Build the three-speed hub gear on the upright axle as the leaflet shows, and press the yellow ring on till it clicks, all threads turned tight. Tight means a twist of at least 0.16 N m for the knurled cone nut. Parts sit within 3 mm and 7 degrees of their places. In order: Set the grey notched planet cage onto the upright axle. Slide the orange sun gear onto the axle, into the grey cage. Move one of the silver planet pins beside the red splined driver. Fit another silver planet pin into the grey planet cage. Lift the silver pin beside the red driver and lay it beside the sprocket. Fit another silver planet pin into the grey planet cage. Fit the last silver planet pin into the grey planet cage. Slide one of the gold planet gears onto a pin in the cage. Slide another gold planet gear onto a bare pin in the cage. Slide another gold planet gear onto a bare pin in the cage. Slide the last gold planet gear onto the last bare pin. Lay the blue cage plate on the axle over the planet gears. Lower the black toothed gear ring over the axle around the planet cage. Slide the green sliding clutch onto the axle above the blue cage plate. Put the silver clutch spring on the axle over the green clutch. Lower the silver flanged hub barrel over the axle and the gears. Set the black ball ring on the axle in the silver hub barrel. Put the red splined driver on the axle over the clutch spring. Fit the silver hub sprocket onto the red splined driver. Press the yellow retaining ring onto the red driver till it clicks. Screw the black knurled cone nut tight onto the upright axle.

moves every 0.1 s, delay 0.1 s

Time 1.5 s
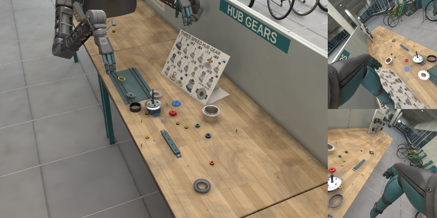C537 R436692588500600500539500408096t515488623i521606624m504606625r487607622e366701648 L525672674500600499461501592096t515512623i521394624m504394625r487393622e549691748

hold
L503500494e503495501
L508500486e506488502
L514500475e510479501
L519500465e512472499
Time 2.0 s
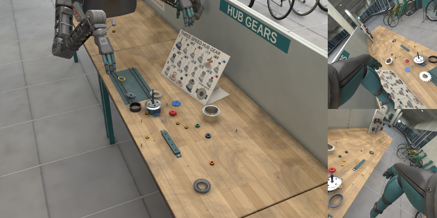C537 R436692588500600500539500408096t515488623i521606624m504606625r487607622e366701648 L527672670500600500461500592096t515512623i521394624m504394625r487393622e551688748

L519500465e509477494
L515500473
L508501483
L503500493
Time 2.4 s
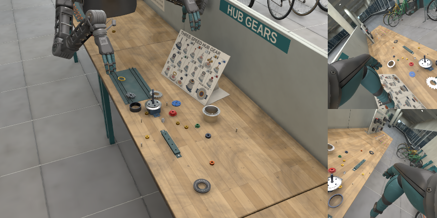C537 R437692588500600500539500408096t515488623i521606624m504606625r487607622e366701648 L533672657499600500461500592096t515512623i521394624m504394625r487393622e554680746

hold
hold
L500500500
R500498500 L500498500
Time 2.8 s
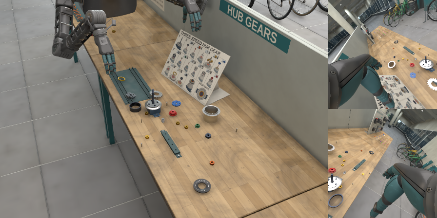C537 R436692588500600500539500408096t515488623i521606624m504606625r487607622e366701648 L534672656500600499461500592096t515512623i521394624m504394625r487393622e554680744

R500492500e500491500 L500492500e500491500
R500483500e500483500 L500483500e500482500
R500476499e501477499 L500476500e500477499
R500474500e502477498 L500474500e500477497
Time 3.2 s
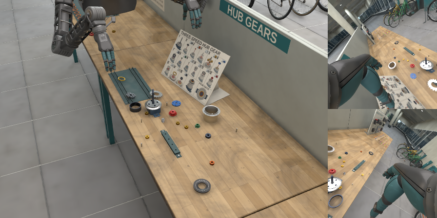C537 R436687588500600500538500408096t515488623i521606624m504606625r487607622e366697648 L534667656500600499461501592096t515512623i521394624m504394625r487393622e554676744

R500477500e501478499 L500477500e500479498
R500479500e500479500 L500479500e500479499
R500481500e500480500 L500480500e500479500
R500481500e500480500 L500481500e500480500
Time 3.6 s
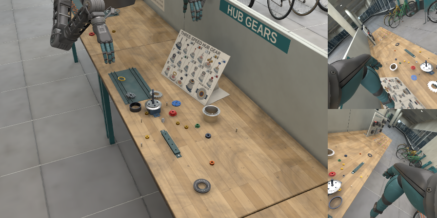C537 R436677588500600500539500408096t515488623i521606624m504606625r487607622e367688647 L534657656500600499461501592096t515512623i521394624m504394625r487393622e554667744

R500481500e500480500 L500481500e500481500
R500484501e499482502 L500484500e500482502
R500490500e498487503 L500490500e500486504
hold
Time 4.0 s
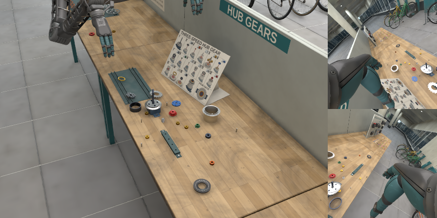C537 R436670588500600500539500408096t515488623i521606624m504606625r487607622e367680647 L534649656500600499461501592096t515512623i521394624m504394625r487393622e554659744

hold
R500500500
hold
hold
B502500497
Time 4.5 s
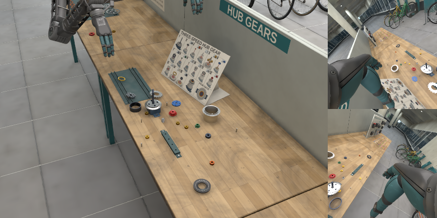C537 R436670588500600500539500408096t515488623i521606624m504606625r487607622e366679648 L534649656500600499461501592096t515512623i521394624m504394625r487393622e554657745

B507500489
B513500477
B520500465
B527501454
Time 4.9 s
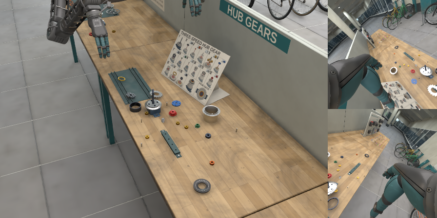C537 R431670584500600500534500406096t515488623i521606624m504606625r487607622e364679647 L531649648500600499465501594096t515512623i521394624m504394625r487393622e555657738

B533502445
B538504436
B542506430
B545509425
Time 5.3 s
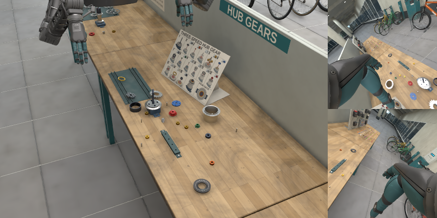C537 R409670571500600500518500402096t515488623i521606624m504606625r487607622e355679644 L519649617499600500482500598096t515512623i521394624m504394625r487393622e557657704

B547512421
B548514419
B547517420
B544520422
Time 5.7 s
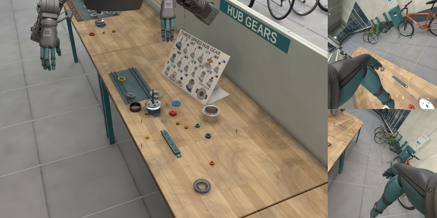C537 R381670560500600500495500400096t515488623i521606624m504606625r487607622e345679644 L498649578499600500505500600096t515512623i521394624m504394625r487393622e555657656

B540521426
B535521432
B530520439
B525518447
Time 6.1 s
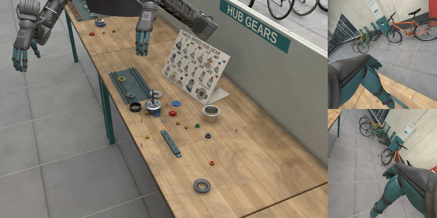C537 R358670556500600500474500404096t515488623i521606624m504606625r487607622e339679646 L476649550499600500526500597096t515512623i521394624m504394625r487393622e547657612

B520516457
B514513468
B509508479
B504503490
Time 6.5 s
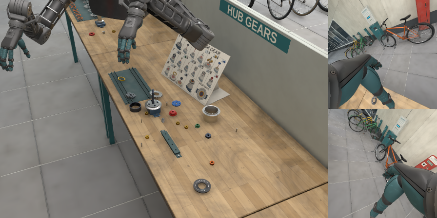C537 R346670558500600500463500407096t515488623i521606624m504606625r487607622e338679649 L463649538499600500537500593096t515512623i521394624m504394625r487393622e540657588

hold
hold
hold
hold
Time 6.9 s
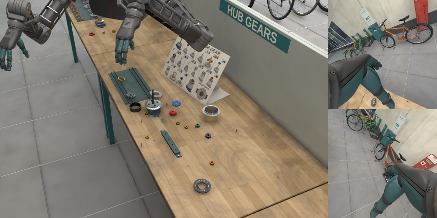C537 R345670558500600500462500408096t515488623i521606624m504606625r487607622e338678650 L462649537499600500538500592096t515512623i521394624m504394625r487393622e538657585

hold
hold
hold
Li501500500r500507501
Li502500500m501500500r500533498
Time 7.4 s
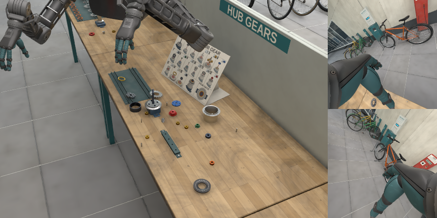C537 R345670558500600500462500408096t515488623i521606624m504606625r487607622e338678650 L462649537499600500538501592096t515512623i521394624m504394625r487393622e538657585

Lm502500500r502562474
Li502500500r502556453
Lr504532449
Lr502508471
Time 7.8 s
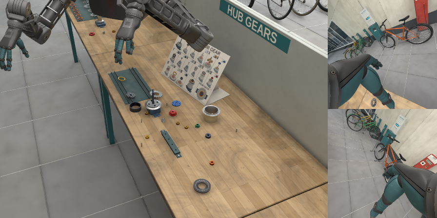C537 R345670558500600500462500408096t515488623i521606624m504606625r487607622e338678650 L462649537499600500538501592096t515512623i523395624m506394625r490457588e538657585

hold
Lr500500495
L500503503500501500500t500490501i500514501m500511500
L500509508500504500500t500488501i500515501m500512500
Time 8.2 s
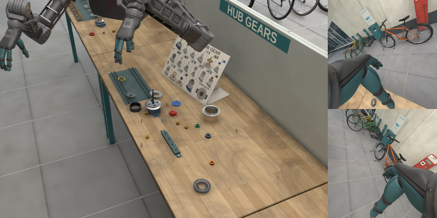C537 R345670558500600500462500408096t515488623i521606624m504606625r487607622e338678650 L462649537499600500538501592096t515512623i524395624m506394625r490460568e538657585

L499516515500510500500t500487501i500513500m500512500
L498523521501519499500t500488500i500504500m500511500
L498528525502526498500t500494500i500504500m500505500
L498531528502530498500t500495500m500505500
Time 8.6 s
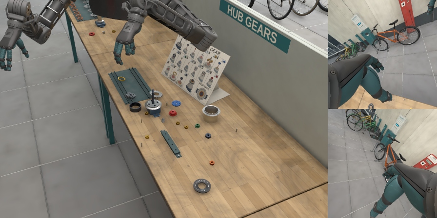C537 R345670558500600500462500408096t515488623i521606624m504606625r487607622e338678650 L461657544500600500556499583071t515496624i524410625m506410625r490460566e544660590

L498532529501531498500t500496500m500501500
L498533529501531498500t500486500i500506500m500506499r500500498
L497533529501532498500t500496500i500502500m500502500r500500499
L497533530501533497500t500502500i500499500r500500501
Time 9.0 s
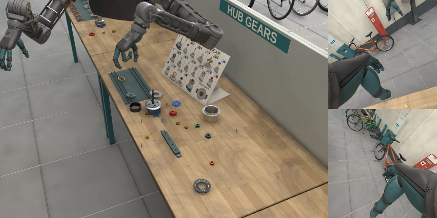C537 R345670558500600500462500408096t515488623i521606624m504606625r487607622e338678650 L460671556505600501587496550057t515487625i524415625m506414625r490459565e552662599

L497533530500533497500t500507500i500497500r500500501
L497534531500533497500
L497533531500532498500e500511509
L497532531499532498500
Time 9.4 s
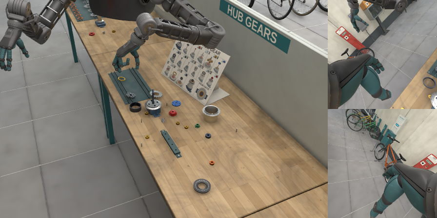C537 R345670558500600500462500408096t515488623i521606624m504606625r487607622e338678650 L459685569509600497600491504063t515492625i524413625m506414625r490459566e556664605

L498533530499532498500
L498533529499533498500
L497533530498533498500
L497533531497532499500
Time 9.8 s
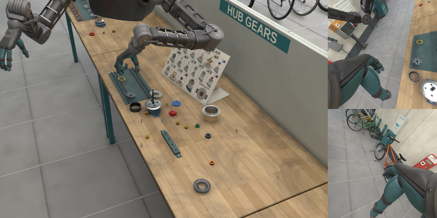C537 R345670558500600500462500408096t515488623i521606624m504606625r487607622e338678650 L459699581509599491590488458063t515492624i524413625m506414625r490459566e554668607

L498533531497532499500
L499532531497532499500
L498532531498532499500
L497533530498532499500
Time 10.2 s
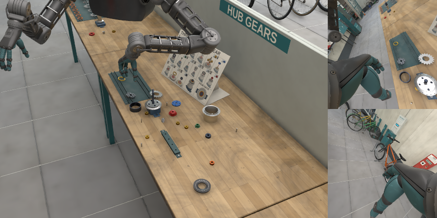C537 R345670558500600500462500408096t515488623i521606624m504606625r487607622e338678650 L458713594504598483561484422063t515492624i524413625m506414625r490459566e552673608

L497533529498532499500
L498532529498532500500
L499532530497532501500
L500532531497532501500
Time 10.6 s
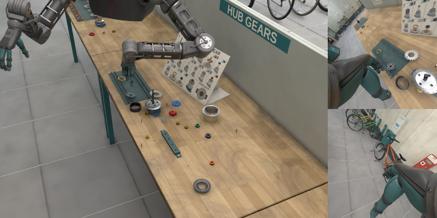C537 R345670558500600500462500408096t515488623i521606624m504606625r487607622e338678650 L457727606496598480519481404063t515492624i524413625m506414625r490459566e546680609

L499532531498532501500
L498532530498532501500e486516506
L497533529497532502500e486516507
L498533529498532502500
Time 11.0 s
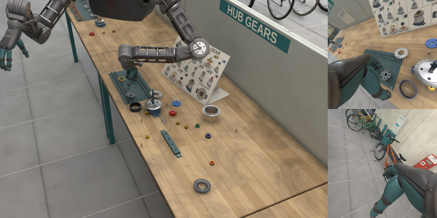C537 R345670558500600500462500408096t515488623i521606624m504606625r487607622e338678650 L456742619485597480473477406063t515492624i524413625m506414625r490459566e541686611

L499531528498531503500
L499529525499529503500
L499525523500523502500
L499519518500514501500
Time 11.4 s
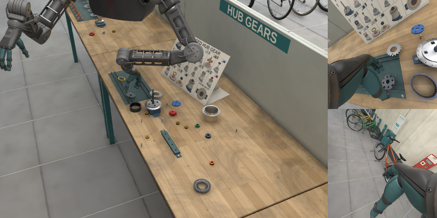C537 R345670558500600500462500408096t515488623i521606624m504606625r487607622e338678650 L456755631475596487437474427063t515492624i524413625m506414625r490459566e536691613

L500513512499507500500
hold
L500501501
hold
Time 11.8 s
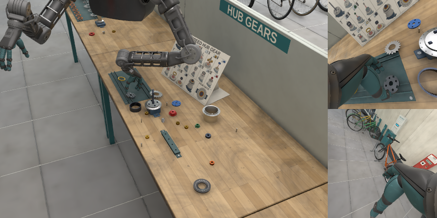C537 R345670558500600500462500408096t515488623i521606624m504606625r487607622e338678650 L455759635473596489430473434063t515492624i524413625m506414625r490459566e534693614

hold
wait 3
L499507495
L498514490
L497517490500499500500
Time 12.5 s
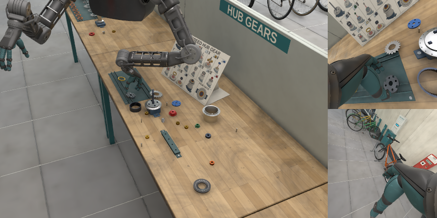C537 R345670558500600500462500408096t515488623i521606624m504606625r487607622e338678650 L455760634473596489430473434063t515492624i524413625m506414625r490459566e534693614

L497515494
L498510498
hold
hold
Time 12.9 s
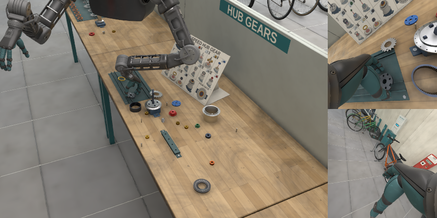C537 R345670558500600500462500408096t515488623i521606624m504606625r487607622e338678650 L455765632474596490430474433063t515492624i523415625m506414625r490459566e532694613

Lt500495500i500506501m500505500
hold
Lt500495500i500506500m500505500
Lt500496500m501505500
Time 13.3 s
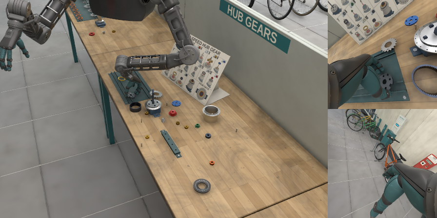C537 R345670558500600500462500408096t515488623i521606624m504606625r487607622e338679650 L455765632475596490430475433058t515489625i523416625m506417625r490459566e531694613

Lt500496500i500505500m501505500
Lt500496500i500505501m500505500
Lt500501500m499500500
Li501504501
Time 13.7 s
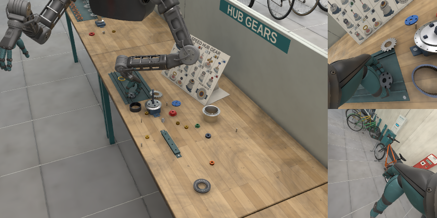C537 R345670558500600500462500408096t515488623i521606624m504606625r487607622e338678650 L455766632475596490430475433050t515486625i523420625m507422626r490459566e531694614

Lt500499500i501500500m500501500
Lt500492499i500503500m500505499r500500499
Lr500500497
Lt500492499i500504500
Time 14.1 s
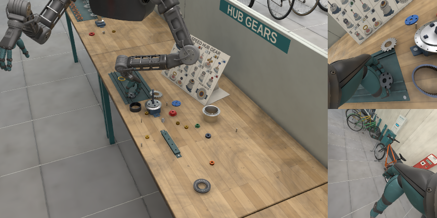C537 R345670558500600500462500408096t515488623i521606624m504606625r487607622e338678650 L455766632475596490430475433049t515487625i524421625m506422626r490459566e532694614

Lm500505499r500500497
Li500505500
hold
L498503498
L499499498
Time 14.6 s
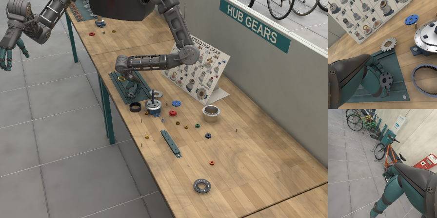C537 R345670558500600500462500408096t515488623i521606624m504606625r487607622e338678650 L455766632474596490431474433048t515486624i523422625m506423625r490459562e532694614

L501493498499499501500
L503485497500498499500
L505477494501496498500t500494500i500504500m500504500r500499499
L509470487502490495500t500494500i500504500m500504500
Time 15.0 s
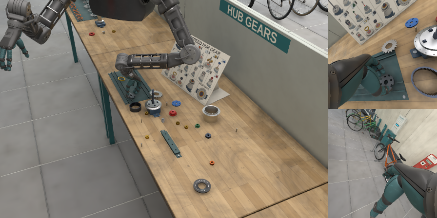C537 R345670558500600500462500408096t515488623i521606624m504606625r487607622e338678650 L455761631475596489432475431037t515479624i523426625m506427624r490459562e533693613

L513469481503487494500t500499501m501503501r500501504
L510481486502491496500t500498501i500504500m501504501r500501505
L504494496501497498500t500498500i500504500m500504500
Lt500496500i500504500m500505500
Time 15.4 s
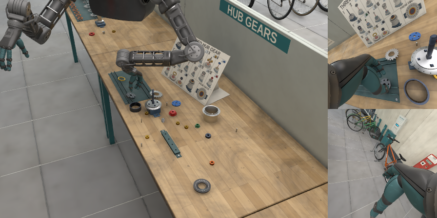C537 R345670558500600500462500408096t515488623i521606624m504606625r487607622e338678650 L460751625483598488440480422029t515476625i523431625m507432625r490460565e537689610

L499501501t500495500i500504500m500505500
Li500504500m500505500
L500500500t500496500i500504500m500505500
Lt500496500i500504500m500505500
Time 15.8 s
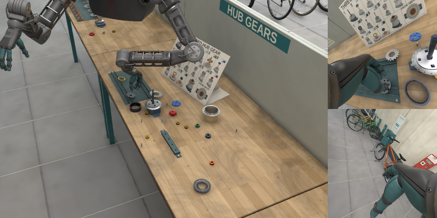C537 R345670558500600500462500408096t515488623i521606624m504606625r487607622e338678650 L459751625483598489440481422019t515471625i523436625m506438625r490460566e536689610

Lt500495500i500504500m500505500
Lt500495500i500505500m500505500
Lt499495500i500505500m500505500
Lt499495500i500505500m500505500
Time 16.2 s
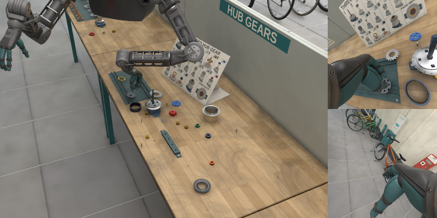C537 R345670558500600500462500408096t515488623i521606624m504606625r487607622e338678650 L459751626483598489440481422008t516465625i523441625m506444625r490460566e536689610

Lt500495500i500505500m500505500
Lt500495500i500505500
L500501501501498500500t500512500i500488500m500485500
L499503502502494500500t500526500i500479500m500476500
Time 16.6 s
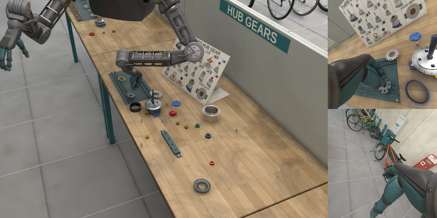C537 R345670558500600500462500408096t515488623i521606624m504606625r487607622e338678650 L459751626483598489440481422000t515460625i524447626m506449626r490460566e536689610

L498504503503488500500t500531500i501472500m500471500
L498504503504482500500i500477500m500477500
L499504502506476500500
L499505502507473501500
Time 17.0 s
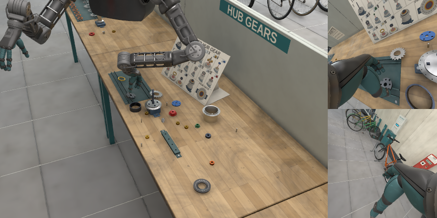C537 R345670558500600500462500408096t515488623i521606624m504606625r487607622e338678650 L459753627485598491458485411058t515490625i524417626m507417626r490460566e538689612

L498505502508472502500
L498504503507471503500
L499503503507471504500
L499504504506471505500
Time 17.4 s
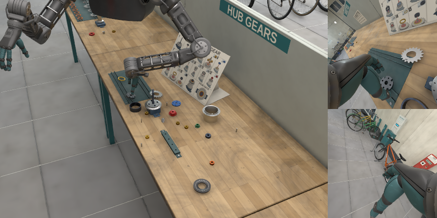C537 R345670558500600500462500408096t515488623i521606624m504606625r487607622e338678650 L458755628485599495499495400063t515493625i524414626m507414626r490460566e545687617

L499504503505471505500
L499504503505471505500
L499504504504471506500
L499504504504471507500
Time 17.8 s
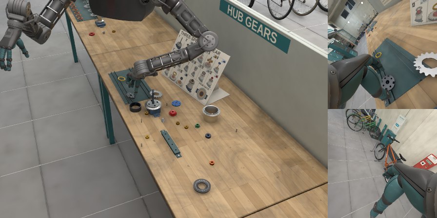C537 R345670558500600500462500408096t515488623i521606624m504606625r487607622e338678650 L457756629480598496540504409064t515493625i524414626m507414626r490460566e554681623

L499504504503472507500
L499504503502475507500
L499504503501480506500
L498504504501486504500
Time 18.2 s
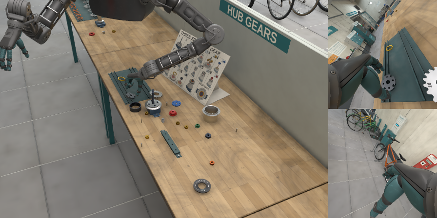C537 R345670558500600500462500408096t515488623i521606624m504606625r487607622e338678650 L456758631473596491571513431064t515493625i524414626m507414626r490460566e562675630

L499503504500492502500
L499502502
hold
hold
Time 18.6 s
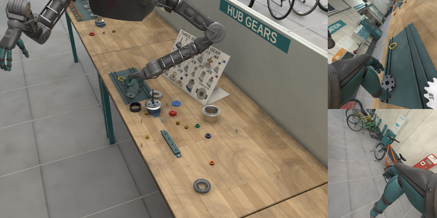C537 R345670558500600500462500408096t515488623i521606624m504606625r487607622e338678650 L456759632472595488577515439064t515493625i524414626m507414626r490460566e564673633

hold
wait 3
L497507499e496508505
L494515499e492514507
L493518499e491514506
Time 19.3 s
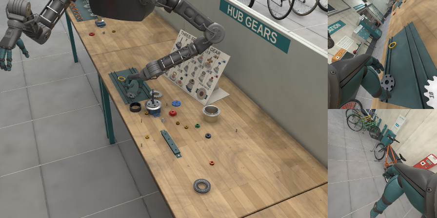C537 R345670558500600500462500408096t515488623i521606624m504606625r487607622e338679650 L455761631472595488577515438064t515493625i524414626m507414626r490460566e563675634

L495515499e492511504
L498509499
hold
hold
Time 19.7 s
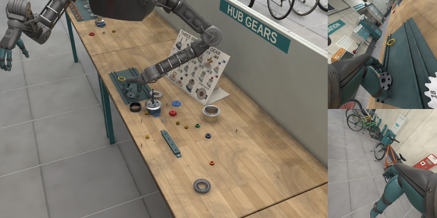C537 R345670558500600500462500408096t515488623i521606624m504606625r487607622e338678650 L454766631472595488577515439064t514493625i524414626m507414626r490460566e560679636

Lt501496500i500504500m500505500
hold
Lm500505500
L500501500501500501500t501496500i500504500m500505500
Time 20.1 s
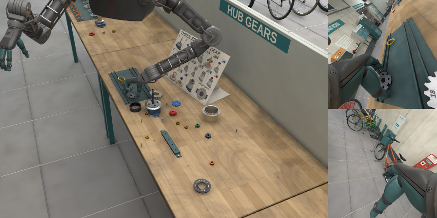C537 R345670558500600500462500408096t515488623i521606624m504606625r487607622e338678650 L454766631472595488577515438059t514491624i524417626m507418626r490460566e560679636

Lt501496500i500504500m500505500
Lt501496500i500504500m500506500
Lt501495500i500505500m500506500
L500501501t501500500m500502500
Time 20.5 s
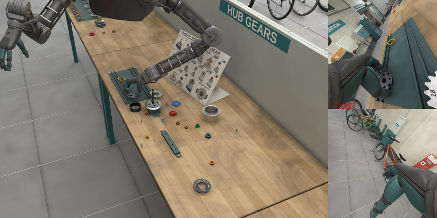C537 R345670558500600500462500408096t515488623i521606624m504606625r487607622e338678650 L454766631472595488577516439052t514489624i523420626m507424626r490460566e560679636

Li500505500m500500499
Li500505499
Li500506500
hold
hold
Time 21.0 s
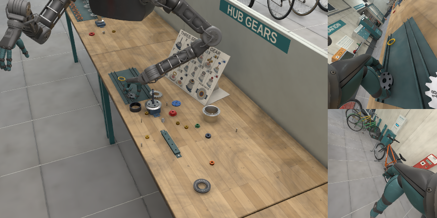C537 R345670558500600500462500408096t515488623i521606624m504606625r487607622e338678650 L453766631471595488578516439052t515490624i523423626m507423625r490460566e560679636

Lt500495500i500503499m500501500
Lt501488499i500506498m500504499r500500498
Lt501481498i500509498m499508498r500500497
Lt502480498i500512498m499509498
Li500513498m500510498r500500497
Lt502481498r500500497
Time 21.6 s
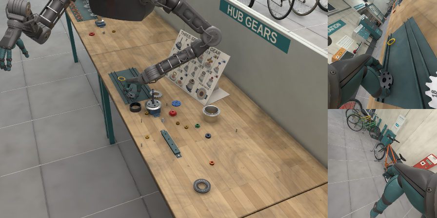C537 R345670558500600500462500408096t515488623i521606624m504606625r487607622e338678650 L453766631471595488578516439047t515487624i523423625m506425625r490460563e560679636

Li499514498
Lm500507498r500500497
L502500502
L503496502r500499497
L505489503500502500500
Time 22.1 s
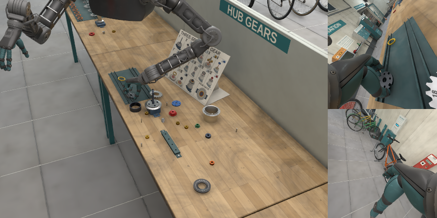C537 R345670558500600500462500408096t515488623i521606624m504606625r487607622e338678650 L453766631471595488578516439047t515486624i524423626m506426625r490460560e560679636

L505480500500505499500
L503473494501510497500t501481497r500499498
L506465485502518494500
L512460479502526492500
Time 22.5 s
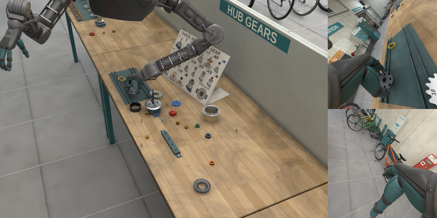C537 R345670558500600500462500408096t515488623i521606624m504606625r487607622e338678650 L455759631473596491573515433046t515487625i524424626m506427624r490458557e562675632

L518461472501530491500
L521464468500531491500
L524469465499531490500
L525474463498531490500
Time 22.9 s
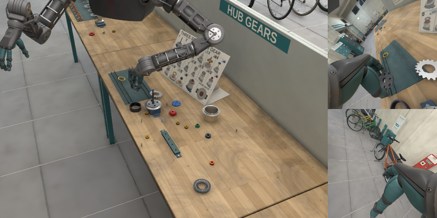C537 R345670558500600500462500408096t515488623i521606624m504606625r487607622e338678650 L462743621483599501542508410046t514487625i524424626m506427624r490458556e559672619

L525478464498529491500
L523482467497526492500
L519487475498518494500
L513491482499510497500
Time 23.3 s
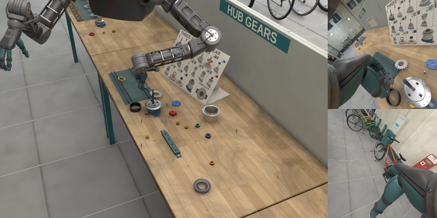C537 R345670558500600500462500408096t515488623i521606624m504606625r487607622e338678650 L473733606496600501503501400046t514487625i524424626m506427624r490458556e554671609

L507495490499504499500
hold
L500500500
hold
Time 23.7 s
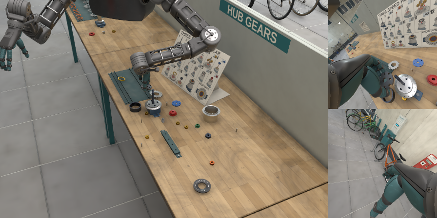C537 R345670558500600500462500408096t515488623i521606624m504606625r487607622e338678650 L476730601499600500494500400046t514487625i524424626m506427624r490458556e553670607

hold
hold
hold
L508500500501499499500
L516500500
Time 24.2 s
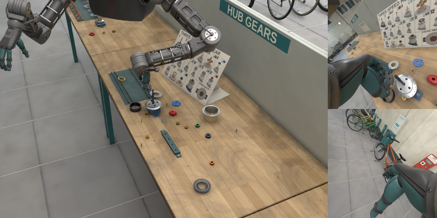C537 R345670558500600500462500408096t515488623i521606624m504606625r487607622e338678650 L477730601499600500494500400046t514487625i524424626m506427624r490458556e553670607

L521500499501498498500t503481497i497514497m501506499r500499500
L518501499501498499500
L511503500501498499500
L504504500
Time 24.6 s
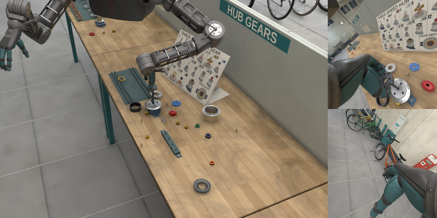C537 R345670558500600500462500408096t515488623i521606624m504606625r487607622e338678650 L484731601501600502497502400046t515487625i523424626m506427625r490457556e558665608

L500504500
L500503500
L500503500
L500503500
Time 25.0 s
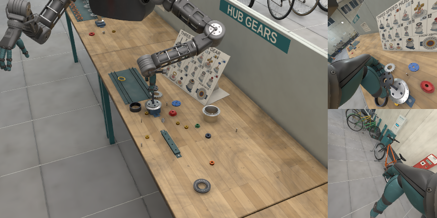C537 R345670558500600500462500408096t515488623i521606624m504606625r487607622e338678650 L485732601501600502497502400046t515487625i523424626m506427625r490457556e558664609

L500504500
L500504501
L500505501
L500505500
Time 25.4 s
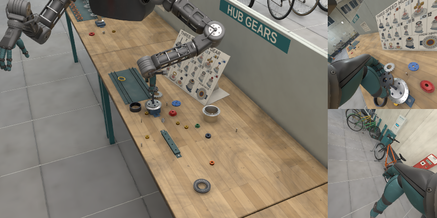C537 R345670558500600500462500408096t515488623i521606624m504606625r487607622e338678650 L485734601501600502497502400046t515487625i523424626m506427625r490457556e558665609

hold
Lt501480497i498513498
hold
L500500500
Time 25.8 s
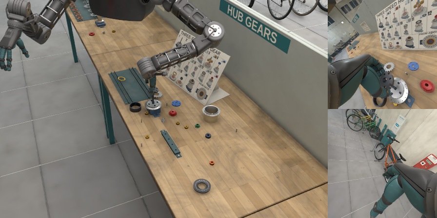C537 R345670558500600500462500408096t515488623i521606624m504606625r487607622e338678650 L485735601501600502497502400046t515487625i523424626m506427625r490457556e557666609

L500502500
L500510500
L500519501
L500528501
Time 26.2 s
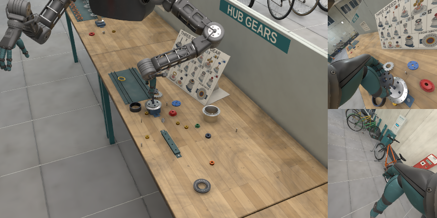C537 R345670558500600500462500408096t515488623i521606624m504606625r487607622e338678650 L485738601501600502497502400047t515487625i523424626m506427625r490457556e557667609

L500532500
L500527500
L500518500
L500513501
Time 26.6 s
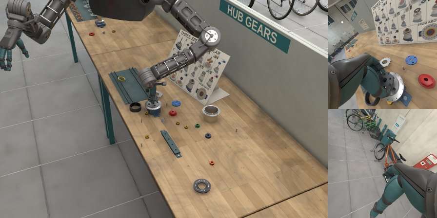C537 R345670558500600500462500408096t515488623i521606624m504606625r487607622e338678650 L485750601501600502497502400046t515487625i523424626m506427625r490457556e554672610

L500511500
L500510500
L500509500
L500506500
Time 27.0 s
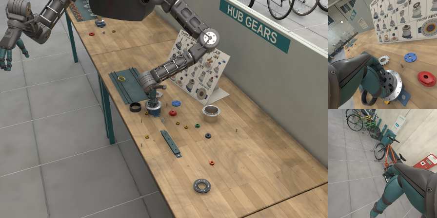C537 R345670558500600500462500408096t515488623i521606624m504606625r487607622e338678650 L485755601501600502497502400046t514487624i523424626m506427625r490457556e553674611

hold
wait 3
Lt501490499i499507499m501503499
Lt500499500i500501500m500501500
Lt500502500i500498500m500498500
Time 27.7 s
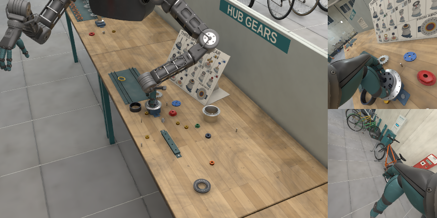C537 R345670558500600500462500408096t515488623i521606624m504606625r487607622e338678650 L485756601501600502497502400047t514487624i523424626m506427625r490457556e552675611

L501501501t500504500i500495500m500495500
Lt500507500i500490500m500488501r500501502
Lm500486501r500501505
L500501500t501505500i500495500r500501505
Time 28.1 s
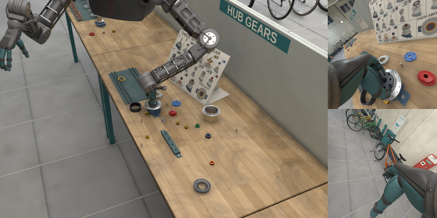C537 R345670558500600500462500408096t515488623i521606624m504606625r487607622e338678650 L485756601501600502497502400056t514492624i524419626m506422625r490457556e553675611

Lt501500500m500497500r500501505
Lt501497500i500501500m500501500r500501505
Lt500496500r500501504
Lr500501503
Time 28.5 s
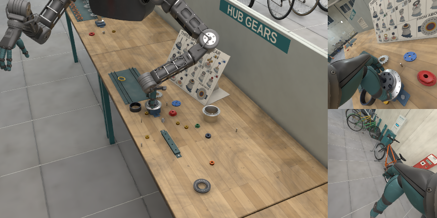C537 R345670558500600500462500408096t515488623i521606624m504606625r487607622e338678650 L485756601501600502497502400066t515495624i524414626m506413625r490459563e552675611

hold
Lt500498500
L500496500t500498500
L500490500
L497483499
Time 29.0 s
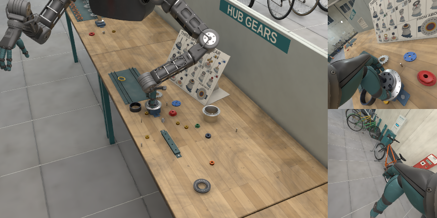C537 R345670558500600500462500408096t515488623i521606624m504606625r487607622e338678650 L485755601501600502497502400063t515492624i524415626m506414625r490460566e553675611

L491478499
L485472498
L482465497
L487460491
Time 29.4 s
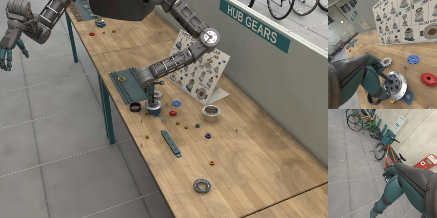C537 R345670558500600500462500408096t515488623i521606624m504606625r487607622e338678650 L481746601501600502497502400062t515492624i524415626m506414625r490460566e553673610

L497459485
L512468483
L527483485
L531496490
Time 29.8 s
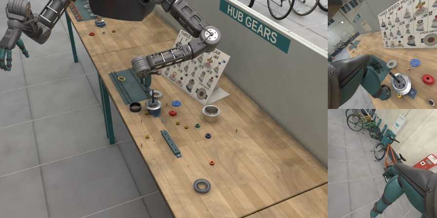C537 R345670558500600500462500408096t515488623i521606624m504606625r487607622e338678650 L480730596501600502497502400062t515492624i524415626m506414625r490460566e554669606

L525502495
L514503499
L506502500
hold
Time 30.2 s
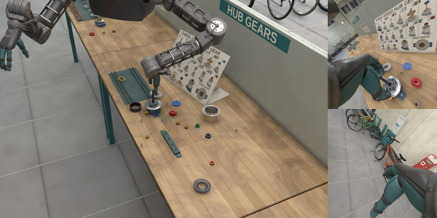C537 R345670558500600500462500408096t515488623i521606624m504606625r487607622e338678650 L490730593501600502497502400062t515492624i524415626m506414625r490460566e559661608

hold
hold
Lt500501500i500499500m500501500
Lt500505500i498494500m499513496
Lt500512500i495487500m499533479
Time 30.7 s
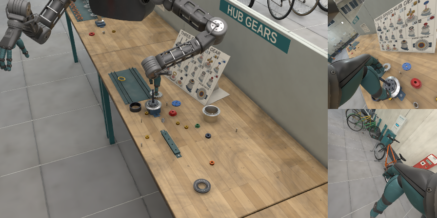C537 R345670558500600500462500408096t515488623i521606624m504606625r487607622e338678650 L490730593501600502497502400062t515492624i524414626m506415625r490460566e560661608

Lt500517499i493483498m500539461
Lt500516498i493486497m501527456
Li496492498m501511470
Lt500505499
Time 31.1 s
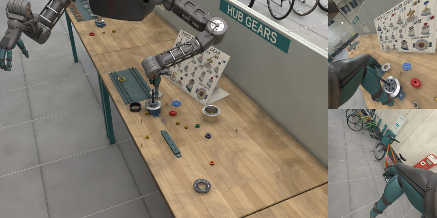C537 R345670558500600500462500408096t515488623i521606624m504606625r487607622e338678650 L490730593501600502497502400068t515509623i516396624m506455583r490460566e560661608

Lm500501495
hold
hold
L504502494500497500500t500484502i500512502
L509504488500493499500t500483500
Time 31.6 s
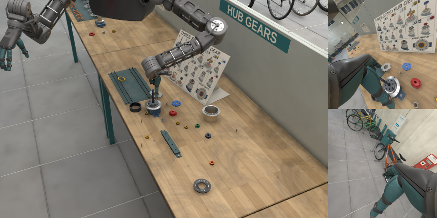C537 R345670558500600500462500408096t515488623i521606624m504606625r487607622e338678650 L490730593501600502497502400072t515512623i515394624m506457574r490460566e560661608

L513507483500485498500t500485498i500512501
L515508480500477497500t500491492i500511492
L517509477501472497500t501489485i500511488
L518509475501470497500t501490486i501512483
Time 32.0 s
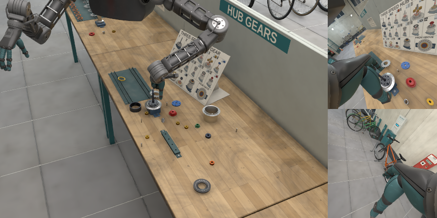C537 R345670558500600500462500408096t515488623i521606624m504606625r487607622e338678650 L495732586503600503518502402045t515494621i515410625m506457574r490460566e562658609

L519509474501469496500t501488489i501510488
L519509474501469496500t501490495i501510493
L518510474502468497500t500494498i499499502
L518510475502468498500t501492498i500501499m500500498r500500498
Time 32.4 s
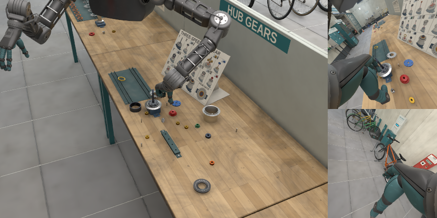C537 R345670558500600500462500408096t515488623i521606624m504606625r487607622e338678650 L503736575506600507559502420024t516480607i516425608m506457574r490460566e564653610

L518510475502468498500t500499500i500503500m501500500r500500501
L519509475502468497500i500501498m500500501r500500501
L519509474503469497500t500504501i500501500m500500501
L519510474503469498500t500499499i501505498m500500499r500500499
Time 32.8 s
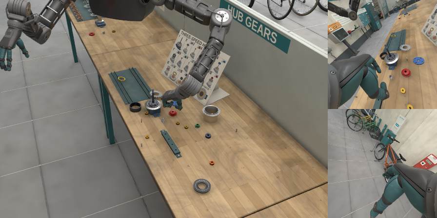C537 R345670558500600500462500408096t515488623i521606624m504606625r487607622e338678650 L510740564505599513590502456018t517476606i516427608m507457574r490460566e566651612

L518510475503469499500t501500500i500503500m500499500r499500500
L519510475503468499500t500497499i500503499m500500499r500500499
L520510474503468500500t500501501i500499501m500500501r500500501
L520511475503469500500
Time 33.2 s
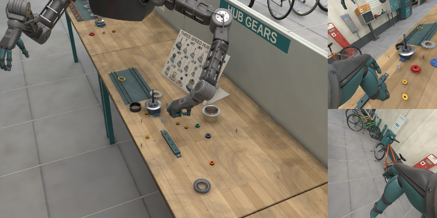C537 R345670558500600500462500408096t515488623i521606624m504606625r487607622e338678650 L518744553499598520600501501018t517476606i517430607m506456574r490460566e566652613

L519511475503469500500
L518510475503469500500
L519510476503468501500
L519509476502468501500
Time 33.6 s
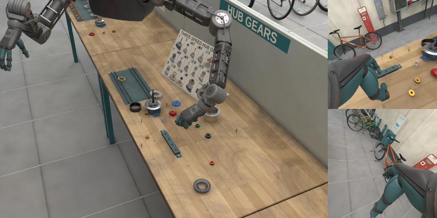C537 R345670558500600500462500408096t515488623i521606624m504606625r487607622e338678650 L525748542488597522589500545019t517477607i517429608m506457574r490460567e566654614

L519510476502468502500e500502501
L519510475501468502500
L520511475501468502500
L519511476502468502500
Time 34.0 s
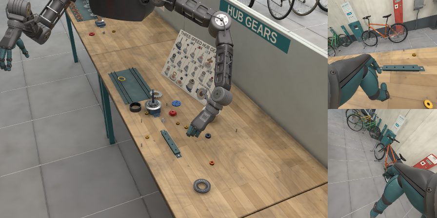C537 R345670558500600500462500408096t515488623i521606624m504606625r487607622e338679650 L533752531476595517558500581019t517477607i517429608m506457574r490460567e565656615

L518511477501469503500
L518511477500469503500
L518512478500468503500
L516510478500469502500
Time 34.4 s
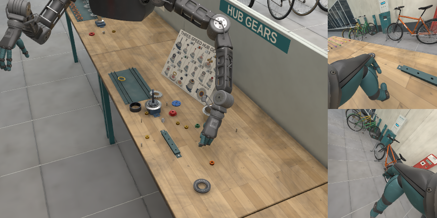C537 R345670558500600500462500408096t515488623i521606624m504606625r487607622e338679650 L541756521465594505516500599019t517477607i517429608m506457574r490460567e564660614

L513508481499476502500
L510506486499482501500
L507506490500485501500
L507505490500486501500
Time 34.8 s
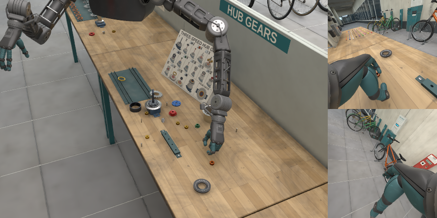C537 R345670558500600500462500408096t515488623i521606624m504606625r487607622e338679650 L546760513462592492479500598019t517477607i517429608m506457574r490460567e561660610

L506506490500487501500
L505505492499489501500
L505504494499491501500
L505505495500491500500
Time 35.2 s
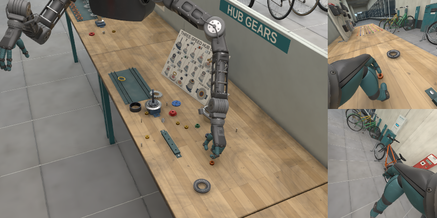C537 R345670558500600500462500408096t515488623i521606624m504606625r487607622e338679650 L549762508462591484461500592019t517477607i517429608m506457574r490460567e558657603

L505505494500491500500
L506504493500491500500
L508507494500492500500
L508509492500494500500
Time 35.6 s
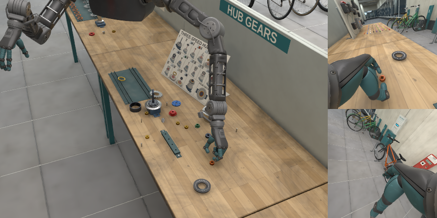C537 R345670558500600500462500408096t515488623i521606624m504606625r487607622e338679650 L551764505464591479449500586019t517477607i517429608m506457574r490460567e554654596

L506509494500497500500
hold
hold
hold
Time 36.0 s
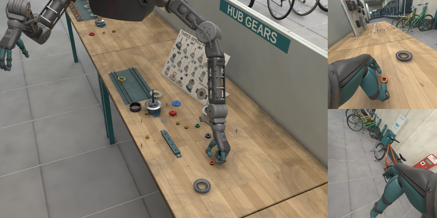C537 R345670558500600500462500408096t515488623i521606624m504606625r487607622e338679650 L553766503465591476444500583019t517477607i517429608m506457574r490460567e551658595

hold
L500500500
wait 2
L497505497500499500500
L495510495
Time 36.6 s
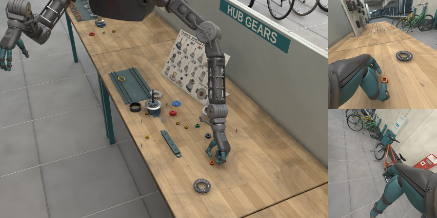C537 R345670558500600500462500408096t515488623i521606624m504606625r487607622e338679650 L553766503465591476444500583019t517477607i517429608m506457574r490460567e551658595

L494512495
L498511498
L500507500500499500500
hold
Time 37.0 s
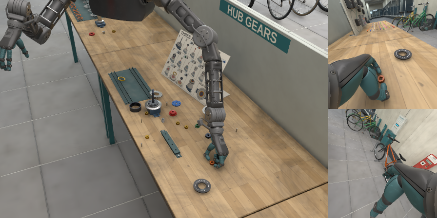C537 R345670558500600500462500408096t515488623i521606624m504606625r487607622e338679650 L552770501465591476444500583019t517477607i517429608m506457574r490460567e547663594

L500501500
Lt500499500
hold
Lt500495500i500505500
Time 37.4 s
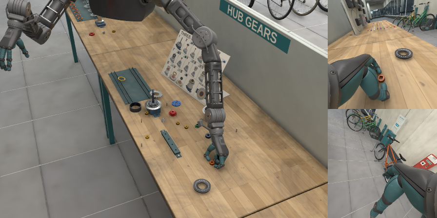C537 R345670558500600500462500408096t515488623i521606624m504606625r487607622e338679650 L552771501465591476443500582019t517477607i517430608m506457574r490460567e546664595

hold
hold
Li501505500
Lt500498500i501505500
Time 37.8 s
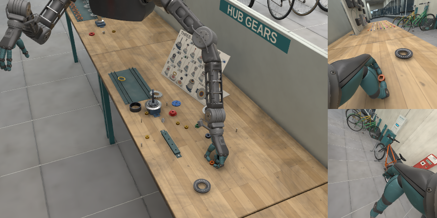C537 R345670558500600500462500408096t515488623i521606624m504606625r487607622e338679650 L552771501465591476443500582013t518473606i517434608m506457574r490460567e546664595

Lt500498500
Lt499497500i500505500
Lt499496500i500505500
Lt499500500i500501500
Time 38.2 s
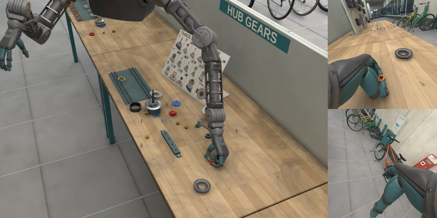C537 R345670558500600500462500408096t515488623i521606624m504606625r487607622e338679650 L552771501465591476443500582008t518471607i518439608m506457574r490460567e546664595

Lt500498499i500502499m500500499r500500498
Lt500496497i501504497m500500497r500500497
hold
Lt500496499i501505498m500500497r500500497
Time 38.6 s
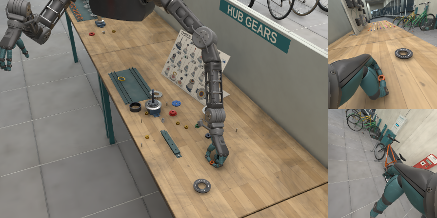C537 R345670558500600500462500408096t515488623i521606624m504606625r487607622e338679650 L552771501465591476443500582007t518470606i518439608m506456573r490460564e546664594

Lt500496499i501506498m500500497r500500497
Lm500500497
Lt500495498i501507497m500500497r500500497
Lm500500497
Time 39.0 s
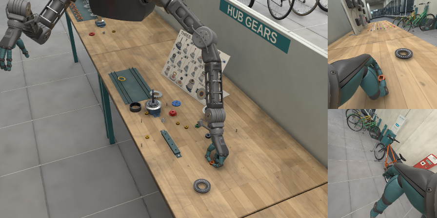C537 R345670558500600500462500408096t515488623i521606624m504606625r487607622e338679650 L552771501465591476443500582006t518469607i518439608m506456569r490460561e546664595

L499500500m500500497r500499497
L499496499
L499491499m500500497r500499498
L500484499t500497499i501505498r500499498
L500479499500501500500t500499499i501504498m500499499r500499499
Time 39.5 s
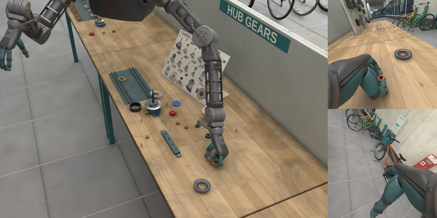C537 R345670558500600500462500408096t515488623i521606624m504606625r487607622e338679650 L551770501465591476443500582006t518469607i518439608m506456565r490459558e547661594

L501473499m500499501r500500501
L501470499m500500503r500500502
L501473500r500500503
L501481501
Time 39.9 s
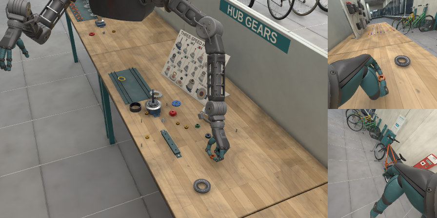C537 R345670558500600500462500408096t515488623i521606624m504606625r487607622e338679650 L552759501465591476444500583007t518469607i518439608m506456565r490458558e551649592

L501490501
hold
hold
hold
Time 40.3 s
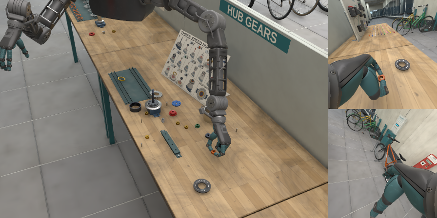C537 R345670558500600500462500408096t515488623i521606624m504606625r487607622e338679650 L552754501465591476444500583006t518469607i518439608m506456567r490458560e553644592

B499499500
B493494500
B483483500
B473472500
B465465500
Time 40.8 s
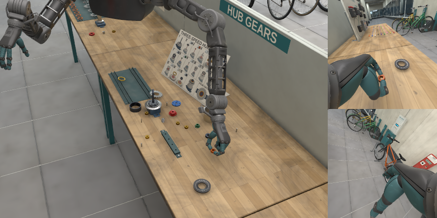C537 R344670561500600500462500408096t515488623i521606624m504606625r487607622e336679654 L551753504465591476444500583006t518469607i518439608m506456567r490458560e551644596

B463463500
B466466500
B475474500
B487486500
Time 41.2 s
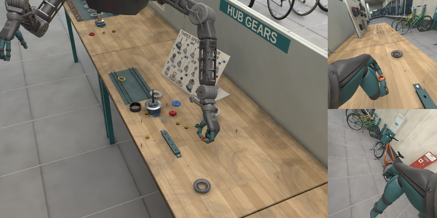C537 R335670582500600500462500408096t515488623i521606624m504606625r487607622e328679673 L542754525465591476444499583006t518469607i518439608m506456567r490458560e543644615

hold
hold
hold
hold
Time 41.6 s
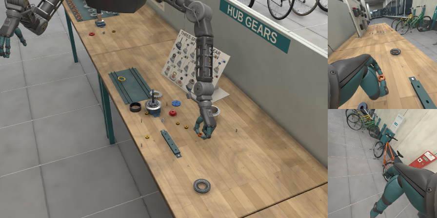C537 R334670586500600500462500408096t515488623i521606624m504606625r487607622e326679678 L541754529465590476444500583007t518469607i518439608m506456567r490458560e541644620

hold
hold
R500499500 L500499500
R500495500e500495500 L500495500e500495500
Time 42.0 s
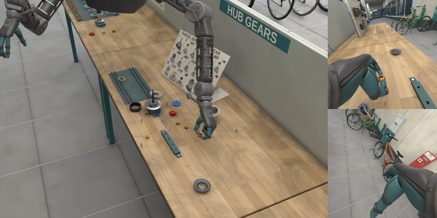C537 R334670586500600500462500408096t515488623i521606624m504606625r487607622e327679677 L541754528465591476444500583007t518469607i518439608m506456567r490458560e541644619

R500487500e500487500 L500487500e500487500
R500479500e500480499 L500479499e500479500
R500474500e500477498 L500474500e501474500
R500475500e500477498 L500475501e501475500
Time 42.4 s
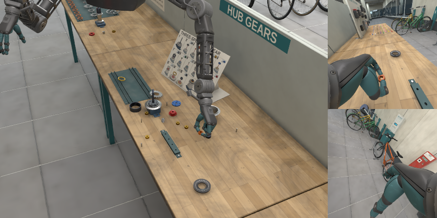C537 R334664586500600500462500408096t515488623i521606624m504606625r487607622e326674677 L541749528465590476444500583006t518469607i518439608m506456567r490458560e541639619

R500478500e500478500 L500477500e500478500
R500479500e500478500 L500479500e500479500
R500479500e500479500 L500479500e500479500
R500484500e500481502 L500483500e499483500
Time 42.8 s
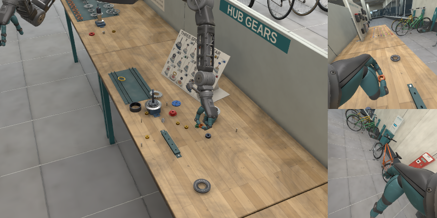C537 R333654586500600500462500408096t515488623i521606624m504606625r487607622e326664677 L540739529465590476444500583007t518469607i518439608m506456567r490458560e542628620

R500491500e500487503 L500491500e498490500
R500498500
hold
hold
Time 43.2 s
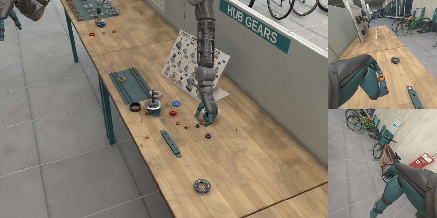C537 R334650586500600500462500408096t515488623i521606624m504606625r487607622e326658678 L540734529465591476444500583007t518469607i518439608m506456567r490458560e541624619

hold
L495499507500502500500
L488499516500505500500
L480500526500512501500
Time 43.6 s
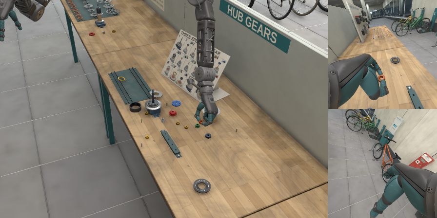C537 R333650586500600500462500408096t515488623i521606624m504606625r487607622e326659677 L540734530465591477444500583007t518469607i518439608m506456567r490458560e542623620

L475500532500518501500
L478500530500518500500t499499499i501505498m500500501r500501500
L482498523500515500500t499498499i501505497
L483498520500513501500t499499499i501505498m500500499r500500499
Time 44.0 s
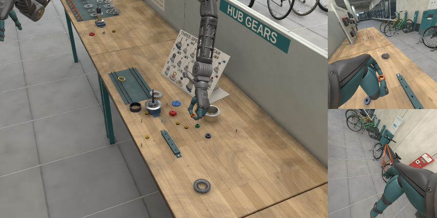C537 R334650586500600500462500408096t515488623i521606624m504606625r487607622e326659677 L531734542461591484463500593007t518469607i518439608m506456567r490458560e549623628

L484499521500513501500m500500499
L484500522500513501500i500504498
L483499521500513501500m500500501r500500501
L483499521500513500500
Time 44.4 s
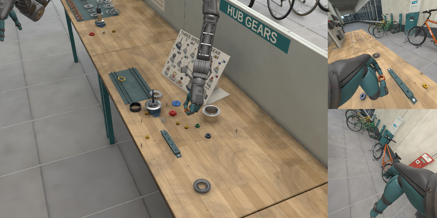C537 R334650586500600500462500408096t515488623i521606624m504606625r487607622e326659677 L524734550458590492481500598007t518469607i518439608m506456567r490458559e553623634

L480499524500515500500
L474500532500519501500
L470500538500523501500
L467500541500525500500
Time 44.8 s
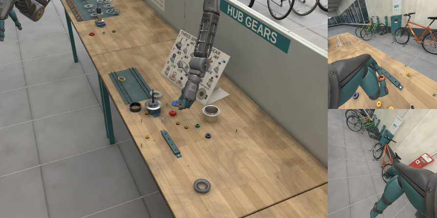C537 R334650586500600500462500408096t515488623i521606624m504606625r487607622e326659677 L516734561457590501503500600007t518469607i518439608m506456567r490458560e555620636

L467499541500526500500t500498499i501505497
L468499540500526500500i501506497m500500499r500500499
L469500539501525501500t500497499m500500498r500500498
L470500537501523500500m500500497r500499497
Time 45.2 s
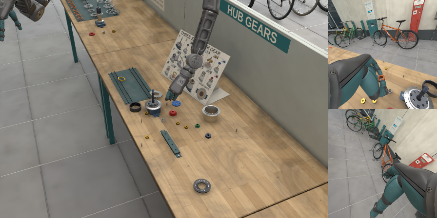C537 R334650586500600500462500408096t515488623i521606624m504606625r487607622e326659677 L503733579461591516539501592007t518469607i518439608m506456567r490458560e556618638

L473500534501520500500m500499498
L479500526500514500500t499499499i501504498r500500499
L487500517500507501500m500500501r500501501
L494500508m500501502r500501502
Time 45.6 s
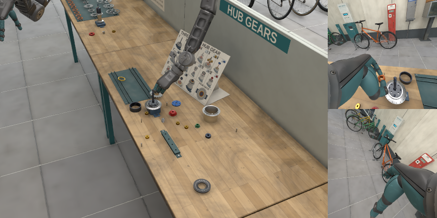C537 R334650586500600500462500408096t515488623i521606624m504606625r487607622e326659677 L492734594467591527563500578007t518469607i518439608m506455565r490457557e556618638

hold
hold
hold
hold
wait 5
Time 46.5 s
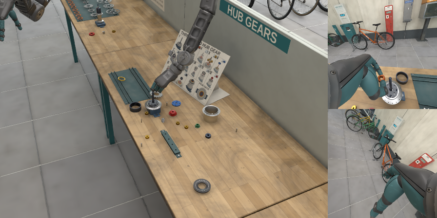C537 R334650586500600500462500408096t515488623i521606624m504606625r487607622e326659677 L490734596467590527564500577007t517470607i518439608m506456567r490458559e556618638

L501500500
hold
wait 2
L494500503499498499500
L488500507498496498500
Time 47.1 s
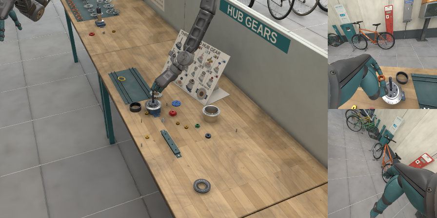C537 R334650586500600500462500408096t515488623i521606624m504606625r487607622e326659677 L490734596467590527564500577007t517470607i518439608m506456567r490458559e556618638

L486501510498495498500
L488501509498496499500
L493502506499498498500
L497504503499499498500
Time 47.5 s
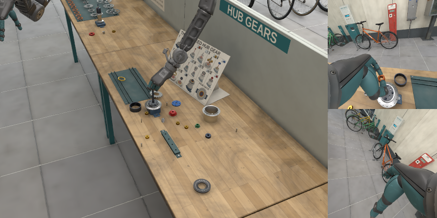C537 R334650586500600500462500408096t515488623i521606624m504606625r487607622e326659677 L485734599468592523559501580007t517470607i518439608m506456567r490458559e557619639

L499504500
L500504500
L500503499
L500503500
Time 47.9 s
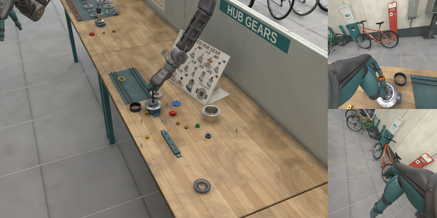C537 R334650586500600500462500408096t515488623i521606624m504606625r487607622e326659677 L485736600469592522559500581007t517470607i518439608m506456567r490458559e557620639

L500504500
L500504499
L500505500
L499505500
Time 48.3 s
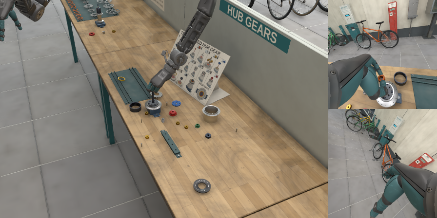C537 R334650586500600500462500408096t515488623i521606624m504606625r487607622e326659677 L485738599469592522559501581007t517470607i518439608m506456567r490458559e556621638

L499504500
hold
L500500500
hold
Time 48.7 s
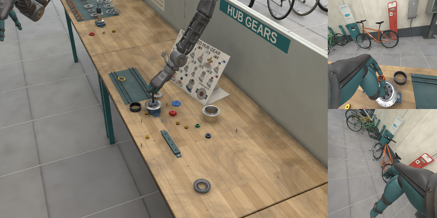C537 R334650586500600500462500408096t515488623i521606624m504606625r487607622e326659677 L485739600469592522559501581007t517470607i518439608m506456567r490458559e555622637

L500501500
L500508500
L500516500t501499499m500500501r500500501
L500523501
L500527500e489518489
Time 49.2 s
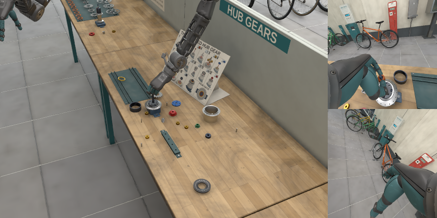C537 R334650586500600500462500408096t515488623i521606624m504606625r487607622e326659677 L485742600469593522559500581007t517470607i518439608m506456567r490458559e554624636

L500526500
L499522500
L500516501
L500511500
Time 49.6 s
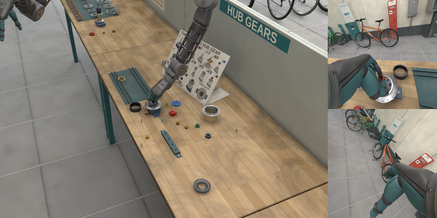C537 R334650586500600500462500408096t515488623i521606624m504606625r487607622e326659677 L485753599469592522559501581007t518470607i518439608m506456567r490458560e550632632

L500509500t500498499
L500508500t499499499
hold
hold
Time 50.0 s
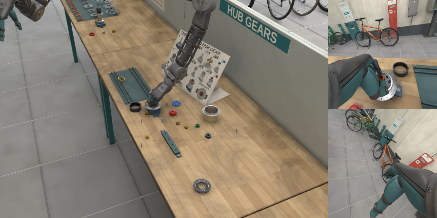C537 R334650586500600500462500408096t515488623i521606624m504606625r487607622e326659677 L485757599469593522559500581006t518469607i518439608m506456567r490458560e548635631

L500500500
hold
hold
Lt500499500i500502499
Lt501500500i500501500
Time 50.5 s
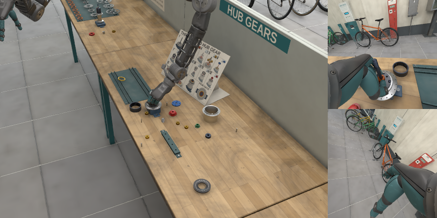C537 R334650586500600500462500408096t515488623i521606624m504606625r487607622e326659677 L485757599469593522559501581007t518470606i518439608m506456567r490458560e548635631

Lt500502500i500498500
Lt500505500i500496500
Lt499507500i499492499m500500502r500500502
Lt499505500m500500504r500501504
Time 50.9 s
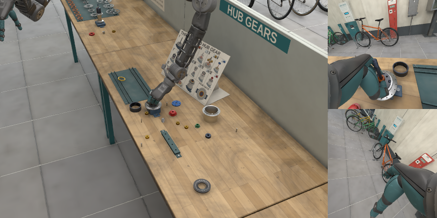C537 R334650586500600500462500408096t515488623i521606624m504606625r487607622e326659677 L485757599469593522559501581011t518473607i518436608m506456567r490458560e548635631

Lt499501500i499496500m500500505r500501504
Lm500500504r500501504
Lm500500503
hold
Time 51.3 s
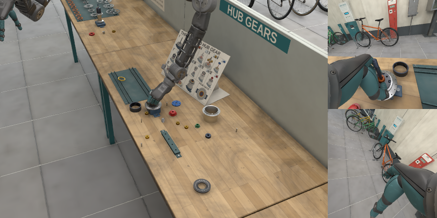C537 R334650586500600500462500408096t515488623i521606624m504606625r487607622e326659677 L485757599469593522559501581017t517476607i517431608m506457573r490460565e548635631

hold
L500493500
L501486499
L507484490
L510487480
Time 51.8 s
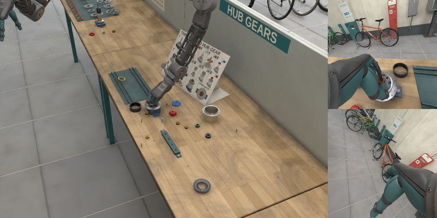C537 R334650586500600500462500408096t515488623i521606624m504606625r487607622e326659677 L485754599469593522559501581016t517475607i517431608m506457574r490460566e549633632

L500489467
L487492460
L474495459
L468498462
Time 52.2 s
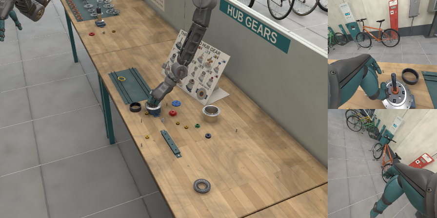C537 R334650586500600500462500408096t515488623i521606624m504606625r487607622e326659677 L484750587469592522559501581016t517475607i517431608m506457574r490460566e547630627

L466502467
L469506471
L478510480
L487512488
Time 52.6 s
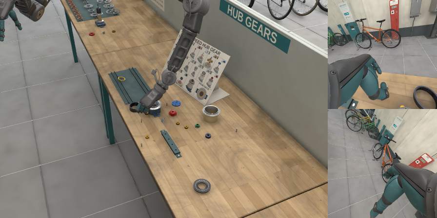C537 R334650586500600500462500408096t515488623i521606624m504606625r487607622e326659677 L471750573469592522559501581016t517475607i517431608m506457574r490460566e535633617

L495509495
hold
hold
hold
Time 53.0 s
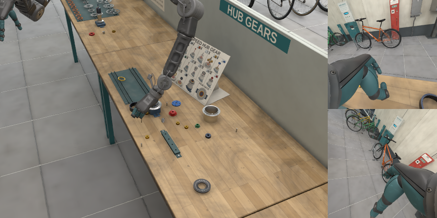C537 R333650586500600500462500408096t515488623i521606624m504606625r487607622e326659677 L467753570469592522559501581016t517475607i517431608m506457574r490460566e530636614

B501501500
B507507500
B517518501
B528529501
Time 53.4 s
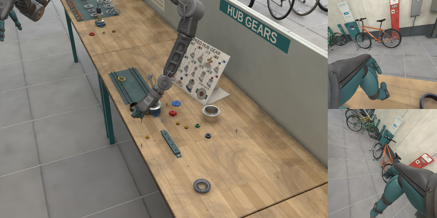C537 R334650585500600501462500408096t515488623i521606624m504606625r487607622e327659676 L467754569469592522559501581016t517475607i517431608m506457574r490460566e531636613

B536536501
B537537501
B533533501
B524523501
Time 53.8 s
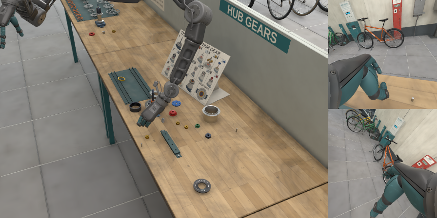C537 R342650566500600500462500408096t515488623i521606624m504606625r487607622e334659658 L476753550469592522558501581016t517475607i517431608m506457574r490460566e539636596

B511511501
hold
hold
hold
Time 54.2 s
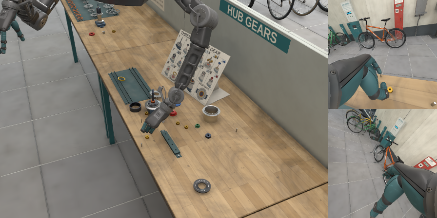C537 R346650558500600500462500407096t515488623i521606624m504606625r487607622e338658649 L480753542469592522558501581016t517475607i517431608m506457574r490460566e542636588

hold
hold
hold
hold
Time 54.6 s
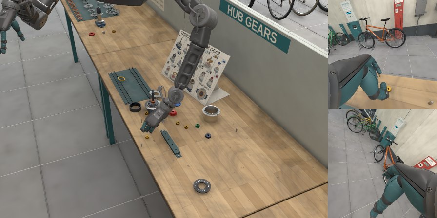C537 R345650558500600500462500407096t515488623i521606624m504606625r487607622e338659650 L479753543469592522558501581016t517475607i517431608m506457574r490460566e542636588

Li500500501
Lt501504506i499494508
Lt501516515i497481516
Lt499529517i498469515
Lt499532510i500474508
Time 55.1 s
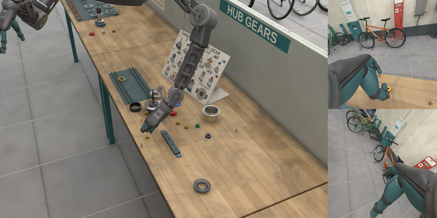C537 R345650558500600500462500407096t515488623i521606624m504606625r487607622e338659650 L479753543469592522558501581024t518480613i516424617m506457574r490460566e542636588

Lt498522502i501485500
Li501494499
Lt499504499
hold
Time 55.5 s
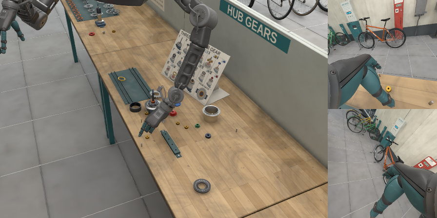C537 R345650558500600500462500407096t515488623i521606624m504606625r487607622e338659650 L479753543469592522558501581068t516511623i515398625m506457574r490460566e542636588

hold
Li500499500
Lt500487502i500512502
L499501498t500483502i500518502
L499502496t500484501
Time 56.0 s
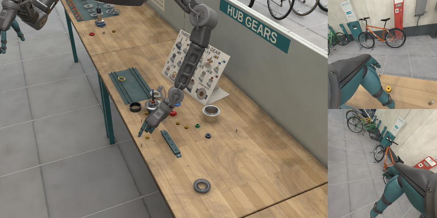C537 R345650558500600500462500407096t515488623i521606624m504606625r487607622e338659650 L479753543469592522558501581068t515510623i515397624m506457574r490460566e542636588

L498501495499500499500t500489500i500510500
L498501496498499497500t500489500i500510500
L497501497497498495500t500486500i500511500
L497501496496497494500t500488500i500511500
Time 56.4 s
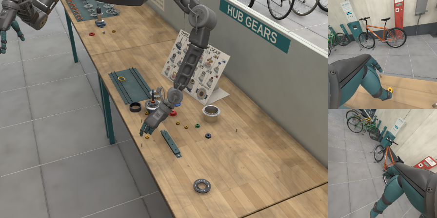C537 R345650558500600500462500407096t515488623i521606624m504606625r487607622e338659650 L479754541470593520558501581041t515492625i515415626m506457574r490460566e541637588

L497501495496497493500t500490500i500512500
L497501495495498493500t500491500i500513500
L496501495494498492500t500491500i500509500
L497502495494497491500t500491500i500507500
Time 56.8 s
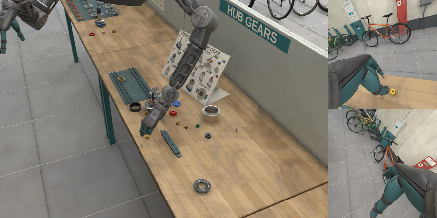C537 R345650558500600500462500407096t515488623i521606624m504606625r487607622e338659650 L478754539479597514555500584020t515478625i515430626m506457574r490460566e544641592

L497501494494497491500t500497499i500506499
L496501493494497491500t500492498i501512497m500500498r500500498
L495501492494496490500t500497499i500504499m499500500r500501500
L495502493495496490500t500499500i500497500m500500501r500500501
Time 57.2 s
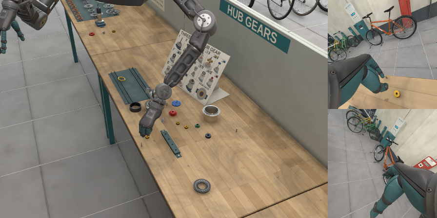C537 R345650558500600500462500407096t515488623i521606624m504606625r487607622e338659650 L477755536492600505552500586007t516471624i516440625m507457574r490460565e546648597

L495502493495497491500
L496502493494497491500i499496501
L496502494495497491500
L496502496497497492500
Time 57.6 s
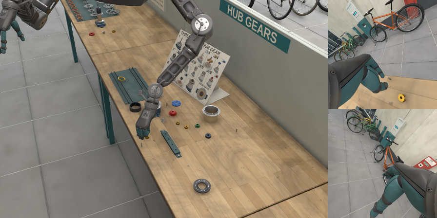C537 R345650558500600500462500407096t515488623i521606624m504606625r487607622e338659650 L476756533505600497547500588007t515469624i516438625m507457575r490460566e542652598

L497500495497498493500
L498500496497498494500
L498501497497499496500
L498502496498499497500
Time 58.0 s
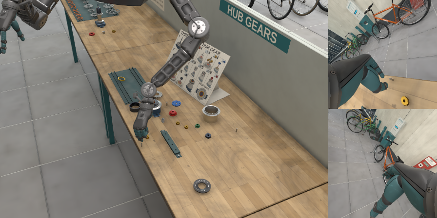C537 R345650558500600500462500407096t515488623i521606624m504606625r487607622e338659650 L475756531516598493544500590007t515469624i515437626m507457575r490460566e539655597

L499502496
L498501496
L499501498
hold
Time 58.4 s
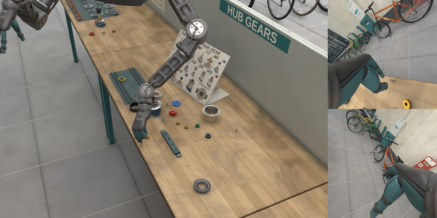C537 R345650558500600500462500407096t515488623i521606624m504606625r487607622e338659650 L474757529519598491543500590007t515469624i515437626m507457575r490460566e537656597

L500500500
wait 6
L500500501
hold
hold
L499501500
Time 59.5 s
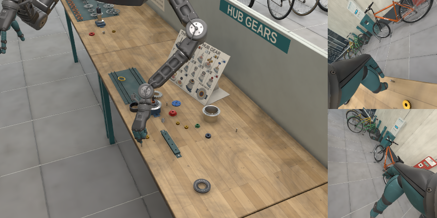C537 R345650558500600500462500407096t515488623i521606624m504606625r487607622e338659650 L474757529519598491543500590007t515469624i515437626m507457575r490460566e537656597

L497505502
L495510504
L496513504
L497513503
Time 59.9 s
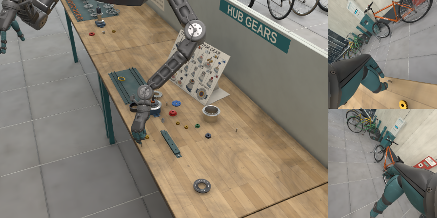C537 R345650558500600500462500407096t515488623i521606624m504606625r487607622e338659650 L473760530519598491543500590007t515469624i515437626m507457575r490460566e535658597

L499512501
L500511501
L500507500
L500502500
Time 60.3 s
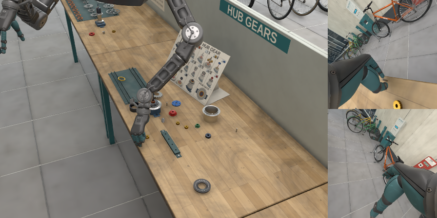C537 R345650558500600500462500407096t515488623i521606624m504606625r487607622e338659650 L472765531519598491543500590007t515469624i515437626m507457575r490460566e533661598

hold
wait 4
Lt500496500i501505500
hold
Li501506500
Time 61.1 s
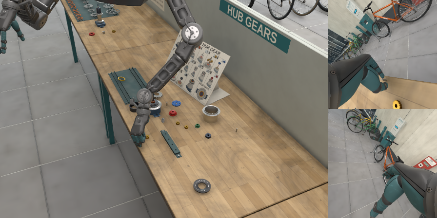C537 R345650558500600500462500407096t515488623i521606624m504606625r487607622e338659650 L472765531519598491543500590006t515469624i515438626m507457575r490460566e532661598

Lt499497500
Lt499497500
Li500501500
Li500505499m500500499r500500499
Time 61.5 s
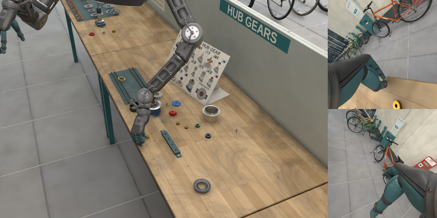C537 R345650558500600500462500407096t515488623i521606624m504606625r487607622e338659650 L472765531519598491543500590000t515464624i516444626m507457575r490460566e532661598

Lt500499500i500501500
Lt501497499i501504498
Lt501495499i501504499m500500497r500500497
Lt501496499
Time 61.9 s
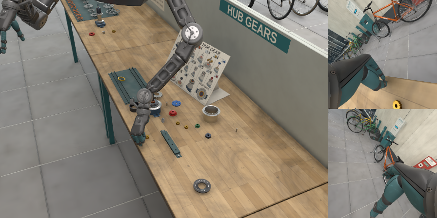C537 R345650558500600500462500407096t515488623i521606624m504606625r487607622e338659650 L472765531519598491543500590000t515464624i516445625m507457574r490460566e532661598

Li500503499m500500497r500500497
Li500504499m500500497r500499498
Lr500499498
Lt500496499
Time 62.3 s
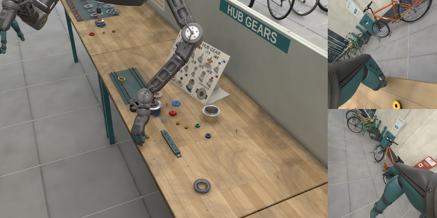C537 R345650558500600500462500407096t515488623i521606624m504606625r487607622e338659650 L472765531519598491543500590000t515463624i516446625m507456570r490459562e532661598

L500497500e501496496
L500491500
L503483506t500497500
L506478517t500498500i500503499
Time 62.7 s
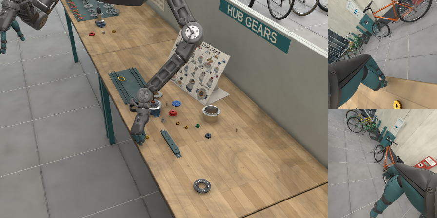C537 R345650558500600500462500407096t515488623i521606624m504606625r487607622e338659650 L472763531519598491543500590000t515462624i516446626m507456569r490459561e533660597

L510477530500499500500i500502499m500500501r500500501
L513478541500498500500t500499499m500500502
L516481549i500501499r500501502
L518483552501499500500i500501500m500500502e529480516
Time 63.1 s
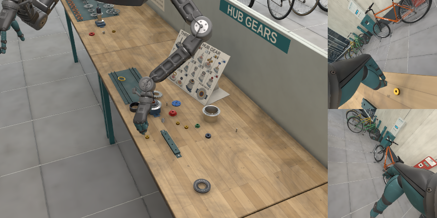C537 R345650558500600500462500407096t515488623i521606624m504606625r487607622e338659650 L476754542519598491542500591000t515463625i516446625m507456570r490459562e544654601

L519485552501499500500e526480515
L518487552500498500500t501495499i501505499e523481514
L517489554t501494499i501506498m500500498r500499498
L517489553500499500500t501496499i501505498m500500497
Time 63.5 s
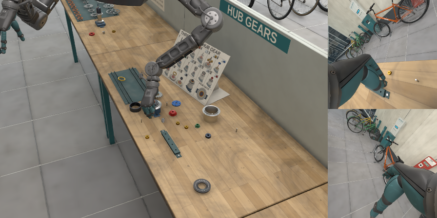C537 R345650558500600500462500407096t515488623i521606624m504606625r487607622e338659650 L484747564519598491540500592000t515463624i516445626m507457571r490460563e556646608

L517491551t500497499i500503499
L517491550t500498499i500502499
L514492543501499500500i500501500m500500501r500500501
L511495532t500498500
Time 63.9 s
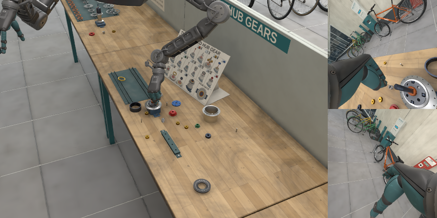C537 R345650558500600500462500407096t515488623i521606624m504606625r487607622e338659650 L491743586519598491540500592000t515462624i516446625m507456569r490459561e563639614

L506498519500499500500m500500502r500501502
L503499508t500499500
hold
Lm500500501r500500501
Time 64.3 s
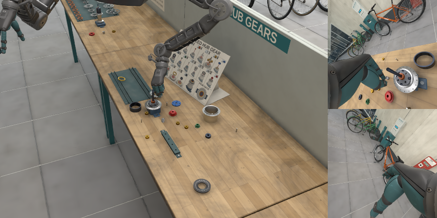C537 R345650558500600500462500407096t515488623i521606624m504606625r487607622e338659650 L495742596519598492538500592000t515463624i516445626m507457570r490459563e565637616

hold
Lm500500501
Li500501500
Lm500500501
Lr500500501
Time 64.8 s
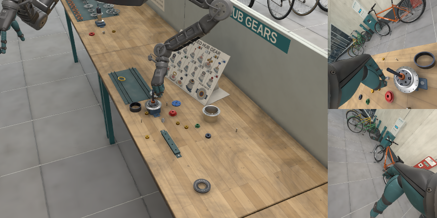C537 R345650558500600500462500407096t515488623i521606624m504606625r487607622e338659650 L495742596519598492538500592000t514463624i516445626m507457571r490459564e565637616

hold
hold
L496505502498500502500t501499500
L493509504495500504500
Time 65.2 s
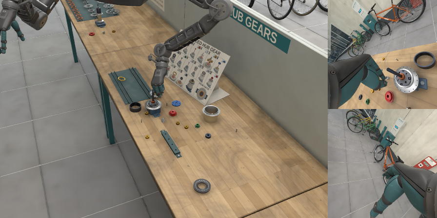C537 R345650558500600500462500407096t515488623i521606624m504606625r487607622e338659650 L495742596519598492538500592000t515463624i516445626m507457572r490459565e565637616

L491512507494500505500
L490512506494500505500
L492511505
L493510504
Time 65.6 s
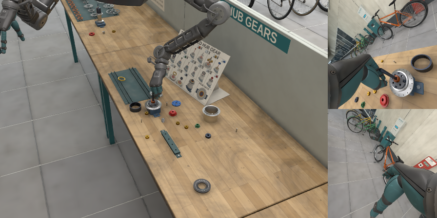C537 R345650558500600500462500407096t515488623i521606624m504606625r487607622e338659650 L491746597513598484538510592000t515463625i516445626m507457572r490459565e563643618

Lt500499499
L499502500
hold
hold
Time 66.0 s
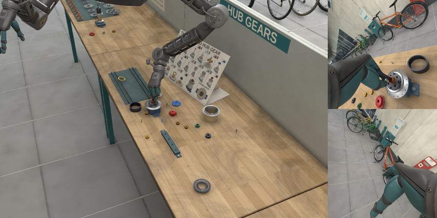C537 R345650558500600500462500407096t515488623i521606624m504606625r487607622e338659650 L489749598512598484538511592000t515463624i516445626m507457572r490459565e562646618

hold
hold
hold
L501500500502500503500
L502500499504500505500
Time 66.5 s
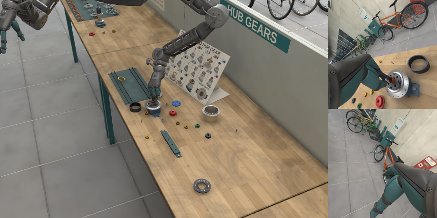C537 R345650558500600500462500407096t515488623i521606624m504606625r487607622e338659650 L489749598512598484538511592000t515463624i516445626m507457572r490459565e562646618

L503499498505500506500
L502498497506500506500
L502499498506500506500
L502500498506500507500
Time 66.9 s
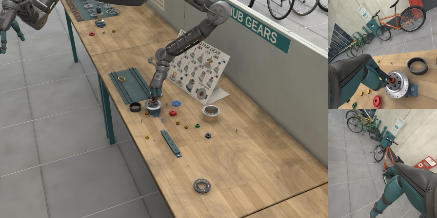C537 R345650558500600500462500407096t515488623i521606624m504606625r487607622e338659650 L490749598503600492537506593000t515463624i516445626m507457572r490459565e564642617

L502500499506500506500
L502499499505500504500
hold
L500501500
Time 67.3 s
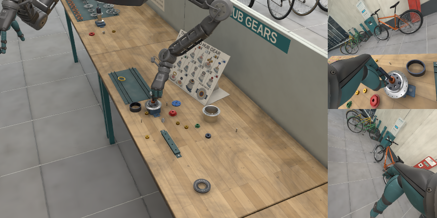C537 R345650558500600500462500407096t515488623i521606624m504606625r487607622e338659650 L490748598496600499537502593000t515463624i516445626m507457572r490459565e566637617

L500503500i500502499
L500504500
L500503500
L500503500
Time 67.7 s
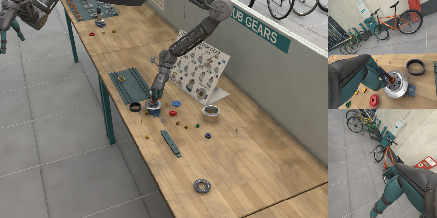C537 R345650558500600500462500407096t515488623i521606624m504606625r487607622e338659650 L490750598496600500537502593000t515463624i516446626m507457572r490459565e565638617

L500503500t499498500
Lt499497499i500502499r500500499
L500502500m500500499
L500502500t500498500
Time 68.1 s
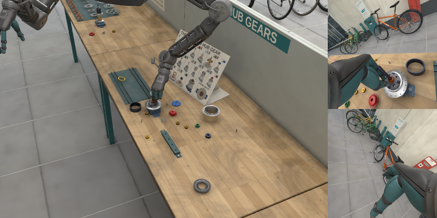C537 R345650558500600500462500407096t515488623i521606624m504606625r487607622e338659650 L490751598496600500537502593000t514463624i516446625m507457572r490459564e565639617

Lt501498500
Lt501496499i500504499m500500499r500500499
Lt501500500i500497500m500500503r500500502
hold
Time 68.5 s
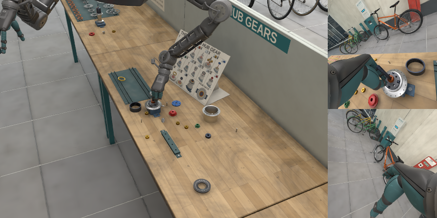C537 R345650558500600500462500407096t515488623i521606624m504606625r487607622e338659650 L490751598496600499537502593000t515461624i517448625m507457571r490459563e565639617

hold
hold
Li500500501
hold
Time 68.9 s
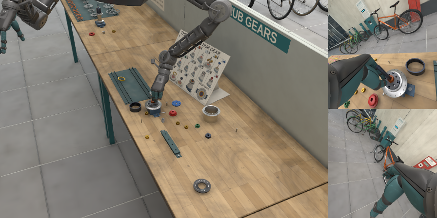C537 R345650558500600500462500407096t515488623i521606624m504606625r487607622e338659650 L490751598496600499537502593000t515461624i516444625m507457574r490459566e565639617

hold
hold
hold
hold
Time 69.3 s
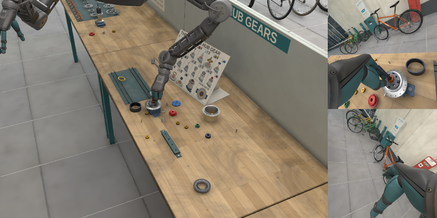C537 R345650558500600500462500407096t515488623i521606624m504606625r487607622e338659650 L490751598496600499537502593000t515462624i516445626m507457574r490459566e565639617

L500502500
L500504500
hold
hold
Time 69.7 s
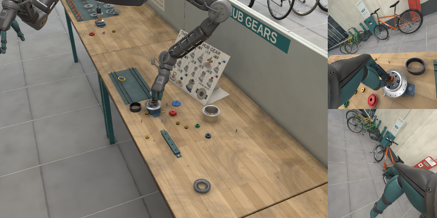C537 R345650558500600500462500407096t515488623i521606624m504606625r487607622e338659650 L490752598496600500537502593000t515462624i516445626m507457574r490459566e565640617

L500500500
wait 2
Lt500507500i499494499
hold
Li499494500
hold
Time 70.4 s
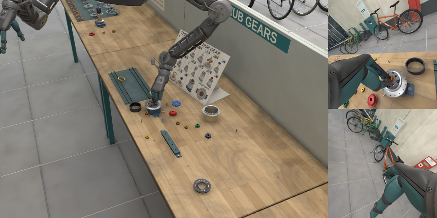C537 R345650558500600500462500407096t515488623i521606624m504606625r487607622e338659650 L490752598496600499537502593002t515466624i516441625m507456574r490459566e565640617

hold
hold
L500492500
L502485499
L512484495499499500500
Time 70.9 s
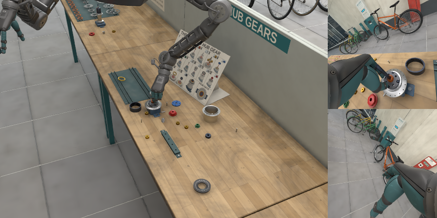C537 R345650558500600500462500407096t515488623i521606624m504606625r487607622e338659650 L490751598496600500537502593006t515468624i515438626m507456574r490459566e565639617

L524488490499497499500
L536493486500495498500
L545495483500493497500
L550497481500492497500
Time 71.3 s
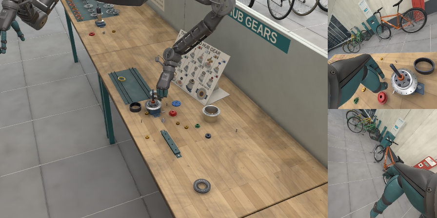C537 R345650558500600500462500407096t515488623i521606624m504606625r487607622e338659650 L499746594497600498533502594006t515468624i515438626m507456574r490459566e568630617

L551499480500492496500
L551500480500492496500
L551500480499492496500
L551501480499492496500
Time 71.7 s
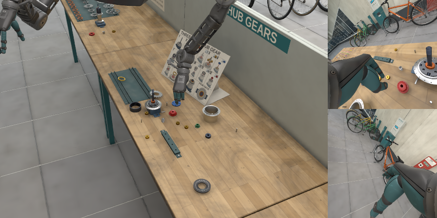C537 R345650558500600500462500407096t515488623i521606624m504606625r487607622e338659650 L520745585502600498522501598006t515468624i515438626m507456574r490459566e571620617

L550502480500492496500
L550502480501492496500
L551501479500492496500
L550501479500492496500
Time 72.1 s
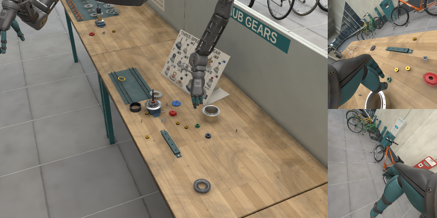C537 R345650558500600500462500407096t515488623i521606624m504606625r487607622e338659650 L542745576508600499510501599006t515468624i515438626m507456574r490459566e571614617

L550503479500492496500
L551504479500492496500
L550506479500492496500
L549508480500492496500
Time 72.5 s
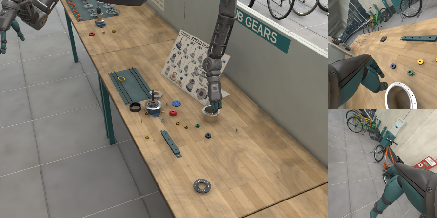C537 R345650558500600500462500407096t515488623i521606624m504606625r487607622e338659650 L564746567513599500498500600006t515468624i515438626m507456574r490459566e571614617

L548511480500492496500
L546515481501492496500
L541518483501493496500
L527519489501495497500
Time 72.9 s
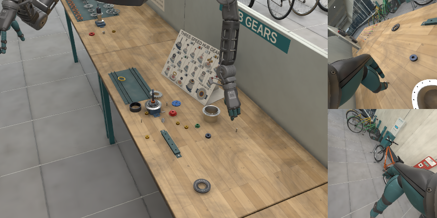C537 R345650558500600500462500407096t515488623i521606624m504606625r487607622e338659650 L584750558518598502486500599006t515468624i515438626m507456574r490459566e570621617

L514518495e493521496
L505512499
hold
L501500501500500499500
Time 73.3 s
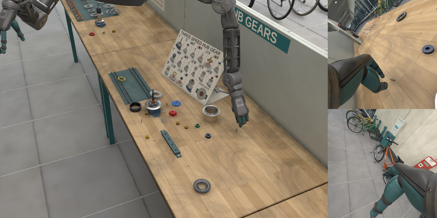C537 R345650558500600500462500407096t515488623i521606624m504606625r487607622e338659650 L592757555520598504482500598006t515468624i515438626m507456574r490459566e568630616

hold
hold
hold
hold
L496505498t500501501i500499500
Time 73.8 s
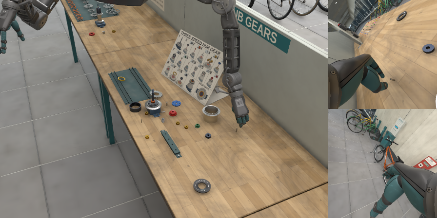C537 R345650558500600500462500407096t515488623i521606624m504606625r487607622e338659650 L592757555521598504482500598006t515468624i515438626m507456574r490459566e568630616

L493510497
L493513498t500501500
L496513499
L498513500
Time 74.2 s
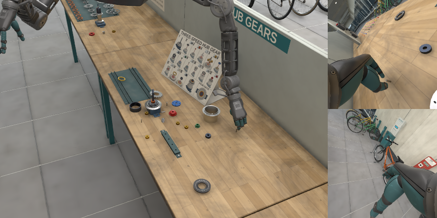C537 R345650558500600500462500407096t515488623i521606624m504606625r487607622e338659650 L590761554521598504482500598007t515469625i516437626m507456574r490459566e566633615

L499511500
L500506500
L500502500
hold
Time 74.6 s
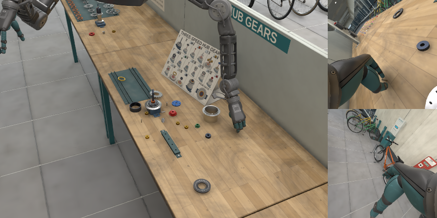C537 R345650558500600500462500407096t515488623i521606624m504606625r487607622e338659650 L590765554521598504482500598007t515470624i516437626m507456574r490459566e565638615

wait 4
Lt500496500i500506500
hold
Lt500496500i501506500
Lt500496500
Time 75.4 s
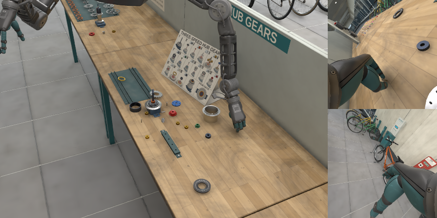C537 R345650558500600500462500407096t515488623i521606624m504606625r487607622e338659650 L590765554521598504482500598002t515467624i516442626m507456574r490459566e565638615

Lt500496500
Lt500498500i500504499
Lt501494498i501508497m500500497r500500498
Li501509497r500500497
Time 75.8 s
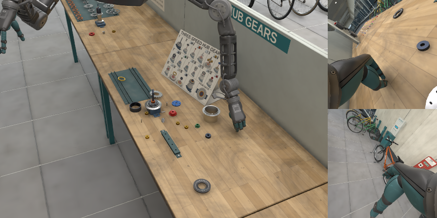C537 R345650558500600500462500407096t515488623i521606624m504606625r487607622e338659650 L590765554521598504482500598000t515464624i516445626m507456574r490459566e565638615

Lt500494498i501507498m500500497
Lm500500497r500500497
Lm500500497r500500497
Lt501494498m500500497
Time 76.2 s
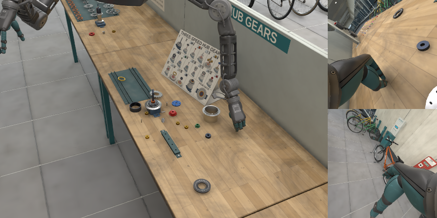C537 R345650558500600500462500407096t515488623i521606624m504606625r487607622e338659650 L590765554521598504482500598000t515463624i516447625m507456570r490459562e565638615

Lm500500497r500500497
L500497500
L499490499i501505498m500500497r500499498
L495482501500501500500
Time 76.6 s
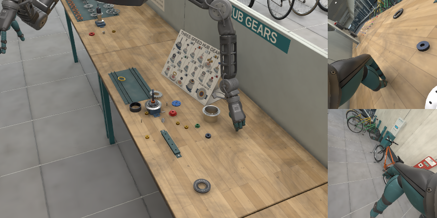C537 R345650558500600500462500407096t515488623i521606624m504606625r487607622e338659650 L589764554521598504482500598000t515463624i516447625m507456567r490459559e565638615

L486476506500503500500
L474475512500505500500
L461477517500508500500
L453480520500509501500
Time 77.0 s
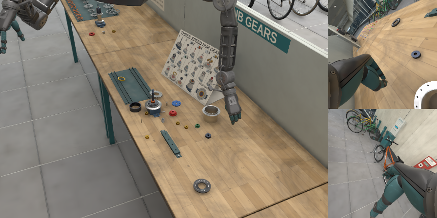C537 R345650558500600500462500407096t515488623i521606624m504606625r487607622e338659650 L582754557521598503487500599000t515463624i517446625m507456565r490458558e569627616

L450483521500509501500
L449486521500509501500
L448489522500509501500
L448490522500509501500
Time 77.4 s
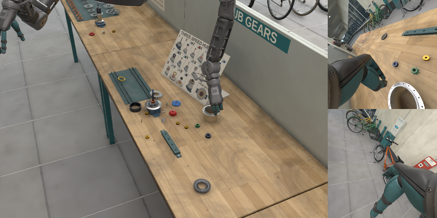C537 R345650558500600500462500407096t515488623i521606624m504606625r487607622e338659650 L561747567521598500501500600000t515463624i517446625m507456565r490458558e571617617

L449491522500509500500
L449492522500509500500
L449493522500509501500
L448493521500509501500
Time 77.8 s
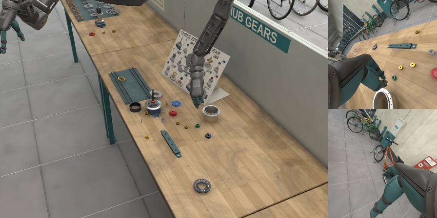C537 R345650558500600500462500407096t515488623i521606624m504606625r487607622e338659650 L539744577521598497514500599000t515463624i517446625m507456565r490458558e571616617

L448494521500509500500
L447495522500509500500
L448496523500509500500
L449497522500508501500
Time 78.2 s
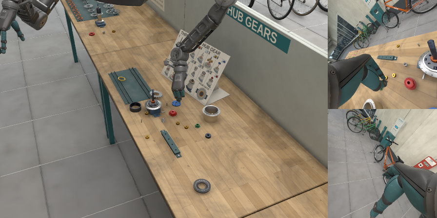C537 R345650558500600500462500407096t515488623i521606624m504606625r487607622e338659650 L517742586521598494527500596000t515463624i517446625m507456565r490458558e570622617

L451499521500508501500t503494498i501506498m500499499r500499499e491527495
L459501517500507500500
L469503511500505500500
L482504508
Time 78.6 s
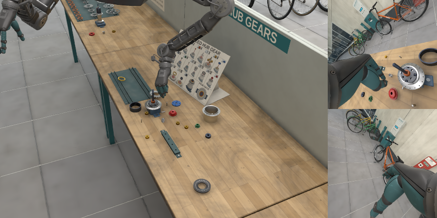C537 R345650558500600500462500407096t515488623i521606624m504606625r487607622e338658650 L498742594520598492537500593000t516463624i517446625m507455564r490458557e567633615

L492502503
Lt500494498
hold
hold
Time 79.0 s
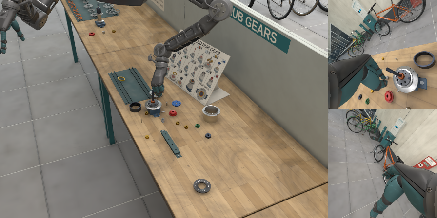C537 R345650558500600500462500407096t515488623i521606624m504606625r487607622e338659650 L495742596520598492538500592000t516463624i517446625m507455564r490457557e565637615

hold
hold
hold
L497504502497500501500
L493509504494500501500
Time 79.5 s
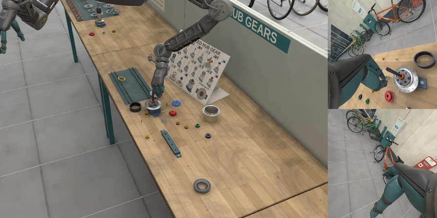C537 R345650558500600500462500407096t515488623i521606624m504606625r487607622e338659650 L495742596519598492538500592000t515463623i517446625m507455564r490457557e565637615

L490512507492500502500
L490511507492500502500
L492511505495499501500
L494510503
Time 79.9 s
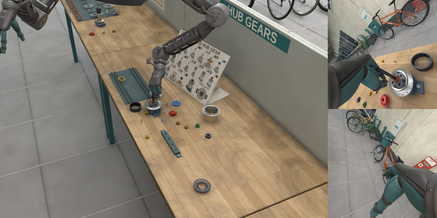C537 R345650558500600500462500407096t515488623i521606624m504606625r487607622e338659650 L491747598517597481538511592000t515463623i517446625m507455564r490457557e562645617

hold
L500502500500500499500
hold
hold
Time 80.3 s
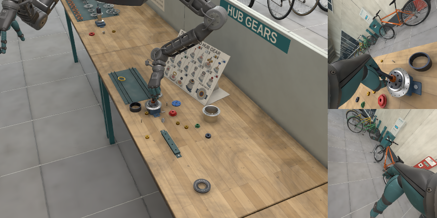C537 R345650558500600500462500407096t515488623i521606624m504606625r487607622e338659650 L490749598518596481537512592000t515463623i517446625m507455564r490457557e561648617

hold
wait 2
L500502500500501501500
L500503500
L501504500499500501500
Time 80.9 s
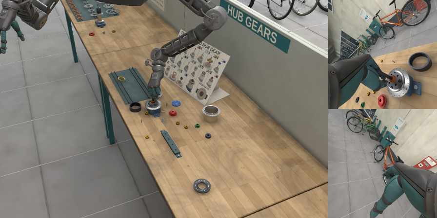C537 R345650558500600500462500407096t515488623i521606624m504606625r487607622e338659650 L490750598517597480538512592000t515463623i517446625m507455564r490457557e561648617

L500503500
L500503500500500500500
L500502500
L500502500
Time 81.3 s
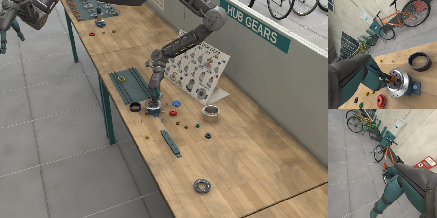C537 R345650558500600500462500407096t515488623i521606624m504606625r487607622e338659650 L490751598516597480538513592000t515463623i517446625m507455564r490457557e560649618

L500502500
L500503500
L500503500
L500502500
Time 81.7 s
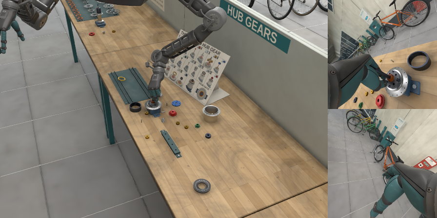C537 R345650558500600500462500407096t515488623i521606624m504606625r487607622e338659650 L490752598516597480538513592000t515463623i517446625m507455564r490457557e560650618

L500501500
hold
hold
L500502500
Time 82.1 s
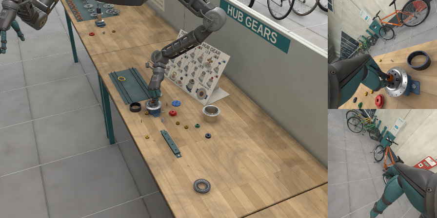C537 R345650558500600500462500407096t515488623i521606624m504606625r487607622e338659650 L490753598516597480538513592000t515463623i517446625m507455564r490457557e560650618

L500503500
hold
hold
hold
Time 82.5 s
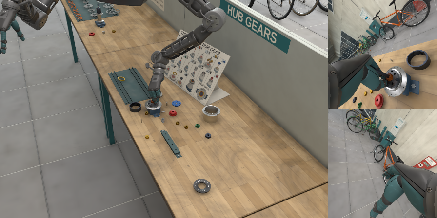C537 R345650558500600500462500407096t515488623i521606624m504606625r487607622e338659650 L490753598516597480538513592000t515463623i517446625m507455564r490457557e559650618

hold
hold
Lt500497499i500503499
Lt499500500i500501500
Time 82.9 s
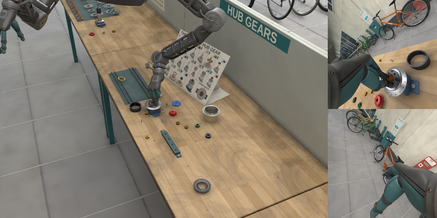C537 R345650558500600500462500407096t515488623i521606624m504606625r487607622e338659650 L490753598516597480538513592000t515463623i517446625m507455564r490457557e559650618

Lt500502500i500498500
Lt501504500i500496500
Lt501504500
Li499496500m500500501
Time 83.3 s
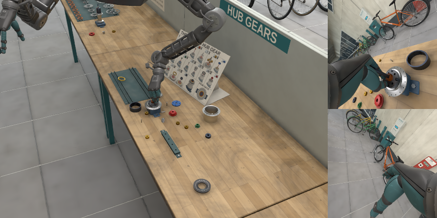C537 R345650558500600500462500407096t515488623i521606624m504606625r487607622e338659650 L490753598516597480538513592001t515466624i516444625m507455564r490457557e559650618

Lt499500500i499496500m500501505r500501504
Lt499500500i499496500m500500504r500502506
Lt500500501m499499504r500502507
Lt500501501m499499503r500501505
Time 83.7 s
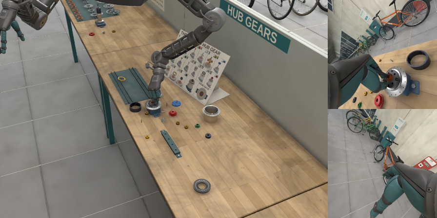C537 R345650558500600500462500407096t515488623i521606624m504606625r487607622e338659650 L490753598516597480538513592005t515467624i516439625m507456568r490459561e559650618

hold
Lm500500502r500500502
Lm500500502r500500501
hold
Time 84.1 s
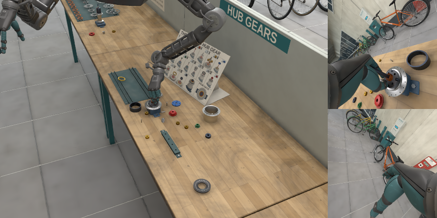C537 R345650558500600500462500407096t515488623i521606624m504606625r487607622e338659650 L490753598516597480538513592006t515468624i515438625m506455571r490460566e559650618

L500496501t500501500
L500489500m500501501
L505483496
L513482488m500501501
L513481476m500501501
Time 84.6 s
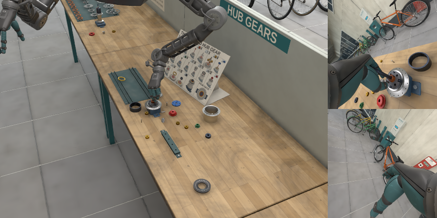C537 R345650558500600500462500407096t515488623i521606624m504606625r487607622e338659650 L490749598516597480538513592006t515469624i515438625m506456573r490460566e561647618

L504479463
L491478456m500500501
L480479455
L470480460
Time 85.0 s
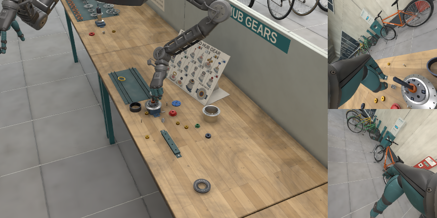C537 R345650558500600500462500407096t515488623i521606624m504606625r487607622e338659650 L492741584516597480538513592006t515469624i515438625m506457574r490460566e564639615

L461479469e485513484
L455479479
L451479487
L449480494
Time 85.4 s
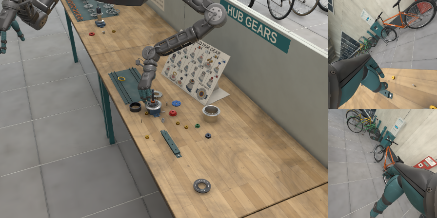C537 R345650558500600500462500407096t515488623i521606624m504606625r487607622e338659650 L476732571516597480538512592006t515469624i515438625m506456574r490460566e558644609

L449480498
L450481502e465527486
L451483505e462525486
L458486506e465521489
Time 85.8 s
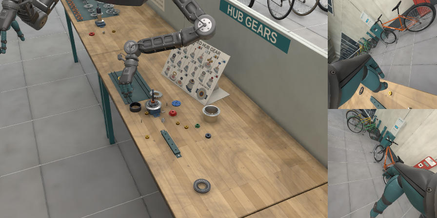C537 R345650558500600500462500407096t515488623i521606624m504606625r487607622e338659650 L455723570516597480538512592006t515469624i515438625m506456574r490460566e545655603

L470490505
L483494503
L493497501
hold
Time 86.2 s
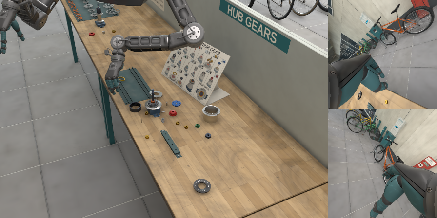C537 R345650558500600500462500407096t515488623i521606624m504606625r487607622e338659650 L441719572516597480538512592006t515469624i515438625m506456574r490460566e534662600

hold
hold
B499499503
B498498511
B496496522
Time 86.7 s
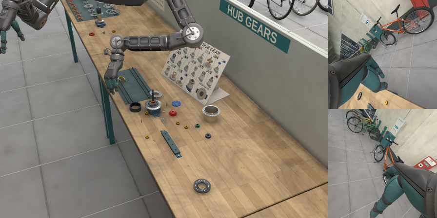C537 R346650558500600500462500407096t515488623i521606624m504606625r487607622e338659650 L441718572516597480538512592006t515469624i515438625m506456574r490460566e533662600

B494494534
B491492545
B489491555
B487489564
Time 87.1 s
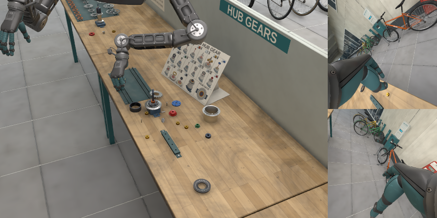C537 R356650553500600500471500404096t515488623i521606624m504606625r487607622e340659643 L450718575518597482529512595006t515469624i515438625m506456574r490460566e540662612

B486489571
B484489575
B482489578
B480490580
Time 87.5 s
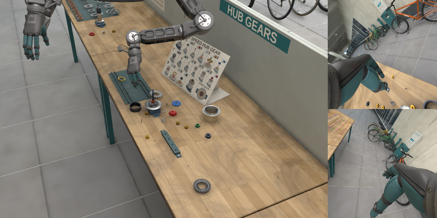C537 R382650545500600500491500400096t515488623i521606624m504606625r487607622e348659630 L469718586521597486510512599006t515469624i515438625m506456574r490460566e550662640

B480491580
B481492577
B482494573
B483496567
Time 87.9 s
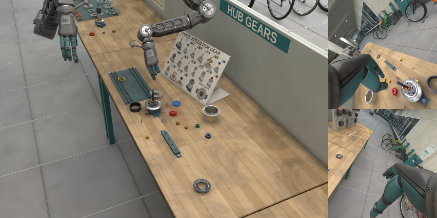C537 R415650545499600500514500401096t515488623i521606624m504606625r487607622e362659620 L490718605524597491486512598006t515469624i515438625m506456574r490460566e555662676

B485497559
B487498549
B490499539
B493500529
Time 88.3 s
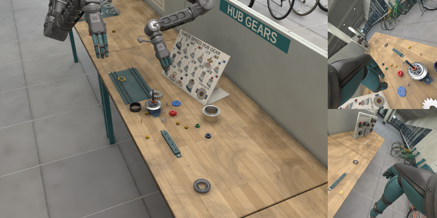C537 R440650550499600500532500405096t515488623i521606624m504606625r487607622e375659614 L504718623525597496469512594006t515469624i515438625m506456574r490460566e556662704

B496500517
hold
hold
hold
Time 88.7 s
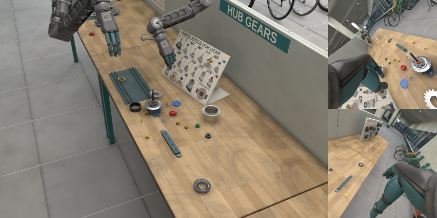C537 R449650552499600500537500407096t515488623i521606624m504606625r487607622e380659613 L508718629525597497464512592006t515469624i515438625m506456574r490460566e555662713

hold
hold
L500509496500498500500t500501500i500499500
L500519492501496501500
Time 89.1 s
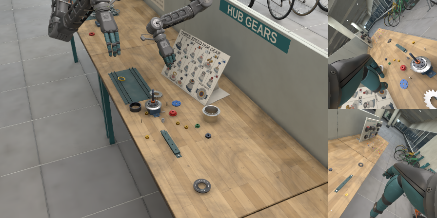C537 R448650552500600500537500407096t515488623i521606624m504606625r487607622e380659613 L508718628525597497464512592006t515469624i515438625m506456574r490460566e555662713

L499533487503491502500
L499542483504486502500
L498548480503483503500e469522477
L499549478503483503500
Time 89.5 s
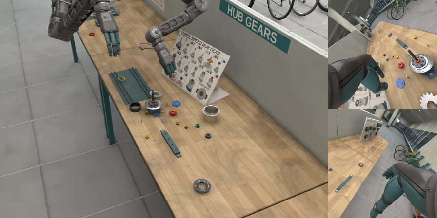C537 R449650552500600500537500407096t515488623i521606624m504606625r487607622e380659613 L508731624523597504452508587007t515470624i516437625m506456574r490460566e547669708

L500548478503483503500
L499545481503484504500
L499535486502488503500
L501523491501494501500
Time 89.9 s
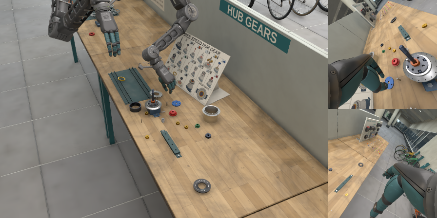C537 R448650552499600500537500407096t515488623i521606624m504606625r487607622e380659613 L507751615516598513432501573007t515470624i516437625m506456574r490460566e533677698

L501512496500498500500
hold
L500500500500500500500
hold
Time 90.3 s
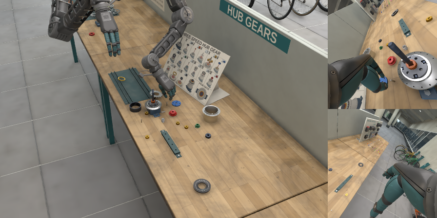C537 R449650552500600500537500407096t515488623i521606624m504606625r487607622e380659613 L507758612514598515427500569007t515470624i516437625m506456574r490460566e527678695

hold
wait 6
L499505497
L497510496
L495513496e492501492
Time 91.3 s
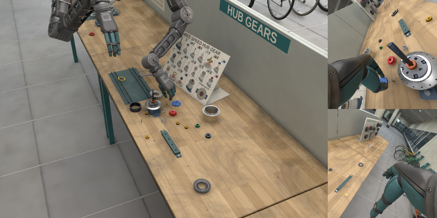C537 R449650552500600500537500407096t515488623i521606624m504606625r487607622e380659613 L507758612514598515427500569007t515470624i516437625m506456574r490460566e527679695

L496514498
L498513498
L498511499
L500507500
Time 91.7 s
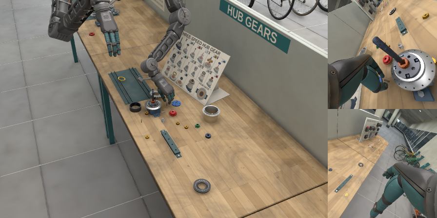C537 R449650552500600500537500407096t515488623i521606624m504606625r487607622e380659613 L505764611514598515427500569007t515470624i516437625m506456574r490460566e523679692

hold
hold
hold
hold
hold
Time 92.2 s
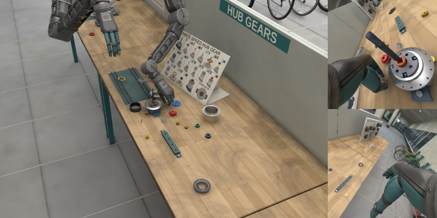C537 R449650552500600500537500407096t515488623i521606624m504606625r487607622e380659613 L505766611514598515427500569007t515470624i516437625m506456574r490460566e522679692

hold
Lt500494500i500504500
hold
Li500505500
Lt500499500i500501500
Lt501495498i501505498m500500498r500500499
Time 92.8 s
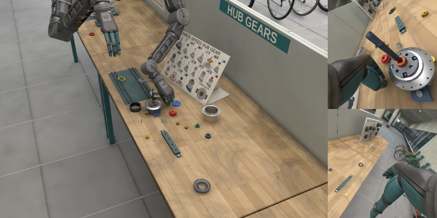C537 R449650552500600500537500407096t515488623i521606624m504606625r487607622e380659613 L505766611514598515427500569000t515464625i516442625m506456574r490460566e522679692

Lt500499500i500501500m500501500r500500501
Lt501496499i501504499m500500499r500500499
Lt500495499i501506499m500500497r500500497
Li501506498m500500497r500500497
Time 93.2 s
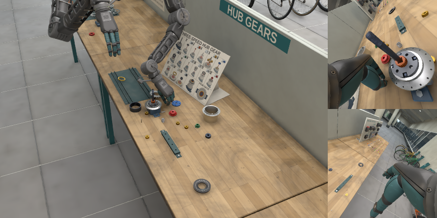C537 R449650552500600500537500407096t515488623i521606624m504606625r487607622e380659613 L505766611514598515427500569000t515462624i516444625m506457574r490460566e522679692

Lt500494498m500500497r500500497
Lm500500497r500500497
Lm500500497
Lm500500497r500500497
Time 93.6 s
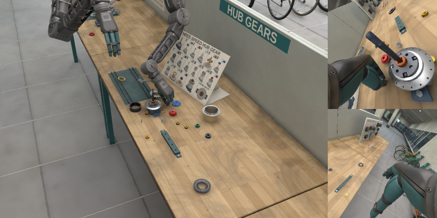C537 R449650552500600500537500407096t515488623i521606624m504606625r487607622e380659613 L505766611514598515427500569000t515461624i516444625m506456569r490460561e522679692

L500497500i501506498m500500497r500499497
L500493500
L499487500500499500500m500500497
L498480499500497500500
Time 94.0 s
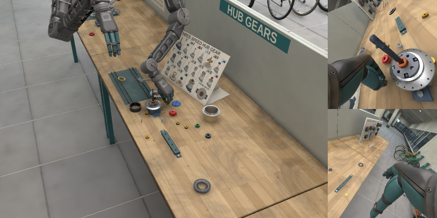C537 R449650552500600500537500407096t515488623i521606624m504606625r487607622e380659613 L505764611514598515427500569000t515461624i516445625m506456566r490459558e523679693

L493473498500495500500t501494498m500499498r500499499
L487467497500494500500
L480466497500493500500e495498491
L476469497500492500500e490498488
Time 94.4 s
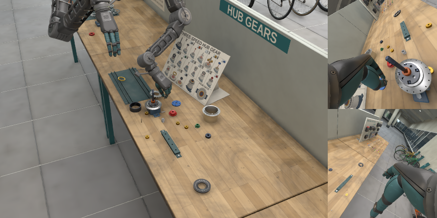C537 R449650552500600500537500407096t515488623i521606624m504606625r487607622e380659613 L501752610513598516423500563000t515461624i516445625m506455564r490458557e524679692

L477475497500493500500e488499488
L482483497501496500500
L489491498
hold
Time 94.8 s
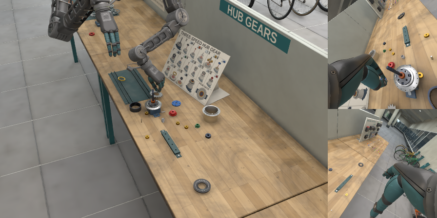C537 R449650552500600500537500407096t515488623i521606624m504606625r487607622e380659613 L492742609511598517418500557000t515461624i516445625m506455564r490458557e520678688

L499499500
hold
hold
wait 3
L497505497498500498500
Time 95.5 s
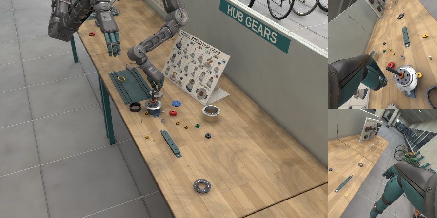C537 R449650552500600500537500407096t515488623i521606624m504606625r487607622e380659613 L492742609512598518418500557000t515461624i516445625m506455564r490458557e519678687

L494510494497500496500
L491513493497500496500
L492512493497500497500
L495511494497500498500
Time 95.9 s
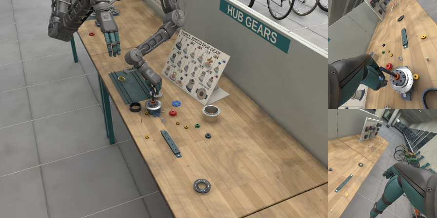C537 R448650552500600500537500407096t515488623i521606624m504606625r487607622e380659613 L489746607516598514418505557000t515461624i516445625m506455564r490458557e515679686

L496510496
L498506498
hold
hold
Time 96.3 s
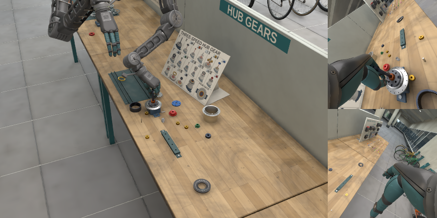C537 R449650552500600500537500407096t515488623i521606624m504606625r487607622e380659613 L488749605517598512418508557000t515461624i516445625m506455564r490458557e512679685

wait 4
L501502500
L501504500499500499500
L500504500
L499503500
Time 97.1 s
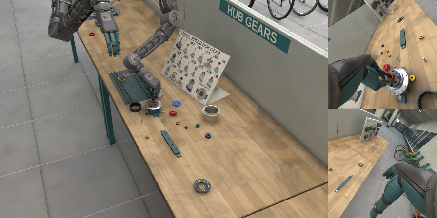C537 R449650552500600500537500407096t515488623i521606624m504606625r487607622e380659613 L488750605518598511418509557000t515461624i516445625m506455564r490458557e511679685

L500503500
hold
L500502500
L501502500
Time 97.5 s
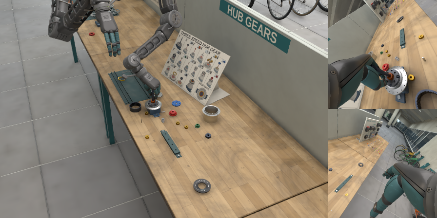C537 R449650552500600500537500407096t515488623i521606624m504606625r487607622e380659613 L488751605518598511418509557000t515461624i516445625m506455564r490458557e511679685

L501503500
L500503500
L499502500
L500501500t502495499
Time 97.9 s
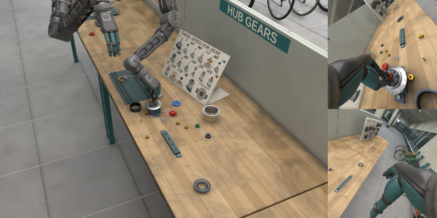C537 R449650552500600500537500407096t515488623i521606624m504606625r487607622e380659613 L488752605518598511418509557000t515461624i516445625m506455564r490458557e510679685

hold
hold
L499502500
L499503500
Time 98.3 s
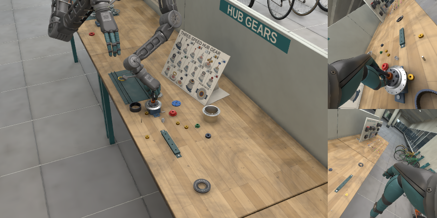C537 R449650552500600500537500407096t515488623i521606624m504606625r487607622e380659613 L489753605518598511418509557000t516462624i517445625m506455564r490458557e510679685

hold
hold
hold
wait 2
Lt500497499i500502499
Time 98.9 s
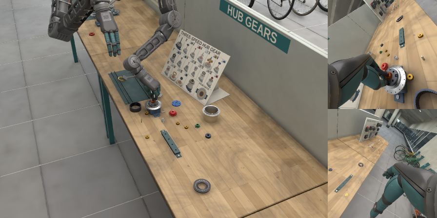C537 R449650552500600500537500407096t515488623i521606624m504606625r487607622e380659613 L488753605518598511418509557000t516461624i517445625m506455564r490458557e510679685

Lt499500500i500501500
Lt500502500i500498500
Lt500505500i500496500
hold
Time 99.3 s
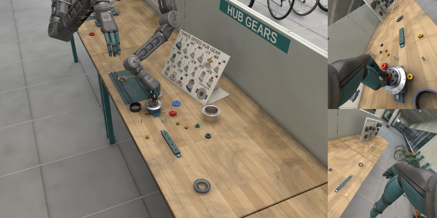C537 R449650552500600500537500407096t515488623i521606624m504606625r487607622e380659613 L488753605518598511418509557000t516462624i516443625m506455564r490458557e510679685

hold
Li499500500
Lt501503501i500501500
hold
Lt501503501
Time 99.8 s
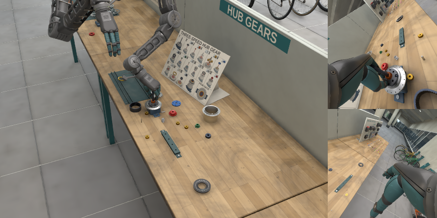C537 R449650552500600500537500407096t515488623i521606624m504606625r487607622e380659613 L488753605518598511418509557002t515465624i516441625m506455564r490458557e510679685

Lt501503501
Lt501503501
hold
L500496500t501503500
L500488500
L502479503t499501500i499499500m500500502r500501503
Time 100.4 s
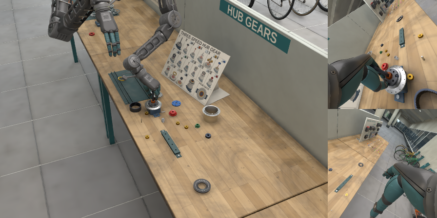C537 R449650552500600500537500407096t515488623i521606624m504606625r487607622e380659613 L488752605518598511418509557005t517468625i516441625m506455564r490458557e510679685

L507473508i499498500m500499504r500501505
L510467508m500501507r500501505e523496506
L511460502m500501504r500501505e522493501
L508462493m500502505r500501504e514492495
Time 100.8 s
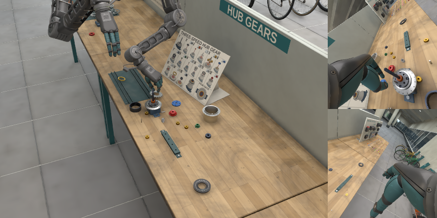C537 R449650552500600500537500407096t515488623i521606624m504606625r487607622e380659613 L491740608518598511418509557006t516469625i516439625m507456569r490459562e517679687

L502475486i500499501m500501504r500501503
L498489487r500500502
L498496492
Lm500499501
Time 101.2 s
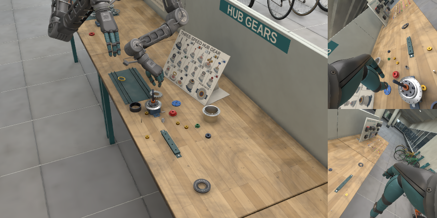C537 R448650552500600500537500407096t515488623i521606624m504606625r487607622e380659613 L492730603518598511418509557006t516469625i516438626m507457573r490460566e519676684

hold
hold
Lt499501500i499498500
Lt499510502i499487502
Lt499525502i499472501
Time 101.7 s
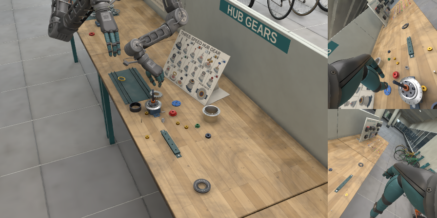C537 R449650552500600500537500407096t515488623i521606624m504606625r487607622e380659613 L492730603518598511418509557007t515469625i515437626m507456574r490460566e519676683

Lt500537499i500463498
Lt501534497i501469496
hold
hold
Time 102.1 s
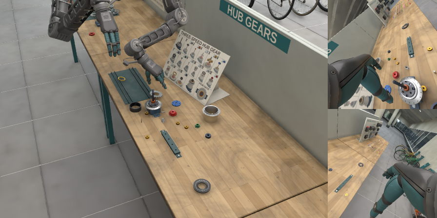C537 R449650552500600500537500407096t515488623i521606624m504606625r487607622e380659613 L492730603518598511418509557064t515506625i515398625m507456574r490460566e519676683

Lt500503499
hold
L500498500t500486501i500511502
L500495500t500484500
L501491499499501500500t500486498i500513501
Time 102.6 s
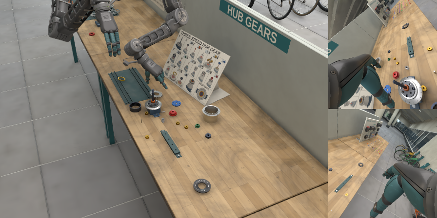C537 R449650552500600500537500407096t515488623i521606624m504606625r487607622e380659613 L492730603518598511418509557068t515509624i515397625m507456574r490460566e519676683

L502487499499503500500t500491493i500511493
L505483498500505501500t500489486i499510490
L509481497499508502500t500489485i500512483
L514485494499510502500t501488488i501510487
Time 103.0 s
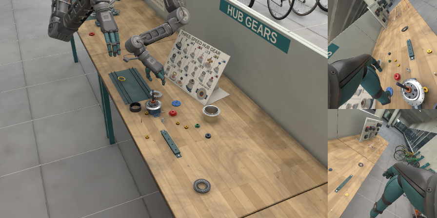C537 R448650552500600500537500407096t515488623i521606624m504606625r487607622e380659613 L493725602518598510420509560040t516491618i515415620m507456574r490460566e522675684

L519495493499510503500t501488494i502510492
L519507492499510503500t501490498i501509498
L515518494499511503500t501490500i501512500
L510525497499511503500i501505500e514497511
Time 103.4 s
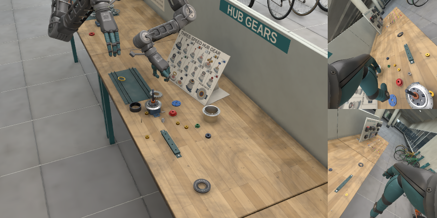C537 R449650552500600500537500407096t515488623i521606624m504606625r487607622e380659613 L499722599515599505430507571019t517477606i517428608m507456574r490460566e530673687

L507527498499511504500i501505500
L505527498499511503500t500502500i500501500
L504529500499511503500t499505499i500504499m500500499r500500499
L502528500499512503500t500501500i500502500m499500500r500501500
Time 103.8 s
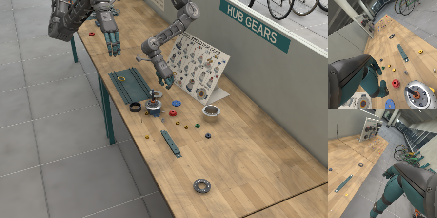C537 R449650552500600500537500407096t515488623i521606624m504606625r487607622e380659613 L503733597511599502442505581010t518470607i518435608m507456574r490460566e535672691

L503528500499511503500t500499499i500502499r500501500
L502528500499511503500t501494498i501504498m500500498r500500498
L501529501500511504500t500499500i500501500m500500501r500499500
L501528500500511504500t500496499i500504499m500500499r500499499e502499500
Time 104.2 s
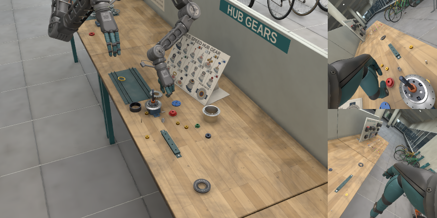C537 R449650552500600500537500407096t515488623i521606624m504606625r487607622e380659613 L504745597508600500456504590009t517471606i518437607m506456574r490460565e536673694

L501527499500510503500t500500501i500500501m500500501r500500501e501499498
L501526499500510503500i500498501m500500501r500500501
L500525501500510503500
L501522501500509502500
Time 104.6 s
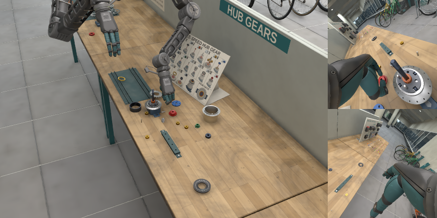C537 R449650552500600500537500407096t515488623i521606624m504606625r487607622e380659613 L504757597503600500470501595006t517469606i518439607m506457573r490460565e536673694

L501518500500506501500
L500513499500503501500
L499510500
L499506501
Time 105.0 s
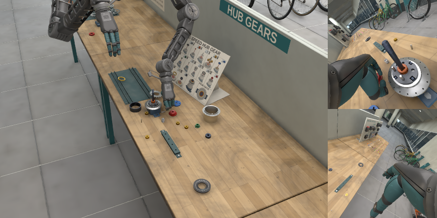C537 R449650552500600500537500407096t515488623i521606624m504606625r487607622e380659613 L504764597501600500479501598007t518469606i518437608m506457574r490459566e535673693

L500503501
hold
hold
hold
hold
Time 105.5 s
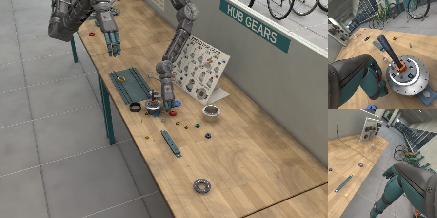C537 R449650552500600500537500407096t515488623i521606624m504606625r487607622e380659613 L504766597500600500479500598007t518469606i518437608m506457574r490459566e534674693

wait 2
L497507498
L495513498
L494516498
L498514500
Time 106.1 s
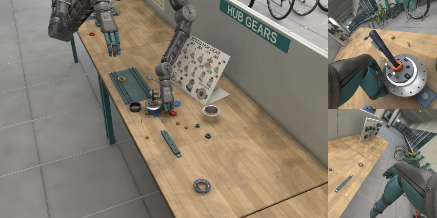C537 R448650552500600500537500407096t515488623i521606624m504606625r487607622e380659613 L503770597500600500479500598007t518469606i518437608m506457574r490459566e531675692

L500508500
hold
hold
L500501501501500500500t500495500i500504500
hold
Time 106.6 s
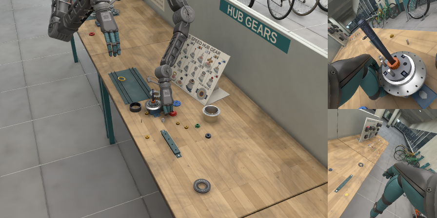C537 R449650552500600500537500407096t515488623i521606624m504606625r487607622e380659613 L503772596500600499479501598007t518469606i518437607m506457574r490459566e529676691

Li500504500
Lt500498500i500504500
Lt500499500i500504500
Lt500499500i500504500
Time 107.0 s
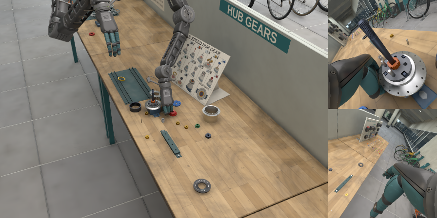C537 R449650552500600500537500407096t515488623i521606624m504606625r487607622e380659613 L503772596500600500479500598000t518464606i518442607m506457574r490459566e529676691

Lt500503500i500504501
Lt500504500i500504501
Li500504500
Lt500499500i500500499
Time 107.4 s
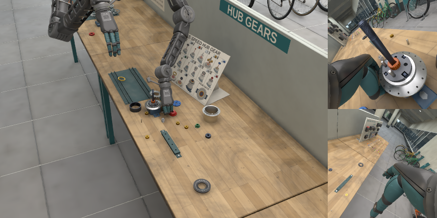C537 R449650552500600500537500407096t515488623i521606624m504606625r487607622e380659613 L503772596500600500479500598000t517467606i519446608m506457574r490459566e529676691

Lt500495499i500502499m500500498r500500498
Li500502499m500500497r500500497
hold
Lt500497499i500503499m500500497r500500497
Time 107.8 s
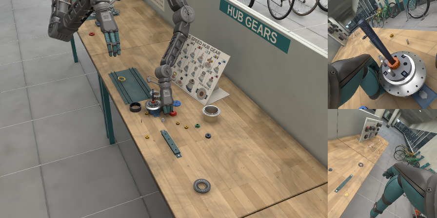C537 R449650552500600500537500407096t515488623i521606624m504606625r487607622e380659613 L503772596500600500479500598000t517464606i519447607m506457572r490459564e529676691

Lm500500497r500500497
Lm500500497
Lm500500497r500500497
Lm500500497
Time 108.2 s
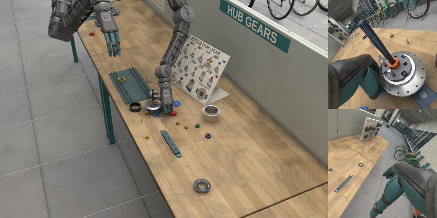C537 R449650552500600500537500407096t515488623i521606624m504606625r487607622e380659613 L503772596500600500479500598000t517464606i519447607m506456569r490459561e529676691

Lt501497499m500500497r500499498
hold
Lm500499498r500499499
hold
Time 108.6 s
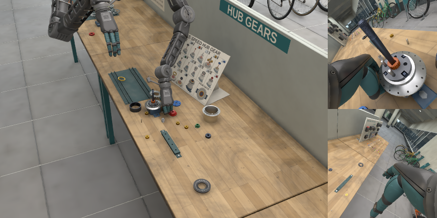C537 R449650552500600500537500407096t515488623i521606624m504606625r487607622e380659613 L503772596500600500479500598000t518464606i519447607m506456566r490458558e529676691

L500500500
L500498500
L500494500
L501490500
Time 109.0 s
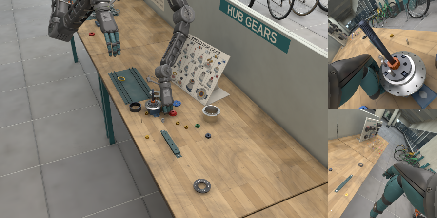C537 R449650552500600500537500407096t515488623i521606624m504606625r487607622e380659613 L503772597500600500479500598000t518464606i519447607m506455564r490458558e529676691

L505486501
L509484502t500496498i501504498r500499499e516492504
L510481501e518490504
L508479501e517491505
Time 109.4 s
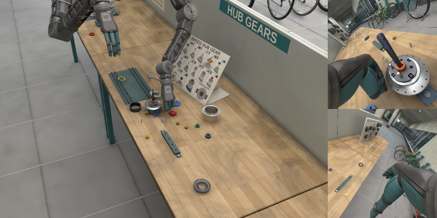C537 R449650552500600500537500407096t515488623i521606624m504606625r487607622e380659613 L505766597500600500479500598000t518463606i519447607m506455564r490458557e533674693

L505480501e514492505
L503483500
L502490500
hold
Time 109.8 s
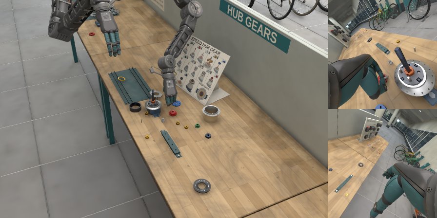C537 R449650552500600500537500407096t515488623i521606624m504606625r487607622e380659613 L507758597500600500479500598000t518463606i519447608m506455564r490457557e539671694

L500500501
L499500500
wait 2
Rm500499500
Ri498500500m500485500r500492501
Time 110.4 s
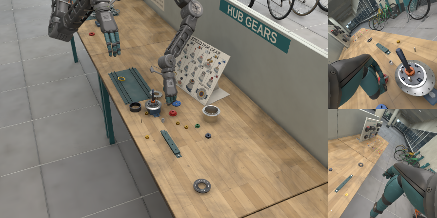C537 R449650552500600500537500407096t515488623i521606624m504606625r487607622e380659613 L507758597500600500479500598000t518463606i519447608m506455564r490457557e540670695

Ri496500500m500453485r500462496
Ri495500500m501444465r502437471
Ri496500500m502456453r502445450
Rm502481463r503470453
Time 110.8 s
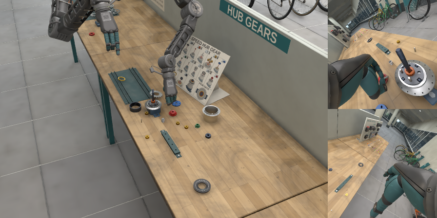C537 R449650552500600500537500407077t515488623i517605624m505554603r488555608e380659613 L507758597500600500479500598000t518463606i519447608m506455564r490457557e540670695

Rr501494471
Rm501499493
Rr500501495
R501502503500499500500t500511501i500483501 L498497503499500502500
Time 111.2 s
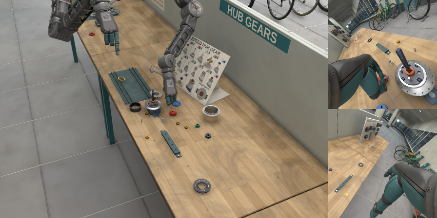C537 R449650552500600500537500407072t515488623i515605624m506544575r490540568e380659613 L507758597500600500479500598000t518463606i519447608m506455564r490457557e540670695

R504504509500498500500 L495493507499499504500
R507508518500493501500t500513501i500485501 L494490513497496510500
R510511524499486501500t500512500i500487500 L492488517495493518500t499497499
R513514530499479501500t500513500i500487500 L491487520493490525500
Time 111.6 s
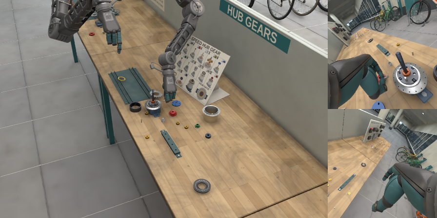C537 R451652557499600500544500410051t515500624i515588625m506544574r490540566e379660614 L504754601490599497476501597000t518463606i519447608m506455564r490457557e542670699

R514516534499476502500t500513500i500488500 L490485520491489528500
R515517536498474502500t500512500i500488500 L489485521489488528500
R515518538498473502500t500511500i500488500 L488486522488488528500
R515518539498473502500t500509500i500489500 L486487524486488528500
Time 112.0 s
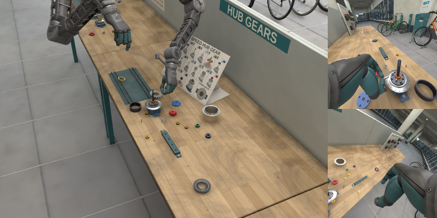C537 R457659571497600496573500431028t515515624i515572626m506544574r490540566e376666619 L499748609454586480460500592000t517464606i519448608m506455564r490457557e546672715

R515517538498473502500t500509500i500495500 L487486523485488527500
R515517537498473501500t500510500i500496500 L487488523484488526500
R515518537498473501500t500504499i500494498 L486488522483488526500
R515518537498473501500t501519494i503478492m500500498r500500497 L485489523482488525500
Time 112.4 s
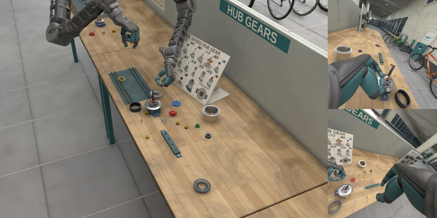C537 R464666587497600491594500465013t515527625i516564626m507544574r490540566e373669623 L493740617431556454445501584000t517464606i519448608m506455564r490457557e536678738

R513520537499473501500t500505499i500495499m500499500r500500499 L479495526482488525500
R489493484501510500500t502519494i503485494m500500498r500500498 L498502493503502496500
Rt504528487i505479487m500500497r500500497
Rt505535481i507471480m500500497
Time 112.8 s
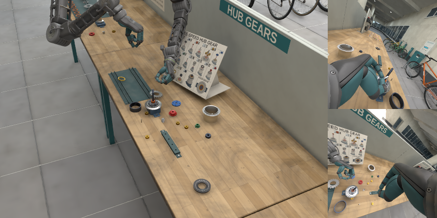C537 R465668590497599490596500473000t516539621i518550621m507544573r490540564e372670624 L492738618429550450443502582000t517464606i519448608m506455564r490457557e529680744

Ri506473482m500500497r500500497
Rt505530482i506475483m500500497r500500497
Rt506529481m500500497 L498497499500500500500
Ri506476482m500500497r500501497 L497494500
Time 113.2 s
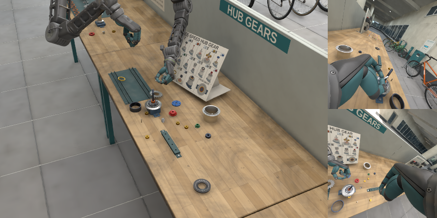C537 R465667589497600491596500471000t514542620i517550621m507544569r490541560e372670623 L492738617429550450443502582000t517464606i519448608m506455564r490457557e531680743

Rt507527482m500500497r500501497 L497493501
Rt507526482i507477483m500500497 L497495501
Rt506525483i507477484m500500497r500501498
Rt506524483i507478485
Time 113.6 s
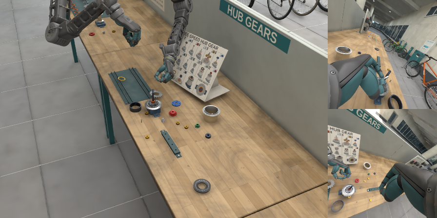C537 R464667590497600491596500471000t513543619i517550620m507544565r490542557e372670623 L491735617429550450443502582000t517464606i519448608m506455564r490457557e531679743

Rt506523483i507479485m500501498r500501499 Lt501496498
Rr500501499
Rt501482504i499520507m499499511r500498510 L500498499
Rt500480505 L499494499
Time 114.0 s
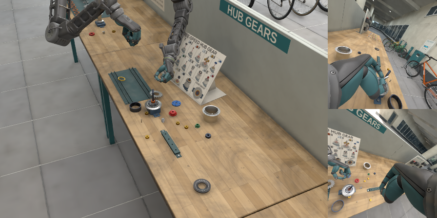C537 R464667590497600491596500471000t513543617i518550619m507545563r490543556e372670623 L491735617429550450443502582000t517464606i519448608m506455564r490457557e531679743

Rt500481505 L499490498
Rt500491503m500500502 L500489498
Rt500499502m500500501 L500489499
Rt501503502i500501501 L499490499
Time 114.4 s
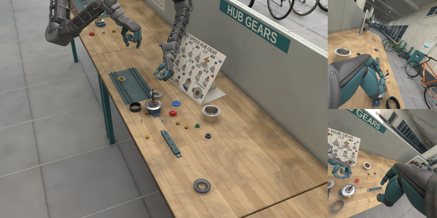C537 R464667590497600491596500471017t514524622i517570627m506543574r490540566e372670623 L491731617429550450443502582000t517464606i519448608m506455564r490457557e533678743

L499489499
Rt501503500 L498486498
Rt500502500 L499481497
Rt500502500i499500500 L498474496
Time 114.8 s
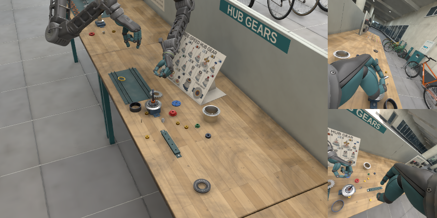C537 R464667590497600491596500471015t515527624i517571628m506543575r490540566e372670623 L490725616429550450443502582000t517464606i519448608m506455564r490457557e534677744

L498471496
Rt500502501 L498470495
L498472495
Rt500501500 L499476496
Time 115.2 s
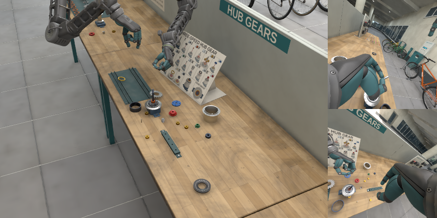C537 R464667590497600491596500471013t515529624i516571628m506543575r490540566e372670623 L489713615429550450443502582000t517464606i519448608m506455564r490457557e538675743

L499484498
hold
L499498500
L500500500
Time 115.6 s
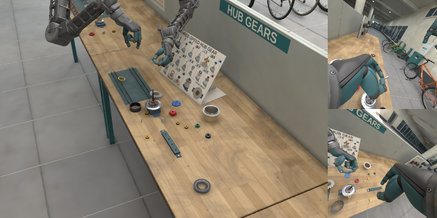C537 R464667590497600491596500471012t515530624i516571628m506543575r490540566e372670623 L489708614429550450444502583000t517464606i519448608m506455564r490457557e540674743

Rt500501500
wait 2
L496498505499499502500
R501500501 L491496510497498504500
R502499508499498500500 L487496514493495509500t502497499
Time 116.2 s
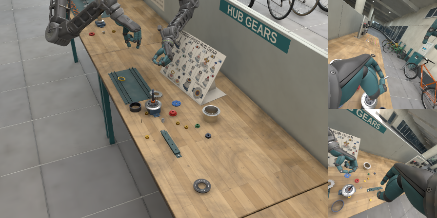C537 R465667589497600491596500471011t515531624i516571628m506543575r490540566e372670623 L489707614429549450443502582000t517464606i519448608m506455564r490457557e540674744

R504497516499494500500 L487496516489493514500
R506496525498485500500 L485496519485491518500
R508495530498477501500 L484496520482490520500
R509495533498472500500 L482497520481489520500
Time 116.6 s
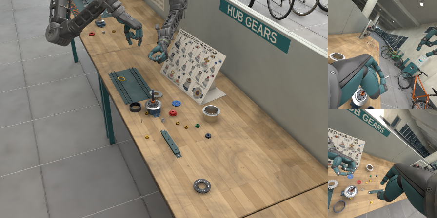C537 R466666596498599489598500481011t515531624i516571628m506543575r490540566e372670623 L483704621426527438436502577000t519464607i519448607m506455564r490457557e521679757

R510495535498470500500 L482496520481490519500
R510496536497469499500 L484495518482491517500e441498508
R510498537497468499500 L486495516484492515500
R510500537498468499500 L487496513489495510500
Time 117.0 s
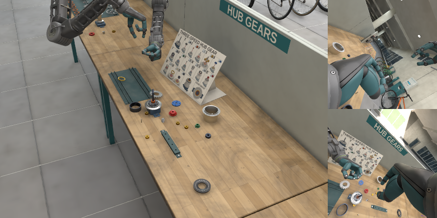C537 R471664610504599485597500524011t515531624i516571628m506543575r490540566e375669622 L476701629434489426425501566000t519464607i519448607m506455564r490457557e492680765

R511502536498469499500 L490496510494498505500
R511507533498470498500e515502503 L495497505
R508512529498472499500 L498499502499500500500
R505519520499481499500
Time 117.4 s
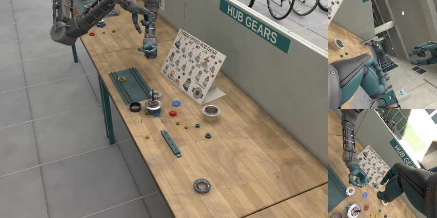C537 R476665625512598485576500565011t515531624i516571628m506543575r490540566e380668622 L472699633440475424422501562000t519464607i519448607m506455564r490457557e483678766

R502524511500491499500
R500527504
R499527501
R500524500
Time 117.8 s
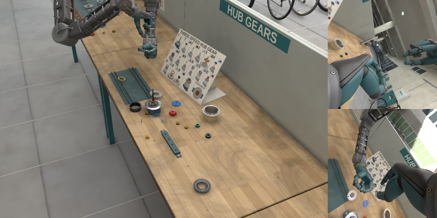C537 R477675631516598487563500578011t515531624i516571628m506543575r490540566e380671625 L472699633440475424422501562000t519464607i519448607m506455564r490457557e484678766

R499521500
R500512500 Lt499496498
hold
R500500500
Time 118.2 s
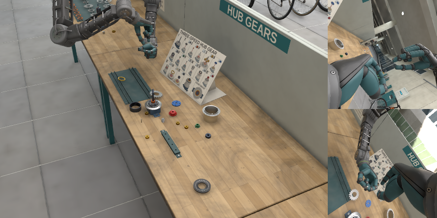C537 R477683631516598487563500577011t515531624i516571628m506543575r490540566e376673627 L472699633440475425422501562000t519464607i519448607m506455564r490457557e484678766

hold
hold
hold
hold
Rt500497500i499502499
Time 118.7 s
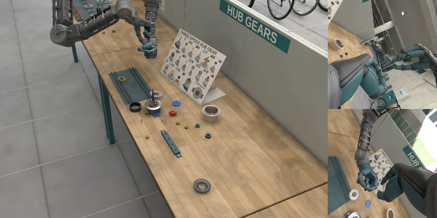C537 R477683631516598487563500577011t515531624i516571628m506543575r490540566e376673627 L472699633440475425422501562000t518464607i519448608m506455564r490457557e484678766

hold
Ri499502500
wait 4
Rt500488501i500512500
Rt500476500i500523498
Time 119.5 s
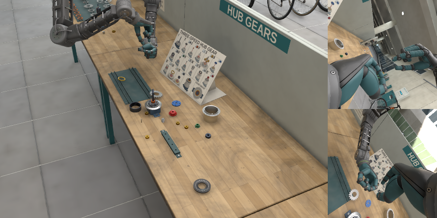C537 R477683631516598487563500577015t515528624i515573628m506543575r490540566e376673627 L472699633440475425422501562000t518464607i519448608m506455564r490457557e484678766

Rt500466500i500532495
Rt501469498i501527494
Ri501515496
Rt500492498
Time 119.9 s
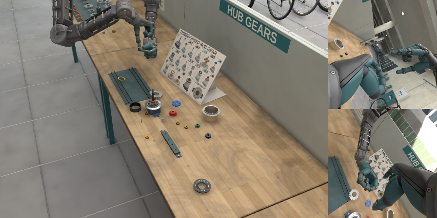C537 R477683631516598487563500577063t515496625i515604624m506543575r490540566e376673627 L472699633440475425422501562000t518464607i519448608m506455564r490457557e484678766

Ri500499500
Ri500498501
hold
hold
hold
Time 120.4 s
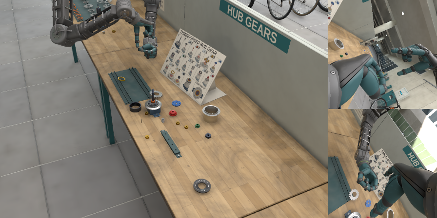C537 R477683631516598487563500577073t515488623i516608623m506543575r490540566e376673627 L472699633440475425422501562000t518464607i519448608m506455564r490457557e484678766

Rt500517502i499488503
hold
Rt500515501i499489502
Rt500510500i500489500
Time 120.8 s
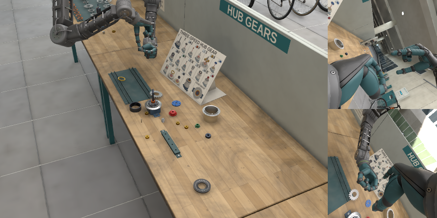C537 R477683631516598487563500577053t515502625i515597626m506543575r490540566e376673627 L472699633440475425422501562000t518464607i519448608m506455564r490457557e484678766

Rt500511500i500491500
Rt500513500i500491500
Rt500511500i500490500
Rt500509500i500491500
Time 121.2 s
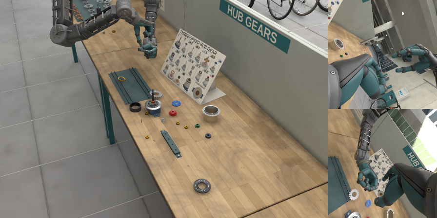C537 R477683631516598487563500577035t515515625i515586626m506543575r490540566e376673627 L472699633440475425422501562000t518464607i519448608m506455564r490457557e484678766

Rt500508500i500491500
Rt500509500i500487500
Rt500509500i500487500
Rt500504499
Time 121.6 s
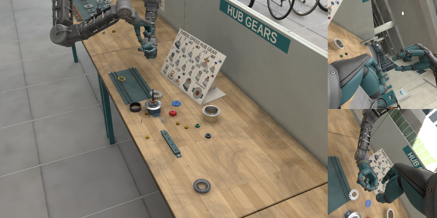C537 R477683631516598487563500577018t515525625i515573626m506543575r490540566e376673627 L472699633440475425422501562000t518464607i519448608m506455564r490457557e484678766

Ri500496499
Rt501506498i501492498m500500499r500500499
Rt500502500i500497499r500499500
Rt500503500i500494499r500500499
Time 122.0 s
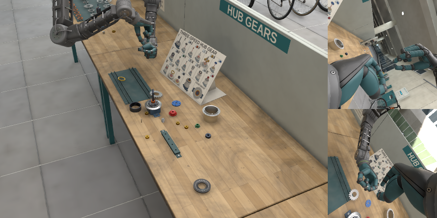C537 R477683631516598487563500577008t515531623i516563625m506543574r490540566e376673627 L472699633440475425422501562000t518464607i519448608m506455564r490457557e484678766

Rt500507498i501490497m500500497r500500497
Rt501514496i502484495m500500497
Rt500501500i500501500m500501501r500500501
Rt499493502i498510503m500500502
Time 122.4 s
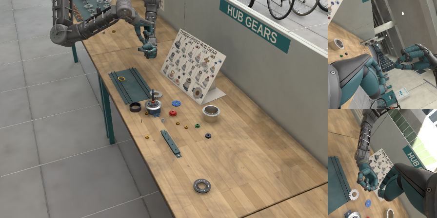C537 R477683631516598487563500577000t516539622i517551622m506543571r490540563e376673627 L472699633440475425422501562000t518464607i519448608m506455564r490457557e484678766

hold
Ri499506502m500500501
hold
hold
R496506504
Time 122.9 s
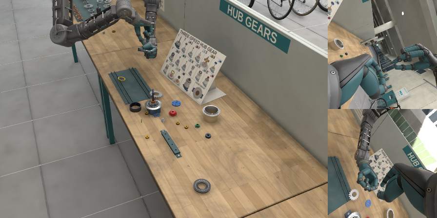C537 R477683631516598487563500577008t514531624i515563626m506544574r490540566e376673627 L472699633440475425422501562000t518464607i519448608m506455564r490457557e484678766

R491512508
R488516511
R489515511500499501500
R492515508
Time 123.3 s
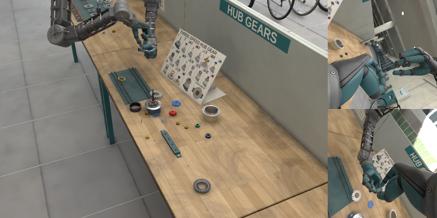C537 R473688635516598487563500577008t515530624i515563626m506544574r490540566e372675630 L472699633439475425422501562000t518464607i519448608m506455564r490457557e484678766

R494514504
R497512502
R499510501
R500507500
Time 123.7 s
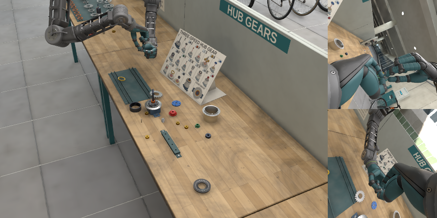C537 R471693636515598487563501578008t515530624i515563626m506544574r490540566e368676632 L472699633439475425422501562000t518464607i519448608m506455564r490457557e484678766

hold
hold
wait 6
Rt501505500i501494500
hold
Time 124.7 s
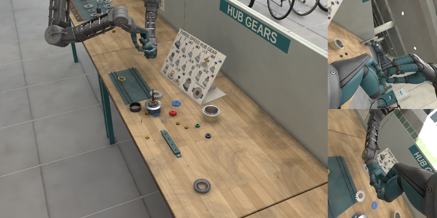C537 R471695636515598487563501578008t515530624i515563626m506544574r490540566e368677633 L472699633440475425422501562000t518464607i519448608m506455564r490457557e484678766

hold
Rt500504500i500497500
Rt499500500i500497499
Rt500504499i501493498m500500498r500500499
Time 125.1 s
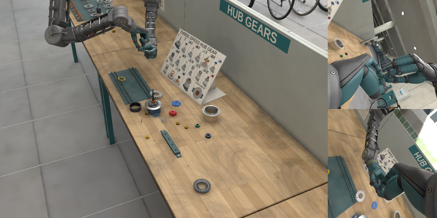C537 R471695636515598487563501578000t515536624i516557626m506544574r490540566e368677633 L472699633440475425422501562000t518464607i519448608m506455564r490457557e484678766

Rt500501500i500497499m500499500r500500501
Rt501505499i501494499m500500499r500500499
Rt500503499i500496499m500500497r500500497
Ri501496499m500500497r500500497
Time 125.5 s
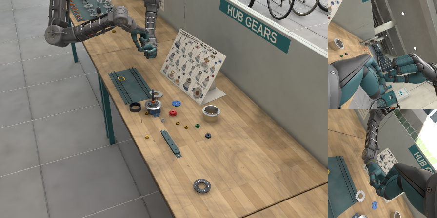C537 R471695636515598487563501578000t515537624i516555625m506543573r490540565e368677633 L472699633440475425422501562000t518464607i519448608m506455564r490457557e484678766

Ri501495498m500500497r500500497
Rm500500497r500501498
Rr500501498
Lt499497499
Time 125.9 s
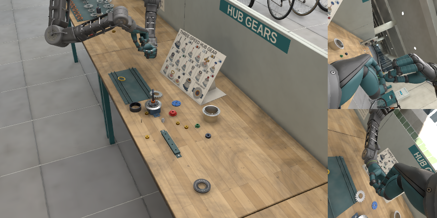C537 R471695636515598487563501578000t515537624i516554625m506544569r490541562e368677633 L472699633440475425422501562000t518464607i519448608m506455564r490457557e484678766

Lt499498499i500502498m500500501r500501501
Lt500499499i500501499r500500501
Lt501500500i500500501m500500499r500499500
Lt501502500i500498501m500500499r500499499
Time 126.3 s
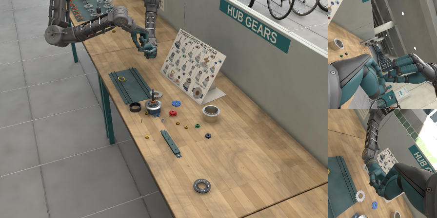C537 R471695636515598487563501578000t515537624i516554625m506544568r490541561e368677633 L472699633440475424422501562000t517464607i519448607m506455565r490458558e484678766

Lt501504500i500495500
Lt500511499i499487499m500501503r500501502
Rt501504499r500500499 Lt499514501i498485500m500501506r500502505
Lt499508501i498488500m500501507r500503507
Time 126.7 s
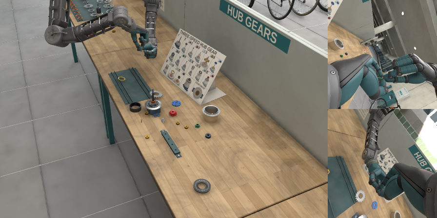C537 R471695636515598487563501578000t515537624i517553625m506544568r490541561e368677633 L472699633440475425422501562008t518471607i519439607m506456566r490457558e484678766

Rm500500499 Lt499502500m500500506r500502506
Lm500500504r500501504
Lm500500503
Rt500505499 Lr500500501
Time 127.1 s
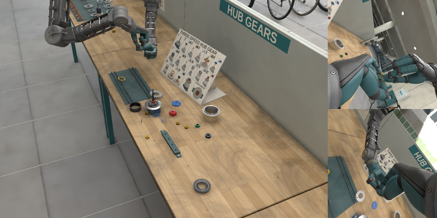C537 R471695636515598487563501578000t515537624i517554625m506544568r490541560e368676633 L472699633440475425422501562017t517476607i517431608m506457573r490460565e484678766

Lr500500501
Rt501505499m500501499r500501499
hold
Ri500495499
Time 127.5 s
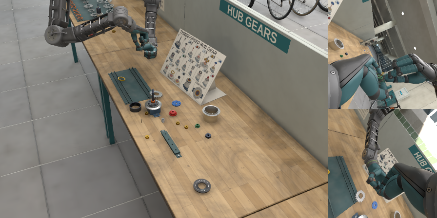C537 R471695636515598487563501578000t515538624i517554625m506544567r490542559e368676633 L472699633440475425422501562017t517476607i517431608m506457574r490460566e484678766

hold
hold
Rt499498501i499504501m500500505r500499506 L504503506
L509506512
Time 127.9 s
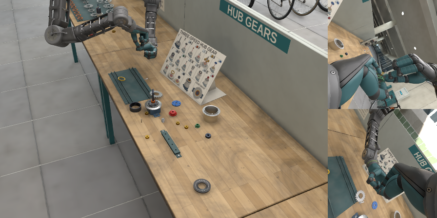C537 R471695636515598487563501578000t516539624i517552625m506545567r490542559e368677633 L472699633440475425422501562017t517476607i517431608m506457574r490460566e484678766

Rm500500506 L513509517
Rm500499504r500499503 L513509517
L513508517
L513508517e516495510
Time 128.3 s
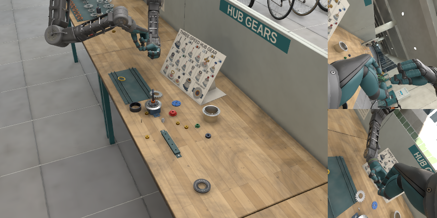C537 R471695636515598487563501578000t515537625i516556626m506544573r490541566e368677633 L478703640440475424422501562017t517476607i517431608m506457574r490460566e487677770

L512507516e516495509
L511506515501500500500
L510505514506500496500
L510506512513500490500
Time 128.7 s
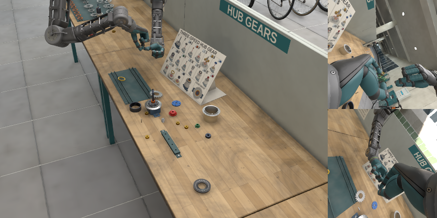C537 R471695636515598487563501578000t515537625i516556626m506543574r490540566e368677633 L483706647439476424422500562017t517476607i517431608m506457574r490460566e493674774

L510505509519500485500
L507505508523500482500
L507506507525500481500
L507507507526500480500
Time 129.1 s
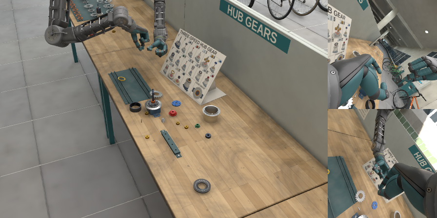C537 R471695636515598487563501578000t515537625i516556626m506543574r490540566e368677633 L486709650438513423422501563017t517476607i517431608m506457574r490460566e495666782

L506507506526500480500
L505508505526500480500e496494505
L505508504526500480500e497501499
L506508504526500479500e495508493
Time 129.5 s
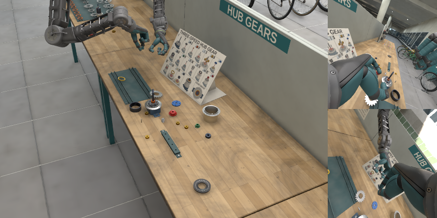C537 R471695636515598487563501578000t515537625i516556626m506543574r490540566e368677633 L489714653448557436422500563017t517476607i517431608m506457574r490460566e494661787

L505509504527500479500e491514488
L503509504527499480500e487520481
L503510503526499481500e487524475
L503511503526500481500e493527471
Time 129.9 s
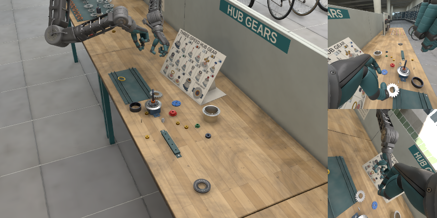C537 R471695636515598487563501578000t515537625i516556626m506543574r490540566e368676633 L491719656471589464422501563017t517476607i517431608m506457574r490460566e491667782

L503511503525500482500e505527467
L503509503522500484500e507524468
L503510505516500489500e503515479
L503511506509500494500
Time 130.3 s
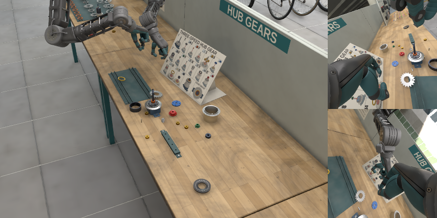C537 R471695636515598487563501578000t515537625i516556626m506543574r490540566e368676633 L494724658496600495422500563017t517476607i517431608m506457574r490460566e490677769

hold
L502503502
hold
hold
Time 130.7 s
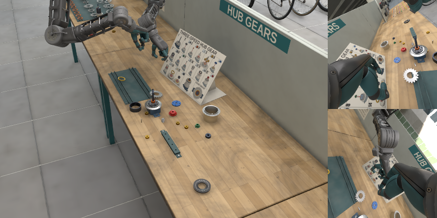C537 R471695636515598487563501578000t515537625i516556626m506543574r490540566e368677633 L495726660499600500422500563017t517476607i517431608m506457574r490460566e490679767

B500500501
B498500510
B494500527
B490500545
B486500558
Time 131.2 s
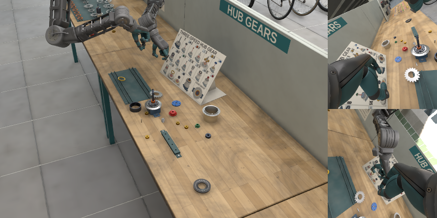C537 R473695638516598487560501580000t515537625i516556626m506543574r490540566e370677631 L496726663499600499420500560017t517476607i517431608m506457574r490460566e488679770

B485501563
B486501562
B488501554
B491502541
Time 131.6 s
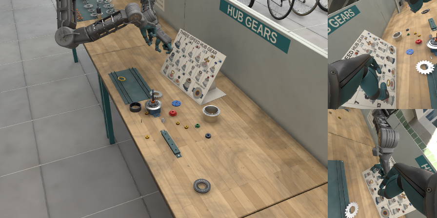C537 R483695653518598490545501589000t515537625i516556626m506543574r490540566e383677627 L502727681499600499411500545017t517476607i517431608m506457574r490460566e475679784

B495502522
hold
L499500498
hold
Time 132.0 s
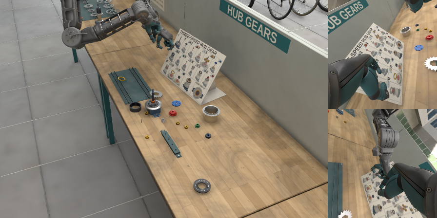C537 R487695660518598492538501593000t515537625i516556626m506543574r490540566e389677626 L503727689499600499407500538017t517476607i517431608m506457574r490460566e468679790

hold
hold
hold
R500500499
R500502497500503501500
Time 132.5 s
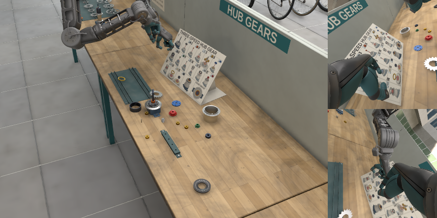C537 R487695659518598492538501592000t515537625i516556626m506543574r490540566e389677626 L503727688499600499408500538017t517476607i517431608m506457574r490460566e468679790

R499504492499507504500
R498507486498511506500e498496495
R498509480497515507500e496494492
R497511474497520509500e494494491
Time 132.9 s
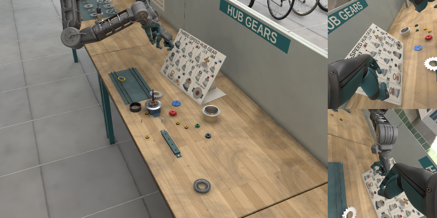C537 R486696656513599489546504589000t515537625i516556626m506543574r490540566e388676625 L503726688499600499408500538017t517476607i517431608m506457574r490460566e468679790

R496512469497525510500e493494491
R495512464496529510500e492492490
R494511460495532509500e491491489
R494511457495534508500e491490488
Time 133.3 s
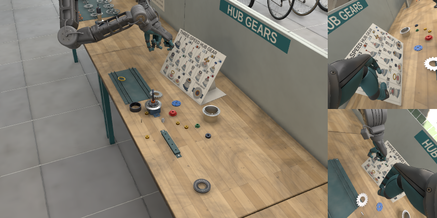C537 R484701643494598483573516567000t515537625i516556626m506543574r490540566e385673622 L503726688499600499408500538017t517476607i517431608m506457574r490460566e468679790

R493510454495537507500e490489488
R492508451494539505500e490488488
R491506449493539502500e489488489
R491503449493539499500e489488489
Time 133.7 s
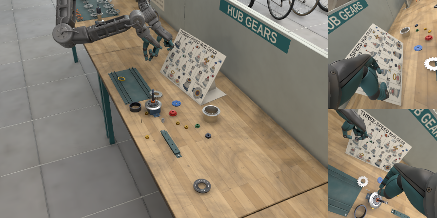C537 R480705624475596485594528519000t515537625i516556626m506543574r490540566e381668617 L503726688499600499408500538017t517476607i517431608m506457574r490460566e468678790

R491501449493538497500e489488489
R490499450492537495500e490488490
R490496452492534494500e490489491
R490494456492531493500e491489492
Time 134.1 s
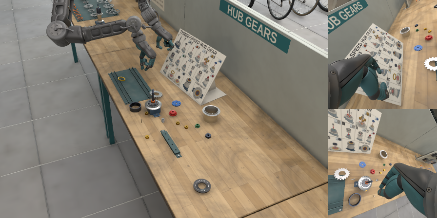C537 R475706602471595490590524463000t515537625i516556626m506543574r490540566e377663612 L503727688499600499408500538017t517476607i517431608m506457574r490460566e468679790

R491494460493527492500e492490493
R492493465493523492500e493491495
R492494470494519493500e494493496
R494494477495515494500e495495497
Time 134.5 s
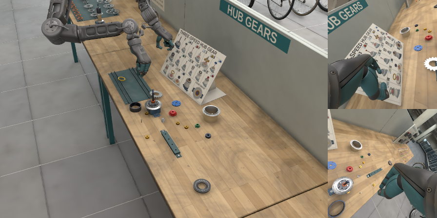C537 R471704585478597491569509429000t515537625i516556626m506543574r490540566e373659609 L503727688499600499408500538017t517476607i517431608m506457574r490460566e468679790

R495496483496510495500e496496497
R497497490497506497500
hold
hold
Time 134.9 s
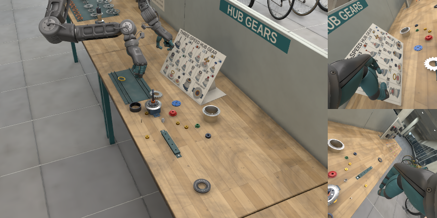C537 R469702577483598488557500418000t515537625i516556626m506543574r490540566e371657608 L503727688499600499408500538017t517476607i517431608m506457574r490460566e468679790

hold
hold
R500510500t500493500i499507500
R500523500
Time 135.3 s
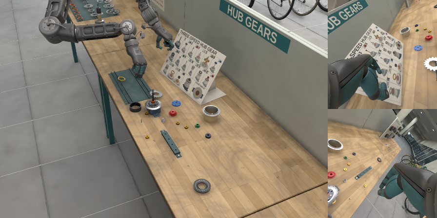C537 R469702577483598488557500418000t515537625i516556626m506543574r490540566e371657608 L503726688499600499408500538017t517476607i517431608m506457574r490460566e468679790

R500538501
R500548500
R499555500
R499557500e506513511
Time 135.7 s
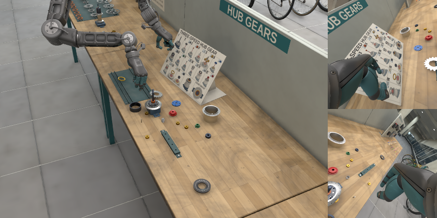C537 R469719577483598488557500418007t515531625i515562626m506543574r490540566e372662611 L503727688499600499408500538017t517476607i517431608m506457574r490460566e468679790

R499557500e508513511
R499556500e511514512
R499555500
R500551500
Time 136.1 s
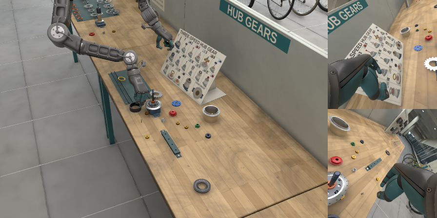C537 R469743577483598488557500418007t515531625i515562626m506543574r490540566e376668616 L503726688499600499407500538017t517476607i517431608m506457574r490460566e468679790

R500540500
R500527500
R500513499
R500504499
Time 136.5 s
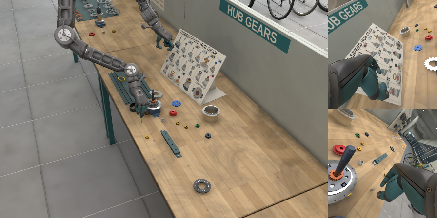C537 R469758577483598488557500418007t515531625i515562626m506543574r490540566e381673621 L503727688499600499408500538017t517476607i517431608m506457574r490460566e468679790

hold
hold
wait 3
R502505501
R504510503
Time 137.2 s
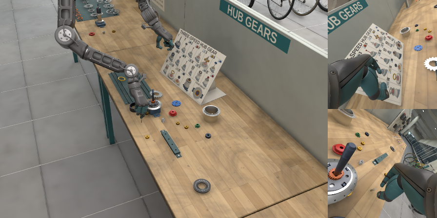C537 R469758577483598488557500418007t515531625i515562626m506543574r490540566e381673622 L503727688499600499408500538017t517476607i517431608m506457574r490460566e468679790

R505513504
R503513503
R501512501
R500510500
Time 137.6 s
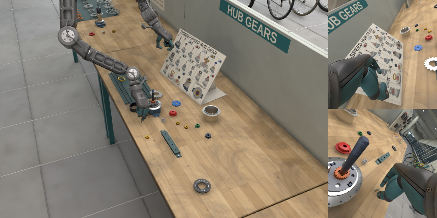C537 R471763578483598488557500418007t515531625i515562626m506543574r490540566e385675624 L503727688499600499408500538017t517476607i517431608m506457574r490460566e468679790

R500506500
R500502500
hold
hold
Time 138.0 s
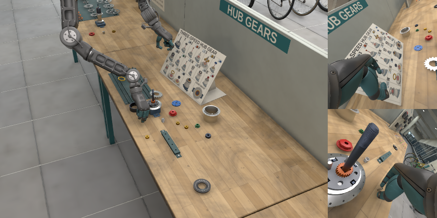C537 R471766578483598488557500418007t515531625i515562626m506543574r490540566e386675624 L503727688499600499408500538017t517476607i517431608m506457574r490460566e468679790

hold
R500500500
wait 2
Rt501506500i501494500
hold
Ri501494500
Rt500503499i500496499
Rt500506498i501492497m500500498r500500498
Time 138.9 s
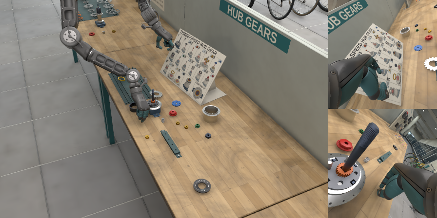C537 R471766578483598488557500418000t515536625i516557626m506543574r490540566e386675624 L503727688499600499408500538017t517476607i517431608m506457574r490460566e468679790

Rt500502499i501496499m499500500r500500499
Rt500506498i501493498m500500498r500500498
Rt501507498m500500497r500500497
hold
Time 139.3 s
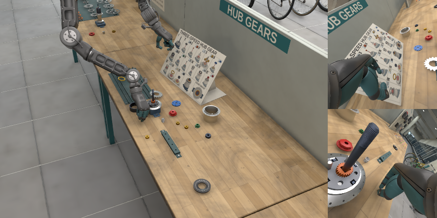C537 R471766578483598488557500418000t515537624i517554625m506543573r490540565e386675624 L503727688499600499408500538017t517476607i517431608m506457574r490460566e468679790

Rm500500497r500500497
Rm500500497r500500497
Rm500500497
Rm500500497r500501497
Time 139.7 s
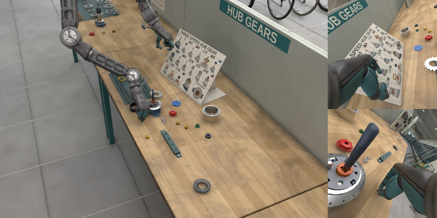C537 R471766578483598488557500418000t515537624i516554625m506544569r490540561e386675624 L503727688499600499408500538017t517476607i517431608m506457574r490460566e468679790

R500497500
R500491500m500500497
R501484502501504500500m500501498r500501499e496496494
R501479505501509500500
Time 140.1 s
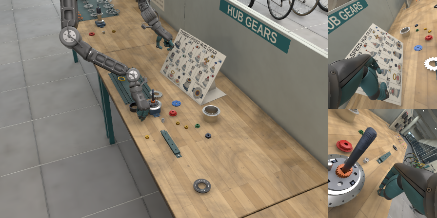C537 R471764578483598488557499418000t515537624i516554625m506544566r490541558e385675624 L503727688499600499408500538017t517476607i517431608m506457574r490460566e468679790

R504475513500516500500
R505474523500524501500
R507474531500529501500
R507476535500532501500
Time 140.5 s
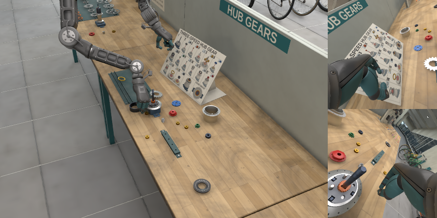C537 R472754583481598492537500407000t515537624i516554625m506545565r490542558e386676625 L503727688499600499408500538017t517476607i517431608m506457574r490460566e468679790

R506479536500531501500e526509518
R507482534500528500500
R506487529500522501500
R504491523500513501500
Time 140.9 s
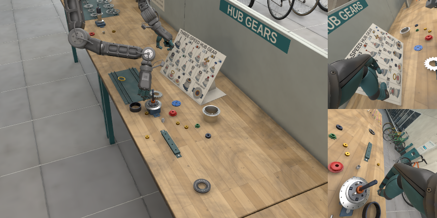C537 R475745598480598501494500400000t515537624i516554625m506545565r490542558e396680632 L503727688499600499408500538017t517476607i517431608m506457574r490460566e468679790

R502495515500506501500
R501497506
hold
R501500500
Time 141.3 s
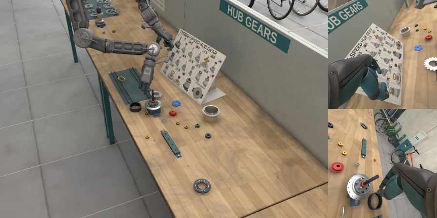C537 R476742605479598504482500402000t515537624i516554625m506545565r490542558e400681636 L503727688499600499408500538017t517476607i517431608m506457574r490460566e468679790

hold
hold
R500500500t503506498
hold
hold
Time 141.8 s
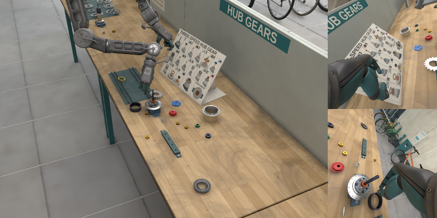C537 R476742605479598504482500402000t515537624i516554625m506545565r490542558e400681636 L503727688499600499408500538017t517476607i517431608m506457574r490460566e468679790

R503505499498500500500
R507509499495500500500
R511511499494500499500
R510512499495500499500
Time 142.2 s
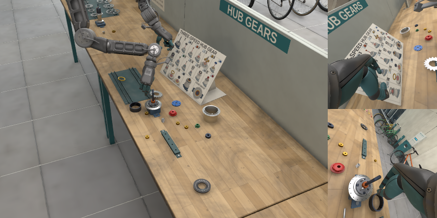C537 R478744604479598501482497402000t517537624i516554625m506545565r490542558e402681637 L503727688499600499408500538017t517476607i517431608m506457574r490460566e468679790

R508512499t500506498
R506510499499500500500
R504505500
R502502500
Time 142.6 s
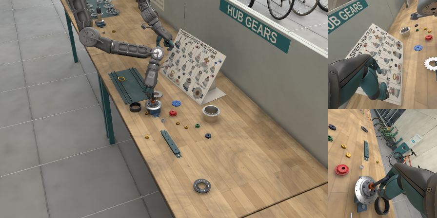C537 R481749604480598496482492402000t516537624i516554625m506545565r490542558e407681639 L503727688499600499408500538017t517476607i517431608m506457574r490460566e468679790

hold
R500500500
hold
hold
hold
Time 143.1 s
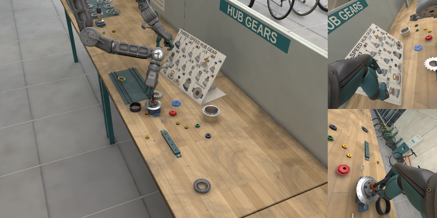C537 R482749604480598496482492402000t516537624i516554625m506545565r490542558e407681639 L503727688499600499408500538017t517476607i517431608m506457574r490460566e468679790

R500501500499500500500
R500503500498500500500
R499504500
R499503500
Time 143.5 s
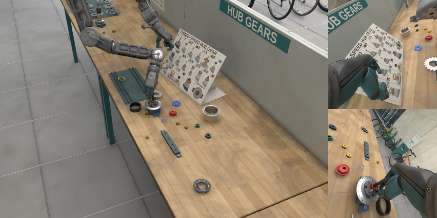C537 R482750603480598494482491402000t516537624i516554625m506545565r490542558e407681639 L503727688499600499408500538017t517476607i517431608m506457574r490460566e468679790

R500503499
R501503500
R501502500
R499502500
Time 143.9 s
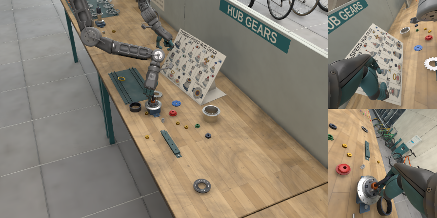C537 R482751603480598494482490402000t516537624i516554625m506545565r490542558e408681640 L503727688499600499408500538017t517476607i517431608m506457574r490460566e468679790

R499502499
R500502499
R501501500
hold
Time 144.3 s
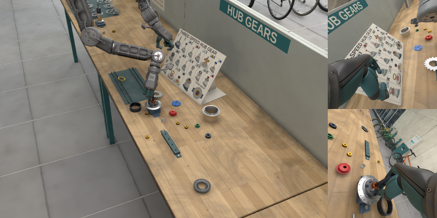C537 R482752603480598494482490402000t516537624i516554625m506545565r490542558e408681640 L503727688499600499408500538017t517476607i517431608m506457574r490460566e468679790

hold
R499502500
R499504500
hold
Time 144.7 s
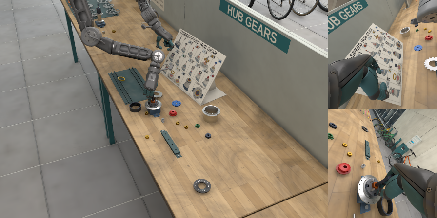C537 R481753603480598494482490402000t516537624i516554625m506545565r490542558e408681640 L503727688499600499408500538017t517476607i517431608m506457574r490460566e468679790

R500501501
hold
hold
hold
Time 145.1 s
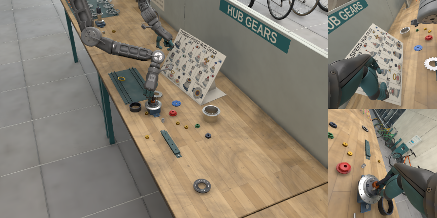C537 R481753603480598494482490402000t516537624i516554625m506545565r490542558e408681640 L503727688499600499408500538017t517476607i517431608m506457574r490460566e468679790

Rt501503499i501497499
Rt500499500i500499500
Rt500498500i500502500
Rt500496500i499504500
Rt500496500i499504500
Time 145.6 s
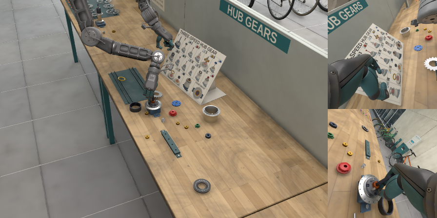C537 R481753603480598494482490402000t515536624i516555626m506545565r490542558e408681640 L503727688499600499408500538017t517476607i517431608m506457574r490460566e468679790

hold
Rt500497500i500502500
Rt501497501
hold
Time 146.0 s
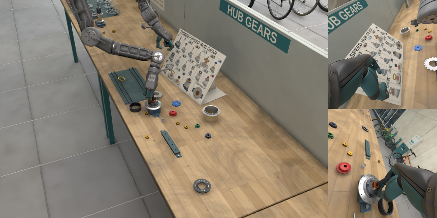C537 R481753603480598494482490402003t515533623i516559626m506545565r490542558e408681640 L503727688499600499408500538017t517476607i517431608m506457574r490460566e468679790

hold
R500501500t501497500
hold
hold
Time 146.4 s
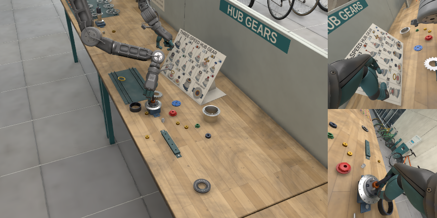C537 R481753603480598494482490402004t515533624i516559625m506545565r490542558e408681640 L503727688499600499408500538017t517476607i517431608m506457574r490460566e468679790

hold
Rt501498501
hold
hold
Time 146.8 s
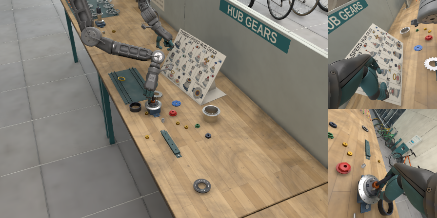C537 R481753603480598494482491402005t515532623i516559625m506545565r490542558e408681640 L503727688499600499408500538017t517476607i517431608m506457574r490460566e468679790

R500500500
R500493501
R498486501
R489484501t499502500i499503500m500500502r500499503
R478486502t499502500r500499505e474502491
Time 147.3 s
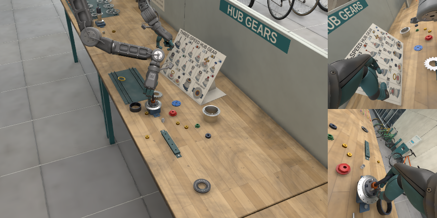C537 R481750604480598494482491402007t516530624i516559625m506545565r490542558e407681640 L503727688499600499408500538017t517476607i517431608m506457574r490460566e468679790

R464487504500500501500m500498505r500499506
R456486504i500501500m500499504r500499505
R450486504m500500503
R449486504t500499500m500500502r500500502
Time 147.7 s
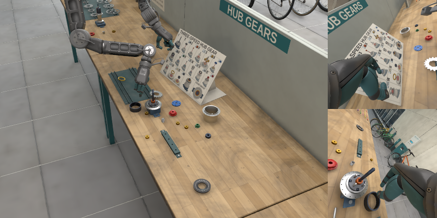C537 R468744605479598494482490402005t515532624i515562625m506543569r490541564e392682636 L503726688499600499408500538017t517476607i517431608m506457574r490460566e468679790

R449486504m500500502
R449486504m500500502r500500501e450489493
R449487504m500500502e451484493
R450487503m500500502e452481495
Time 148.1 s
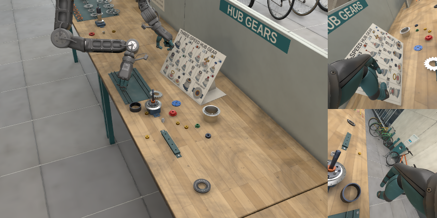C537 R446738607480598494482491402006t515531624i516562625m506543572r490540566e369680635 L503727688499600499408500538017t517476607i517431608m506457574r490460566e468679790

R450487504m500500502e452478496
R449487504e453474496
R449487504e454468495
R450487503
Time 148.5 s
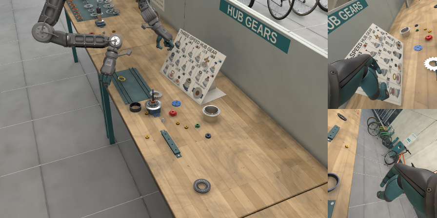C537 R424733610480598495482491402006t515531624i516562625m507543574r490540566e348670633 L503727688499600499408500538017t517476607i517431608m506457574r490460566e468679790

R452488503
R456488502
R466491502500500500500
R477494502
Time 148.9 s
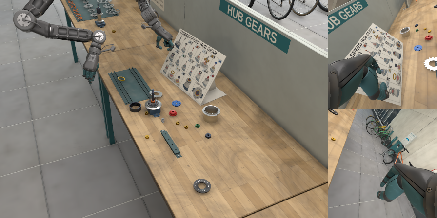C537 R404728611479598495482491402006t515531624i516562625m507543574r490540566e332654631 L503727688499600499408500538017t517476607i517431608m506457574r490460566e468678790

R489497501
R496499500
hold
hold
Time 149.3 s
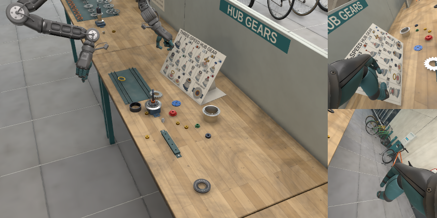C537 R397726612480598495482491402006t515531624i516562625m507543574r490540566e328646629 L503727688499600499408500538017t517476607i517431608m506457574r490460566e468678790

hold
R500495500e501495498 L500495500e500496500
R500487500e501487498 L500487500e500488500
R500480499e500481499 L500481500e500481500
R500480500e500480501 L500480500e500479500
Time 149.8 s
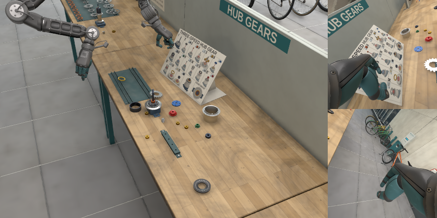C537 R397722612480598495482491402006t515531624i516562625m507543574r490540566e328644629 L503723688499600499408500538017t517476607i517431608m506457574r490460566e468676790

R500485500e501485501 L500485500e500483500
Re501493500 L500493500e500491500
hold
hold
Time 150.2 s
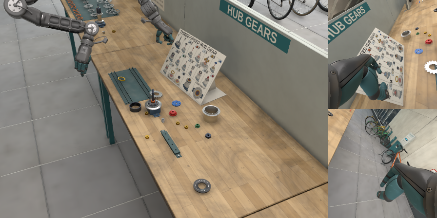C537 R397717612479598495481491402006t515531624i516562625m507543574r490540566e328637629 L503718688499600499408500538017t517476607i517431608m506457574r490460566e468670790

hold
R500499500
B500500499
B502499494
B505499484
B509498473
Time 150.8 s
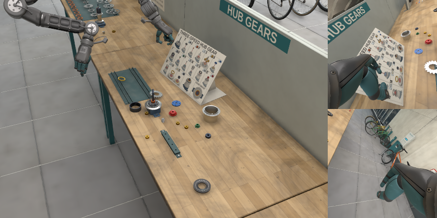C537 R397717612479598495481491402006t515531624i516562625m507543574r490540566e327637629 L503718688499600499408500539017t517476607i517431608m506457574r490460566e469670789

R501500500 B512497461
B515496451
B518496442
B522497434
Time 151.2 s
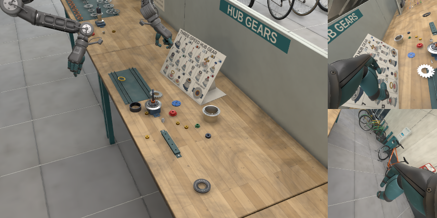C537 R388717611479598497471491405006t515531624i516562625m507543574r490540566e320638636 L501718676499600499412500548017t517476607i517431608m506457574r490460566e478670780

B524498428
B526498423
B527499421
B527501420
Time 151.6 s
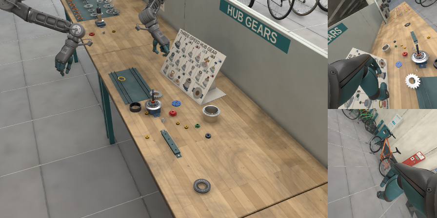C537 R371717613479598501452491413006t515531624i516562625m507543574r490540566e310637651 L495718653499600500424500565017t517476607i517431608m506457574r490460566e494670760

B527503420
B526505422
B524506427
B521506433
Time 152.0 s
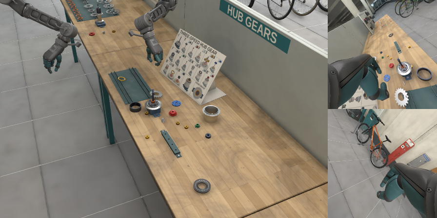C537 R356717620480598506433491427006t515531624i516562625m507543574r490540566e306637671 L486718629499600500442500581017t517476607i517431608m506457574r490460566e510670734

B518506440
B515506448
B512506458
B509505469
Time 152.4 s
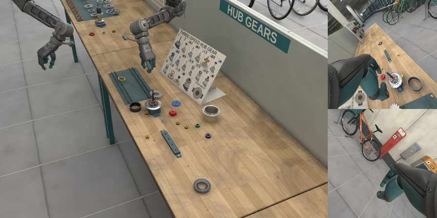C537 R347717628481598510420491440006t515531624i516562625m507543574r490540566e307637688 L476718614499600500457500590017t517476607i517431608m506457574r490460566e519670712

B506503481
hold
hold
hold
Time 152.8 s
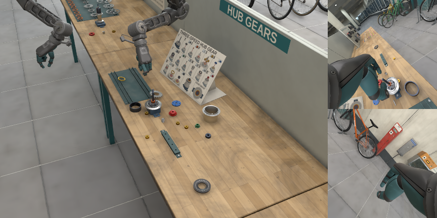C537 R344717631482598511417491445006t515531624i516562625m507543574r490540566e308638694 L473718609499600500463500593017t517476607i517431608m506457574r490460566e522670704

L506499502500503500500t501495500i501505500 B500500499
L511497504500507500500
L512497506500516500500i500505500
L510499506500524500500i500503500
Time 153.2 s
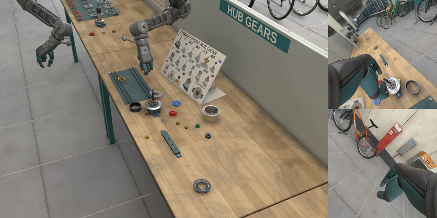C537 R344717632482598511417491445006t515531624i516562625m507543574r490540566e308638694 L475717610499600500467500595012t517473607i518434608m506457574r490460566e526668705

L510502506500529500500
L510504507500531501500t499502500i500501500e563472479
L509506507500533501500t500500499i501503499m500500499r500500499
L509507507500533501500t500498500i500501500m499500500r499500500
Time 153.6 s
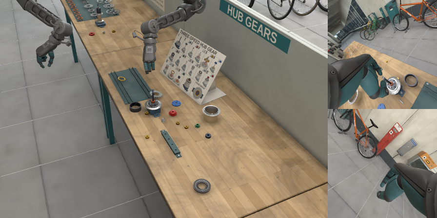C537 R344717632482598511417491445006t515531624i516562625m507543574r490540566e308637694 L479718613499600500507500600009t518471607i518437608m506457574r490460566e548659700

L506509508501533500500t500498499i500502499r500500499
L504511508501532500500t500499500i499499500m500500501r500500501
L502512506500533501500
L501513507500533501500i500499501
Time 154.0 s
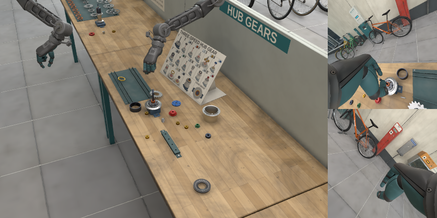C537 R344717632482598511417491445006t515531624i516562625m507543574r490540566e308637694 L482721616500600501552499585007t517470606i518438607m506457574r490460565e569646683

L501512506500533500500
L501512506500532500500
L501513505500533501500
L501513505500533501500
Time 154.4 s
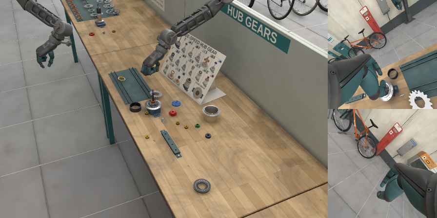C537 R344717632482598511417491445006t515531624i516562625m507543574r490540566e308638694 L483726618501600500586499551007t517470606i518437608m506457574r490460566e577636663

L501513503500532501500
L500514504501531500500
L500514504501532500500e491511481
L498513504501533501500
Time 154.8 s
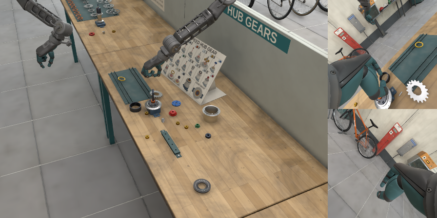C537 R344717632482598511417491445006t515531624i516562625m507543574r490540566e308638694 L484732619501600500600499508008t517470606i518437608m506457574r490460566e576634648

L498512504500533501500
L499512503500533501500
L500513502500533500500
L500514501500533500500
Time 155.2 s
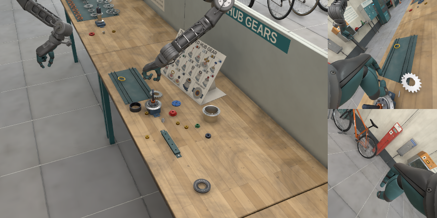C537 R344717632482598511417491445006t515531624i516562625m507543574r490540566e308638694 L484737621500600500592500461007t517470606i518437608m506457574r490460566e571641643

L500514502500533500500
L500513502500533500500
L500513502500533500500
L500514500500532500500
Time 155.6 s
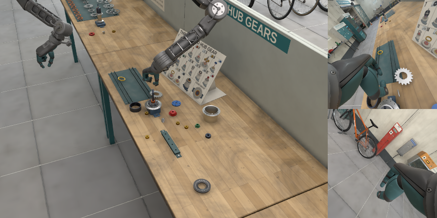C537 R344717632482598511417491445006t515531624i516562625m507543574r490540566e308638694 L484743622500600500563500423007t517470606i518437608m506457574r490460566e563649636

L500514500500532500500
L500513501500533500500
L500513502500533500500
L500514501499532500500
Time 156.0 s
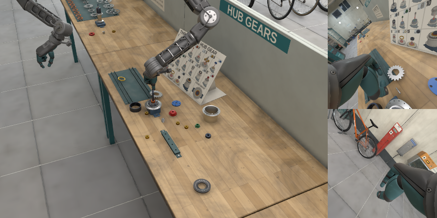C537 R344717632482598511417491445006t515531624i516562625m507543574r490540566e308638694 L484749622499600501520501402007t517470606i518437608m506457574r490460566e553655630

L500514501499532500500
L500514501500532499500
L500513501500532499500
L500513501500532500500
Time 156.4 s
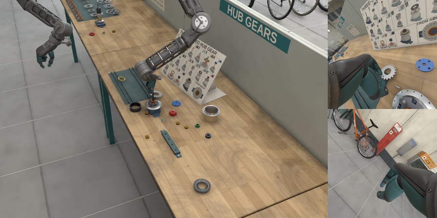C537 R344717632482598511417491445006t515531624i516562625m507543574r490540566e308638694 L484755622500600500473500404007t517470606i518437608m506457574r490460566e543659625

L500513501500533500500
L499513500500533500500
L499512500499530500500
L500511501499526500500
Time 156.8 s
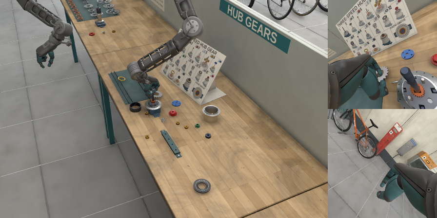C537 R344717632482598511417491445006t515531624i516562625m507543574r490540566e308638694 L484761623500600501431501427007t517470606i518437608m506457574r490460566e534662621

L500512500500519500500
L500513500500511500500
L500510500500505500500
L500504501
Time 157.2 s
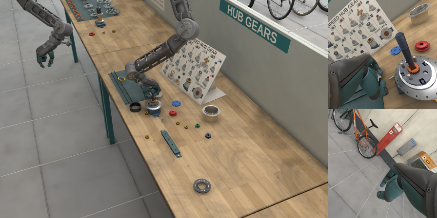C537 R344717631482598511417491445006t515531624i516562625m507543574r490540566e308638694 L484766622500600500413500450007t517470606i518437608m506457574r490460566e528664620

hold
hold
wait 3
L504504497
L507508495
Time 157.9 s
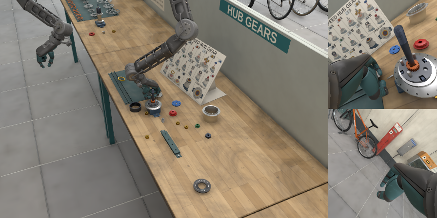C537 R344717632482598511417491445006t515531624i516562625m507543574r490540566e308638694 L484767623500600500413501451007t517470606i518437608m506457574r490460566e528664620

L506510495500499500500
L503510497
L501510499
L500509500
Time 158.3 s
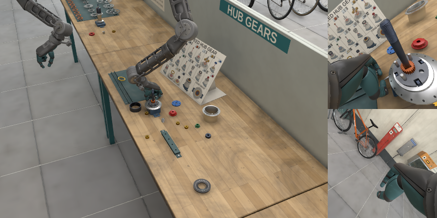C537 R344717632482598511417491445006t515531624i516562625m507543574r490540566e308638694 L486771621500600500413500450007t517470606i518437608m506457574r490460566e527665620

L500506500
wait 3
Lt500499500i499499501
hold
L500501500
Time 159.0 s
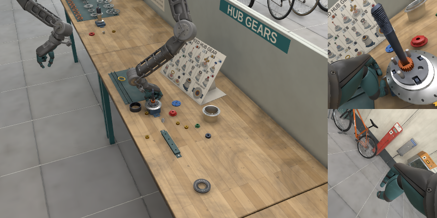C537 R344717632482598511417491445006t515531624i516562625m507543574r490540566e308638694 L486773621501600500413501450007t517469606i518437607m506457574r490460566e526666621

hold
hold
Lt500495500i500504501
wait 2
Li500505500
Lt500499500i501505500
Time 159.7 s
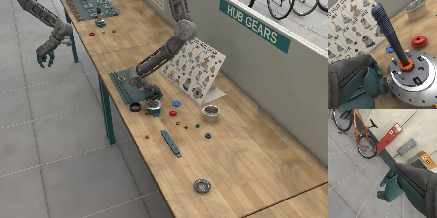C537 R345717632482598511417491445006t515531624i516562625m507543574r490540566e308638694 L487773621501600500413501450001t517464606i518440608m506457574r490460566e526666621

Lt500504500
Li500504500
Li500504500
Li500504501
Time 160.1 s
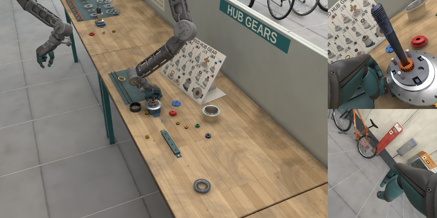C537 R344717632482598511417491445006t515531624i516562625m507543574r490540566e308638694 L487773621501600500413501450001t517467606i519445607m506457574r490460566e526666621

Lt500499500i500500501
Lt500496499i500501499m500500498r500500498
Lt500495499i500502499m500500497r500500497
Lm500500497r500500497
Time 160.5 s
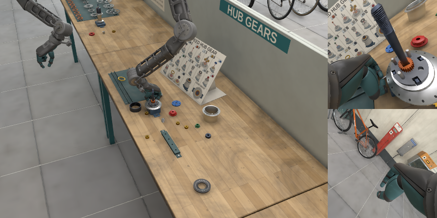C537 R344717632482598511417491445006t515531624i516562625m507543574r490540566e308638694 L487773621501600500413501450000t517466606i519447607m506457573r490460566e526666621

Lt500497499m500500497r500500497
Li500503499m500500497r500500497
Lt501497499m500500497
Lm500500497r500500497
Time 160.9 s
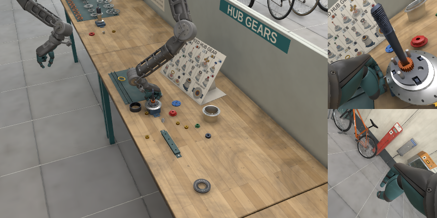C537 R344717632482598511417491445006t515531624i516562625m507543574r490540566e308638694 L487773621501600500413501450000t517464606i519448607m507457570r490460562e526666621

Lm500500497
Lt500497499m500500497r500499498
hold
hold
L499500500m500499499r500499499
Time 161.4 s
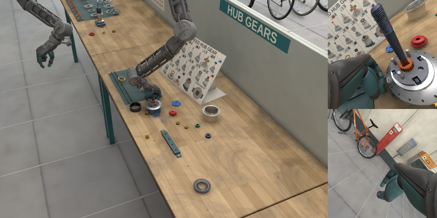C537 R344717632482598511417491445006t515531624i516562625m507543574r490540566e308638694 L487773621501600500413501450000t518464606i519448607m507457566r490459559e526666621

L499498500
L500494500
L501489500
L500484501
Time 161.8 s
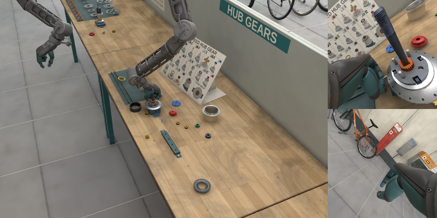C537 R344717632482598511417491445006t515531624i516562625m507543574r490540566e308638694 L486772621500600500413500450000t518464606i519448607m507456565r490458558e526665621

L498481503
L498481504i501504498r500499499
L499483504
L499490502
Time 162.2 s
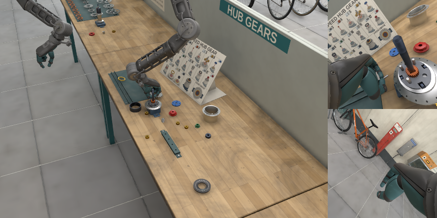C537 R344717632482598511417491445006t515531624i516562625m507543574r490540566e308638694 L486764622500600500413500450000t518464606i519448607m507456565r490458558e530663619

hold
hold
hold
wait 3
L500493501499498500500e503496496
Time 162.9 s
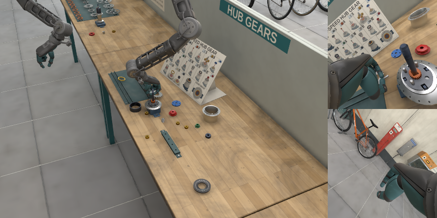C537 R344717632482598511417491445006t515531624i516562625m507543574r490540566e308638694 L486762623500600500413500450000t518464606i520448607m507456565r490457557e532662619

L500485502497494498500
L501479503494486496500
L501477506492479493500
L502476510491474491500
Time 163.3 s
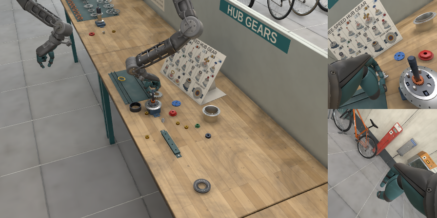C537 R344717631482598511417491445006t515531624i516562625m507543574r490540566e308638694 L486757623503600496419500442000t518464606i520448607m507456565r490457557e534660618

L502476513491472489500
L504477516493471488500
L504479518494471487500
L506483519494471486500
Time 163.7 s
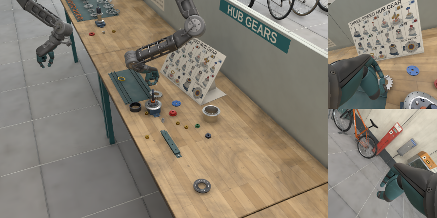C537 R344717632482598511417491445006t515531624i516562625m507543574r490540566e308638694 L488746628521597488447501415000t518464606i520448607m507456565r490457557e538660621

L506486522496472486500
L507488523498472485500
L508490523499471484500
L508492523501471484500
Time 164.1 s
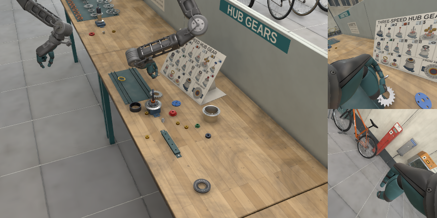C537 R344717632482598511417491445006t515531624i516562625m507543574r490540566e308638694 L491739637544590496487502401000t518464606i520448608m507456565r490457557e542662627

R502500500 L509494523502471485500
R510498501500498500500 L508494523504472485500
R521495503500495500500 L507493524505472486500
R535492505501488500500 L504492524506472487500
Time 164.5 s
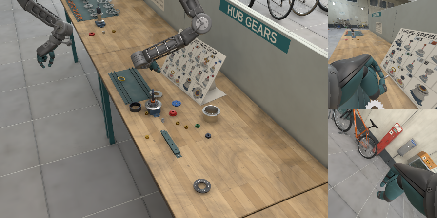C537 R346717632482598511417491444006t515531624i516562625m507543574r490540566e309639694 L495736648560577520529502404000t518464606i520448608m507456565r490457557e546662633

R546490506501482499500 L500491522507471488500
R551490507501479499500 L492490516509471489500
R553489507501478499500 L484489510511471490500
R554488506501477499500e516523496 L479490501512472491500
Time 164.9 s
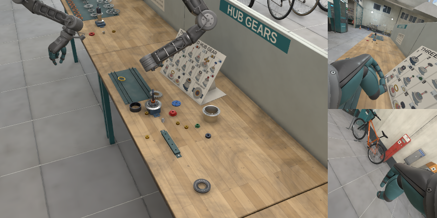C537 R364713634480598508432492427006t515531624i516562625m507543574r490540566e313646694 L495731658558562553566502425000t518464606i520448608m507456565r490457557e553660639

R553488506501477499500e517523493 L478492493513472491500e500500504
R553489507501478500500e520524493 L477494488513471492500
R554490507501478499500 L478495487514471494500
R554490507501478499500 L479496487515472496500
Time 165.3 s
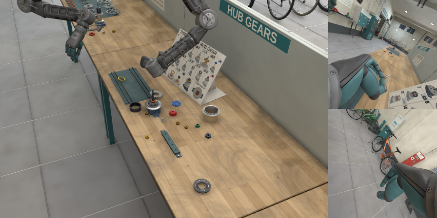C537 R386708636479598502460494409006t515531624i516562625m507543574r490540566e321656692 L484727657536544583591502459000t518464606i520448608m507456565r490457557e553661642

R554490507502478500500 L478497487515472498500
R554491507502478500500e530525487 L478498487515472499500
R555492507502478500500e531523484 L479500488515472500500
R554491507502477500500e532521483 L478503488514471502500
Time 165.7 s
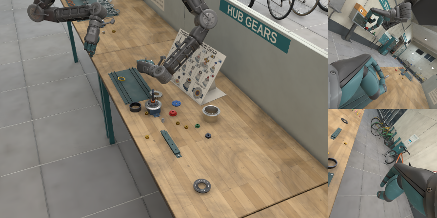C537 R409704638479598498491496400006t515531624i516562625m507543574r490540566e333667688 L474725652499522597600503500000t518464606i520448608m507456565r490457557e553663647

R554491507502477499500e533519484 L479506489513471504500i501505497
R554493507502477499500e534516483 L482511492512473505500
R554495507501478500500e536514482 L485515494511476504500
R554499507501478500500e537512482 L490517497508484503500
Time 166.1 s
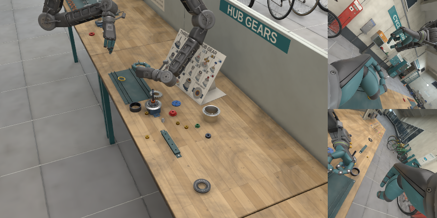C537 R433700641481598493525498403006t515531624i516562625m507543574r490540566e348676680 L464726647459502591591503540000t517464606i520449607m507456565r490457557e551667657

R552503506502480500500e534510484 L496516499504491503500
R537511504501485500500 L498510500
R522520503501492499500
R509526503
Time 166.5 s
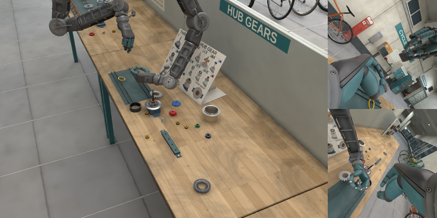C537 R453701642482598489551500414006t515531624i516562625m507543574r490540566e361680674 L461732646445493583583503555000t517465606i520449607m507456565r490457557e545671661

R502526502500499499500
R499524501
R499520500
R499512499
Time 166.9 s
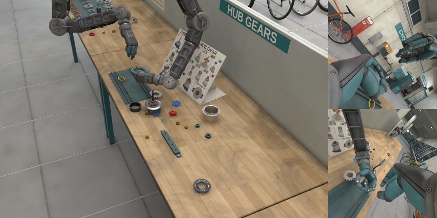C537 R456712643483598489554500416006t515531624i516562625m507543574r490540566e360679675 L460732646445493583583503555000t517465606i520449607m507456565r490457557e545671661

hold
hold
R500500500
hold
hold
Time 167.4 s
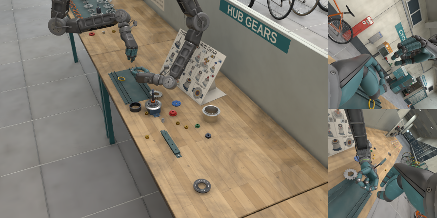C537 R455715643483598489553500415006t515531624i516562625m507543574r490540566e359679675 L460732646445494583583503555000t517465606i520449607m507456565r490457557e545671661

hold
R504504504498500499500 Lt501496499i500504497
R507509509495500498500
R509512512493500497500e503501504
R509513512493501497500
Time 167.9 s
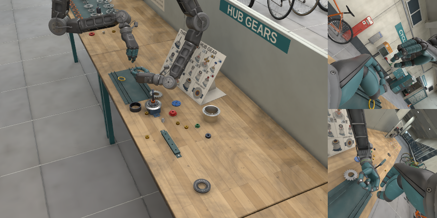C537 R457717645484598486553496416006t515531624i516562625m507543574r490540566e360679677 L460732646445494583583503555000t518465607i519449607m507456565r490457557e545671661

R509512510493500497500
R508512510494500498500
R505511506
R504510502499500500500
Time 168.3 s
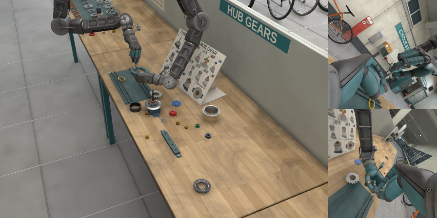C537 R461722649488596476553486416006t515531624i516562625m507543574r490540566e361680679 L460732646445494583583503555000t518465607i519449607m507456565r490457557e545671661

R502510499
R501509498
R500506499
hold
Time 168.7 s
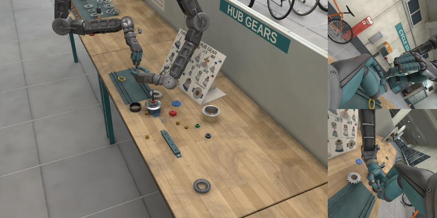C537 R462726649488596475553485416006t515531624i516562625m507543574r490540566e362680679 L460732646445494583583503555000t518465607i519449607m507456565r490457557e545671661

hold
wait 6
R499500500t500504500i501495500
Li500503499
Rt500504500
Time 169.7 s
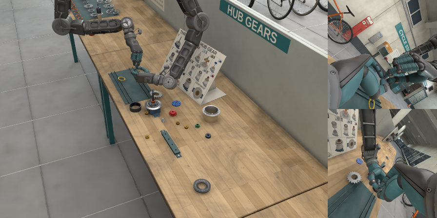C537 R462727649488596475553485416006t515532624i516561626m507543574r490540566e362680679 L460732646445494583583503555000t518465607i519449607m507456565r490457557e545671661

Rt500504500i500497500
Rt499500500
Rt500504499i500494498m500500498r500500498
Rt500501499i500497499m499500500r500501500
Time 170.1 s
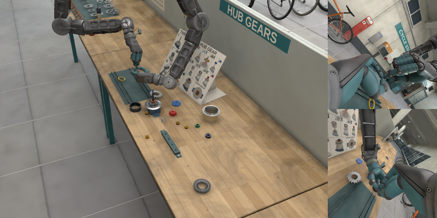C537 R462727649488596475553485416000t515536624i516556626m506543574r490540566e362680679 L460732646445494583583503555000t518464607i519449608m507456565r490457557e545671661

Rt501506498i501494498m500500498r500500498
Rm500500497r500500497
Rr500500497
Rt500505499m500500497r500500497 Lt500497499i501503498
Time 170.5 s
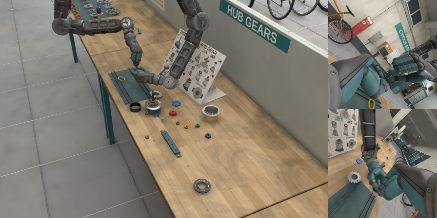C537 R462727649488596475553485416000t515537624i516554625m506544572r490540564e362680679 L460732646445494583583503555000t518464607i519448608m507456565r490457557e545671661

Rm500500497r500500497 Lt500499499i500501499
Rm500500497 Lt500501500i500499500
Ri501495498m500500497r500501497 Lt500504500i499497500
Ri501494498m500500497 Lt500506500i499495500
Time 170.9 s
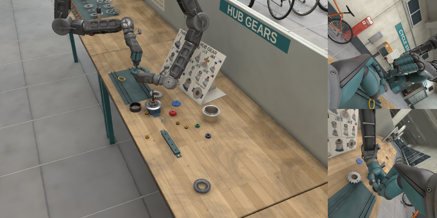C537 R462727649488596475553485416000t515538624i516554625m506544568r490540560e362680679 L460732646445494583583503555000t518465607i519448608m507456565r490457557e545671661

Rt501505498 Lt499513500i498483500m500501503r500502504
Lt499508500i498485500m500502504r500502506
Rm500501499r500501499 Lm500501507r500502507
Lm500500506r500501505
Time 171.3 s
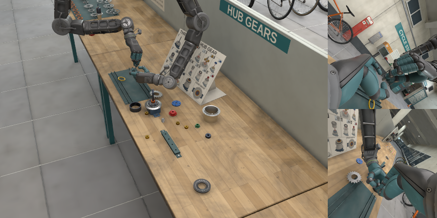C537 R462727649488596475553485416000t515538623i517554625m506544565r490541558e362680679 L460732646445494583583503555015t517476607i517433608m507457568r490459561e545671661

Lm499499505
Lr500500502
hold
Lm500500501
hold
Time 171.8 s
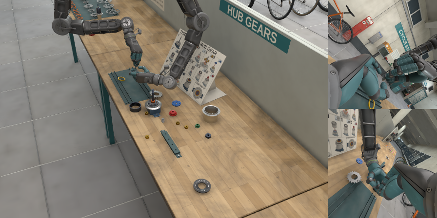C537 R462727649488596475553485416000t515538623i517554625m506545565r490542557e362680679 L460732646445494583583503555017t517475607i517431608m506457574r490460566e545671661

hold
R500494500 L503493495499499499500
R500488500 L507485489496497497500
R501485500 L516480478490494492500
R500486500e500500497 L523479469485492488500
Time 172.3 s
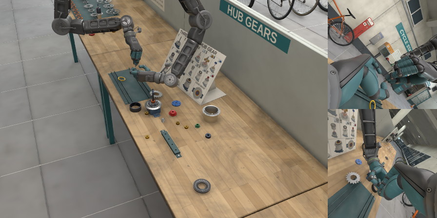C537 R461723649488596475553485416000t515538623i517554625m506545565r490542557e362680679 L462729643443499582582503557017t517475607i517431608m506457574r490460566e548668661

R500491500 L528479463483490486500
R500497499 L529481460482488485500e538460498
L529484460483488484500
R501500499 L529485459484488483500
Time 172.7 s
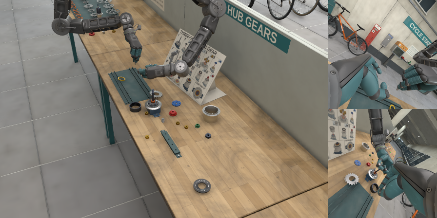C537 R461720649488596475553485416000t515538623i517554625m506545565r490542557e362680679 L473721626435532569573503568017t517475607i517431608m506457574r490460566e565654661

R503500492500499501500 L528486459484488482500
R506501483500497501500 L528487459485489481500
R510503470500491501500 L528488458485489480500
R511505462501486501500 L526488459486488480500
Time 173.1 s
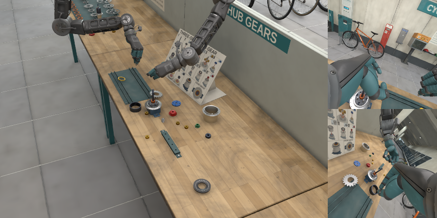C537 R463721644488596475556486418000t515538623i517554625m506545565r490542557e363680677 L485716608438563547561501579017t517475607i517431608m506457574r490460566e576637659

R511505461501485501500e497494465 L523490463489489482500
R511504464501486501500e499493465 L521492468491491484500
R510504467501487501500 L518494471492493486500
R509503474501490500500 L514495477494494489500
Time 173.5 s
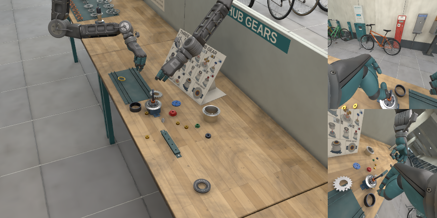C537 R468723628491596474572488432000t515538623i517554625m506545565r490542557e363678663 L495713592451583527549501587017t517475607i517431608m506457574r490460566e581621652

R507503481500492500500 L510496483496495491500
R506504484500493501500 L509497486497496492500
R505504483500493501500 L509497485496496492500
R506503483501493501500 L510498485496495492500
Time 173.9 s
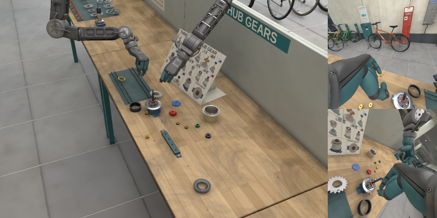C537 R471725619493596473580489441000t515538623i517554625m506545565r490542557e363676655 L500712584461590518543501590017t517475607i517431608m506457574r490460566e581616648

R509505476501490501500 L514497479496494488500
R514509465501485501500e508485465 L521494467494491482500
R516513456500482502500e513479458 L525492458493489478500
R517516455501481502500 L524492458493489478500
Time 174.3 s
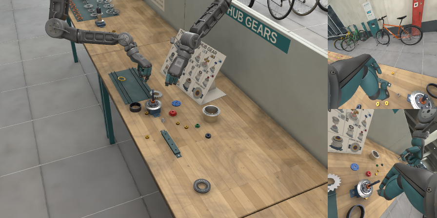C537 R475728607495596473589492456000t515538623i517554625m506545565r490542557e365672645 L507710573479598508534500594017t517475607i517431608m506457574r490460566e581617648

R517521462501482502500 L520494466495492483500
R516526470500484502500 L515496476497495489500
R513526483500488501500 L510498486
R508521496500493500500 L504500495500500498500
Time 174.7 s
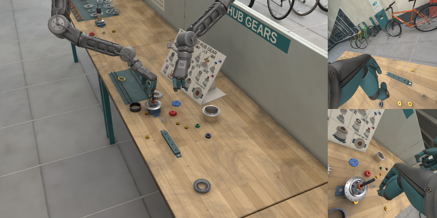C537 R482737592498596473598496479000t515538623i517554625m506545565r490542557e374663630 L515707560499600500523500597017t517475607i517431608m506457574r490460566e579625646

R502514503500496500500
R501506504
hold
hold
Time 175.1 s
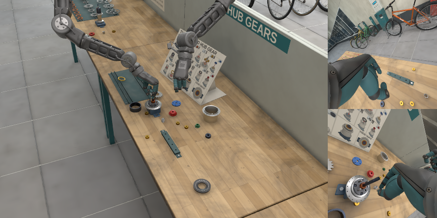C537 R484742592500596473599496484000t515538623i517554625m506545565r490542557e378662629 L516708559500600501524499597017t517475607i517431608m506457574r490460566e578626646

hold
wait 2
R499504504
R499509508
R500513511
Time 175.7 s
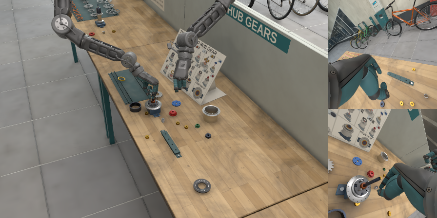C537 R483743593500596473599496484000t515538623i517554625m506545565r490542557e378662629 L516708559500600500524499597017t517475607i517431608m506457574r490460566e578626646

R501514511
R501512508
R499510506
R499506503
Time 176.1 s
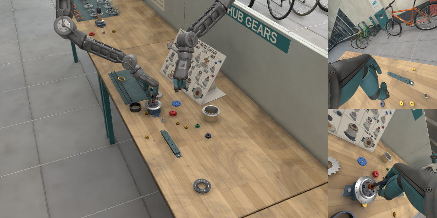C537 R484748597500596473599496484000t515538623i517554625m506545565r490542557e379665633 L516708559500600501524499597017t517475607i517431608m506457574r490460566e578626646

hold
hold
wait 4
R500501500499500501500
R501503500t502505499
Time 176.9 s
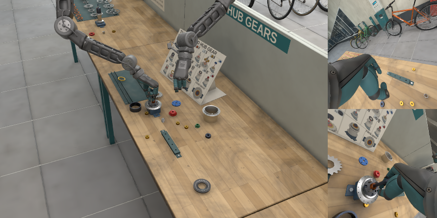C537 R483749598500596473599496484000t515538623i517554625m506545565r490542557e380666634 L516708559500600501524499597017t517475607i517431608m506457574r490460566e578626646

R501504500499500500500
R500504500
R500503500
hold
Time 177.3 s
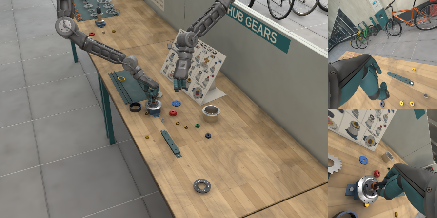C537 R483751598499596471599496484000t516538624i517554625m506545565r490542557e381667634 L516708559500600501524499597017t517475607i517431608m506457574r490460566e578626646

R501501500
R500502501
R500503501
R500504500
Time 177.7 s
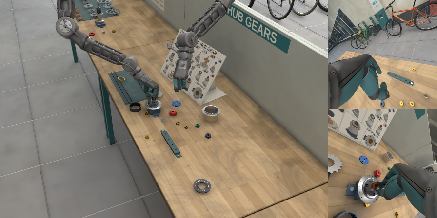C537 R484752598499596471599496484000t516538624i517554625m506545565r490542557e381667635 L516708559500600501524499597017t517475607i517431608m506457574r490460566e578626646

hold
hold
hold
R500502500
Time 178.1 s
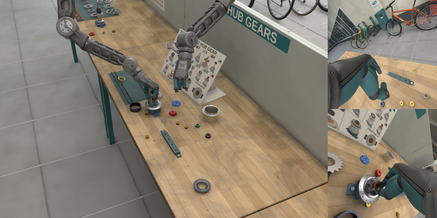C537 R484753598499596471599496484000t516538624i517554625m506545565r490542557e382667635 L516708559500600501524499597017t517475607i517431608m506457574r490460566e578626646

R500504500
hold
hold
hold
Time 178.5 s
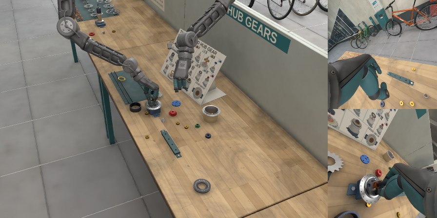C537 R484753598499596471599496484000t516538624i517554625m506545565r490542557e382667635 L516708559500600501524499597017t517475607i517431608m506457574r490460566e578626646

hold
hold
Rt500503499i500497499
Rt500499500i500499500
Rt500498500i500502500
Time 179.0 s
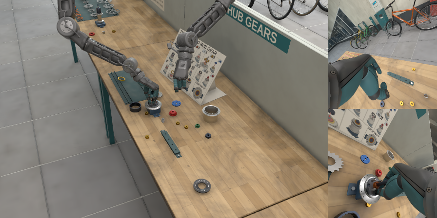C537 R484753598499596471599496484000t516537624i516554625m506545565r490542557e382667635 L516708559500600501524499597017t517475607i517431608m506457574r490460566e578626646

Rt500496500i500504500
hold
hold
Ri499503500m500499503r500499503
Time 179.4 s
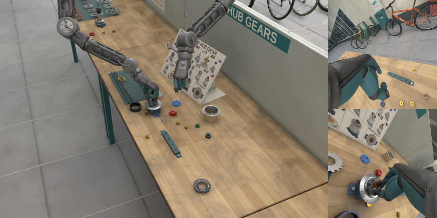C537 R484754598499596471599496484003t516533624i516558625m506545565r490542557e382667635 L516708559500600501524499597017t517475607i517431608m506457574r490460566e578626646

Rt500499500i499503500m500498504r500499505
Ri499503500m500500503r500498506
Rm500500502r500499505
Rm500500502r500499504
Rm500500502
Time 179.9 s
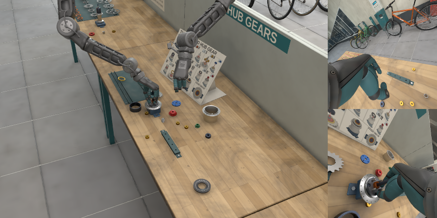C537 R484754598499596471599496484005t516533624i516561625m507544568r490540563e382667635 L516708559500600501524499597017t517475607i517431608m506457574r490460566e578626646

Ri500501500m500500502
R500496500m500500502 L500505501
R500488500m500500502 L501513503500499501500
R499479496500502500500m500500502 L502524506500496501500
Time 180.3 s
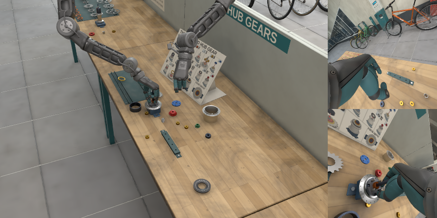C537 R484752598499596471599496484005t516533624i516562625m507544571r490540566e382667635 L516709560500600501524499597017t517475607i517431608m506457574r490460566e578626646

R498474489501503500500m500500502e490491488 L503535508500493502500
R491468481502506500500e485488484 L503543509500490503500
R481462475504509500500m500500502e478486485 L503547510500489503500
R469466480505512500500e468490492 L503550512500489503500
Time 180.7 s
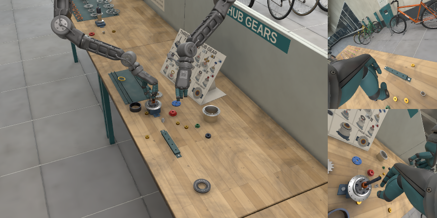C537 R481740592498596473597496478005t516533624i516562625m507543573r490540566e377664631 L517724563497600501512500599017t517475607i517431608m506457574r490460566e576635649

R456479491504512500500e459495503 L503551512500489503500
R447491500504512500500e453499512 L503550512500489503500
R443495502504513499500e451499518 L503549512500488503500
R443496502505513498500e452497520 L504548511500488503500
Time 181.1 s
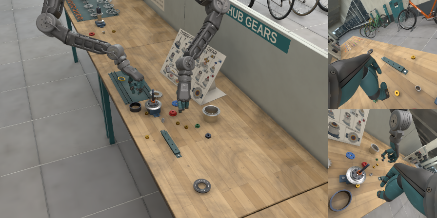C537 R462732589494598480592497461005t516533624i516562625m507544575r490540566e361661632 L519746567492600500496500600017t517475607i517431608m506457574r490460566e568649655

R443496503505512498500e453493521 L504545511499490503500
R444495503504512498500e456490522 L503538510499492501500
R445496504504513499500 L502527507500495500500
R445496503504513499500 L501516504
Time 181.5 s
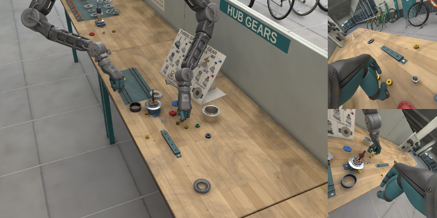C537 R438730592495599488583497444005t516533624i516562625m507544575r490540566e341659641 L520763571488599498483500598017t517475607i517431608m506457574r490460566e558661661

R444496503504512498500 L501506500
R443496503504512498500
R443496502504513498500
R445495502504512497500e469475524
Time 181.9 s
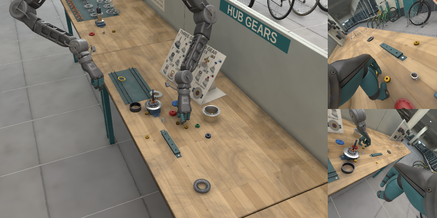C537 R414728593496600495571499429005t516533624i516562625m507544575r490540566e324652653 L520766572488599498482499598017t517475607i517431608m506457574r490460566e555664662

R446495503504512498500e471473522
R454496502503510498500
R467498502501506499500
R481499502
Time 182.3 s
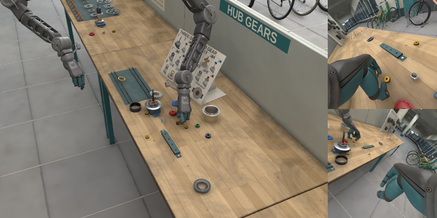C537 R393726595499600500559500419005t516533624i516562625m507544575r490540566e313642663 L520766572488599498482499598017t517475607i517431608m506457574r490460566e555664662

R492500501500501500500
hold
hold
R500500499
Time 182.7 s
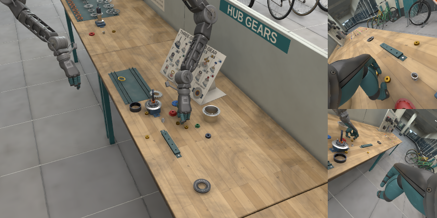C537 R390726595500600500558500418005t516533624i516562625m507544575r490540566e310639665 L520766572488599498482499598017t517475607i517431608m506457574r490460566e555664662

L498504499
L493509498
L491513498
L494515499499500501500
L498512500
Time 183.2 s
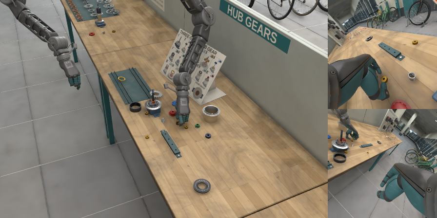C537 R390726595499600500558500418005t516533624i516562625m507544575r490540566e310639665 L518769571488599498482499598017t517475607i517431608m506457574r490460566e552666661

hold
L500501500
hold
Lt500499500
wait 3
Lt500495500i500505500
hold
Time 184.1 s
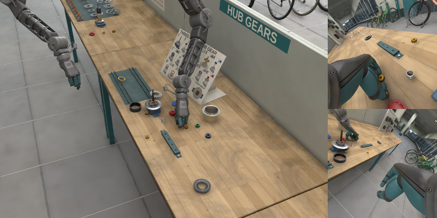C537 R390726595499600500558500418005t516533624i516562625m507544575r490540566e310639665 L518772571488599497482500598016t517475607i517431608m506457574r490460566e549668661

Li501505500
Li501505500
Li500505500
Lt500503500i500505500
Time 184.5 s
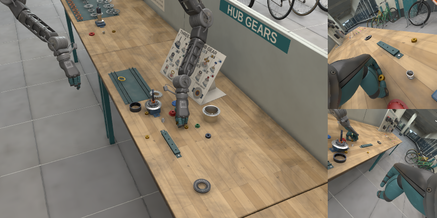C537 R390726595499600500558500418005t516533624i516562625m507544575r490540566e310639665 L518772571488599498482500598009t517471606i518436608m506457574r490460566e549668661

Li500505500
Li501505500
Li501505500
Li500505500
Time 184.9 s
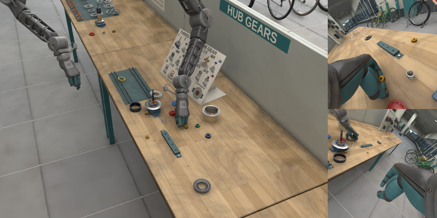C537 R390726595499600500558500418005t516533624i516562625m507544575r490540566e310639665 L518772571488599497482500598009t517473606i518442608m506457574r490460566e549668661

Li499500500
Lt500497499i500501499m500500499r500500499
Lt501494498i501503498m500500497r500500497
hold
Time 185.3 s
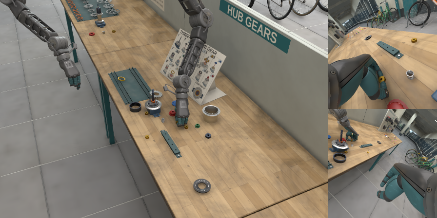C537 R390726595499600500558500418005t516533624i516562625m507544575r490540566e310639665 L518772571488599498482500598008t517474606i519444608m506457574r490460566e549668661

Lt500496499i501505498m500500497r500500497
Lm500500497r500500497
Lm500500497
Lm500500497r500500497
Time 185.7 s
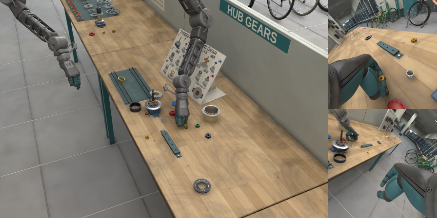C537 R390726595499600500558500418005t516533624i516562625m507544575r490540566e310639665 L518772571488599498482500598005t518470607i519443608m506456570r490460562e549668661

hold
L500498500m500500497r500499497
L500492499
L498483502499497500500t499499498i501505497m500500497r500499498
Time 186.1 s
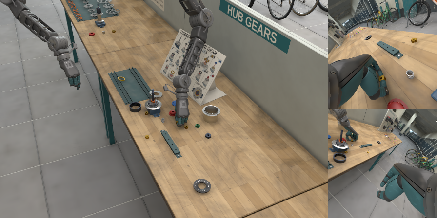C537 R390726595499600500558500418005t516533624i516562625m507544575r490540566e310639665 L518772571488599498482500598005t518470607i519443608m506456567r490459559e550668661

L496474509499491500500t499500499i500504498m500499498r500499499
L490470521500483500500t499501499m500499500r500499501
L483469533500476500500m500500502r500500502e489503542
L478472542500472499500t500499500i501504498e478507547
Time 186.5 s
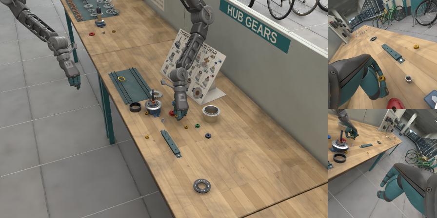C537 R390726595500600500558500418005t516533624i516562625m507544575r490540566e310639665 L516762575488599495470501595006t517471606i518443608m506456564r490458557e551666670

L476477546500471499500i501504498e468509547
L474481547500470499500t500497499e460509545
L473484548501470500500i501505497m500499499r500500499e456507541
L470486546501470500500t499497498i501506497m500499498r500499498e452506535
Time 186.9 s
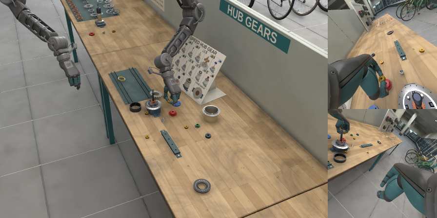C537 R390726595499600500558500418005t516533624i516562625m507544575r490540566e310639665 L506752594491599491434501575006t518471607i519443608m506456566r490458559e540669689

L466489541500472500500e452506527
L467494526500478499500i501506497m500500498r500499498e465508508
L475501506500486499500e482511488
L486503494500493499500e494510482
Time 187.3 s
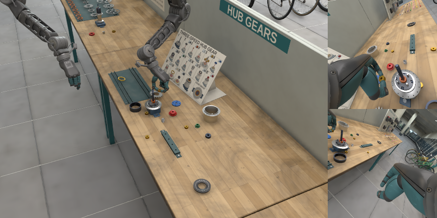C537 R390726595499600500558500418005t516533624i516562625m507544575r490540566e310639665 L493748611494599489410500544006t517470607i519443609m506455564r490457557e523672700

L494503494i501505497
Lt499500499i500504497m500500501r500500501
Li500504498m500500502r500501502
Lm500500503r500501503
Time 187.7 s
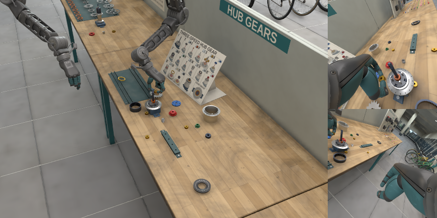C537 R390726595499600500558500418005t516533624i516562625m507544575r490540566e310639665 L490749610496599489408501538006t517470607i519443608m506456564r490457556e521674696

Li501504498
Lm500500502
hold
hold
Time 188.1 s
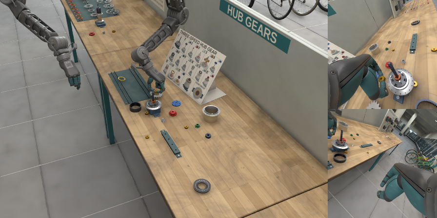C537 R390726595499600500558500418005t516533624i516562625m507544575r490540566e310639665 L490749609496599489408501539007t517471606i519443608m506456566r490458559e521674696

L497502494500500497500e501504488
L495505488500500495500e501508477
L496507485500500495500e498508478
L498508490e495506486
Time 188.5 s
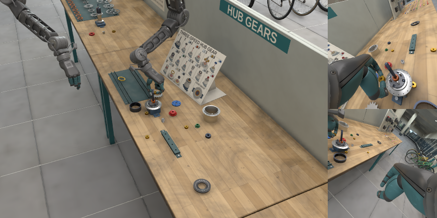C537 R390726595499600500558500418005t516533624i516562625m507544575r490540566e310639665 L489750607500599488408504539006t517471606i519443608m506456567r490458559e521676691

L498506496
L499503499
hold
hold
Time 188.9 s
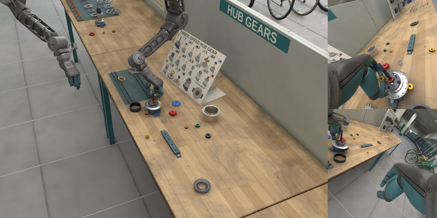C537 R390726595499600500558500418005t516533624i516562625m507544575r490540566e310639665 L489753604502599489408506538006t517471606i519443608m506456567r490458559e519678687

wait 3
L500501499499500499500
L501502499498500498500
L500503500
L500503500
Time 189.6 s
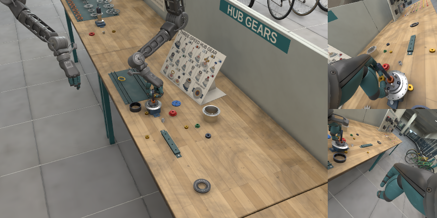C537 R390726595499600500558500418005t516533624i516562625m507544575r490540566e310639665 L489753604504599487408508538006t517471606i519443608m506456567r490458559e519678687

L500503499
L500502499
L500502500
L499502501
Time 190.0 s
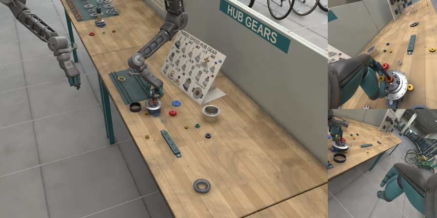C537 R390726595499600500558500418005t516533624i516562625m507544575r490540566e310639665 L489754604504599487408508538006t517471606i519443608m506456567r490458559e519678687

L500503500
L500503500
hold
L500501501
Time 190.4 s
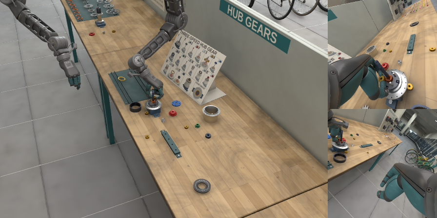C537 R390726595499600500558500418005t516533624i516562625m507544575r490540566e310639665 L489755604504599487408508538006t517471606i519443608m506456567r490458559e519678686

hold
hold
L500503500e503500496
L500505499e505501492
L500507499e506501491
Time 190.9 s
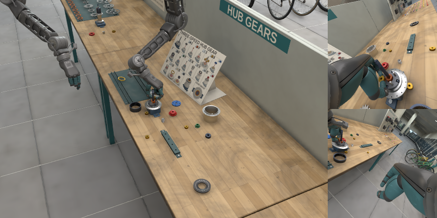C537 R390726595499600500558500418005t516533624i516562625m507544575r490540566e310639665 L489756604504599487408508538006t517471606i519443608m506456567r490458559e519678686

L500507500e505501492
hold
hold
hold
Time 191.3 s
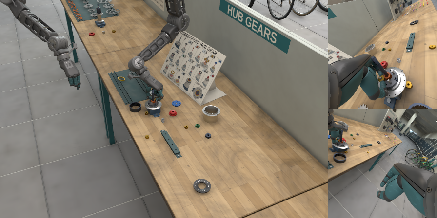C537 R390726595499600500558500418005t516533624i516562625m507544575r490540566e310639665 L489758604504599487408508538006t517471606i519443608m506456567r490458559e521678683

hold
hold
Lt501500500m500500501r500501501
Li500502499r500500501
Lt499500500i500501500m500500499r500499500
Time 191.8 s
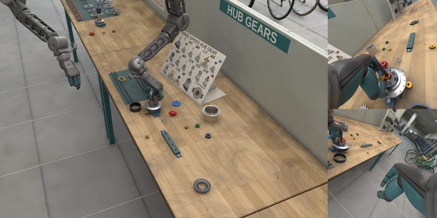C537 R390726595499600500558500418005t516533624i516562625m507544575r490540566e310639665 L489758604504599487408508538006t517471606i519443608m506456567r490459560e521678683

Lt499502500i500498500m500500499r500499499
Lt499505501i500495500
Lt500505500i500495499
hold
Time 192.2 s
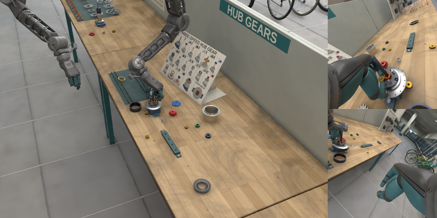C537 R390726595499600500558500418005t516533624i516562625m507544575r490540566e310639665 L489758604504599487408508538011t516474606i519440608m506456567r490458559e521678683

Lt500503500
hold
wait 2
L500493501
L501484502
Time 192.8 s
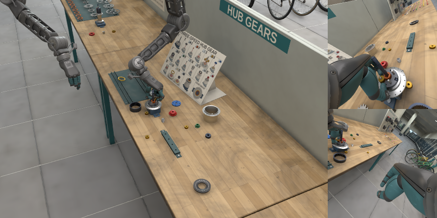C537 R390726595499600500558500418005t516533624i516562625m507544575r490540566e310639665 L489758604504599487408508538015t516477606i519438608m506456567r490458559e521678683

L508476505t500498500i499495500m500500503r500501503
L516473506501501501500t501495500m500501505r500501504
L528479495501503502500i499496500m500500506r500501505e529489505
L538489480500504502500m500500504r500501504e532490494
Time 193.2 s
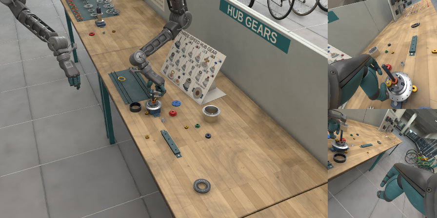C537 R390726595499600500558500418005t516533624i516562625m507544575r490540566e310639665 L492749606503599487408508539015t516476606i518434608m506456569r490459561e526676687

L541501466500505501500m500500503e527494485
L538510462501504501500e519498479
L535516460501504502500r500500501
L533518460500504502500
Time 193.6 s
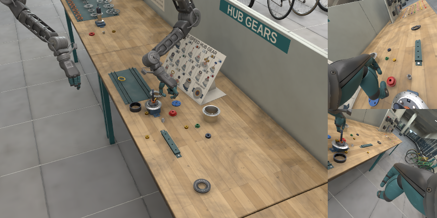C537 R390726595500600500558500418005t516533624i516562625m507544575r490540566e310639665 L507749594500599488411505545013t517473606i517433608m506457574r490460565e537673681

L532520460500504502500
L531521461500504502500
L530522463500503502500
L526523467500503502500
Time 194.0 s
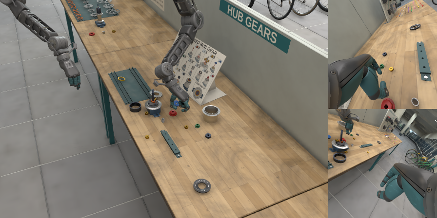C537 R390726595499600500558500418005t516533624i516562625m507544575r490540566e310639665 L521757576496599489413502550012t517472606i517433608m506457574r490459566e539674670

L518521476
L511517486500501501500e498500483
L504510495500501500500
hold
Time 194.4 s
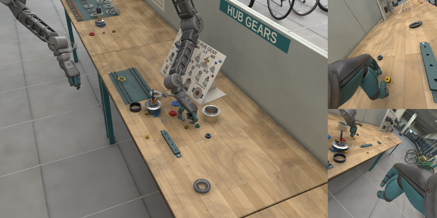C537 R390726595499600500558500418005t516533624i516562625m507544575r490540566e310639665 L529765565493599489415500552012t517472606i517433608m506457574r490459566e538674661

hold
hold
hold
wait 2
L498506497t500503500i500498500
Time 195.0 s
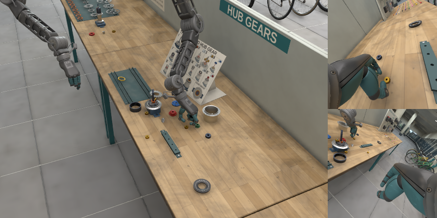C537 R390726595499600500558500418005t516533624i516562625m507544575r490540566e310639665 L529766565494599489415501553012t517472606i517433608m506457574r490459566e538674660

L497513494
L496515495
L497513498
L500508500
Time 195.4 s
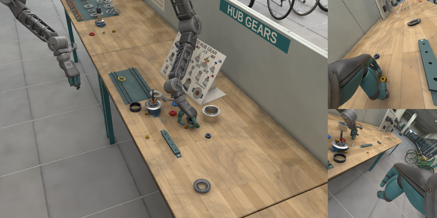C537 R390726595499600500558500418005t516533624i516562625m507544575r490540566e310639665 L528770563494599489415500552016t517475606i517431608m506457574r490459566e535676657

hold
L500500499
hold
hold
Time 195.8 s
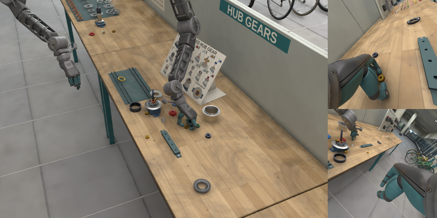C537 R390726595499600500558500418005t516533624i516562625m507544575r490540566e310639665 L528772563494599489415501552016t517475606i517431608m506457574r490459566e533676656

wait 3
Lt500495500i500505500
hold
Li500505500
Li500505500
Lt500499500i500505500
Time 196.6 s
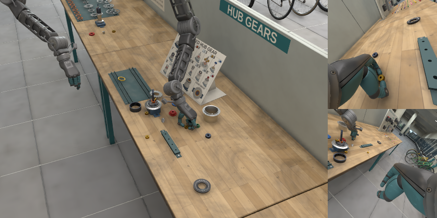C537 R390726595499600500558500418005t516533624i516562625m507544575r490540566e310639665 L528772563494599489415501552010t517471606i518435608m506457574r490459566e533676656

Lt500499500i500505500
Lt500497500i500505500
Lt500496500i500505500
Lt500499499i500501499
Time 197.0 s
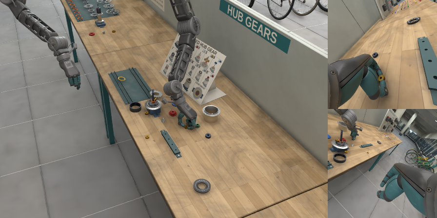C537 R390726595499600500558500418005t516533624i516562625m507544575r490540566e310639665 L528772563494599489415501552006t517470606i518440608m506457574r490459566e533676656

Lt501497498i501503497m500500497r500500498
Lt501496498i501504497r500500497
Li501505498m500500497
Lm500500497r500500497
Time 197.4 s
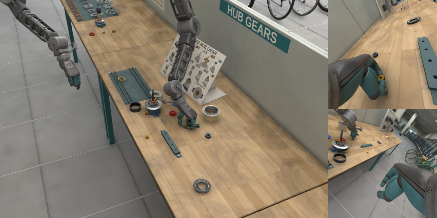C537 R390726595499600500558500418005t516533624i516562625m507544575r490540566e310639665 L528772563494599489415501552004t518468606i518440608m506456572r490459564e533676656

Lm500500497r500500497
Lm500500497
L500500500t500497498m500500497r500500497
L500495500
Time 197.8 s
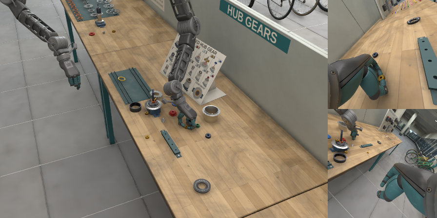C537 R390726595499600500558500418005t516533624i516562625m507544575r490540566e310639665 L528772563494599489415501552004t518468606i518440608m506456568r490459561e533676656

L500489501500501500500m500500497r500499497
L498484502500505500500
L494482505500510500500m500500497r500499498
L489480511500518500500
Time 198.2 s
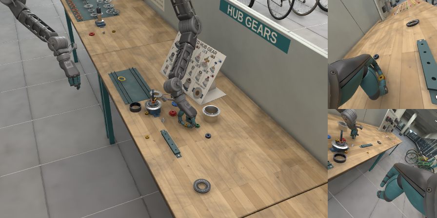C537 R390726595500600500558500418005t516533624i516562625m507544575r490540566e310639665 L528768564494599489416501555004t518468606i518440608m506456565r490459558e536675658

L483480517500525500500m500499498r500499499e534482518
L480482521501529501500
L478483522501530501500
L476485522500531501500
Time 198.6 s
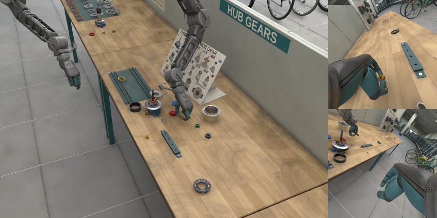C537 R390726595500600500558500418005t516533624i516562625m507544575r490540566e310639665 L521760570491599492439501579004t518468606i518440608m506456563r490458556e549668665

L475488522500531501500
L476489523500530501500
L476489523500530501500
L476490524500531501500e523475488
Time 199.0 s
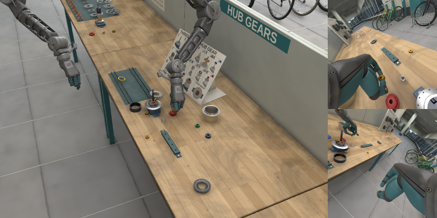C537 R390726595500600500558500418005t516533624i516562625m507544575r490540566e310639665 L511754580488599497479501598004t518467606i518440608m506455563r490457556e560659667

L475490522500530501500
L477491520500528500500
L479493519501525500500
L483494516501517501500
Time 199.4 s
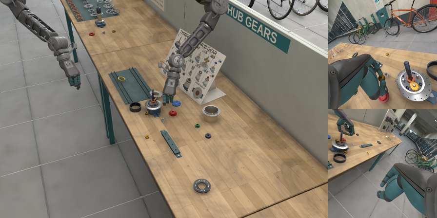C537 R390726595500600500558500418005t516533624i516562625m507544575r490540566e310639665 L501750590489599502523501597004t518467606i518440608m506455563r490457556e568650661

L487495512500509501500
L492497507
L497499503
hold
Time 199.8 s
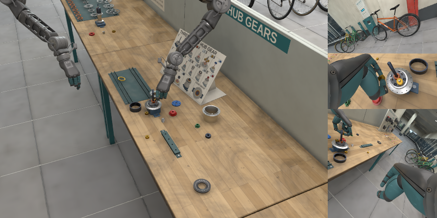C537 R390726595499600500558500418005t516533624i516562625m507544575r490540566e310639665 L495749596489599504539500592004t518467606i518440608m506455563r490457556e570647659

hold
hold
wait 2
L494503502498501501500
L489506504496501502500
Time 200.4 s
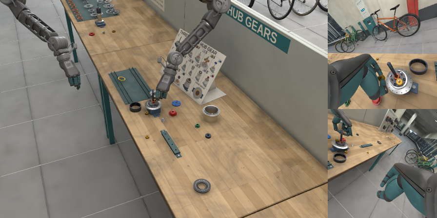C537 R390726595499600500558500418005t516533624i516562625m507544575r490540566e310639665 L495748596489599504538500592004t518467606i518440608m506455563r490457556e570647659

L487508505496500502500
L490508503
L495505501
hold
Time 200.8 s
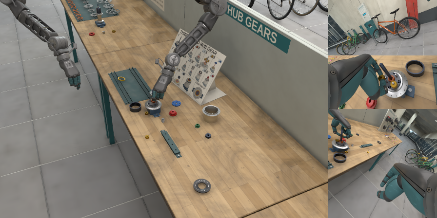C537 R390726595499600500558500418005t516533624i516562625m507544575r490540566e310639665 L491751597486599500539505592004t518467606i518440608m506455563r490457556e566652664

L500500500
hold
hold
hold
hold
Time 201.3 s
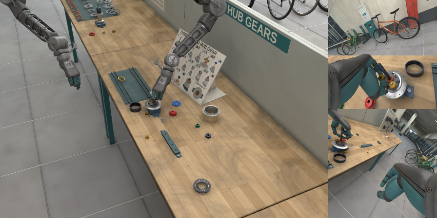C537 R390726595499600500558500418005t516533624i516562625m507544575r490540566e310639665 L490752597486599500539505592004t518467606i518440608m506455563r490457556e566653664

L500502500499500499500
L500504500499500498500
L499504501
L500503500
L501502500
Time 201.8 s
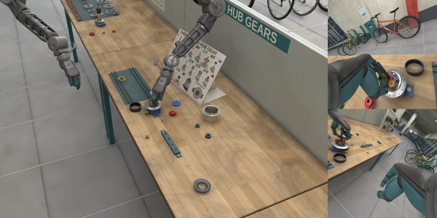C537 R390726595499600500558500418005t516533624i516562625m507544575r490540566e310639665 L490753598488599499539506592004t518467606i518440608m506455563r490457556e565654664

L501502500
L500502500t499497499i501506497r500499499
L499502500
L499503500
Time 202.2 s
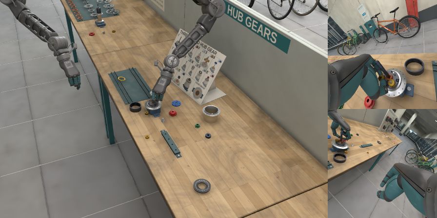C537 R390726595499600500558500418005t516533624i516562625m507544575r490540566e310639665 L490754598488599499539506592004t518468606i518440608m506455563r490457556e565654665

L500503500
L500502500
hold
hold
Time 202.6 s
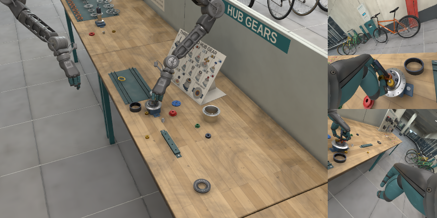C537 R390726595499600500558500418005t516533624i516562625m507544575r490540566e310639665 L490755598488599499539506592004t517468607i518440608m506455563r490456555e564655665

hold
L500503500
L500506499
L500507499
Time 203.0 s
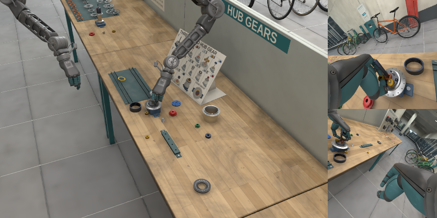C537 R390726595499600500558500418005t516533624i516562625m507544575r490540566e310639665 L490756598488599499539506592004t517468607i518440608m506455563r490456555e564655665

L499506500
L500504501
hold
hold
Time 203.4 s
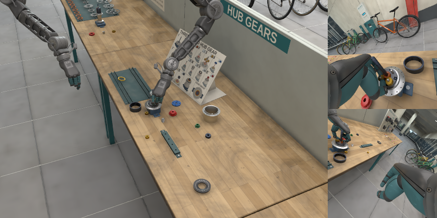C537 R390726595499600500558500418005t516533624i516562625m507544575r490540566e310639665 L490758597488599499539506592004t517468606i518440608m506455563r490456555e562657665

hold
hold
hold
hold
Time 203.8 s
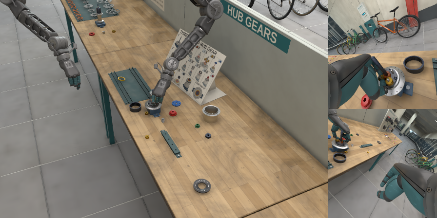C537 R390726595499600500558500418005t516533624i516562625m507544575r490540566e310639665 L490758597488599499539506592004t517468606i518440608m506455563r490456555e562657665

hold
L500501500
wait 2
Lt500499499i501503498
Lt500500501i500501500
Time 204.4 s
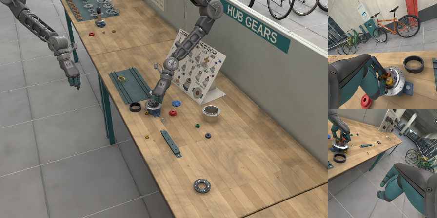C537 R390726595499600500558500418005t516533624i516562625m507544575r490540566e310639665 L490758597488599499539506592004t517468606i518440608m506455563r490456555e562657665

Lt500502500i500498500
Lt500505502i499496500
Lt500507501i499493499m500501503r500501502
Lt500507501m500501506r500501505
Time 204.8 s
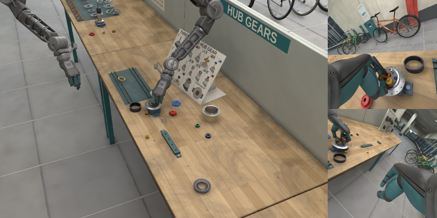C537 R390726595499600500558500418005t516533624i516562625m507544575r490540566e310639665 L490758597488599499539506592007t517469606i518438608m506455563r490456555e562657665

Lt500507500i500497499m500500507r500501506
Lm500500506r500501505
Lm500500506r500501505
Lr500502504
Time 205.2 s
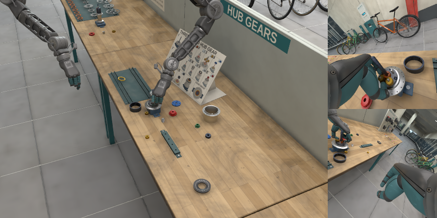C537 R390726595499600500558500418005t516533624i516562625m507544575r490540566e310639665 L490758597488599499539505592016t517475606i517433607m506456570r490458561e562657665

Lt500501500r500501503
Lt499500500r500501502
Lt500499500
L500496500
L501488499t500499501
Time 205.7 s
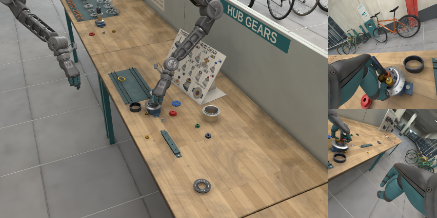C537 R390726595499600500558500418005t516533624i516562625m507544575r490540566e310639665 L490758597488599499539505592016t517476606i518433607m506456574r490460566e562657665

L503484497500503499500t500497501
L507486495502508497500
L509489491504514495500t500498500
L508490488505522492500e512477457
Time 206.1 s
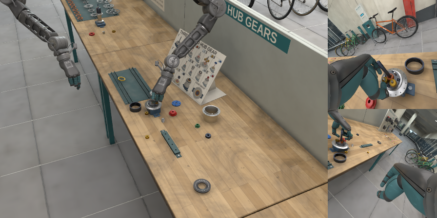C537 R390726595499600500558500418005t516533624i516562625m507544575r490540566e310639665 L491753597490600501544504590014t517474607i518433607m506456574r490460566e566652661

L504491487505527490500e506481459
L499492487504529490500e500484459
L495494486503530491500e495487459
L492496486502531491500e490492462
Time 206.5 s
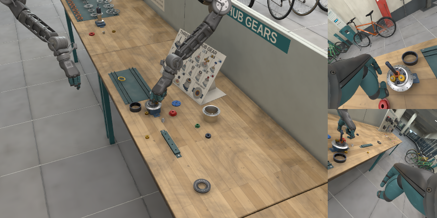C537 R390726595499600500558500418005t516533624i516562625m507544575r490540566e310639665 L494749592505600507572491569013t517473607i518433607m506456574r490460566e569644644

L488497487502531492500
L485498489502531494500
L484500491501532496500
L484502495501532497500
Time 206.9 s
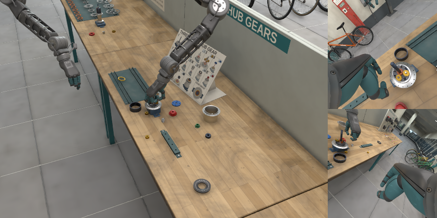C537 R390726595499600500558500418005t516533624i516562625m507544575r490540566e311639665 L490748586520598504593480531013t517473607i518433607m506456574r490460566e563642629

L483504498502532499500
L483506500503531500500
L484507502504531501500
L486508504506531502500
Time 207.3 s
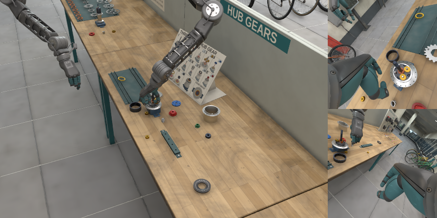C537 R390726595499600500558500418005t516533624i516562625m507544575r490540566e310639665 L483749585522597497596477486013t517473607i518433607m506456574r490460566e555644620

L487508504508530503500
L487510504510529503500
L488512504511529502500
L490514504513530500500
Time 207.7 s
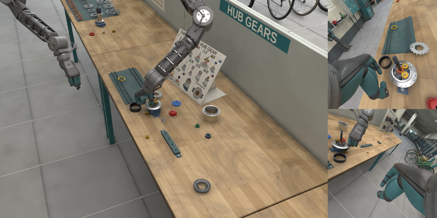C537 R390726595499600500558500418005t516533624i516562625m507544575r490540566e311639665 L477753587518598499581485444013t517473607i518433607m506456574r490460566e543650614

L493517504513528499500
L494519503512524499500
L497520504508516499500
L499520504503507499500
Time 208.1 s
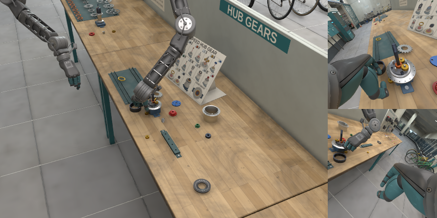C537 R390726595499600500558500418005t516533624i516562625m507544575r490540566e311639665 L474760589519598510553498415013t517473607i518433607m506456574r490460566e522657609

L501516503
L501508501500500500500
hold
hold
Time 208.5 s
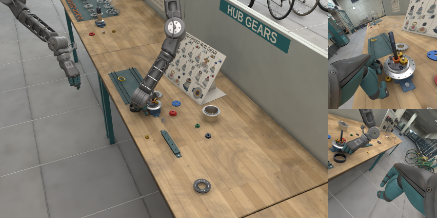C537 R390726595499600500558500418005t516533624i516562625m507544575r490540566e311639665 L473766590521597512547501412013t517473607i518433607m506456574r490460566e513660610

hold
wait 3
L503505502t500502500i499498501
L506509505
L507511507500500499500
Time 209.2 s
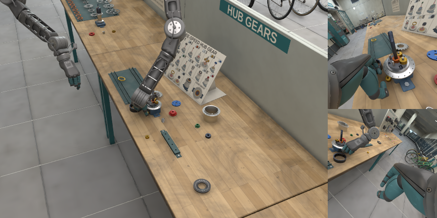C537 R390726595499600500558500418005t516533624i516562625m507544575r490540566e310639665 L474767590521597512547500412013t517473607i517433607m506456574r490460566e513660610

L506511506i500499500
L504510504
L503509503
L501506502
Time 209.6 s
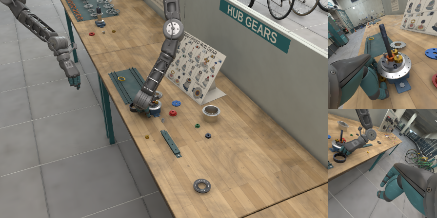C537 R390726595499600500558500418005t516533624i516562625m507544575r490540566e310639665 L477771592521597512547500412016t517475607i517431608m506456574r490460566e511662612

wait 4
Lt499501501
hold
hold
Lt500495500i501505500
hold
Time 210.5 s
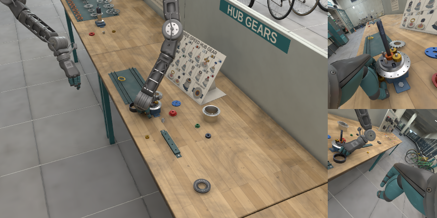C537 R390726595500600500558500418005t516533624i516562625m507544575r490540566e310639665 L477772593521597511547500412016t518475606i517431608m506456574r490460566e510663612

hold
Li500505500
Li500505500
Lt499503501i500505500
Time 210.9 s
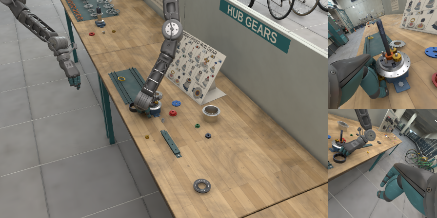C537 R390726595499600500558500418005t516533624i516562625m507544575r490540566e310639665 L477772592521597511547500412009t518471606i518436608m506456574r490460566e510663612

Li500505500
Li500505500
L501501500i500505500
Lt499500500i500500499
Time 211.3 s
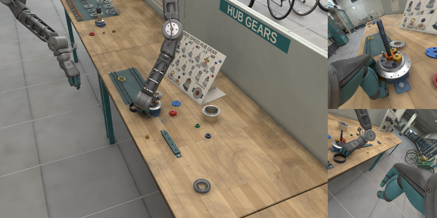C537 R390726595499600500558500418005t516533624i516562625m507544575r490540566e310639665 L477772593521597511547500412008t518472606i518442608m506456574r490460566e510663612

Lt500497499i501502498m500500499r500500498
Lt500495499i501503498m500500497r500500497
hold
Li501505498m500500497r500500497
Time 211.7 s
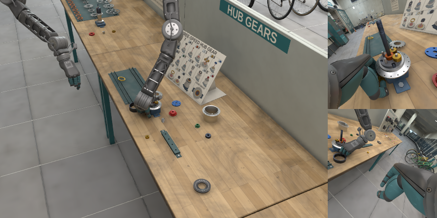C537 R390726595499600500558500418005t516533624i516562625m507544575r490540566e310639665 L477773593521597511547500412006t518471605i519442607m506456573r490460564e510663612

Lm500500497r500500497
Li500505498m500500497
Lm500500497r500500497
L500499501
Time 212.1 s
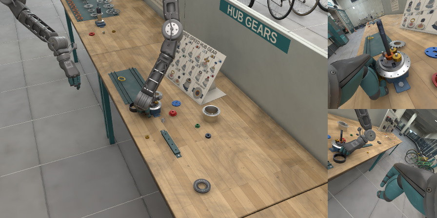C537 R390726595499600500558500418005t516533624i516562625m507544575r490540566e310639665 L477772592521597511547500412005t518469606i519442608m507456569r490460561e510663612

L499496500m500500497r500499497
L496492497t499499499m500500497
L492488493t499500499i501504498m500499498r500499499
L488486491500499500500t499501499m500499500r500499501
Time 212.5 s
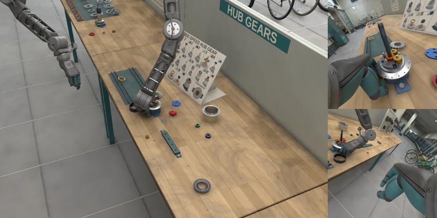C537 R390726595500600500558500418005t516533624i516562625m507544575r490540566e310639665 L476771592521597511547500412005t518469606i518442608m507456565r490459558e512662612

L486486490500496500500m500500502
L490483491500489500500r500500502e512492493
L497479494500480500500e532489496
L509476497500474499500
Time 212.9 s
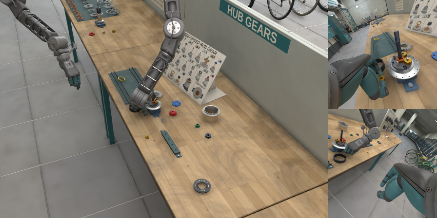C537 R390726595499600500558500418005t516533624i516562625m507544575r490540566e310639665 L471764589520597513554500416006t518471606i519443608m507456566r490458559e513659609

L515475500501471500500
L518477503500471501500t500498499
L519481505500474501500t500497499r500500499
L517484505500480501500i500504498m500500499r500499498
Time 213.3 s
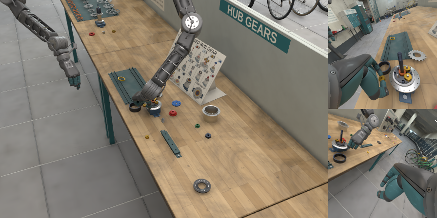C537 R390726595500600500558500418005t516533624i516562625m507544575r490540566e310639665 L476754588514597520582500443006t518471606i519443608m507456567r490459560e535654612

L514488503500488501500m500499498
L509492502500494500500t499500500i501503499m500500499
L504497501i501503498m500500501r500500501
Lr500501502
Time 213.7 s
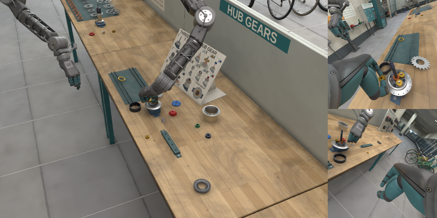C537 R390726595500600500558500418005t516533624i516562625m507544575r490540566e310639665 L482749590509597522592500461006t518470606i518442608m507456565r490458558e548650618

L500500500t500499499m500500502
hold
hold
hold
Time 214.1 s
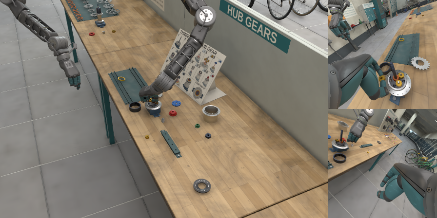C537 R390726595499600500558500418005t516533624i516562625m507544575r490540566e310639665 L482749590509597522592500462006t518470606i519442608m507456567r490459560e548650618

hold
L502502506499500501500
L504504511498500502500
L505507514
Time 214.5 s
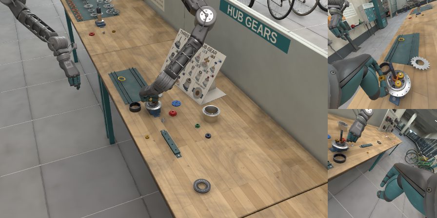C537 R390726595499600500558500418005t516533624i516562625m507544575r490540566e310639665 L482749592508597521592501461006t518470606i519442608m507456567r490459560e548650618

L503507510e503499502
L501505506
hold
hold
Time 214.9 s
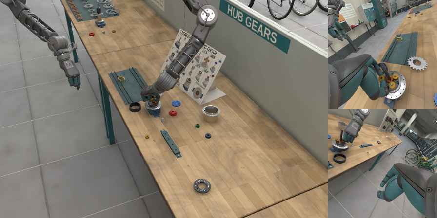C537 R390726595499600500558500418005t516533624i516562625m507544575r490540566e310639665 L483752595507598520592501461006t518470606i519442608m507456567r490459560e550650620

hold
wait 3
L500501500501500502500
L499503500502500503500
L500503500501500502500
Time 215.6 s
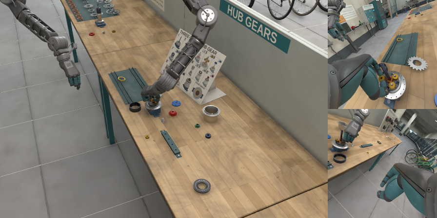C537 R390726595499600500558500418005t516533624i516562625m507544575r490540566e310639665 L483752595506597522592503461006t518470606i519442608m507456567r490459560e550650620

L499503500
L500503500
hold
L500502500
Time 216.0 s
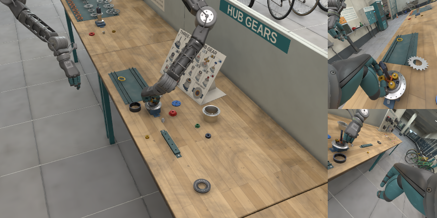C537 R390726595499600500558500418005t516533624i516562625m507544575r490540566e310639665 L483753595505597522592504461006t518470606i519442608m507456567r490459560e549651621

L500502500
L500503500
L501503500
L501502500
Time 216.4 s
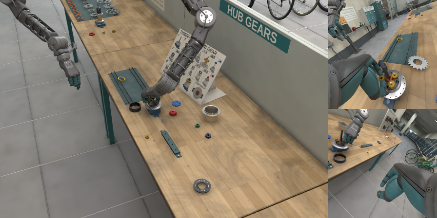C537 R390726595499600500558500418005t516533624i516562625m507544575r490540566e310639665 L483754595505597522592504461006t518470606i519442608m507456567r490459560e549652621

hold
hold
L500503500
L500506500
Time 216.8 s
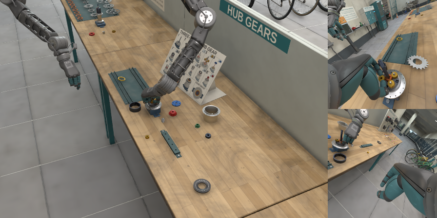C537 R390726595499600500558500418005t516533624i516562625m507544575r490540566e310639665 L483755595505597522592504461006t518470606i519442608m507456567r490459560e548652621

L500508501
L499507501
hold
L500501500
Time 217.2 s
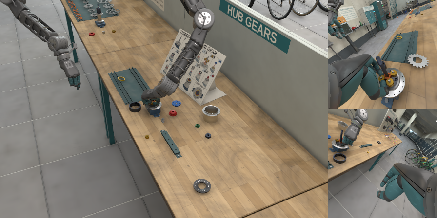C537 R390726595499600500558500418005t516533624i516562625m507544575r490540566e310639665 L483758596505597522592504461006t518470606i519442608m507456567r490459560e547654621

hold
hold
hold
hold
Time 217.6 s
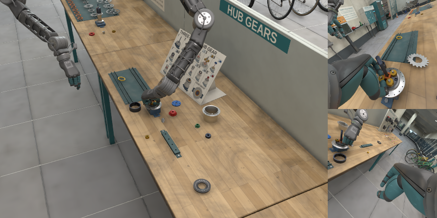C537 R390726595499600500558500418005t516533624i516562625m507544575r490540566e310639665 L483758596505597522592504461006t518470606i519442608m507456567r490459560e547654621

Li500502499
Lt500499500i500501500
Lt500501500i500499500
Lt500504500i500497500
Lt500506501i500495499
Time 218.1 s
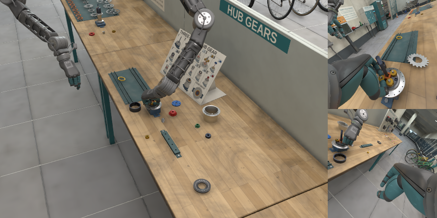C537 R390726595499600500558500418005t516533624i516562625m507544575r490540566e310639665 L483758596505597522592504461006t518470606i519441608m507456567r490459560e547654621

Lt500504500
Lt499500500i499494500m500500503r500501503
Lt500498499
Lt500498500m500500504r500501504
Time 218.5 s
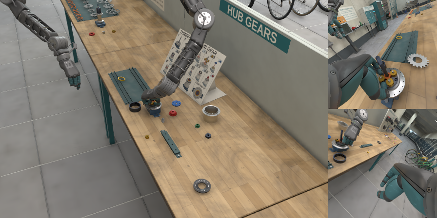C537 R390726595499600500558500418005t516533624i516562625m507544575r490540566e310639665 L483758596505597522592504461014t518475606i518436608m507456568r490459560e547654621

Lm500500503r500500503
Lm500500503r500500503
hold
Lm500500502
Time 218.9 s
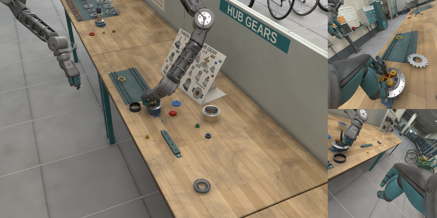C537 R390726595499600500558500418005t516533624i516562625m507544575r490540566e310639665 L483758596505597522592504461013t518473606i518433608m507456573r490460565e547654621

L500499500
L499493499
L498485496
L491481486499500500500
L481480476497500501500
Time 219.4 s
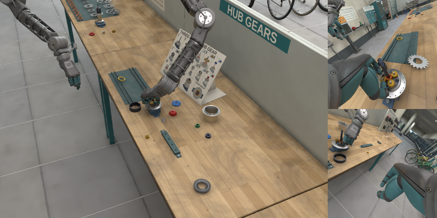C537 R390726595499600500558500418005t516533624i516562625m507544575r490540566e310639665 L483755595505597522592504461013t518473606i518433608m507456574r490460566e548652621

L470477470495500501500
L465475469494500501500
L462473469494500501500e485493480
L461473470493500502500e483493480
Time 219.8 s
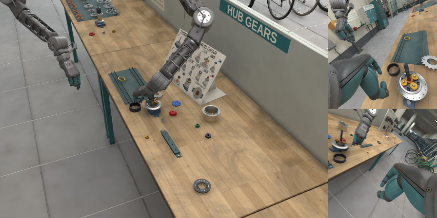C537 R390726595499600500558500418005t516533624i516562625m507544575r490540566e310639665 L472745584504599516592503461013t518473606i518433608m507456574r490460566e544651615

L460472471493500502500e481494481
L459472473494500501500e479494482
L459473473494500501500e478494482
L463474475494500501500
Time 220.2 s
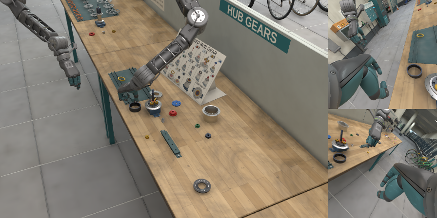C537 R390726595499600500558500418005t516533624i516562625m507544575r490540566e310639665 L455733571502600507592501461013t518473606i518433608m507456574r490460566e536648607

L472480481496500501500
L481486487
L490493494
hold
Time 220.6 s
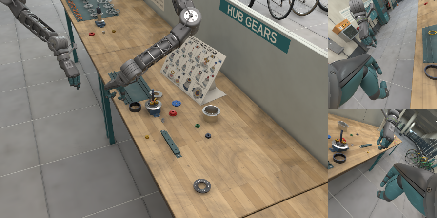C537 R390726595499600500558500418005t516533624i516562625m507544575r490540566e310639665 L442725563500600501592500461013t518473606i518433608m507456574r490460566e528646602

hold
hold
B500500501
B500500506
B500500517
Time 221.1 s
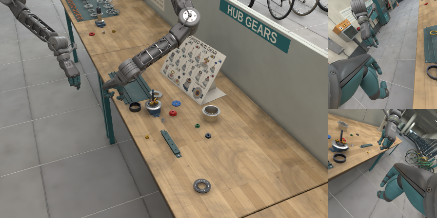C537 R390726595499600500558500418005t516533624i516562625m507544575r490540566e310639665 L441724563500600501592500461013t518473606i518433608m507456574r490460566e527646601

B500500529
B500500541
B500500552
B500500561
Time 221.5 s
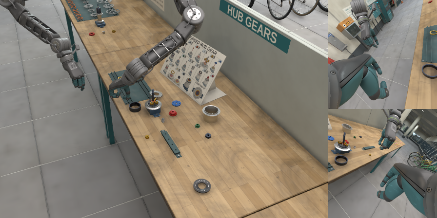C537 R397726591499600500564500423005t516533624i516562625m507544575r490540566e312639655 L450724563500600501595500468013t518473606i518433608m507456574r490460566e533646608

B500500568
B500500574
B499500578
B499500580
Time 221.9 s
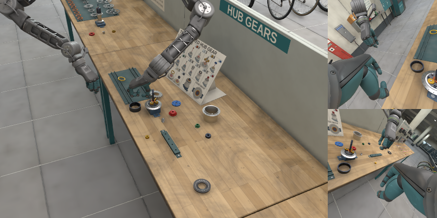C537 R416726584500600500578500437005t516533624i516562625m507544575r490540566e320639630 L474724567500600501599500487013t518473606i518433608m507456574r490460566e546646627

B499499579
B500500577
B500500573
B500500567
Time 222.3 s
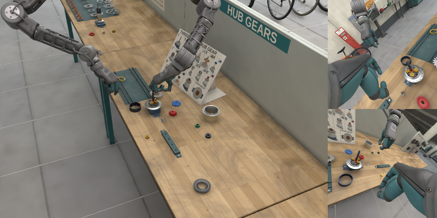C537 R439726581499600499590500457005t516533624i516562625m507544575r490540566e336639603 L500724577500600501599500510013t518473606i518433608m507456574r490460566e557646653

B500500559
B500500550
B500500540
B500500528
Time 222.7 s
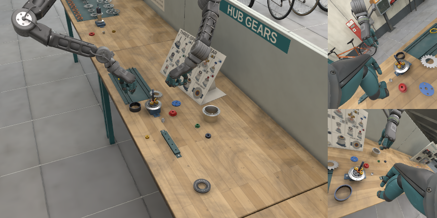C537 R458726582500600499596500473005t516533624i516562625m507544575r490540566e352639585 L518724589500600501596500528013t518473606i518433608m507456574r490460566e560646674

B500500515
hold
hold
hold
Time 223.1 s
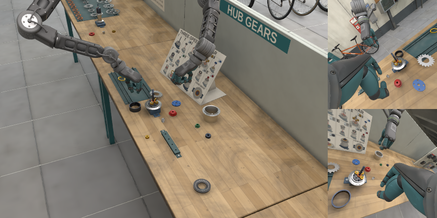C537 R464726583500600499598500479005t516533624i516562625m507544575r490540566e358639581 L523724593499600501594500533013t518473606i518433608m507456574r490460566e561646680

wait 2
Rt499498501i499502501
Rt499490502i499511502
Rt499475503i499527502
Rt500464500i500537499
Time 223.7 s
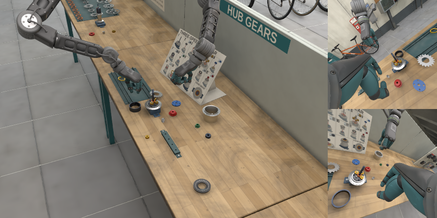C537 R464726583500600499598500479010t515530625i515565626m507544575r490540566e358639581 L523724593500600501594500533013t518473606i518433608m507456574r490460566e561646680

Rt501465497i501532496
hold
Rt500489497
hold
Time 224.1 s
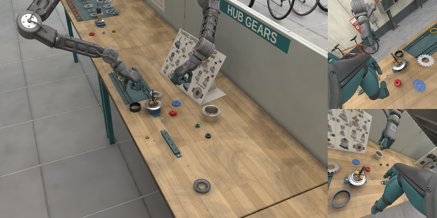C537 R464726583500600499598500479066t515492624i515601625m507544575r490540566e358639581 L523724593500600501594500533013t518473606i518433608m507456574r490460566e561646680

hold
hold
hold
R501503497t500513501i500494500
R503507493500501500500t500516500i499489500
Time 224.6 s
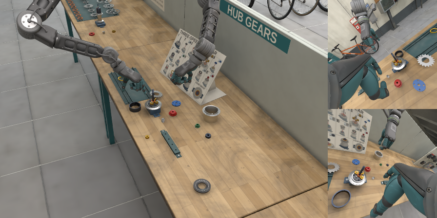C537 R464726583500600499598500479069t515488623i515601625m507544575r490540566e358639581 L523724593500600501594500533013t518473606i518433608m507456574r490460566e561646680

R504512490501505500500t500516497
R505515488501509500500t500513490i500490492
R506519485501513499500t501513484i501489484
R506522481502516499500t501510486i501489483
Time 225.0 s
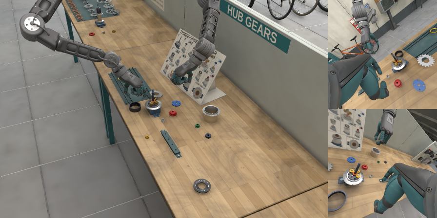C537 R465732578500600501595500470041t515509618i515586622m507544575r490540566e360642581 L523724593500600501594500533013t518473606i518433608m507456574r490460566e561646680

R507524479502518499500t501511491i501491489
R508524478502519499500t500510497i501490496
R508525478502519499500t499501499i500498499m500500499
R508525477502519499500t500503499i501496498m500500497r500500498
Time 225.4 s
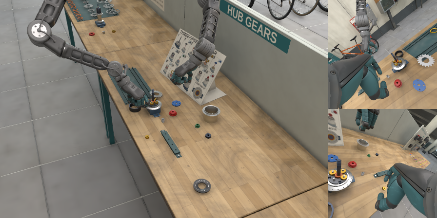C537 R469742569502600504584500446021t517522607i517573608m507544575r490540566e365651585 L523724593500600501594500533013t518473606i518433608m507456574r490460566e561646680

R507525478502519499500t501500500i500497500m499500500r500500501
R507525478502519498500t501502500r500500501
R507525478501519498500t500501500r500500501e521519513
R508525478500519498500t500502499i500498499m501500500e524518513
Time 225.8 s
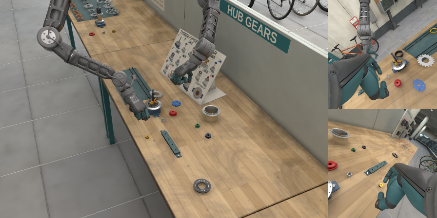C537 R472753560506600506566501425019t517523606i517570608m506543574r490540566e372660591 L523724593500600501594500533013t518473606i518433608m507456574r490460566e561646680

R508524480501518498500t500506499i501495498m501500497r500500497
R507523481501517498500t500501500i500498500m501500500r500500499
R505519483500514498500t500503499i500496499m500500498r500500498
R505515486500510499500t500498501i499503501m499500502r500500502
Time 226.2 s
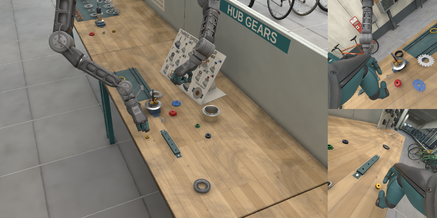C537 R475763551510599506545501411014t517526606i517566607m507543573r490540565e383667596 L523724593500600501594500533013t518473606i518433608m507456574r490460566e561646680

R504511490500505500500
R503507492500502500500
R501504496
hold
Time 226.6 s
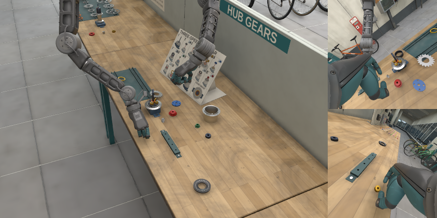C537 R476767547511599505538501408017t517525606i517569607m506543574r490540566e390670598 L523724593500600501594500533013t518473606i518433608m507456574r490460566e561646680

hold
R500500500
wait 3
R503507502499500500500
R506513504
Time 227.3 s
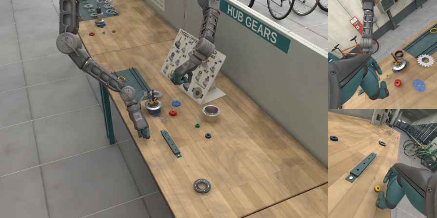C537 R477767547511599505538500408017t517525606i517569607m506543574r490540566e391670598 L523724593499600501594500533013t518473606i518433608m507456574r490460566e561646680

R506515505
R503513501
R500508499
R500503500
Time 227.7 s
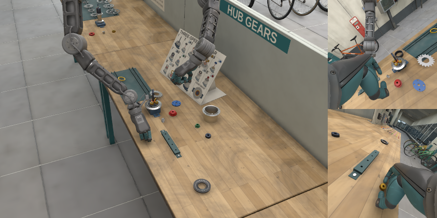C537 R478773548511599504538500408017t517525606i517569607m506543574r490540566e396672600 L523724593500600501594500533013t518473606i518433608m507456574r490460566e561646680

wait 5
Rt501505500i501495500
hold
hold
Ri500495500
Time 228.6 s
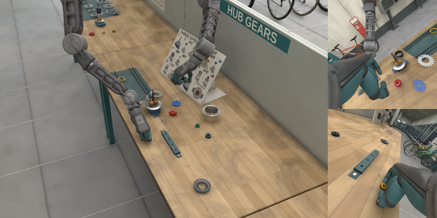C537 R478773548511599504538500408011t517528606i518565607m506543574r490540566e397672600 L523724593499600501594500533013t518473606i518433608m507456574r490460566e561646680

hold
Rt499497500i500495500
Ri500495500
Ri501495500
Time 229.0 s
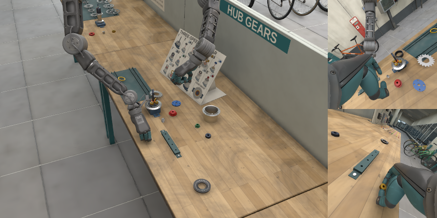C537 R478773548511599504538500408009t517529606i518561608m506543574r490540566e397672600 L523724593500600501594500533013t518473606i518433608m507456574r490460566e561646680

Ri501495500
Ri500495500
Ri500495500
Rt501501500i500500499
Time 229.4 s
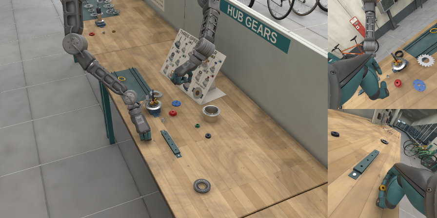C537 R479773548511599504538500408009t517526606i519556608m506543574r490540566e397672600 L523724593500600501594500533013t518473606i518433608m507456574r490460566e561646680

Rt501504499i501498498m500500498r500500498
Rt501506499i501497498m500500497r500500497
Rt500504499
Rt500503499i501495498m500500497r500500497
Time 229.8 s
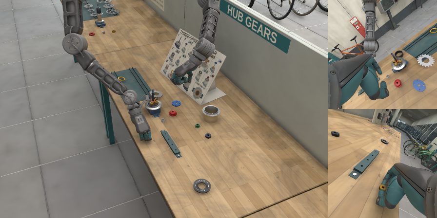C537 R478773548511599504538500408006t518529606i519557608m506543572r490540564e397672600 L523724593500600501594500533013t518473606i518433608m507456574r490460566e561646680

Rm500500497r500500497
Rm500500497
Rm500500497r500500497
R500498500
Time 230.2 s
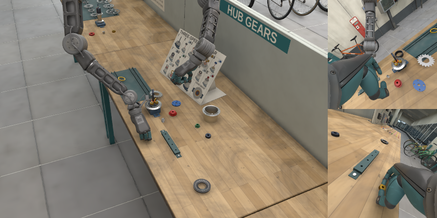C537 R478773548511599504538500408006t518530606i520557608m506543569r490540561e397672600 L523724593500600501594500533013t518473606i518433608m507456574r490460566e561646680

R500492500t499502498m501500497r500501497
R499483503500502499500
R498475510500506499500i500494497m500500497r500501498e478499499
R496472522500511500500t499501499i500495497m500501498r500501498
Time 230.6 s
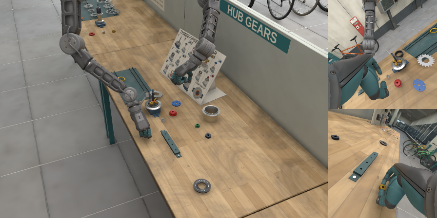C537 R478768549512599504536499407006t518530606i519557608m507543566r490541558e393671600 L523724593499600501594500533013t518473606i518433608m507456574r490460566e561646680

R494472535500515501500r500501499
R491475545500518500500
R489479549500519500500t500502499i501494497r500501500
R489483552500519500500e489510529
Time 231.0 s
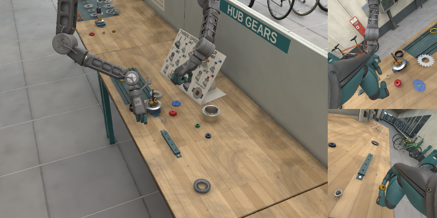C537 R475757564513599501514499401006t517529606i519557608m507544564r490542557e383673606 L523724593499600501594500533013t518473606i518433608m507456574r490460566e561646680

R490486554500519500500m500501499e494510530
R491488554500519500500e499510533
R492489555500519501500r500500499e503510536
R496491554500519501500e509510536
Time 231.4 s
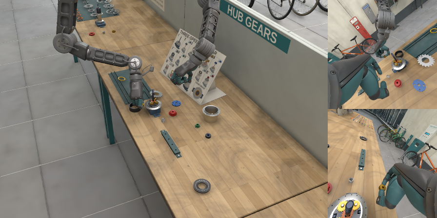C537 R471751587513599498486499401007t518530607i518557608m507545563r490543556e380678619 L523724593499600501594500533013t518473606i518433608m507456574r490460566e561646680

R501494551501519500500
R509497539501515500500
R516501521500509501500t499501498i501495497
R515503507500504501500t499500499i501496498m500499501r500500501
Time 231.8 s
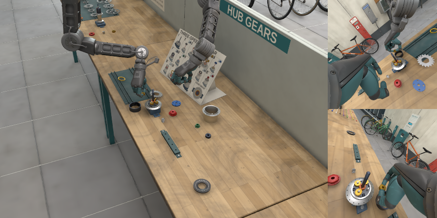C537 R473748606512599496463500407007t518530607i518557608m507545563r490543556e385681634 L523724593500600501594500533013t518473606i518433608m507456574r490460566e561646680

R508502501m500499503r500499503
R501501500500500500500m500499504
Rr500499503
hold
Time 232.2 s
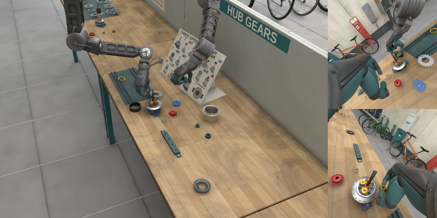C537 R476749606511599495461500408007t517529606i519556608m507544566r490542558e391682636 L523724593500600501594500533013t518473606i518433608m507456574r490460566e561646680

hold
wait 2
R506502496499500501500
R511505493498501503500
R512506492
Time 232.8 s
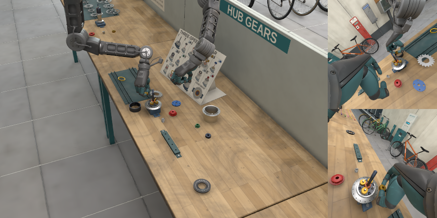C537 R477749606511599495461499408007t517529606i519556608m507544567r490541559e392682636 L523724593499600501594500533013t518473606i518433608m507456574r490460566e561646680

R509507494499500502500
R504505496
hold
hold
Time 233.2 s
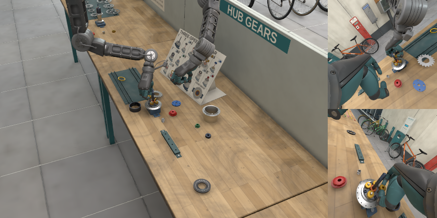C537 R481752603508599493461496408007t517529606i519556608m507544567r490541559e398682635 L523724593500600501594500533013t518473606i518433608m507456574r490460566e561646680

hold
hold
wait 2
R500502500
R500504500499500499500
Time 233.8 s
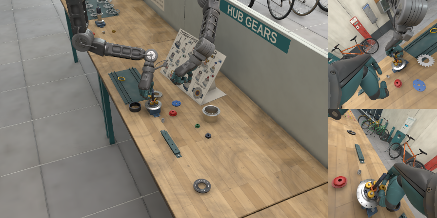C537 R481752603508599493461496408007t517529606i519556608m507544567r490541559e398682635 L523724593500600501594500533013t518473606i518433608m507456574r490460566e561646680

R500504500
R500503500
R500503500
hold
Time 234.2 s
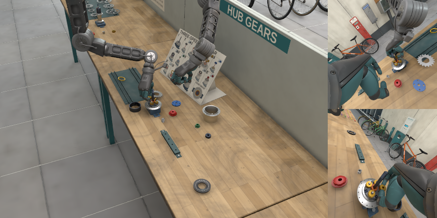C537 R481753603509599492461496408007t517529606i519556608m507544567r490541559e398682635 L523724593500600501594500533013t518473606i518433608m507456574r490460566e561646680

R500502500
R500502500
R500503500
R500503500
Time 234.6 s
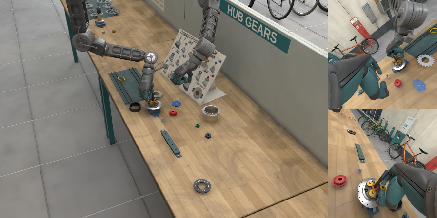C537 R481754603509599492461496408007t517529606i519556608m507544567r490541559e398682635 L523724593500600501594500533013t518473606i518433608m507456574r490460566e561646680

R500502500
hold
hold
R500503500
R499506500
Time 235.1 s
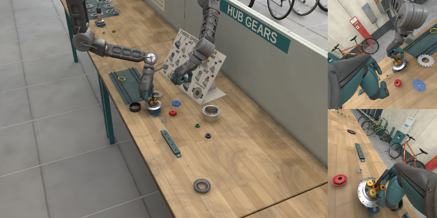C537 R481755603509599492461496408007t517529606i519556608m507544567r490541559e398682635 L523724593500600501594500533013t518473606i518433608m507456574r490460566e561646680

R500507500
R501506500
R501504500
hold
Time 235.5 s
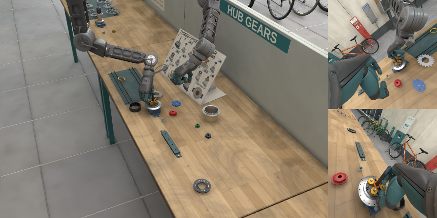C537 R481758603509599492461496408007t517529606i519556608m507544567r490541559e399682635 L523724593500600501594500533013t518473606i518433608m507456574r490460566e561646680

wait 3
Ri500498499
Rt499500500i500499500
Rt500498500i500502500
Rt500495500i500504500
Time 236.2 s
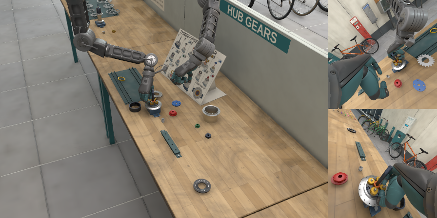C537 R481758603509599492461496408007t517529606i519557608m507544567r490541559e400682635 L523724593500600501594500533013t518473606i518433608m507456574r490460566e561646680

Rt500494501i500505500
Rt500497500i500506500m500500501r500500501
Rt500501500i499507500m500500503r500499503
hold
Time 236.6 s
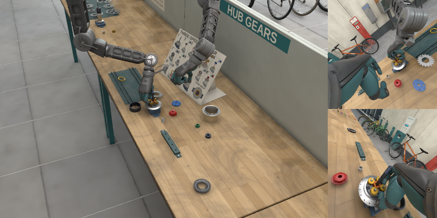C537 R481758603509599492461496408015t516523606i519562608m507544567r490541560e400682635 L523724593500600501594500533013t518473606i518433608m507456574r490460566e561646680

hold
Rt500501500
hold
hold
R500493501
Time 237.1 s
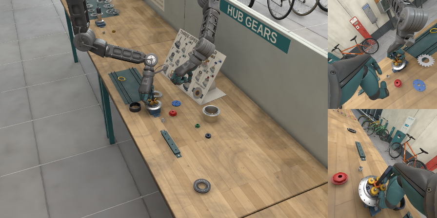C537 R481758603509599492461496408015t517526606i518567608m507544570r490541562e399682635 L523724593500600501594500533013t518473606i518433608m507456574r490460566e561646680

R500486501e496500496
R499479500t501501500m500499502r500500501
R500474498m500499503r500500502
R500469499m500500503r500500503
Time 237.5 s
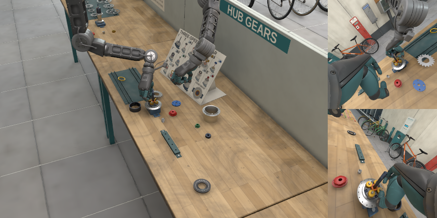C537 R481751603509599492461496408014t517526606i518567608m507544571r490540563e398682634 L523724593499600501594500533013t518473606i518433608m507456574r490460566e561646680

R500466500t500501500m500500502
R500465500m500500502
R501466500r500500501e498499496
R501472500e500499495
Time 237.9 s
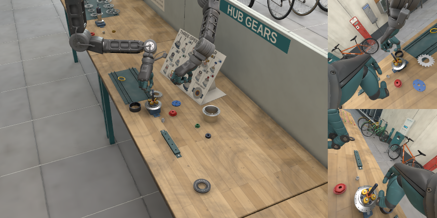C537 R481737603509599492461496408013t517527606i518567608m507543574r490540565e395682634 L523724593499600501594500533013t518473606i518433608m507456574r490460566e561646680

R500480500
R499490500
R500496500
hold
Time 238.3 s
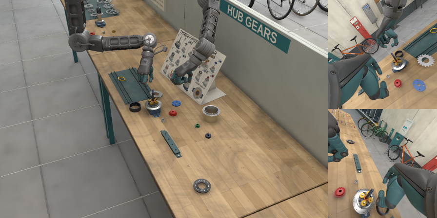C537 R480730603509599492461496408013t517527606i518567608m507543574r490540566e394682633 L523724593499600501594500533013t518473606i518433608m507456574r490460566e561646680

hold
hold
Rt500497504i498504505
Rt500487514i497515515
Rt499473518i497530516
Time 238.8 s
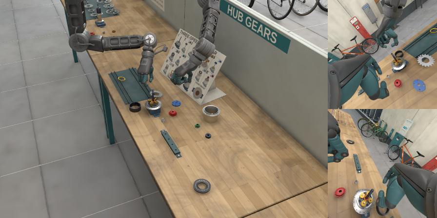C537 R481730603509599492461496408016t517526608i517569611m507543574r490540566e394682633 L523724593500600501594500533013t518473606i518433608m507456574r490460566e561646680

Rt500467513i499533509
Rt500474504
Rt498486499
Rt498494498
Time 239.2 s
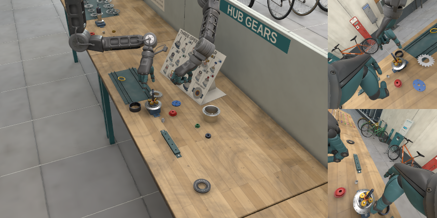C537 R481730603509599492461496408067t517492624i515605624m507543574r490540566e395682633 L523724593500600501594500533013t518473606i518433608m507456574r490460566e561646680

Rt498497499
R501500501t499509501i500495502
R506497502500499500500t500515501i500489501
R513495505500496499500i500489501
R524501510499490496500t500511500i500488500
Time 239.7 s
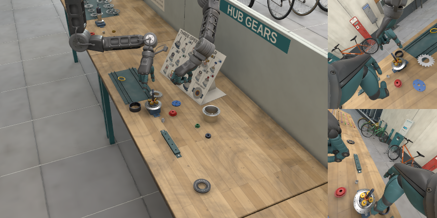C537 R482729603509599492461496408060t515496625i515600625m507543574r490540566e395682633 L523724593499600501594500533013t518473606i518433608m507456574r490460566e561646680

R532510514499484494500t500513500i500488500
R538517516499480492500t500507500i500487500
R540521516500479491500t500506500i500495500e508499491
R538526516501479491500t500504500i500495500e509499489
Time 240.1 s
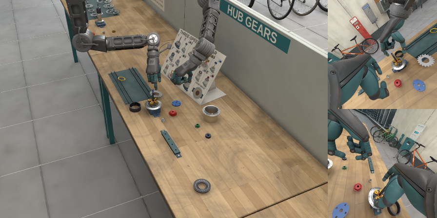C537 R495732608518598493481497402038t515511624i515584625m507543574r490540566e399682632 L523724593500600501594500533013t518473606i518433608m507456574r490460566e561646680

R536530514501478491500t500503500e509498489
R531536512502478491500t500508499i501491499m500500498r500500498e508498489
R525541509503478492500t500501500i500497500m499500500r500499500e507497488
R517542505503480492500t501508499i501491499m500500498r500500499e506497487
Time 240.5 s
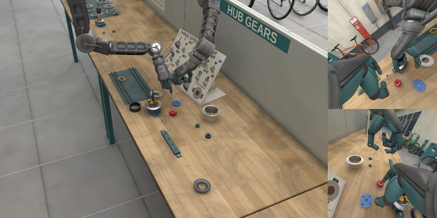C537 R511745614530595502512498401031t515515624i515578625m507543574r490540566e403681628 L523724593500600501594500533013t518473606i518433608m507456574r490460566e561646680

R511540503503482493500t500497500i500503500m500500501r500500501
R505533501503488495500t500498500
R502523500502494497500i499506501
R500512500501498499500
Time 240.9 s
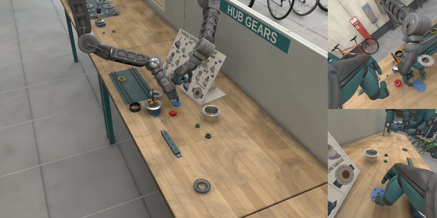C537 R516761616537592513536499407028t515517624i515576625m506543574r490540566e406680624 L523724593500600501594500533013t518473606i518433608m507456574r490460566e561646680

hold
hold
R500500500
hold
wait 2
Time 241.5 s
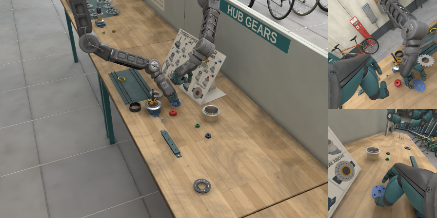C537 R516764616537592515538500407031t515515624i515579626m506543574r490540566e407680624 L523724593500600501594500533013t518473606i518433608m507456574r490460566e561646680

R501504501
R502508501
R502509501
R501508500501499500500
R500506499
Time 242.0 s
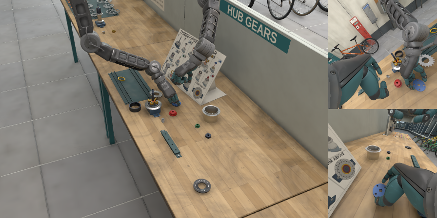C537 R517767617538591515538500407031t515515624i515579626m506543574r490540566e409680625 L523724593500600501594500533013t518473606i518433608m507456574r490460566e561646680

hold
hold
hold
Rt500505500i500494500
hold
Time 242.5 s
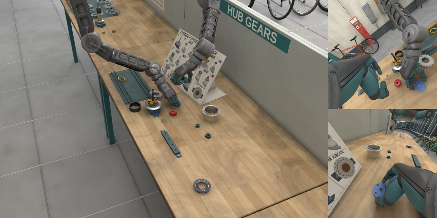C537 R517768617537591516538500408031t515515624i515578626m506543574r490540566e410680625 L523724593500600501594500533013t518473606i518433608m507456574r490460566e561646680

Rt500505500
Rt500505500i501493499
Rt500507499i501492498m500500498r500500499
Rt500508499i501491498r500500498
Ri501492499m500500497
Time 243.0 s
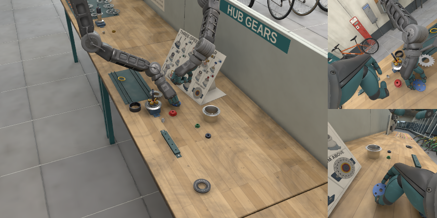C537 R517768616537591516538500408025t515519624i515575625m506543574r490540566e410680625 L523724593500600501594500533013t518473606i518433608m507456574r490460566e561646680

Rt500506499i501494499r500500498
Rt500506499i501493499m500500498r500501498
Rt500508499i501492499m500500498
Rt500509498i501491498r500501498
Rt500510498i501489498
R499502501
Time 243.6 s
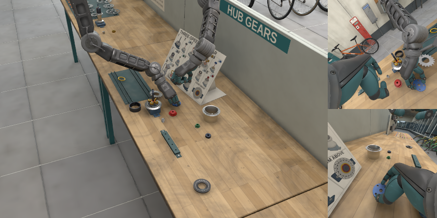C537 R517768616538591516538500408020t516523624i516571625m506543569r490542561e410680625 L523724593500600501594500533013t518473606i518433608m507456574r490460566e561646680

R499501501t500512497i501487497m500500499r500500499
Rt500514497i501486497m500501498r500500499
R499500501
Rt500516496i501484496m500500498r500500498
R499498500t501517496i502483496
R500494500t501514497i502486497m500500497r500501497
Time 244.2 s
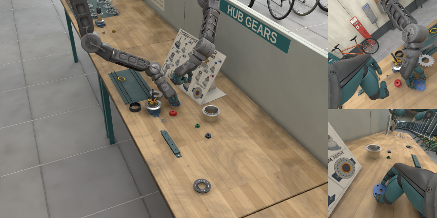C537 R517767617537591516538500408020t516523624i515571625m506544567r490542560e409680625 L523724593500600501594500533013t518473606i518433608m507456574r490460566e561646680

R500488500t501512497i502488497
R500482500r500501498
R499472499500501500500m500501498e487500490
R496462497500503500500r500501499e483500488
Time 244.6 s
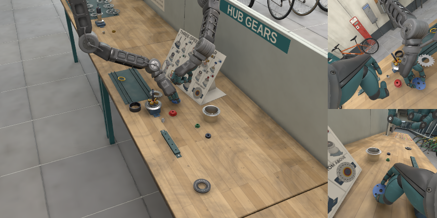C537 R517762617537591516538501408020t516522624i516570625m506544565r490543557e407680624 L523724593499600501594500533013t518473606i518433608m507456574r490460566e561646680

R492455495500503500500e478499489
R487452494500503500500t501516496i501485496e475498490
R480453492500503500500t501519495i502482495e472497489
R473457489499504500500t501522494i502478493e469495488
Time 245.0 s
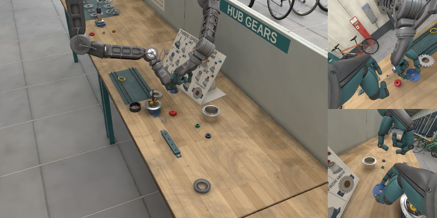C537 R513742615538591514534500406021t516522624i516570625m506545563r490543556e398680620 L523724593500600501594500533013t518473606i518433608m507456574r490460566e561646680

R467463486499503500500t502526493i503475492
R462470483500503500500t502529491i503473490
R457477480500503500500t503530490i504471489
R454482480500503500500e456483485
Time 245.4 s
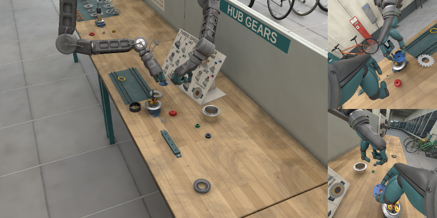C537 R498728609539591512529500404020t515522624i515570625m506545563r490543556e383677615 L523724593499600501594500533013t518473606i518433608m507456574r490460566e561646680

R455491481500503500500e458481486
R458501481500503500500e462481490
R468511486500502500500t502527491i505475491m500500499r500500499e473485496
R482517493t501519495i503482495e487493500
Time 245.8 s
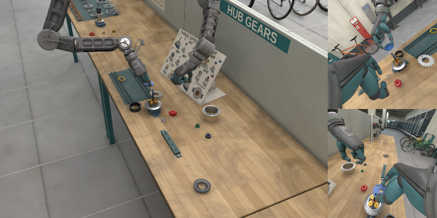C537 R479725601539591510525500403020t516522624i514570625m506545563r490543556e365669610 L523724593499600501594500533013t518473606i518433608m507456574r490460566e561646680

R494515498t500512497i502488497e497499502
hold
hold
R500500500
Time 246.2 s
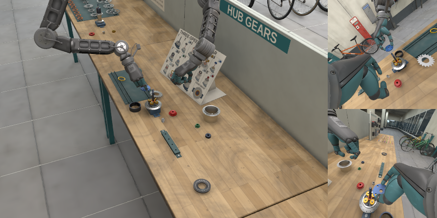C537 R476730600539591510525500403021t516522624i515570625m507545562r490543555e361667610 L523724593500600501594500533013t518473606i518433608m507456574r490460566e561646680

R500500500
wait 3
R506500501500500499500
R511500502
R515500503501500498500
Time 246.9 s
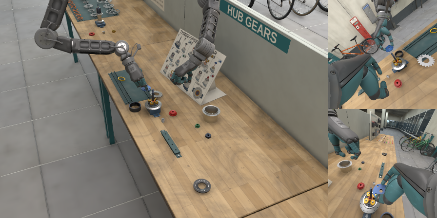C537 R477730600540591510525500403021t516522624i515570625m507545562r490543555e362668610 L523724593499600501594500533013t518473606i518433608m507456574r490460566e561646680

R516500502501501498500
R515500502501501497500
R513501503
R507502502
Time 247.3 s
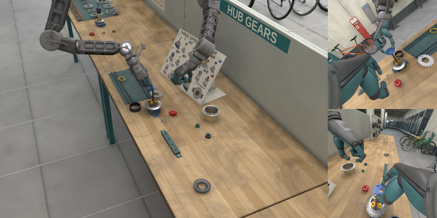C537 R484730601543590511524500403021t516522624i515570625m507545562r490543555e366671612 L523724593500600501594500533013t518473606i518433608m507456574r490460566e561646680

R502503500500499499500
R500504500
R499504500500500500500
R500504501
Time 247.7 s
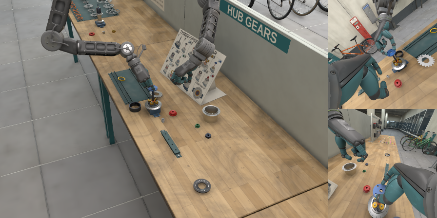C537 R485732601544589511525500403021t516522624i515570625m507545562r490543555e368671612 L523724593499600501594500533013t518473606i518433608m507456574r490460566e561646680

R500504500
R500504500
R500504500
R500505500
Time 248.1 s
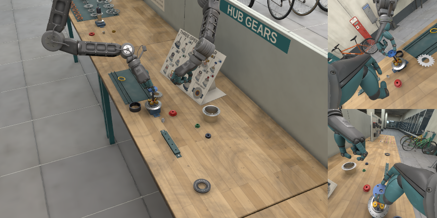C537 R485733601544589511525500403021t516522624i515570625m507545562r490543555e368672613 L523724593500600501594500533013t518473606i518433608m507456574r490460566e561646680

R500506500
Re501499498
hold
R499500499
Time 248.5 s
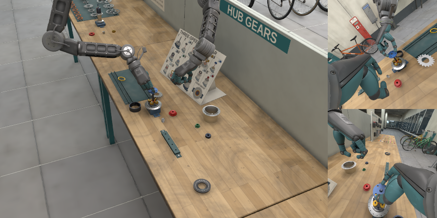C537 R485735601544589511525500403021t516522624i515570625m507545562r490543555e369672613 L523724593500600501594500533013t518473606i518433608m507456574r490460566e561646680

hold
R500501500
R500508500
R500516500
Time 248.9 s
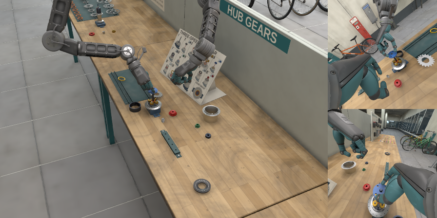C537 R485735601544589511525500403021t516522624i515570625m507545562r490543555e369672613 L523724593500600501594500533013t518473606i518433608m507456574r490460566e561646680

R499522500
R499525500
R499523500t500514497i502486497
R499518500t500513497i502488497e505503502
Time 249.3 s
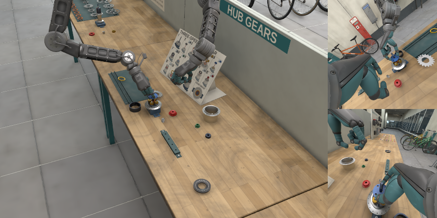C537 R485745601544589511525500403021t516522624i515570625m507545562r490543555e370673615 L523724593500600501594500533013t518473606i518433608m507456574r490460566e561646680

R500510500e504501499
hold
hold
hold
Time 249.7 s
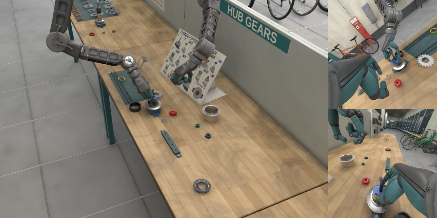C537 R485749601544589511525500403021t515522624i516570625m507545562r490543555e372674616 L523724593500600501594500533013t518473606i518433608m507456574r490460566e561646680

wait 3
R500501500499501500500
R500502500499502500500
R499505500
R499506500
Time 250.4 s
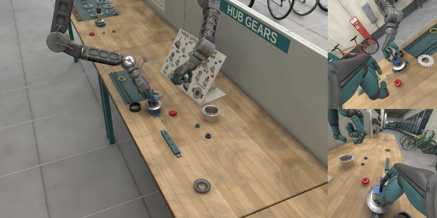C537 R485749601544589510523499403021t515522624i516570625m507545562r490543555e372675616 L523724593500600501594500533013t518473606i518433608m507456574r490460566e561646680

R500505500
R500502500
hold
hold
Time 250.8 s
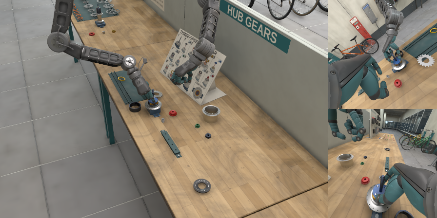C537 R485751601544589510523499403021t515522624i516570625m507545562r490543555e373675617 L523724593500600501594500533013t518473606i518433608m507456574r490460566e561646680

hold
Rt501511498i501490498m500500501r500499501
Rt500504499i500497499m500499505r500498504
Rt500496500i500505500m500497508r500497507
Rt499493500i499508500m500499508r500499505
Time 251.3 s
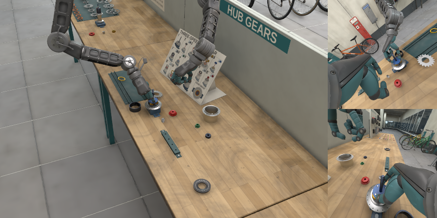C537 R485751601544589510523499403020t516522624i516571625m507544565r490542558e373675617 L523724593500600501594500533013t518473606i518433608m507456574r490460566e561646680

Rt499492501i499509501m500500506r500499506
Ri500505500m500501505r500500505
Rt500498500i500501500
Rr500500502
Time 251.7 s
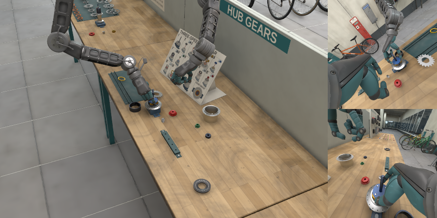C537 R485751601544589510523499403032t515515625i515579625m507544573r490540565e373675617 L523724593500600501594500533013t518473606i518433608m507456574r490460566e561646680

hold
hold
R500493500
R499485500
R494478498
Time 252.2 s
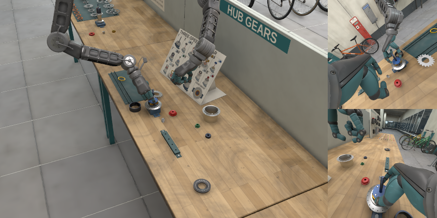C537 R485749601544589510523499403031t515515624i515578625m506544574r490540566e373675617 L523724593500600501594500533013t518473606i518433608m507456574r490460566e561646680

R488474497
R483469498e477487489
R482467501e477486489
R487473505
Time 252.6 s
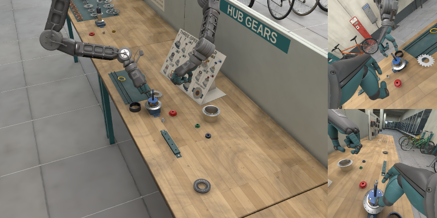C537 R480737601544589510523499403031t515515624i515578625m506544574r490540566e366671614 L523724593499600501594500533013t518473606i518433608m507456574r490460566e561646680

R494482508
R499491507
hold
hold
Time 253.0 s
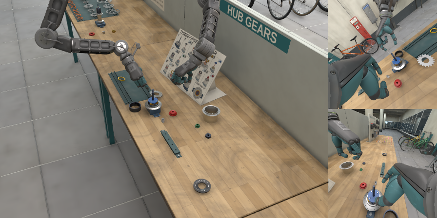C537 R477730603544589510523499403031t515515624i515578625m506544574r490540566e361668613 L523724593499600501594500533013t518473606i518433608m507456574r490460566e561646680

hold
Ri500502500
Rt500494501i502508501m499501511
Rt500484501i505516501m498514534
Rt500477500i505522500m499544548
Rt500479498i506520498m501558539
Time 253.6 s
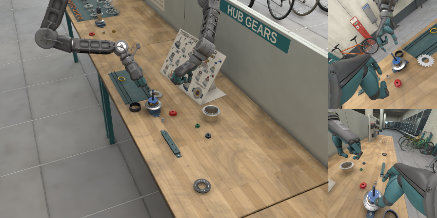C537 R477730603544589510523499403041t515509625i517586626m506544587r490540566e361668613 L523724593500600501594500533013t518473606i518433608m507456574r490460566e561646680

Ri505512497m502548518
Rm501527502
hold
hold
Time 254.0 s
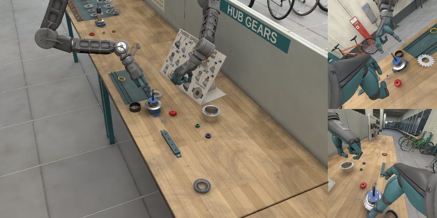C537 R477730603544589510523499403096t515489623i523603625m506602626r490540566e361668613 L523724593500600501594500533013t518473606i518433608m507456574r490460566e561646680

R496507501499500501500t500511501i500490500m500488500
R492514502498502503500
R487523504498505509500m500488500
R485528504498508515500t500505500
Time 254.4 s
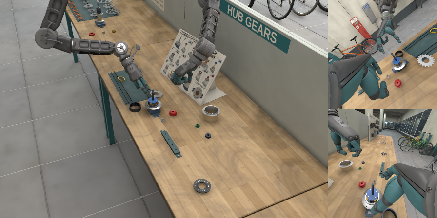C537 R475733603542590508522499402084t515497624i523594626m506597625r490540566e361669614 L523724593499600501594500533013t518473606i518433608m507456574r490460566e561646680

R483534505498511519500e521515515
R481537505498513521500t500510501i500496500m500496500r500500498e526516516
R481536505499512520500t500504500i500498500m500498500r500500499
R483532504499510518500t500510500i500495500m500495500r500500498
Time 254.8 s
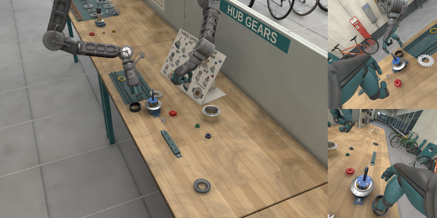C537 R467747605519598501507500400074t515502625i523592625m506592625r490540566e368675621 L523724593500600501594500533013t518473606i518433608m507456574r490460566e561646680

R487524502499506512500t500496499i500501500m500501500r500500501
R492516501500503506500
R495509500500501503500t500494500
hold
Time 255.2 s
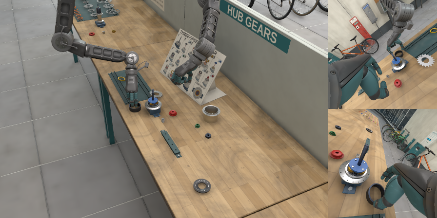C537 R461758606501600500497500400070t515505624i523590625m506590625r490540565e375678625 L523724593500600501594500533013t518473606i518433608m507456574r490460566e561646680

Ri500501500
hold
hold
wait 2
R501507500500500499500
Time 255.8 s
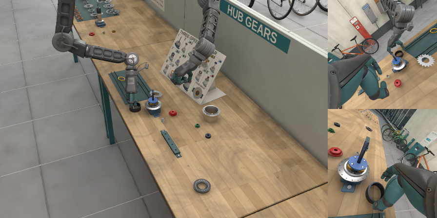C537 R461759606499600500497499400074t515502625i524591625m506591625r490540566e376678626 L523724593500600501594500533013t518473606i518433608m507456574r490460566e561646680

R502514500
R502517501
R501514501
R499508500
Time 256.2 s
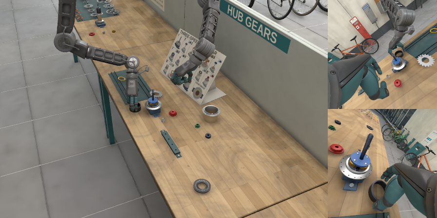C537 R461764607500600500497500400074t515502625i524591625m506591625r490540566e377679626 L523724593500600501594500533013t518473606i518433608m507456574r490460566e561646680

hold
hold
Rt500504500i500495500m500495500
R500500500
Rt500504500m500495500
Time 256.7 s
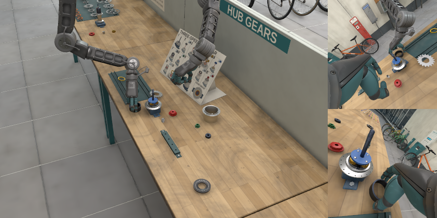C537 R461766606500600499497499400073t515503625i523590625m506590625r490540566e378679627 L523724593500600501594500533013t518473606i518433608m507456574r490460566e561646680

Rt500504500i500495500m500495500
Rt500504500i500495500m500495500
Rt500504500i500495500m500495500
Rt500499500i501500500m501500500
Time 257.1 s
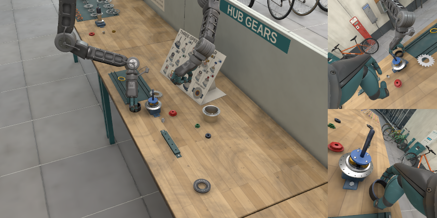C537 R461766606500600499497499400061t515508625i524584625m506583625r490540566e378679627 L523724593500600501594500533013t518473606i518433608m507456574r490460566e561646680

Rt500508500i500497500m500497500r500500499
Rt501517499i499493500m500493499r500500497
Rt501523497i499490499m500490498
Ri499490499m500490498r500500497
Rt501523497i499488499m500487498r500500497
hold
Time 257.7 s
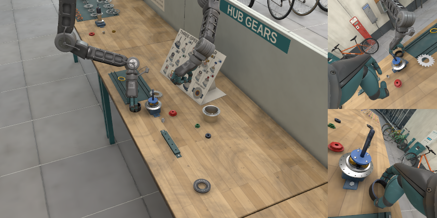C537 R461766607500600499497499400058t515510624i524583625m506583625r490541563e378679627 L523724593500600501594500533013t518473606i518433608m507456574r490460566e561646680

Rr500500497
Ri499488499m500488497r500501497
R500499500
R500495500r500501497
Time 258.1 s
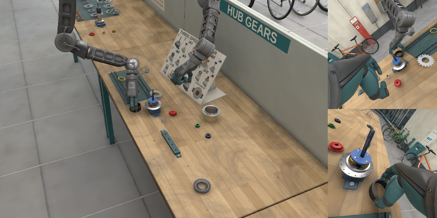C537 R461766607500600499497499400057t515510624i524582625m506582626r490541559e378679627 L523724593500600501594500533013t518473606i518433608m507456574r490460566e561646680

R500488500
R501478499e493496494
R502468499t502523497r500501499e491496492
R504458499e491496493
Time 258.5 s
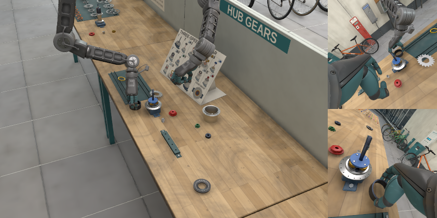C537 R461761607500600500497500400057t515510624i524582626m506582625r490542556e376678626 L523724593500600501594500533013t518473606i518433608m507456574r490460566e561646680

R506452499e493497494
R511449498e499498494
R516450496e507501494
R524453496e517504495
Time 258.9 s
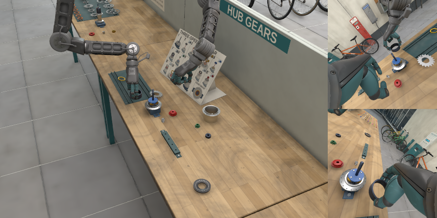C537 R464741606500600500497500400057t516510624i524582626m506582625r490543556e374677623 L523724593499600501594500533013t518473606i518433608m507456574r490460566e561646680

R531459495500500500500
R539468494
R542479492
R534502494
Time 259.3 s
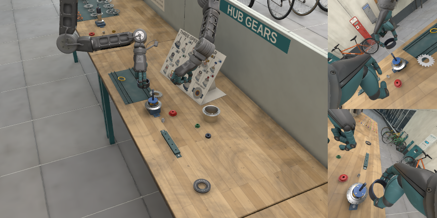C537 R476724604500600500497500400057t516510624i524582626m506582625r490543556e385679621 L523724593500600501594500533013t518473606i518433608m507456574r490460566e561646680

R521522497
R508532500
R502532500e502500501
R500531500
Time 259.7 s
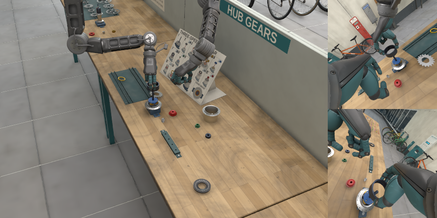C537 R486730602500600500497500400057t516510624i524582626m506582625r490543556e395680623 L523724593500600501594500533013t518473606i518433608m507456574r490460566e561646680

R499530499
R500526500
R500520500
R500511500
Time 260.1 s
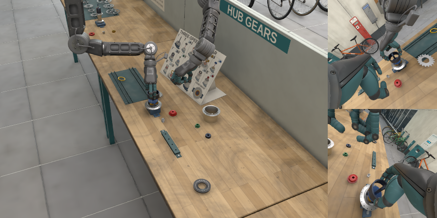C537 R486743602500600499497499400057t516510624i524582626m506582625r490543556e396681624 L523724593500600501594500533013t518473606i518433608m507456574r490460566e561646680

hold
hold
hold
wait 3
R499501499501500500500
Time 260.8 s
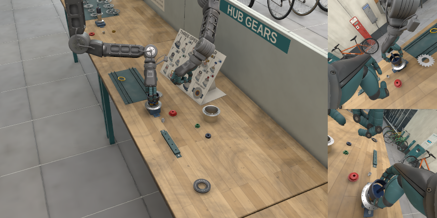C537 R486746602500600499497499400057t516510624i524582626m506582625r490543556e396681624 L523724593500600501594500533013t518473606i518433608m507456574r490460566e561646680

R499502498
R499502498t500523497
R499502499
R500502500
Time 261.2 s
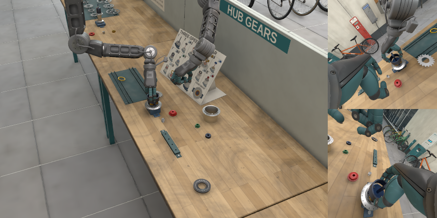C537 R486746601500600500497500400057t515510624i524582626m506582625r490543556e396681624 L523724593500600501594500533013t518473606i518433608m507456574r490460566e561646680

R500503500
hold
R500502500
R500502500
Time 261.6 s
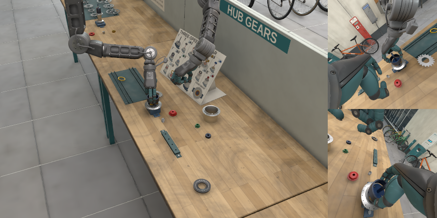C537 R486747601500600500497500400057t515510624i524582626m506582625r490543556e396681624 L523724593500600501594500533013t518473606i518433608m507456574r490460566e561646680

R500503501
hold
hold
hold
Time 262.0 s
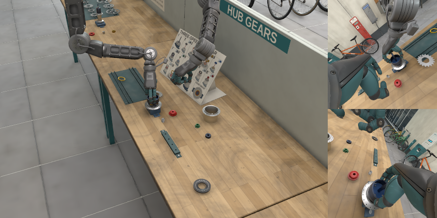C537 R486749601500600500497500400057t515510624i524582626m506582625r490543556e396681624 L523724593500600501594500533013t518473606i518433608m507456574r490460566e561646680

R500505499
R500510500
R500511500
R500508500
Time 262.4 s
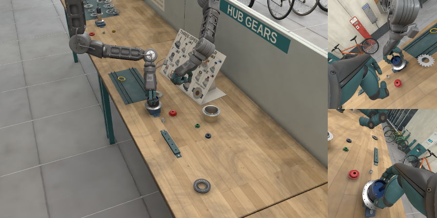C537 R486751601500600500497500400057t515510624i524582626m506582625r490543556e396681625 L523724593500600501594500533013t518473606i518433608m507456574r490460566e561646680

R500504500
hold
R500500500
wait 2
Rt501512499i499494499m500494499
Rt500501500i500500501m500499500
Rt500498500i500502500m500502500
Rt500496500i500504500m500504500
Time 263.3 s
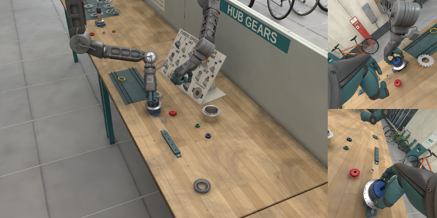C537 R486753601500600500497500400060t515508624i524583626m506583625r490543556e397681625 L523724593500600501594500533013t518473606i518433608m507456574r490460566e561646680

Rt500494500i500508499m500508500r500499502
Rt500494500m500507500r500499505
Rt500497500i500504500r500498508
Rm500501500
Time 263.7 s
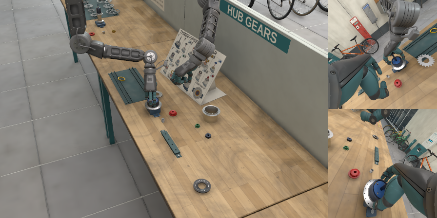C537 R486753601500600500497500400073t515502624i524590625m506590625r490542559e397681625 L523724593500600501594500533013t518473606i518433608m507456574r490460566e561646680

Rt500501500r500499505
hold
Rr500500502
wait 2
R500493500e498499495
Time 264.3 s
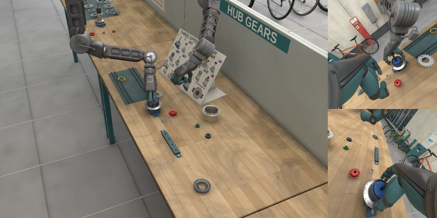C537 R486753601500600500497500400073t515503624i524591625m506590625r490540566e397681625 L523724593500600501594500533013t518473606i518433608m507456574r490460566e561646680

R498485500
R488483498
R475485497
R462485493
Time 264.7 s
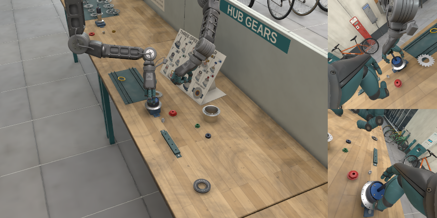C537 R484748601501600500497500400073t515503624i524591625m506590625r490540566e394681623 L523724593500600501594500533013t518473606i518433608m507456574r490460566e561646680

R454484489
R452483486e451485486
R452482485e453481485
R453481485e454478486
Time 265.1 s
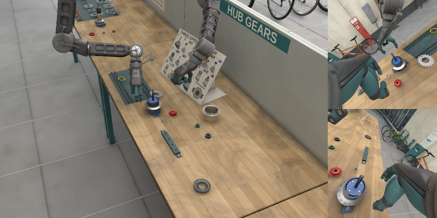C537 R466742598501600501497501400073t515503624i524590625m506590625r490540566e375677620 L523724593499600501594500533013t518473606i518433608m507456574r490460566e561646680

R453482486e455475487
R453482485e455471486
R453482483e457466485
R455483484e460462485
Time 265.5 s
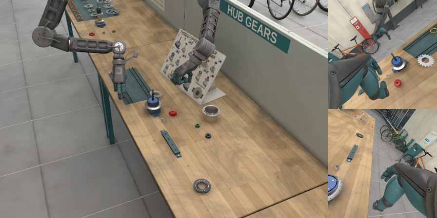C537 R446734592501600501497501400073t515503624i524590625m506590625r490540566e356666614 L523724593499600501594500533013t518473606i518433608m507456574r490460566e561646680

R459485485e466461485
R469488489
R478492492
R489496496
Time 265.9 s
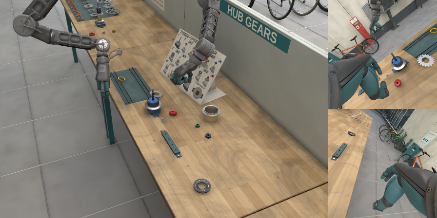C537 R428727586500600501497501400073t515503624i524590625m506590625r490540566e341650609 L523724593499600501594500533013t518473606i518433608m507456574r490460566e561646680

hold
hold
hold
hold
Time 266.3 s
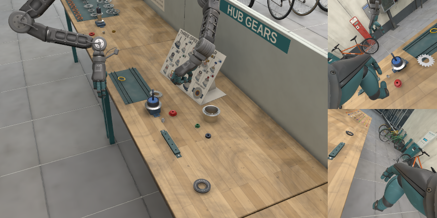C537 R425726585500600501497501400073t515503624i524590625m506590625r490540566e339647607 L523724593500600501594500533013t518473606i518433608m507456574r490460566e561646680

B500500495
B500500486
B500500476
B500500467
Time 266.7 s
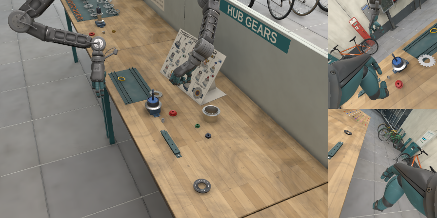C537 R423726585500600501494501400073t515503624i524590625m506590625r490540566e338647609 L521724591500600501595500531013t518473606i518433608m507456574r490460566e560646678

B500500458
B500500450
B500500442
B500500435
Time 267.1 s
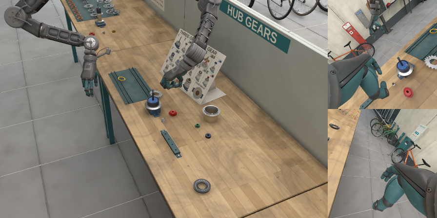C537 R410726589500600501481501402073t515503624i524590625m506590625r490540566e330647622 L508724582500600501598500518013t518473606i518433608m507456574r490460566e559646664

B500500429
B501500424
B501500421
B500500418
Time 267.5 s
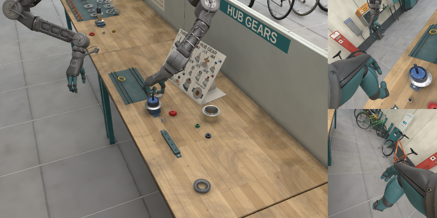C537 R391726598501600501461501408073t515503624i524590625m506590625r490540566e320647646 L485724570500600501600500497013t518473606i518433608m507456574r490460566e552646641

B500500417
B500500417
B500500418
B500500420
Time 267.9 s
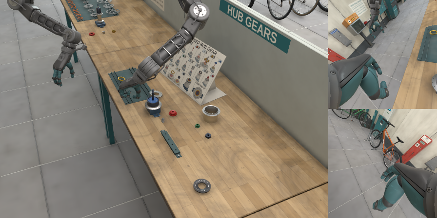C537 R371726613501600500440501420073t515503624i524590625m506590625r490540566e314647677 L456724563500600501596500473013t518473606i518433608m507456574r490460566e539646615

B500500424
B500500429
B501500434
B501501441
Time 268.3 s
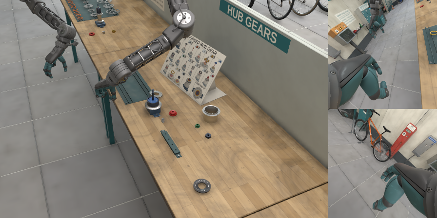C537 R358726630501600500424501435073t515503624i524590625m506590625r490540566e316647706 L429724563500600501588500452013t518473606i518433608m507456574r490460566e521646596

B500501448
B500500457
B500499465
B500500475
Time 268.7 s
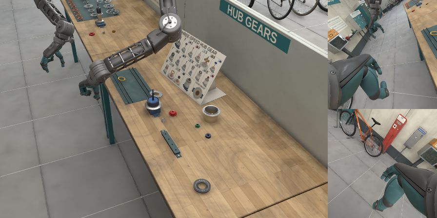C537 R351726643501600500415501447073t515503624i524590625m506590625r490540566e321647726 L412724567501600501580500440013t518473606i518433608m507456574r490460566e506646584

B500500485
hold
hold
hold
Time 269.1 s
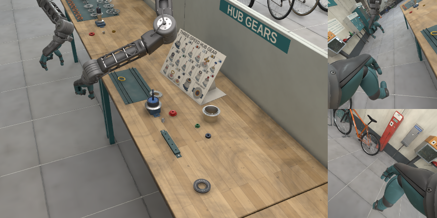C537 R349726646501600500413501450073t515503624i524590625m506590625r490540566e324647732 L407724568500600501578500437013t518473606i518433608m507456574r490460566e501646581

hold
hold
hold
Lt500503505i499495507m499500505
Lt500514515i500483516m498494525
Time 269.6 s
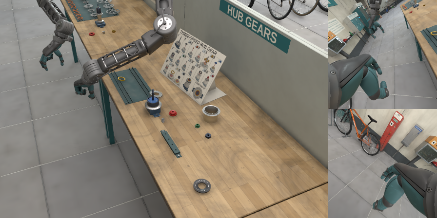C537 R349726646501600500413501450073t515503624i524590625m506590625r490540566e324647732 L408724568500600501578500437013t518473606i518433608m507456574r490460566e501646581

Lt501527517i501469516m498475543
Lt498533512i504468509m497444544
Lt498526503i505482502m499451528
Lt497514499i506491499m503461508
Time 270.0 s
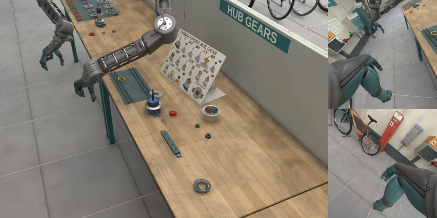C537 R349726646501600500413501450073t515503624i524590625m506590625r490540566e324647732 L408724568500600501578500437064t518497624i518403625m503434617r490460566e501646581

Lt499506499m503483500
hold
hold
hold
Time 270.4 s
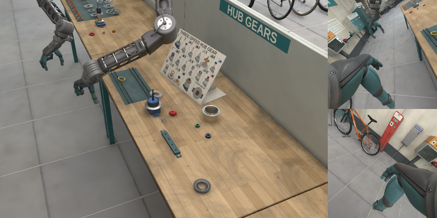C537 R349726646501600500413501450073t515503624i524590625m506590625r490540566e324647732 L408724568500600501578500437096t515512623i524395624m506395626r490460566e501646581

L510503500500497500500t500488501i500507501m500507499
L521506500500493500500t499483501i500512501m500512499
L536510500500484500500i500513501m500511500
L544512500500476500500t500488500i500511500m500513500
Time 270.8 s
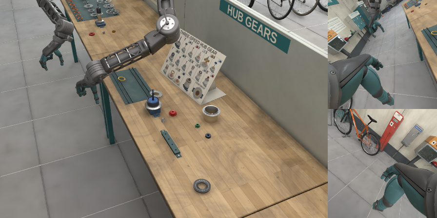C537 R349726646501600500413501450073t515503624i524590625m506590625r490540566e324647732 L412725568501600501580500441086t515502624i524401626m506400625r490460566e506646582

L552514500500471499500t500486500i500511500m500513500
L555514500500469500500t500485500i500510500m500512500e556487518
L555515501500468500500t500488500i500511500m500512500e553484520
L556515501500468501500t500497500i500511500m500512500e547484522
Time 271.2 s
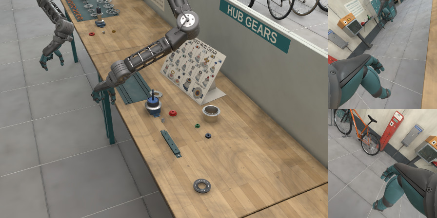C537 R349726646501600500413501450073t515503624i524590625m506590625r490540566e324647732 L432731567501600501597500476055t515486624i524416626m506416625r490460566e529643588

L555515501500467501500t500499500i500505500m500505500
L555515501500467500500t500498500i500506500m500505500
L551515502500469500500t500501500i500502500m501500500
L549514501500471499500t500497499i500504499m500503499
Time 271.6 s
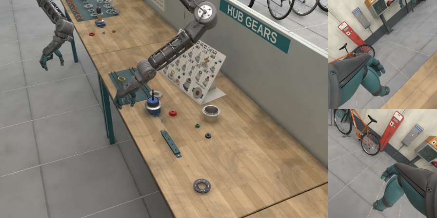C537 R349726646501600500413501450073t515503624i524590625m506590625r490540566e324647732 L456737567500600501597500524041t515481624i524425626m506425625r490460566e548637598

L547513500500472499500t500499500m500501500
L547512499499472500500t500493499i499504499m500503499r500500499
L548513500499472500500t500499501i500499501m500500501r500500501e518503535
L550514501500472499500t500496500i500502500m500502500r499500500e515503535
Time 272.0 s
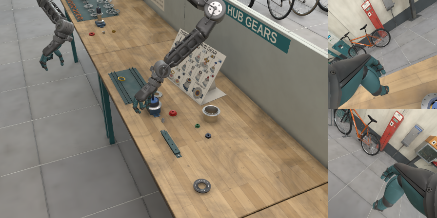C537 R349726646501600500413501450073t515503624i524590625m506590625r490540566e324647732 L476742567499600500579500561035t515478624i524429625m506428625r490460566e559638613

L551514500500471499500t500502501i500498501m500499501r500500501e511506537
L553516501500469499500t500502500i500499500e508509540
L555516501500468499500e505511540
L556516500500467499500e502512539
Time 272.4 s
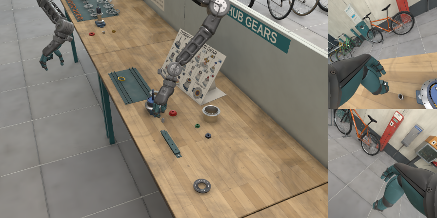C537 R349726646501600500413501450073t515503624i524590625m506590625r490540566e324647732 L497748567500600500548500588034t515477625i524428626m506428625r490460566e564640628

L557516500499467499500e498512536
L556516501499467499500
L555516502500467499500
L552515501500469499500
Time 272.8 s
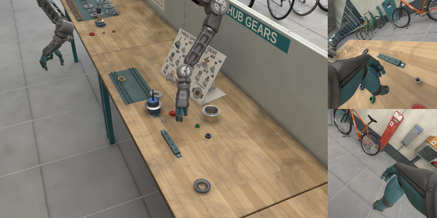C537 R349726646501600500413501450073t515503624i524590625m506590625r490540566e324647732 L521755566500600500502500600036t515479624i524428626m506428625r490460566e564644643

L546513501500474499500
L535510501500482500500
L524507500500490500500
L512503499
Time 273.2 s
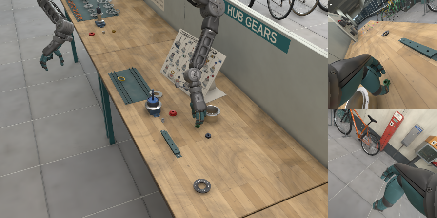C537 R349726646501600500413501450073t515503624i524590625m506590625r490540566e324647732 L541760566500600500465500594036t515479624i524428626m506428625r490460566e561650650

hold
hold
hold
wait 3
L495507498
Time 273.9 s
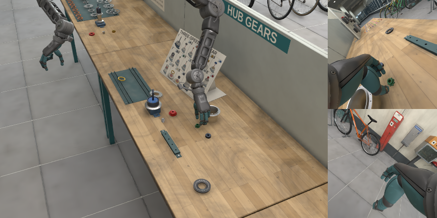C537 R349726646501600500413501450073t515503624i524590625m506590625r490540566e324647732 L544761566500600500462500592036t515479624i524428626m506428625r490460566e560650650

L491513497e491512496
L491516498e490513496
L497514499e491511497
L499509500
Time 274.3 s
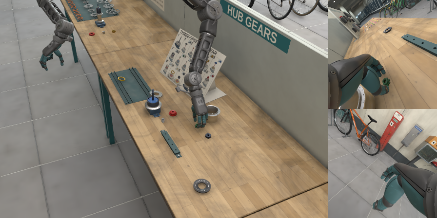C537 R349726646501600500413501450073t515503624i524590625m506590625r490540566e324647732 L541765565500600500462500592036t515479624i524428626m506428625r490460566e557654649

hold
hold
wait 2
Lt500495500i500505500m500505500
hold
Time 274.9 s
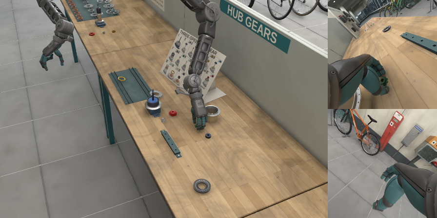C537 R349726646501600500413501450073t515503624i524590625m506590625r490540566e324647732 L541767565500600500462500592036t515479624i524428625m506428625r490460566e556656649

Lt500495500i500505500m500505500
Lt500496500i500505500m500505500
Lt500496500i500505500m500505500
Lt500496500i500506500m500505500
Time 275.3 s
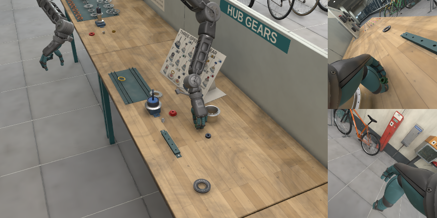C537 R349726646501600500413501450073t515503624i524590625m506590625r490540566e324647732 L541767565500600500462500592023t515473624i524434626m506434626r490460566e556656649

Lt500496500i500506500m500506500
Lt500498500i500506500m500501500
Lt500501500i500506500
Li500506500
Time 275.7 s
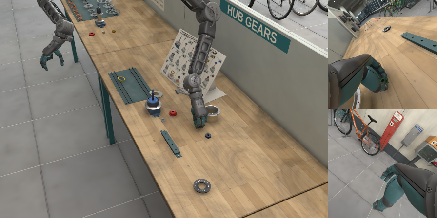C537 R349726646501600500413501450073t515503624i524590625m506590625r490540566e324647732 L541767565500600500462500592016t515471625i524441626m506438626r490460566e556655649

Lt500496499i500502499m500503499
Lt501489497i499503498m500505498r500500498
Lr500500497
Lt501492498i499503499
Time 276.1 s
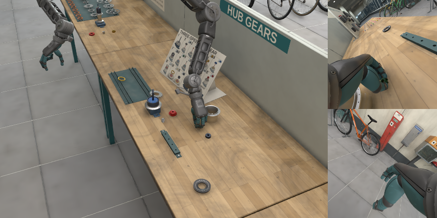C537 R349726646501600500413501450073t515503624i524590625m506590625r490540566e324647732 L541767565500600500462500592013t515469624i524444625m506439625r490460565e556655649

Lm500504499r500500497
Lt500492498m500505498r500500497
Lt500491498i500503499
L500500501t500489497m500506498r500499497
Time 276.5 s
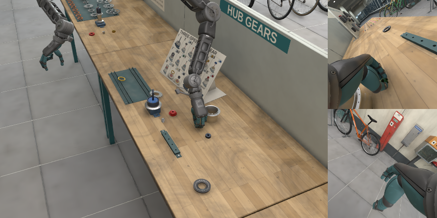C537 R349726646501600500413501450073t515503624i524590625m506590625r490540566e324647732 L541767565500600500462500592012t515469624i523445625m506439625r490460561e556655649

L500495501
L499488502t500487496i499504498m499508497r500499498
L493478505t501487496i499505498m499509496r500499498
L484472510
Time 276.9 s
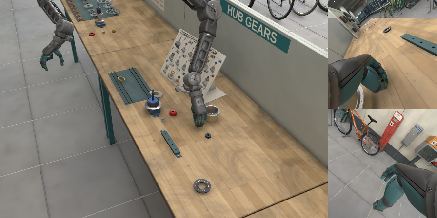C537 R349726646501600500413501450073t515503624i524590625m506590625r490540566e324647732 L540764566500600500462500592010t514467624i524445624m506439626r490458559e557654650

L473469518e511484514
L466469524m500510496r500499498e508486517
L462470527e504491519
L460473528e500496519
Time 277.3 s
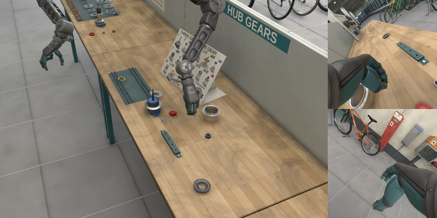C537 R349726646501600500413501450073t515503624i524590625m506590625r490540566e324647732 L529751575500600500462500593009t514467624i524446624m507439626r490457557e562647656

L459475529e497499519
L458476529500500500500e495502518
L458477529e493505518
L458478529t502488497i499503499m499511495e490507517
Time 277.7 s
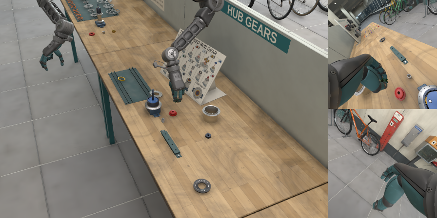C537 R349726646501600500413501450073t515503624i524590625m506590625r490540566e324647732 L511740587500600500462500593009t514467624i524446624m507439626r490457556e561646664

L459479529e488508517
L462481527e487509516
L470485521e489508512
L479490514e491507508
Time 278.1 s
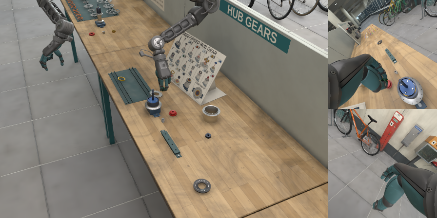C537 R349726646501600500413501450073t515503624i524590625m506590625r490540566e324647732 L495732600500600500462500593009t515467624i524446624m506439626r490457556e557650671

L489495507e495504504
L496499503500499500500e498502501
hold
hold
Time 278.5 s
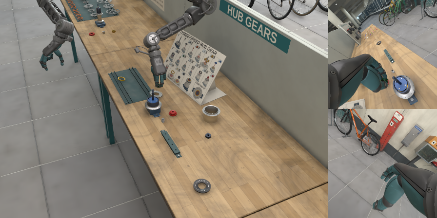C537 R349726646501600500413501450073t515503624i524590625m506590625r490540566e324647732 L491730603500600500462500592009t515467624i524446624m506439626r490457556e554652674

hold
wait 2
L492500497498501497500i499503499m499512494
L484499495496501495500
L479499494495500494500
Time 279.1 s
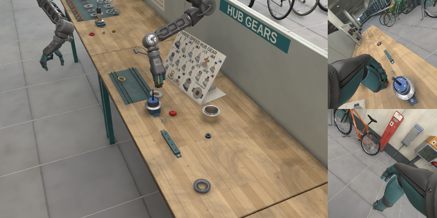C537 R350726646501600500413501450073t515503624i524590625m506590625r490540566e324647732 L489730602503600498462503593009t515467624i524446624m506439626r490457556e553653673

L482499494495500494500
L489501496498500495500
L496503498
L500504500
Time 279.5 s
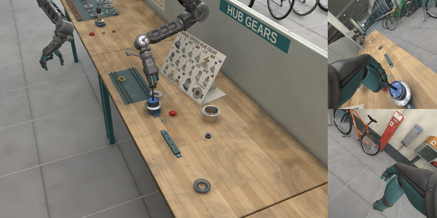C537 R349726646501600500413501450073t515503624i524590625m506590625r490540566e324647732 L483730600510599494463510592009t515467624i524445625m506439626r490457556e545661673

L500504500
L500503500
L500503500t500489497
L501504500
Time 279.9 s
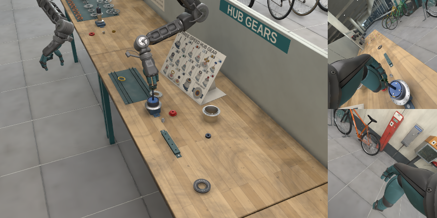C537 R349726646501600500413501450073t515503624i524590625m506590625r490540566e324647732 L483732600511599494463510592009t515467624i524445625m506439626r490457556e544661673

L500505499
L499505500
L499505501i499502500m500512494
L499504501
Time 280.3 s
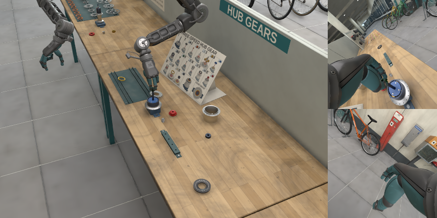C537 R349726646501600500413501450073t515503624i524590625m506590625r490540566e324647732 L483734600511599494463510592009t515467624i524446624m506439626r490457556e544662673

L499502501501500500500
hold
hold
L499510501
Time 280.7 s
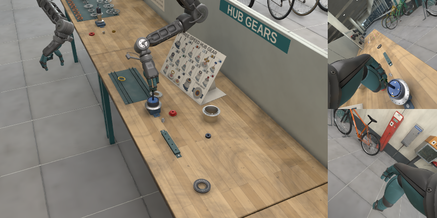C537 R349726646501600500413501450073t515503624i524590625m506590625r490540566e324647732 L483734600511599494463509592009t514466624i523446625m506438626r490457556e544662673

L499520501
L499527501e494506496
L499529501t501488497i500503499m499513494e493507495
L499525501e493506496
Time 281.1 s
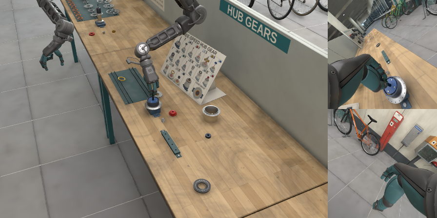C537 R349726646501600500413501450073t515503624i524590625m506590625r490540566e324647732 L483743600511599494463510592008t515466624i523446625m506440625r490457556e542664672

L499517501e495504498
L499508501
L499503501
hold
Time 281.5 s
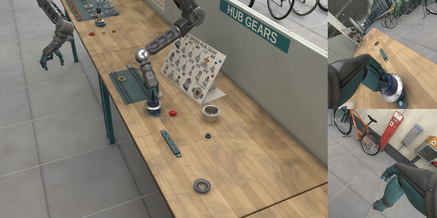C537 R349726646501600500413501450073t515503624i524590625m506590625r490540566e324647732 L483749600511599494462509592008t515466624i524446625m506440625r490457556e540666671

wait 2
Lt500494498i500501499m500506497
Lt500501500i499500500m500501500
Lt500502500i500498500m500498500
Lt500504500i500496500m500496500
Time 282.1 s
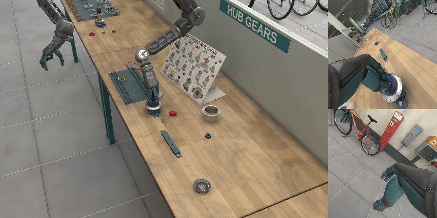C537 R349726646501600500413501450073t515503624i524590625m506590625r490540566e324647732 L483749600511599494462509592010t515467624i524445625m506439625r490457556e540666671

Lt500509500i501486500m500491500r500501502
Lt500507500i500487500m500491499r500501505
Lm500494500r500501505
Lm501500500r500501505
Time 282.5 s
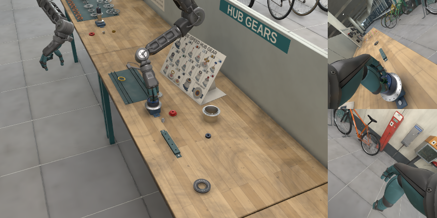C537 R349726646501600500413501450073t515503624i524590625m506590625r490540566e324647732 L483749600511599494462509592028t515474624i524433625m506430625r490458559e540666671

Lr500501505
Lr500501504
Lm500501500r500501503
hold
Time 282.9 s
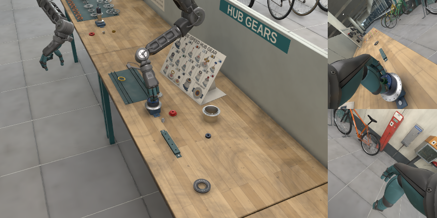C537 R349726646501600500413501450073t515503624i524590625m506590625r490540566e324647732 L483749600511599494462509592029t515475624i524431625m507431625r490459565e540666671

hold
L501492500
L503485501500501500500
L514487500501506501500
L525493497501513502500
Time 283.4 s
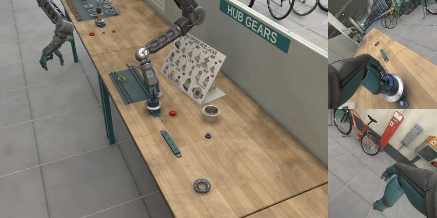C537 R349726646501600500413501450073t515503624i524590625m506590625r490540566e324647732 L484746600511599494463509592029t515475624i524431625m506431625r490460566e541664672

L530502485502522502500e545468472
L527510472502529504500e544467456
L520517462503532504500e534471447
L514520461504533503500e522478445
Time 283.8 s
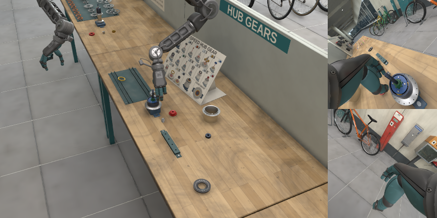C537 R349726647501600500413501450073t515503624i524590625m506590625r490540566e324647732 L494746594506600494491506599029t515475624i524431625m506431625r490460566e558652661

L510522463504531502500e512484448
L509522469504527503500
L507520479503519502500
L504518488502510501500
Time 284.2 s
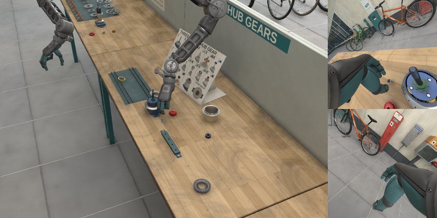C537 R349726646501600500413501450073t515503624i524590625m506590625r490540566e324647732 L499755578501600498535501594029t515475624i524431625m506431625r490460566e563645639

L500511496501504501500
L499504499
hold
hold
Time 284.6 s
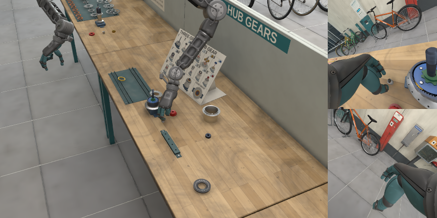C537 R349726646501600500413501450073t515503624i524590625m506590625r490540566e324647732 L500760575500600500544500590029t515475624i524431625m506431625r490460566e561647635

hold
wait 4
L500500501
hold
hold
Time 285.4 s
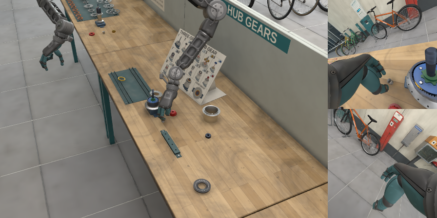C537 R349726646501600500413501450073t515503624i524590625m506590625r490540566e324647732 L500760575500600500543500590029t515475624i524431625m506431625r490460566e561647636

hold
L496507502t500497500m500501500
L493514503t501492499i500503500m500504499r500500499
L493517503t500497499i500501500m500501499r500500501
L497515501t500501500m500500501
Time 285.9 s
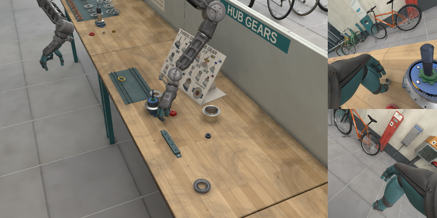C537 R349726646501600500413501450073t515503624i524590625m506590625r490540566e324647732 L498763576500600500543500590025t515472624i524432625m506432625r490460565e560650637

L500509500m500499501r500500501
hold
hold
hold
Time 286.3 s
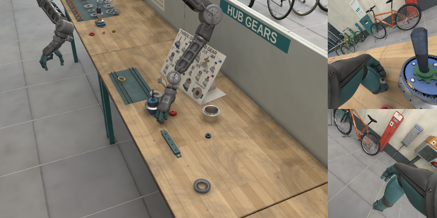C537 R349726646501600500413501450073t515503624i524590625m506590625r490540566e324647732 L498767576500600500543500590025t515473624i524432625m506433626r490460566e557653638

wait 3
Lt500495500i500504500m500506499
hold
Lm500505500
Lt500496500i500504500m500504500
Lt500497500i500504500m500504500
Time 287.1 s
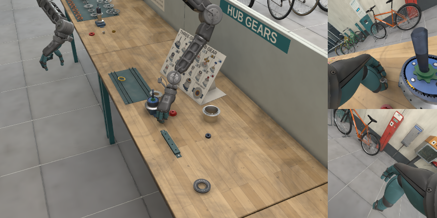C537 R349726646501600500413501450073t515503624i524590625m506590625r490540566e324647732 L498767576500600500543500590016t515469624i524436625m506438625r490460566e557653638

Lt500496500i500504500m500505500
Lt500501500i500504500m500499500
Li500504500m500499500
Li500504500
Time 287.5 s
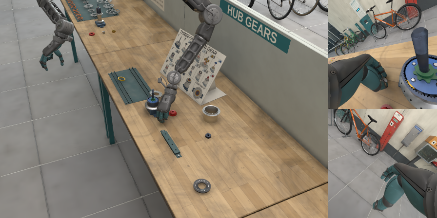C537 R349726646501600500413501450073t515503624i524590625m506590625r490540566e324647732 L498767576500600500543500590012t515467625i524440625m507440626r490460566e557653638

Li500505500
Li500505500
Li500505500
Lt500497499i499501499m500502499
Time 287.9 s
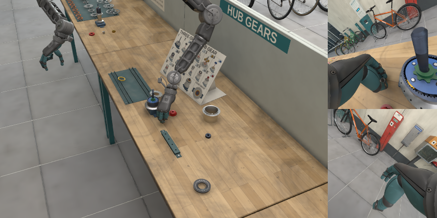C537 R349726646501600500413501450073t515503624i524590625m506590625r490540566e324647732 L498767576500600500543500590011t515469624i524445626m507439625r490460566e557653638

Lt500494499i499501499m500503499r500500498
Lr500500497
hold
Lt500495499i500502499m499504499r500500497
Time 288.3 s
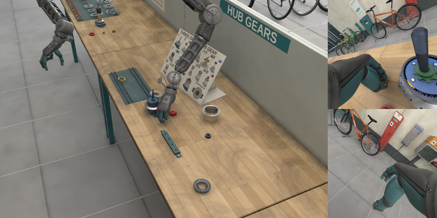C537 R349726646501600500413501450073t515503624i524590625m506590625r490540566e324647732 L498767576500600500543500590008t515467624i523447625m507440625r490460565e557653638

Lr500500497
Li500503499
L500497500i499502500r500499498
L500492500
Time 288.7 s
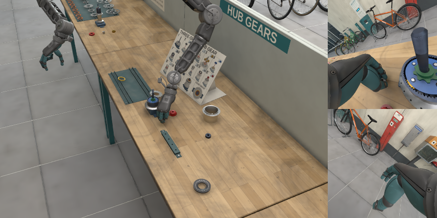C537 R349726646501600500413501450073t515503624i524590625m506590625r490540566e324647732 L498767576500600500543500590007t515466624i524448624m506440625r490460561e557653638

L500485501500501500500t500494498m500504498r500499498
L498477503500504500500
L496469508500507500500m500505498
L494461515500511500500r500499499
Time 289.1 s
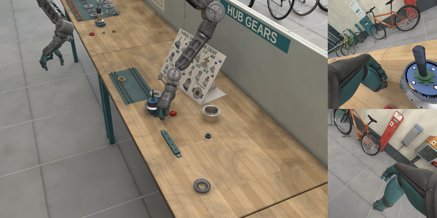C537 R349726646501600500413501450073t515503624i524590625m506590625r490540566e324647732 L497761577500600500545500589007t515466624i523448625m506440625r490459559e561648636

L491458521500513500500t499493498i500502499e520458482
L490457523500513500500r500499499e517456480
L489459524500513501500t499492498i500503499m500506498r500499498
L489462524501513501500
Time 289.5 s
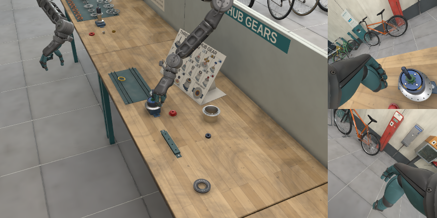C537 R349726646501600500413501450073t515503624i524590625m506590625r490540566e324647732 L494743585500600500560500580007t515466624i523448625m506440625r490458558e569632630

L490469521501510500500t500492498i500502500
L492478515500506500500
L495487511
hold
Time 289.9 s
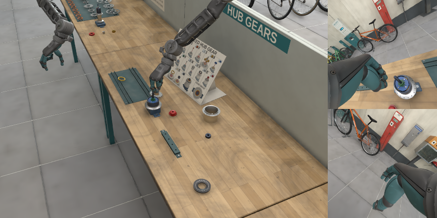C537 R349726646501600500413501450073t515503624i524590625m506590625r490540566e324647732 L490730594500600500571500570006t515466624i524449625m506440626r490457556e571618623

Lt499495499i500499500m500505498
Lr500501501
hold
hold
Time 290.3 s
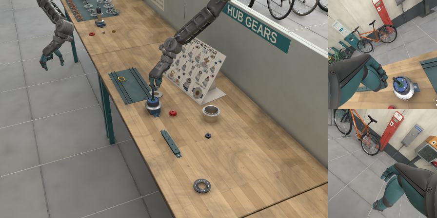C537 R349726646501600500413501450073t515503624i524590625m506590625r490540566e324647732 L490729595500600500571500570007t515466624i524448625m506440626r490457557e571616622

Lt499496499r500500501
Lr500500502
Lr500501502
Lr500501502
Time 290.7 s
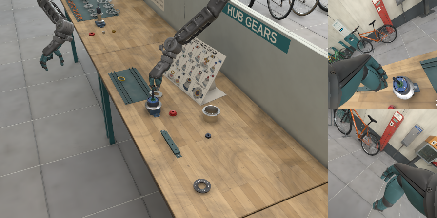C537 R349726646501600500413501450073t515503624i524590625m506590625r490540566e324647732 L490729595500600500571500570007t515466625i524448625m506440626r490458559e571617622

hold
L497500503
L492500508498500500500
L488501513496500500500
L487501515495500500500
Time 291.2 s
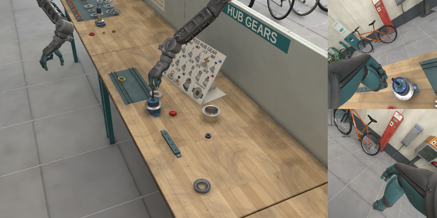C537 R349726646501600500413501450073t515503624i524590625m506590625r490540566e324647732 L488729596499600499571501570007t515466625i524448625m506440626r490459560e571618623

L489502511
L494503505
L499504500500500499500
L500504499
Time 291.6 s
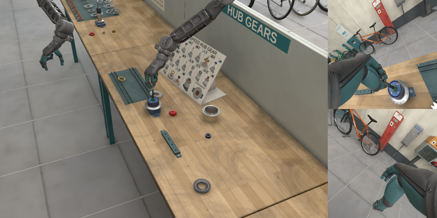C537 R349726647501600500413501450073t515503624i524590625m506590625r490540566e324647732 L484730601500600495571504570007t515466625i524448625m506440626r490459560e571624630

L500504500
L500504501
L500504500
L500504499
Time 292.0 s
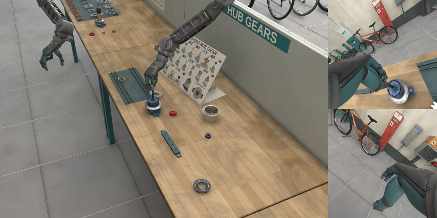C537 R349726646501600500413501450073t515503624i524590625m506590625r490540566e324647732 L484732601500600495571504570007t515466625i524448625m506440626r490459560e571626631

L500505499
L500505500
L500504500
hold
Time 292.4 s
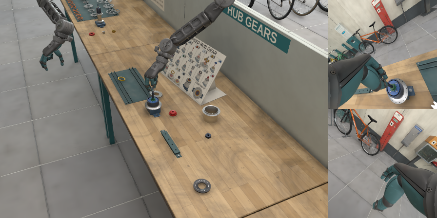C537 R349726646501600500413501450073t515503624i524590625m506590625r490540566e324647732 L484734601500600495571504570007t515466625i524448625m506440626r490459560e570628632

hold
hold
L500508501
L500516501
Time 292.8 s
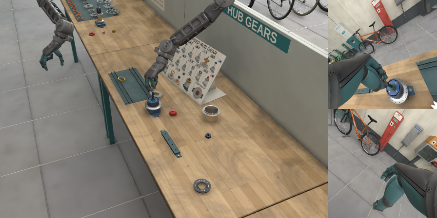C537 R349726646501600500413501450073t515503624i524590625m506590625r490540566e324647732 L484734601500600495571504570007t515466625i524448625m506440626r490459560e570629632

L499522501
L499522499
L499519500
L500513500
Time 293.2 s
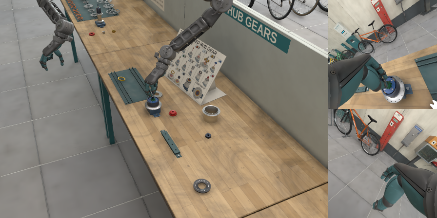C537 R349726646501600500413501450073t515503624i524590625m506590625r490540566e324647732 L484743601500600495571504570007t515467625i524448625m506440626r490459560e568636637

L500506500
hold
hold
L500500500
Lt500495498m500504498
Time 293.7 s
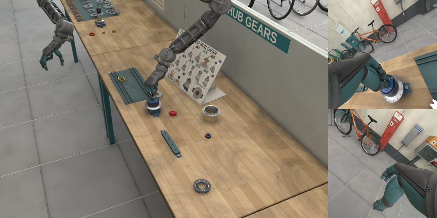C537 R349726646501600500413501450073t515503624i524590625m506590625r490540566e324647732 L484746601500600495571504570007t515467625i524448625m506441626r490459560e567638638

hold
hold
hold
Lt500497500m500503499
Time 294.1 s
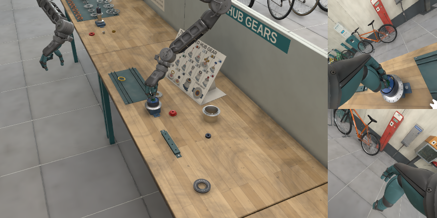C537 R349726646501600500413501450073t515503624i524590625m506590625r490540566e324647732 L484746601500600495571504570007t515467624i524448625m506440626r490459560e567638638

Lt500499500m500501500
Lt500501500i500499500m500499500
Lt500503500i500496500m500497500
Lt500505500i500494500m500495500
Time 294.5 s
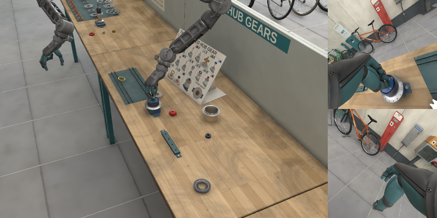C537 R349726646501600500413501450073t515503624i524590625m506590625r490540566e324647732 L484746601500600495571504570009t515468625i524447625m506439626r490459560e567638638

Lt500507499i500487500m500493499r500501503
Lt500503500m500496500r500501504
Lr500501505
hold
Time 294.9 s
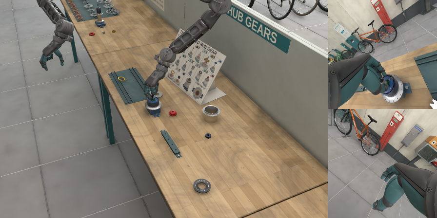C537 R349726646501600500413501450073t515503624i524590625m506590625r490540566e324647732 L484746601500600495571504570024t515473624i524435625m506433625r490460563e567638638

hold
L501493500t500511500i500488501m500489500r500500501
L501486500t500523500i500477501m500477500
L501479499500498500500t500533500i500467500m500467499
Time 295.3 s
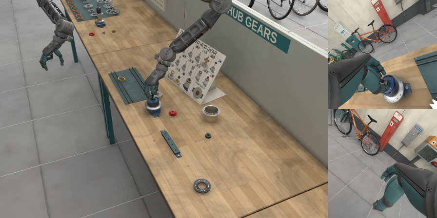C537 R349726647501600500413501450073t515503624i524590625m506590625r490540566e324647732 L484744601500600495571504570034t515477625i524428626m506428626r490460566e568638638

L501473499500494500500t501531498i500473499m500470499e507480489
L501464499500488500500
L503456498500481500500i500492498
L508454497501477500500e506467479
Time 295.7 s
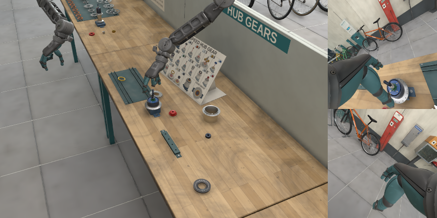C537 R349726646501600500413501450073t515503624i524590625m506590625r490540566e324647732 L484731600501600495562504579096t515511623i524397625m506395625r490460566e570629634

L513457496501477500500e500459459
L525474493500477500500e494458450
L537493492500477500500e491465459
L544508490501477500500
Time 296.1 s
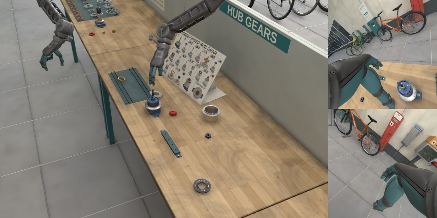C537 R349727646501600500413501450073t515503624i524590625m506590625r490540566e324647732 L492717598502600496532503595096t516513623i524394624m506394625r490460566e571613619

L545516489501477500500
L545520490501476500500
L544519491501476500500
L544518490500477500500
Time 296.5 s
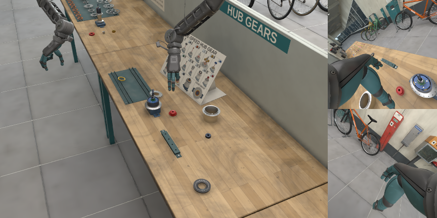C537 R349726647501600500413501450073t515503624i524590625m506590625r490540566e324647732 L511723594502600498498502600096t516513623i524394624m506394625r490460566e568606612

L544518490500477500500
L544519490500477500500
L544519490500477499500
L544519490500477499500
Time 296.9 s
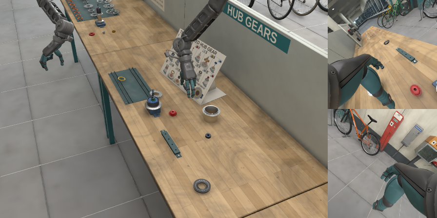C537 R349726646501600500413501450073t515503624i524590625m506590625r490540566e324647732 L530731589502600499465502594096t516513623i524394624m506394625r490460566e568607613

L544519490500477500500
L543518490500477500500
L543518490500477500500
L539520491500479500500
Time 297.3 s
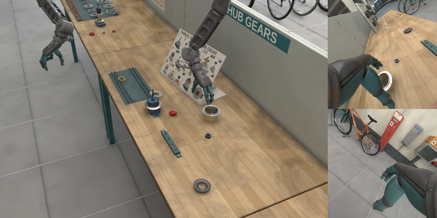C537 R349726646501600500413501450073t515503624i524590625m506590625r490540566e324647732 L548739584501600499435502576096t516513623i524394624m506394625r490460566e570610616

L534521493500481500500
L522520496500487499500
L510517498500494499500
L503510500500498500500
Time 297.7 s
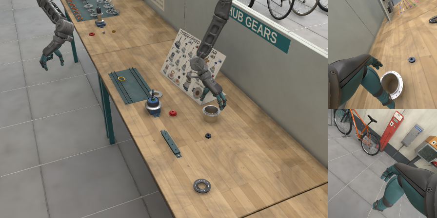C537 R349726646501600500413501450073t515503624i524590625m506590625r490540566e324647732 L560747581501600500419501559096t516513623i524394624m506394625r490460566e571618623

hold
hold
hold
hold
hold
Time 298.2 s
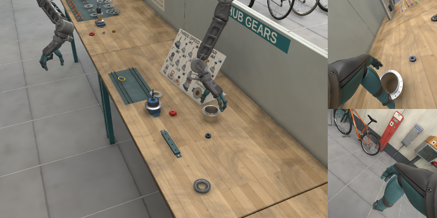C537 R349726646501600500413501450073t515503624i524590625m506590625r490540566e324647732 L561749581501600500419501558096t516513623i524394624m506394625r490460566e571622625

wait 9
L500505498
L499511497
L498514498
L498514499
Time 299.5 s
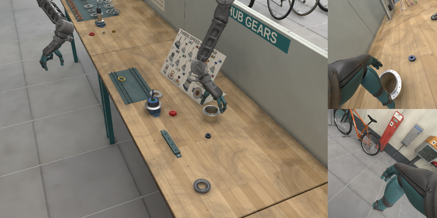C537 R349726646501600500413501450073t515503624i524590625m506590625r490540566e324647732 L561752580501600500419501558096t516513623i524394624m506394625r490460566e570624627

L500512500
L500510500
L500506500
hold
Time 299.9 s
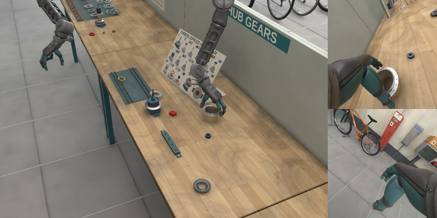C537 R349726646501600500413501450073t515503624i524590625m506590625r490540566e324647732 L560756580501600500419501558096t516513623i524394624m506394625r490460566e569631631

L500500500
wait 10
Lt499497501i500502501m500502500
Lt499490501i500509501m500506500
hold
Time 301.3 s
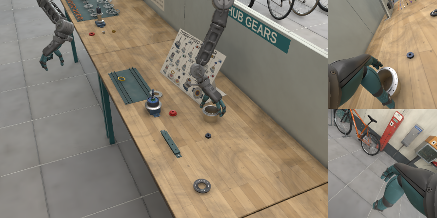C537 R349726646501600500413501450073t515503624i524590625m506590625r490540566e324647732 L560757580501600500419501558096t515511623i524395624m506395625r490460566e569631631

Lm500506500
Lt501500500i500505500m500506500
Li500501500m500506500
Lm500505500
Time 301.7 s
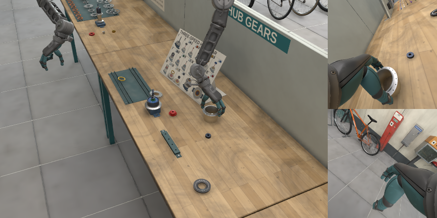C537 R349726646501600500413501450073t515503624i524590625m506590625r490540566e324647732 L560757580501600500419501558087t515505624i524403625m506403625r490460566e569631631

Li500499500m500501500
Lt499491501i500504500m500502500
Lt499485502i499507501m500505500r500500497
Lt500481502i499509501m500508500
Lr500500497
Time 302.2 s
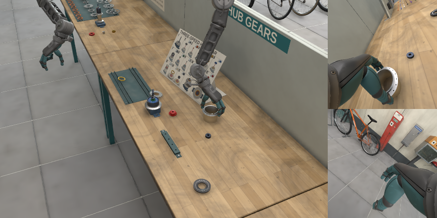C537 R349726646501600500413501450073t515503624i524590625m506590625r490540566e324647732 L560757580501600500419501558085t515504624i524404625m506404625r490460565e569631631

Li500509501m500509500r500500497
Lt501484501r500500497
hold
Lr500500497
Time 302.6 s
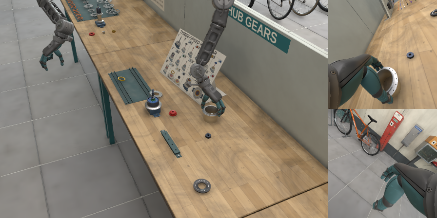C537 R349726646501600500413501450073t515503624i524590625m506590625r490540566e324647732 L560757580501600500419501558084t515503624i524404625m506404625r490460561e569631631

L500496500
L500490500
L495481500500501500500i499509501r500499498
L488473502500502500500
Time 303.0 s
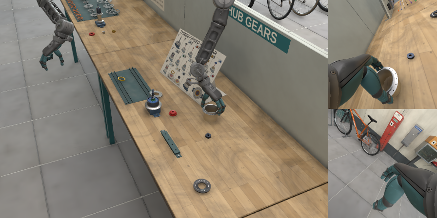C537 R349726647501600500413501450073t515503624i524590625m506590625r490540566e324647732 L560754580501600499419501558084t515503624i524404625m506404625r490460558e570629630

L476467505500504500500
L465464508500506500500r500499499
L457465510500507500500
L453469511500506500500
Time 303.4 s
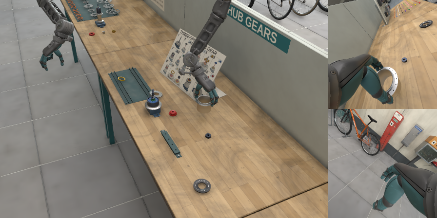C537 R349726646501600500413501450073t515503624i524590625m506590625r490540566e324647732 L548740583501600499423502564084t515503624i524405625m506404625r490459556e571617622

L451472511500506500500r499498499
L450473511501507500500
L450475511500507501500
L450476511500506501500
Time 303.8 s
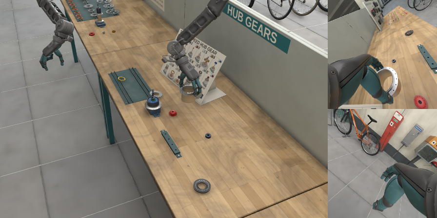C537 R349726646501600500413501450073t515503624i524590625m506590625r490540566e324647732 L528728589502600500430501571084t515504624i524405625m506404625r489457555e570614619

L450477512500506501500
L449478512500506501500
L448481512499507500500
L447484512499506500500
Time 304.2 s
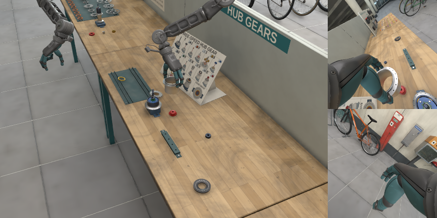C537 R349726646501600500413501450073t515503624i524590625m506590625r490540566e324647732 L507719594501600499436501577084t515504624i524405625m506404625r489456555e570626628

L450494512500505500500
L456506511500505500500
L469518507500504501500
L486527503
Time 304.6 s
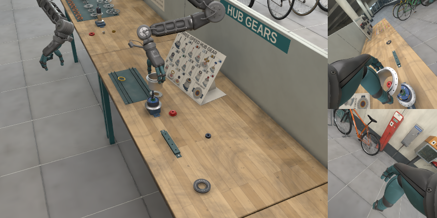C537 R349726646501600500413501450073t515503624i524590625m506590625r490540566e324647732 L487718600501600499443502582084t515504624i524405625m506405625r489456555e561649638

L498531501e492510503
L501532501500500500500e493508502
L500530500e493508503
L501526501
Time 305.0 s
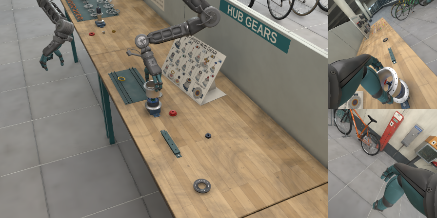C537 R349726646501600500413501450073t515503624i524590625m506590625r490540566e324647732 L485731600501600499443501582084t515504624i524405625m506405625r489456555e556655640

L501517501
hold
hold
L500499499
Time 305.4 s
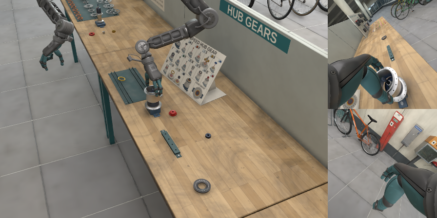C537 R349726646501600500413501450073t515503624i524590625m506590625r490540566e324647732 L485737600501600499443501582084t515504624i524405625m506405625r489456555e554657641

hold
hold
hold
L499501498501500499500
L499502497502500498500
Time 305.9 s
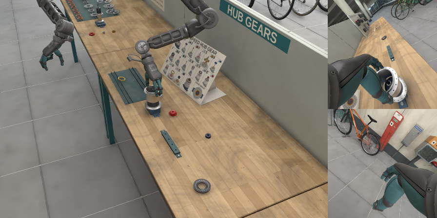C537 R349726646501600500413501450073t515503624i524590625m506590625r490540566e324647732 L485737600501600499443501582084t515504624i524405625m506405625r489456555e554657641

L499502497502500499500
hold
L500502500
L500502500
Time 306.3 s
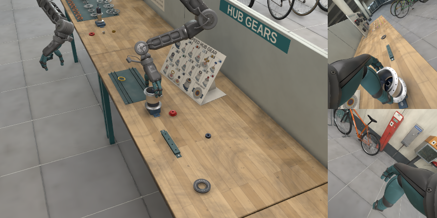C537 R349726646501600500413501450073t515503624i524590625m506590625r490540566e324647732 L485738599502600501443500582084t515504624i524405625m506405625r489456555e553658641

L500502500
L500502500
L500503500
L500503500
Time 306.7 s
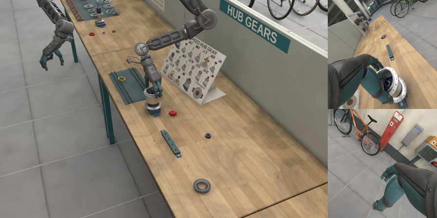C537 R349726646501600500413501450073t515503624i524590625m506590625r490540566e324647732 L485739599502600501443500582084t515504624i524405625m506405625r489456555e552659641

hold
hold
hold
L500506500
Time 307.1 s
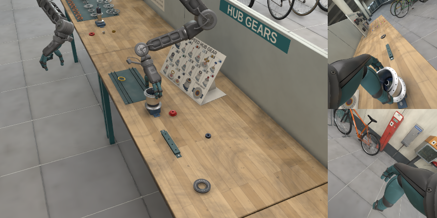C537 R349726646501600500413501450073t515503624i524590625m506590625r490540566e324647732 L485740599502600501443500582084t515504624i524405625m506405625r489456555e552659641

L500513501
L500515501
L499512500
L500507499
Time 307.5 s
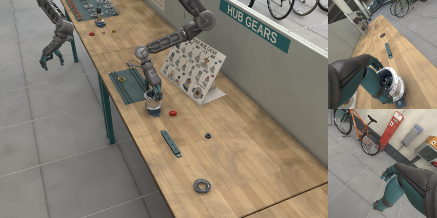C537 R349726647501600500413501450073t515503624i524590625m506590625r490540566e324647732 L485745599502600501443500582084t515504624i524405625m506405625r489456555e551660642

hold
L500500500
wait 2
Lt500492501i500504501m500504500
Lt499500500i500501500m500501500
Lt500502500i500498500m500498500
Lt500504500i500496500m500496500
Lt501508499i500492500m500489500r500501502
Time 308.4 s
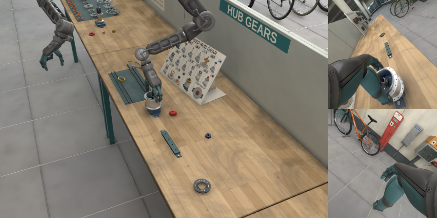C537 R349726646501600500413501450073t515503624i524590625m506590625r490540566e324647732 L485746599502600501443500582087t514506624i524404625m506404625r489456555e550661642

Li500493499r501503506
Lt501504499i500494499m500494500r501503507
Lr501502507
Lt500499500i500497499r500501505
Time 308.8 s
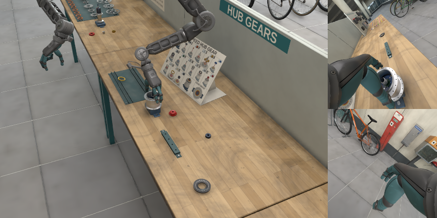C537 R349726646501600500413501450073t515503624i524590625m506590625r490540566e324647732 L485746599502600501443500582096t515513623i524397625m506394625r490459560e550661642

hold
Lr500500502
hold
hold
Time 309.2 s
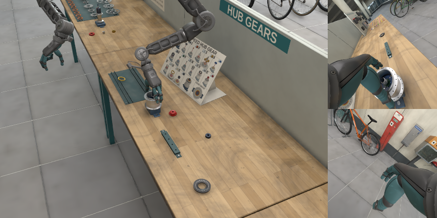C537 R349726646501600500413501450073t515503624i524590625m506590625r490540566e324647732 L485746599502600501443500582096t515512623i524395625m506394625r490460565e550661642

L500493500
L500484499
L502477496e508491493
L504473492e511488489
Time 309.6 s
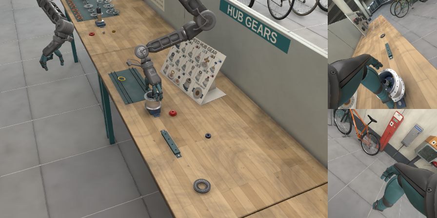C537 R349726646501600500413501450073t515503624i524590625m506590625r490540566e324647732 L485742599502600501443500582096t515512623i524395625m506394625r490460566e551660642

L508469481500501500500
L513466470500502500500
L516467462500503500500
L517469459500503500500
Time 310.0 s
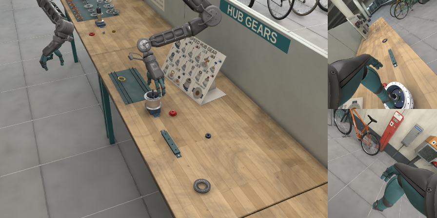C537 R349726646501600500413501450073t515503624i524590625m506590625r490540566e324647732 L489728590502600501445500583096t515512623i524395625m506394625r490460566e557653636

L517472457500502500500
L518474456500502500500
L519475456500503500500e512469478
L520476456e510468478
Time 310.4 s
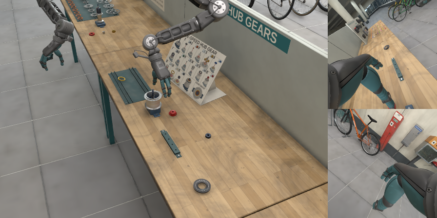C537 R349726646501600500413501450073t515503624i524590625m506590625r490540566e324647732 L496716572502600501448500585096t515512623i524395625m506394625r490460566e562642627

L521477455499502500500
L520478454
L520479454499502499500
L519479454
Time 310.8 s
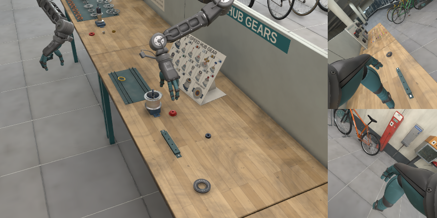C537 R349726646501600500413501450073t515503624i524590625m506590625r490540566e324647732 L504706552502600500450500587096t515512623i524395625m506394625r490460566e566629619

L520479454500502500500
L521480454500503501500
L521480453
L520480454499502500500
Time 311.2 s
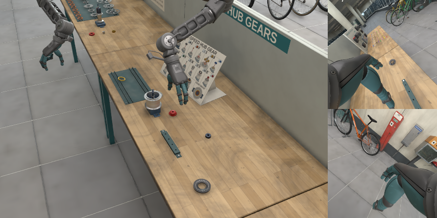C537 R349726646501600500413501450073t515503624i524590625m506590625r490540566e324647732 L512697533502600500453500589096t515512623i524395625m506394625r490460566e566624614

L519481454499503500500
L519482453
L519482453500502500500
L519482454500502500500
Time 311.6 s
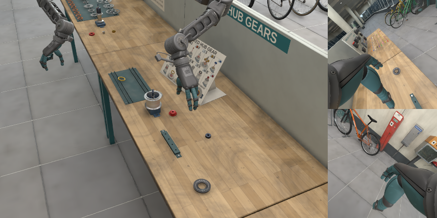C537 R349726646501600500413501450073t515503624i524590625m506590625r490540566e324647732 L520689513501600500456501590096t515512623i524395625m506394625r490460566e562627610

L520481453499502500500
L520482453499502500500
L520482452499502500500
L519482452500502499500
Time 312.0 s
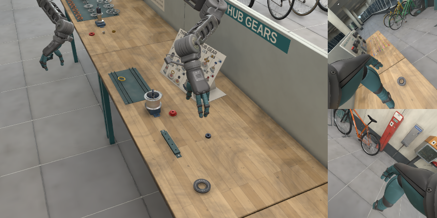C537 R349726646501600500413501450073t515503624i524590625m506590625r490540566e324647732 L529681493500600500459500591096t515512623i524395625m506394625r490460566e554633602

L518483454500502499500
L518484458499502499500
L515488468
L510492478
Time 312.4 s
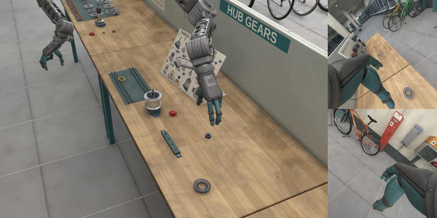C537 R349726646501600500413501450073t515503624i524590625m506590625r490540566e324647732 L536674474500600500462500592096t515512623i524395625m506394625r490460566e540633589

L505496489
hold
hold
L500501500500500500500
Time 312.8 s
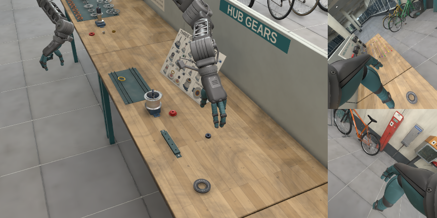C537 R349726646501600500413501450073t515503624i524590625m506590625r490540566e324647732 L538672470501600499462501592096t515512623i524395625m506394625r490460566e535630584

hold
hold
hold
R500502500 L500502500
R500505500e500505500 L500505500e501504500
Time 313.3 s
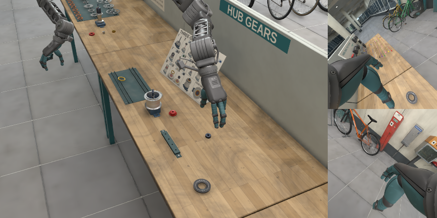C537 R349726646501600500413501450073t515503624i524590625m506590625r490540566e324647732 L538672470501600499462501592096t515512623i524395625m506394625r490460566e535631584

R500509500e500510500 L500509500e501509500
R500513500e499514500 L500512500e501514500
R500516500e500517500 L500516500e501517500
R500520500e500520500 L500520500e500520500
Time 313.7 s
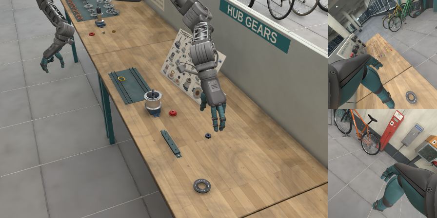C537 R349731646501600500413501450073t515503624i524590625m506590625r490540566e324651732 L538677470501600499462501592096t515512623i524395625m506394625r490460566e535634584

R500523501e501522500 L500523500e500522500
R500526500e501524500 L500526500e499524500
R500526500e501524500 L500527500e500524500
R500526500e501524500 L500526500e500524500
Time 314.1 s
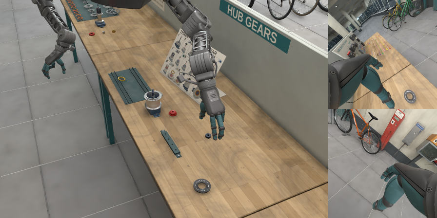C537 R349741646501600500413501450073t515503624i524590625m506590625r490540566e324660732 L538687470501600499462501592096t515512623i524395625m506394625r490460566e535643584

R500524500e500523500 L500523500e500523500
R500522500e500522500 L500521500e500522500
R500521500e500521500 L500521500e500522500
R500521500e500521500 L500522500e500522500
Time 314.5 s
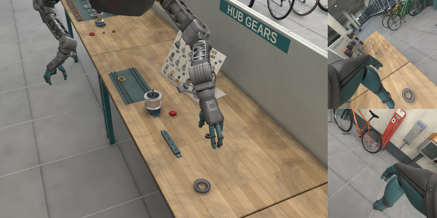C537 R349751646501600500413501450073t515503624i524590625m506590625r490540566e324670732 L538697470501600499462501592096t515512623i524395625m506394625r490460566e535653584

R500521500e500521500 L500521500e500521500
R500521500e500521500 L500521500e500521500
R500521500e500521500 L500520500e500521500
R500520500e500521500 L500521500e500521500
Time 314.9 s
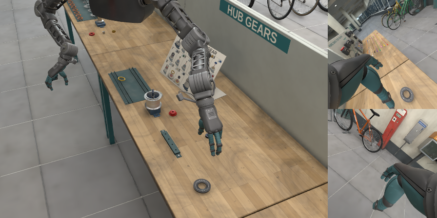C537 R349761646501600500413501450073t515503624i524590625m506590625r490540566e324679732 L538706470501600499462501592096t515512623i524395625m506394625r490460566e534662584

R500521500e500521500 L500522500e500521500
R500521500e500521500 L500521500e500521500
R500521500e500521500 L500520500e500521500
R500520500e500521500 L500520500e501521500
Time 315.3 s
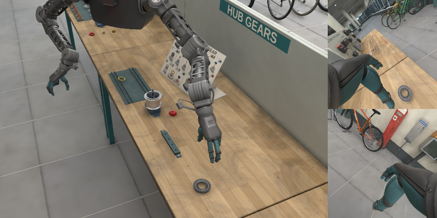C537 R349769646501600500413501450073t515503624i524590625m506590625r490540566e324688732 L538715470501600499461501592096t515512623i524395625m506394625r490460566e534671584

R500521500e500521500 L500521500e500522500
R500521500e500521500 L500521500e500521500
R500520500e500521500 L499521500e500521500
R500521500e500521500 L500521500e501521500
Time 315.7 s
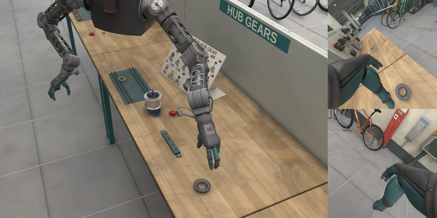C537 R349778646501600500413501450073t515503624i524590625m506590625r490540566e324697732 L538724470501600499462501592096t515512623i524395625m506394625r490460566e534680584

R500522500e500521500 L500522500e500522500
R500521500e500521500 L500520500e500521500
R500520500e500521500 L500520500e500521500
R500522500e500521500 L500522500e500521500
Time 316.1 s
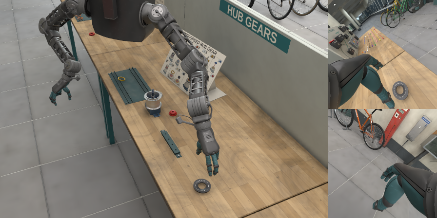C537 R349787646501600500413501450073t515503624i524590625m506590625r490540566e324706732 L538733470501600499462501592096t515512623i524395625m506394625r490460566e534689584

R500522500e500521500 L500522500e500521500
R500520500e500521500 L500521500e500521500
R500520500e500521500 L500520500e500521500
R500521500e500521500 L500521500e500521500
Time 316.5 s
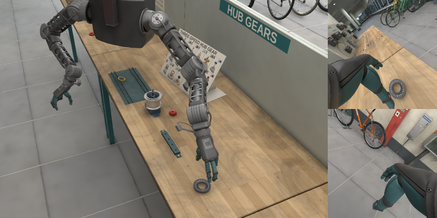C537 R349796646501600500413501450073t515503624i524590625m506590625r490540566e324715732 L538742470501600499462501592096t515512623i524395625m506394625r490460566e534698584

R500521500e500521500 L500521500e500521500
R500521500e500521500 L500521500e500521500
R500520500e500520500 L500520500e500521500
R500518500e499519500 L500518500e501520500
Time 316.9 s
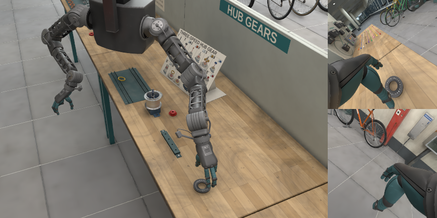C537 R349805646501600500413501450073t515503624i524590625m506590625r490540566e324724732 L538751470501600499462501592096t515512623i524395625m506394625r490460566e535707584

R500515500e498518500 L500515500e501519500
R500511500e498514500 L500511500e501514500
R500507500e499508500 L500507500e501508500
Le500503500
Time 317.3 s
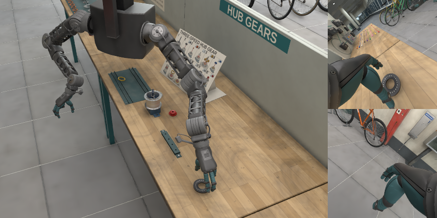C537 R349811647501600500413501450073t515503624i524590625m506590625r490540566e324731732 L538757470501600499462501592096t515512623i524395625m506394625r490460566e535715584

hold
hold
R500501500 L499507500t500492502i500505501m500505500
L499513500m500511500
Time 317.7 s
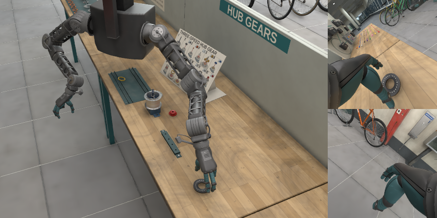C537 R349811646501600500413501450073t515503624i524590625m506590625r490540566e323732732 L538757470501600499462501592096t515512623i524395625m506394625r490460566e535715584

L498518500i500504500m500505500
L498518500i500499499m500505500
L499516500i500497498m500503500
L500512500i500496498
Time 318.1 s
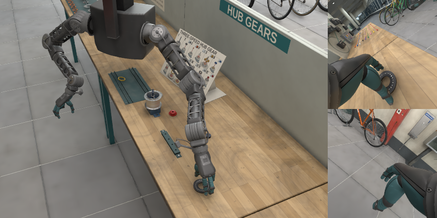C537 R349811647501600500413501450073t515503624i524590625m506590625r490540566e323732732 L537764470500600499461501592086t515504625i523405627m506402625r490460566e533717584

L500507500t500502500i500493498m500501500
Lt500496501i500496499m500503500r500500499
Lt500498499i501497498m500501500r499500500
Lt500499499
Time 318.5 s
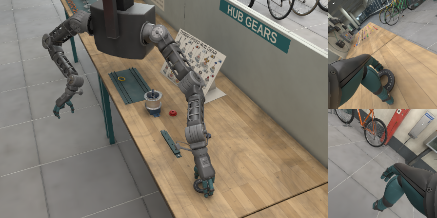C537 R349811646501600500413501450073t515503624i524590625m506590625r490540566e323732732 L537767470501600499461501592084t515503626i523403627m506405625r490460565e533718584

Li501498498m500499500r500500501
Lt500500499i500497498
Lt500496500i500497498m500505500
Lt500495500i500494498
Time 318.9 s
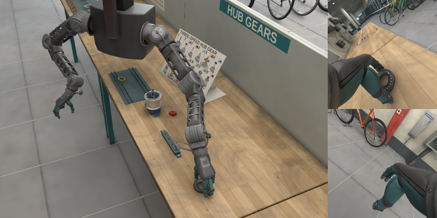C537 R349811646501600500413501450073t515503624i524590625m506590625r490540566e324732732 L537767470501600499461501592083t515502624i523404627m506405625r490460566e533718584

Lt500494500i500492498m500505500
Lt500495500m500505500
Lt500495500m500505500
Lt500495500m500505500
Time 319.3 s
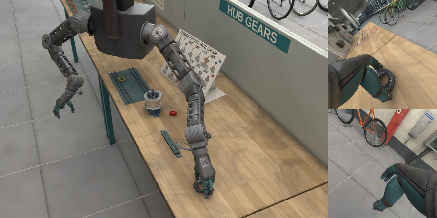C537 R349811646501600500413501450073t515503624i524590625m506590625r490540566e324732732 L537767470501600499461501592077t515496624i523398625m506411625r490460566e533718584

Lt500498500m500501500
Lt500494500i500503501m500503500r500500499
Lt500489500i500505501m500505499r500500497
Lt500488500m500506499
Lt500488500i500504501m500507499r500500497
Li500503501m500508500r500500497
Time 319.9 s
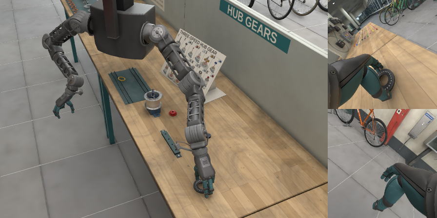C537 R349811646501600500413501450073t515503624i524590625m506590625r490540566e324732732 L537767470501600499461501592072t515494624i523401626m506412625r490460564e533718584

hold
Lt500489500m500509500r500500497
Li500501500m500509499r500500497
L500500500
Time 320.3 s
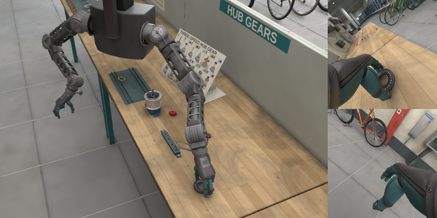C537 R349811646501600500413501450073t515503624i524590625m506590625r490540566e324732732 L537767470501600499461501592070t515493624i523403627m506412625r490460561e533718584

L500496500r500499497
L500490500
L500484500
L500483499r500499499
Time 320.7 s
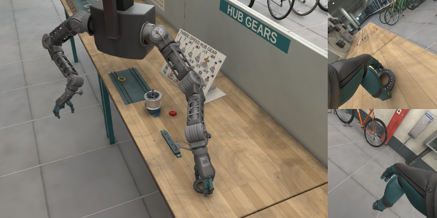C537 R349811647501600500413501450073t515503624i524590625m506590625r490540566e324732732 L537765470501600499461501592069t516493625i523404627m506412625r490459557e533718584

L500489499
hold
L500499500r500499499
hold
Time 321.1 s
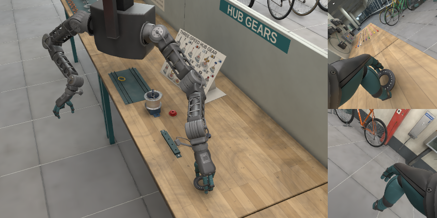C537 R349811647501600500413501450073t515503624i524590625m506590625r490540566e324732732 L537761470501600499462501592069t516493625i523404627m506412625r490458556e534717584

hold
hold
hold
L501506499
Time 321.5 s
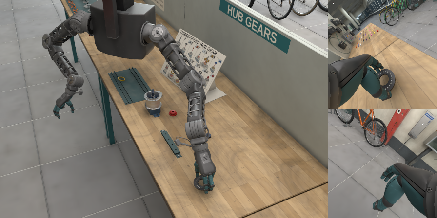C537 R349811647501600500413501450073t515503624i524590625m506590625r490540566e324732732 L537761470501600499462501592069t516493625i523404627m506412625r490457555e534717584

L501513499
L500515500
L500511500
L500505500
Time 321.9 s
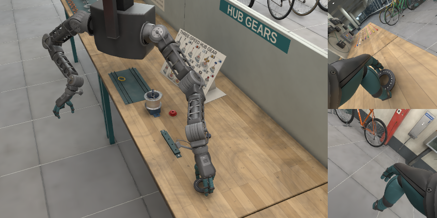C537 R349811647501600500413501450073t515503624i524590625m506590625r490540566e324732732 L537765470501600499461501592069t516493625i523404627m506412625r490457555e533718584

hold
hold
hold
hold
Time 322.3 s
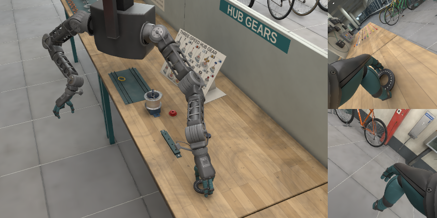C537 R349811647501600500413501450073t515503624i524590625m506590625r490540566e324732732 L537766470501600499461501592069t516493625i523404627m506412625r490457555e533718584

L500500499t499492500m500507499
Lt500497500m500502500
Lt500501500i500499500m500499500
Lt500503500i500497499m500497500
Lt500503500
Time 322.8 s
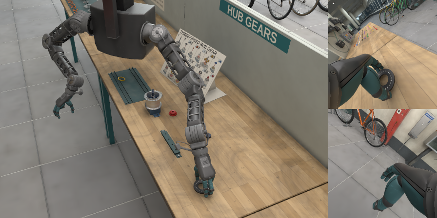C537 R349811647501600500413501450073t515503624i524590625m506590625r490540566e324732732 L537766470501600499461501592072t516494625i523403627m506410626r490457555e532718584

Li500501500
Lt500505500i500503500m500496500r500501503
Lt500505500i500504500r500501505
Li500503499r500501505
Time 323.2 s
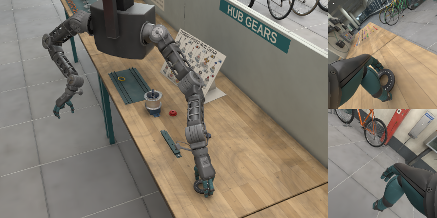C537 R349811647501600500413501450073t515503624i524590625m506590625r490540566e324732732 L537766470501600499461501592077t515498625i523404626m506407625r490458557e532718584

Lr500501506
Lt500501500i501500499r500501505
Li501499500r500501505
hold
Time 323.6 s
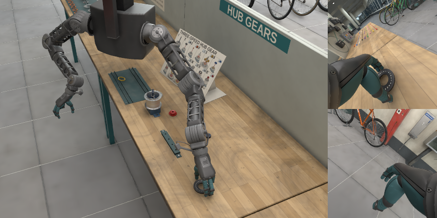C537 R349811647501600500413501450073t515503624i524590625m506590625r490540566e324732732 L537766470501600499461501592080t515501625i524406625m506405625r490459564e532718584

Lt500496500i500505500m500505500
Li500504500
Li500504500m500505500
Lt499496500i500504500m500505500
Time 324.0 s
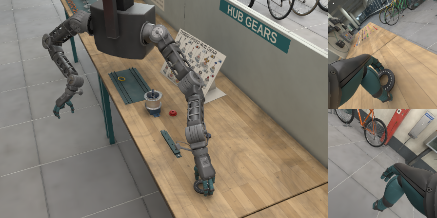C537 R349811647501600500413501450073t515503624i524590625m506590625r490540566e324732732 L537766470501600499461501592073t516498625i524410626m506409625r490460566e532718584

Li500504500m500505500
Lt500496500i500504500m501500500
Lt500501500i500499500m500498500
Lt500496500i500501500m500502500
Lt500491500i499504500m500506499r500500497
Lt501487500i499507500m500508499
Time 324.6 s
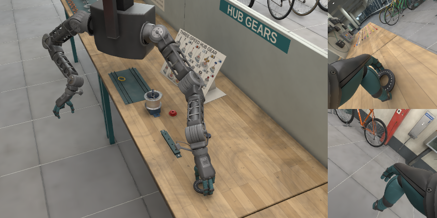C537 R349811647501600500413501450073t515503624i524590625m506590625r490540566e324732732 L537766470501600499461501592068t515495625i524412625m506412626r490460566e532718584

Lr500500497
Lt501487500i500507500m500508499r500500497
Lr500500497
hold
Lr500500497
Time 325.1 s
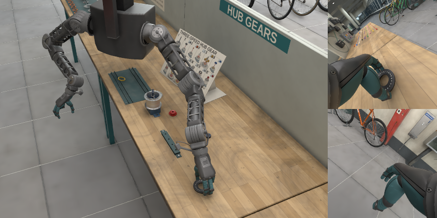C537 R349811647501600500413501450073t515503624i524590625m506590625r490540566e324732732 L537766470501600499461501592065t515494625i524413625m506413625r490459561e532718584

L500499500
L500496500
L500493500r500499498
L500489500
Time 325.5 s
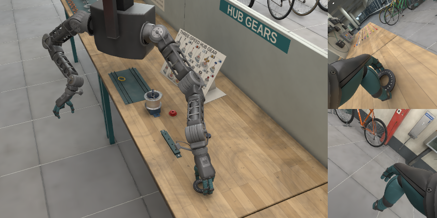C537 R349811647501600500413501450073t515503624i524590625m506590625r490540566e324732732 L537766470501600499462501592065t515494625i524414625m506413625r490459558e532718584

L500486499
L500484499r500499499
L500486500
L500491500
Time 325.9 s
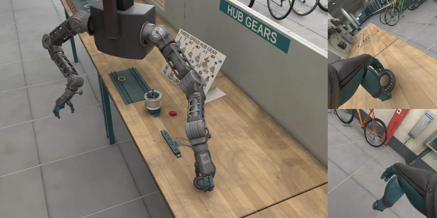C537 R349811647501600500413501450073t515503624i524590625m506590625r490540566e324732732 L537760470501600499462501592065t515494625i524414625m506414625r490458557e533717584

hold
hold
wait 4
R500499500
R500497500e500497500 L500496500e502495500
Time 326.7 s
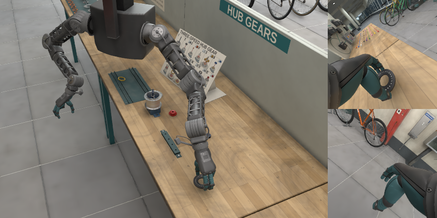C537 R349811647501600500413501450073t515503624i524590625m506590625r490540566e324732732 L537759470501600499462501592065t515494625i524414625m506414625r490458556e534716584

R500493499e500493500 L500492500e502491500
R500489499e501489500 L501487499e501487500
R500485499e501485500 L500485499e499485500
R500482500e500481500 L500481500e499481500
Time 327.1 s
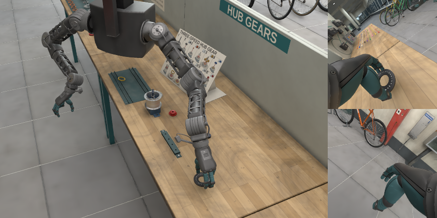C537 R349808646501600500413501450073t515503624i524590625m506590625r490540566e323730732 L537755470501600499461501592065t515494625i524414625m506414625r490458556e534713584

R500479500e500478500 L500478500e500479500
R500476500e499477500 L500475500e501477500
R500473500e499477500 L500473500e501477500
R500475499e499477500 L500474500e501478500
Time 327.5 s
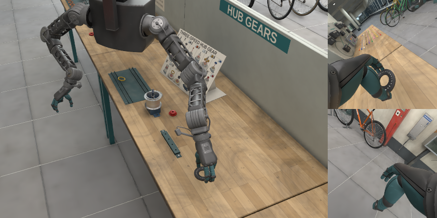C537 R349798647501600500413501450073t515503624i524590625m506590625r490540566e323721732 L537745470501600499462501592065t515494625i524414625m506414625r490458556e534704584

R500477500e499478500 L500476499e500478500
R500480500e500480500 L500479499e500479500
R500482500e501481500 L500481500e500480500
R500481500e501480500 L500480500e500480500
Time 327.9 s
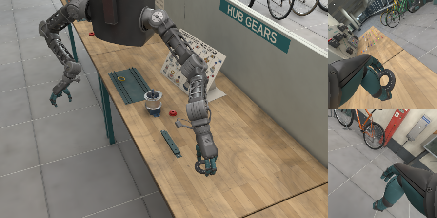C537 R349788647501600500413501450073t515503624i524590625m506590625r490540566e323711732 L537736470501600499462501592065t515494625i524414625m506414625r490458556e534695584

R501479500e500479500 L500478500e500479500
R500479499e500479500 L500478500e500479500
R500478499e500479500 L500478500e500479500
R500479500e500479500 L500479500e500479500
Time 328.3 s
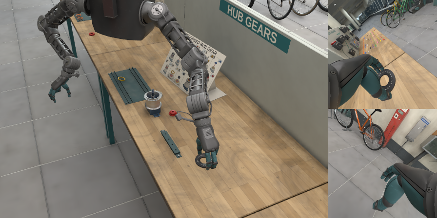C537 R349780646501600500413501450073t515503624i524590625m506590625r490540566e323703732 L537727470501600499462501592065t515494625i524414625m506414625r490458556e534686584

R500480500e500479500 L500479499e500479500
R500481500e500480500 L500480499e500479500
R500480500e500480500 L500480500e500480500
R500480500e500480500 L500479500e500480500
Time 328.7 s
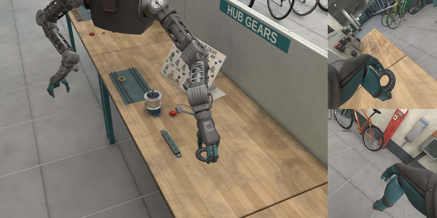C537 R349771647501600500413501450073t515503624i524590625m506590625r490540566e323694732 L537718470500600499462501592065t515494625i524414625m506414625r490458556e534677584

R500480500e500480500 L500479500e500480500
R500480499e500480500 L500479500e500480500
R500479499e500479500 L500478500e500479500
R500479500e500479500 L500479500e500478500
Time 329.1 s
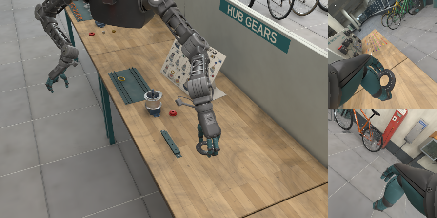C537 R349762646501600500413501450073t515503624i524590625m506590625r490540566e323685732 L537710470501600499462501592065t515494625i524414625m506414625r490458556e534669584

R501478500e500479500 L500478499e500478500
R501479500e500479500 L501478500e500479500
R500479500e500479500 L501478500e500479500
R500479500e500479500 L500479500e500479500
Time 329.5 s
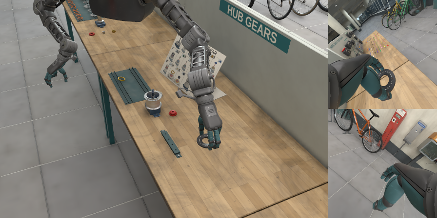C537 R349753647501600500413501450073t515503624i524590625m506590625r490540566e323676732 L537701470501600499462501592065t515494625i524414625m506414625r490458556e534660584

R500479500e500479500 L500478499e500479500
R500480499e500479500 L500478499e500479500
R500480499e500479500 L500479500e500479500
R500478500e500478500 L500478500e500479500
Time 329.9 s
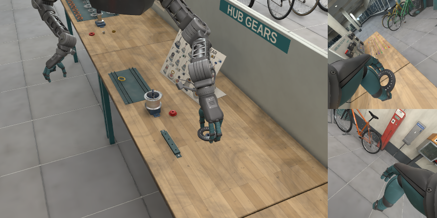C537 R349744646501600500413501450073t515503624i524590625m506590625r490540566e323667732 L537692470501600499462501592065t515494625i524414625m506414625r490458556e534651584

R500479500e500479500 L500478500e500479500
R500480500e500480500 L500479500e500479500
R500480500e500480500 L500479500e500479500
R500479500e500479500 L500479500e500479500
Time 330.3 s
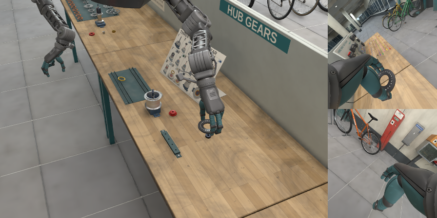C537 R349736647501600500413501450073t515503624i524590625m506590625r490540566e323658732 L537683470501600499462501592065t515494625i524414625m506414625r490458556e534642584

R500481500e501480500 L500480500e500479500
R500484500e502481500 L500483500e499480500
R501488500e502485500 L500487500e499484500
R500492499e501490499 L500491500e499490500
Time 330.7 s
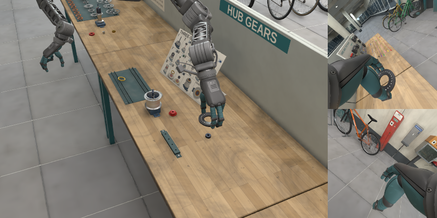C537 R349728647501600500413501450073t515503624i524590625m506590625r490540566e323650732 L537675470501600499462501592065t515494625i524414625m506414625r490458556e534633584

R500496499 Le500496500
R500498500
hold
L500497499t500487500m500506500r500499499
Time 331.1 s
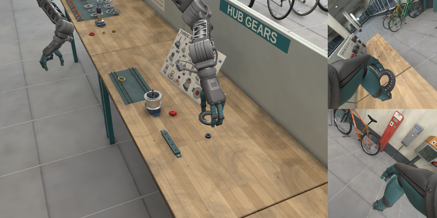C537 R349727647501600500413501450073t515503624i524590625m506590625r490540566e324647732 L537674470501600499462501592065t515494625i524414625m506414625r490458556e534631584

hold
hold
L498501506
L494504515
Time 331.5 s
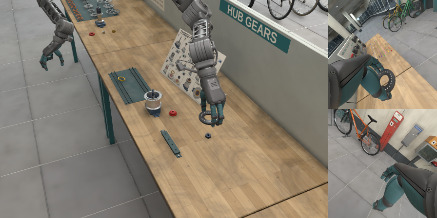C537 R349727647501600500413501450073t515503624i524590625m506590625r490540566e324647732 L537674470501600499462501592065t515494625i524414625m506413626r490457555e534631584

L490509528500498500500
L485513539500497500500
L482516547500497500500
L480516550501497501500
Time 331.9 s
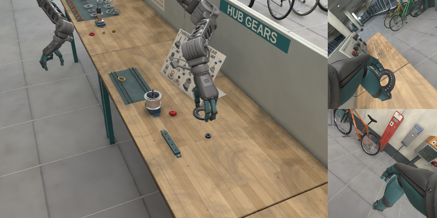C537 R349727647501600500413501450073t515503624i524590625m506590625r490540566e324647732 L532678483501600499459501591065t515494625i524414625m506413626r490457555e544635593

L480515551501496501500e530491529
L480516551501495501500e527487526
L480517551501495501500e523486523
L479517551501496501500e519486520
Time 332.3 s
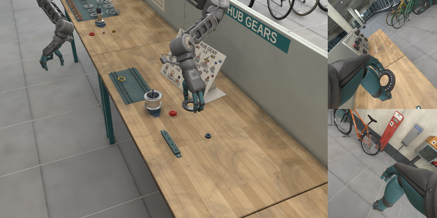C537 R349727647501600500413501450073t515503624i524590625m506590625r490540566e324647732 L524686504500600500454501589065t515494625i524414625m506413626r490457555e557632605

L480516550500496500500e516484516
L481517550500496500500
L481517550501497500500
L479517550501497501500
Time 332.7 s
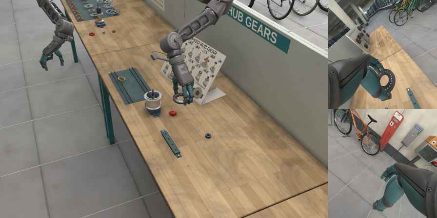C537 R349727647501600500413501450073t515503624i524590625m506590625r490540566e324647732 L515694526501600499449501586065t515494625i524414625m506413626r490457555e564626612

L479517549501496501500
L479518550501495501500
L479519550501496500500
L480519550501496500500
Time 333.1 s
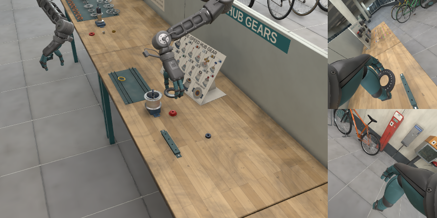C537 R349727646501600500413501450073t515503624i524590625m506590625r490540566e324647732 L507701547500600500444500583065t515494625i524414625m506413626r490457555e566626616

L480519549500496500500e496521513
L479520549500496500500e494525514
L479520549501496500500
L479521549501496500500
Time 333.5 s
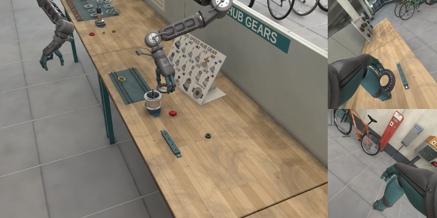C537 R349727646501600500413501450073t515503624i524590625m506590625r490540566e324647732 L498710568500600500439500579065t515494625i524414625m506413626r490457555e564635622

L480521549500496501500
L480522548501496501500
L482525545501496500500
L482528541501497500500
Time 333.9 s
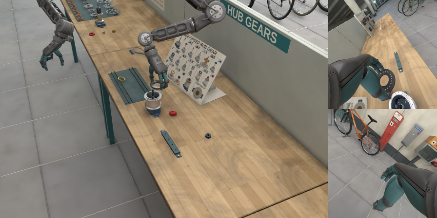C537 R349727647501600500413501450073t515503624i524590625m506590625r490540566e324647732 L490720589499600501435499576065t515494625i524414625m506413626r490457555e560648631

L487530531501498500500
L494532516
L499529505e492509504
L500525501e494506501
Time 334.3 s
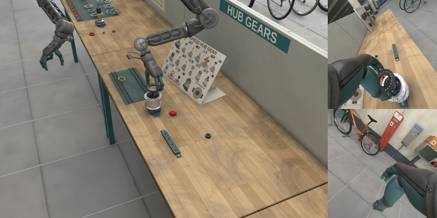C537 R349726647501600500413501450073t515503624i524590625m506590625r490540566e324647732 L486733600500600502433498574065t515494625i524414625m506413626r490457555e554657640

L500516500e496504501
L499507500500500501500
hold
hold
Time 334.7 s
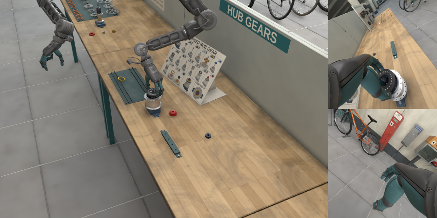C537 R349727647501600500413501450073t515503624i524590625m506590625r490540566e324647732 L486739600499600502433498574065t515494625i524414625m506413626r490457555e552659640

Lt502487499i498507500
hold
hold
hold
hold
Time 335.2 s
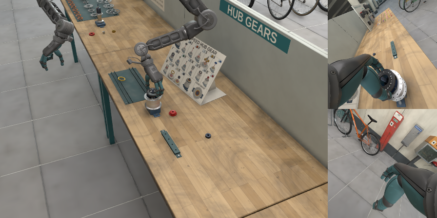C537 R349726647501600500413501450073t515503624i524590625m506590625r490540566e324647732 L486739600499600502433498574065t516494624i523413625m506413626r490457555e552659640

L499500500500500498500t499487500i500507500
L497500500500500497500
L497501500
L499502500501500501500
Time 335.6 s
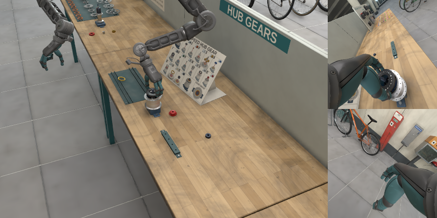C537 R349726647501600500413501450073t515503624i524590625m506590625r490540566e324647732 L485739600501600502433500574065t515494624i524414626m506413626r490457555e551660641

L501503500
L501503500
L500502500
L500502500
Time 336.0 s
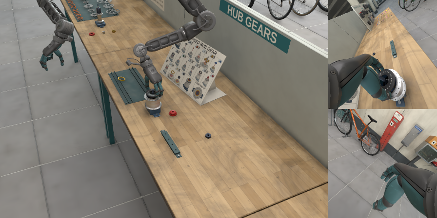C537 R349726646501600500413501450073t515503624i524590625m506590625r490540566e324647732 L485741600500600503433498574065t515494624i524414626m506413626r490457555e551660641

L500502500
L500502500
L500502500
L500502500
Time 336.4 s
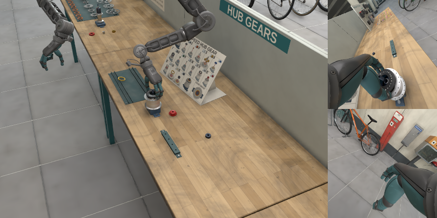C537 R349726647501600500413501450073t515503624i524590625m506590625r490540566e324647732 L485742600500600503433498574065t515494624i524414626m506413626r490457555e550661641

hold
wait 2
L500500500t500494500i500503500m500503500
Lt499500500i500501500m500501500
Lt500502500i500498500m500498500
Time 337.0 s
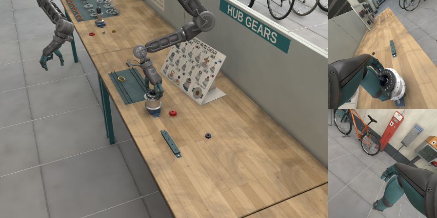C537 R349726646501600500413501450073t515503624i524590625m506590625r490540566e324647732 L485742600500600503433498574066t515494624i524413625m506413626r490457555e550661641

Lt500504500i500496500m500496500
Lt500505500i500494500m500494500r500501503
Lr500501505
Lt500502500r500501505
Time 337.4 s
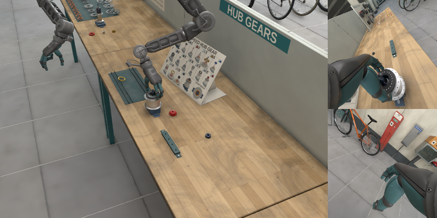C537 R349726646501600500413501450073t515503624i524590625m506590625r490540566e324647732 L485742600500600503433498574075t514499625i524408626m506408626r490457557e550661641

Lr500501505
Lr500501505
Lr500501505
Lr500501503
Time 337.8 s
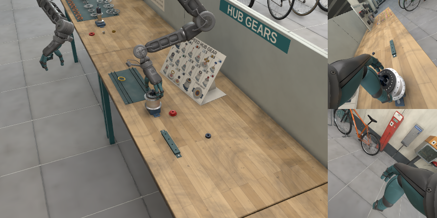C537 R349726646501600500413501450073t515503624i524590625m506590625r490540566e324647732 L485742600500600503433498574078t514500624i524407626m506407626r490459563e550661641

hold
hold
L500494500
L501488500
L507486504
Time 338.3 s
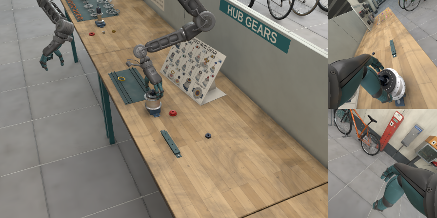C537 R349726647501600500413501450073t515503624i524590625m506590625r490540566e324647732 L485741600500600503433498574078t514500624i524407626m506407626r490460566e550661641

L513487508
L518484504
L519482496e519478490
L515484490
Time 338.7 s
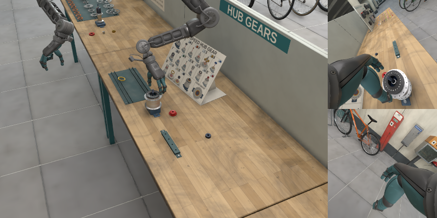C537 R349727647501600500413501450073t515503624i524590625m506590625r490540566e324647732 L490735602500600503433498574078t514500624i524407626m506407626r490460566e556655641

L508490488
L502495493
hold
hold
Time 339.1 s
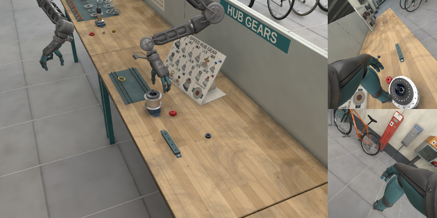C537 R349726646501600500413501450073t515503624i524590625m506590625r490540566e323647732 L494730598500600503433498574078t514500624i524407626m506407626r490460566e560650637

hold
L506504497500503500500t501495500i500505500m500505500
L512508494500507500500t501489500i500511500m500511500
L518510492500515500500t500489500i500511500m500511500
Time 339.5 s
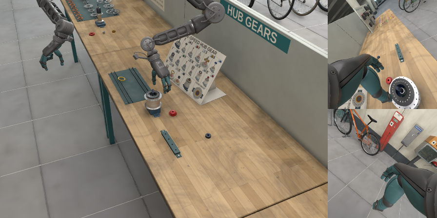C537 R349726647501600500413501450073t515503624i524590625m506590625r490540566e324647732 L496731597500600503435498576074t515498625i524409626m506409626r490460566e560649637

L519513493499522500500t500489500i500511500m500512500
L520516493499528500500t500491500i500505500m500506500
L519520493499531501500t500497500i500505500m500505500
L518522492500532501500t500497500m500503499
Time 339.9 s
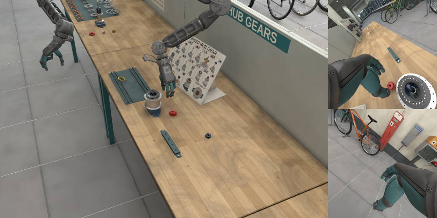C537 R349726647501600500413501450073t515503624i524590625m506590625r490540566e323647732 L504737594501600501464499593048t515485625i524421626m506421626r490460566e566638631

L517524494500532500500t500500499
L514526495500532501500t500493499i499504499m500505498r500500499
L510527496500532502500t500498500i500502500m500501500r500500501
L507526497500530502500t500500501i500499500m500499500
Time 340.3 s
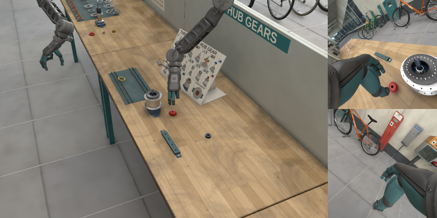C537 R349726647501600500413501450073t515503624i524590625m506590625r490540566e323647732 L510748591501600500510499599041t515482624i523425625m506426624r490460565e569630627

L505524499499526501500i500498500r500500501
L503522501500517501500t500501500i500499500
L501518501500509500500
L499510500500504500500
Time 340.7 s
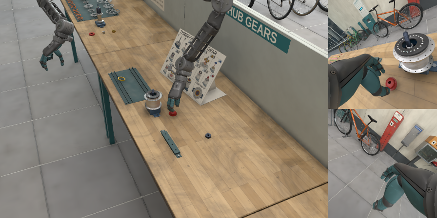C537 R349726647501600500413501450073t515503624i524590625m506590625r490540566e323647732 L512758590500600500541500591044t515483625i524424625m506424625r490460566e568632628

hold
hold
L500500500
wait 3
L499507501
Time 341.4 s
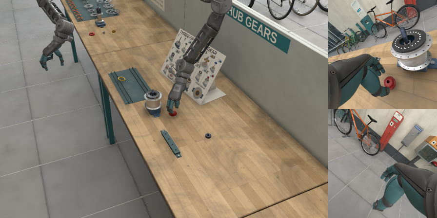C537 R349726646501600500413501450073t515503624i524590625m506590625r490540566e324647732 L512759590500600500543500590044t515482624i524424625m506424625r490460566e567635629

L497514501e494513503
L497517501
L498515500
L500509501
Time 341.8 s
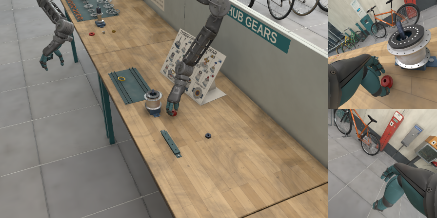C537 R349726647501600500413501450073t515503624i524590625m506590625r490540566e324647732 L511764590500600500543500590044t515482624i524424625m506424625r490460566e565639630

hold
hold
hold
Lt500495500i500505500m500504500
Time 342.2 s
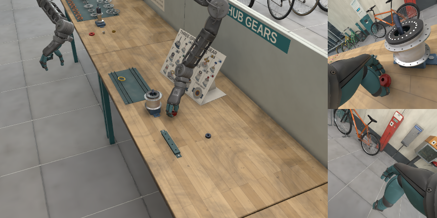C537 R349726646501600500413501450073t515503624i524590625m506590625r490540566e324647732 L511766590500600500543500590044t515482624i524424625m506424625r490460566e564641631

hold
Lt500495500i500505500m500504500
Lt500496500i500505500m500504500
Lt500501500i500505500m500504500
Li500499500m500504500
Lt500495499i500501499m501500500r500500499
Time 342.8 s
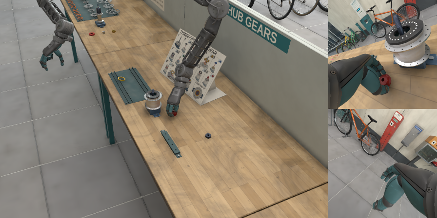C537 R349726646501600500413501450073t515503624i524590625m506590625r490540566e324647732 L511766590500600500543500590034t515478625i524430626m506429625r490460566e564641631

Lt501490498i500502499m500500499r500500497
hold
Lt500494499i499503500m500503499r500500497
Lt500493499i499503500r500500497
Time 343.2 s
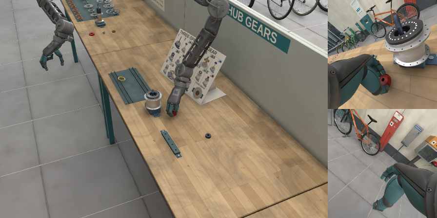C537 R349727646501600500413501450073t515503624i524590625m506590625r490540566e324647732 L511766590500600500543500590031t515476624i524430625m506429624r490460564e564641631

Lt500492499i499504500r500500497
Lt501490498i500504499m500504499r500500497
Lt501489498i500505499m500505499r500500497
L500496500t501488498i499506499m500506499
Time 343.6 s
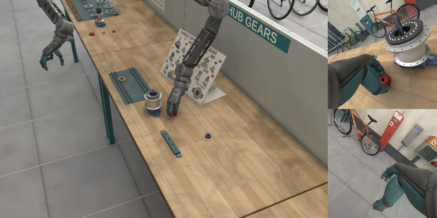C537 R349727646501600500413501450073t515503624i524590625m506590625r490540566e324647732 L511766590500600500543500590030t515476624i524431625m506429625r490460560e564641631

L500489500t501487497r500499498
L500479499
L499469499i499507498m500508497r500499498
L495459500
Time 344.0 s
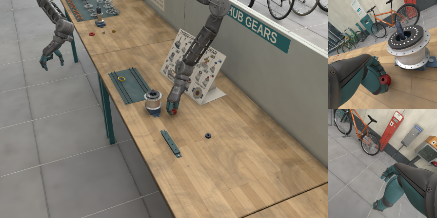C537 R349726647501600500413501450073t515503624i524590625m506590625r490540566e324647732 L511762590500600500543500590029t515474624i523431626m506429625r490459558e566637630

L490453501
L484451503r499499499
L479454506
L473461508
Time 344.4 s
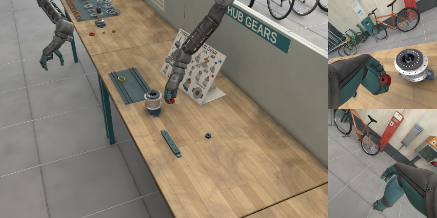C537 R349726646501600500413501450073t515503624i524590625m506590625r490540566e324647732 L507743591501600500543500590029t515475624i523432625m507429625r490458556e570621621

L469469509500501501500
L472479508
L480488505
L490496503
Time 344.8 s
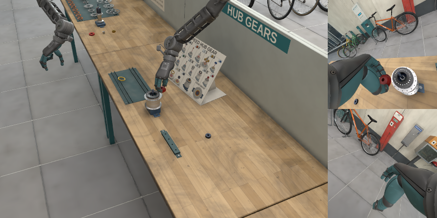C537 R349726647501600500413501450073t515503624i524590625m506590625r490540566e324647732 L496729595500600500544500590029t515475624i523432625m507429625r489457556e569616618

L497499501
hold
hold
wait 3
L495500502499499500500
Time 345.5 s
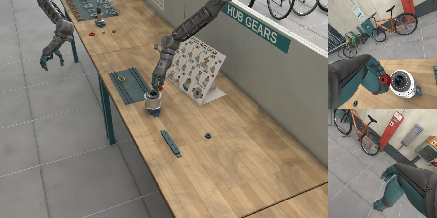C537 R349726646501600500413501450073t515503624i524590625m506590625r490540566e324647732 L493728596500600500544500590029t515475624i523432625m507429625r489457556e569617619

L490499505499499499500
L486499507498499499500t502487497i500506499m499508498
L485499506497499500500
L487499506497499499500
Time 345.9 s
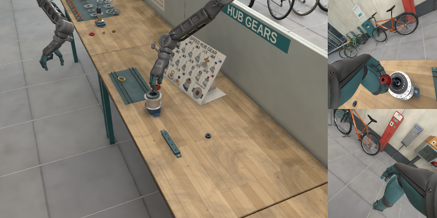C537 R349726646501600500413501450073t515503624i524590625m506590625r490540566e324647732 L490728598501600498543501590029t515475624i524432625m506429625r489457556e569621621

L489499506498499498500
L493501504
L497504502499499499500
L500504500
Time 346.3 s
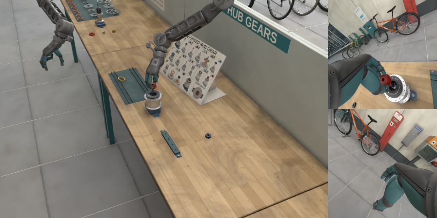C537 R349726647501600500413501450073t515503624i524590625m506590625r490540566e324647732 L485729600502600495542503591029t516475624i524432625m506430625r489457556e569628625

L500504500500500500500
L500503499
L500503499
L500503500
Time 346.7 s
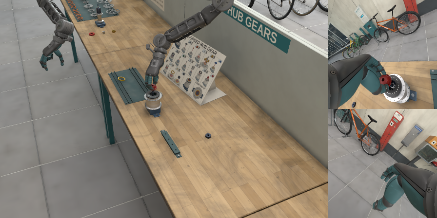C537 R349726646501600500413501450073t515503624i524590625m506590625r490540566e324647732 L485730600503600495542504591029t516475624i524432625m506430625r489457556e568630626

L500504500
L500505500
L500505500
L500503500
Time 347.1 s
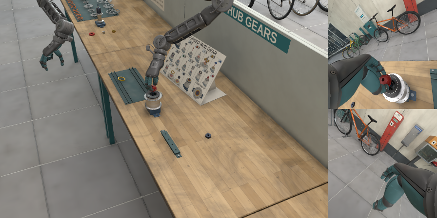C537 R349726647501600500413501450073t515503624i524590625m506590625r490540566e324647732 L485732600503600495542504591029t515475624i524432625m506430625r489457556e568631627

hold
hold
L500506500
L500512501
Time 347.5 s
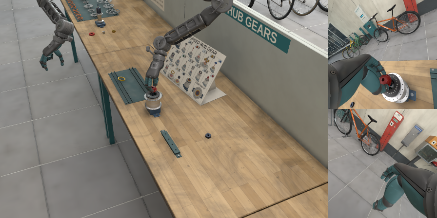C537 R349726647501600500413501450073t515503624i524590625m506590625r490540566e324647732 L485733600503600495542504591029t516475624i524432625m506430625r489457556e568632627

L500513501e496509502
L499510500
L499509500
L500508500
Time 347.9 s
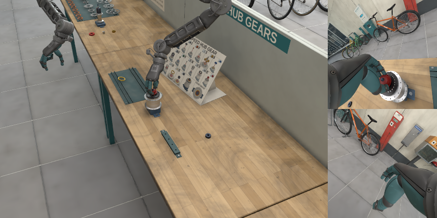C537 R349726646501600500413501450073t515503624i524590625m506590625r490540566e324647732 L485738600503600495542504591029t515475624i524432625m506430626r489457556e566635628

hold
hold
hold
hold
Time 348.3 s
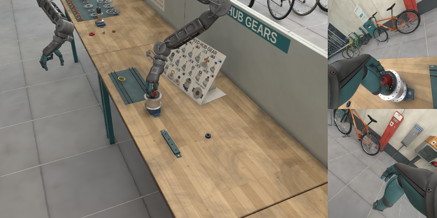C537 R349726646501600500413501450073t515503624i524590625m506590625r490540566e324647732 L485740600503600495542504591029t515475624i524432625m506430626r489457556e566637629

hold
L500500500t501494499i499503499m500504498
Lt499500500i500501500m500501500
Lt500502500i500498500m500498500
Lt500504500i500496500m500495500
Lt500506500i500492500m500494500r500501502
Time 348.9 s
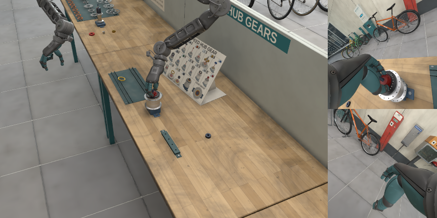C537 R349726646501600500413501450073t515503624i524590625m506590625r490540566e324647732 L485740600503600495542504591031t515477624i524432626m506430626r489457556e566637629

Li500494500m500496500r500501505
Lt500503500
Lr501501506
Lm501500500r501501505
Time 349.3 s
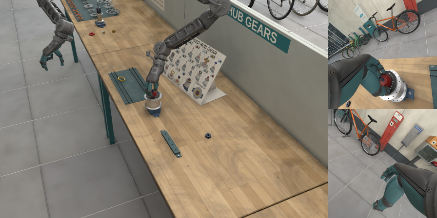C537 R349726646501600500413501450073t515503624i524590625m506590625r490540566e324647732 L485740600503600495542504591042t515482624i524425626m506424626r489458560e566637629

Lr501501505
hold
hold
L500494500
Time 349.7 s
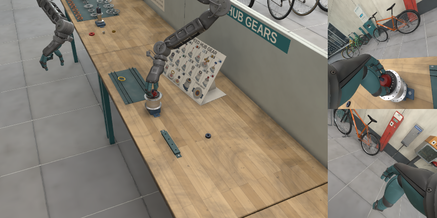C537 R349726646501600500413501450073t515503624i524590625m506590625r490540566e324647732 L485740600503600495542504591042t515482624i524424626m507424626r490460566e566637629

L500487500
L500480501
L501477504
L502480513
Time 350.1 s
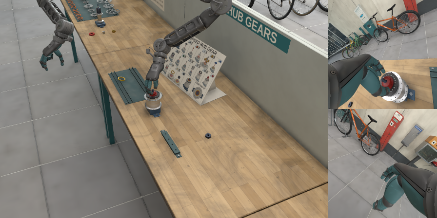C537 R349726646501600500413501450073t515503624i524590625m506590625r490540566e324647732 L485735600503600495542504591042t515482624i524424626m507424626r490460566e567633627

L502487522
L501496523
L501502517
L500503509
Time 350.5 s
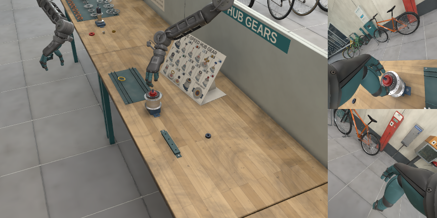C537 R349727647501600500413501450073t515503624i524590625m506590625r490540566e324647732 L486729608503600495542504591042t515482624i524424626m507424626r490460566e569629627

hold
hold
hold
B500500504
B500500516
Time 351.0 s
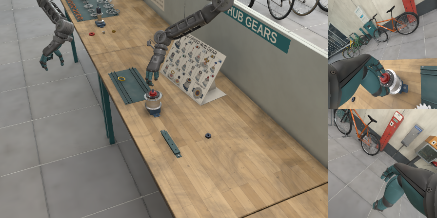C537 R349726646501600500413501450073t515503624i524590625m506590625r490540566e324647732 L486730610503600495542504591042t515482624i524424626m507424626r490460566e569630628

B500500532
B500500548
B500500560
B500500568
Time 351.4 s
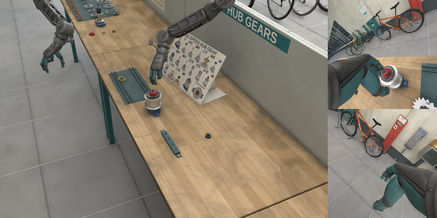C537 R353726639501600500418501443073t515503624i524590625m506590625r490540566e320647722 L492730614503600495534504594042t515482624i524424626m507424626r490460566e573630639

B500500570
B500500568
B500500560
B500500548
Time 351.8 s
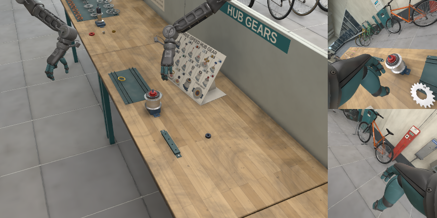C537 R364726622501600500431501428073t515503624i524590625m506590625r490540566e315647696 L505730625504600496514504599042t515482624i524424626m507424626r490460566e579630666

B500500533
B500500516
hold
hold
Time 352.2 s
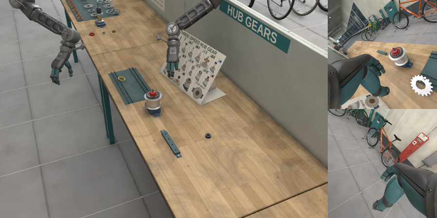C537 R371727613501600500439501421073t515503624i524590625m506590625r490540566e314647682 L511730632505600496504504600042t515482624i524424626m507424626r490460566e580630681

hold
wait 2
Rt500499500i499502500m500497499
Rt500495500i497506500m499479493
Rt500490500i494511500m499462477
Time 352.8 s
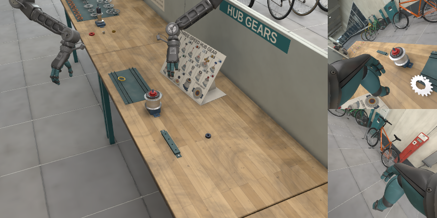C537 R370726614501600500439501421073t515503624i524591625m506590625r490540566e314647683 L511730632505600496504504600042t515482624i524424626m507424626r490460566e580630680

Rt500487499i493513499m500459462
Rt500490498i494509498m500474460
Ri498504499m500491473
Ri498501499m501498486
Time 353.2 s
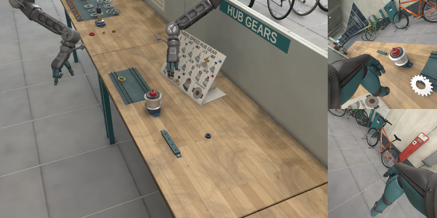C537 R370726614501600500439501421071t515490624i517604624m505546589r490540566e314647683 L511730632505600496504504600042t515482624i524424626m507424626r490460566e580630680

Rt500499500i499500500m501499494
hold
hold
R509503502500499500500t500507501i500497501 L504500492
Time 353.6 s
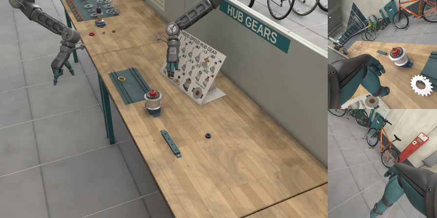C537 R370726614501600500439501421072t515487623i515606624m506544575r490540566e314647683 L511730632505600496504504600042t515482624i524424626m507424626r490460566e580630680

R520506505499496499500t500512502i500489502 L509499482500499500500
R535511508499491498500t500508501i500489501 L517498470500496500500
R543514510498487497500t500506500i500493500 L520498462501494501500
R549515511498485496500t501500500i500501500 L523498456501493501500
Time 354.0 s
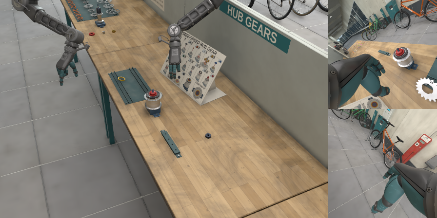C537 R378729615502600500444501417058t515497625i515596626m507543574r490540566e318652684 L514730625505600496502504600042t515482624i524424626m507424626r490460566e581629678

R551516511498484496500t500507501i500495501m500500499r500500499e519520500 L524498454501493501500
R551517512498483496500t500502500i500498500m499500500r500499500e520520498 L524498453501492501500
R551517512499483496500r500499500e521519498 L524498452501492501500
R552516513499484495500r500500501e522518498 L524498452501493501500
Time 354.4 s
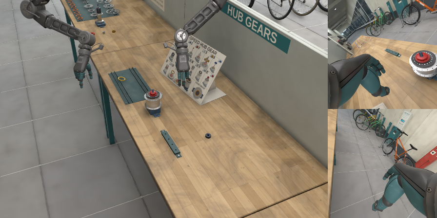C537 R400736619507600497464500407051t515502625i515592626m506543574r490540566e326661684 L524729605503600498491502600042t515482624i524424626m507424626r490460566e581628673

R552515511499484495500e522517496 L524498453500493501500
R551516511500483495500e523516494 L525498453500492501500
R551516512500483496500m501500500e524516493 L524499454500492501500
R550516511500483495500e524515491 L523498455500493501500
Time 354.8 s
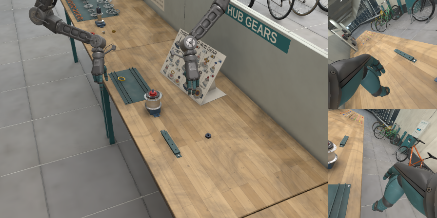C537 R422742624514599499488501401053t515501624i515593625m506543574r490540566e336669683 L534728585501600500479501598042t515482624i524424626m507424626r490460566e580632668

R551516511501483495500e525514489 L521498459500494501500
R551515510501484495500e526514487 L516498467500496500500
R552515511501484495500e529513486 L511498478
R551516512501483495500e530512485 L506499490
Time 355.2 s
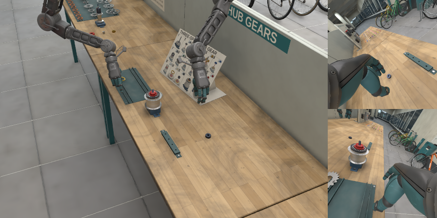C537 R444749629520598503513501401053t515501624i515593625m507543574r490540567e347675678 L542727568500600500471500596042t515482624i524424626m507424626r490460566e577638662

R551516511501483495500e531510484 L502500497
R551517511502484495500e534509482
R551516511503484495500e536507481
R550515510502484496500e537506480
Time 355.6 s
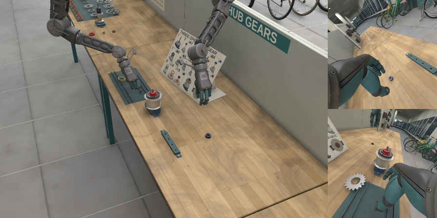C537 R467756633525596510537501407053t515501624i515593625m507543574r490540567e361680671 L543727565500600500471500596042t515482624i524424626m507424626r490460566e576639661

R547513509502486497500e538503480
R537510507502490498500
R525506504501494499500
R511504503
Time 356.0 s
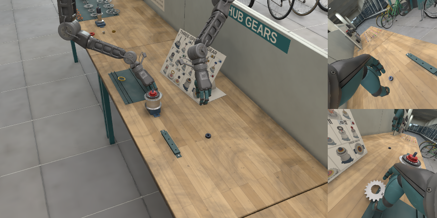C537 R486762637526595518555501416053t515501624i515593625m507543574r490540567e376681663 L543726565500600500471500596042t515482624i524424626m507424626r490460566e576639661

hold
hold
hold
hold
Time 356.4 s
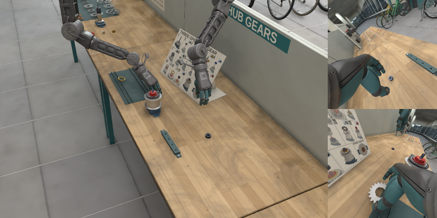C537 R489763638526595519556501417053t515501624i515593625m507543574r490540567e379681663 L543727565500600500471500596042t515482624i524424626m507424626r490460566e576639661

R500500500
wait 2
R500504499501500500500
R500508499502500500500
R500509498502500500500
R500507499502500500500
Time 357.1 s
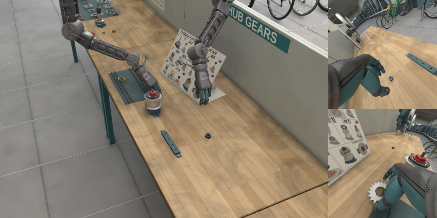C537 R489764638526595520556502417053t515501624i515593625m507543574r490540567e380681662 L543727565500600500471500596042t515482624i524424626m507424626r490460566e576639661

R500505500
hold
hold
hold
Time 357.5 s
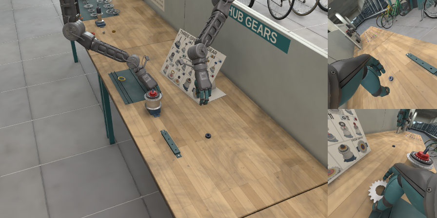C537 R489766638526594522556504417053t515501624i515593625m507543574r490540567e381681662 L543727565500600500471500596042t515482624i524424626m507424626r490460566e576639661

Rt500505500i500494500
hold
Rt500505500i500494500
Rt500505500i500494500
Rt500505500i500494500
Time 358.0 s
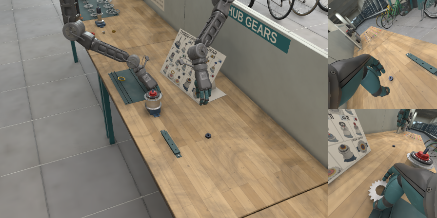C537 R489766638526594522556504417046t515505624i515587625m507543574r490540567e381681662 L543727565500600500471500596042t515482624i524424626m507424626r490460566e576639661

Ri500494500
Rt500504500i500495500
Rt500504500i500495500
Ri500495500
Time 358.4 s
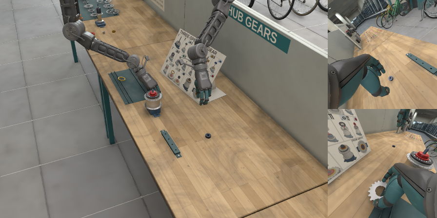C537 R489766637526594522556504417038t515510624i515581625m507543574r490540567e381681662 L543727565500600500471500596042t515482624i524424626m507424626r490460566e576639661

Rt500505500i501494500r500500499
Rt500516498i501484498m500500497r500500497
Rt501527496i502474495
Rt502529495i503472494m500500497r500500497
Rt502529495i503472494m500500497r500500497
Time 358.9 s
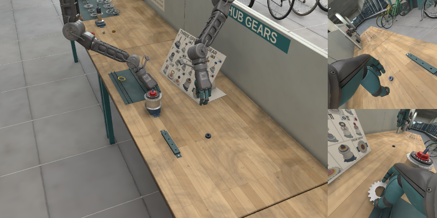C537 R489766638526594522556504417038t515510624i515581625m507544572r490540564e381681662 L543727565500600500471500596042t515482624i524424626m507424626r490460566e576639661

Rm500500497r500500497
Rm500500497r500500497
Rm500500497r500500497
hold
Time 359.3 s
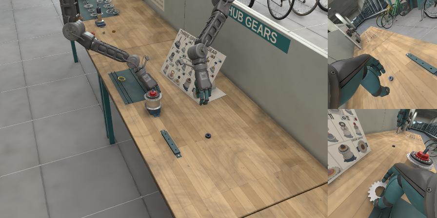C537 R489766638526594522556504417037t515510625i515580625m507544569r490540561e381681662 L543727565500600500471500596042t515482624i524424626m507424626r490460566e576639661

R500499500m500500497r500501497
R500497500
R501492500m500500497
R502486500m500501498r500501499
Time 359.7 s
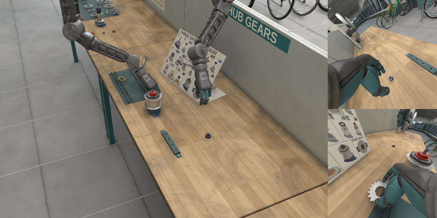C537 R489766638525594522556504417037t515510625i515580625m507544565r490541557e381681662 L543727565500600500471500596042t515482624i524424626m507424626r490460566e576639661

R501477499500505499500
R500468497500510498500e488502509
R498459492501516496500m500501499r500501499e487502514
R497453483501521495500e490502519
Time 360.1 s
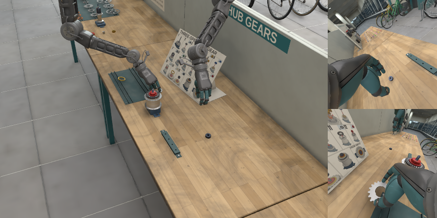C537 R489757637528594520550503414038t514510625i515580625m507544563r490542556e377681664 L543727565500600500471500596042t515482624i524424626m507424626r490460566e576639661

R496454475501523495500e496501519
R495458469501522495500e501501514
R495463462500522495500e506501509
R495468459500523496500e512501506
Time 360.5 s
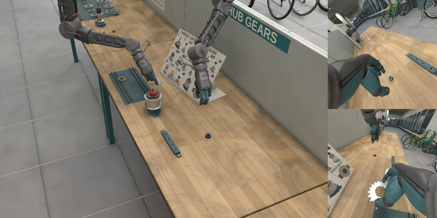C537 R488738627540591511522502402038t514510625i515580625m507545563r490543556e375682671 L543727565500600500471500596042t515482624i524424626m507424626r490460566e576639661

R495473457499523495500e516501504
R494481456499523495500e518500502
R495501465498518496500
R498520477498512498500
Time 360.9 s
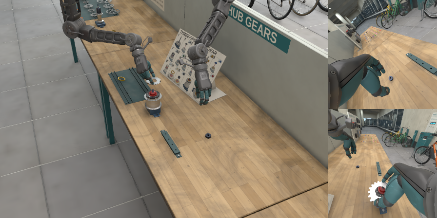C537 R485726608548588495488501401038t514510625i515580625m507545562r490543556e381682672 L543727565500600500471500596042t515482624i524424626m507424626r490460566e576639661

R499527490499506499500
R499522497
R499512500
R500504500
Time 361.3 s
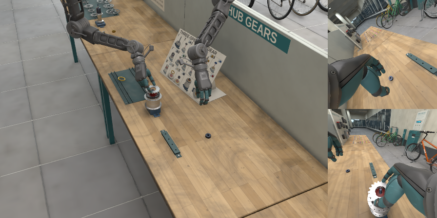C537 R485734602549586488477500403038t514510625i515580625m507545562r490543556e385682673 L543727565500600500471500596042t515482624i524424626m507424626r490460566e576639661

hold
hold
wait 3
R500499498500501501500
R501499497500502501500
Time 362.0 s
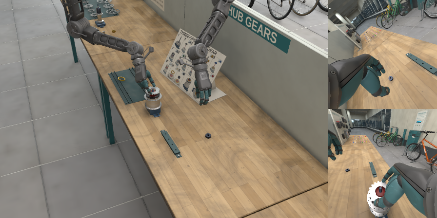C537 R485736602549586488477500403038t514510625i515580625m507545562r490543556e385682673 L543727565500600500471500596042t515482624i524424626m507424626r490460566e576639661

R501500497500502501500
R501502499500501502500
R500502500
R501502500
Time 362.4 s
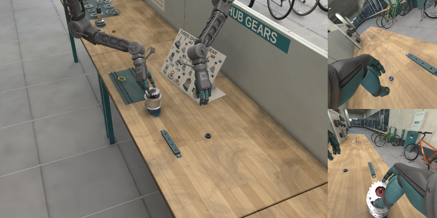C537 R485736601547588487475499403038t514510625i515580625m507545562r490543556e387682672 L543727565500600500471500596042t515482624i524424626m507424626r490460566e576639661

R500503500
R500503500
R500502500
R500502500
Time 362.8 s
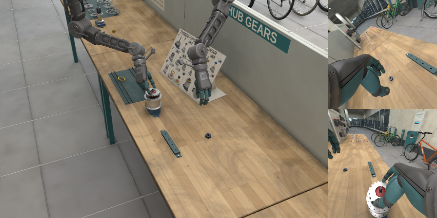C537 R485737601547588487475499403038t514510625i515580625m507545562r490543556e387682672 L543727565500600500471500596042t515482624i524424626m507424626r490460566e576639661

R500502500
R500502500
hold
hold
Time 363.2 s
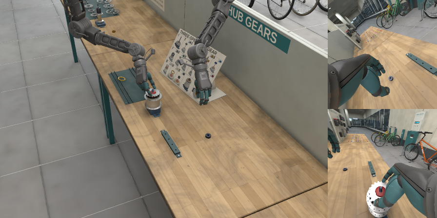C537 R485738601547588487475499403038t514510625i515580625m507545562r490543556e388682672 L543727565500600500471500596042t515482624i524424626m507424626r490460566e576639661

hold
R500503500
R500505500
R500504500
hold
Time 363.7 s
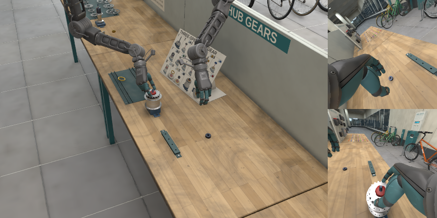C537 R485739601547588487475499403038t514510625i515580625m507545562r490543556e388682672 L543727565500600500471500596042t515482624i524424626m507424626r490460566e576639661

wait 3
Rt502525496i502475495m500500501r500500501
Rt501513499i501489499m500499505r500499504
Rt501498500i500505500m500498510r500497507
Rt500493500i499511500m500499508r500499506
Rt500491500i499512500m500500506r500499506
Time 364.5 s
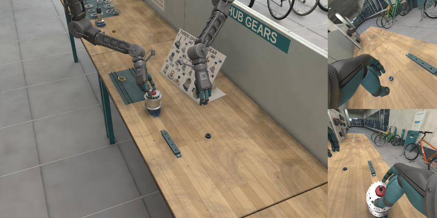C537 R485739601547588487475500403038t515510625i516581626m507544567r490542559e388682672 L543727565500600500471500596042t515482624i524424626m507424626r490460566e576639661

Rt500490499i500511499m500500503r500500504
Ri500503499r500499503
Rt500499500i500499500
Rt500502500
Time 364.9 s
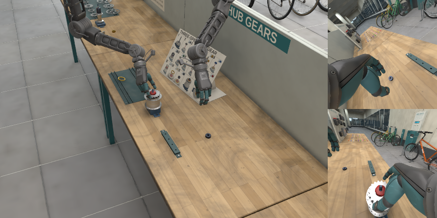C537 R485740601547588487475499403053t515500624i515593625m507543574r490540565e388682672 L543727565500600500471500596042t515482624i524424626m507424626r490460566e576639661

hold
hold
R499492500
R497484501e494501500
R487482508e483501505
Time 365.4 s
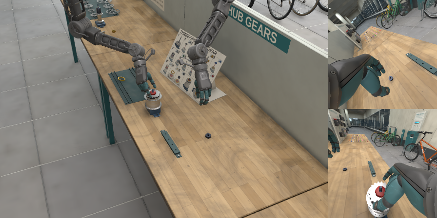C537 R485737601547587487475499403050t515502624i515591625m507543574r490540566e388682672 L543727565500600500471500596042t515482624i524424626m507424626r490460566e576639661

R479484515e476501512
R485487520e482501515
R497491519e494500512
R504495511e501500506
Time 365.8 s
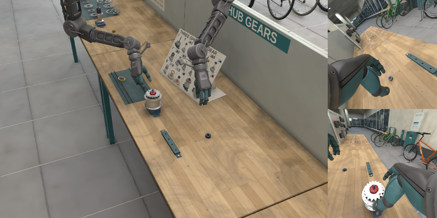C537 R479731607547588487475499403050t515502624i515591625m507543574r490540566e380682676 L543727565500600500471500596042t515482624i524424626m507424626r490460566e576639661

hold
R500500500
hold
R499500501t499508500i500494500
R495503507500499501500t499514500i500488500
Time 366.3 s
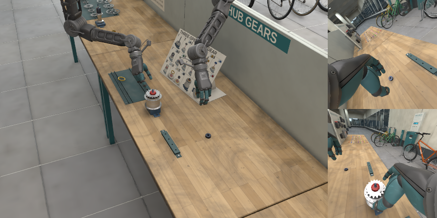C537 R480730609547588487475499403050t515502624i515591625m507543574r490540566e380682678 L543727565500600500471500596042t515482624i524424626m507424626r490460566e576639661

R491507516500498503500t500513500
R484512527501494505500t500505500
R479516535502491507500t501504500i501496500
R474518539502489508500t500502500i500495500e469496509
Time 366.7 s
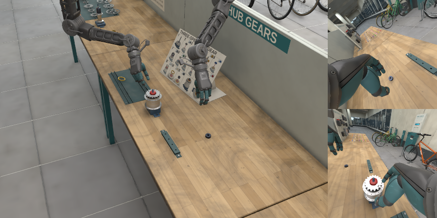C537 R476733616544589490479499402032t515515624i515580625m507543574r490540566e376682681 L543727565500600500471500596042t515482624i524424626m507424626r490460566e576639661

R474518542501488508500i500496500e468494508
R474519542501487509500t500502500i500496500e470493509
R475519542501488509500t501510499i501490498m500500498r500500498e474493510
R475519542500488509500t500502500i500497500m499500500r500501500e476493510
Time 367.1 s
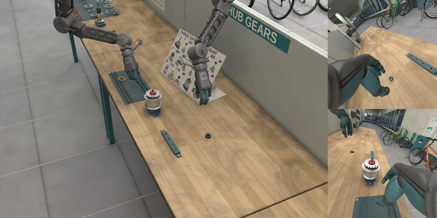C537 R465741633533594498496499400028t515517624i515575625m507543574r490540566e363680686 L543727565500600500471500596042t515482624i524424626m507424626r490460566e576639661

R474520542500488509500t500499500i500502500r500500501e478492509
R474520542500488509500m500500502e479491509
R474519542499488509500e481491509
R474519543499487509500e483491508
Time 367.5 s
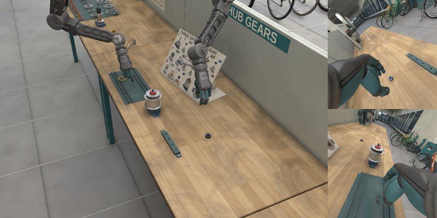C537 R454749652520598503513500401025t515519624i515574625m506543574r490540566e353676690 L543727565500600500471500596042t515482624i524424626m507424626r490460566e576639661

R475519543499487509500e485492507
R476519541498488509500
R478518538498489508500
R482514530499493505500
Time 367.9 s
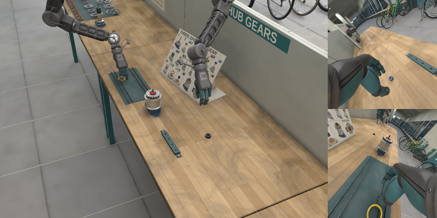C537 R443757670507600503531501405026t515518624i515575625m506543575r490540566e347673694 L543727565500600500471500596042t515482624i524424626m507424626r490460566e576639661

R487509520499497502500
R494504510
R498501504
hold
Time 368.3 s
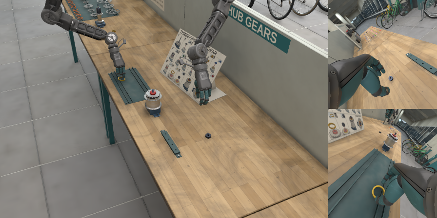C537 R437762679502600501538501407026t515518624i515575625m506543575r490540566e345671696 L543727565500600500471500596042t515482624i524424626m507424626r490460566e576639661

hold
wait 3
R500504499
R499508499
R499509498499499500500
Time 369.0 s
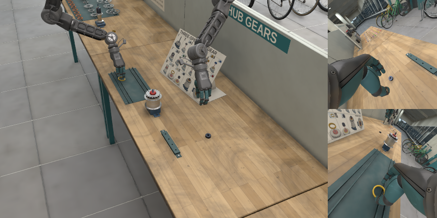C537 R437762679502600502537501407026t515518624i515575625m506543575r490540566e345671696 L543727565500600500471500596042t515482624i524424626m507424626r490460566e576639661

R499508499499499501500
R499505499
hold
hold
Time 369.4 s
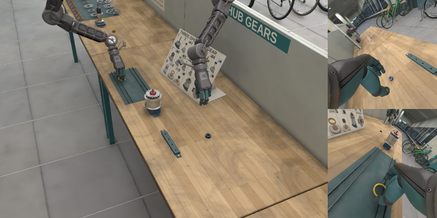C537 R437765679501600501538500408026t515518624i515575625m506543575r490540566e346672696 L543727565500600500471500596042t515482624i524424626m507424626r490460566e576639661

hold
Rt500505500i500496500
hold
Rt500505500i500496500
Rt500504500i500496500
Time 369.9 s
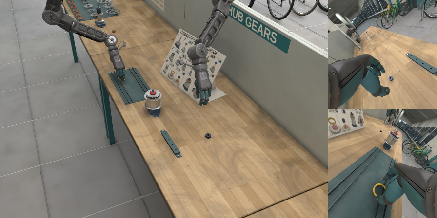C537 R437765678501600501538500408022t515521624i515572625m506543575r490540566e346672696 L543727565500600500471500596042t515482624i524424626m507424626r490460566e576639661

Ri500496500
Rt500503500i500496500
Rt500503500i500495500
Rt500504500i500495500
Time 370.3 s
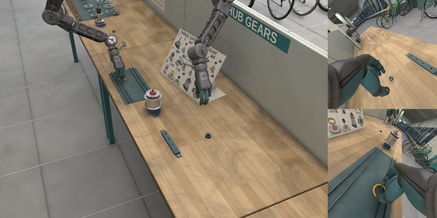C537 R437765678501600501538500408016t515525624i515569625m506543575r490540566e346672696 L543727565500600500471500596042t515482624i524424626m507424626r490460566e576639661

Ri500495500
Rt499500500i500498500
Rt500507499i501492498m500500499r500500499
Rt501514496i502485495m500500497r500500497
Rt502519495i503481494
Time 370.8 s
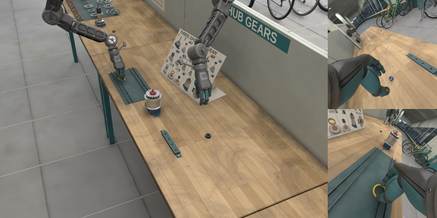C537 R437765678501600501538500408015t515525625i515567626m506543574r490540566e346672696 L543727565500600500471500596042t515482624i524424626m507424626r490460566e576639661

Rm500500497r500500497
Rm500500497r500500497
Rm500500497r500500497
Rm500500497r500500497
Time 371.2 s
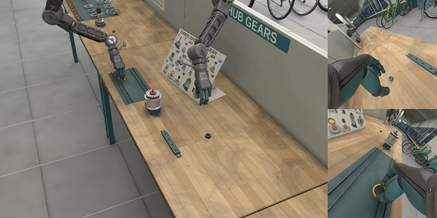C537 R437765678501600501538500408015t515525625i516566626m507543571r490540563e346672696 L543727565500600500471500596042t515482624i524424626m507424626r490460566e576639661

hold
R501499501m500500497r500501497
R501497501
R502492501t501516496i501484495m500500497r500501497
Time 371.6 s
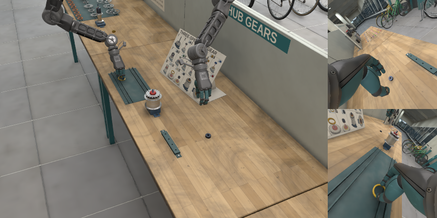C537 R437765679501600501538500408015t515525625i516566626m507544567r490541559e346672696 L543727565500600500471500596042t515482624i524424626m507424626r490460566e576639661

R503486499t500510497i500490497m500500497r500501498e496498498
R507477492500500499500t500508498i500492498e494498495
R512470481501500498500m500501498r500501499
R518468470501500497500t501509498r500501499
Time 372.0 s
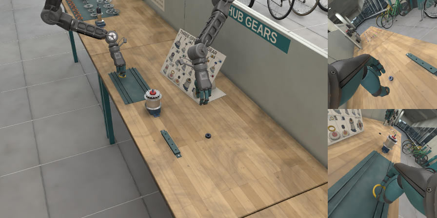C537 R439758677502600501538500408015t515525624i515566626m507544564r490542556e345671695 L543727565500600500471500596042t515482624i524424626m507424626r490460566e576639661

R524469462501500496500
R527471458502500495500
R527473456502500495500e511510479
R527476456502500496500e514510476
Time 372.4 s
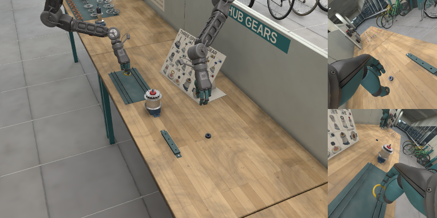C537 R449745661508600504538500408016t515525624i515566626m507545563r490543555e346673691 L543727565500600500471500596042t515482624i524424626m507424626r490460566e576639661

R528478455502500496500e518510475
R529479455501500496500e521510475
R528480454501500496500e523510474
R529481454501500496500e524508473
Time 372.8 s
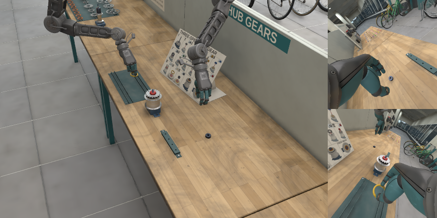C537 R460735642513599506538500408016t515525624i515566626m507545563r490543555e353677680 L543727565500600500471500596042t515482624i524424626m507424626r490460566e576639661

R529482454502500495500e526506471
R529483453502500495500e526505470
R529485453502501496500e528503470
R530488453502501496500e530500469
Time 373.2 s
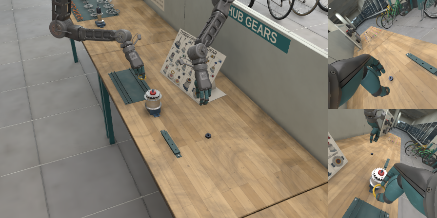C537 R473728622520598509539500408016t515525624i515566626m507545563r490543555e363680668 L543727565500600500471500596042t515482624i524424626m507424626r490460566e576639661

R529493454501500496500
R523506460501500497500t501510498i502491498
R517518471501500498500t501512497i502489497
R509524485t501514497i502487496
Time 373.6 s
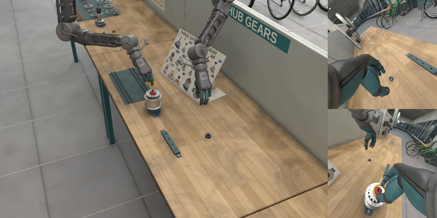C537 R484728604524596511538501408016t515525624i515566626m507545563r490543555e375680656 L543727565500600500471500596042t515482624i524424626m507424626r490460566e576639661

R503522495t501515496i502485495
R499514500t501513497i502487496
Rt501509498i501492498
hold
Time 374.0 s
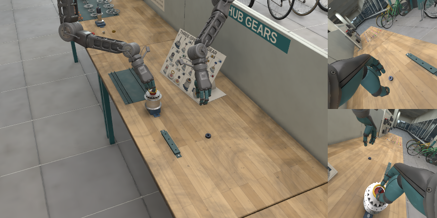C537 R485735601525596511538501408016t515525625i515566625m507545563r490543555e379679654 L543727565500600500471500596042t515482624i524424626m507424626r490460566e576639661

hold
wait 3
R501500499
R501500498499500501500
R501501498
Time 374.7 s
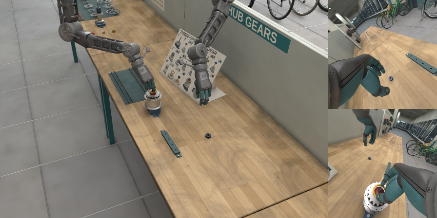C537 R485735601525596511538501408016t515525624i515566625m507545563r490543555e379679654 L543727565500600500471500596042t515482624i524424626m507424626r490460566e576639661

R500502500
R500502500
R500502500
R500502500
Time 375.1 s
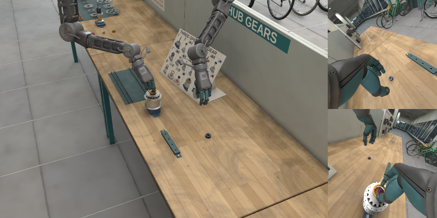C537 R485736601524597510538500408016t515525624i515566625m507545563r490543555e380679654 L543727565500600500471500596042t515482624i524424626m507424626r490460566e576639661

R500502500
R500503500
R500504500
hold
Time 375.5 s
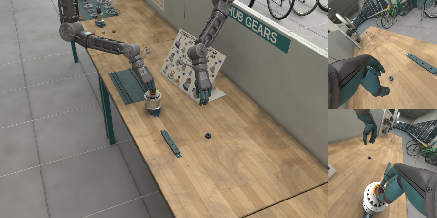C537 R485737601524597510538500408016t515525624i515566625m507545563r490543555e380679654 L543727565500600500471500596042t515482624i524424626m507424626r490460566e576639661

hold
hold
R500503500
R500506501
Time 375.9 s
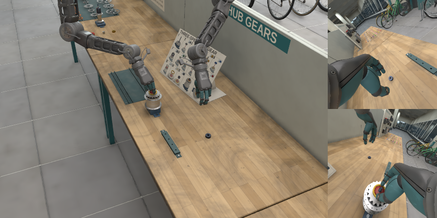C537 R485737601524597510538500408016t515525624i515566625m507545563r490543555e380679654 L543727565500600500471500596042t515482624i524424626m507424626r490460566e576639661

R500507501
R499509501t500511497i501490497
R499511501t501513497i502488497
R499513502t501516496i502487496
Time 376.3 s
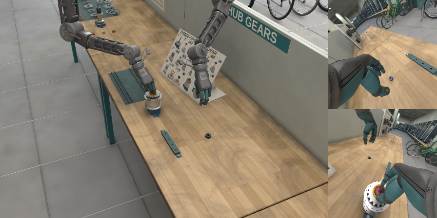C537 R486738600525596510538499408016t515524624i515565625m507545563r490543555e380679655 L543727565500600500471500596042t515482624i524424626m507424626r490460566e576639661

Rt501518496i502486496
R498513503t501521495i502485495
Ri503484495
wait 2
R498515504
R498516504
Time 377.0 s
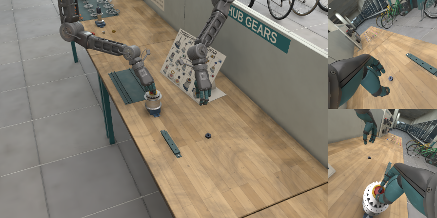C537 R486738600525596510538500408017t516523625i516564625m507545563r490543555e381679654 L543727565500600500471500596042t515482624i524424626m507424626r490460566e576639661

R498516504
hold
hold
R498511504
R498507504
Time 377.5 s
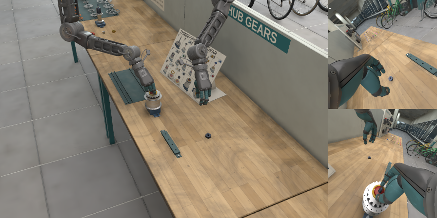C537 R486738600525596510538500408017t516522625i516564625m507545563r490543555e381679654 L543727565500600500471500596042t515482624i524424626m507424626r490460566e576639661

R499503503
R499499503e498499498
R499496502
R500493501
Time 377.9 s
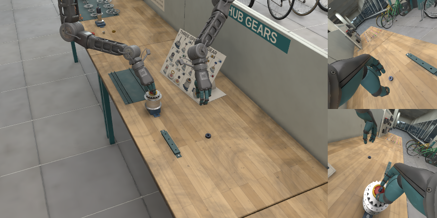C537 R485738601524597510538500408016t515525624i516566625m507545563r490543555e380680654 L543727565500600500471500596042t515482624i524424626m507424626r490460566e576639661

R500494500
R500497500
hold
hold
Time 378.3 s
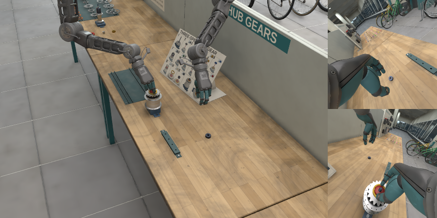C537 R485736601524597510538500408015t515525624i516566626m507545563r490543555e380679654 L543726565500600500471500596042t515482624i524424626m507424626r490460566e576639661

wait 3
R500501500500501500500
R500503500500503500500
R500504500500504500500
R500504501500504500500
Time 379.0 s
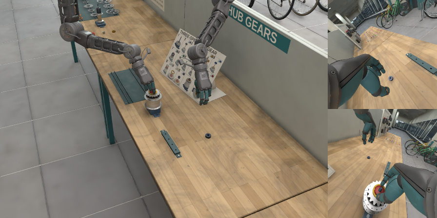C537 R485737601524597509536500407015t515525624i516566626m507545563r490543555e380679655 L543727565500600500471500596042t515482624i524424626m507424626r490460566e576639661

hold
hold
Rt502516496i502484495
Rt501514497i501486496m500501500
Rt501511497i501489497
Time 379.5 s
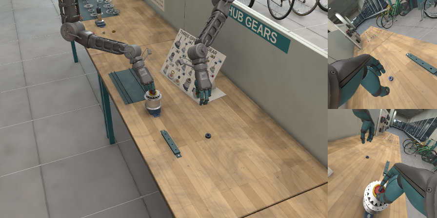C537 R485738601524597508533500406015t515525624i516566626m507545563r490543555e381680656 L543727565500600500471500596042t515482624i524424626m507424626r490460566e576639661

Rt501507498i501494498m500500502r500500502
Rt500498499i500503499m500500505r500498506
Rt500493500i500509500m500500508r500496507
Rt500491500i499510500m500500506r500497507
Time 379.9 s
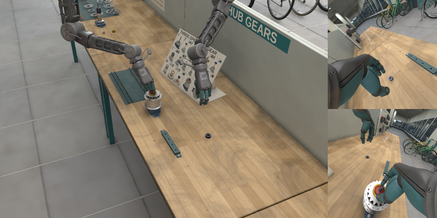C537 R485738601524597508533500406016t515525624i515567625m507545565r490542557e381680656 L543727565500600500471500596042t515482624i524424626m507424626r490460566e576639661

Rm499500506r500500506
Rt500497500i500503500m499499504
Rr500501502
hold
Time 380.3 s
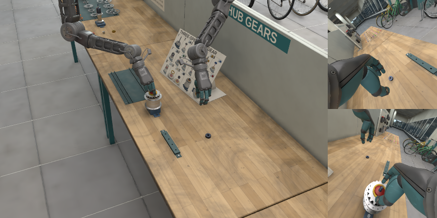C537 R485738601524597509533500406029t515517624i515577625m506544573r490540566e381680656 L543727565500600500471500596042t515482624i524424626m507424626r490460566e576639661

hold
hold
R499492499 L503508496500499500500t500497500i499502500m500502500
R496485499 L506517491500497500500t500491499i499505499m500505499r500500498
R482485499500500501500 L509528486500493500500t500496500i499502500m500502500r499500500
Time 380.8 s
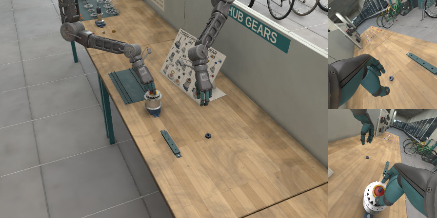C537 R485736601524597508533500406028t515517624i515577625m506544574r490540566e381680656 L544729564500600500470500595040t515481624i524425625m507425626r490460566e575640661

R467490500499500502500 L513536483500490500500t500491498i500505499m500505498r500500498
R453493502498500504500e459498504 L515542480500488500500t500503500i500499500m500499500r500500501
R447493504498500505500e454495505 L517544478500487500500
R444493506499500505500e452492509 L516543478500488500500t500506501
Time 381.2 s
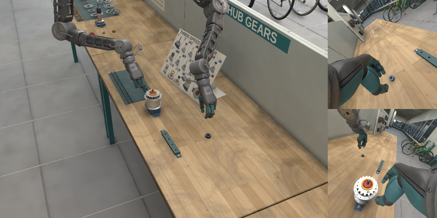C537 R470731601520598507533499406028t515517624i515577625m506544574r490540566e370679657 L550744556500600500456499590031t515475623i523429625m507429624r490460565e566652656

R444494508499500505500e452488512 L515540481500489499500
R445495510498500505500e453485512 L511531486499492499500
R445496510498500506500 L507520490499495499500
R445497511498500505500 L505510495
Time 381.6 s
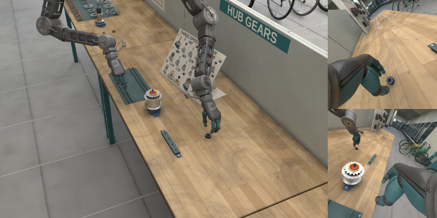C537 R446729605513599504533500406028t515517624i515577625m506544574r490540566e349675662 L555759549500600500444500583037t515480624i523427625m507427625r490460566e553662647

R445497511499500505500
R445497511499500505500
R446497511498499505500e457467511
R447497511498500505500
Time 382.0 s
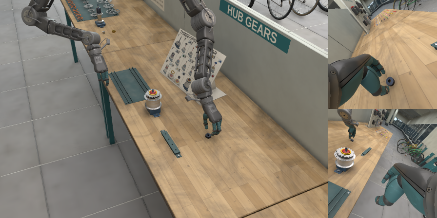C537 R422728610506600502533500406028t515517624i515577625m506544574r490540566e331665669 L556761548500600500443500582037t515480624i523427625m507427625r490460566e550663645

R450497511499500504500
R461498508499500503500
R473499505 L500500500
R487500502500500501500
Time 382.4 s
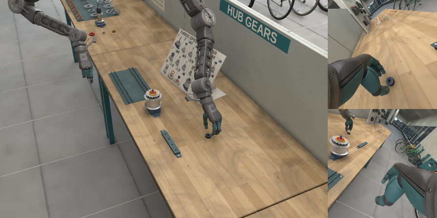C537 R403727614501600500533500406028t515517624i515577625m506544574r490540566e316650674 L556761548500600500443500582037t515480624i523427625m507427625r490460566e550663645

R496500501
R500500500
hold
L499501500
L497506498
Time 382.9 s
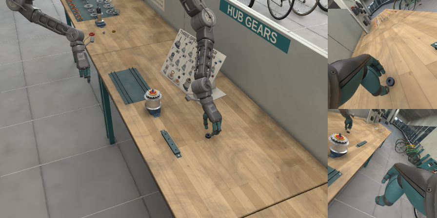C537 R401727615500600500533500406028t515517624i515577625m506544574r490540566e314647675 L556761548500600500443500582037t515480624i523427625m507427625r490460566e550663645

L494512496500501500500
L494515497
L497513499
L500508500
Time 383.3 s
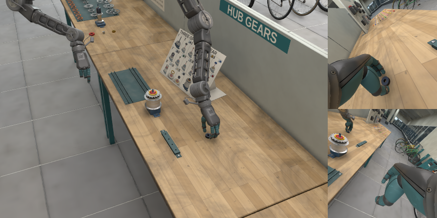C537 R401727615500600500533500406028t515517624i515577625m506544574r490540566e314647675 L554766547500600500444500583037t515480624i523427625m507427625r490460566e546665642

hold
hold
L500500500
Lt500495500i500504500m500504500
hold
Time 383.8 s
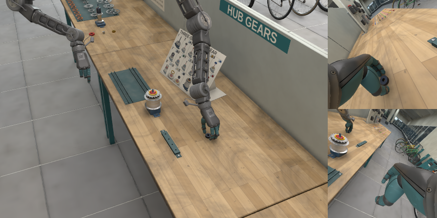C537 R401727615500600500533500406028t515517624i515577625m506544574r490540566e314647675 L554767546500600500444500583037t515480624i523427625m507427625r490460566e544665641

Lm500505500
Lt500496500i500503500m500505500
Lt500497500i500503500m500504500
Lt500497500i500503500m500505500
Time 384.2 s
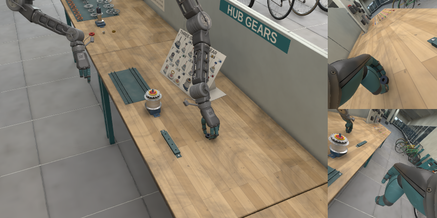C537 R401727615500600500533500406028t515517624i515577625m506544574r490540566e314647675 L554767546500600500444500583028t515475624i523431625m507432625r490460566e544665641

Lt500496500i500503500m500505500
Lt500501500i500503500m500499500
Li500504501m500499500
Lt500499499i500499500m500501499
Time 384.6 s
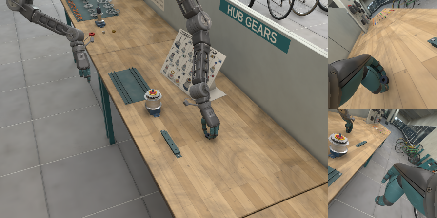C537 R401727615500600500533500406028t515517624i515577625m506544574r490540566e314647675 L554767546500600500444500583023t515474625i523435625m507435626r490460566e544665641

Lt500492499i500501500m499505499
Lt501487497i500502498m499507498r500500497
Lt501490498m500505499
Lt500490498i499504499m500506498
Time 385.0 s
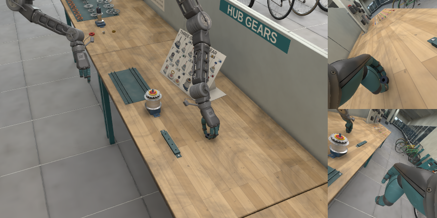C537 R401727615500600500533500406028t515517624i515577625m506544574r490540566e314647675 L554767547500600500444500583022t515472624i524435625m506436625r490460565e544665641

Lr500500497
hold
Lr500500497
L500499500
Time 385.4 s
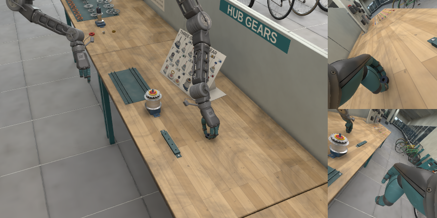C537 R401727615500600500533500406028t515517624i515577625m506544574r490540566e314647675 L554767546500600500444500583021t516472624i523435625m506436625r490460561e544665641

L500494500r500499497
L499488502
L493481507
L484476514r500499498e522493521
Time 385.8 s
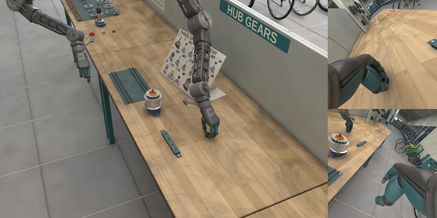C537 R401727615500600500533500406028t515517624i515577625m506544574r490540566e314647675 L554764547500600500444500583021t515472624i523435625m506436625r490459558e546665643

L475474522
L468475529
L464477532500500501500t500488497i500505499m500507498r499499499
L462478533t500487496i500506498m500507497
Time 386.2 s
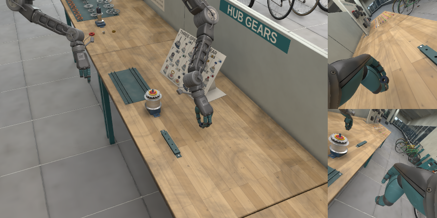C537 R401727615501600500533500406028t515517624i515577625m506544574r490540566e314647675 L544754556501600500444501583021t515472624i523435625m506436625r490458556e555662653

L462479533t500486496m500508497
L462480533i499506498e507497518
L462482534e504498515
L462482534e501500515
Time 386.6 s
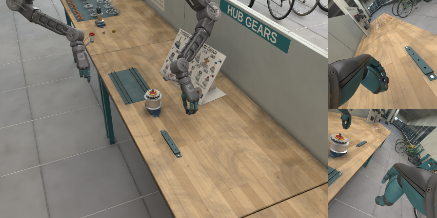C537 R401727615500600500533500406028t515517624i515577625m506544574r490540566e314647675 L528745570500600500444500583021t515472624i524435625m507436625r489457556e559661663

L461483535e497503515
L461484534e495505514
L461484534e493506513
L461484534e491508512
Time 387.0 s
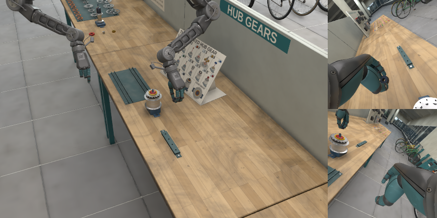C537 R401727615500600500533500406028t515517624i515577625m506544574r490540566e314647675 L512738585500600500444500583021t515472624i523435625m507436625r489457556e559662670

L462485532500499500500e489509512
L466486530
L473489523
L482493516
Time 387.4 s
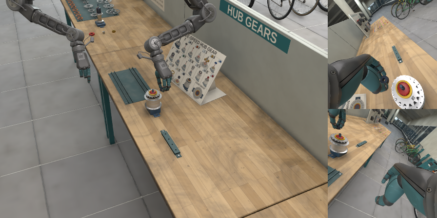C537 R401727615500600500533500406028t515517624i515577625m506544574r490540566e314647675 L497732599500600500444500583021t515472624i523435625m507436625r489457556e554665675

L491496508
L497499503
Lt500489497m499506497
Lt500491498i499504499m499505498
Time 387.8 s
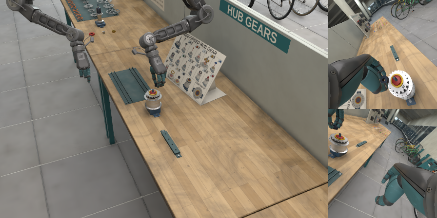C537 R401727615500600500533500406028t515517624i515577625m506544574r490540566e314647675 L492730604500600500444500583021t515472624i523435625m507436625r489457556e552667677

hold
hold
Li500504499
hold
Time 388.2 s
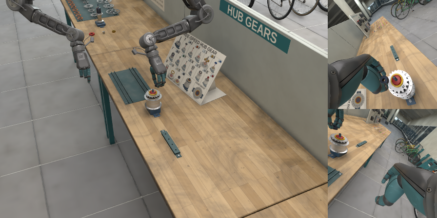C537 R401727615500600500533500406028t515517624i515577625m506544574r490540566e314647675 L492730604500600500444500583021t515472624i523435625m506436625r489457556e552667677

hold
L494500495
L488501491501500500500
L485501490502500500500
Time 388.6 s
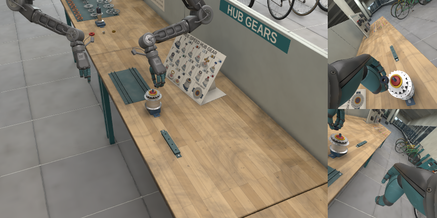C537 R401727615500600500533500406028t515517624i515577625m506544574r490540566e314647675 L490730603500600500444500583021t515472624i524435625m506436625r489457556e551667676

L487500491
L493502495501500501500
L498503498500500503500
L500504501
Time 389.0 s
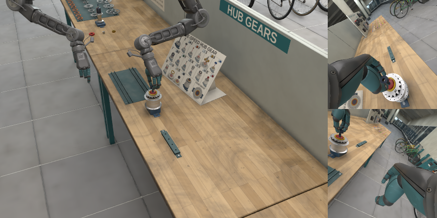C537 R401727615500600500533500406028t515517624i515577625m506544574r490540566e314647675 L486731600499600502444498583021t515472624i524435625m506436625r489457556e546671673

L500504501
L500504500
L500503500
L500504500
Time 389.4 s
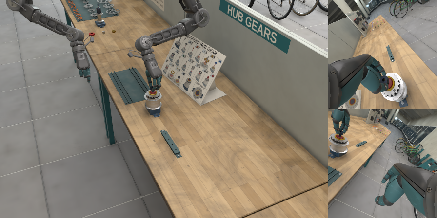C537 R401727615500600500533500406028t515517624i515577625m506544574r490540566e314647675 L486733600498600502444497583021t515472624i524435625m506436625r489457556e546671674

L500505500
L500505500
L500504500
L499503500
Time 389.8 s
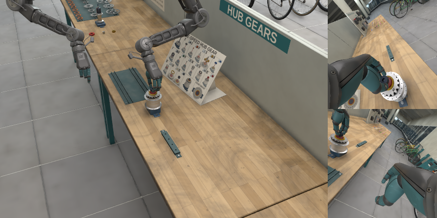C537 R401727615500600500533500406028t515517624i515577625m506544574r490540566e314647675 L486735600498600502444497583021t515472624i524435625m506436625r489457556e546671674

hold
L500500500
hold
L500500500
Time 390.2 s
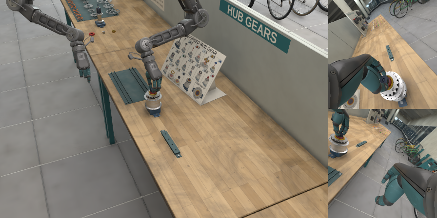C537 R401727615500600500533500406028t515517624i515577625m506544574r490540566e314647675 L486735600498600502444497583021t515472624i524435625m506436625r489457556e546671674

L500502500
L500504500
L500504500
hold
hold
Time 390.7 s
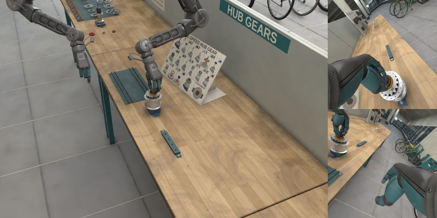C537 R401727615500600500533500406028t515517624i515577625m506544574r490540566e314647675 L486736600498600502444497583021t515472624i524435625m506436625r489457556e545671674

Lt500488497i499505499m501506498
Lt500487497i499506499
Lt500486496i499506498
Lm500507498
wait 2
L500500500499521500500e524485492
L500500499499542500500
L501499499500552501500
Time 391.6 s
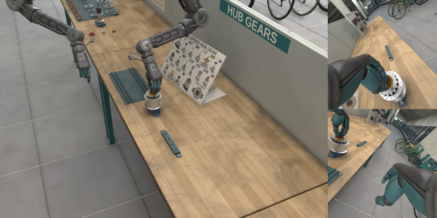C537 R401727615500600500533500406028t515517624i515577625m506544574r490540566e314647675 L486736600498600502452498588021t514472624i523436625m507436625r489457556e549669673

L499499500501552501500t501487497i499505499m499506498
L499499500500552501500t501486496
L499500500500551501500
L499500500500548501500t500488497
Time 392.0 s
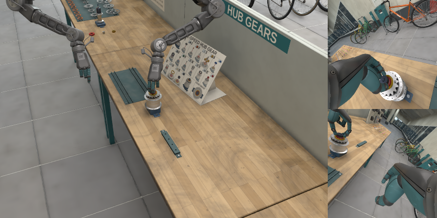C537 R401727615501600500533500406028t515517624i515577625m506544574r490540566e314647675 L486736600500600503525497597021t516472624i523435625m506437625r489457556e566654665

L499500500500545501500t499490498i499505499m500505498
L499500501500540501500
L499500501500534501500t499490498i500504499
L499501501500531500500
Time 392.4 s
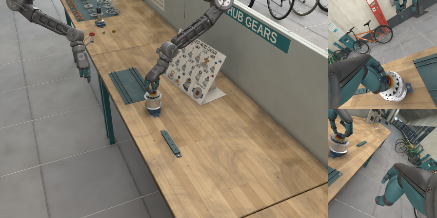C537 R401727615500600500533500406028t515517624i515577625m506544574r490540566e314647675 L486736600502600502579498562021t515473624i523435625m506437625r489457556e572642651

L499501501501530500500
L499500501501530500500e493480462
L500500501501529500500t500488497i499504499
L500500501500529500500t500490497
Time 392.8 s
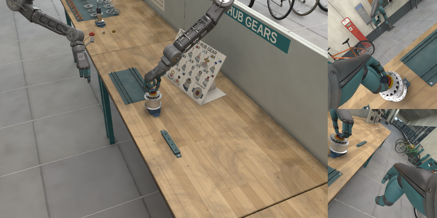C537 R401727615500600500533500406028t515517624i515577625m506544574r490540566e314647675 L486736600502600501597498522021t515473625i523436625m506437625r489457556e571633637

L499500501500534501500t500490497
L499500501501541501500t499489497
L499500501501537501500
L499500501500520501500i500505498m500506498
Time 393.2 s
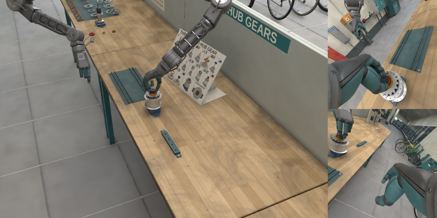C537 R401727615500600500533500406028t515517624i515577625m506544574r490540566e314647675 L486736600502600500596498473021t515472624i523435625m506437625r489457556e566633629

L499500501500506500500t500487497i499506498
Lt500486496
hold
hold
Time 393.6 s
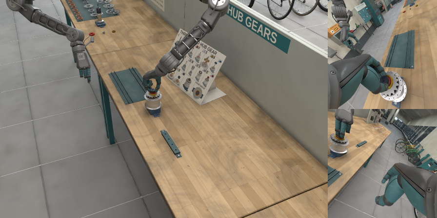C537 R401727615500600500533500406028t515517624i515577625m506544574r490540566e314647675 L486736600502600500590498456021t515473624i523436625m506437625r489457556e564635626

hold
hold
L500500501499521500500
L501500501499542500500e478503476
L500500500500551500500
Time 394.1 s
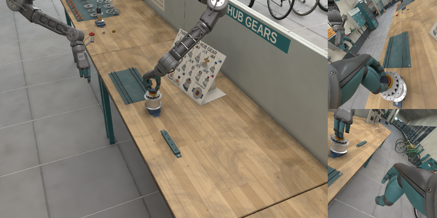C537 R401727615500600500533500406028t515517624i515577625m506544574r490540566e314647675 L486736600502600499580498440021t515472624i523436625m506437625r489457556e562635625

L500500500500551500500
L501500501500551500500e468502473
L501500501500551499500
L501500501500551499500
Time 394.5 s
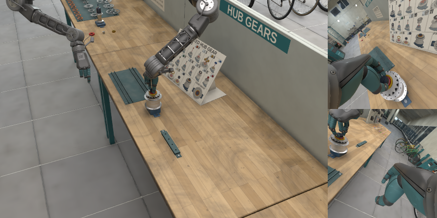C537 R401727615500600500533500406028t515517624i515577625m506544574r490540566e314647675 L486736600500600498518498402021t515472624i523436625m506437625r489457556e550637614

L501500501500551500500e471497480
L501500500499551500500
L501499500499551500500
L501500500500551499500e477492485
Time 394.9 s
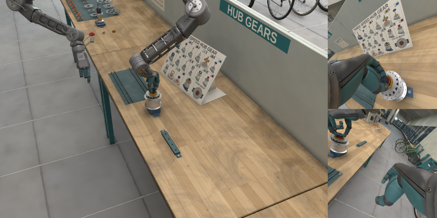C537 R401727615500600500533500406028t515517624i515577625m506544574r490540566e314647675 L486736600498600497446497416021t515472624i523436625m506437625r489457556e538635606

L501500500500551499500
L501500500500551500500
L501500499499548501500t499486496m500506497
L501500500499530500500
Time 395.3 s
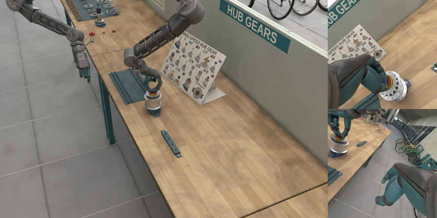C537 R401727615500600500533500406028t515517624i515577625m506544574r490540566e314647675 L486736600497600499403497475021t516472624i523436625m506437625r489457556e529632600

L501500500500511500500
hold
hold
hold
hold
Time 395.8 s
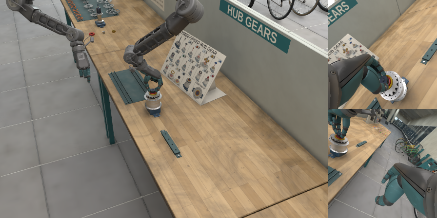C537 R401727615500600500533500406028t515517624i515577625m506544574r490540566e314647675 L486736600497600499400497493021t515473624i523436625m506437625r489457556e528630599

hold
Lt499493498i500503499m500503499
L500500500500499500500t501500500i500501500m500501500
Lt500502500i500498500m500498500
L500500500500499500500t500504500i500495500m500495500
L500500500500499500500t499506500i500492500m500491500r500501502
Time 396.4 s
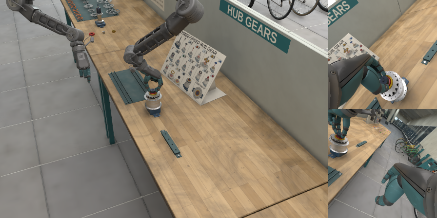C537 R401727615500600500533500406028t515517624i515577625m506544574r490540566e314647675 L486736600497600499400497492024t516475624i523435625m506436625r489457556e528630599

L500500500500495500500m500491500r501502506
L499500500500478500500t500503500i501496501m500495501r501503507
L499500501500460499500r501502506e508509507
L500500501501449499500t500499500r500501505
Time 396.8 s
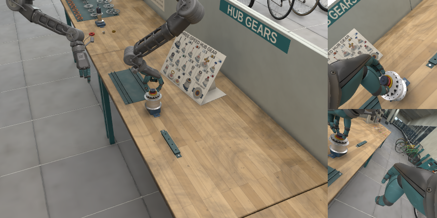C537 R401727615500600500533500406028t515517624i515577625m506544574r490540566e314647675 L486736600497600499405497470037t515480624i523427625m506427625r490460562e529631600

L500499500501446499500r500500503
L500499500501445499500e521507513
L499500500501445500500
L500501500501445500500r500500501
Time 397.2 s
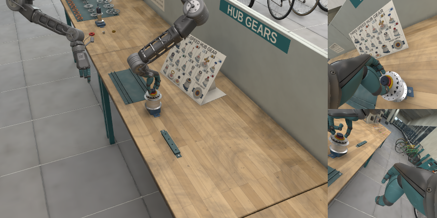C537 R401727615500600500533500406028t515517624i515577625m506544574r490540566e314647675 L486736600500600499454499411036t515479624i524427626m506427626r490460565e535636605

L501501500501445500500e531503521
L500500500501446500500
L500499499501446501500
L500500501501446501500e535497529
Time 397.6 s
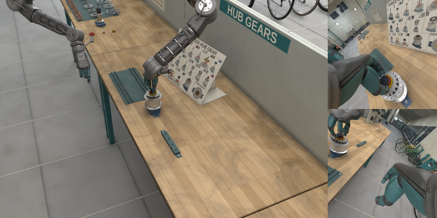C537 R401727615501600500533500406028t515517624i515577625m506544574r490540566e314647675 L486736600501600500532500405036t515479624i524427626m506427626r490460566e548637613

L501501501501445500500
L500500500501445501500
L500500500500447501500e529491531
L500500500499456501500
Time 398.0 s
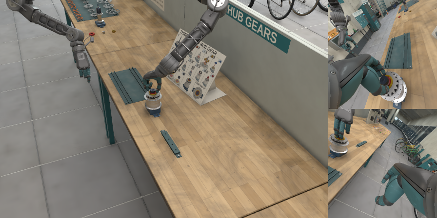C537 R401727615501600500533500406028t515517624i515577625m506544574r490540566e314647675 L486736600499600502591502458036t515479624i524427626m506427626r490460566e562636626

L499499500499464501500
L499500501500468501500
L499500502500471501500
L499500502500475501500e507501515
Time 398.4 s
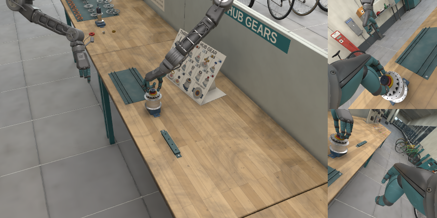C537 R401727615501600500533500406028t515517624i515577625m506544574r490540566e314647675 L486736599498600501599502510036t515479624i524427626m506427626r490460566e570632634

L498499501500477501500e507511526
L499500501500477500500
L501501501499476500500
L500500499499475500500
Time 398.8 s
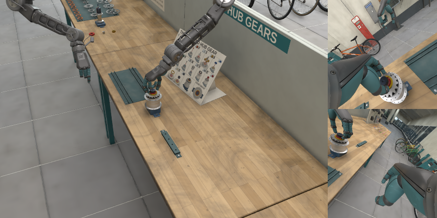C537 R401727615500600500533500406028t515517624i515577625m506544574r490540566e314647675 L486736600497600500590503543036t515479624i524427626m506427626r490460566e573636643

L500500499499473500500
L500500499499471500500
L501500500500470499500
L500500499500462499500
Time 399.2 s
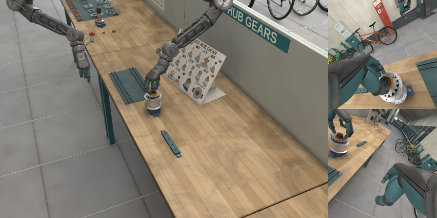C537 R401727615500600500533500406028t515517624i515577625m506544574r490540566e314647675 L486736600497600498567503574036t515479624i524427626m506427626r490460566e572645659

L500500499499452500500e471538544
L500500501498446501500
L500500500498444500500e448544538
L499500500499444499500
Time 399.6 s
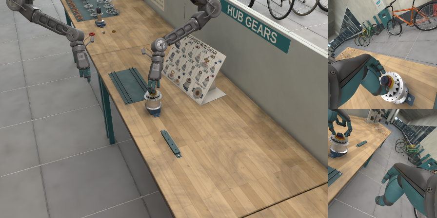C537 R401727615500600500533500406028t515517624i515577625m506544574r490540566e314647675 L486736600498600496504504600036t515479624i524427626m506427626r490460566e561659676

L498500500500446498500
L498501501501463498500
L497500501501484499500
hold
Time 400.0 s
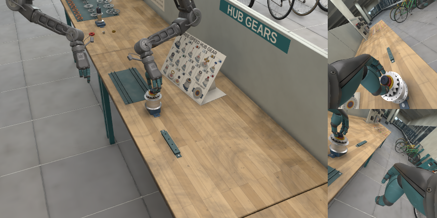C537 R400727615500600500533500406028t515517624i515577625m506544574r490540566e314647675 L486736600502600496444504583036t515479624i524427626m506427626r490460566e537674687

hold
hold
hold
hold
L499500499
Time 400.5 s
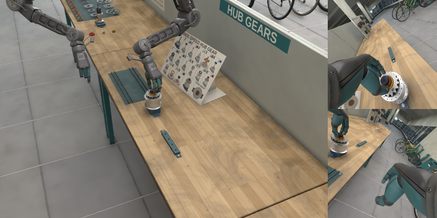C537 R401727615500600500533500406028t515517624i515577625m506544574r490540566e314647675 L486736600503600496444505582036t515479624i524427626m506427626r490460566e536675686

hold
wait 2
Lt500495500i500506500m500506500
hold
Lt500495500i500506500m500506500
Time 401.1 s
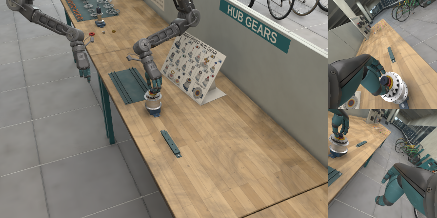C537 R401727615500600500533500406028t515517624i515577625m506544574r490540566e314647675 L486736600503600496444505582035t515478624i524428626m506428626r490460566e536675686

Lt500496500i500506500m500506500
Lt500496500i500506500m500506500
Lt500501500i500506500m500506500
Lt500497499i500502499m500502499
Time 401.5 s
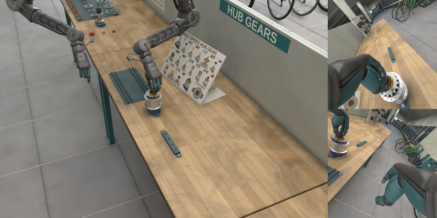C537 R401727615500600500533500406028t515517624i515577625m506544574r490540566e314647675 L486736600503600496444505582023t515474625i524436626m506436626r490460566e536675686

Lt501491498i499504499m500503498r500500498
Lt501484496i499505498m500505497r500500497
Lt501484496i499507498m499506497
L500500500500508500500t501484496i499508497m499508497r500500497e514495496
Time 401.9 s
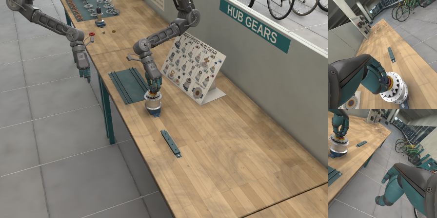C537 R401727615500600500533500406028t515517624i515577625m506544574r490540566e314647675 L486736600503600496444505583021t515473624i524437626m507437626r490460565e536675686

L500500499499529501500r500500497
L501500499499547501500
L501499499499554501500t502485496r500500497
L500499499500556500500e558455465
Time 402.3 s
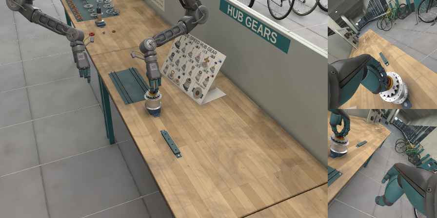C537 R401727615501600500533500406028t515517624i515577625m506544574r490540566e314647675 L486736600501600495477505597019t515472624i524438625m506438625r490460561e549668683

L499500499500556500500r500499497
L499500500500552501500
L499500500500543502500
L499500500500534501500t500485496r500499498
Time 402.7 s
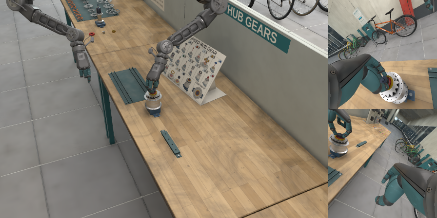C537 R401727615501600500533500406028t515517624i515577625m506544574r490540566e314647675 L486736600498600496553504585019t516473624i524438625m506438625r490459558e569650667

L499500500500530501500
L499500500500528501500e505480466
L500500500500525501500t500485496r499499499e501484471
L499500500501523500500
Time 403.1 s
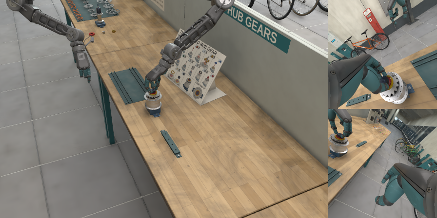C537 R401727615501600500533500406028t515517624i515577625m506544574r490540566e314647675 L486736600496600497585505553019t516473624i524438625m506438625r490458556e573640651

L499500499501523500500
L500500499500523500500e495489475
L500500499500526500500
L499500500500531500500e491508490
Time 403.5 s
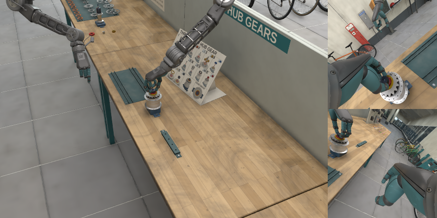C537 R401727615500600500533500406028t515517624i515577625m506544574r490540566e314647675 L486736600495600499597505522019t516472624i524437625m506438625r489457556e572634639

L499500500500534501500
L499500500500538501500
L499500500500546500500t498485496i498508498
L499500500500553500500
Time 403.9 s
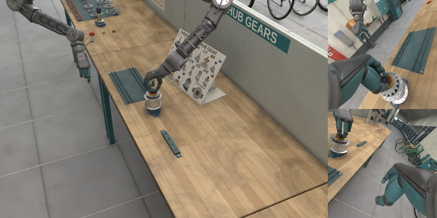C537 R401727615500600500533500406028t515517624i515577625m506544574r490540566e314647675 L486736600495600501597505475019t516472624i524437625m506438625r489457556e567637634

L499500500501556500500
L498500500501556499500
L499500500500556499500e461505465
L499500500500556500500
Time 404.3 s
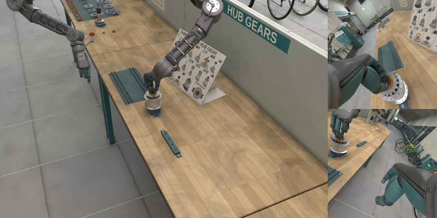C537 R401727615500600500533500406028t515517624i515577625m506544574r490540566e314647675 L486736600497600504551505414019t516472624i524437625m506438625r489457556e554642622

L499500500500556500500
L499500500500556499500e466499477
L499500500500556499500e467493476
L499500500499556499500
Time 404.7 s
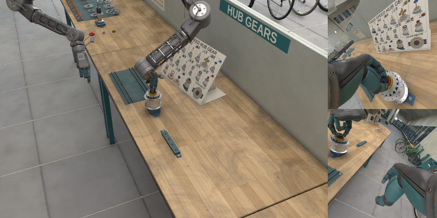C537 R401727615500600500533500406028t515517624i515577625m506544574r490540566e314647675 L486736600500600505473505404019t515472624i524437625m506437626r489457556e540642610

L499500500499555499500e475490483
L499500500500555500500
L499500500500555500500
L499500500500545500500
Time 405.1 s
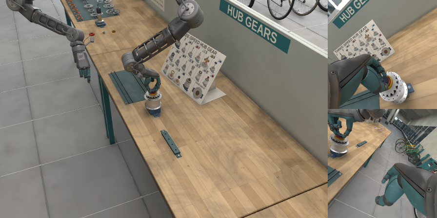C537 R401727615500600500533500406028t515517624i515577625m506544574r490540566e314647675 L486736600504600502412505453019t515472624i524437625m506437626r489457556e529638603

L500500500500524500500
hold
hold
hold
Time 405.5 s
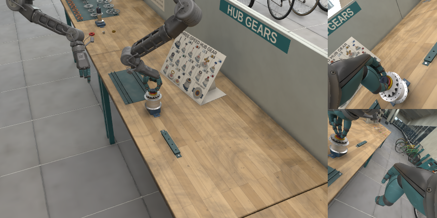C537 R401727615500600500533500406028t515517624i515577625m506544574r490540566e314647675 L486736600505600501400505493019t515472624i524438625m506437626r489457556e527635601

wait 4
Lt499492498i499504499m501504498
L501500500500499500500t500499500i500501500m500501500
Lt500502500i500498500m500498500
L500500500500499500500t500504500i500496500m499496500
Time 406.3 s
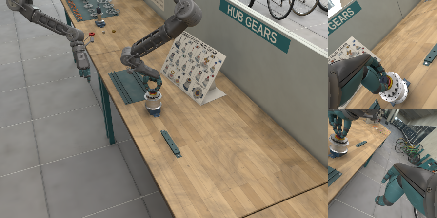C537 R401727615500600500533500406028t515517624i515577625m506544574r490540566e314647675 L486736600505600501400505492021t514473624i524437626m506437626r489457556e527635601

L500500500500499500500t500508500i500489500m500489500r500501502
L500500500500495500500t500508500i500491500r500501505
L500500500500478500500t501503500m501494500r501502508
L500500500500460499500r501502506e508508507
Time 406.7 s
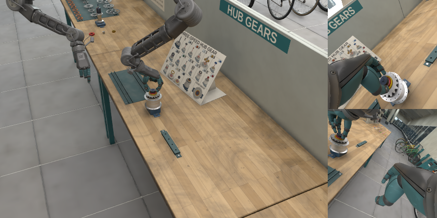C537 R401727615500600500533500406028t515517624i515577625m506544574r490540566e314647675 L486736600505600501401505488037t514480625i524428626m505428626r489458557e527635601

L501500500500449499500r501501505
L501500500500446500500t500499500r500500503
L501501501500445500500
L500500501500446500500e525505516
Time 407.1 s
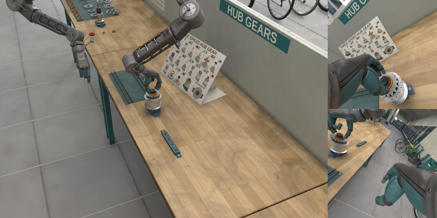C537 R401727615500600500533500406028t515517624i515577625m506544574r490540566e314647675 L486736600503600503430505429038t515480624i524427626m506426626r490460565e532640605

L499500500500446500500
L500499499500445500500
L500500500500445500500e535500524
L500500501500446500500
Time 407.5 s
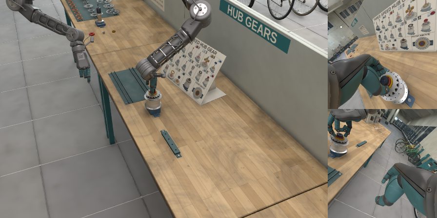C537 R401727615501600500533500406028t515517624i515577625m506544574r490540566e314647675 L486736600500600505503505400038t515480624i524427626m506426626r490460566e544642613

L500500500500446501500
L501500501500446501500e537493535
L501500501499445501500
L500500501499447500500
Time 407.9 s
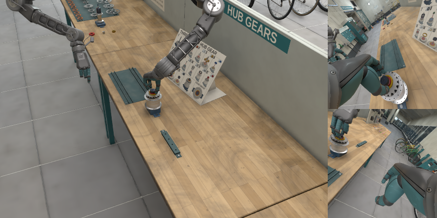C537 R401727615501600500533500406028t515517624i515577625m506544574r490540566e314647675 L486736600497600504574505433038t515480624i524427626m506426626r490460566e559640626

L499500501500454501500e523489527
L498500501500461501500
L499500500499464500500
L499500501500469500500
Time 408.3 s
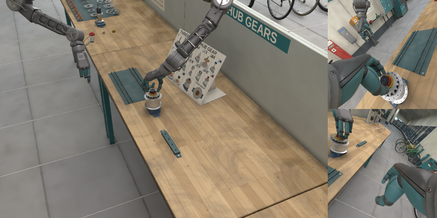C537 R401727615501600500533500406028t515517624i515577625m506544574r490540566e314647675 L486736599495600501600505495038t515480624i524427626m506426626r490460566e570636637

L499499502500474501500e507503519
L498500501500477501500
L500500502500477500500e503517533
L499500500499477500500
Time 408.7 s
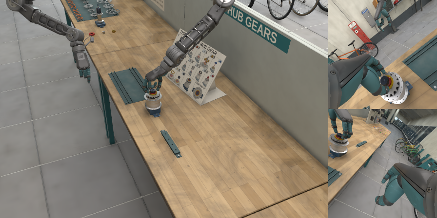C537 R401727615500600500533500406028t515517624i515577625m506544574r490540566e314648675 L486736600495600499594505535038t515480624i524427626m506426626r490460566e573636644

L500500500500474499500
L500500499500472500500
L501501499500471500500
L501501499500468500500
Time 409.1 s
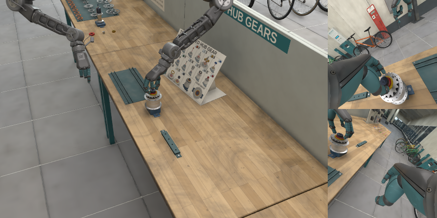C537 R401727615500600500533500406028t515517624i515577625m506544574r490540566e314647675 L485736600496600497575505566038t515480624i524427626m506426626r490460566e572645660

L500500499500458499500
L500500500500449499500e453543556
L500500501499444499500
L501500500499444498500e428542542
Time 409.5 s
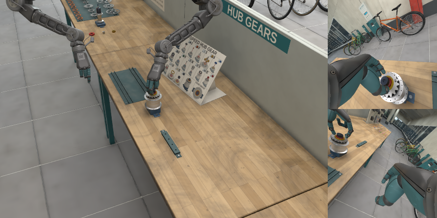C537 R401727615500600500533500406028t515517624i515577625m506544574r490540566e314647675 L486736600498600496526504596038t515480624i524427626m506426626r490460566e560660680

L500500500500444499500
L498499500500451499500
L497499501500471499500
Le486505498
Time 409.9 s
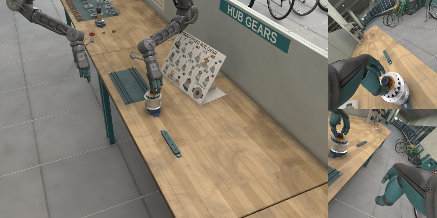C537 R401727615500600500533500406028t515517624i515577625m506544574r490540566e314647675 L487736600502600495451505587038t515480624i524427626m506426626r490460566e531674695

hold
hold
hold
hold
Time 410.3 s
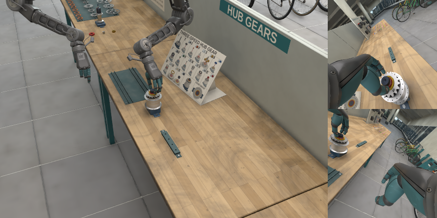C537 R401727615500600500533500406028t515517624i515577625m506544574r490540566e314647675 L486736600503600496444505582038t515480624i524427626m506426626r490460566e527676695

L499500499
hold
hold
hold
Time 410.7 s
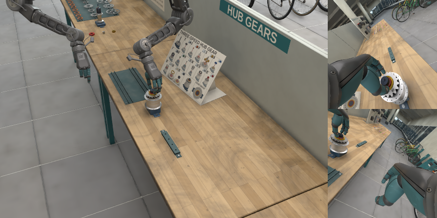C537 R401727615500600500533500406028t515517624i515577625m506544574r490540566e314647675 L486736600503600496444505583038t515480624i524427626m506426626r490460566e527676695

L499500500t500495500i500506500m500506500
hold
Lt500495500i500506500m500506500
Lt500496500i500506500m500506500
Lt500496500i500506500m500506500
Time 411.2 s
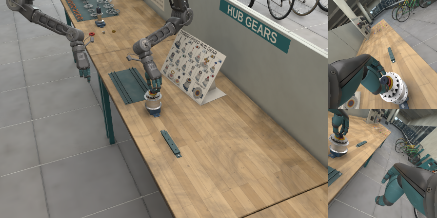C537 R401727615500600500533500406028t515517624i515577625m506544574r490540566e314647675 L486736600503600496444505583028t515475624i524432626m506432626r490460566e527676694

Lt500501500i500506500m500506500
Lt500501500i500506500m500506500
Lt500494499i499503499m500503499
Lt501487497i499503498m500504497r500500498
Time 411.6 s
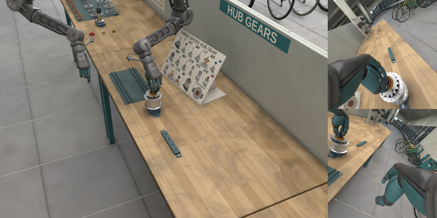C537 R401727615500600500533500406028t515517624i515577625m506544574r490540566e314647675 L486736600503600495444505583023t515476625i524438626m506437626r490460566e527676694

Lt501481495i498505497m500505496r500500497
L500500500500507500500t502483496i499506498m500506497
L501500500500527500500i499508498m499508497r500500497
L501500499500545500500r500500497e565475486
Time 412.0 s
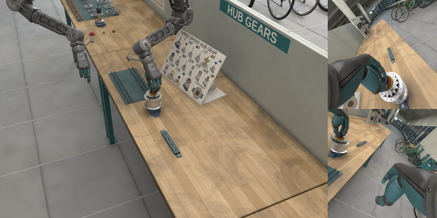C537 R401727615500600500533500406028t515517624i515577625m506544574r490540566e314647675 L485736600503600496447505584020t515472624i524437625m507437625r490460563e528675694

L501500499500554501500t501485496
L500500499500556501500r500500497
L499501499500556501500
L499501500500553501500
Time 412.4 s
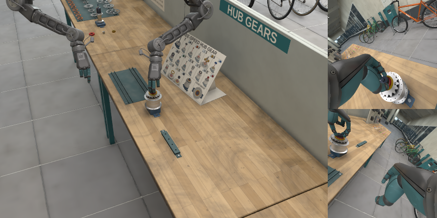C537 R401727615501600500533500406028t515517624i515577625m506544574r490540566e314647675 L486736600500600495516505599019t516473625i524438625m506438625r490460560e556663684

L500500500500543501500t499485496r500499498
L500500500500534501500
L500500500500530501500e513476461
L499500500500528501500m501506498r500499499
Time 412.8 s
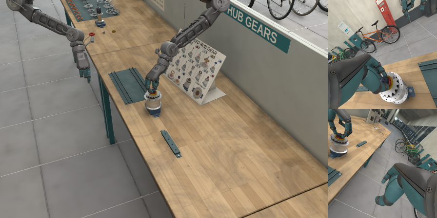C537 R401727615500600500533500406028t515517624i515577625m506544574r490540566e314647675 L486736600497600496571505570019t515473625i524438625m505438625r490459557e571647663

L499500500501527501500
L499500500501526500500
L499501499500525500500
L499501500500525500500e495494478
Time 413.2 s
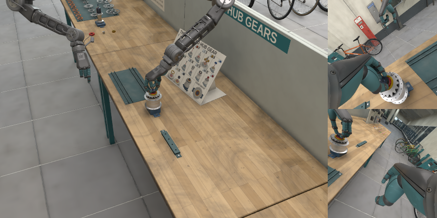C537 R401727615500600500533500406028t515517624i515577625m506544574r490540566e314647675 L486736600496600498593505537020t515473624i524438625m507438626r490458556e573638647

L500501499501529500500
L499501500501534501500
L499501500500538501500
L499501500500544501500
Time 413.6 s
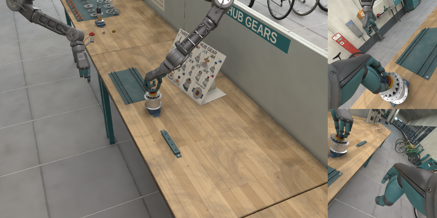C537 R401727615500600500533500406028t515517624i515577625m506544574r490540566e314647675 L486736600495600500600505497020t515473624i524438625m507438626r490458556e570637639

L499501500500551500500
L499501500500555500500e467511464
L499501500500556499500
L499501499500556499500
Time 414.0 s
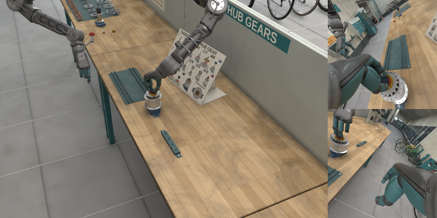C537 R401727615500600500533500406028t515517624i515577625m506544574r490540566e314647675 L486736600495600503574505433020t515473624i524438625m507437626r490458556e560642628

L499501499500556499500
L499501500500556500500e463501470
L499500500500556500500
L499500501500556499500e466495475
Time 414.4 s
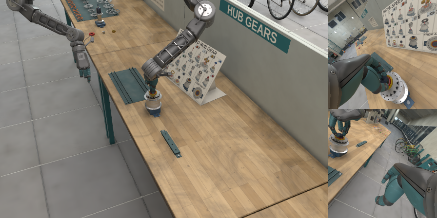C537 R401727615500600500533500406028t515517624i515577625m506544574r490540566e314647675 L486736600498600505503505400020t515472624i524438626m507437626r490458556e545643615

L498501501499556498500
L499501500499556499500e473492481
L499501500500556500500
L499501500500555500500
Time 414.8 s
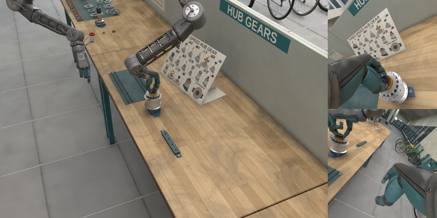C537 R401727615500600500533500406028t515517624i515577625m506544574r490540566e314647675 L486736600503600503430504429020t515472624i524438626m507437626r490458556e533641606

L499501500500552500500
L499500500500535500500
L499500500500514500500
hold
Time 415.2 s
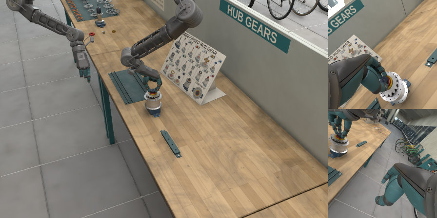C537 R401727615500600500533500406028t515517624i515577625m506544574r490540566e314647675 L486736600505600501401505490020t515472624i524438625m507437626r490458556e528637602

Lt501485496m499508497r500499499
Lt501488497i498506498m499506497
Lt500495499i499502499m500503499r499500500
Lt500501500i500499500m501499500r500501501
L500501500500499500500t500503500i501497500m501497500
Lt500505500i500495500m500495500
L500500500499498500500t500509500i500489500m500490500r500501504
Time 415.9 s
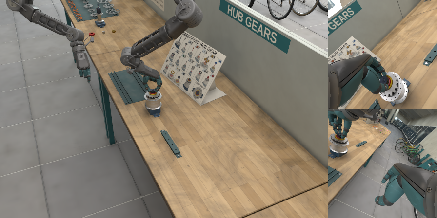C537 R401727615500600500533500406028t515517624i515577625m506544574r490540566e314647675 L486736600505600501400505492023t515474624i524436626m507435626r490458556e528637602

L500500500499496500500t500506500i499492500m500492500r500501505
L500500500500479500500t500502500r500502506
L499500500500459500500m500500499r500501505e506508507
L500500500501446500500r500501504
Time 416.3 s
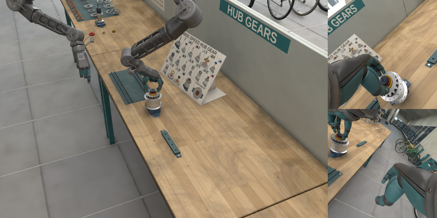C537 R401727615500600500533500406028t515517624i515577625m506544574r490540566e314647675 L486736600504600501402504479039t515481624i524427626m507426626r490459561e528638603

L500500500501442500500r500500503
L501500501501440499500
L500500501500441499500e527505517
L501500500500441500500
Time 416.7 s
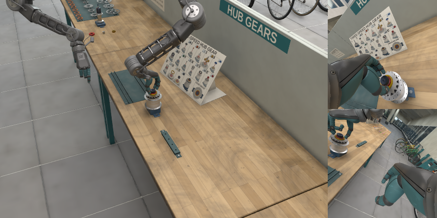C537 R401727615500600500533500406028t515517624i515577625m506544574r490540566e314647675 L486736600502600504450505414037t515480624i524427626m507427625r490460566e535642609

L501500499500442501500
L501500500500442500500e538499529
L500500501500441500500
L500500500500440500500e540493536
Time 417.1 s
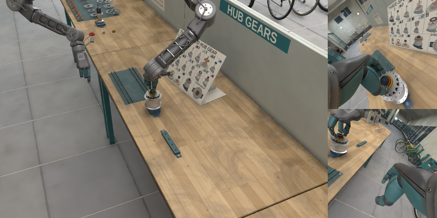C537 R401727615501600500533500406028t515517624i515577625m506544574r490540566e314647675 L486736600499600505533505406037t515480624i524427626m507427625r490460566e550643618

L501500502500441501500
L499500501499441501500
L499500501499443500500e528486533
L499499501499454500500
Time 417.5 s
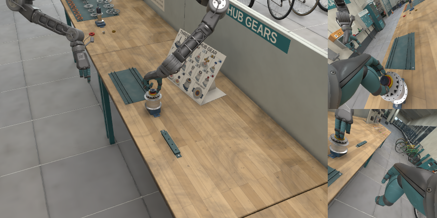C537 R401727615501600500533500406028t515517624i515577625m506544574r490540566e314647675 L486736600496600502593505465037t515480624i524427626m507427625r490460566e566640634

L499499501499467501500
L498500501499474501500
L498500501500476500500e506505520
L498500502500476500500e504514530
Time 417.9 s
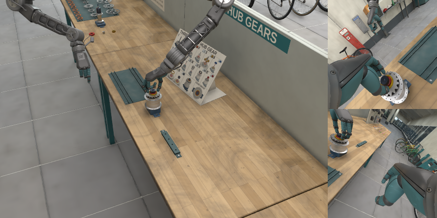C537 R401727615500600500533500406028t515517624i515577625m506544574r490540566e314647675 L486736599495600499598505520037t515480624i524427626m507427625r490460566e572636641

L499500502500474500500
L500499500500474501500
L500499499500474500500
L500500499500474500500
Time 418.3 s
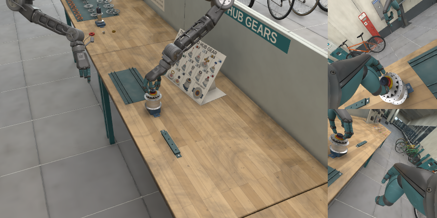C537 R401727615500600500533500406028t515517624i515577625m506544574r490540566e314647675 L485736600495600498585505553037t515480624i524427626m507427625r490460566e573642654

L500501500500470500500
L500501499499463499500
L500501500499458499500
L500500500500452499500
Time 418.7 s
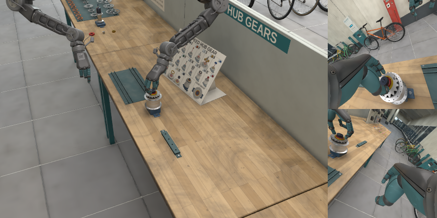C537 R401727615501600500533500406028t515517624i515577625m506544574r490540566e314647675 L485736600497600496554505584037t515480624i524427626m507427625r490460566e567653672

L501500499500446499500e432542552
L500500500500441499500
L499500501500441499500e412534528
L497500501500457499500
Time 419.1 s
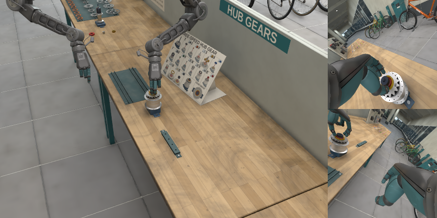C537 R401727615500600500533500406028t515517624i515577625m506544574r490540566e314647675 L486736600500600495481505598037t515480624i524427626m507427625r490460566e541670694

L497499500500481498500
L499499500500496499500
hold
Lt500497500i500503500m500502500
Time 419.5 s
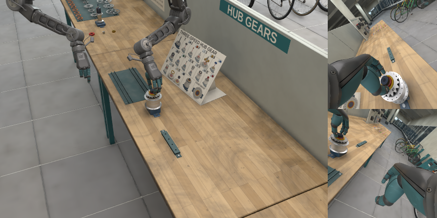C537 R401727615500600500533500406028t515517624i515577625m506544574r490540566e314647675 L486736600503600496446505584037t515480624i524427626m507427625r490460566e524675698

Lt500495500i500505500m500504500
Lt500495500i500505500m500504500
Lt500495500i500506500m500504500
Lt500495500i500506500m500504500
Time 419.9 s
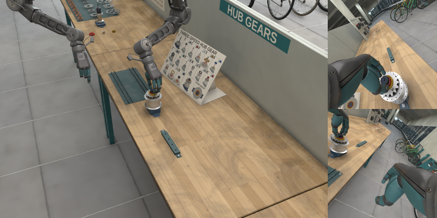C537 R401727615500600500533500406028t515517624i515577625m506544574r490540566e314647675 L486736600502600496446505584030t515475624i524431626m507430625r490460566e524675698

Li500506500m500504500
Lt500501500i500506500m500504500
Li500501499m500505500
Li500500499
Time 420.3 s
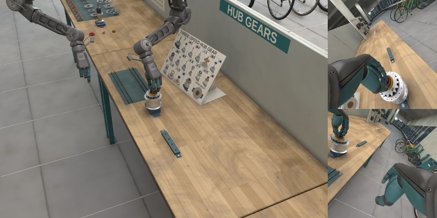C537 R401727615500600500533500406028t515517624i515577625m506544574r490540566e314647675 L486736600502600496446505584023t515473625i524436626m507435625r490460566e524675697

Lm500502500
Lt501493498i499505499m499501499
Lt501488497i499508499m499504498r500500497
Lt501490498i499507499m499503498
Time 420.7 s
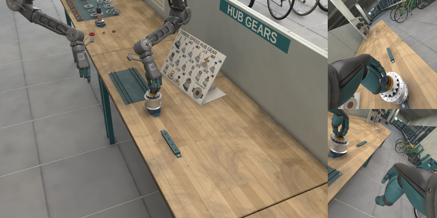C537 R401727615500600500533500406028t515517624i515577625m506544574r490540566e314647675 L486736600502600496446505584022t515474624i524436625m506437625r490460566e524676697

L500500499500517500500t501490498i499507498m500504498r500500497
L500501499500541500500i499507498r500500497e562481488
L501500499500556501500t501489497m500505498
L500500499500559501500t501488497r500500497
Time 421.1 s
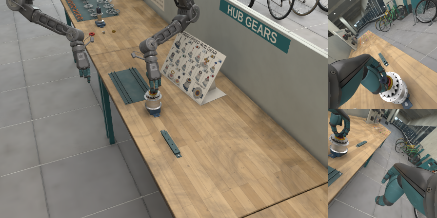C537 R401727615501600500533500406028t515517624i515577625m506544574r490540566e314647675 L486737600501600495481505598020t515473624i524438625m506437624r490460562e536672695

L499500500500554501500t501486497i499507498r500499497e570458450
L499500500500548501500t501485497i498508498m500505499
L499500500500544501500r500499497
L499500500500538502500t502485496r500499498
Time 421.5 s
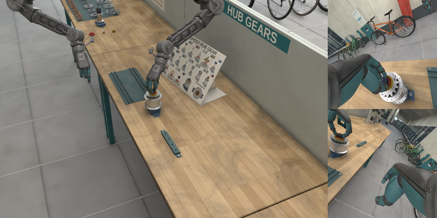C537 R401727615501600500533500406028t515517624i515577625m506544574r490540566e314647675 L486736600498600496554505584020t514473624i524438626m506437625r490459558e564656676

L500500499500532501500r500499498e516473458
L499500499500528501500
L498501499500528500500e505480462
L499501499501527500500
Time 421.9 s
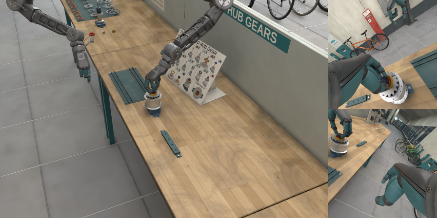C537 R401727615500600500533500406028t515517624i515577625m506544574r490540566e314647675 L486736600496600497586505551020t515473624i523438626m506438625r490458556e572644657

L499501500501527500500
L499501500500526500500
L499501500500527500500t499486496i499509497r500499500
L499501500501529500500
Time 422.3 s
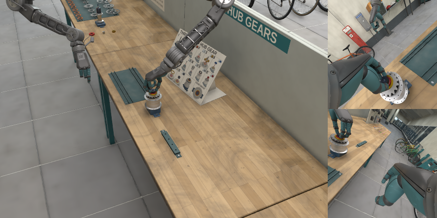C537 R401727615500600500533500406028t515517624i515577625m506544574r490540566e314647675 L486736600495600498599505516020t516472624i524437626m506438625r490458556e572637644

L499501500501539500500
L499500500500550501500
L499500500500557501500
L499500500501560500500
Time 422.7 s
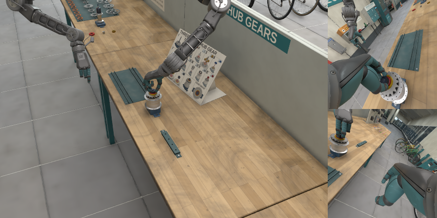C537 R401727615500600500533500406028t515517624i515577625m506544574r490540566e314647675 L486736600495600501590505457019t515472624i524438626m506437625r490457556e566641636

L499501500501561499500
L498501500500561499500
L498501500500560499500e459503465
L498501500500560499500
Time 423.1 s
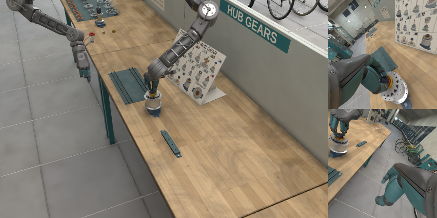C537 R401727615500600500533500406028t515517624i515577625m506544574r490540566e314647675 L486736600498600504525505403019t514472624i524438626m506437625r490457556e551645622

L498500500500560499500e463494470
L499500500500561500500
L499500500500561500500
L498500500499561499500e476492483
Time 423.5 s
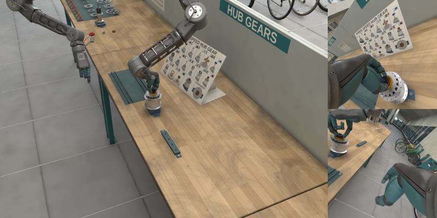C537 R401727615500600500533500406028t515517624i515577625m506544574r490540566e314647675 L486736600501600504443504418019t514472624i524438626m506437625r490457556e537643610

L498500500499558499500
L498500500499555500500e485485485
L499500500500538500500
L499500500500517500500e494491493
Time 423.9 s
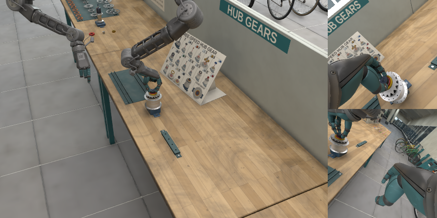C537 R401727615500600500533500406028t515517624i515577625m506544574r490540566e314647675 L486736600504600501401505486019t514472624i524438626m506437625r490457556e529639604

hold
hold
L499500500500499500500t501488497
L499500500500498500500t500495499i499504499m500502499
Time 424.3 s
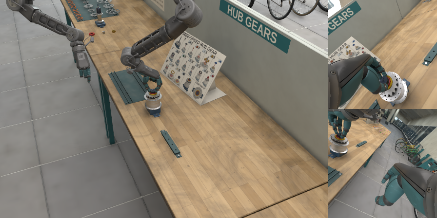C537 R401727615500600500533500406028t515517624i515577625m506544574r490540566e314647675 L486736600505600500400505493019t514472624i524438626m506437625r490457556e527636602

Lt500501500i500499500m500499500
L499500500500499500500t500503500i500497500m500497500
L500500500500499500500t500505500i500496500m500496500
L500500500500495500500t501508500i500490500m500491500r500501503
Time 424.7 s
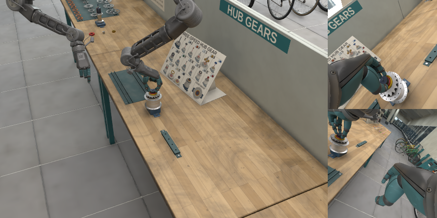C537 R401727615500600500533500406028t515517624i515577625m506544574r490540566e314647675 L486736600505600501401505491024t514474624i524435626m506435625r490457556e527637602

L500500500500478500500t501505500r500501505
L500500500500460500500t501502500i500494500m500495500r500501505
L501500500500449500500r500501505
L501501501500446500500r500501505
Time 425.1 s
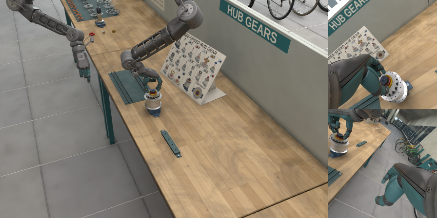C537 R401727615500600500533500406028t515517624i515577625m506544574r490540566e314647675 L486736600504600502412505453038t515480624i524426626m506427625r490458561e529639604

L501501500501445500500r500501504e520507513
L500500500501445500500
L500500499500445500500
L501500500500445500500e532502523
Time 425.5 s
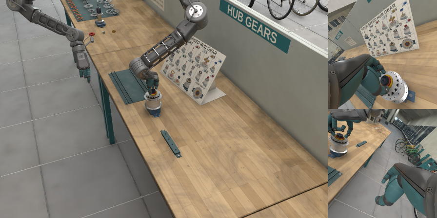C537 R401727615500600500533500406028t515517624i515577625m506544574r490540566e314648675 L485736600501600505474505404037t515479624i524427626m506427625r490459565e538643610

L501500501500445500500
L500500500500446500500
L500501501500445500500e536496532
L500500501500445501500
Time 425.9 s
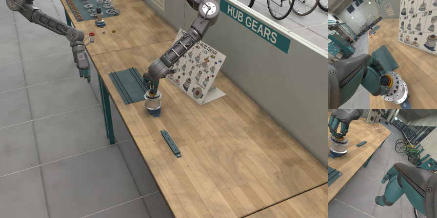C537 R401727615501600500533500406028t515517624i515577625m506544574r490540566e314647675 L485736600498600504551505414037t515479624i524427626m506427625r490459565e552643620

L500500500499445501500
L500500501500447500500e531487533
L499499501500454501500
L499499501499461501500
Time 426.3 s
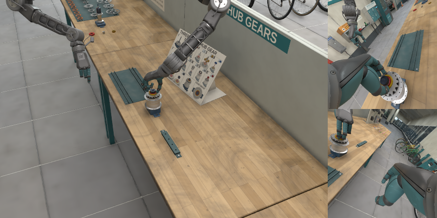C537 R401727615501600500533500406028t515517624i515577625m506544574r490540566e314647675 L486736599496600502597505476037t515479624i524427626m506427625r490459565e566640634

L499500501499466500500
L499500501500469500500
L499500501500473501500e506503519
L498500502500475501500e504513529
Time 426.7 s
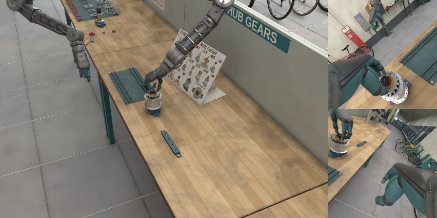C537 R401727615500600500533500406028t515517624i515577625m506544574r490540566e314647675 L486736599495600499597505524037t515479624i524427626m506427625r490459565e572636641

L499501502500475500500
L500500500500475499500
L500500499500473500500
L501500499499470500500
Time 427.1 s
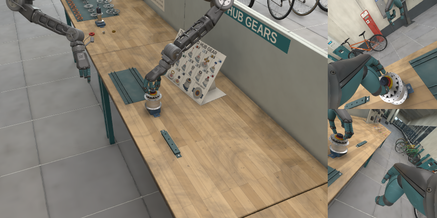C537 R401727615500600500533500406028t515517624i515577625m506544574r490540566e314647675 L485736600496600498582505557037t515479624i524427626m506427625r490459565e573643654

L501500500499468500500
L500500499500462499500
L499500499500453499500
L500500500500446499500
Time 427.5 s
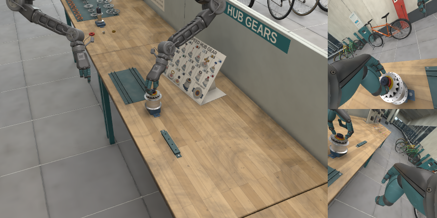C537 R401727615501600500533500406028t515517624i515577625m506544574r490540566e314647675 L486736599497600496544505590037t515479624i524427626m506427625r490459565e566654673

L501501501500444499500
L501501501500457499500e439528532
L499500501500479499500
hold
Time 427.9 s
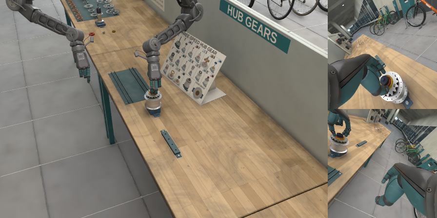C537 R400727615500600500533500406028t515517624i515577625m506544574r490540566e314647675 L486737600500600495479505598037t515479624i524427626m506427625r490459565e541670695

hold
hold
hold
Lt500495500i499507500m501505500
hold
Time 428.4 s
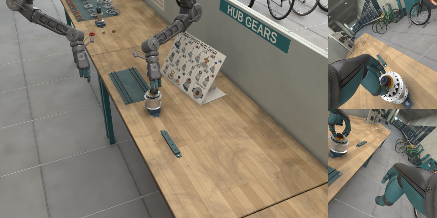C537 R401727615500600500533500406028t515517624i515577625m506544574r490540566e314647675 L486737600501600495478505597037t515479624i524427626m506427625r490459565e539671695

Li500507499m500505500
Lt500496500i500507499m500505500
Li500506500m500505500
Lt500499500m500505500
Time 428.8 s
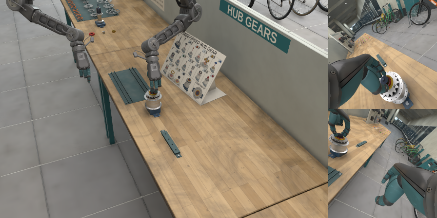C537 R401727615500600500533500406028t515517624i515577625m506544574r490540566e314647675 L486737600501600495478505597026t515475624i524435625m506433625r490459566e539671695

Lt500501500i500499500m500505500
Lm500505500
Lt501492499i499506499m500503499
Lt502481495i498512497m499508496r500500498
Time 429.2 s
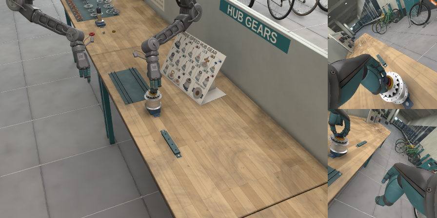C537 R401727615500600500533500406028t515517624i515577625m506544574r490540566e314647675 L486736600501600495478505597024t515475624i524435626m506437626r490459566e539671695

Lt502480495i498513497r500500497
Lt502478493i498513496m499510495
L500500500500505500500t503477493i498513495m500510495r500500497
L500501500500525500500r500500497
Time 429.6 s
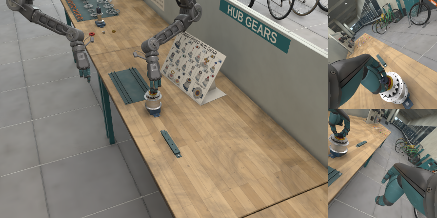C537 R401727615500600500533500406028t515517624i515577625m506544574r490540566e314647675 L486737600501600495478505597020t514473624i524438626m506438625r490459563e539671695

L500501499500545501500t503478493
L499500499500554501500t503476492i498513496m500510496r500500497e570459449
L498500500500554501500t503473490i498515495m499511495
L499500500500545501500t503470488i498516494m499513494r500499497
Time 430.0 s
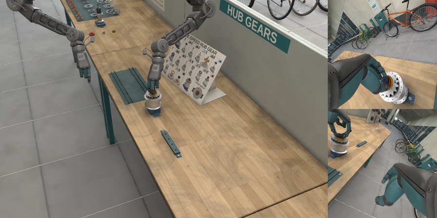C537 R401727615501600500533500406028t515517624i515577625m506544574r490540566e314647675 L486737600499600495531505595019t515473624i524438625m506439625r490459560e559661682

L499500500500536501500t503468488i497517494
L499500500500531501500t503469488r500499498e515475460
L499500500500530501500r500499499
L498500500500528501500
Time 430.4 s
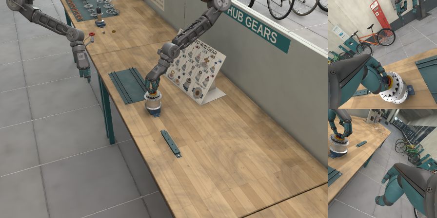C537 R401727615500600500533500406028t515517624i515577625m506544574r490540566e314647675 L486736600497600497577505563018t515472624i524438626m505439625r490458557e571646661

L499501500501527501500e501482463
L499501500501526500500
L499501500500528500500
L499501500500532500500
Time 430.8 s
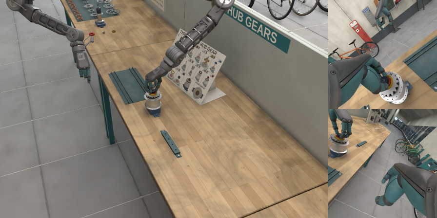C537 R401727615500600500533500406028t515517624i515577625m506544574r490540566e314647675 L486736600495600499596505529018t516472624i523438626m505439625r490458556e572639646

L499500500500535500500t501470488i497518492r500499499
L499500500500539501500
L499500500500546501500
L499500500500553500500
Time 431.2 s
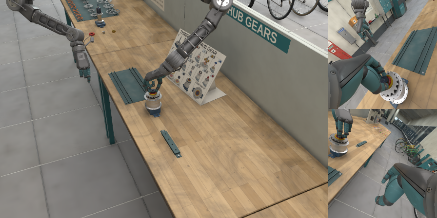C537 R401727615500600500533500406028t515517624i515577625m506544574r490540566e314647675 L486736600495600500598505480018t516472624i523438626m505439625r490457556e568640639

L499500500500556499500e466510461
L499500500501557499500
L499500499501557499500
L499500500500556500500
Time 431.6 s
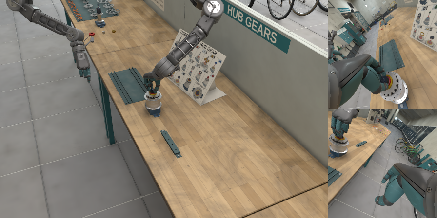C537 R401727615500600500533500406028t515517624i515577625m506544574r490540566e314647675 L486736600497600503555505417018t515472624i523437625m505439625r490457555e555644625

L499500500500556500500t500470488i498519493e464501471
L499500501500556499500e466495472
L499500501500557499500
L499500501500557499500e472493479
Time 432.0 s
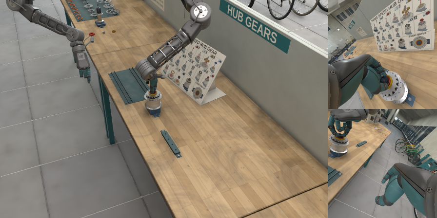C537 R401727615500600500533500406028t515517624i515577625m506544574r490540566e314647675 L486736600500600505478505403018t514471624i524438625m505438625r490457555e541644613

L499500500500556499500
L499500500500555500500
L499500500500555500500
L499500499500549500500e487483486
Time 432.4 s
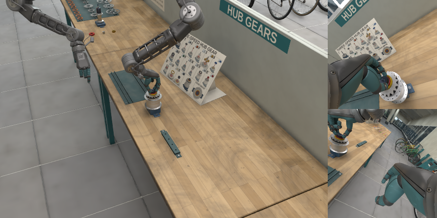C537 R401727615500600500533500406028t515517624i515577625m506544574r490540566e314648675 L486736600504600503414505449018t516472624i525438625m505439625r490457555e531641606

L499500499500529500500t496470488m501511496
hold
hold
L499500497t491470488i496520492m501509496
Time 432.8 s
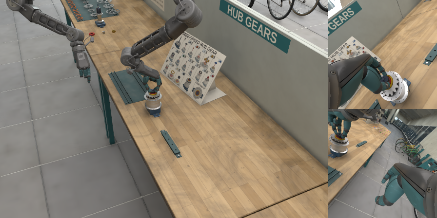C537 R401727615500600500533500406028t515517624i515577625m506544574r490540566e314647675 L486736601505600501400505493017t521471624i525437626m505441625r490457555e527637602

hold
Lt489470488
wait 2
Lt495481493i498514495m501506497
Lt498495499i500503499m500501499
Lt500502500i500499500m500498500
Lt500504500i500497500m500496500
Lt499506500i500493500m500491500r500501501
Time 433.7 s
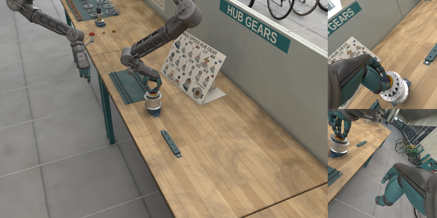C537 R401727615500600500533500406028t515517624i515577625m506544574r490540566e314647675 L486736600505600501400505493021t522473624i524435626m505439625r490457555e527637602

Lt496509500i500491499m501488500r500502505
Lt495504501i500494500m501489500r500503507
Lt495501500m501495500r500502508
Lm501500500
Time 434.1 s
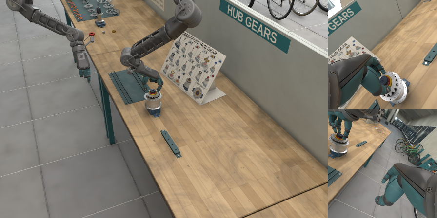C537 R401727615500600500533500406028t515517624i515577625m506544574r490540566e314647675 L486736600505600501400505493038t518480624i524427626m505426625r490459561e527637602

Li500501500r500500504
hold
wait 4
L501500500
hold
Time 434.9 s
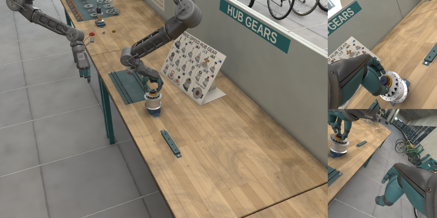C537 R401727615500600500533500406028t515517624i515577625m506544574r490540566e314647675 L486736600505600501400505492036t516478624i524428626m506427625r490460566e527637602

hold
hold
L500492501
L500482502
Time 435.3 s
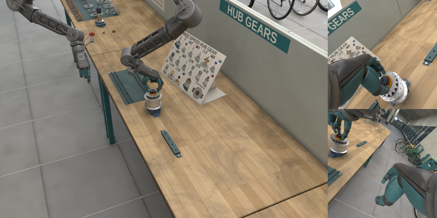C537 R401727615500600500533500406028t515517624i515577625m506544574r490540566e314647675 L486736600505600501400505492036t516478624i524428626m506427625r490460566e527637602

L499474508
L497470516
L492465522e501481492
L490462522500500500500e495475488
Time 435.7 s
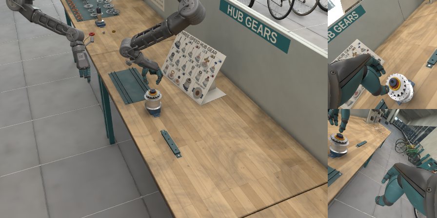C537 R401727615501600500533500406028t515517624i515577625m506544574r490540566e314647675 L485725605505600501400505492036t516478624i524428626m506427625r490460566e531633601

L488468515e493481490
L489479509e490487492
L493490504e492491494
hold
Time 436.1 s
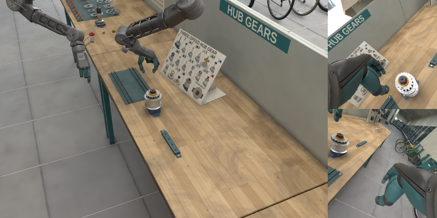C537 R401727615500600500533500406028t515517624i515577625m506544574r490540566e314647675 L480713611505600500400505492036t516478624i524428626m506427625r490460566e528625597

L500500500
hold
hold
hold
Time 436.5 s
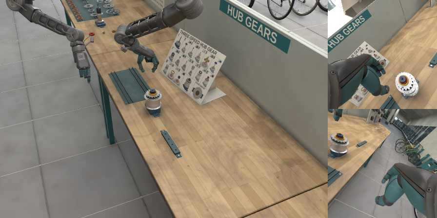C537 R401727615500600500533500406028t515517624i515577625m506544574r490540566e314647675 L480713611505600501400505492036t516478624i524428626m506427625r490460566e527624597

hold
hold
hold
hold
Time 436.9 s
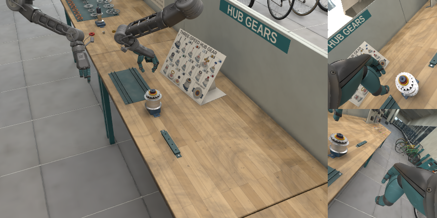C537 R401727615500600500533500406028t515517624i515577625m506544574r490540566e314647675 L480713611505600501400505492036t516478624i524428626m506427625r490460566e527624597

hold
hold
hold
hold
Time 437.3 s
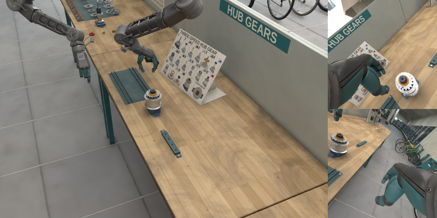C537 R401727615500600500533500406028t515517624i515577625m506544574r490540566e314647675 L480713611505600501400505492036t516478624i524428626m506427625r490460566e527624597

done
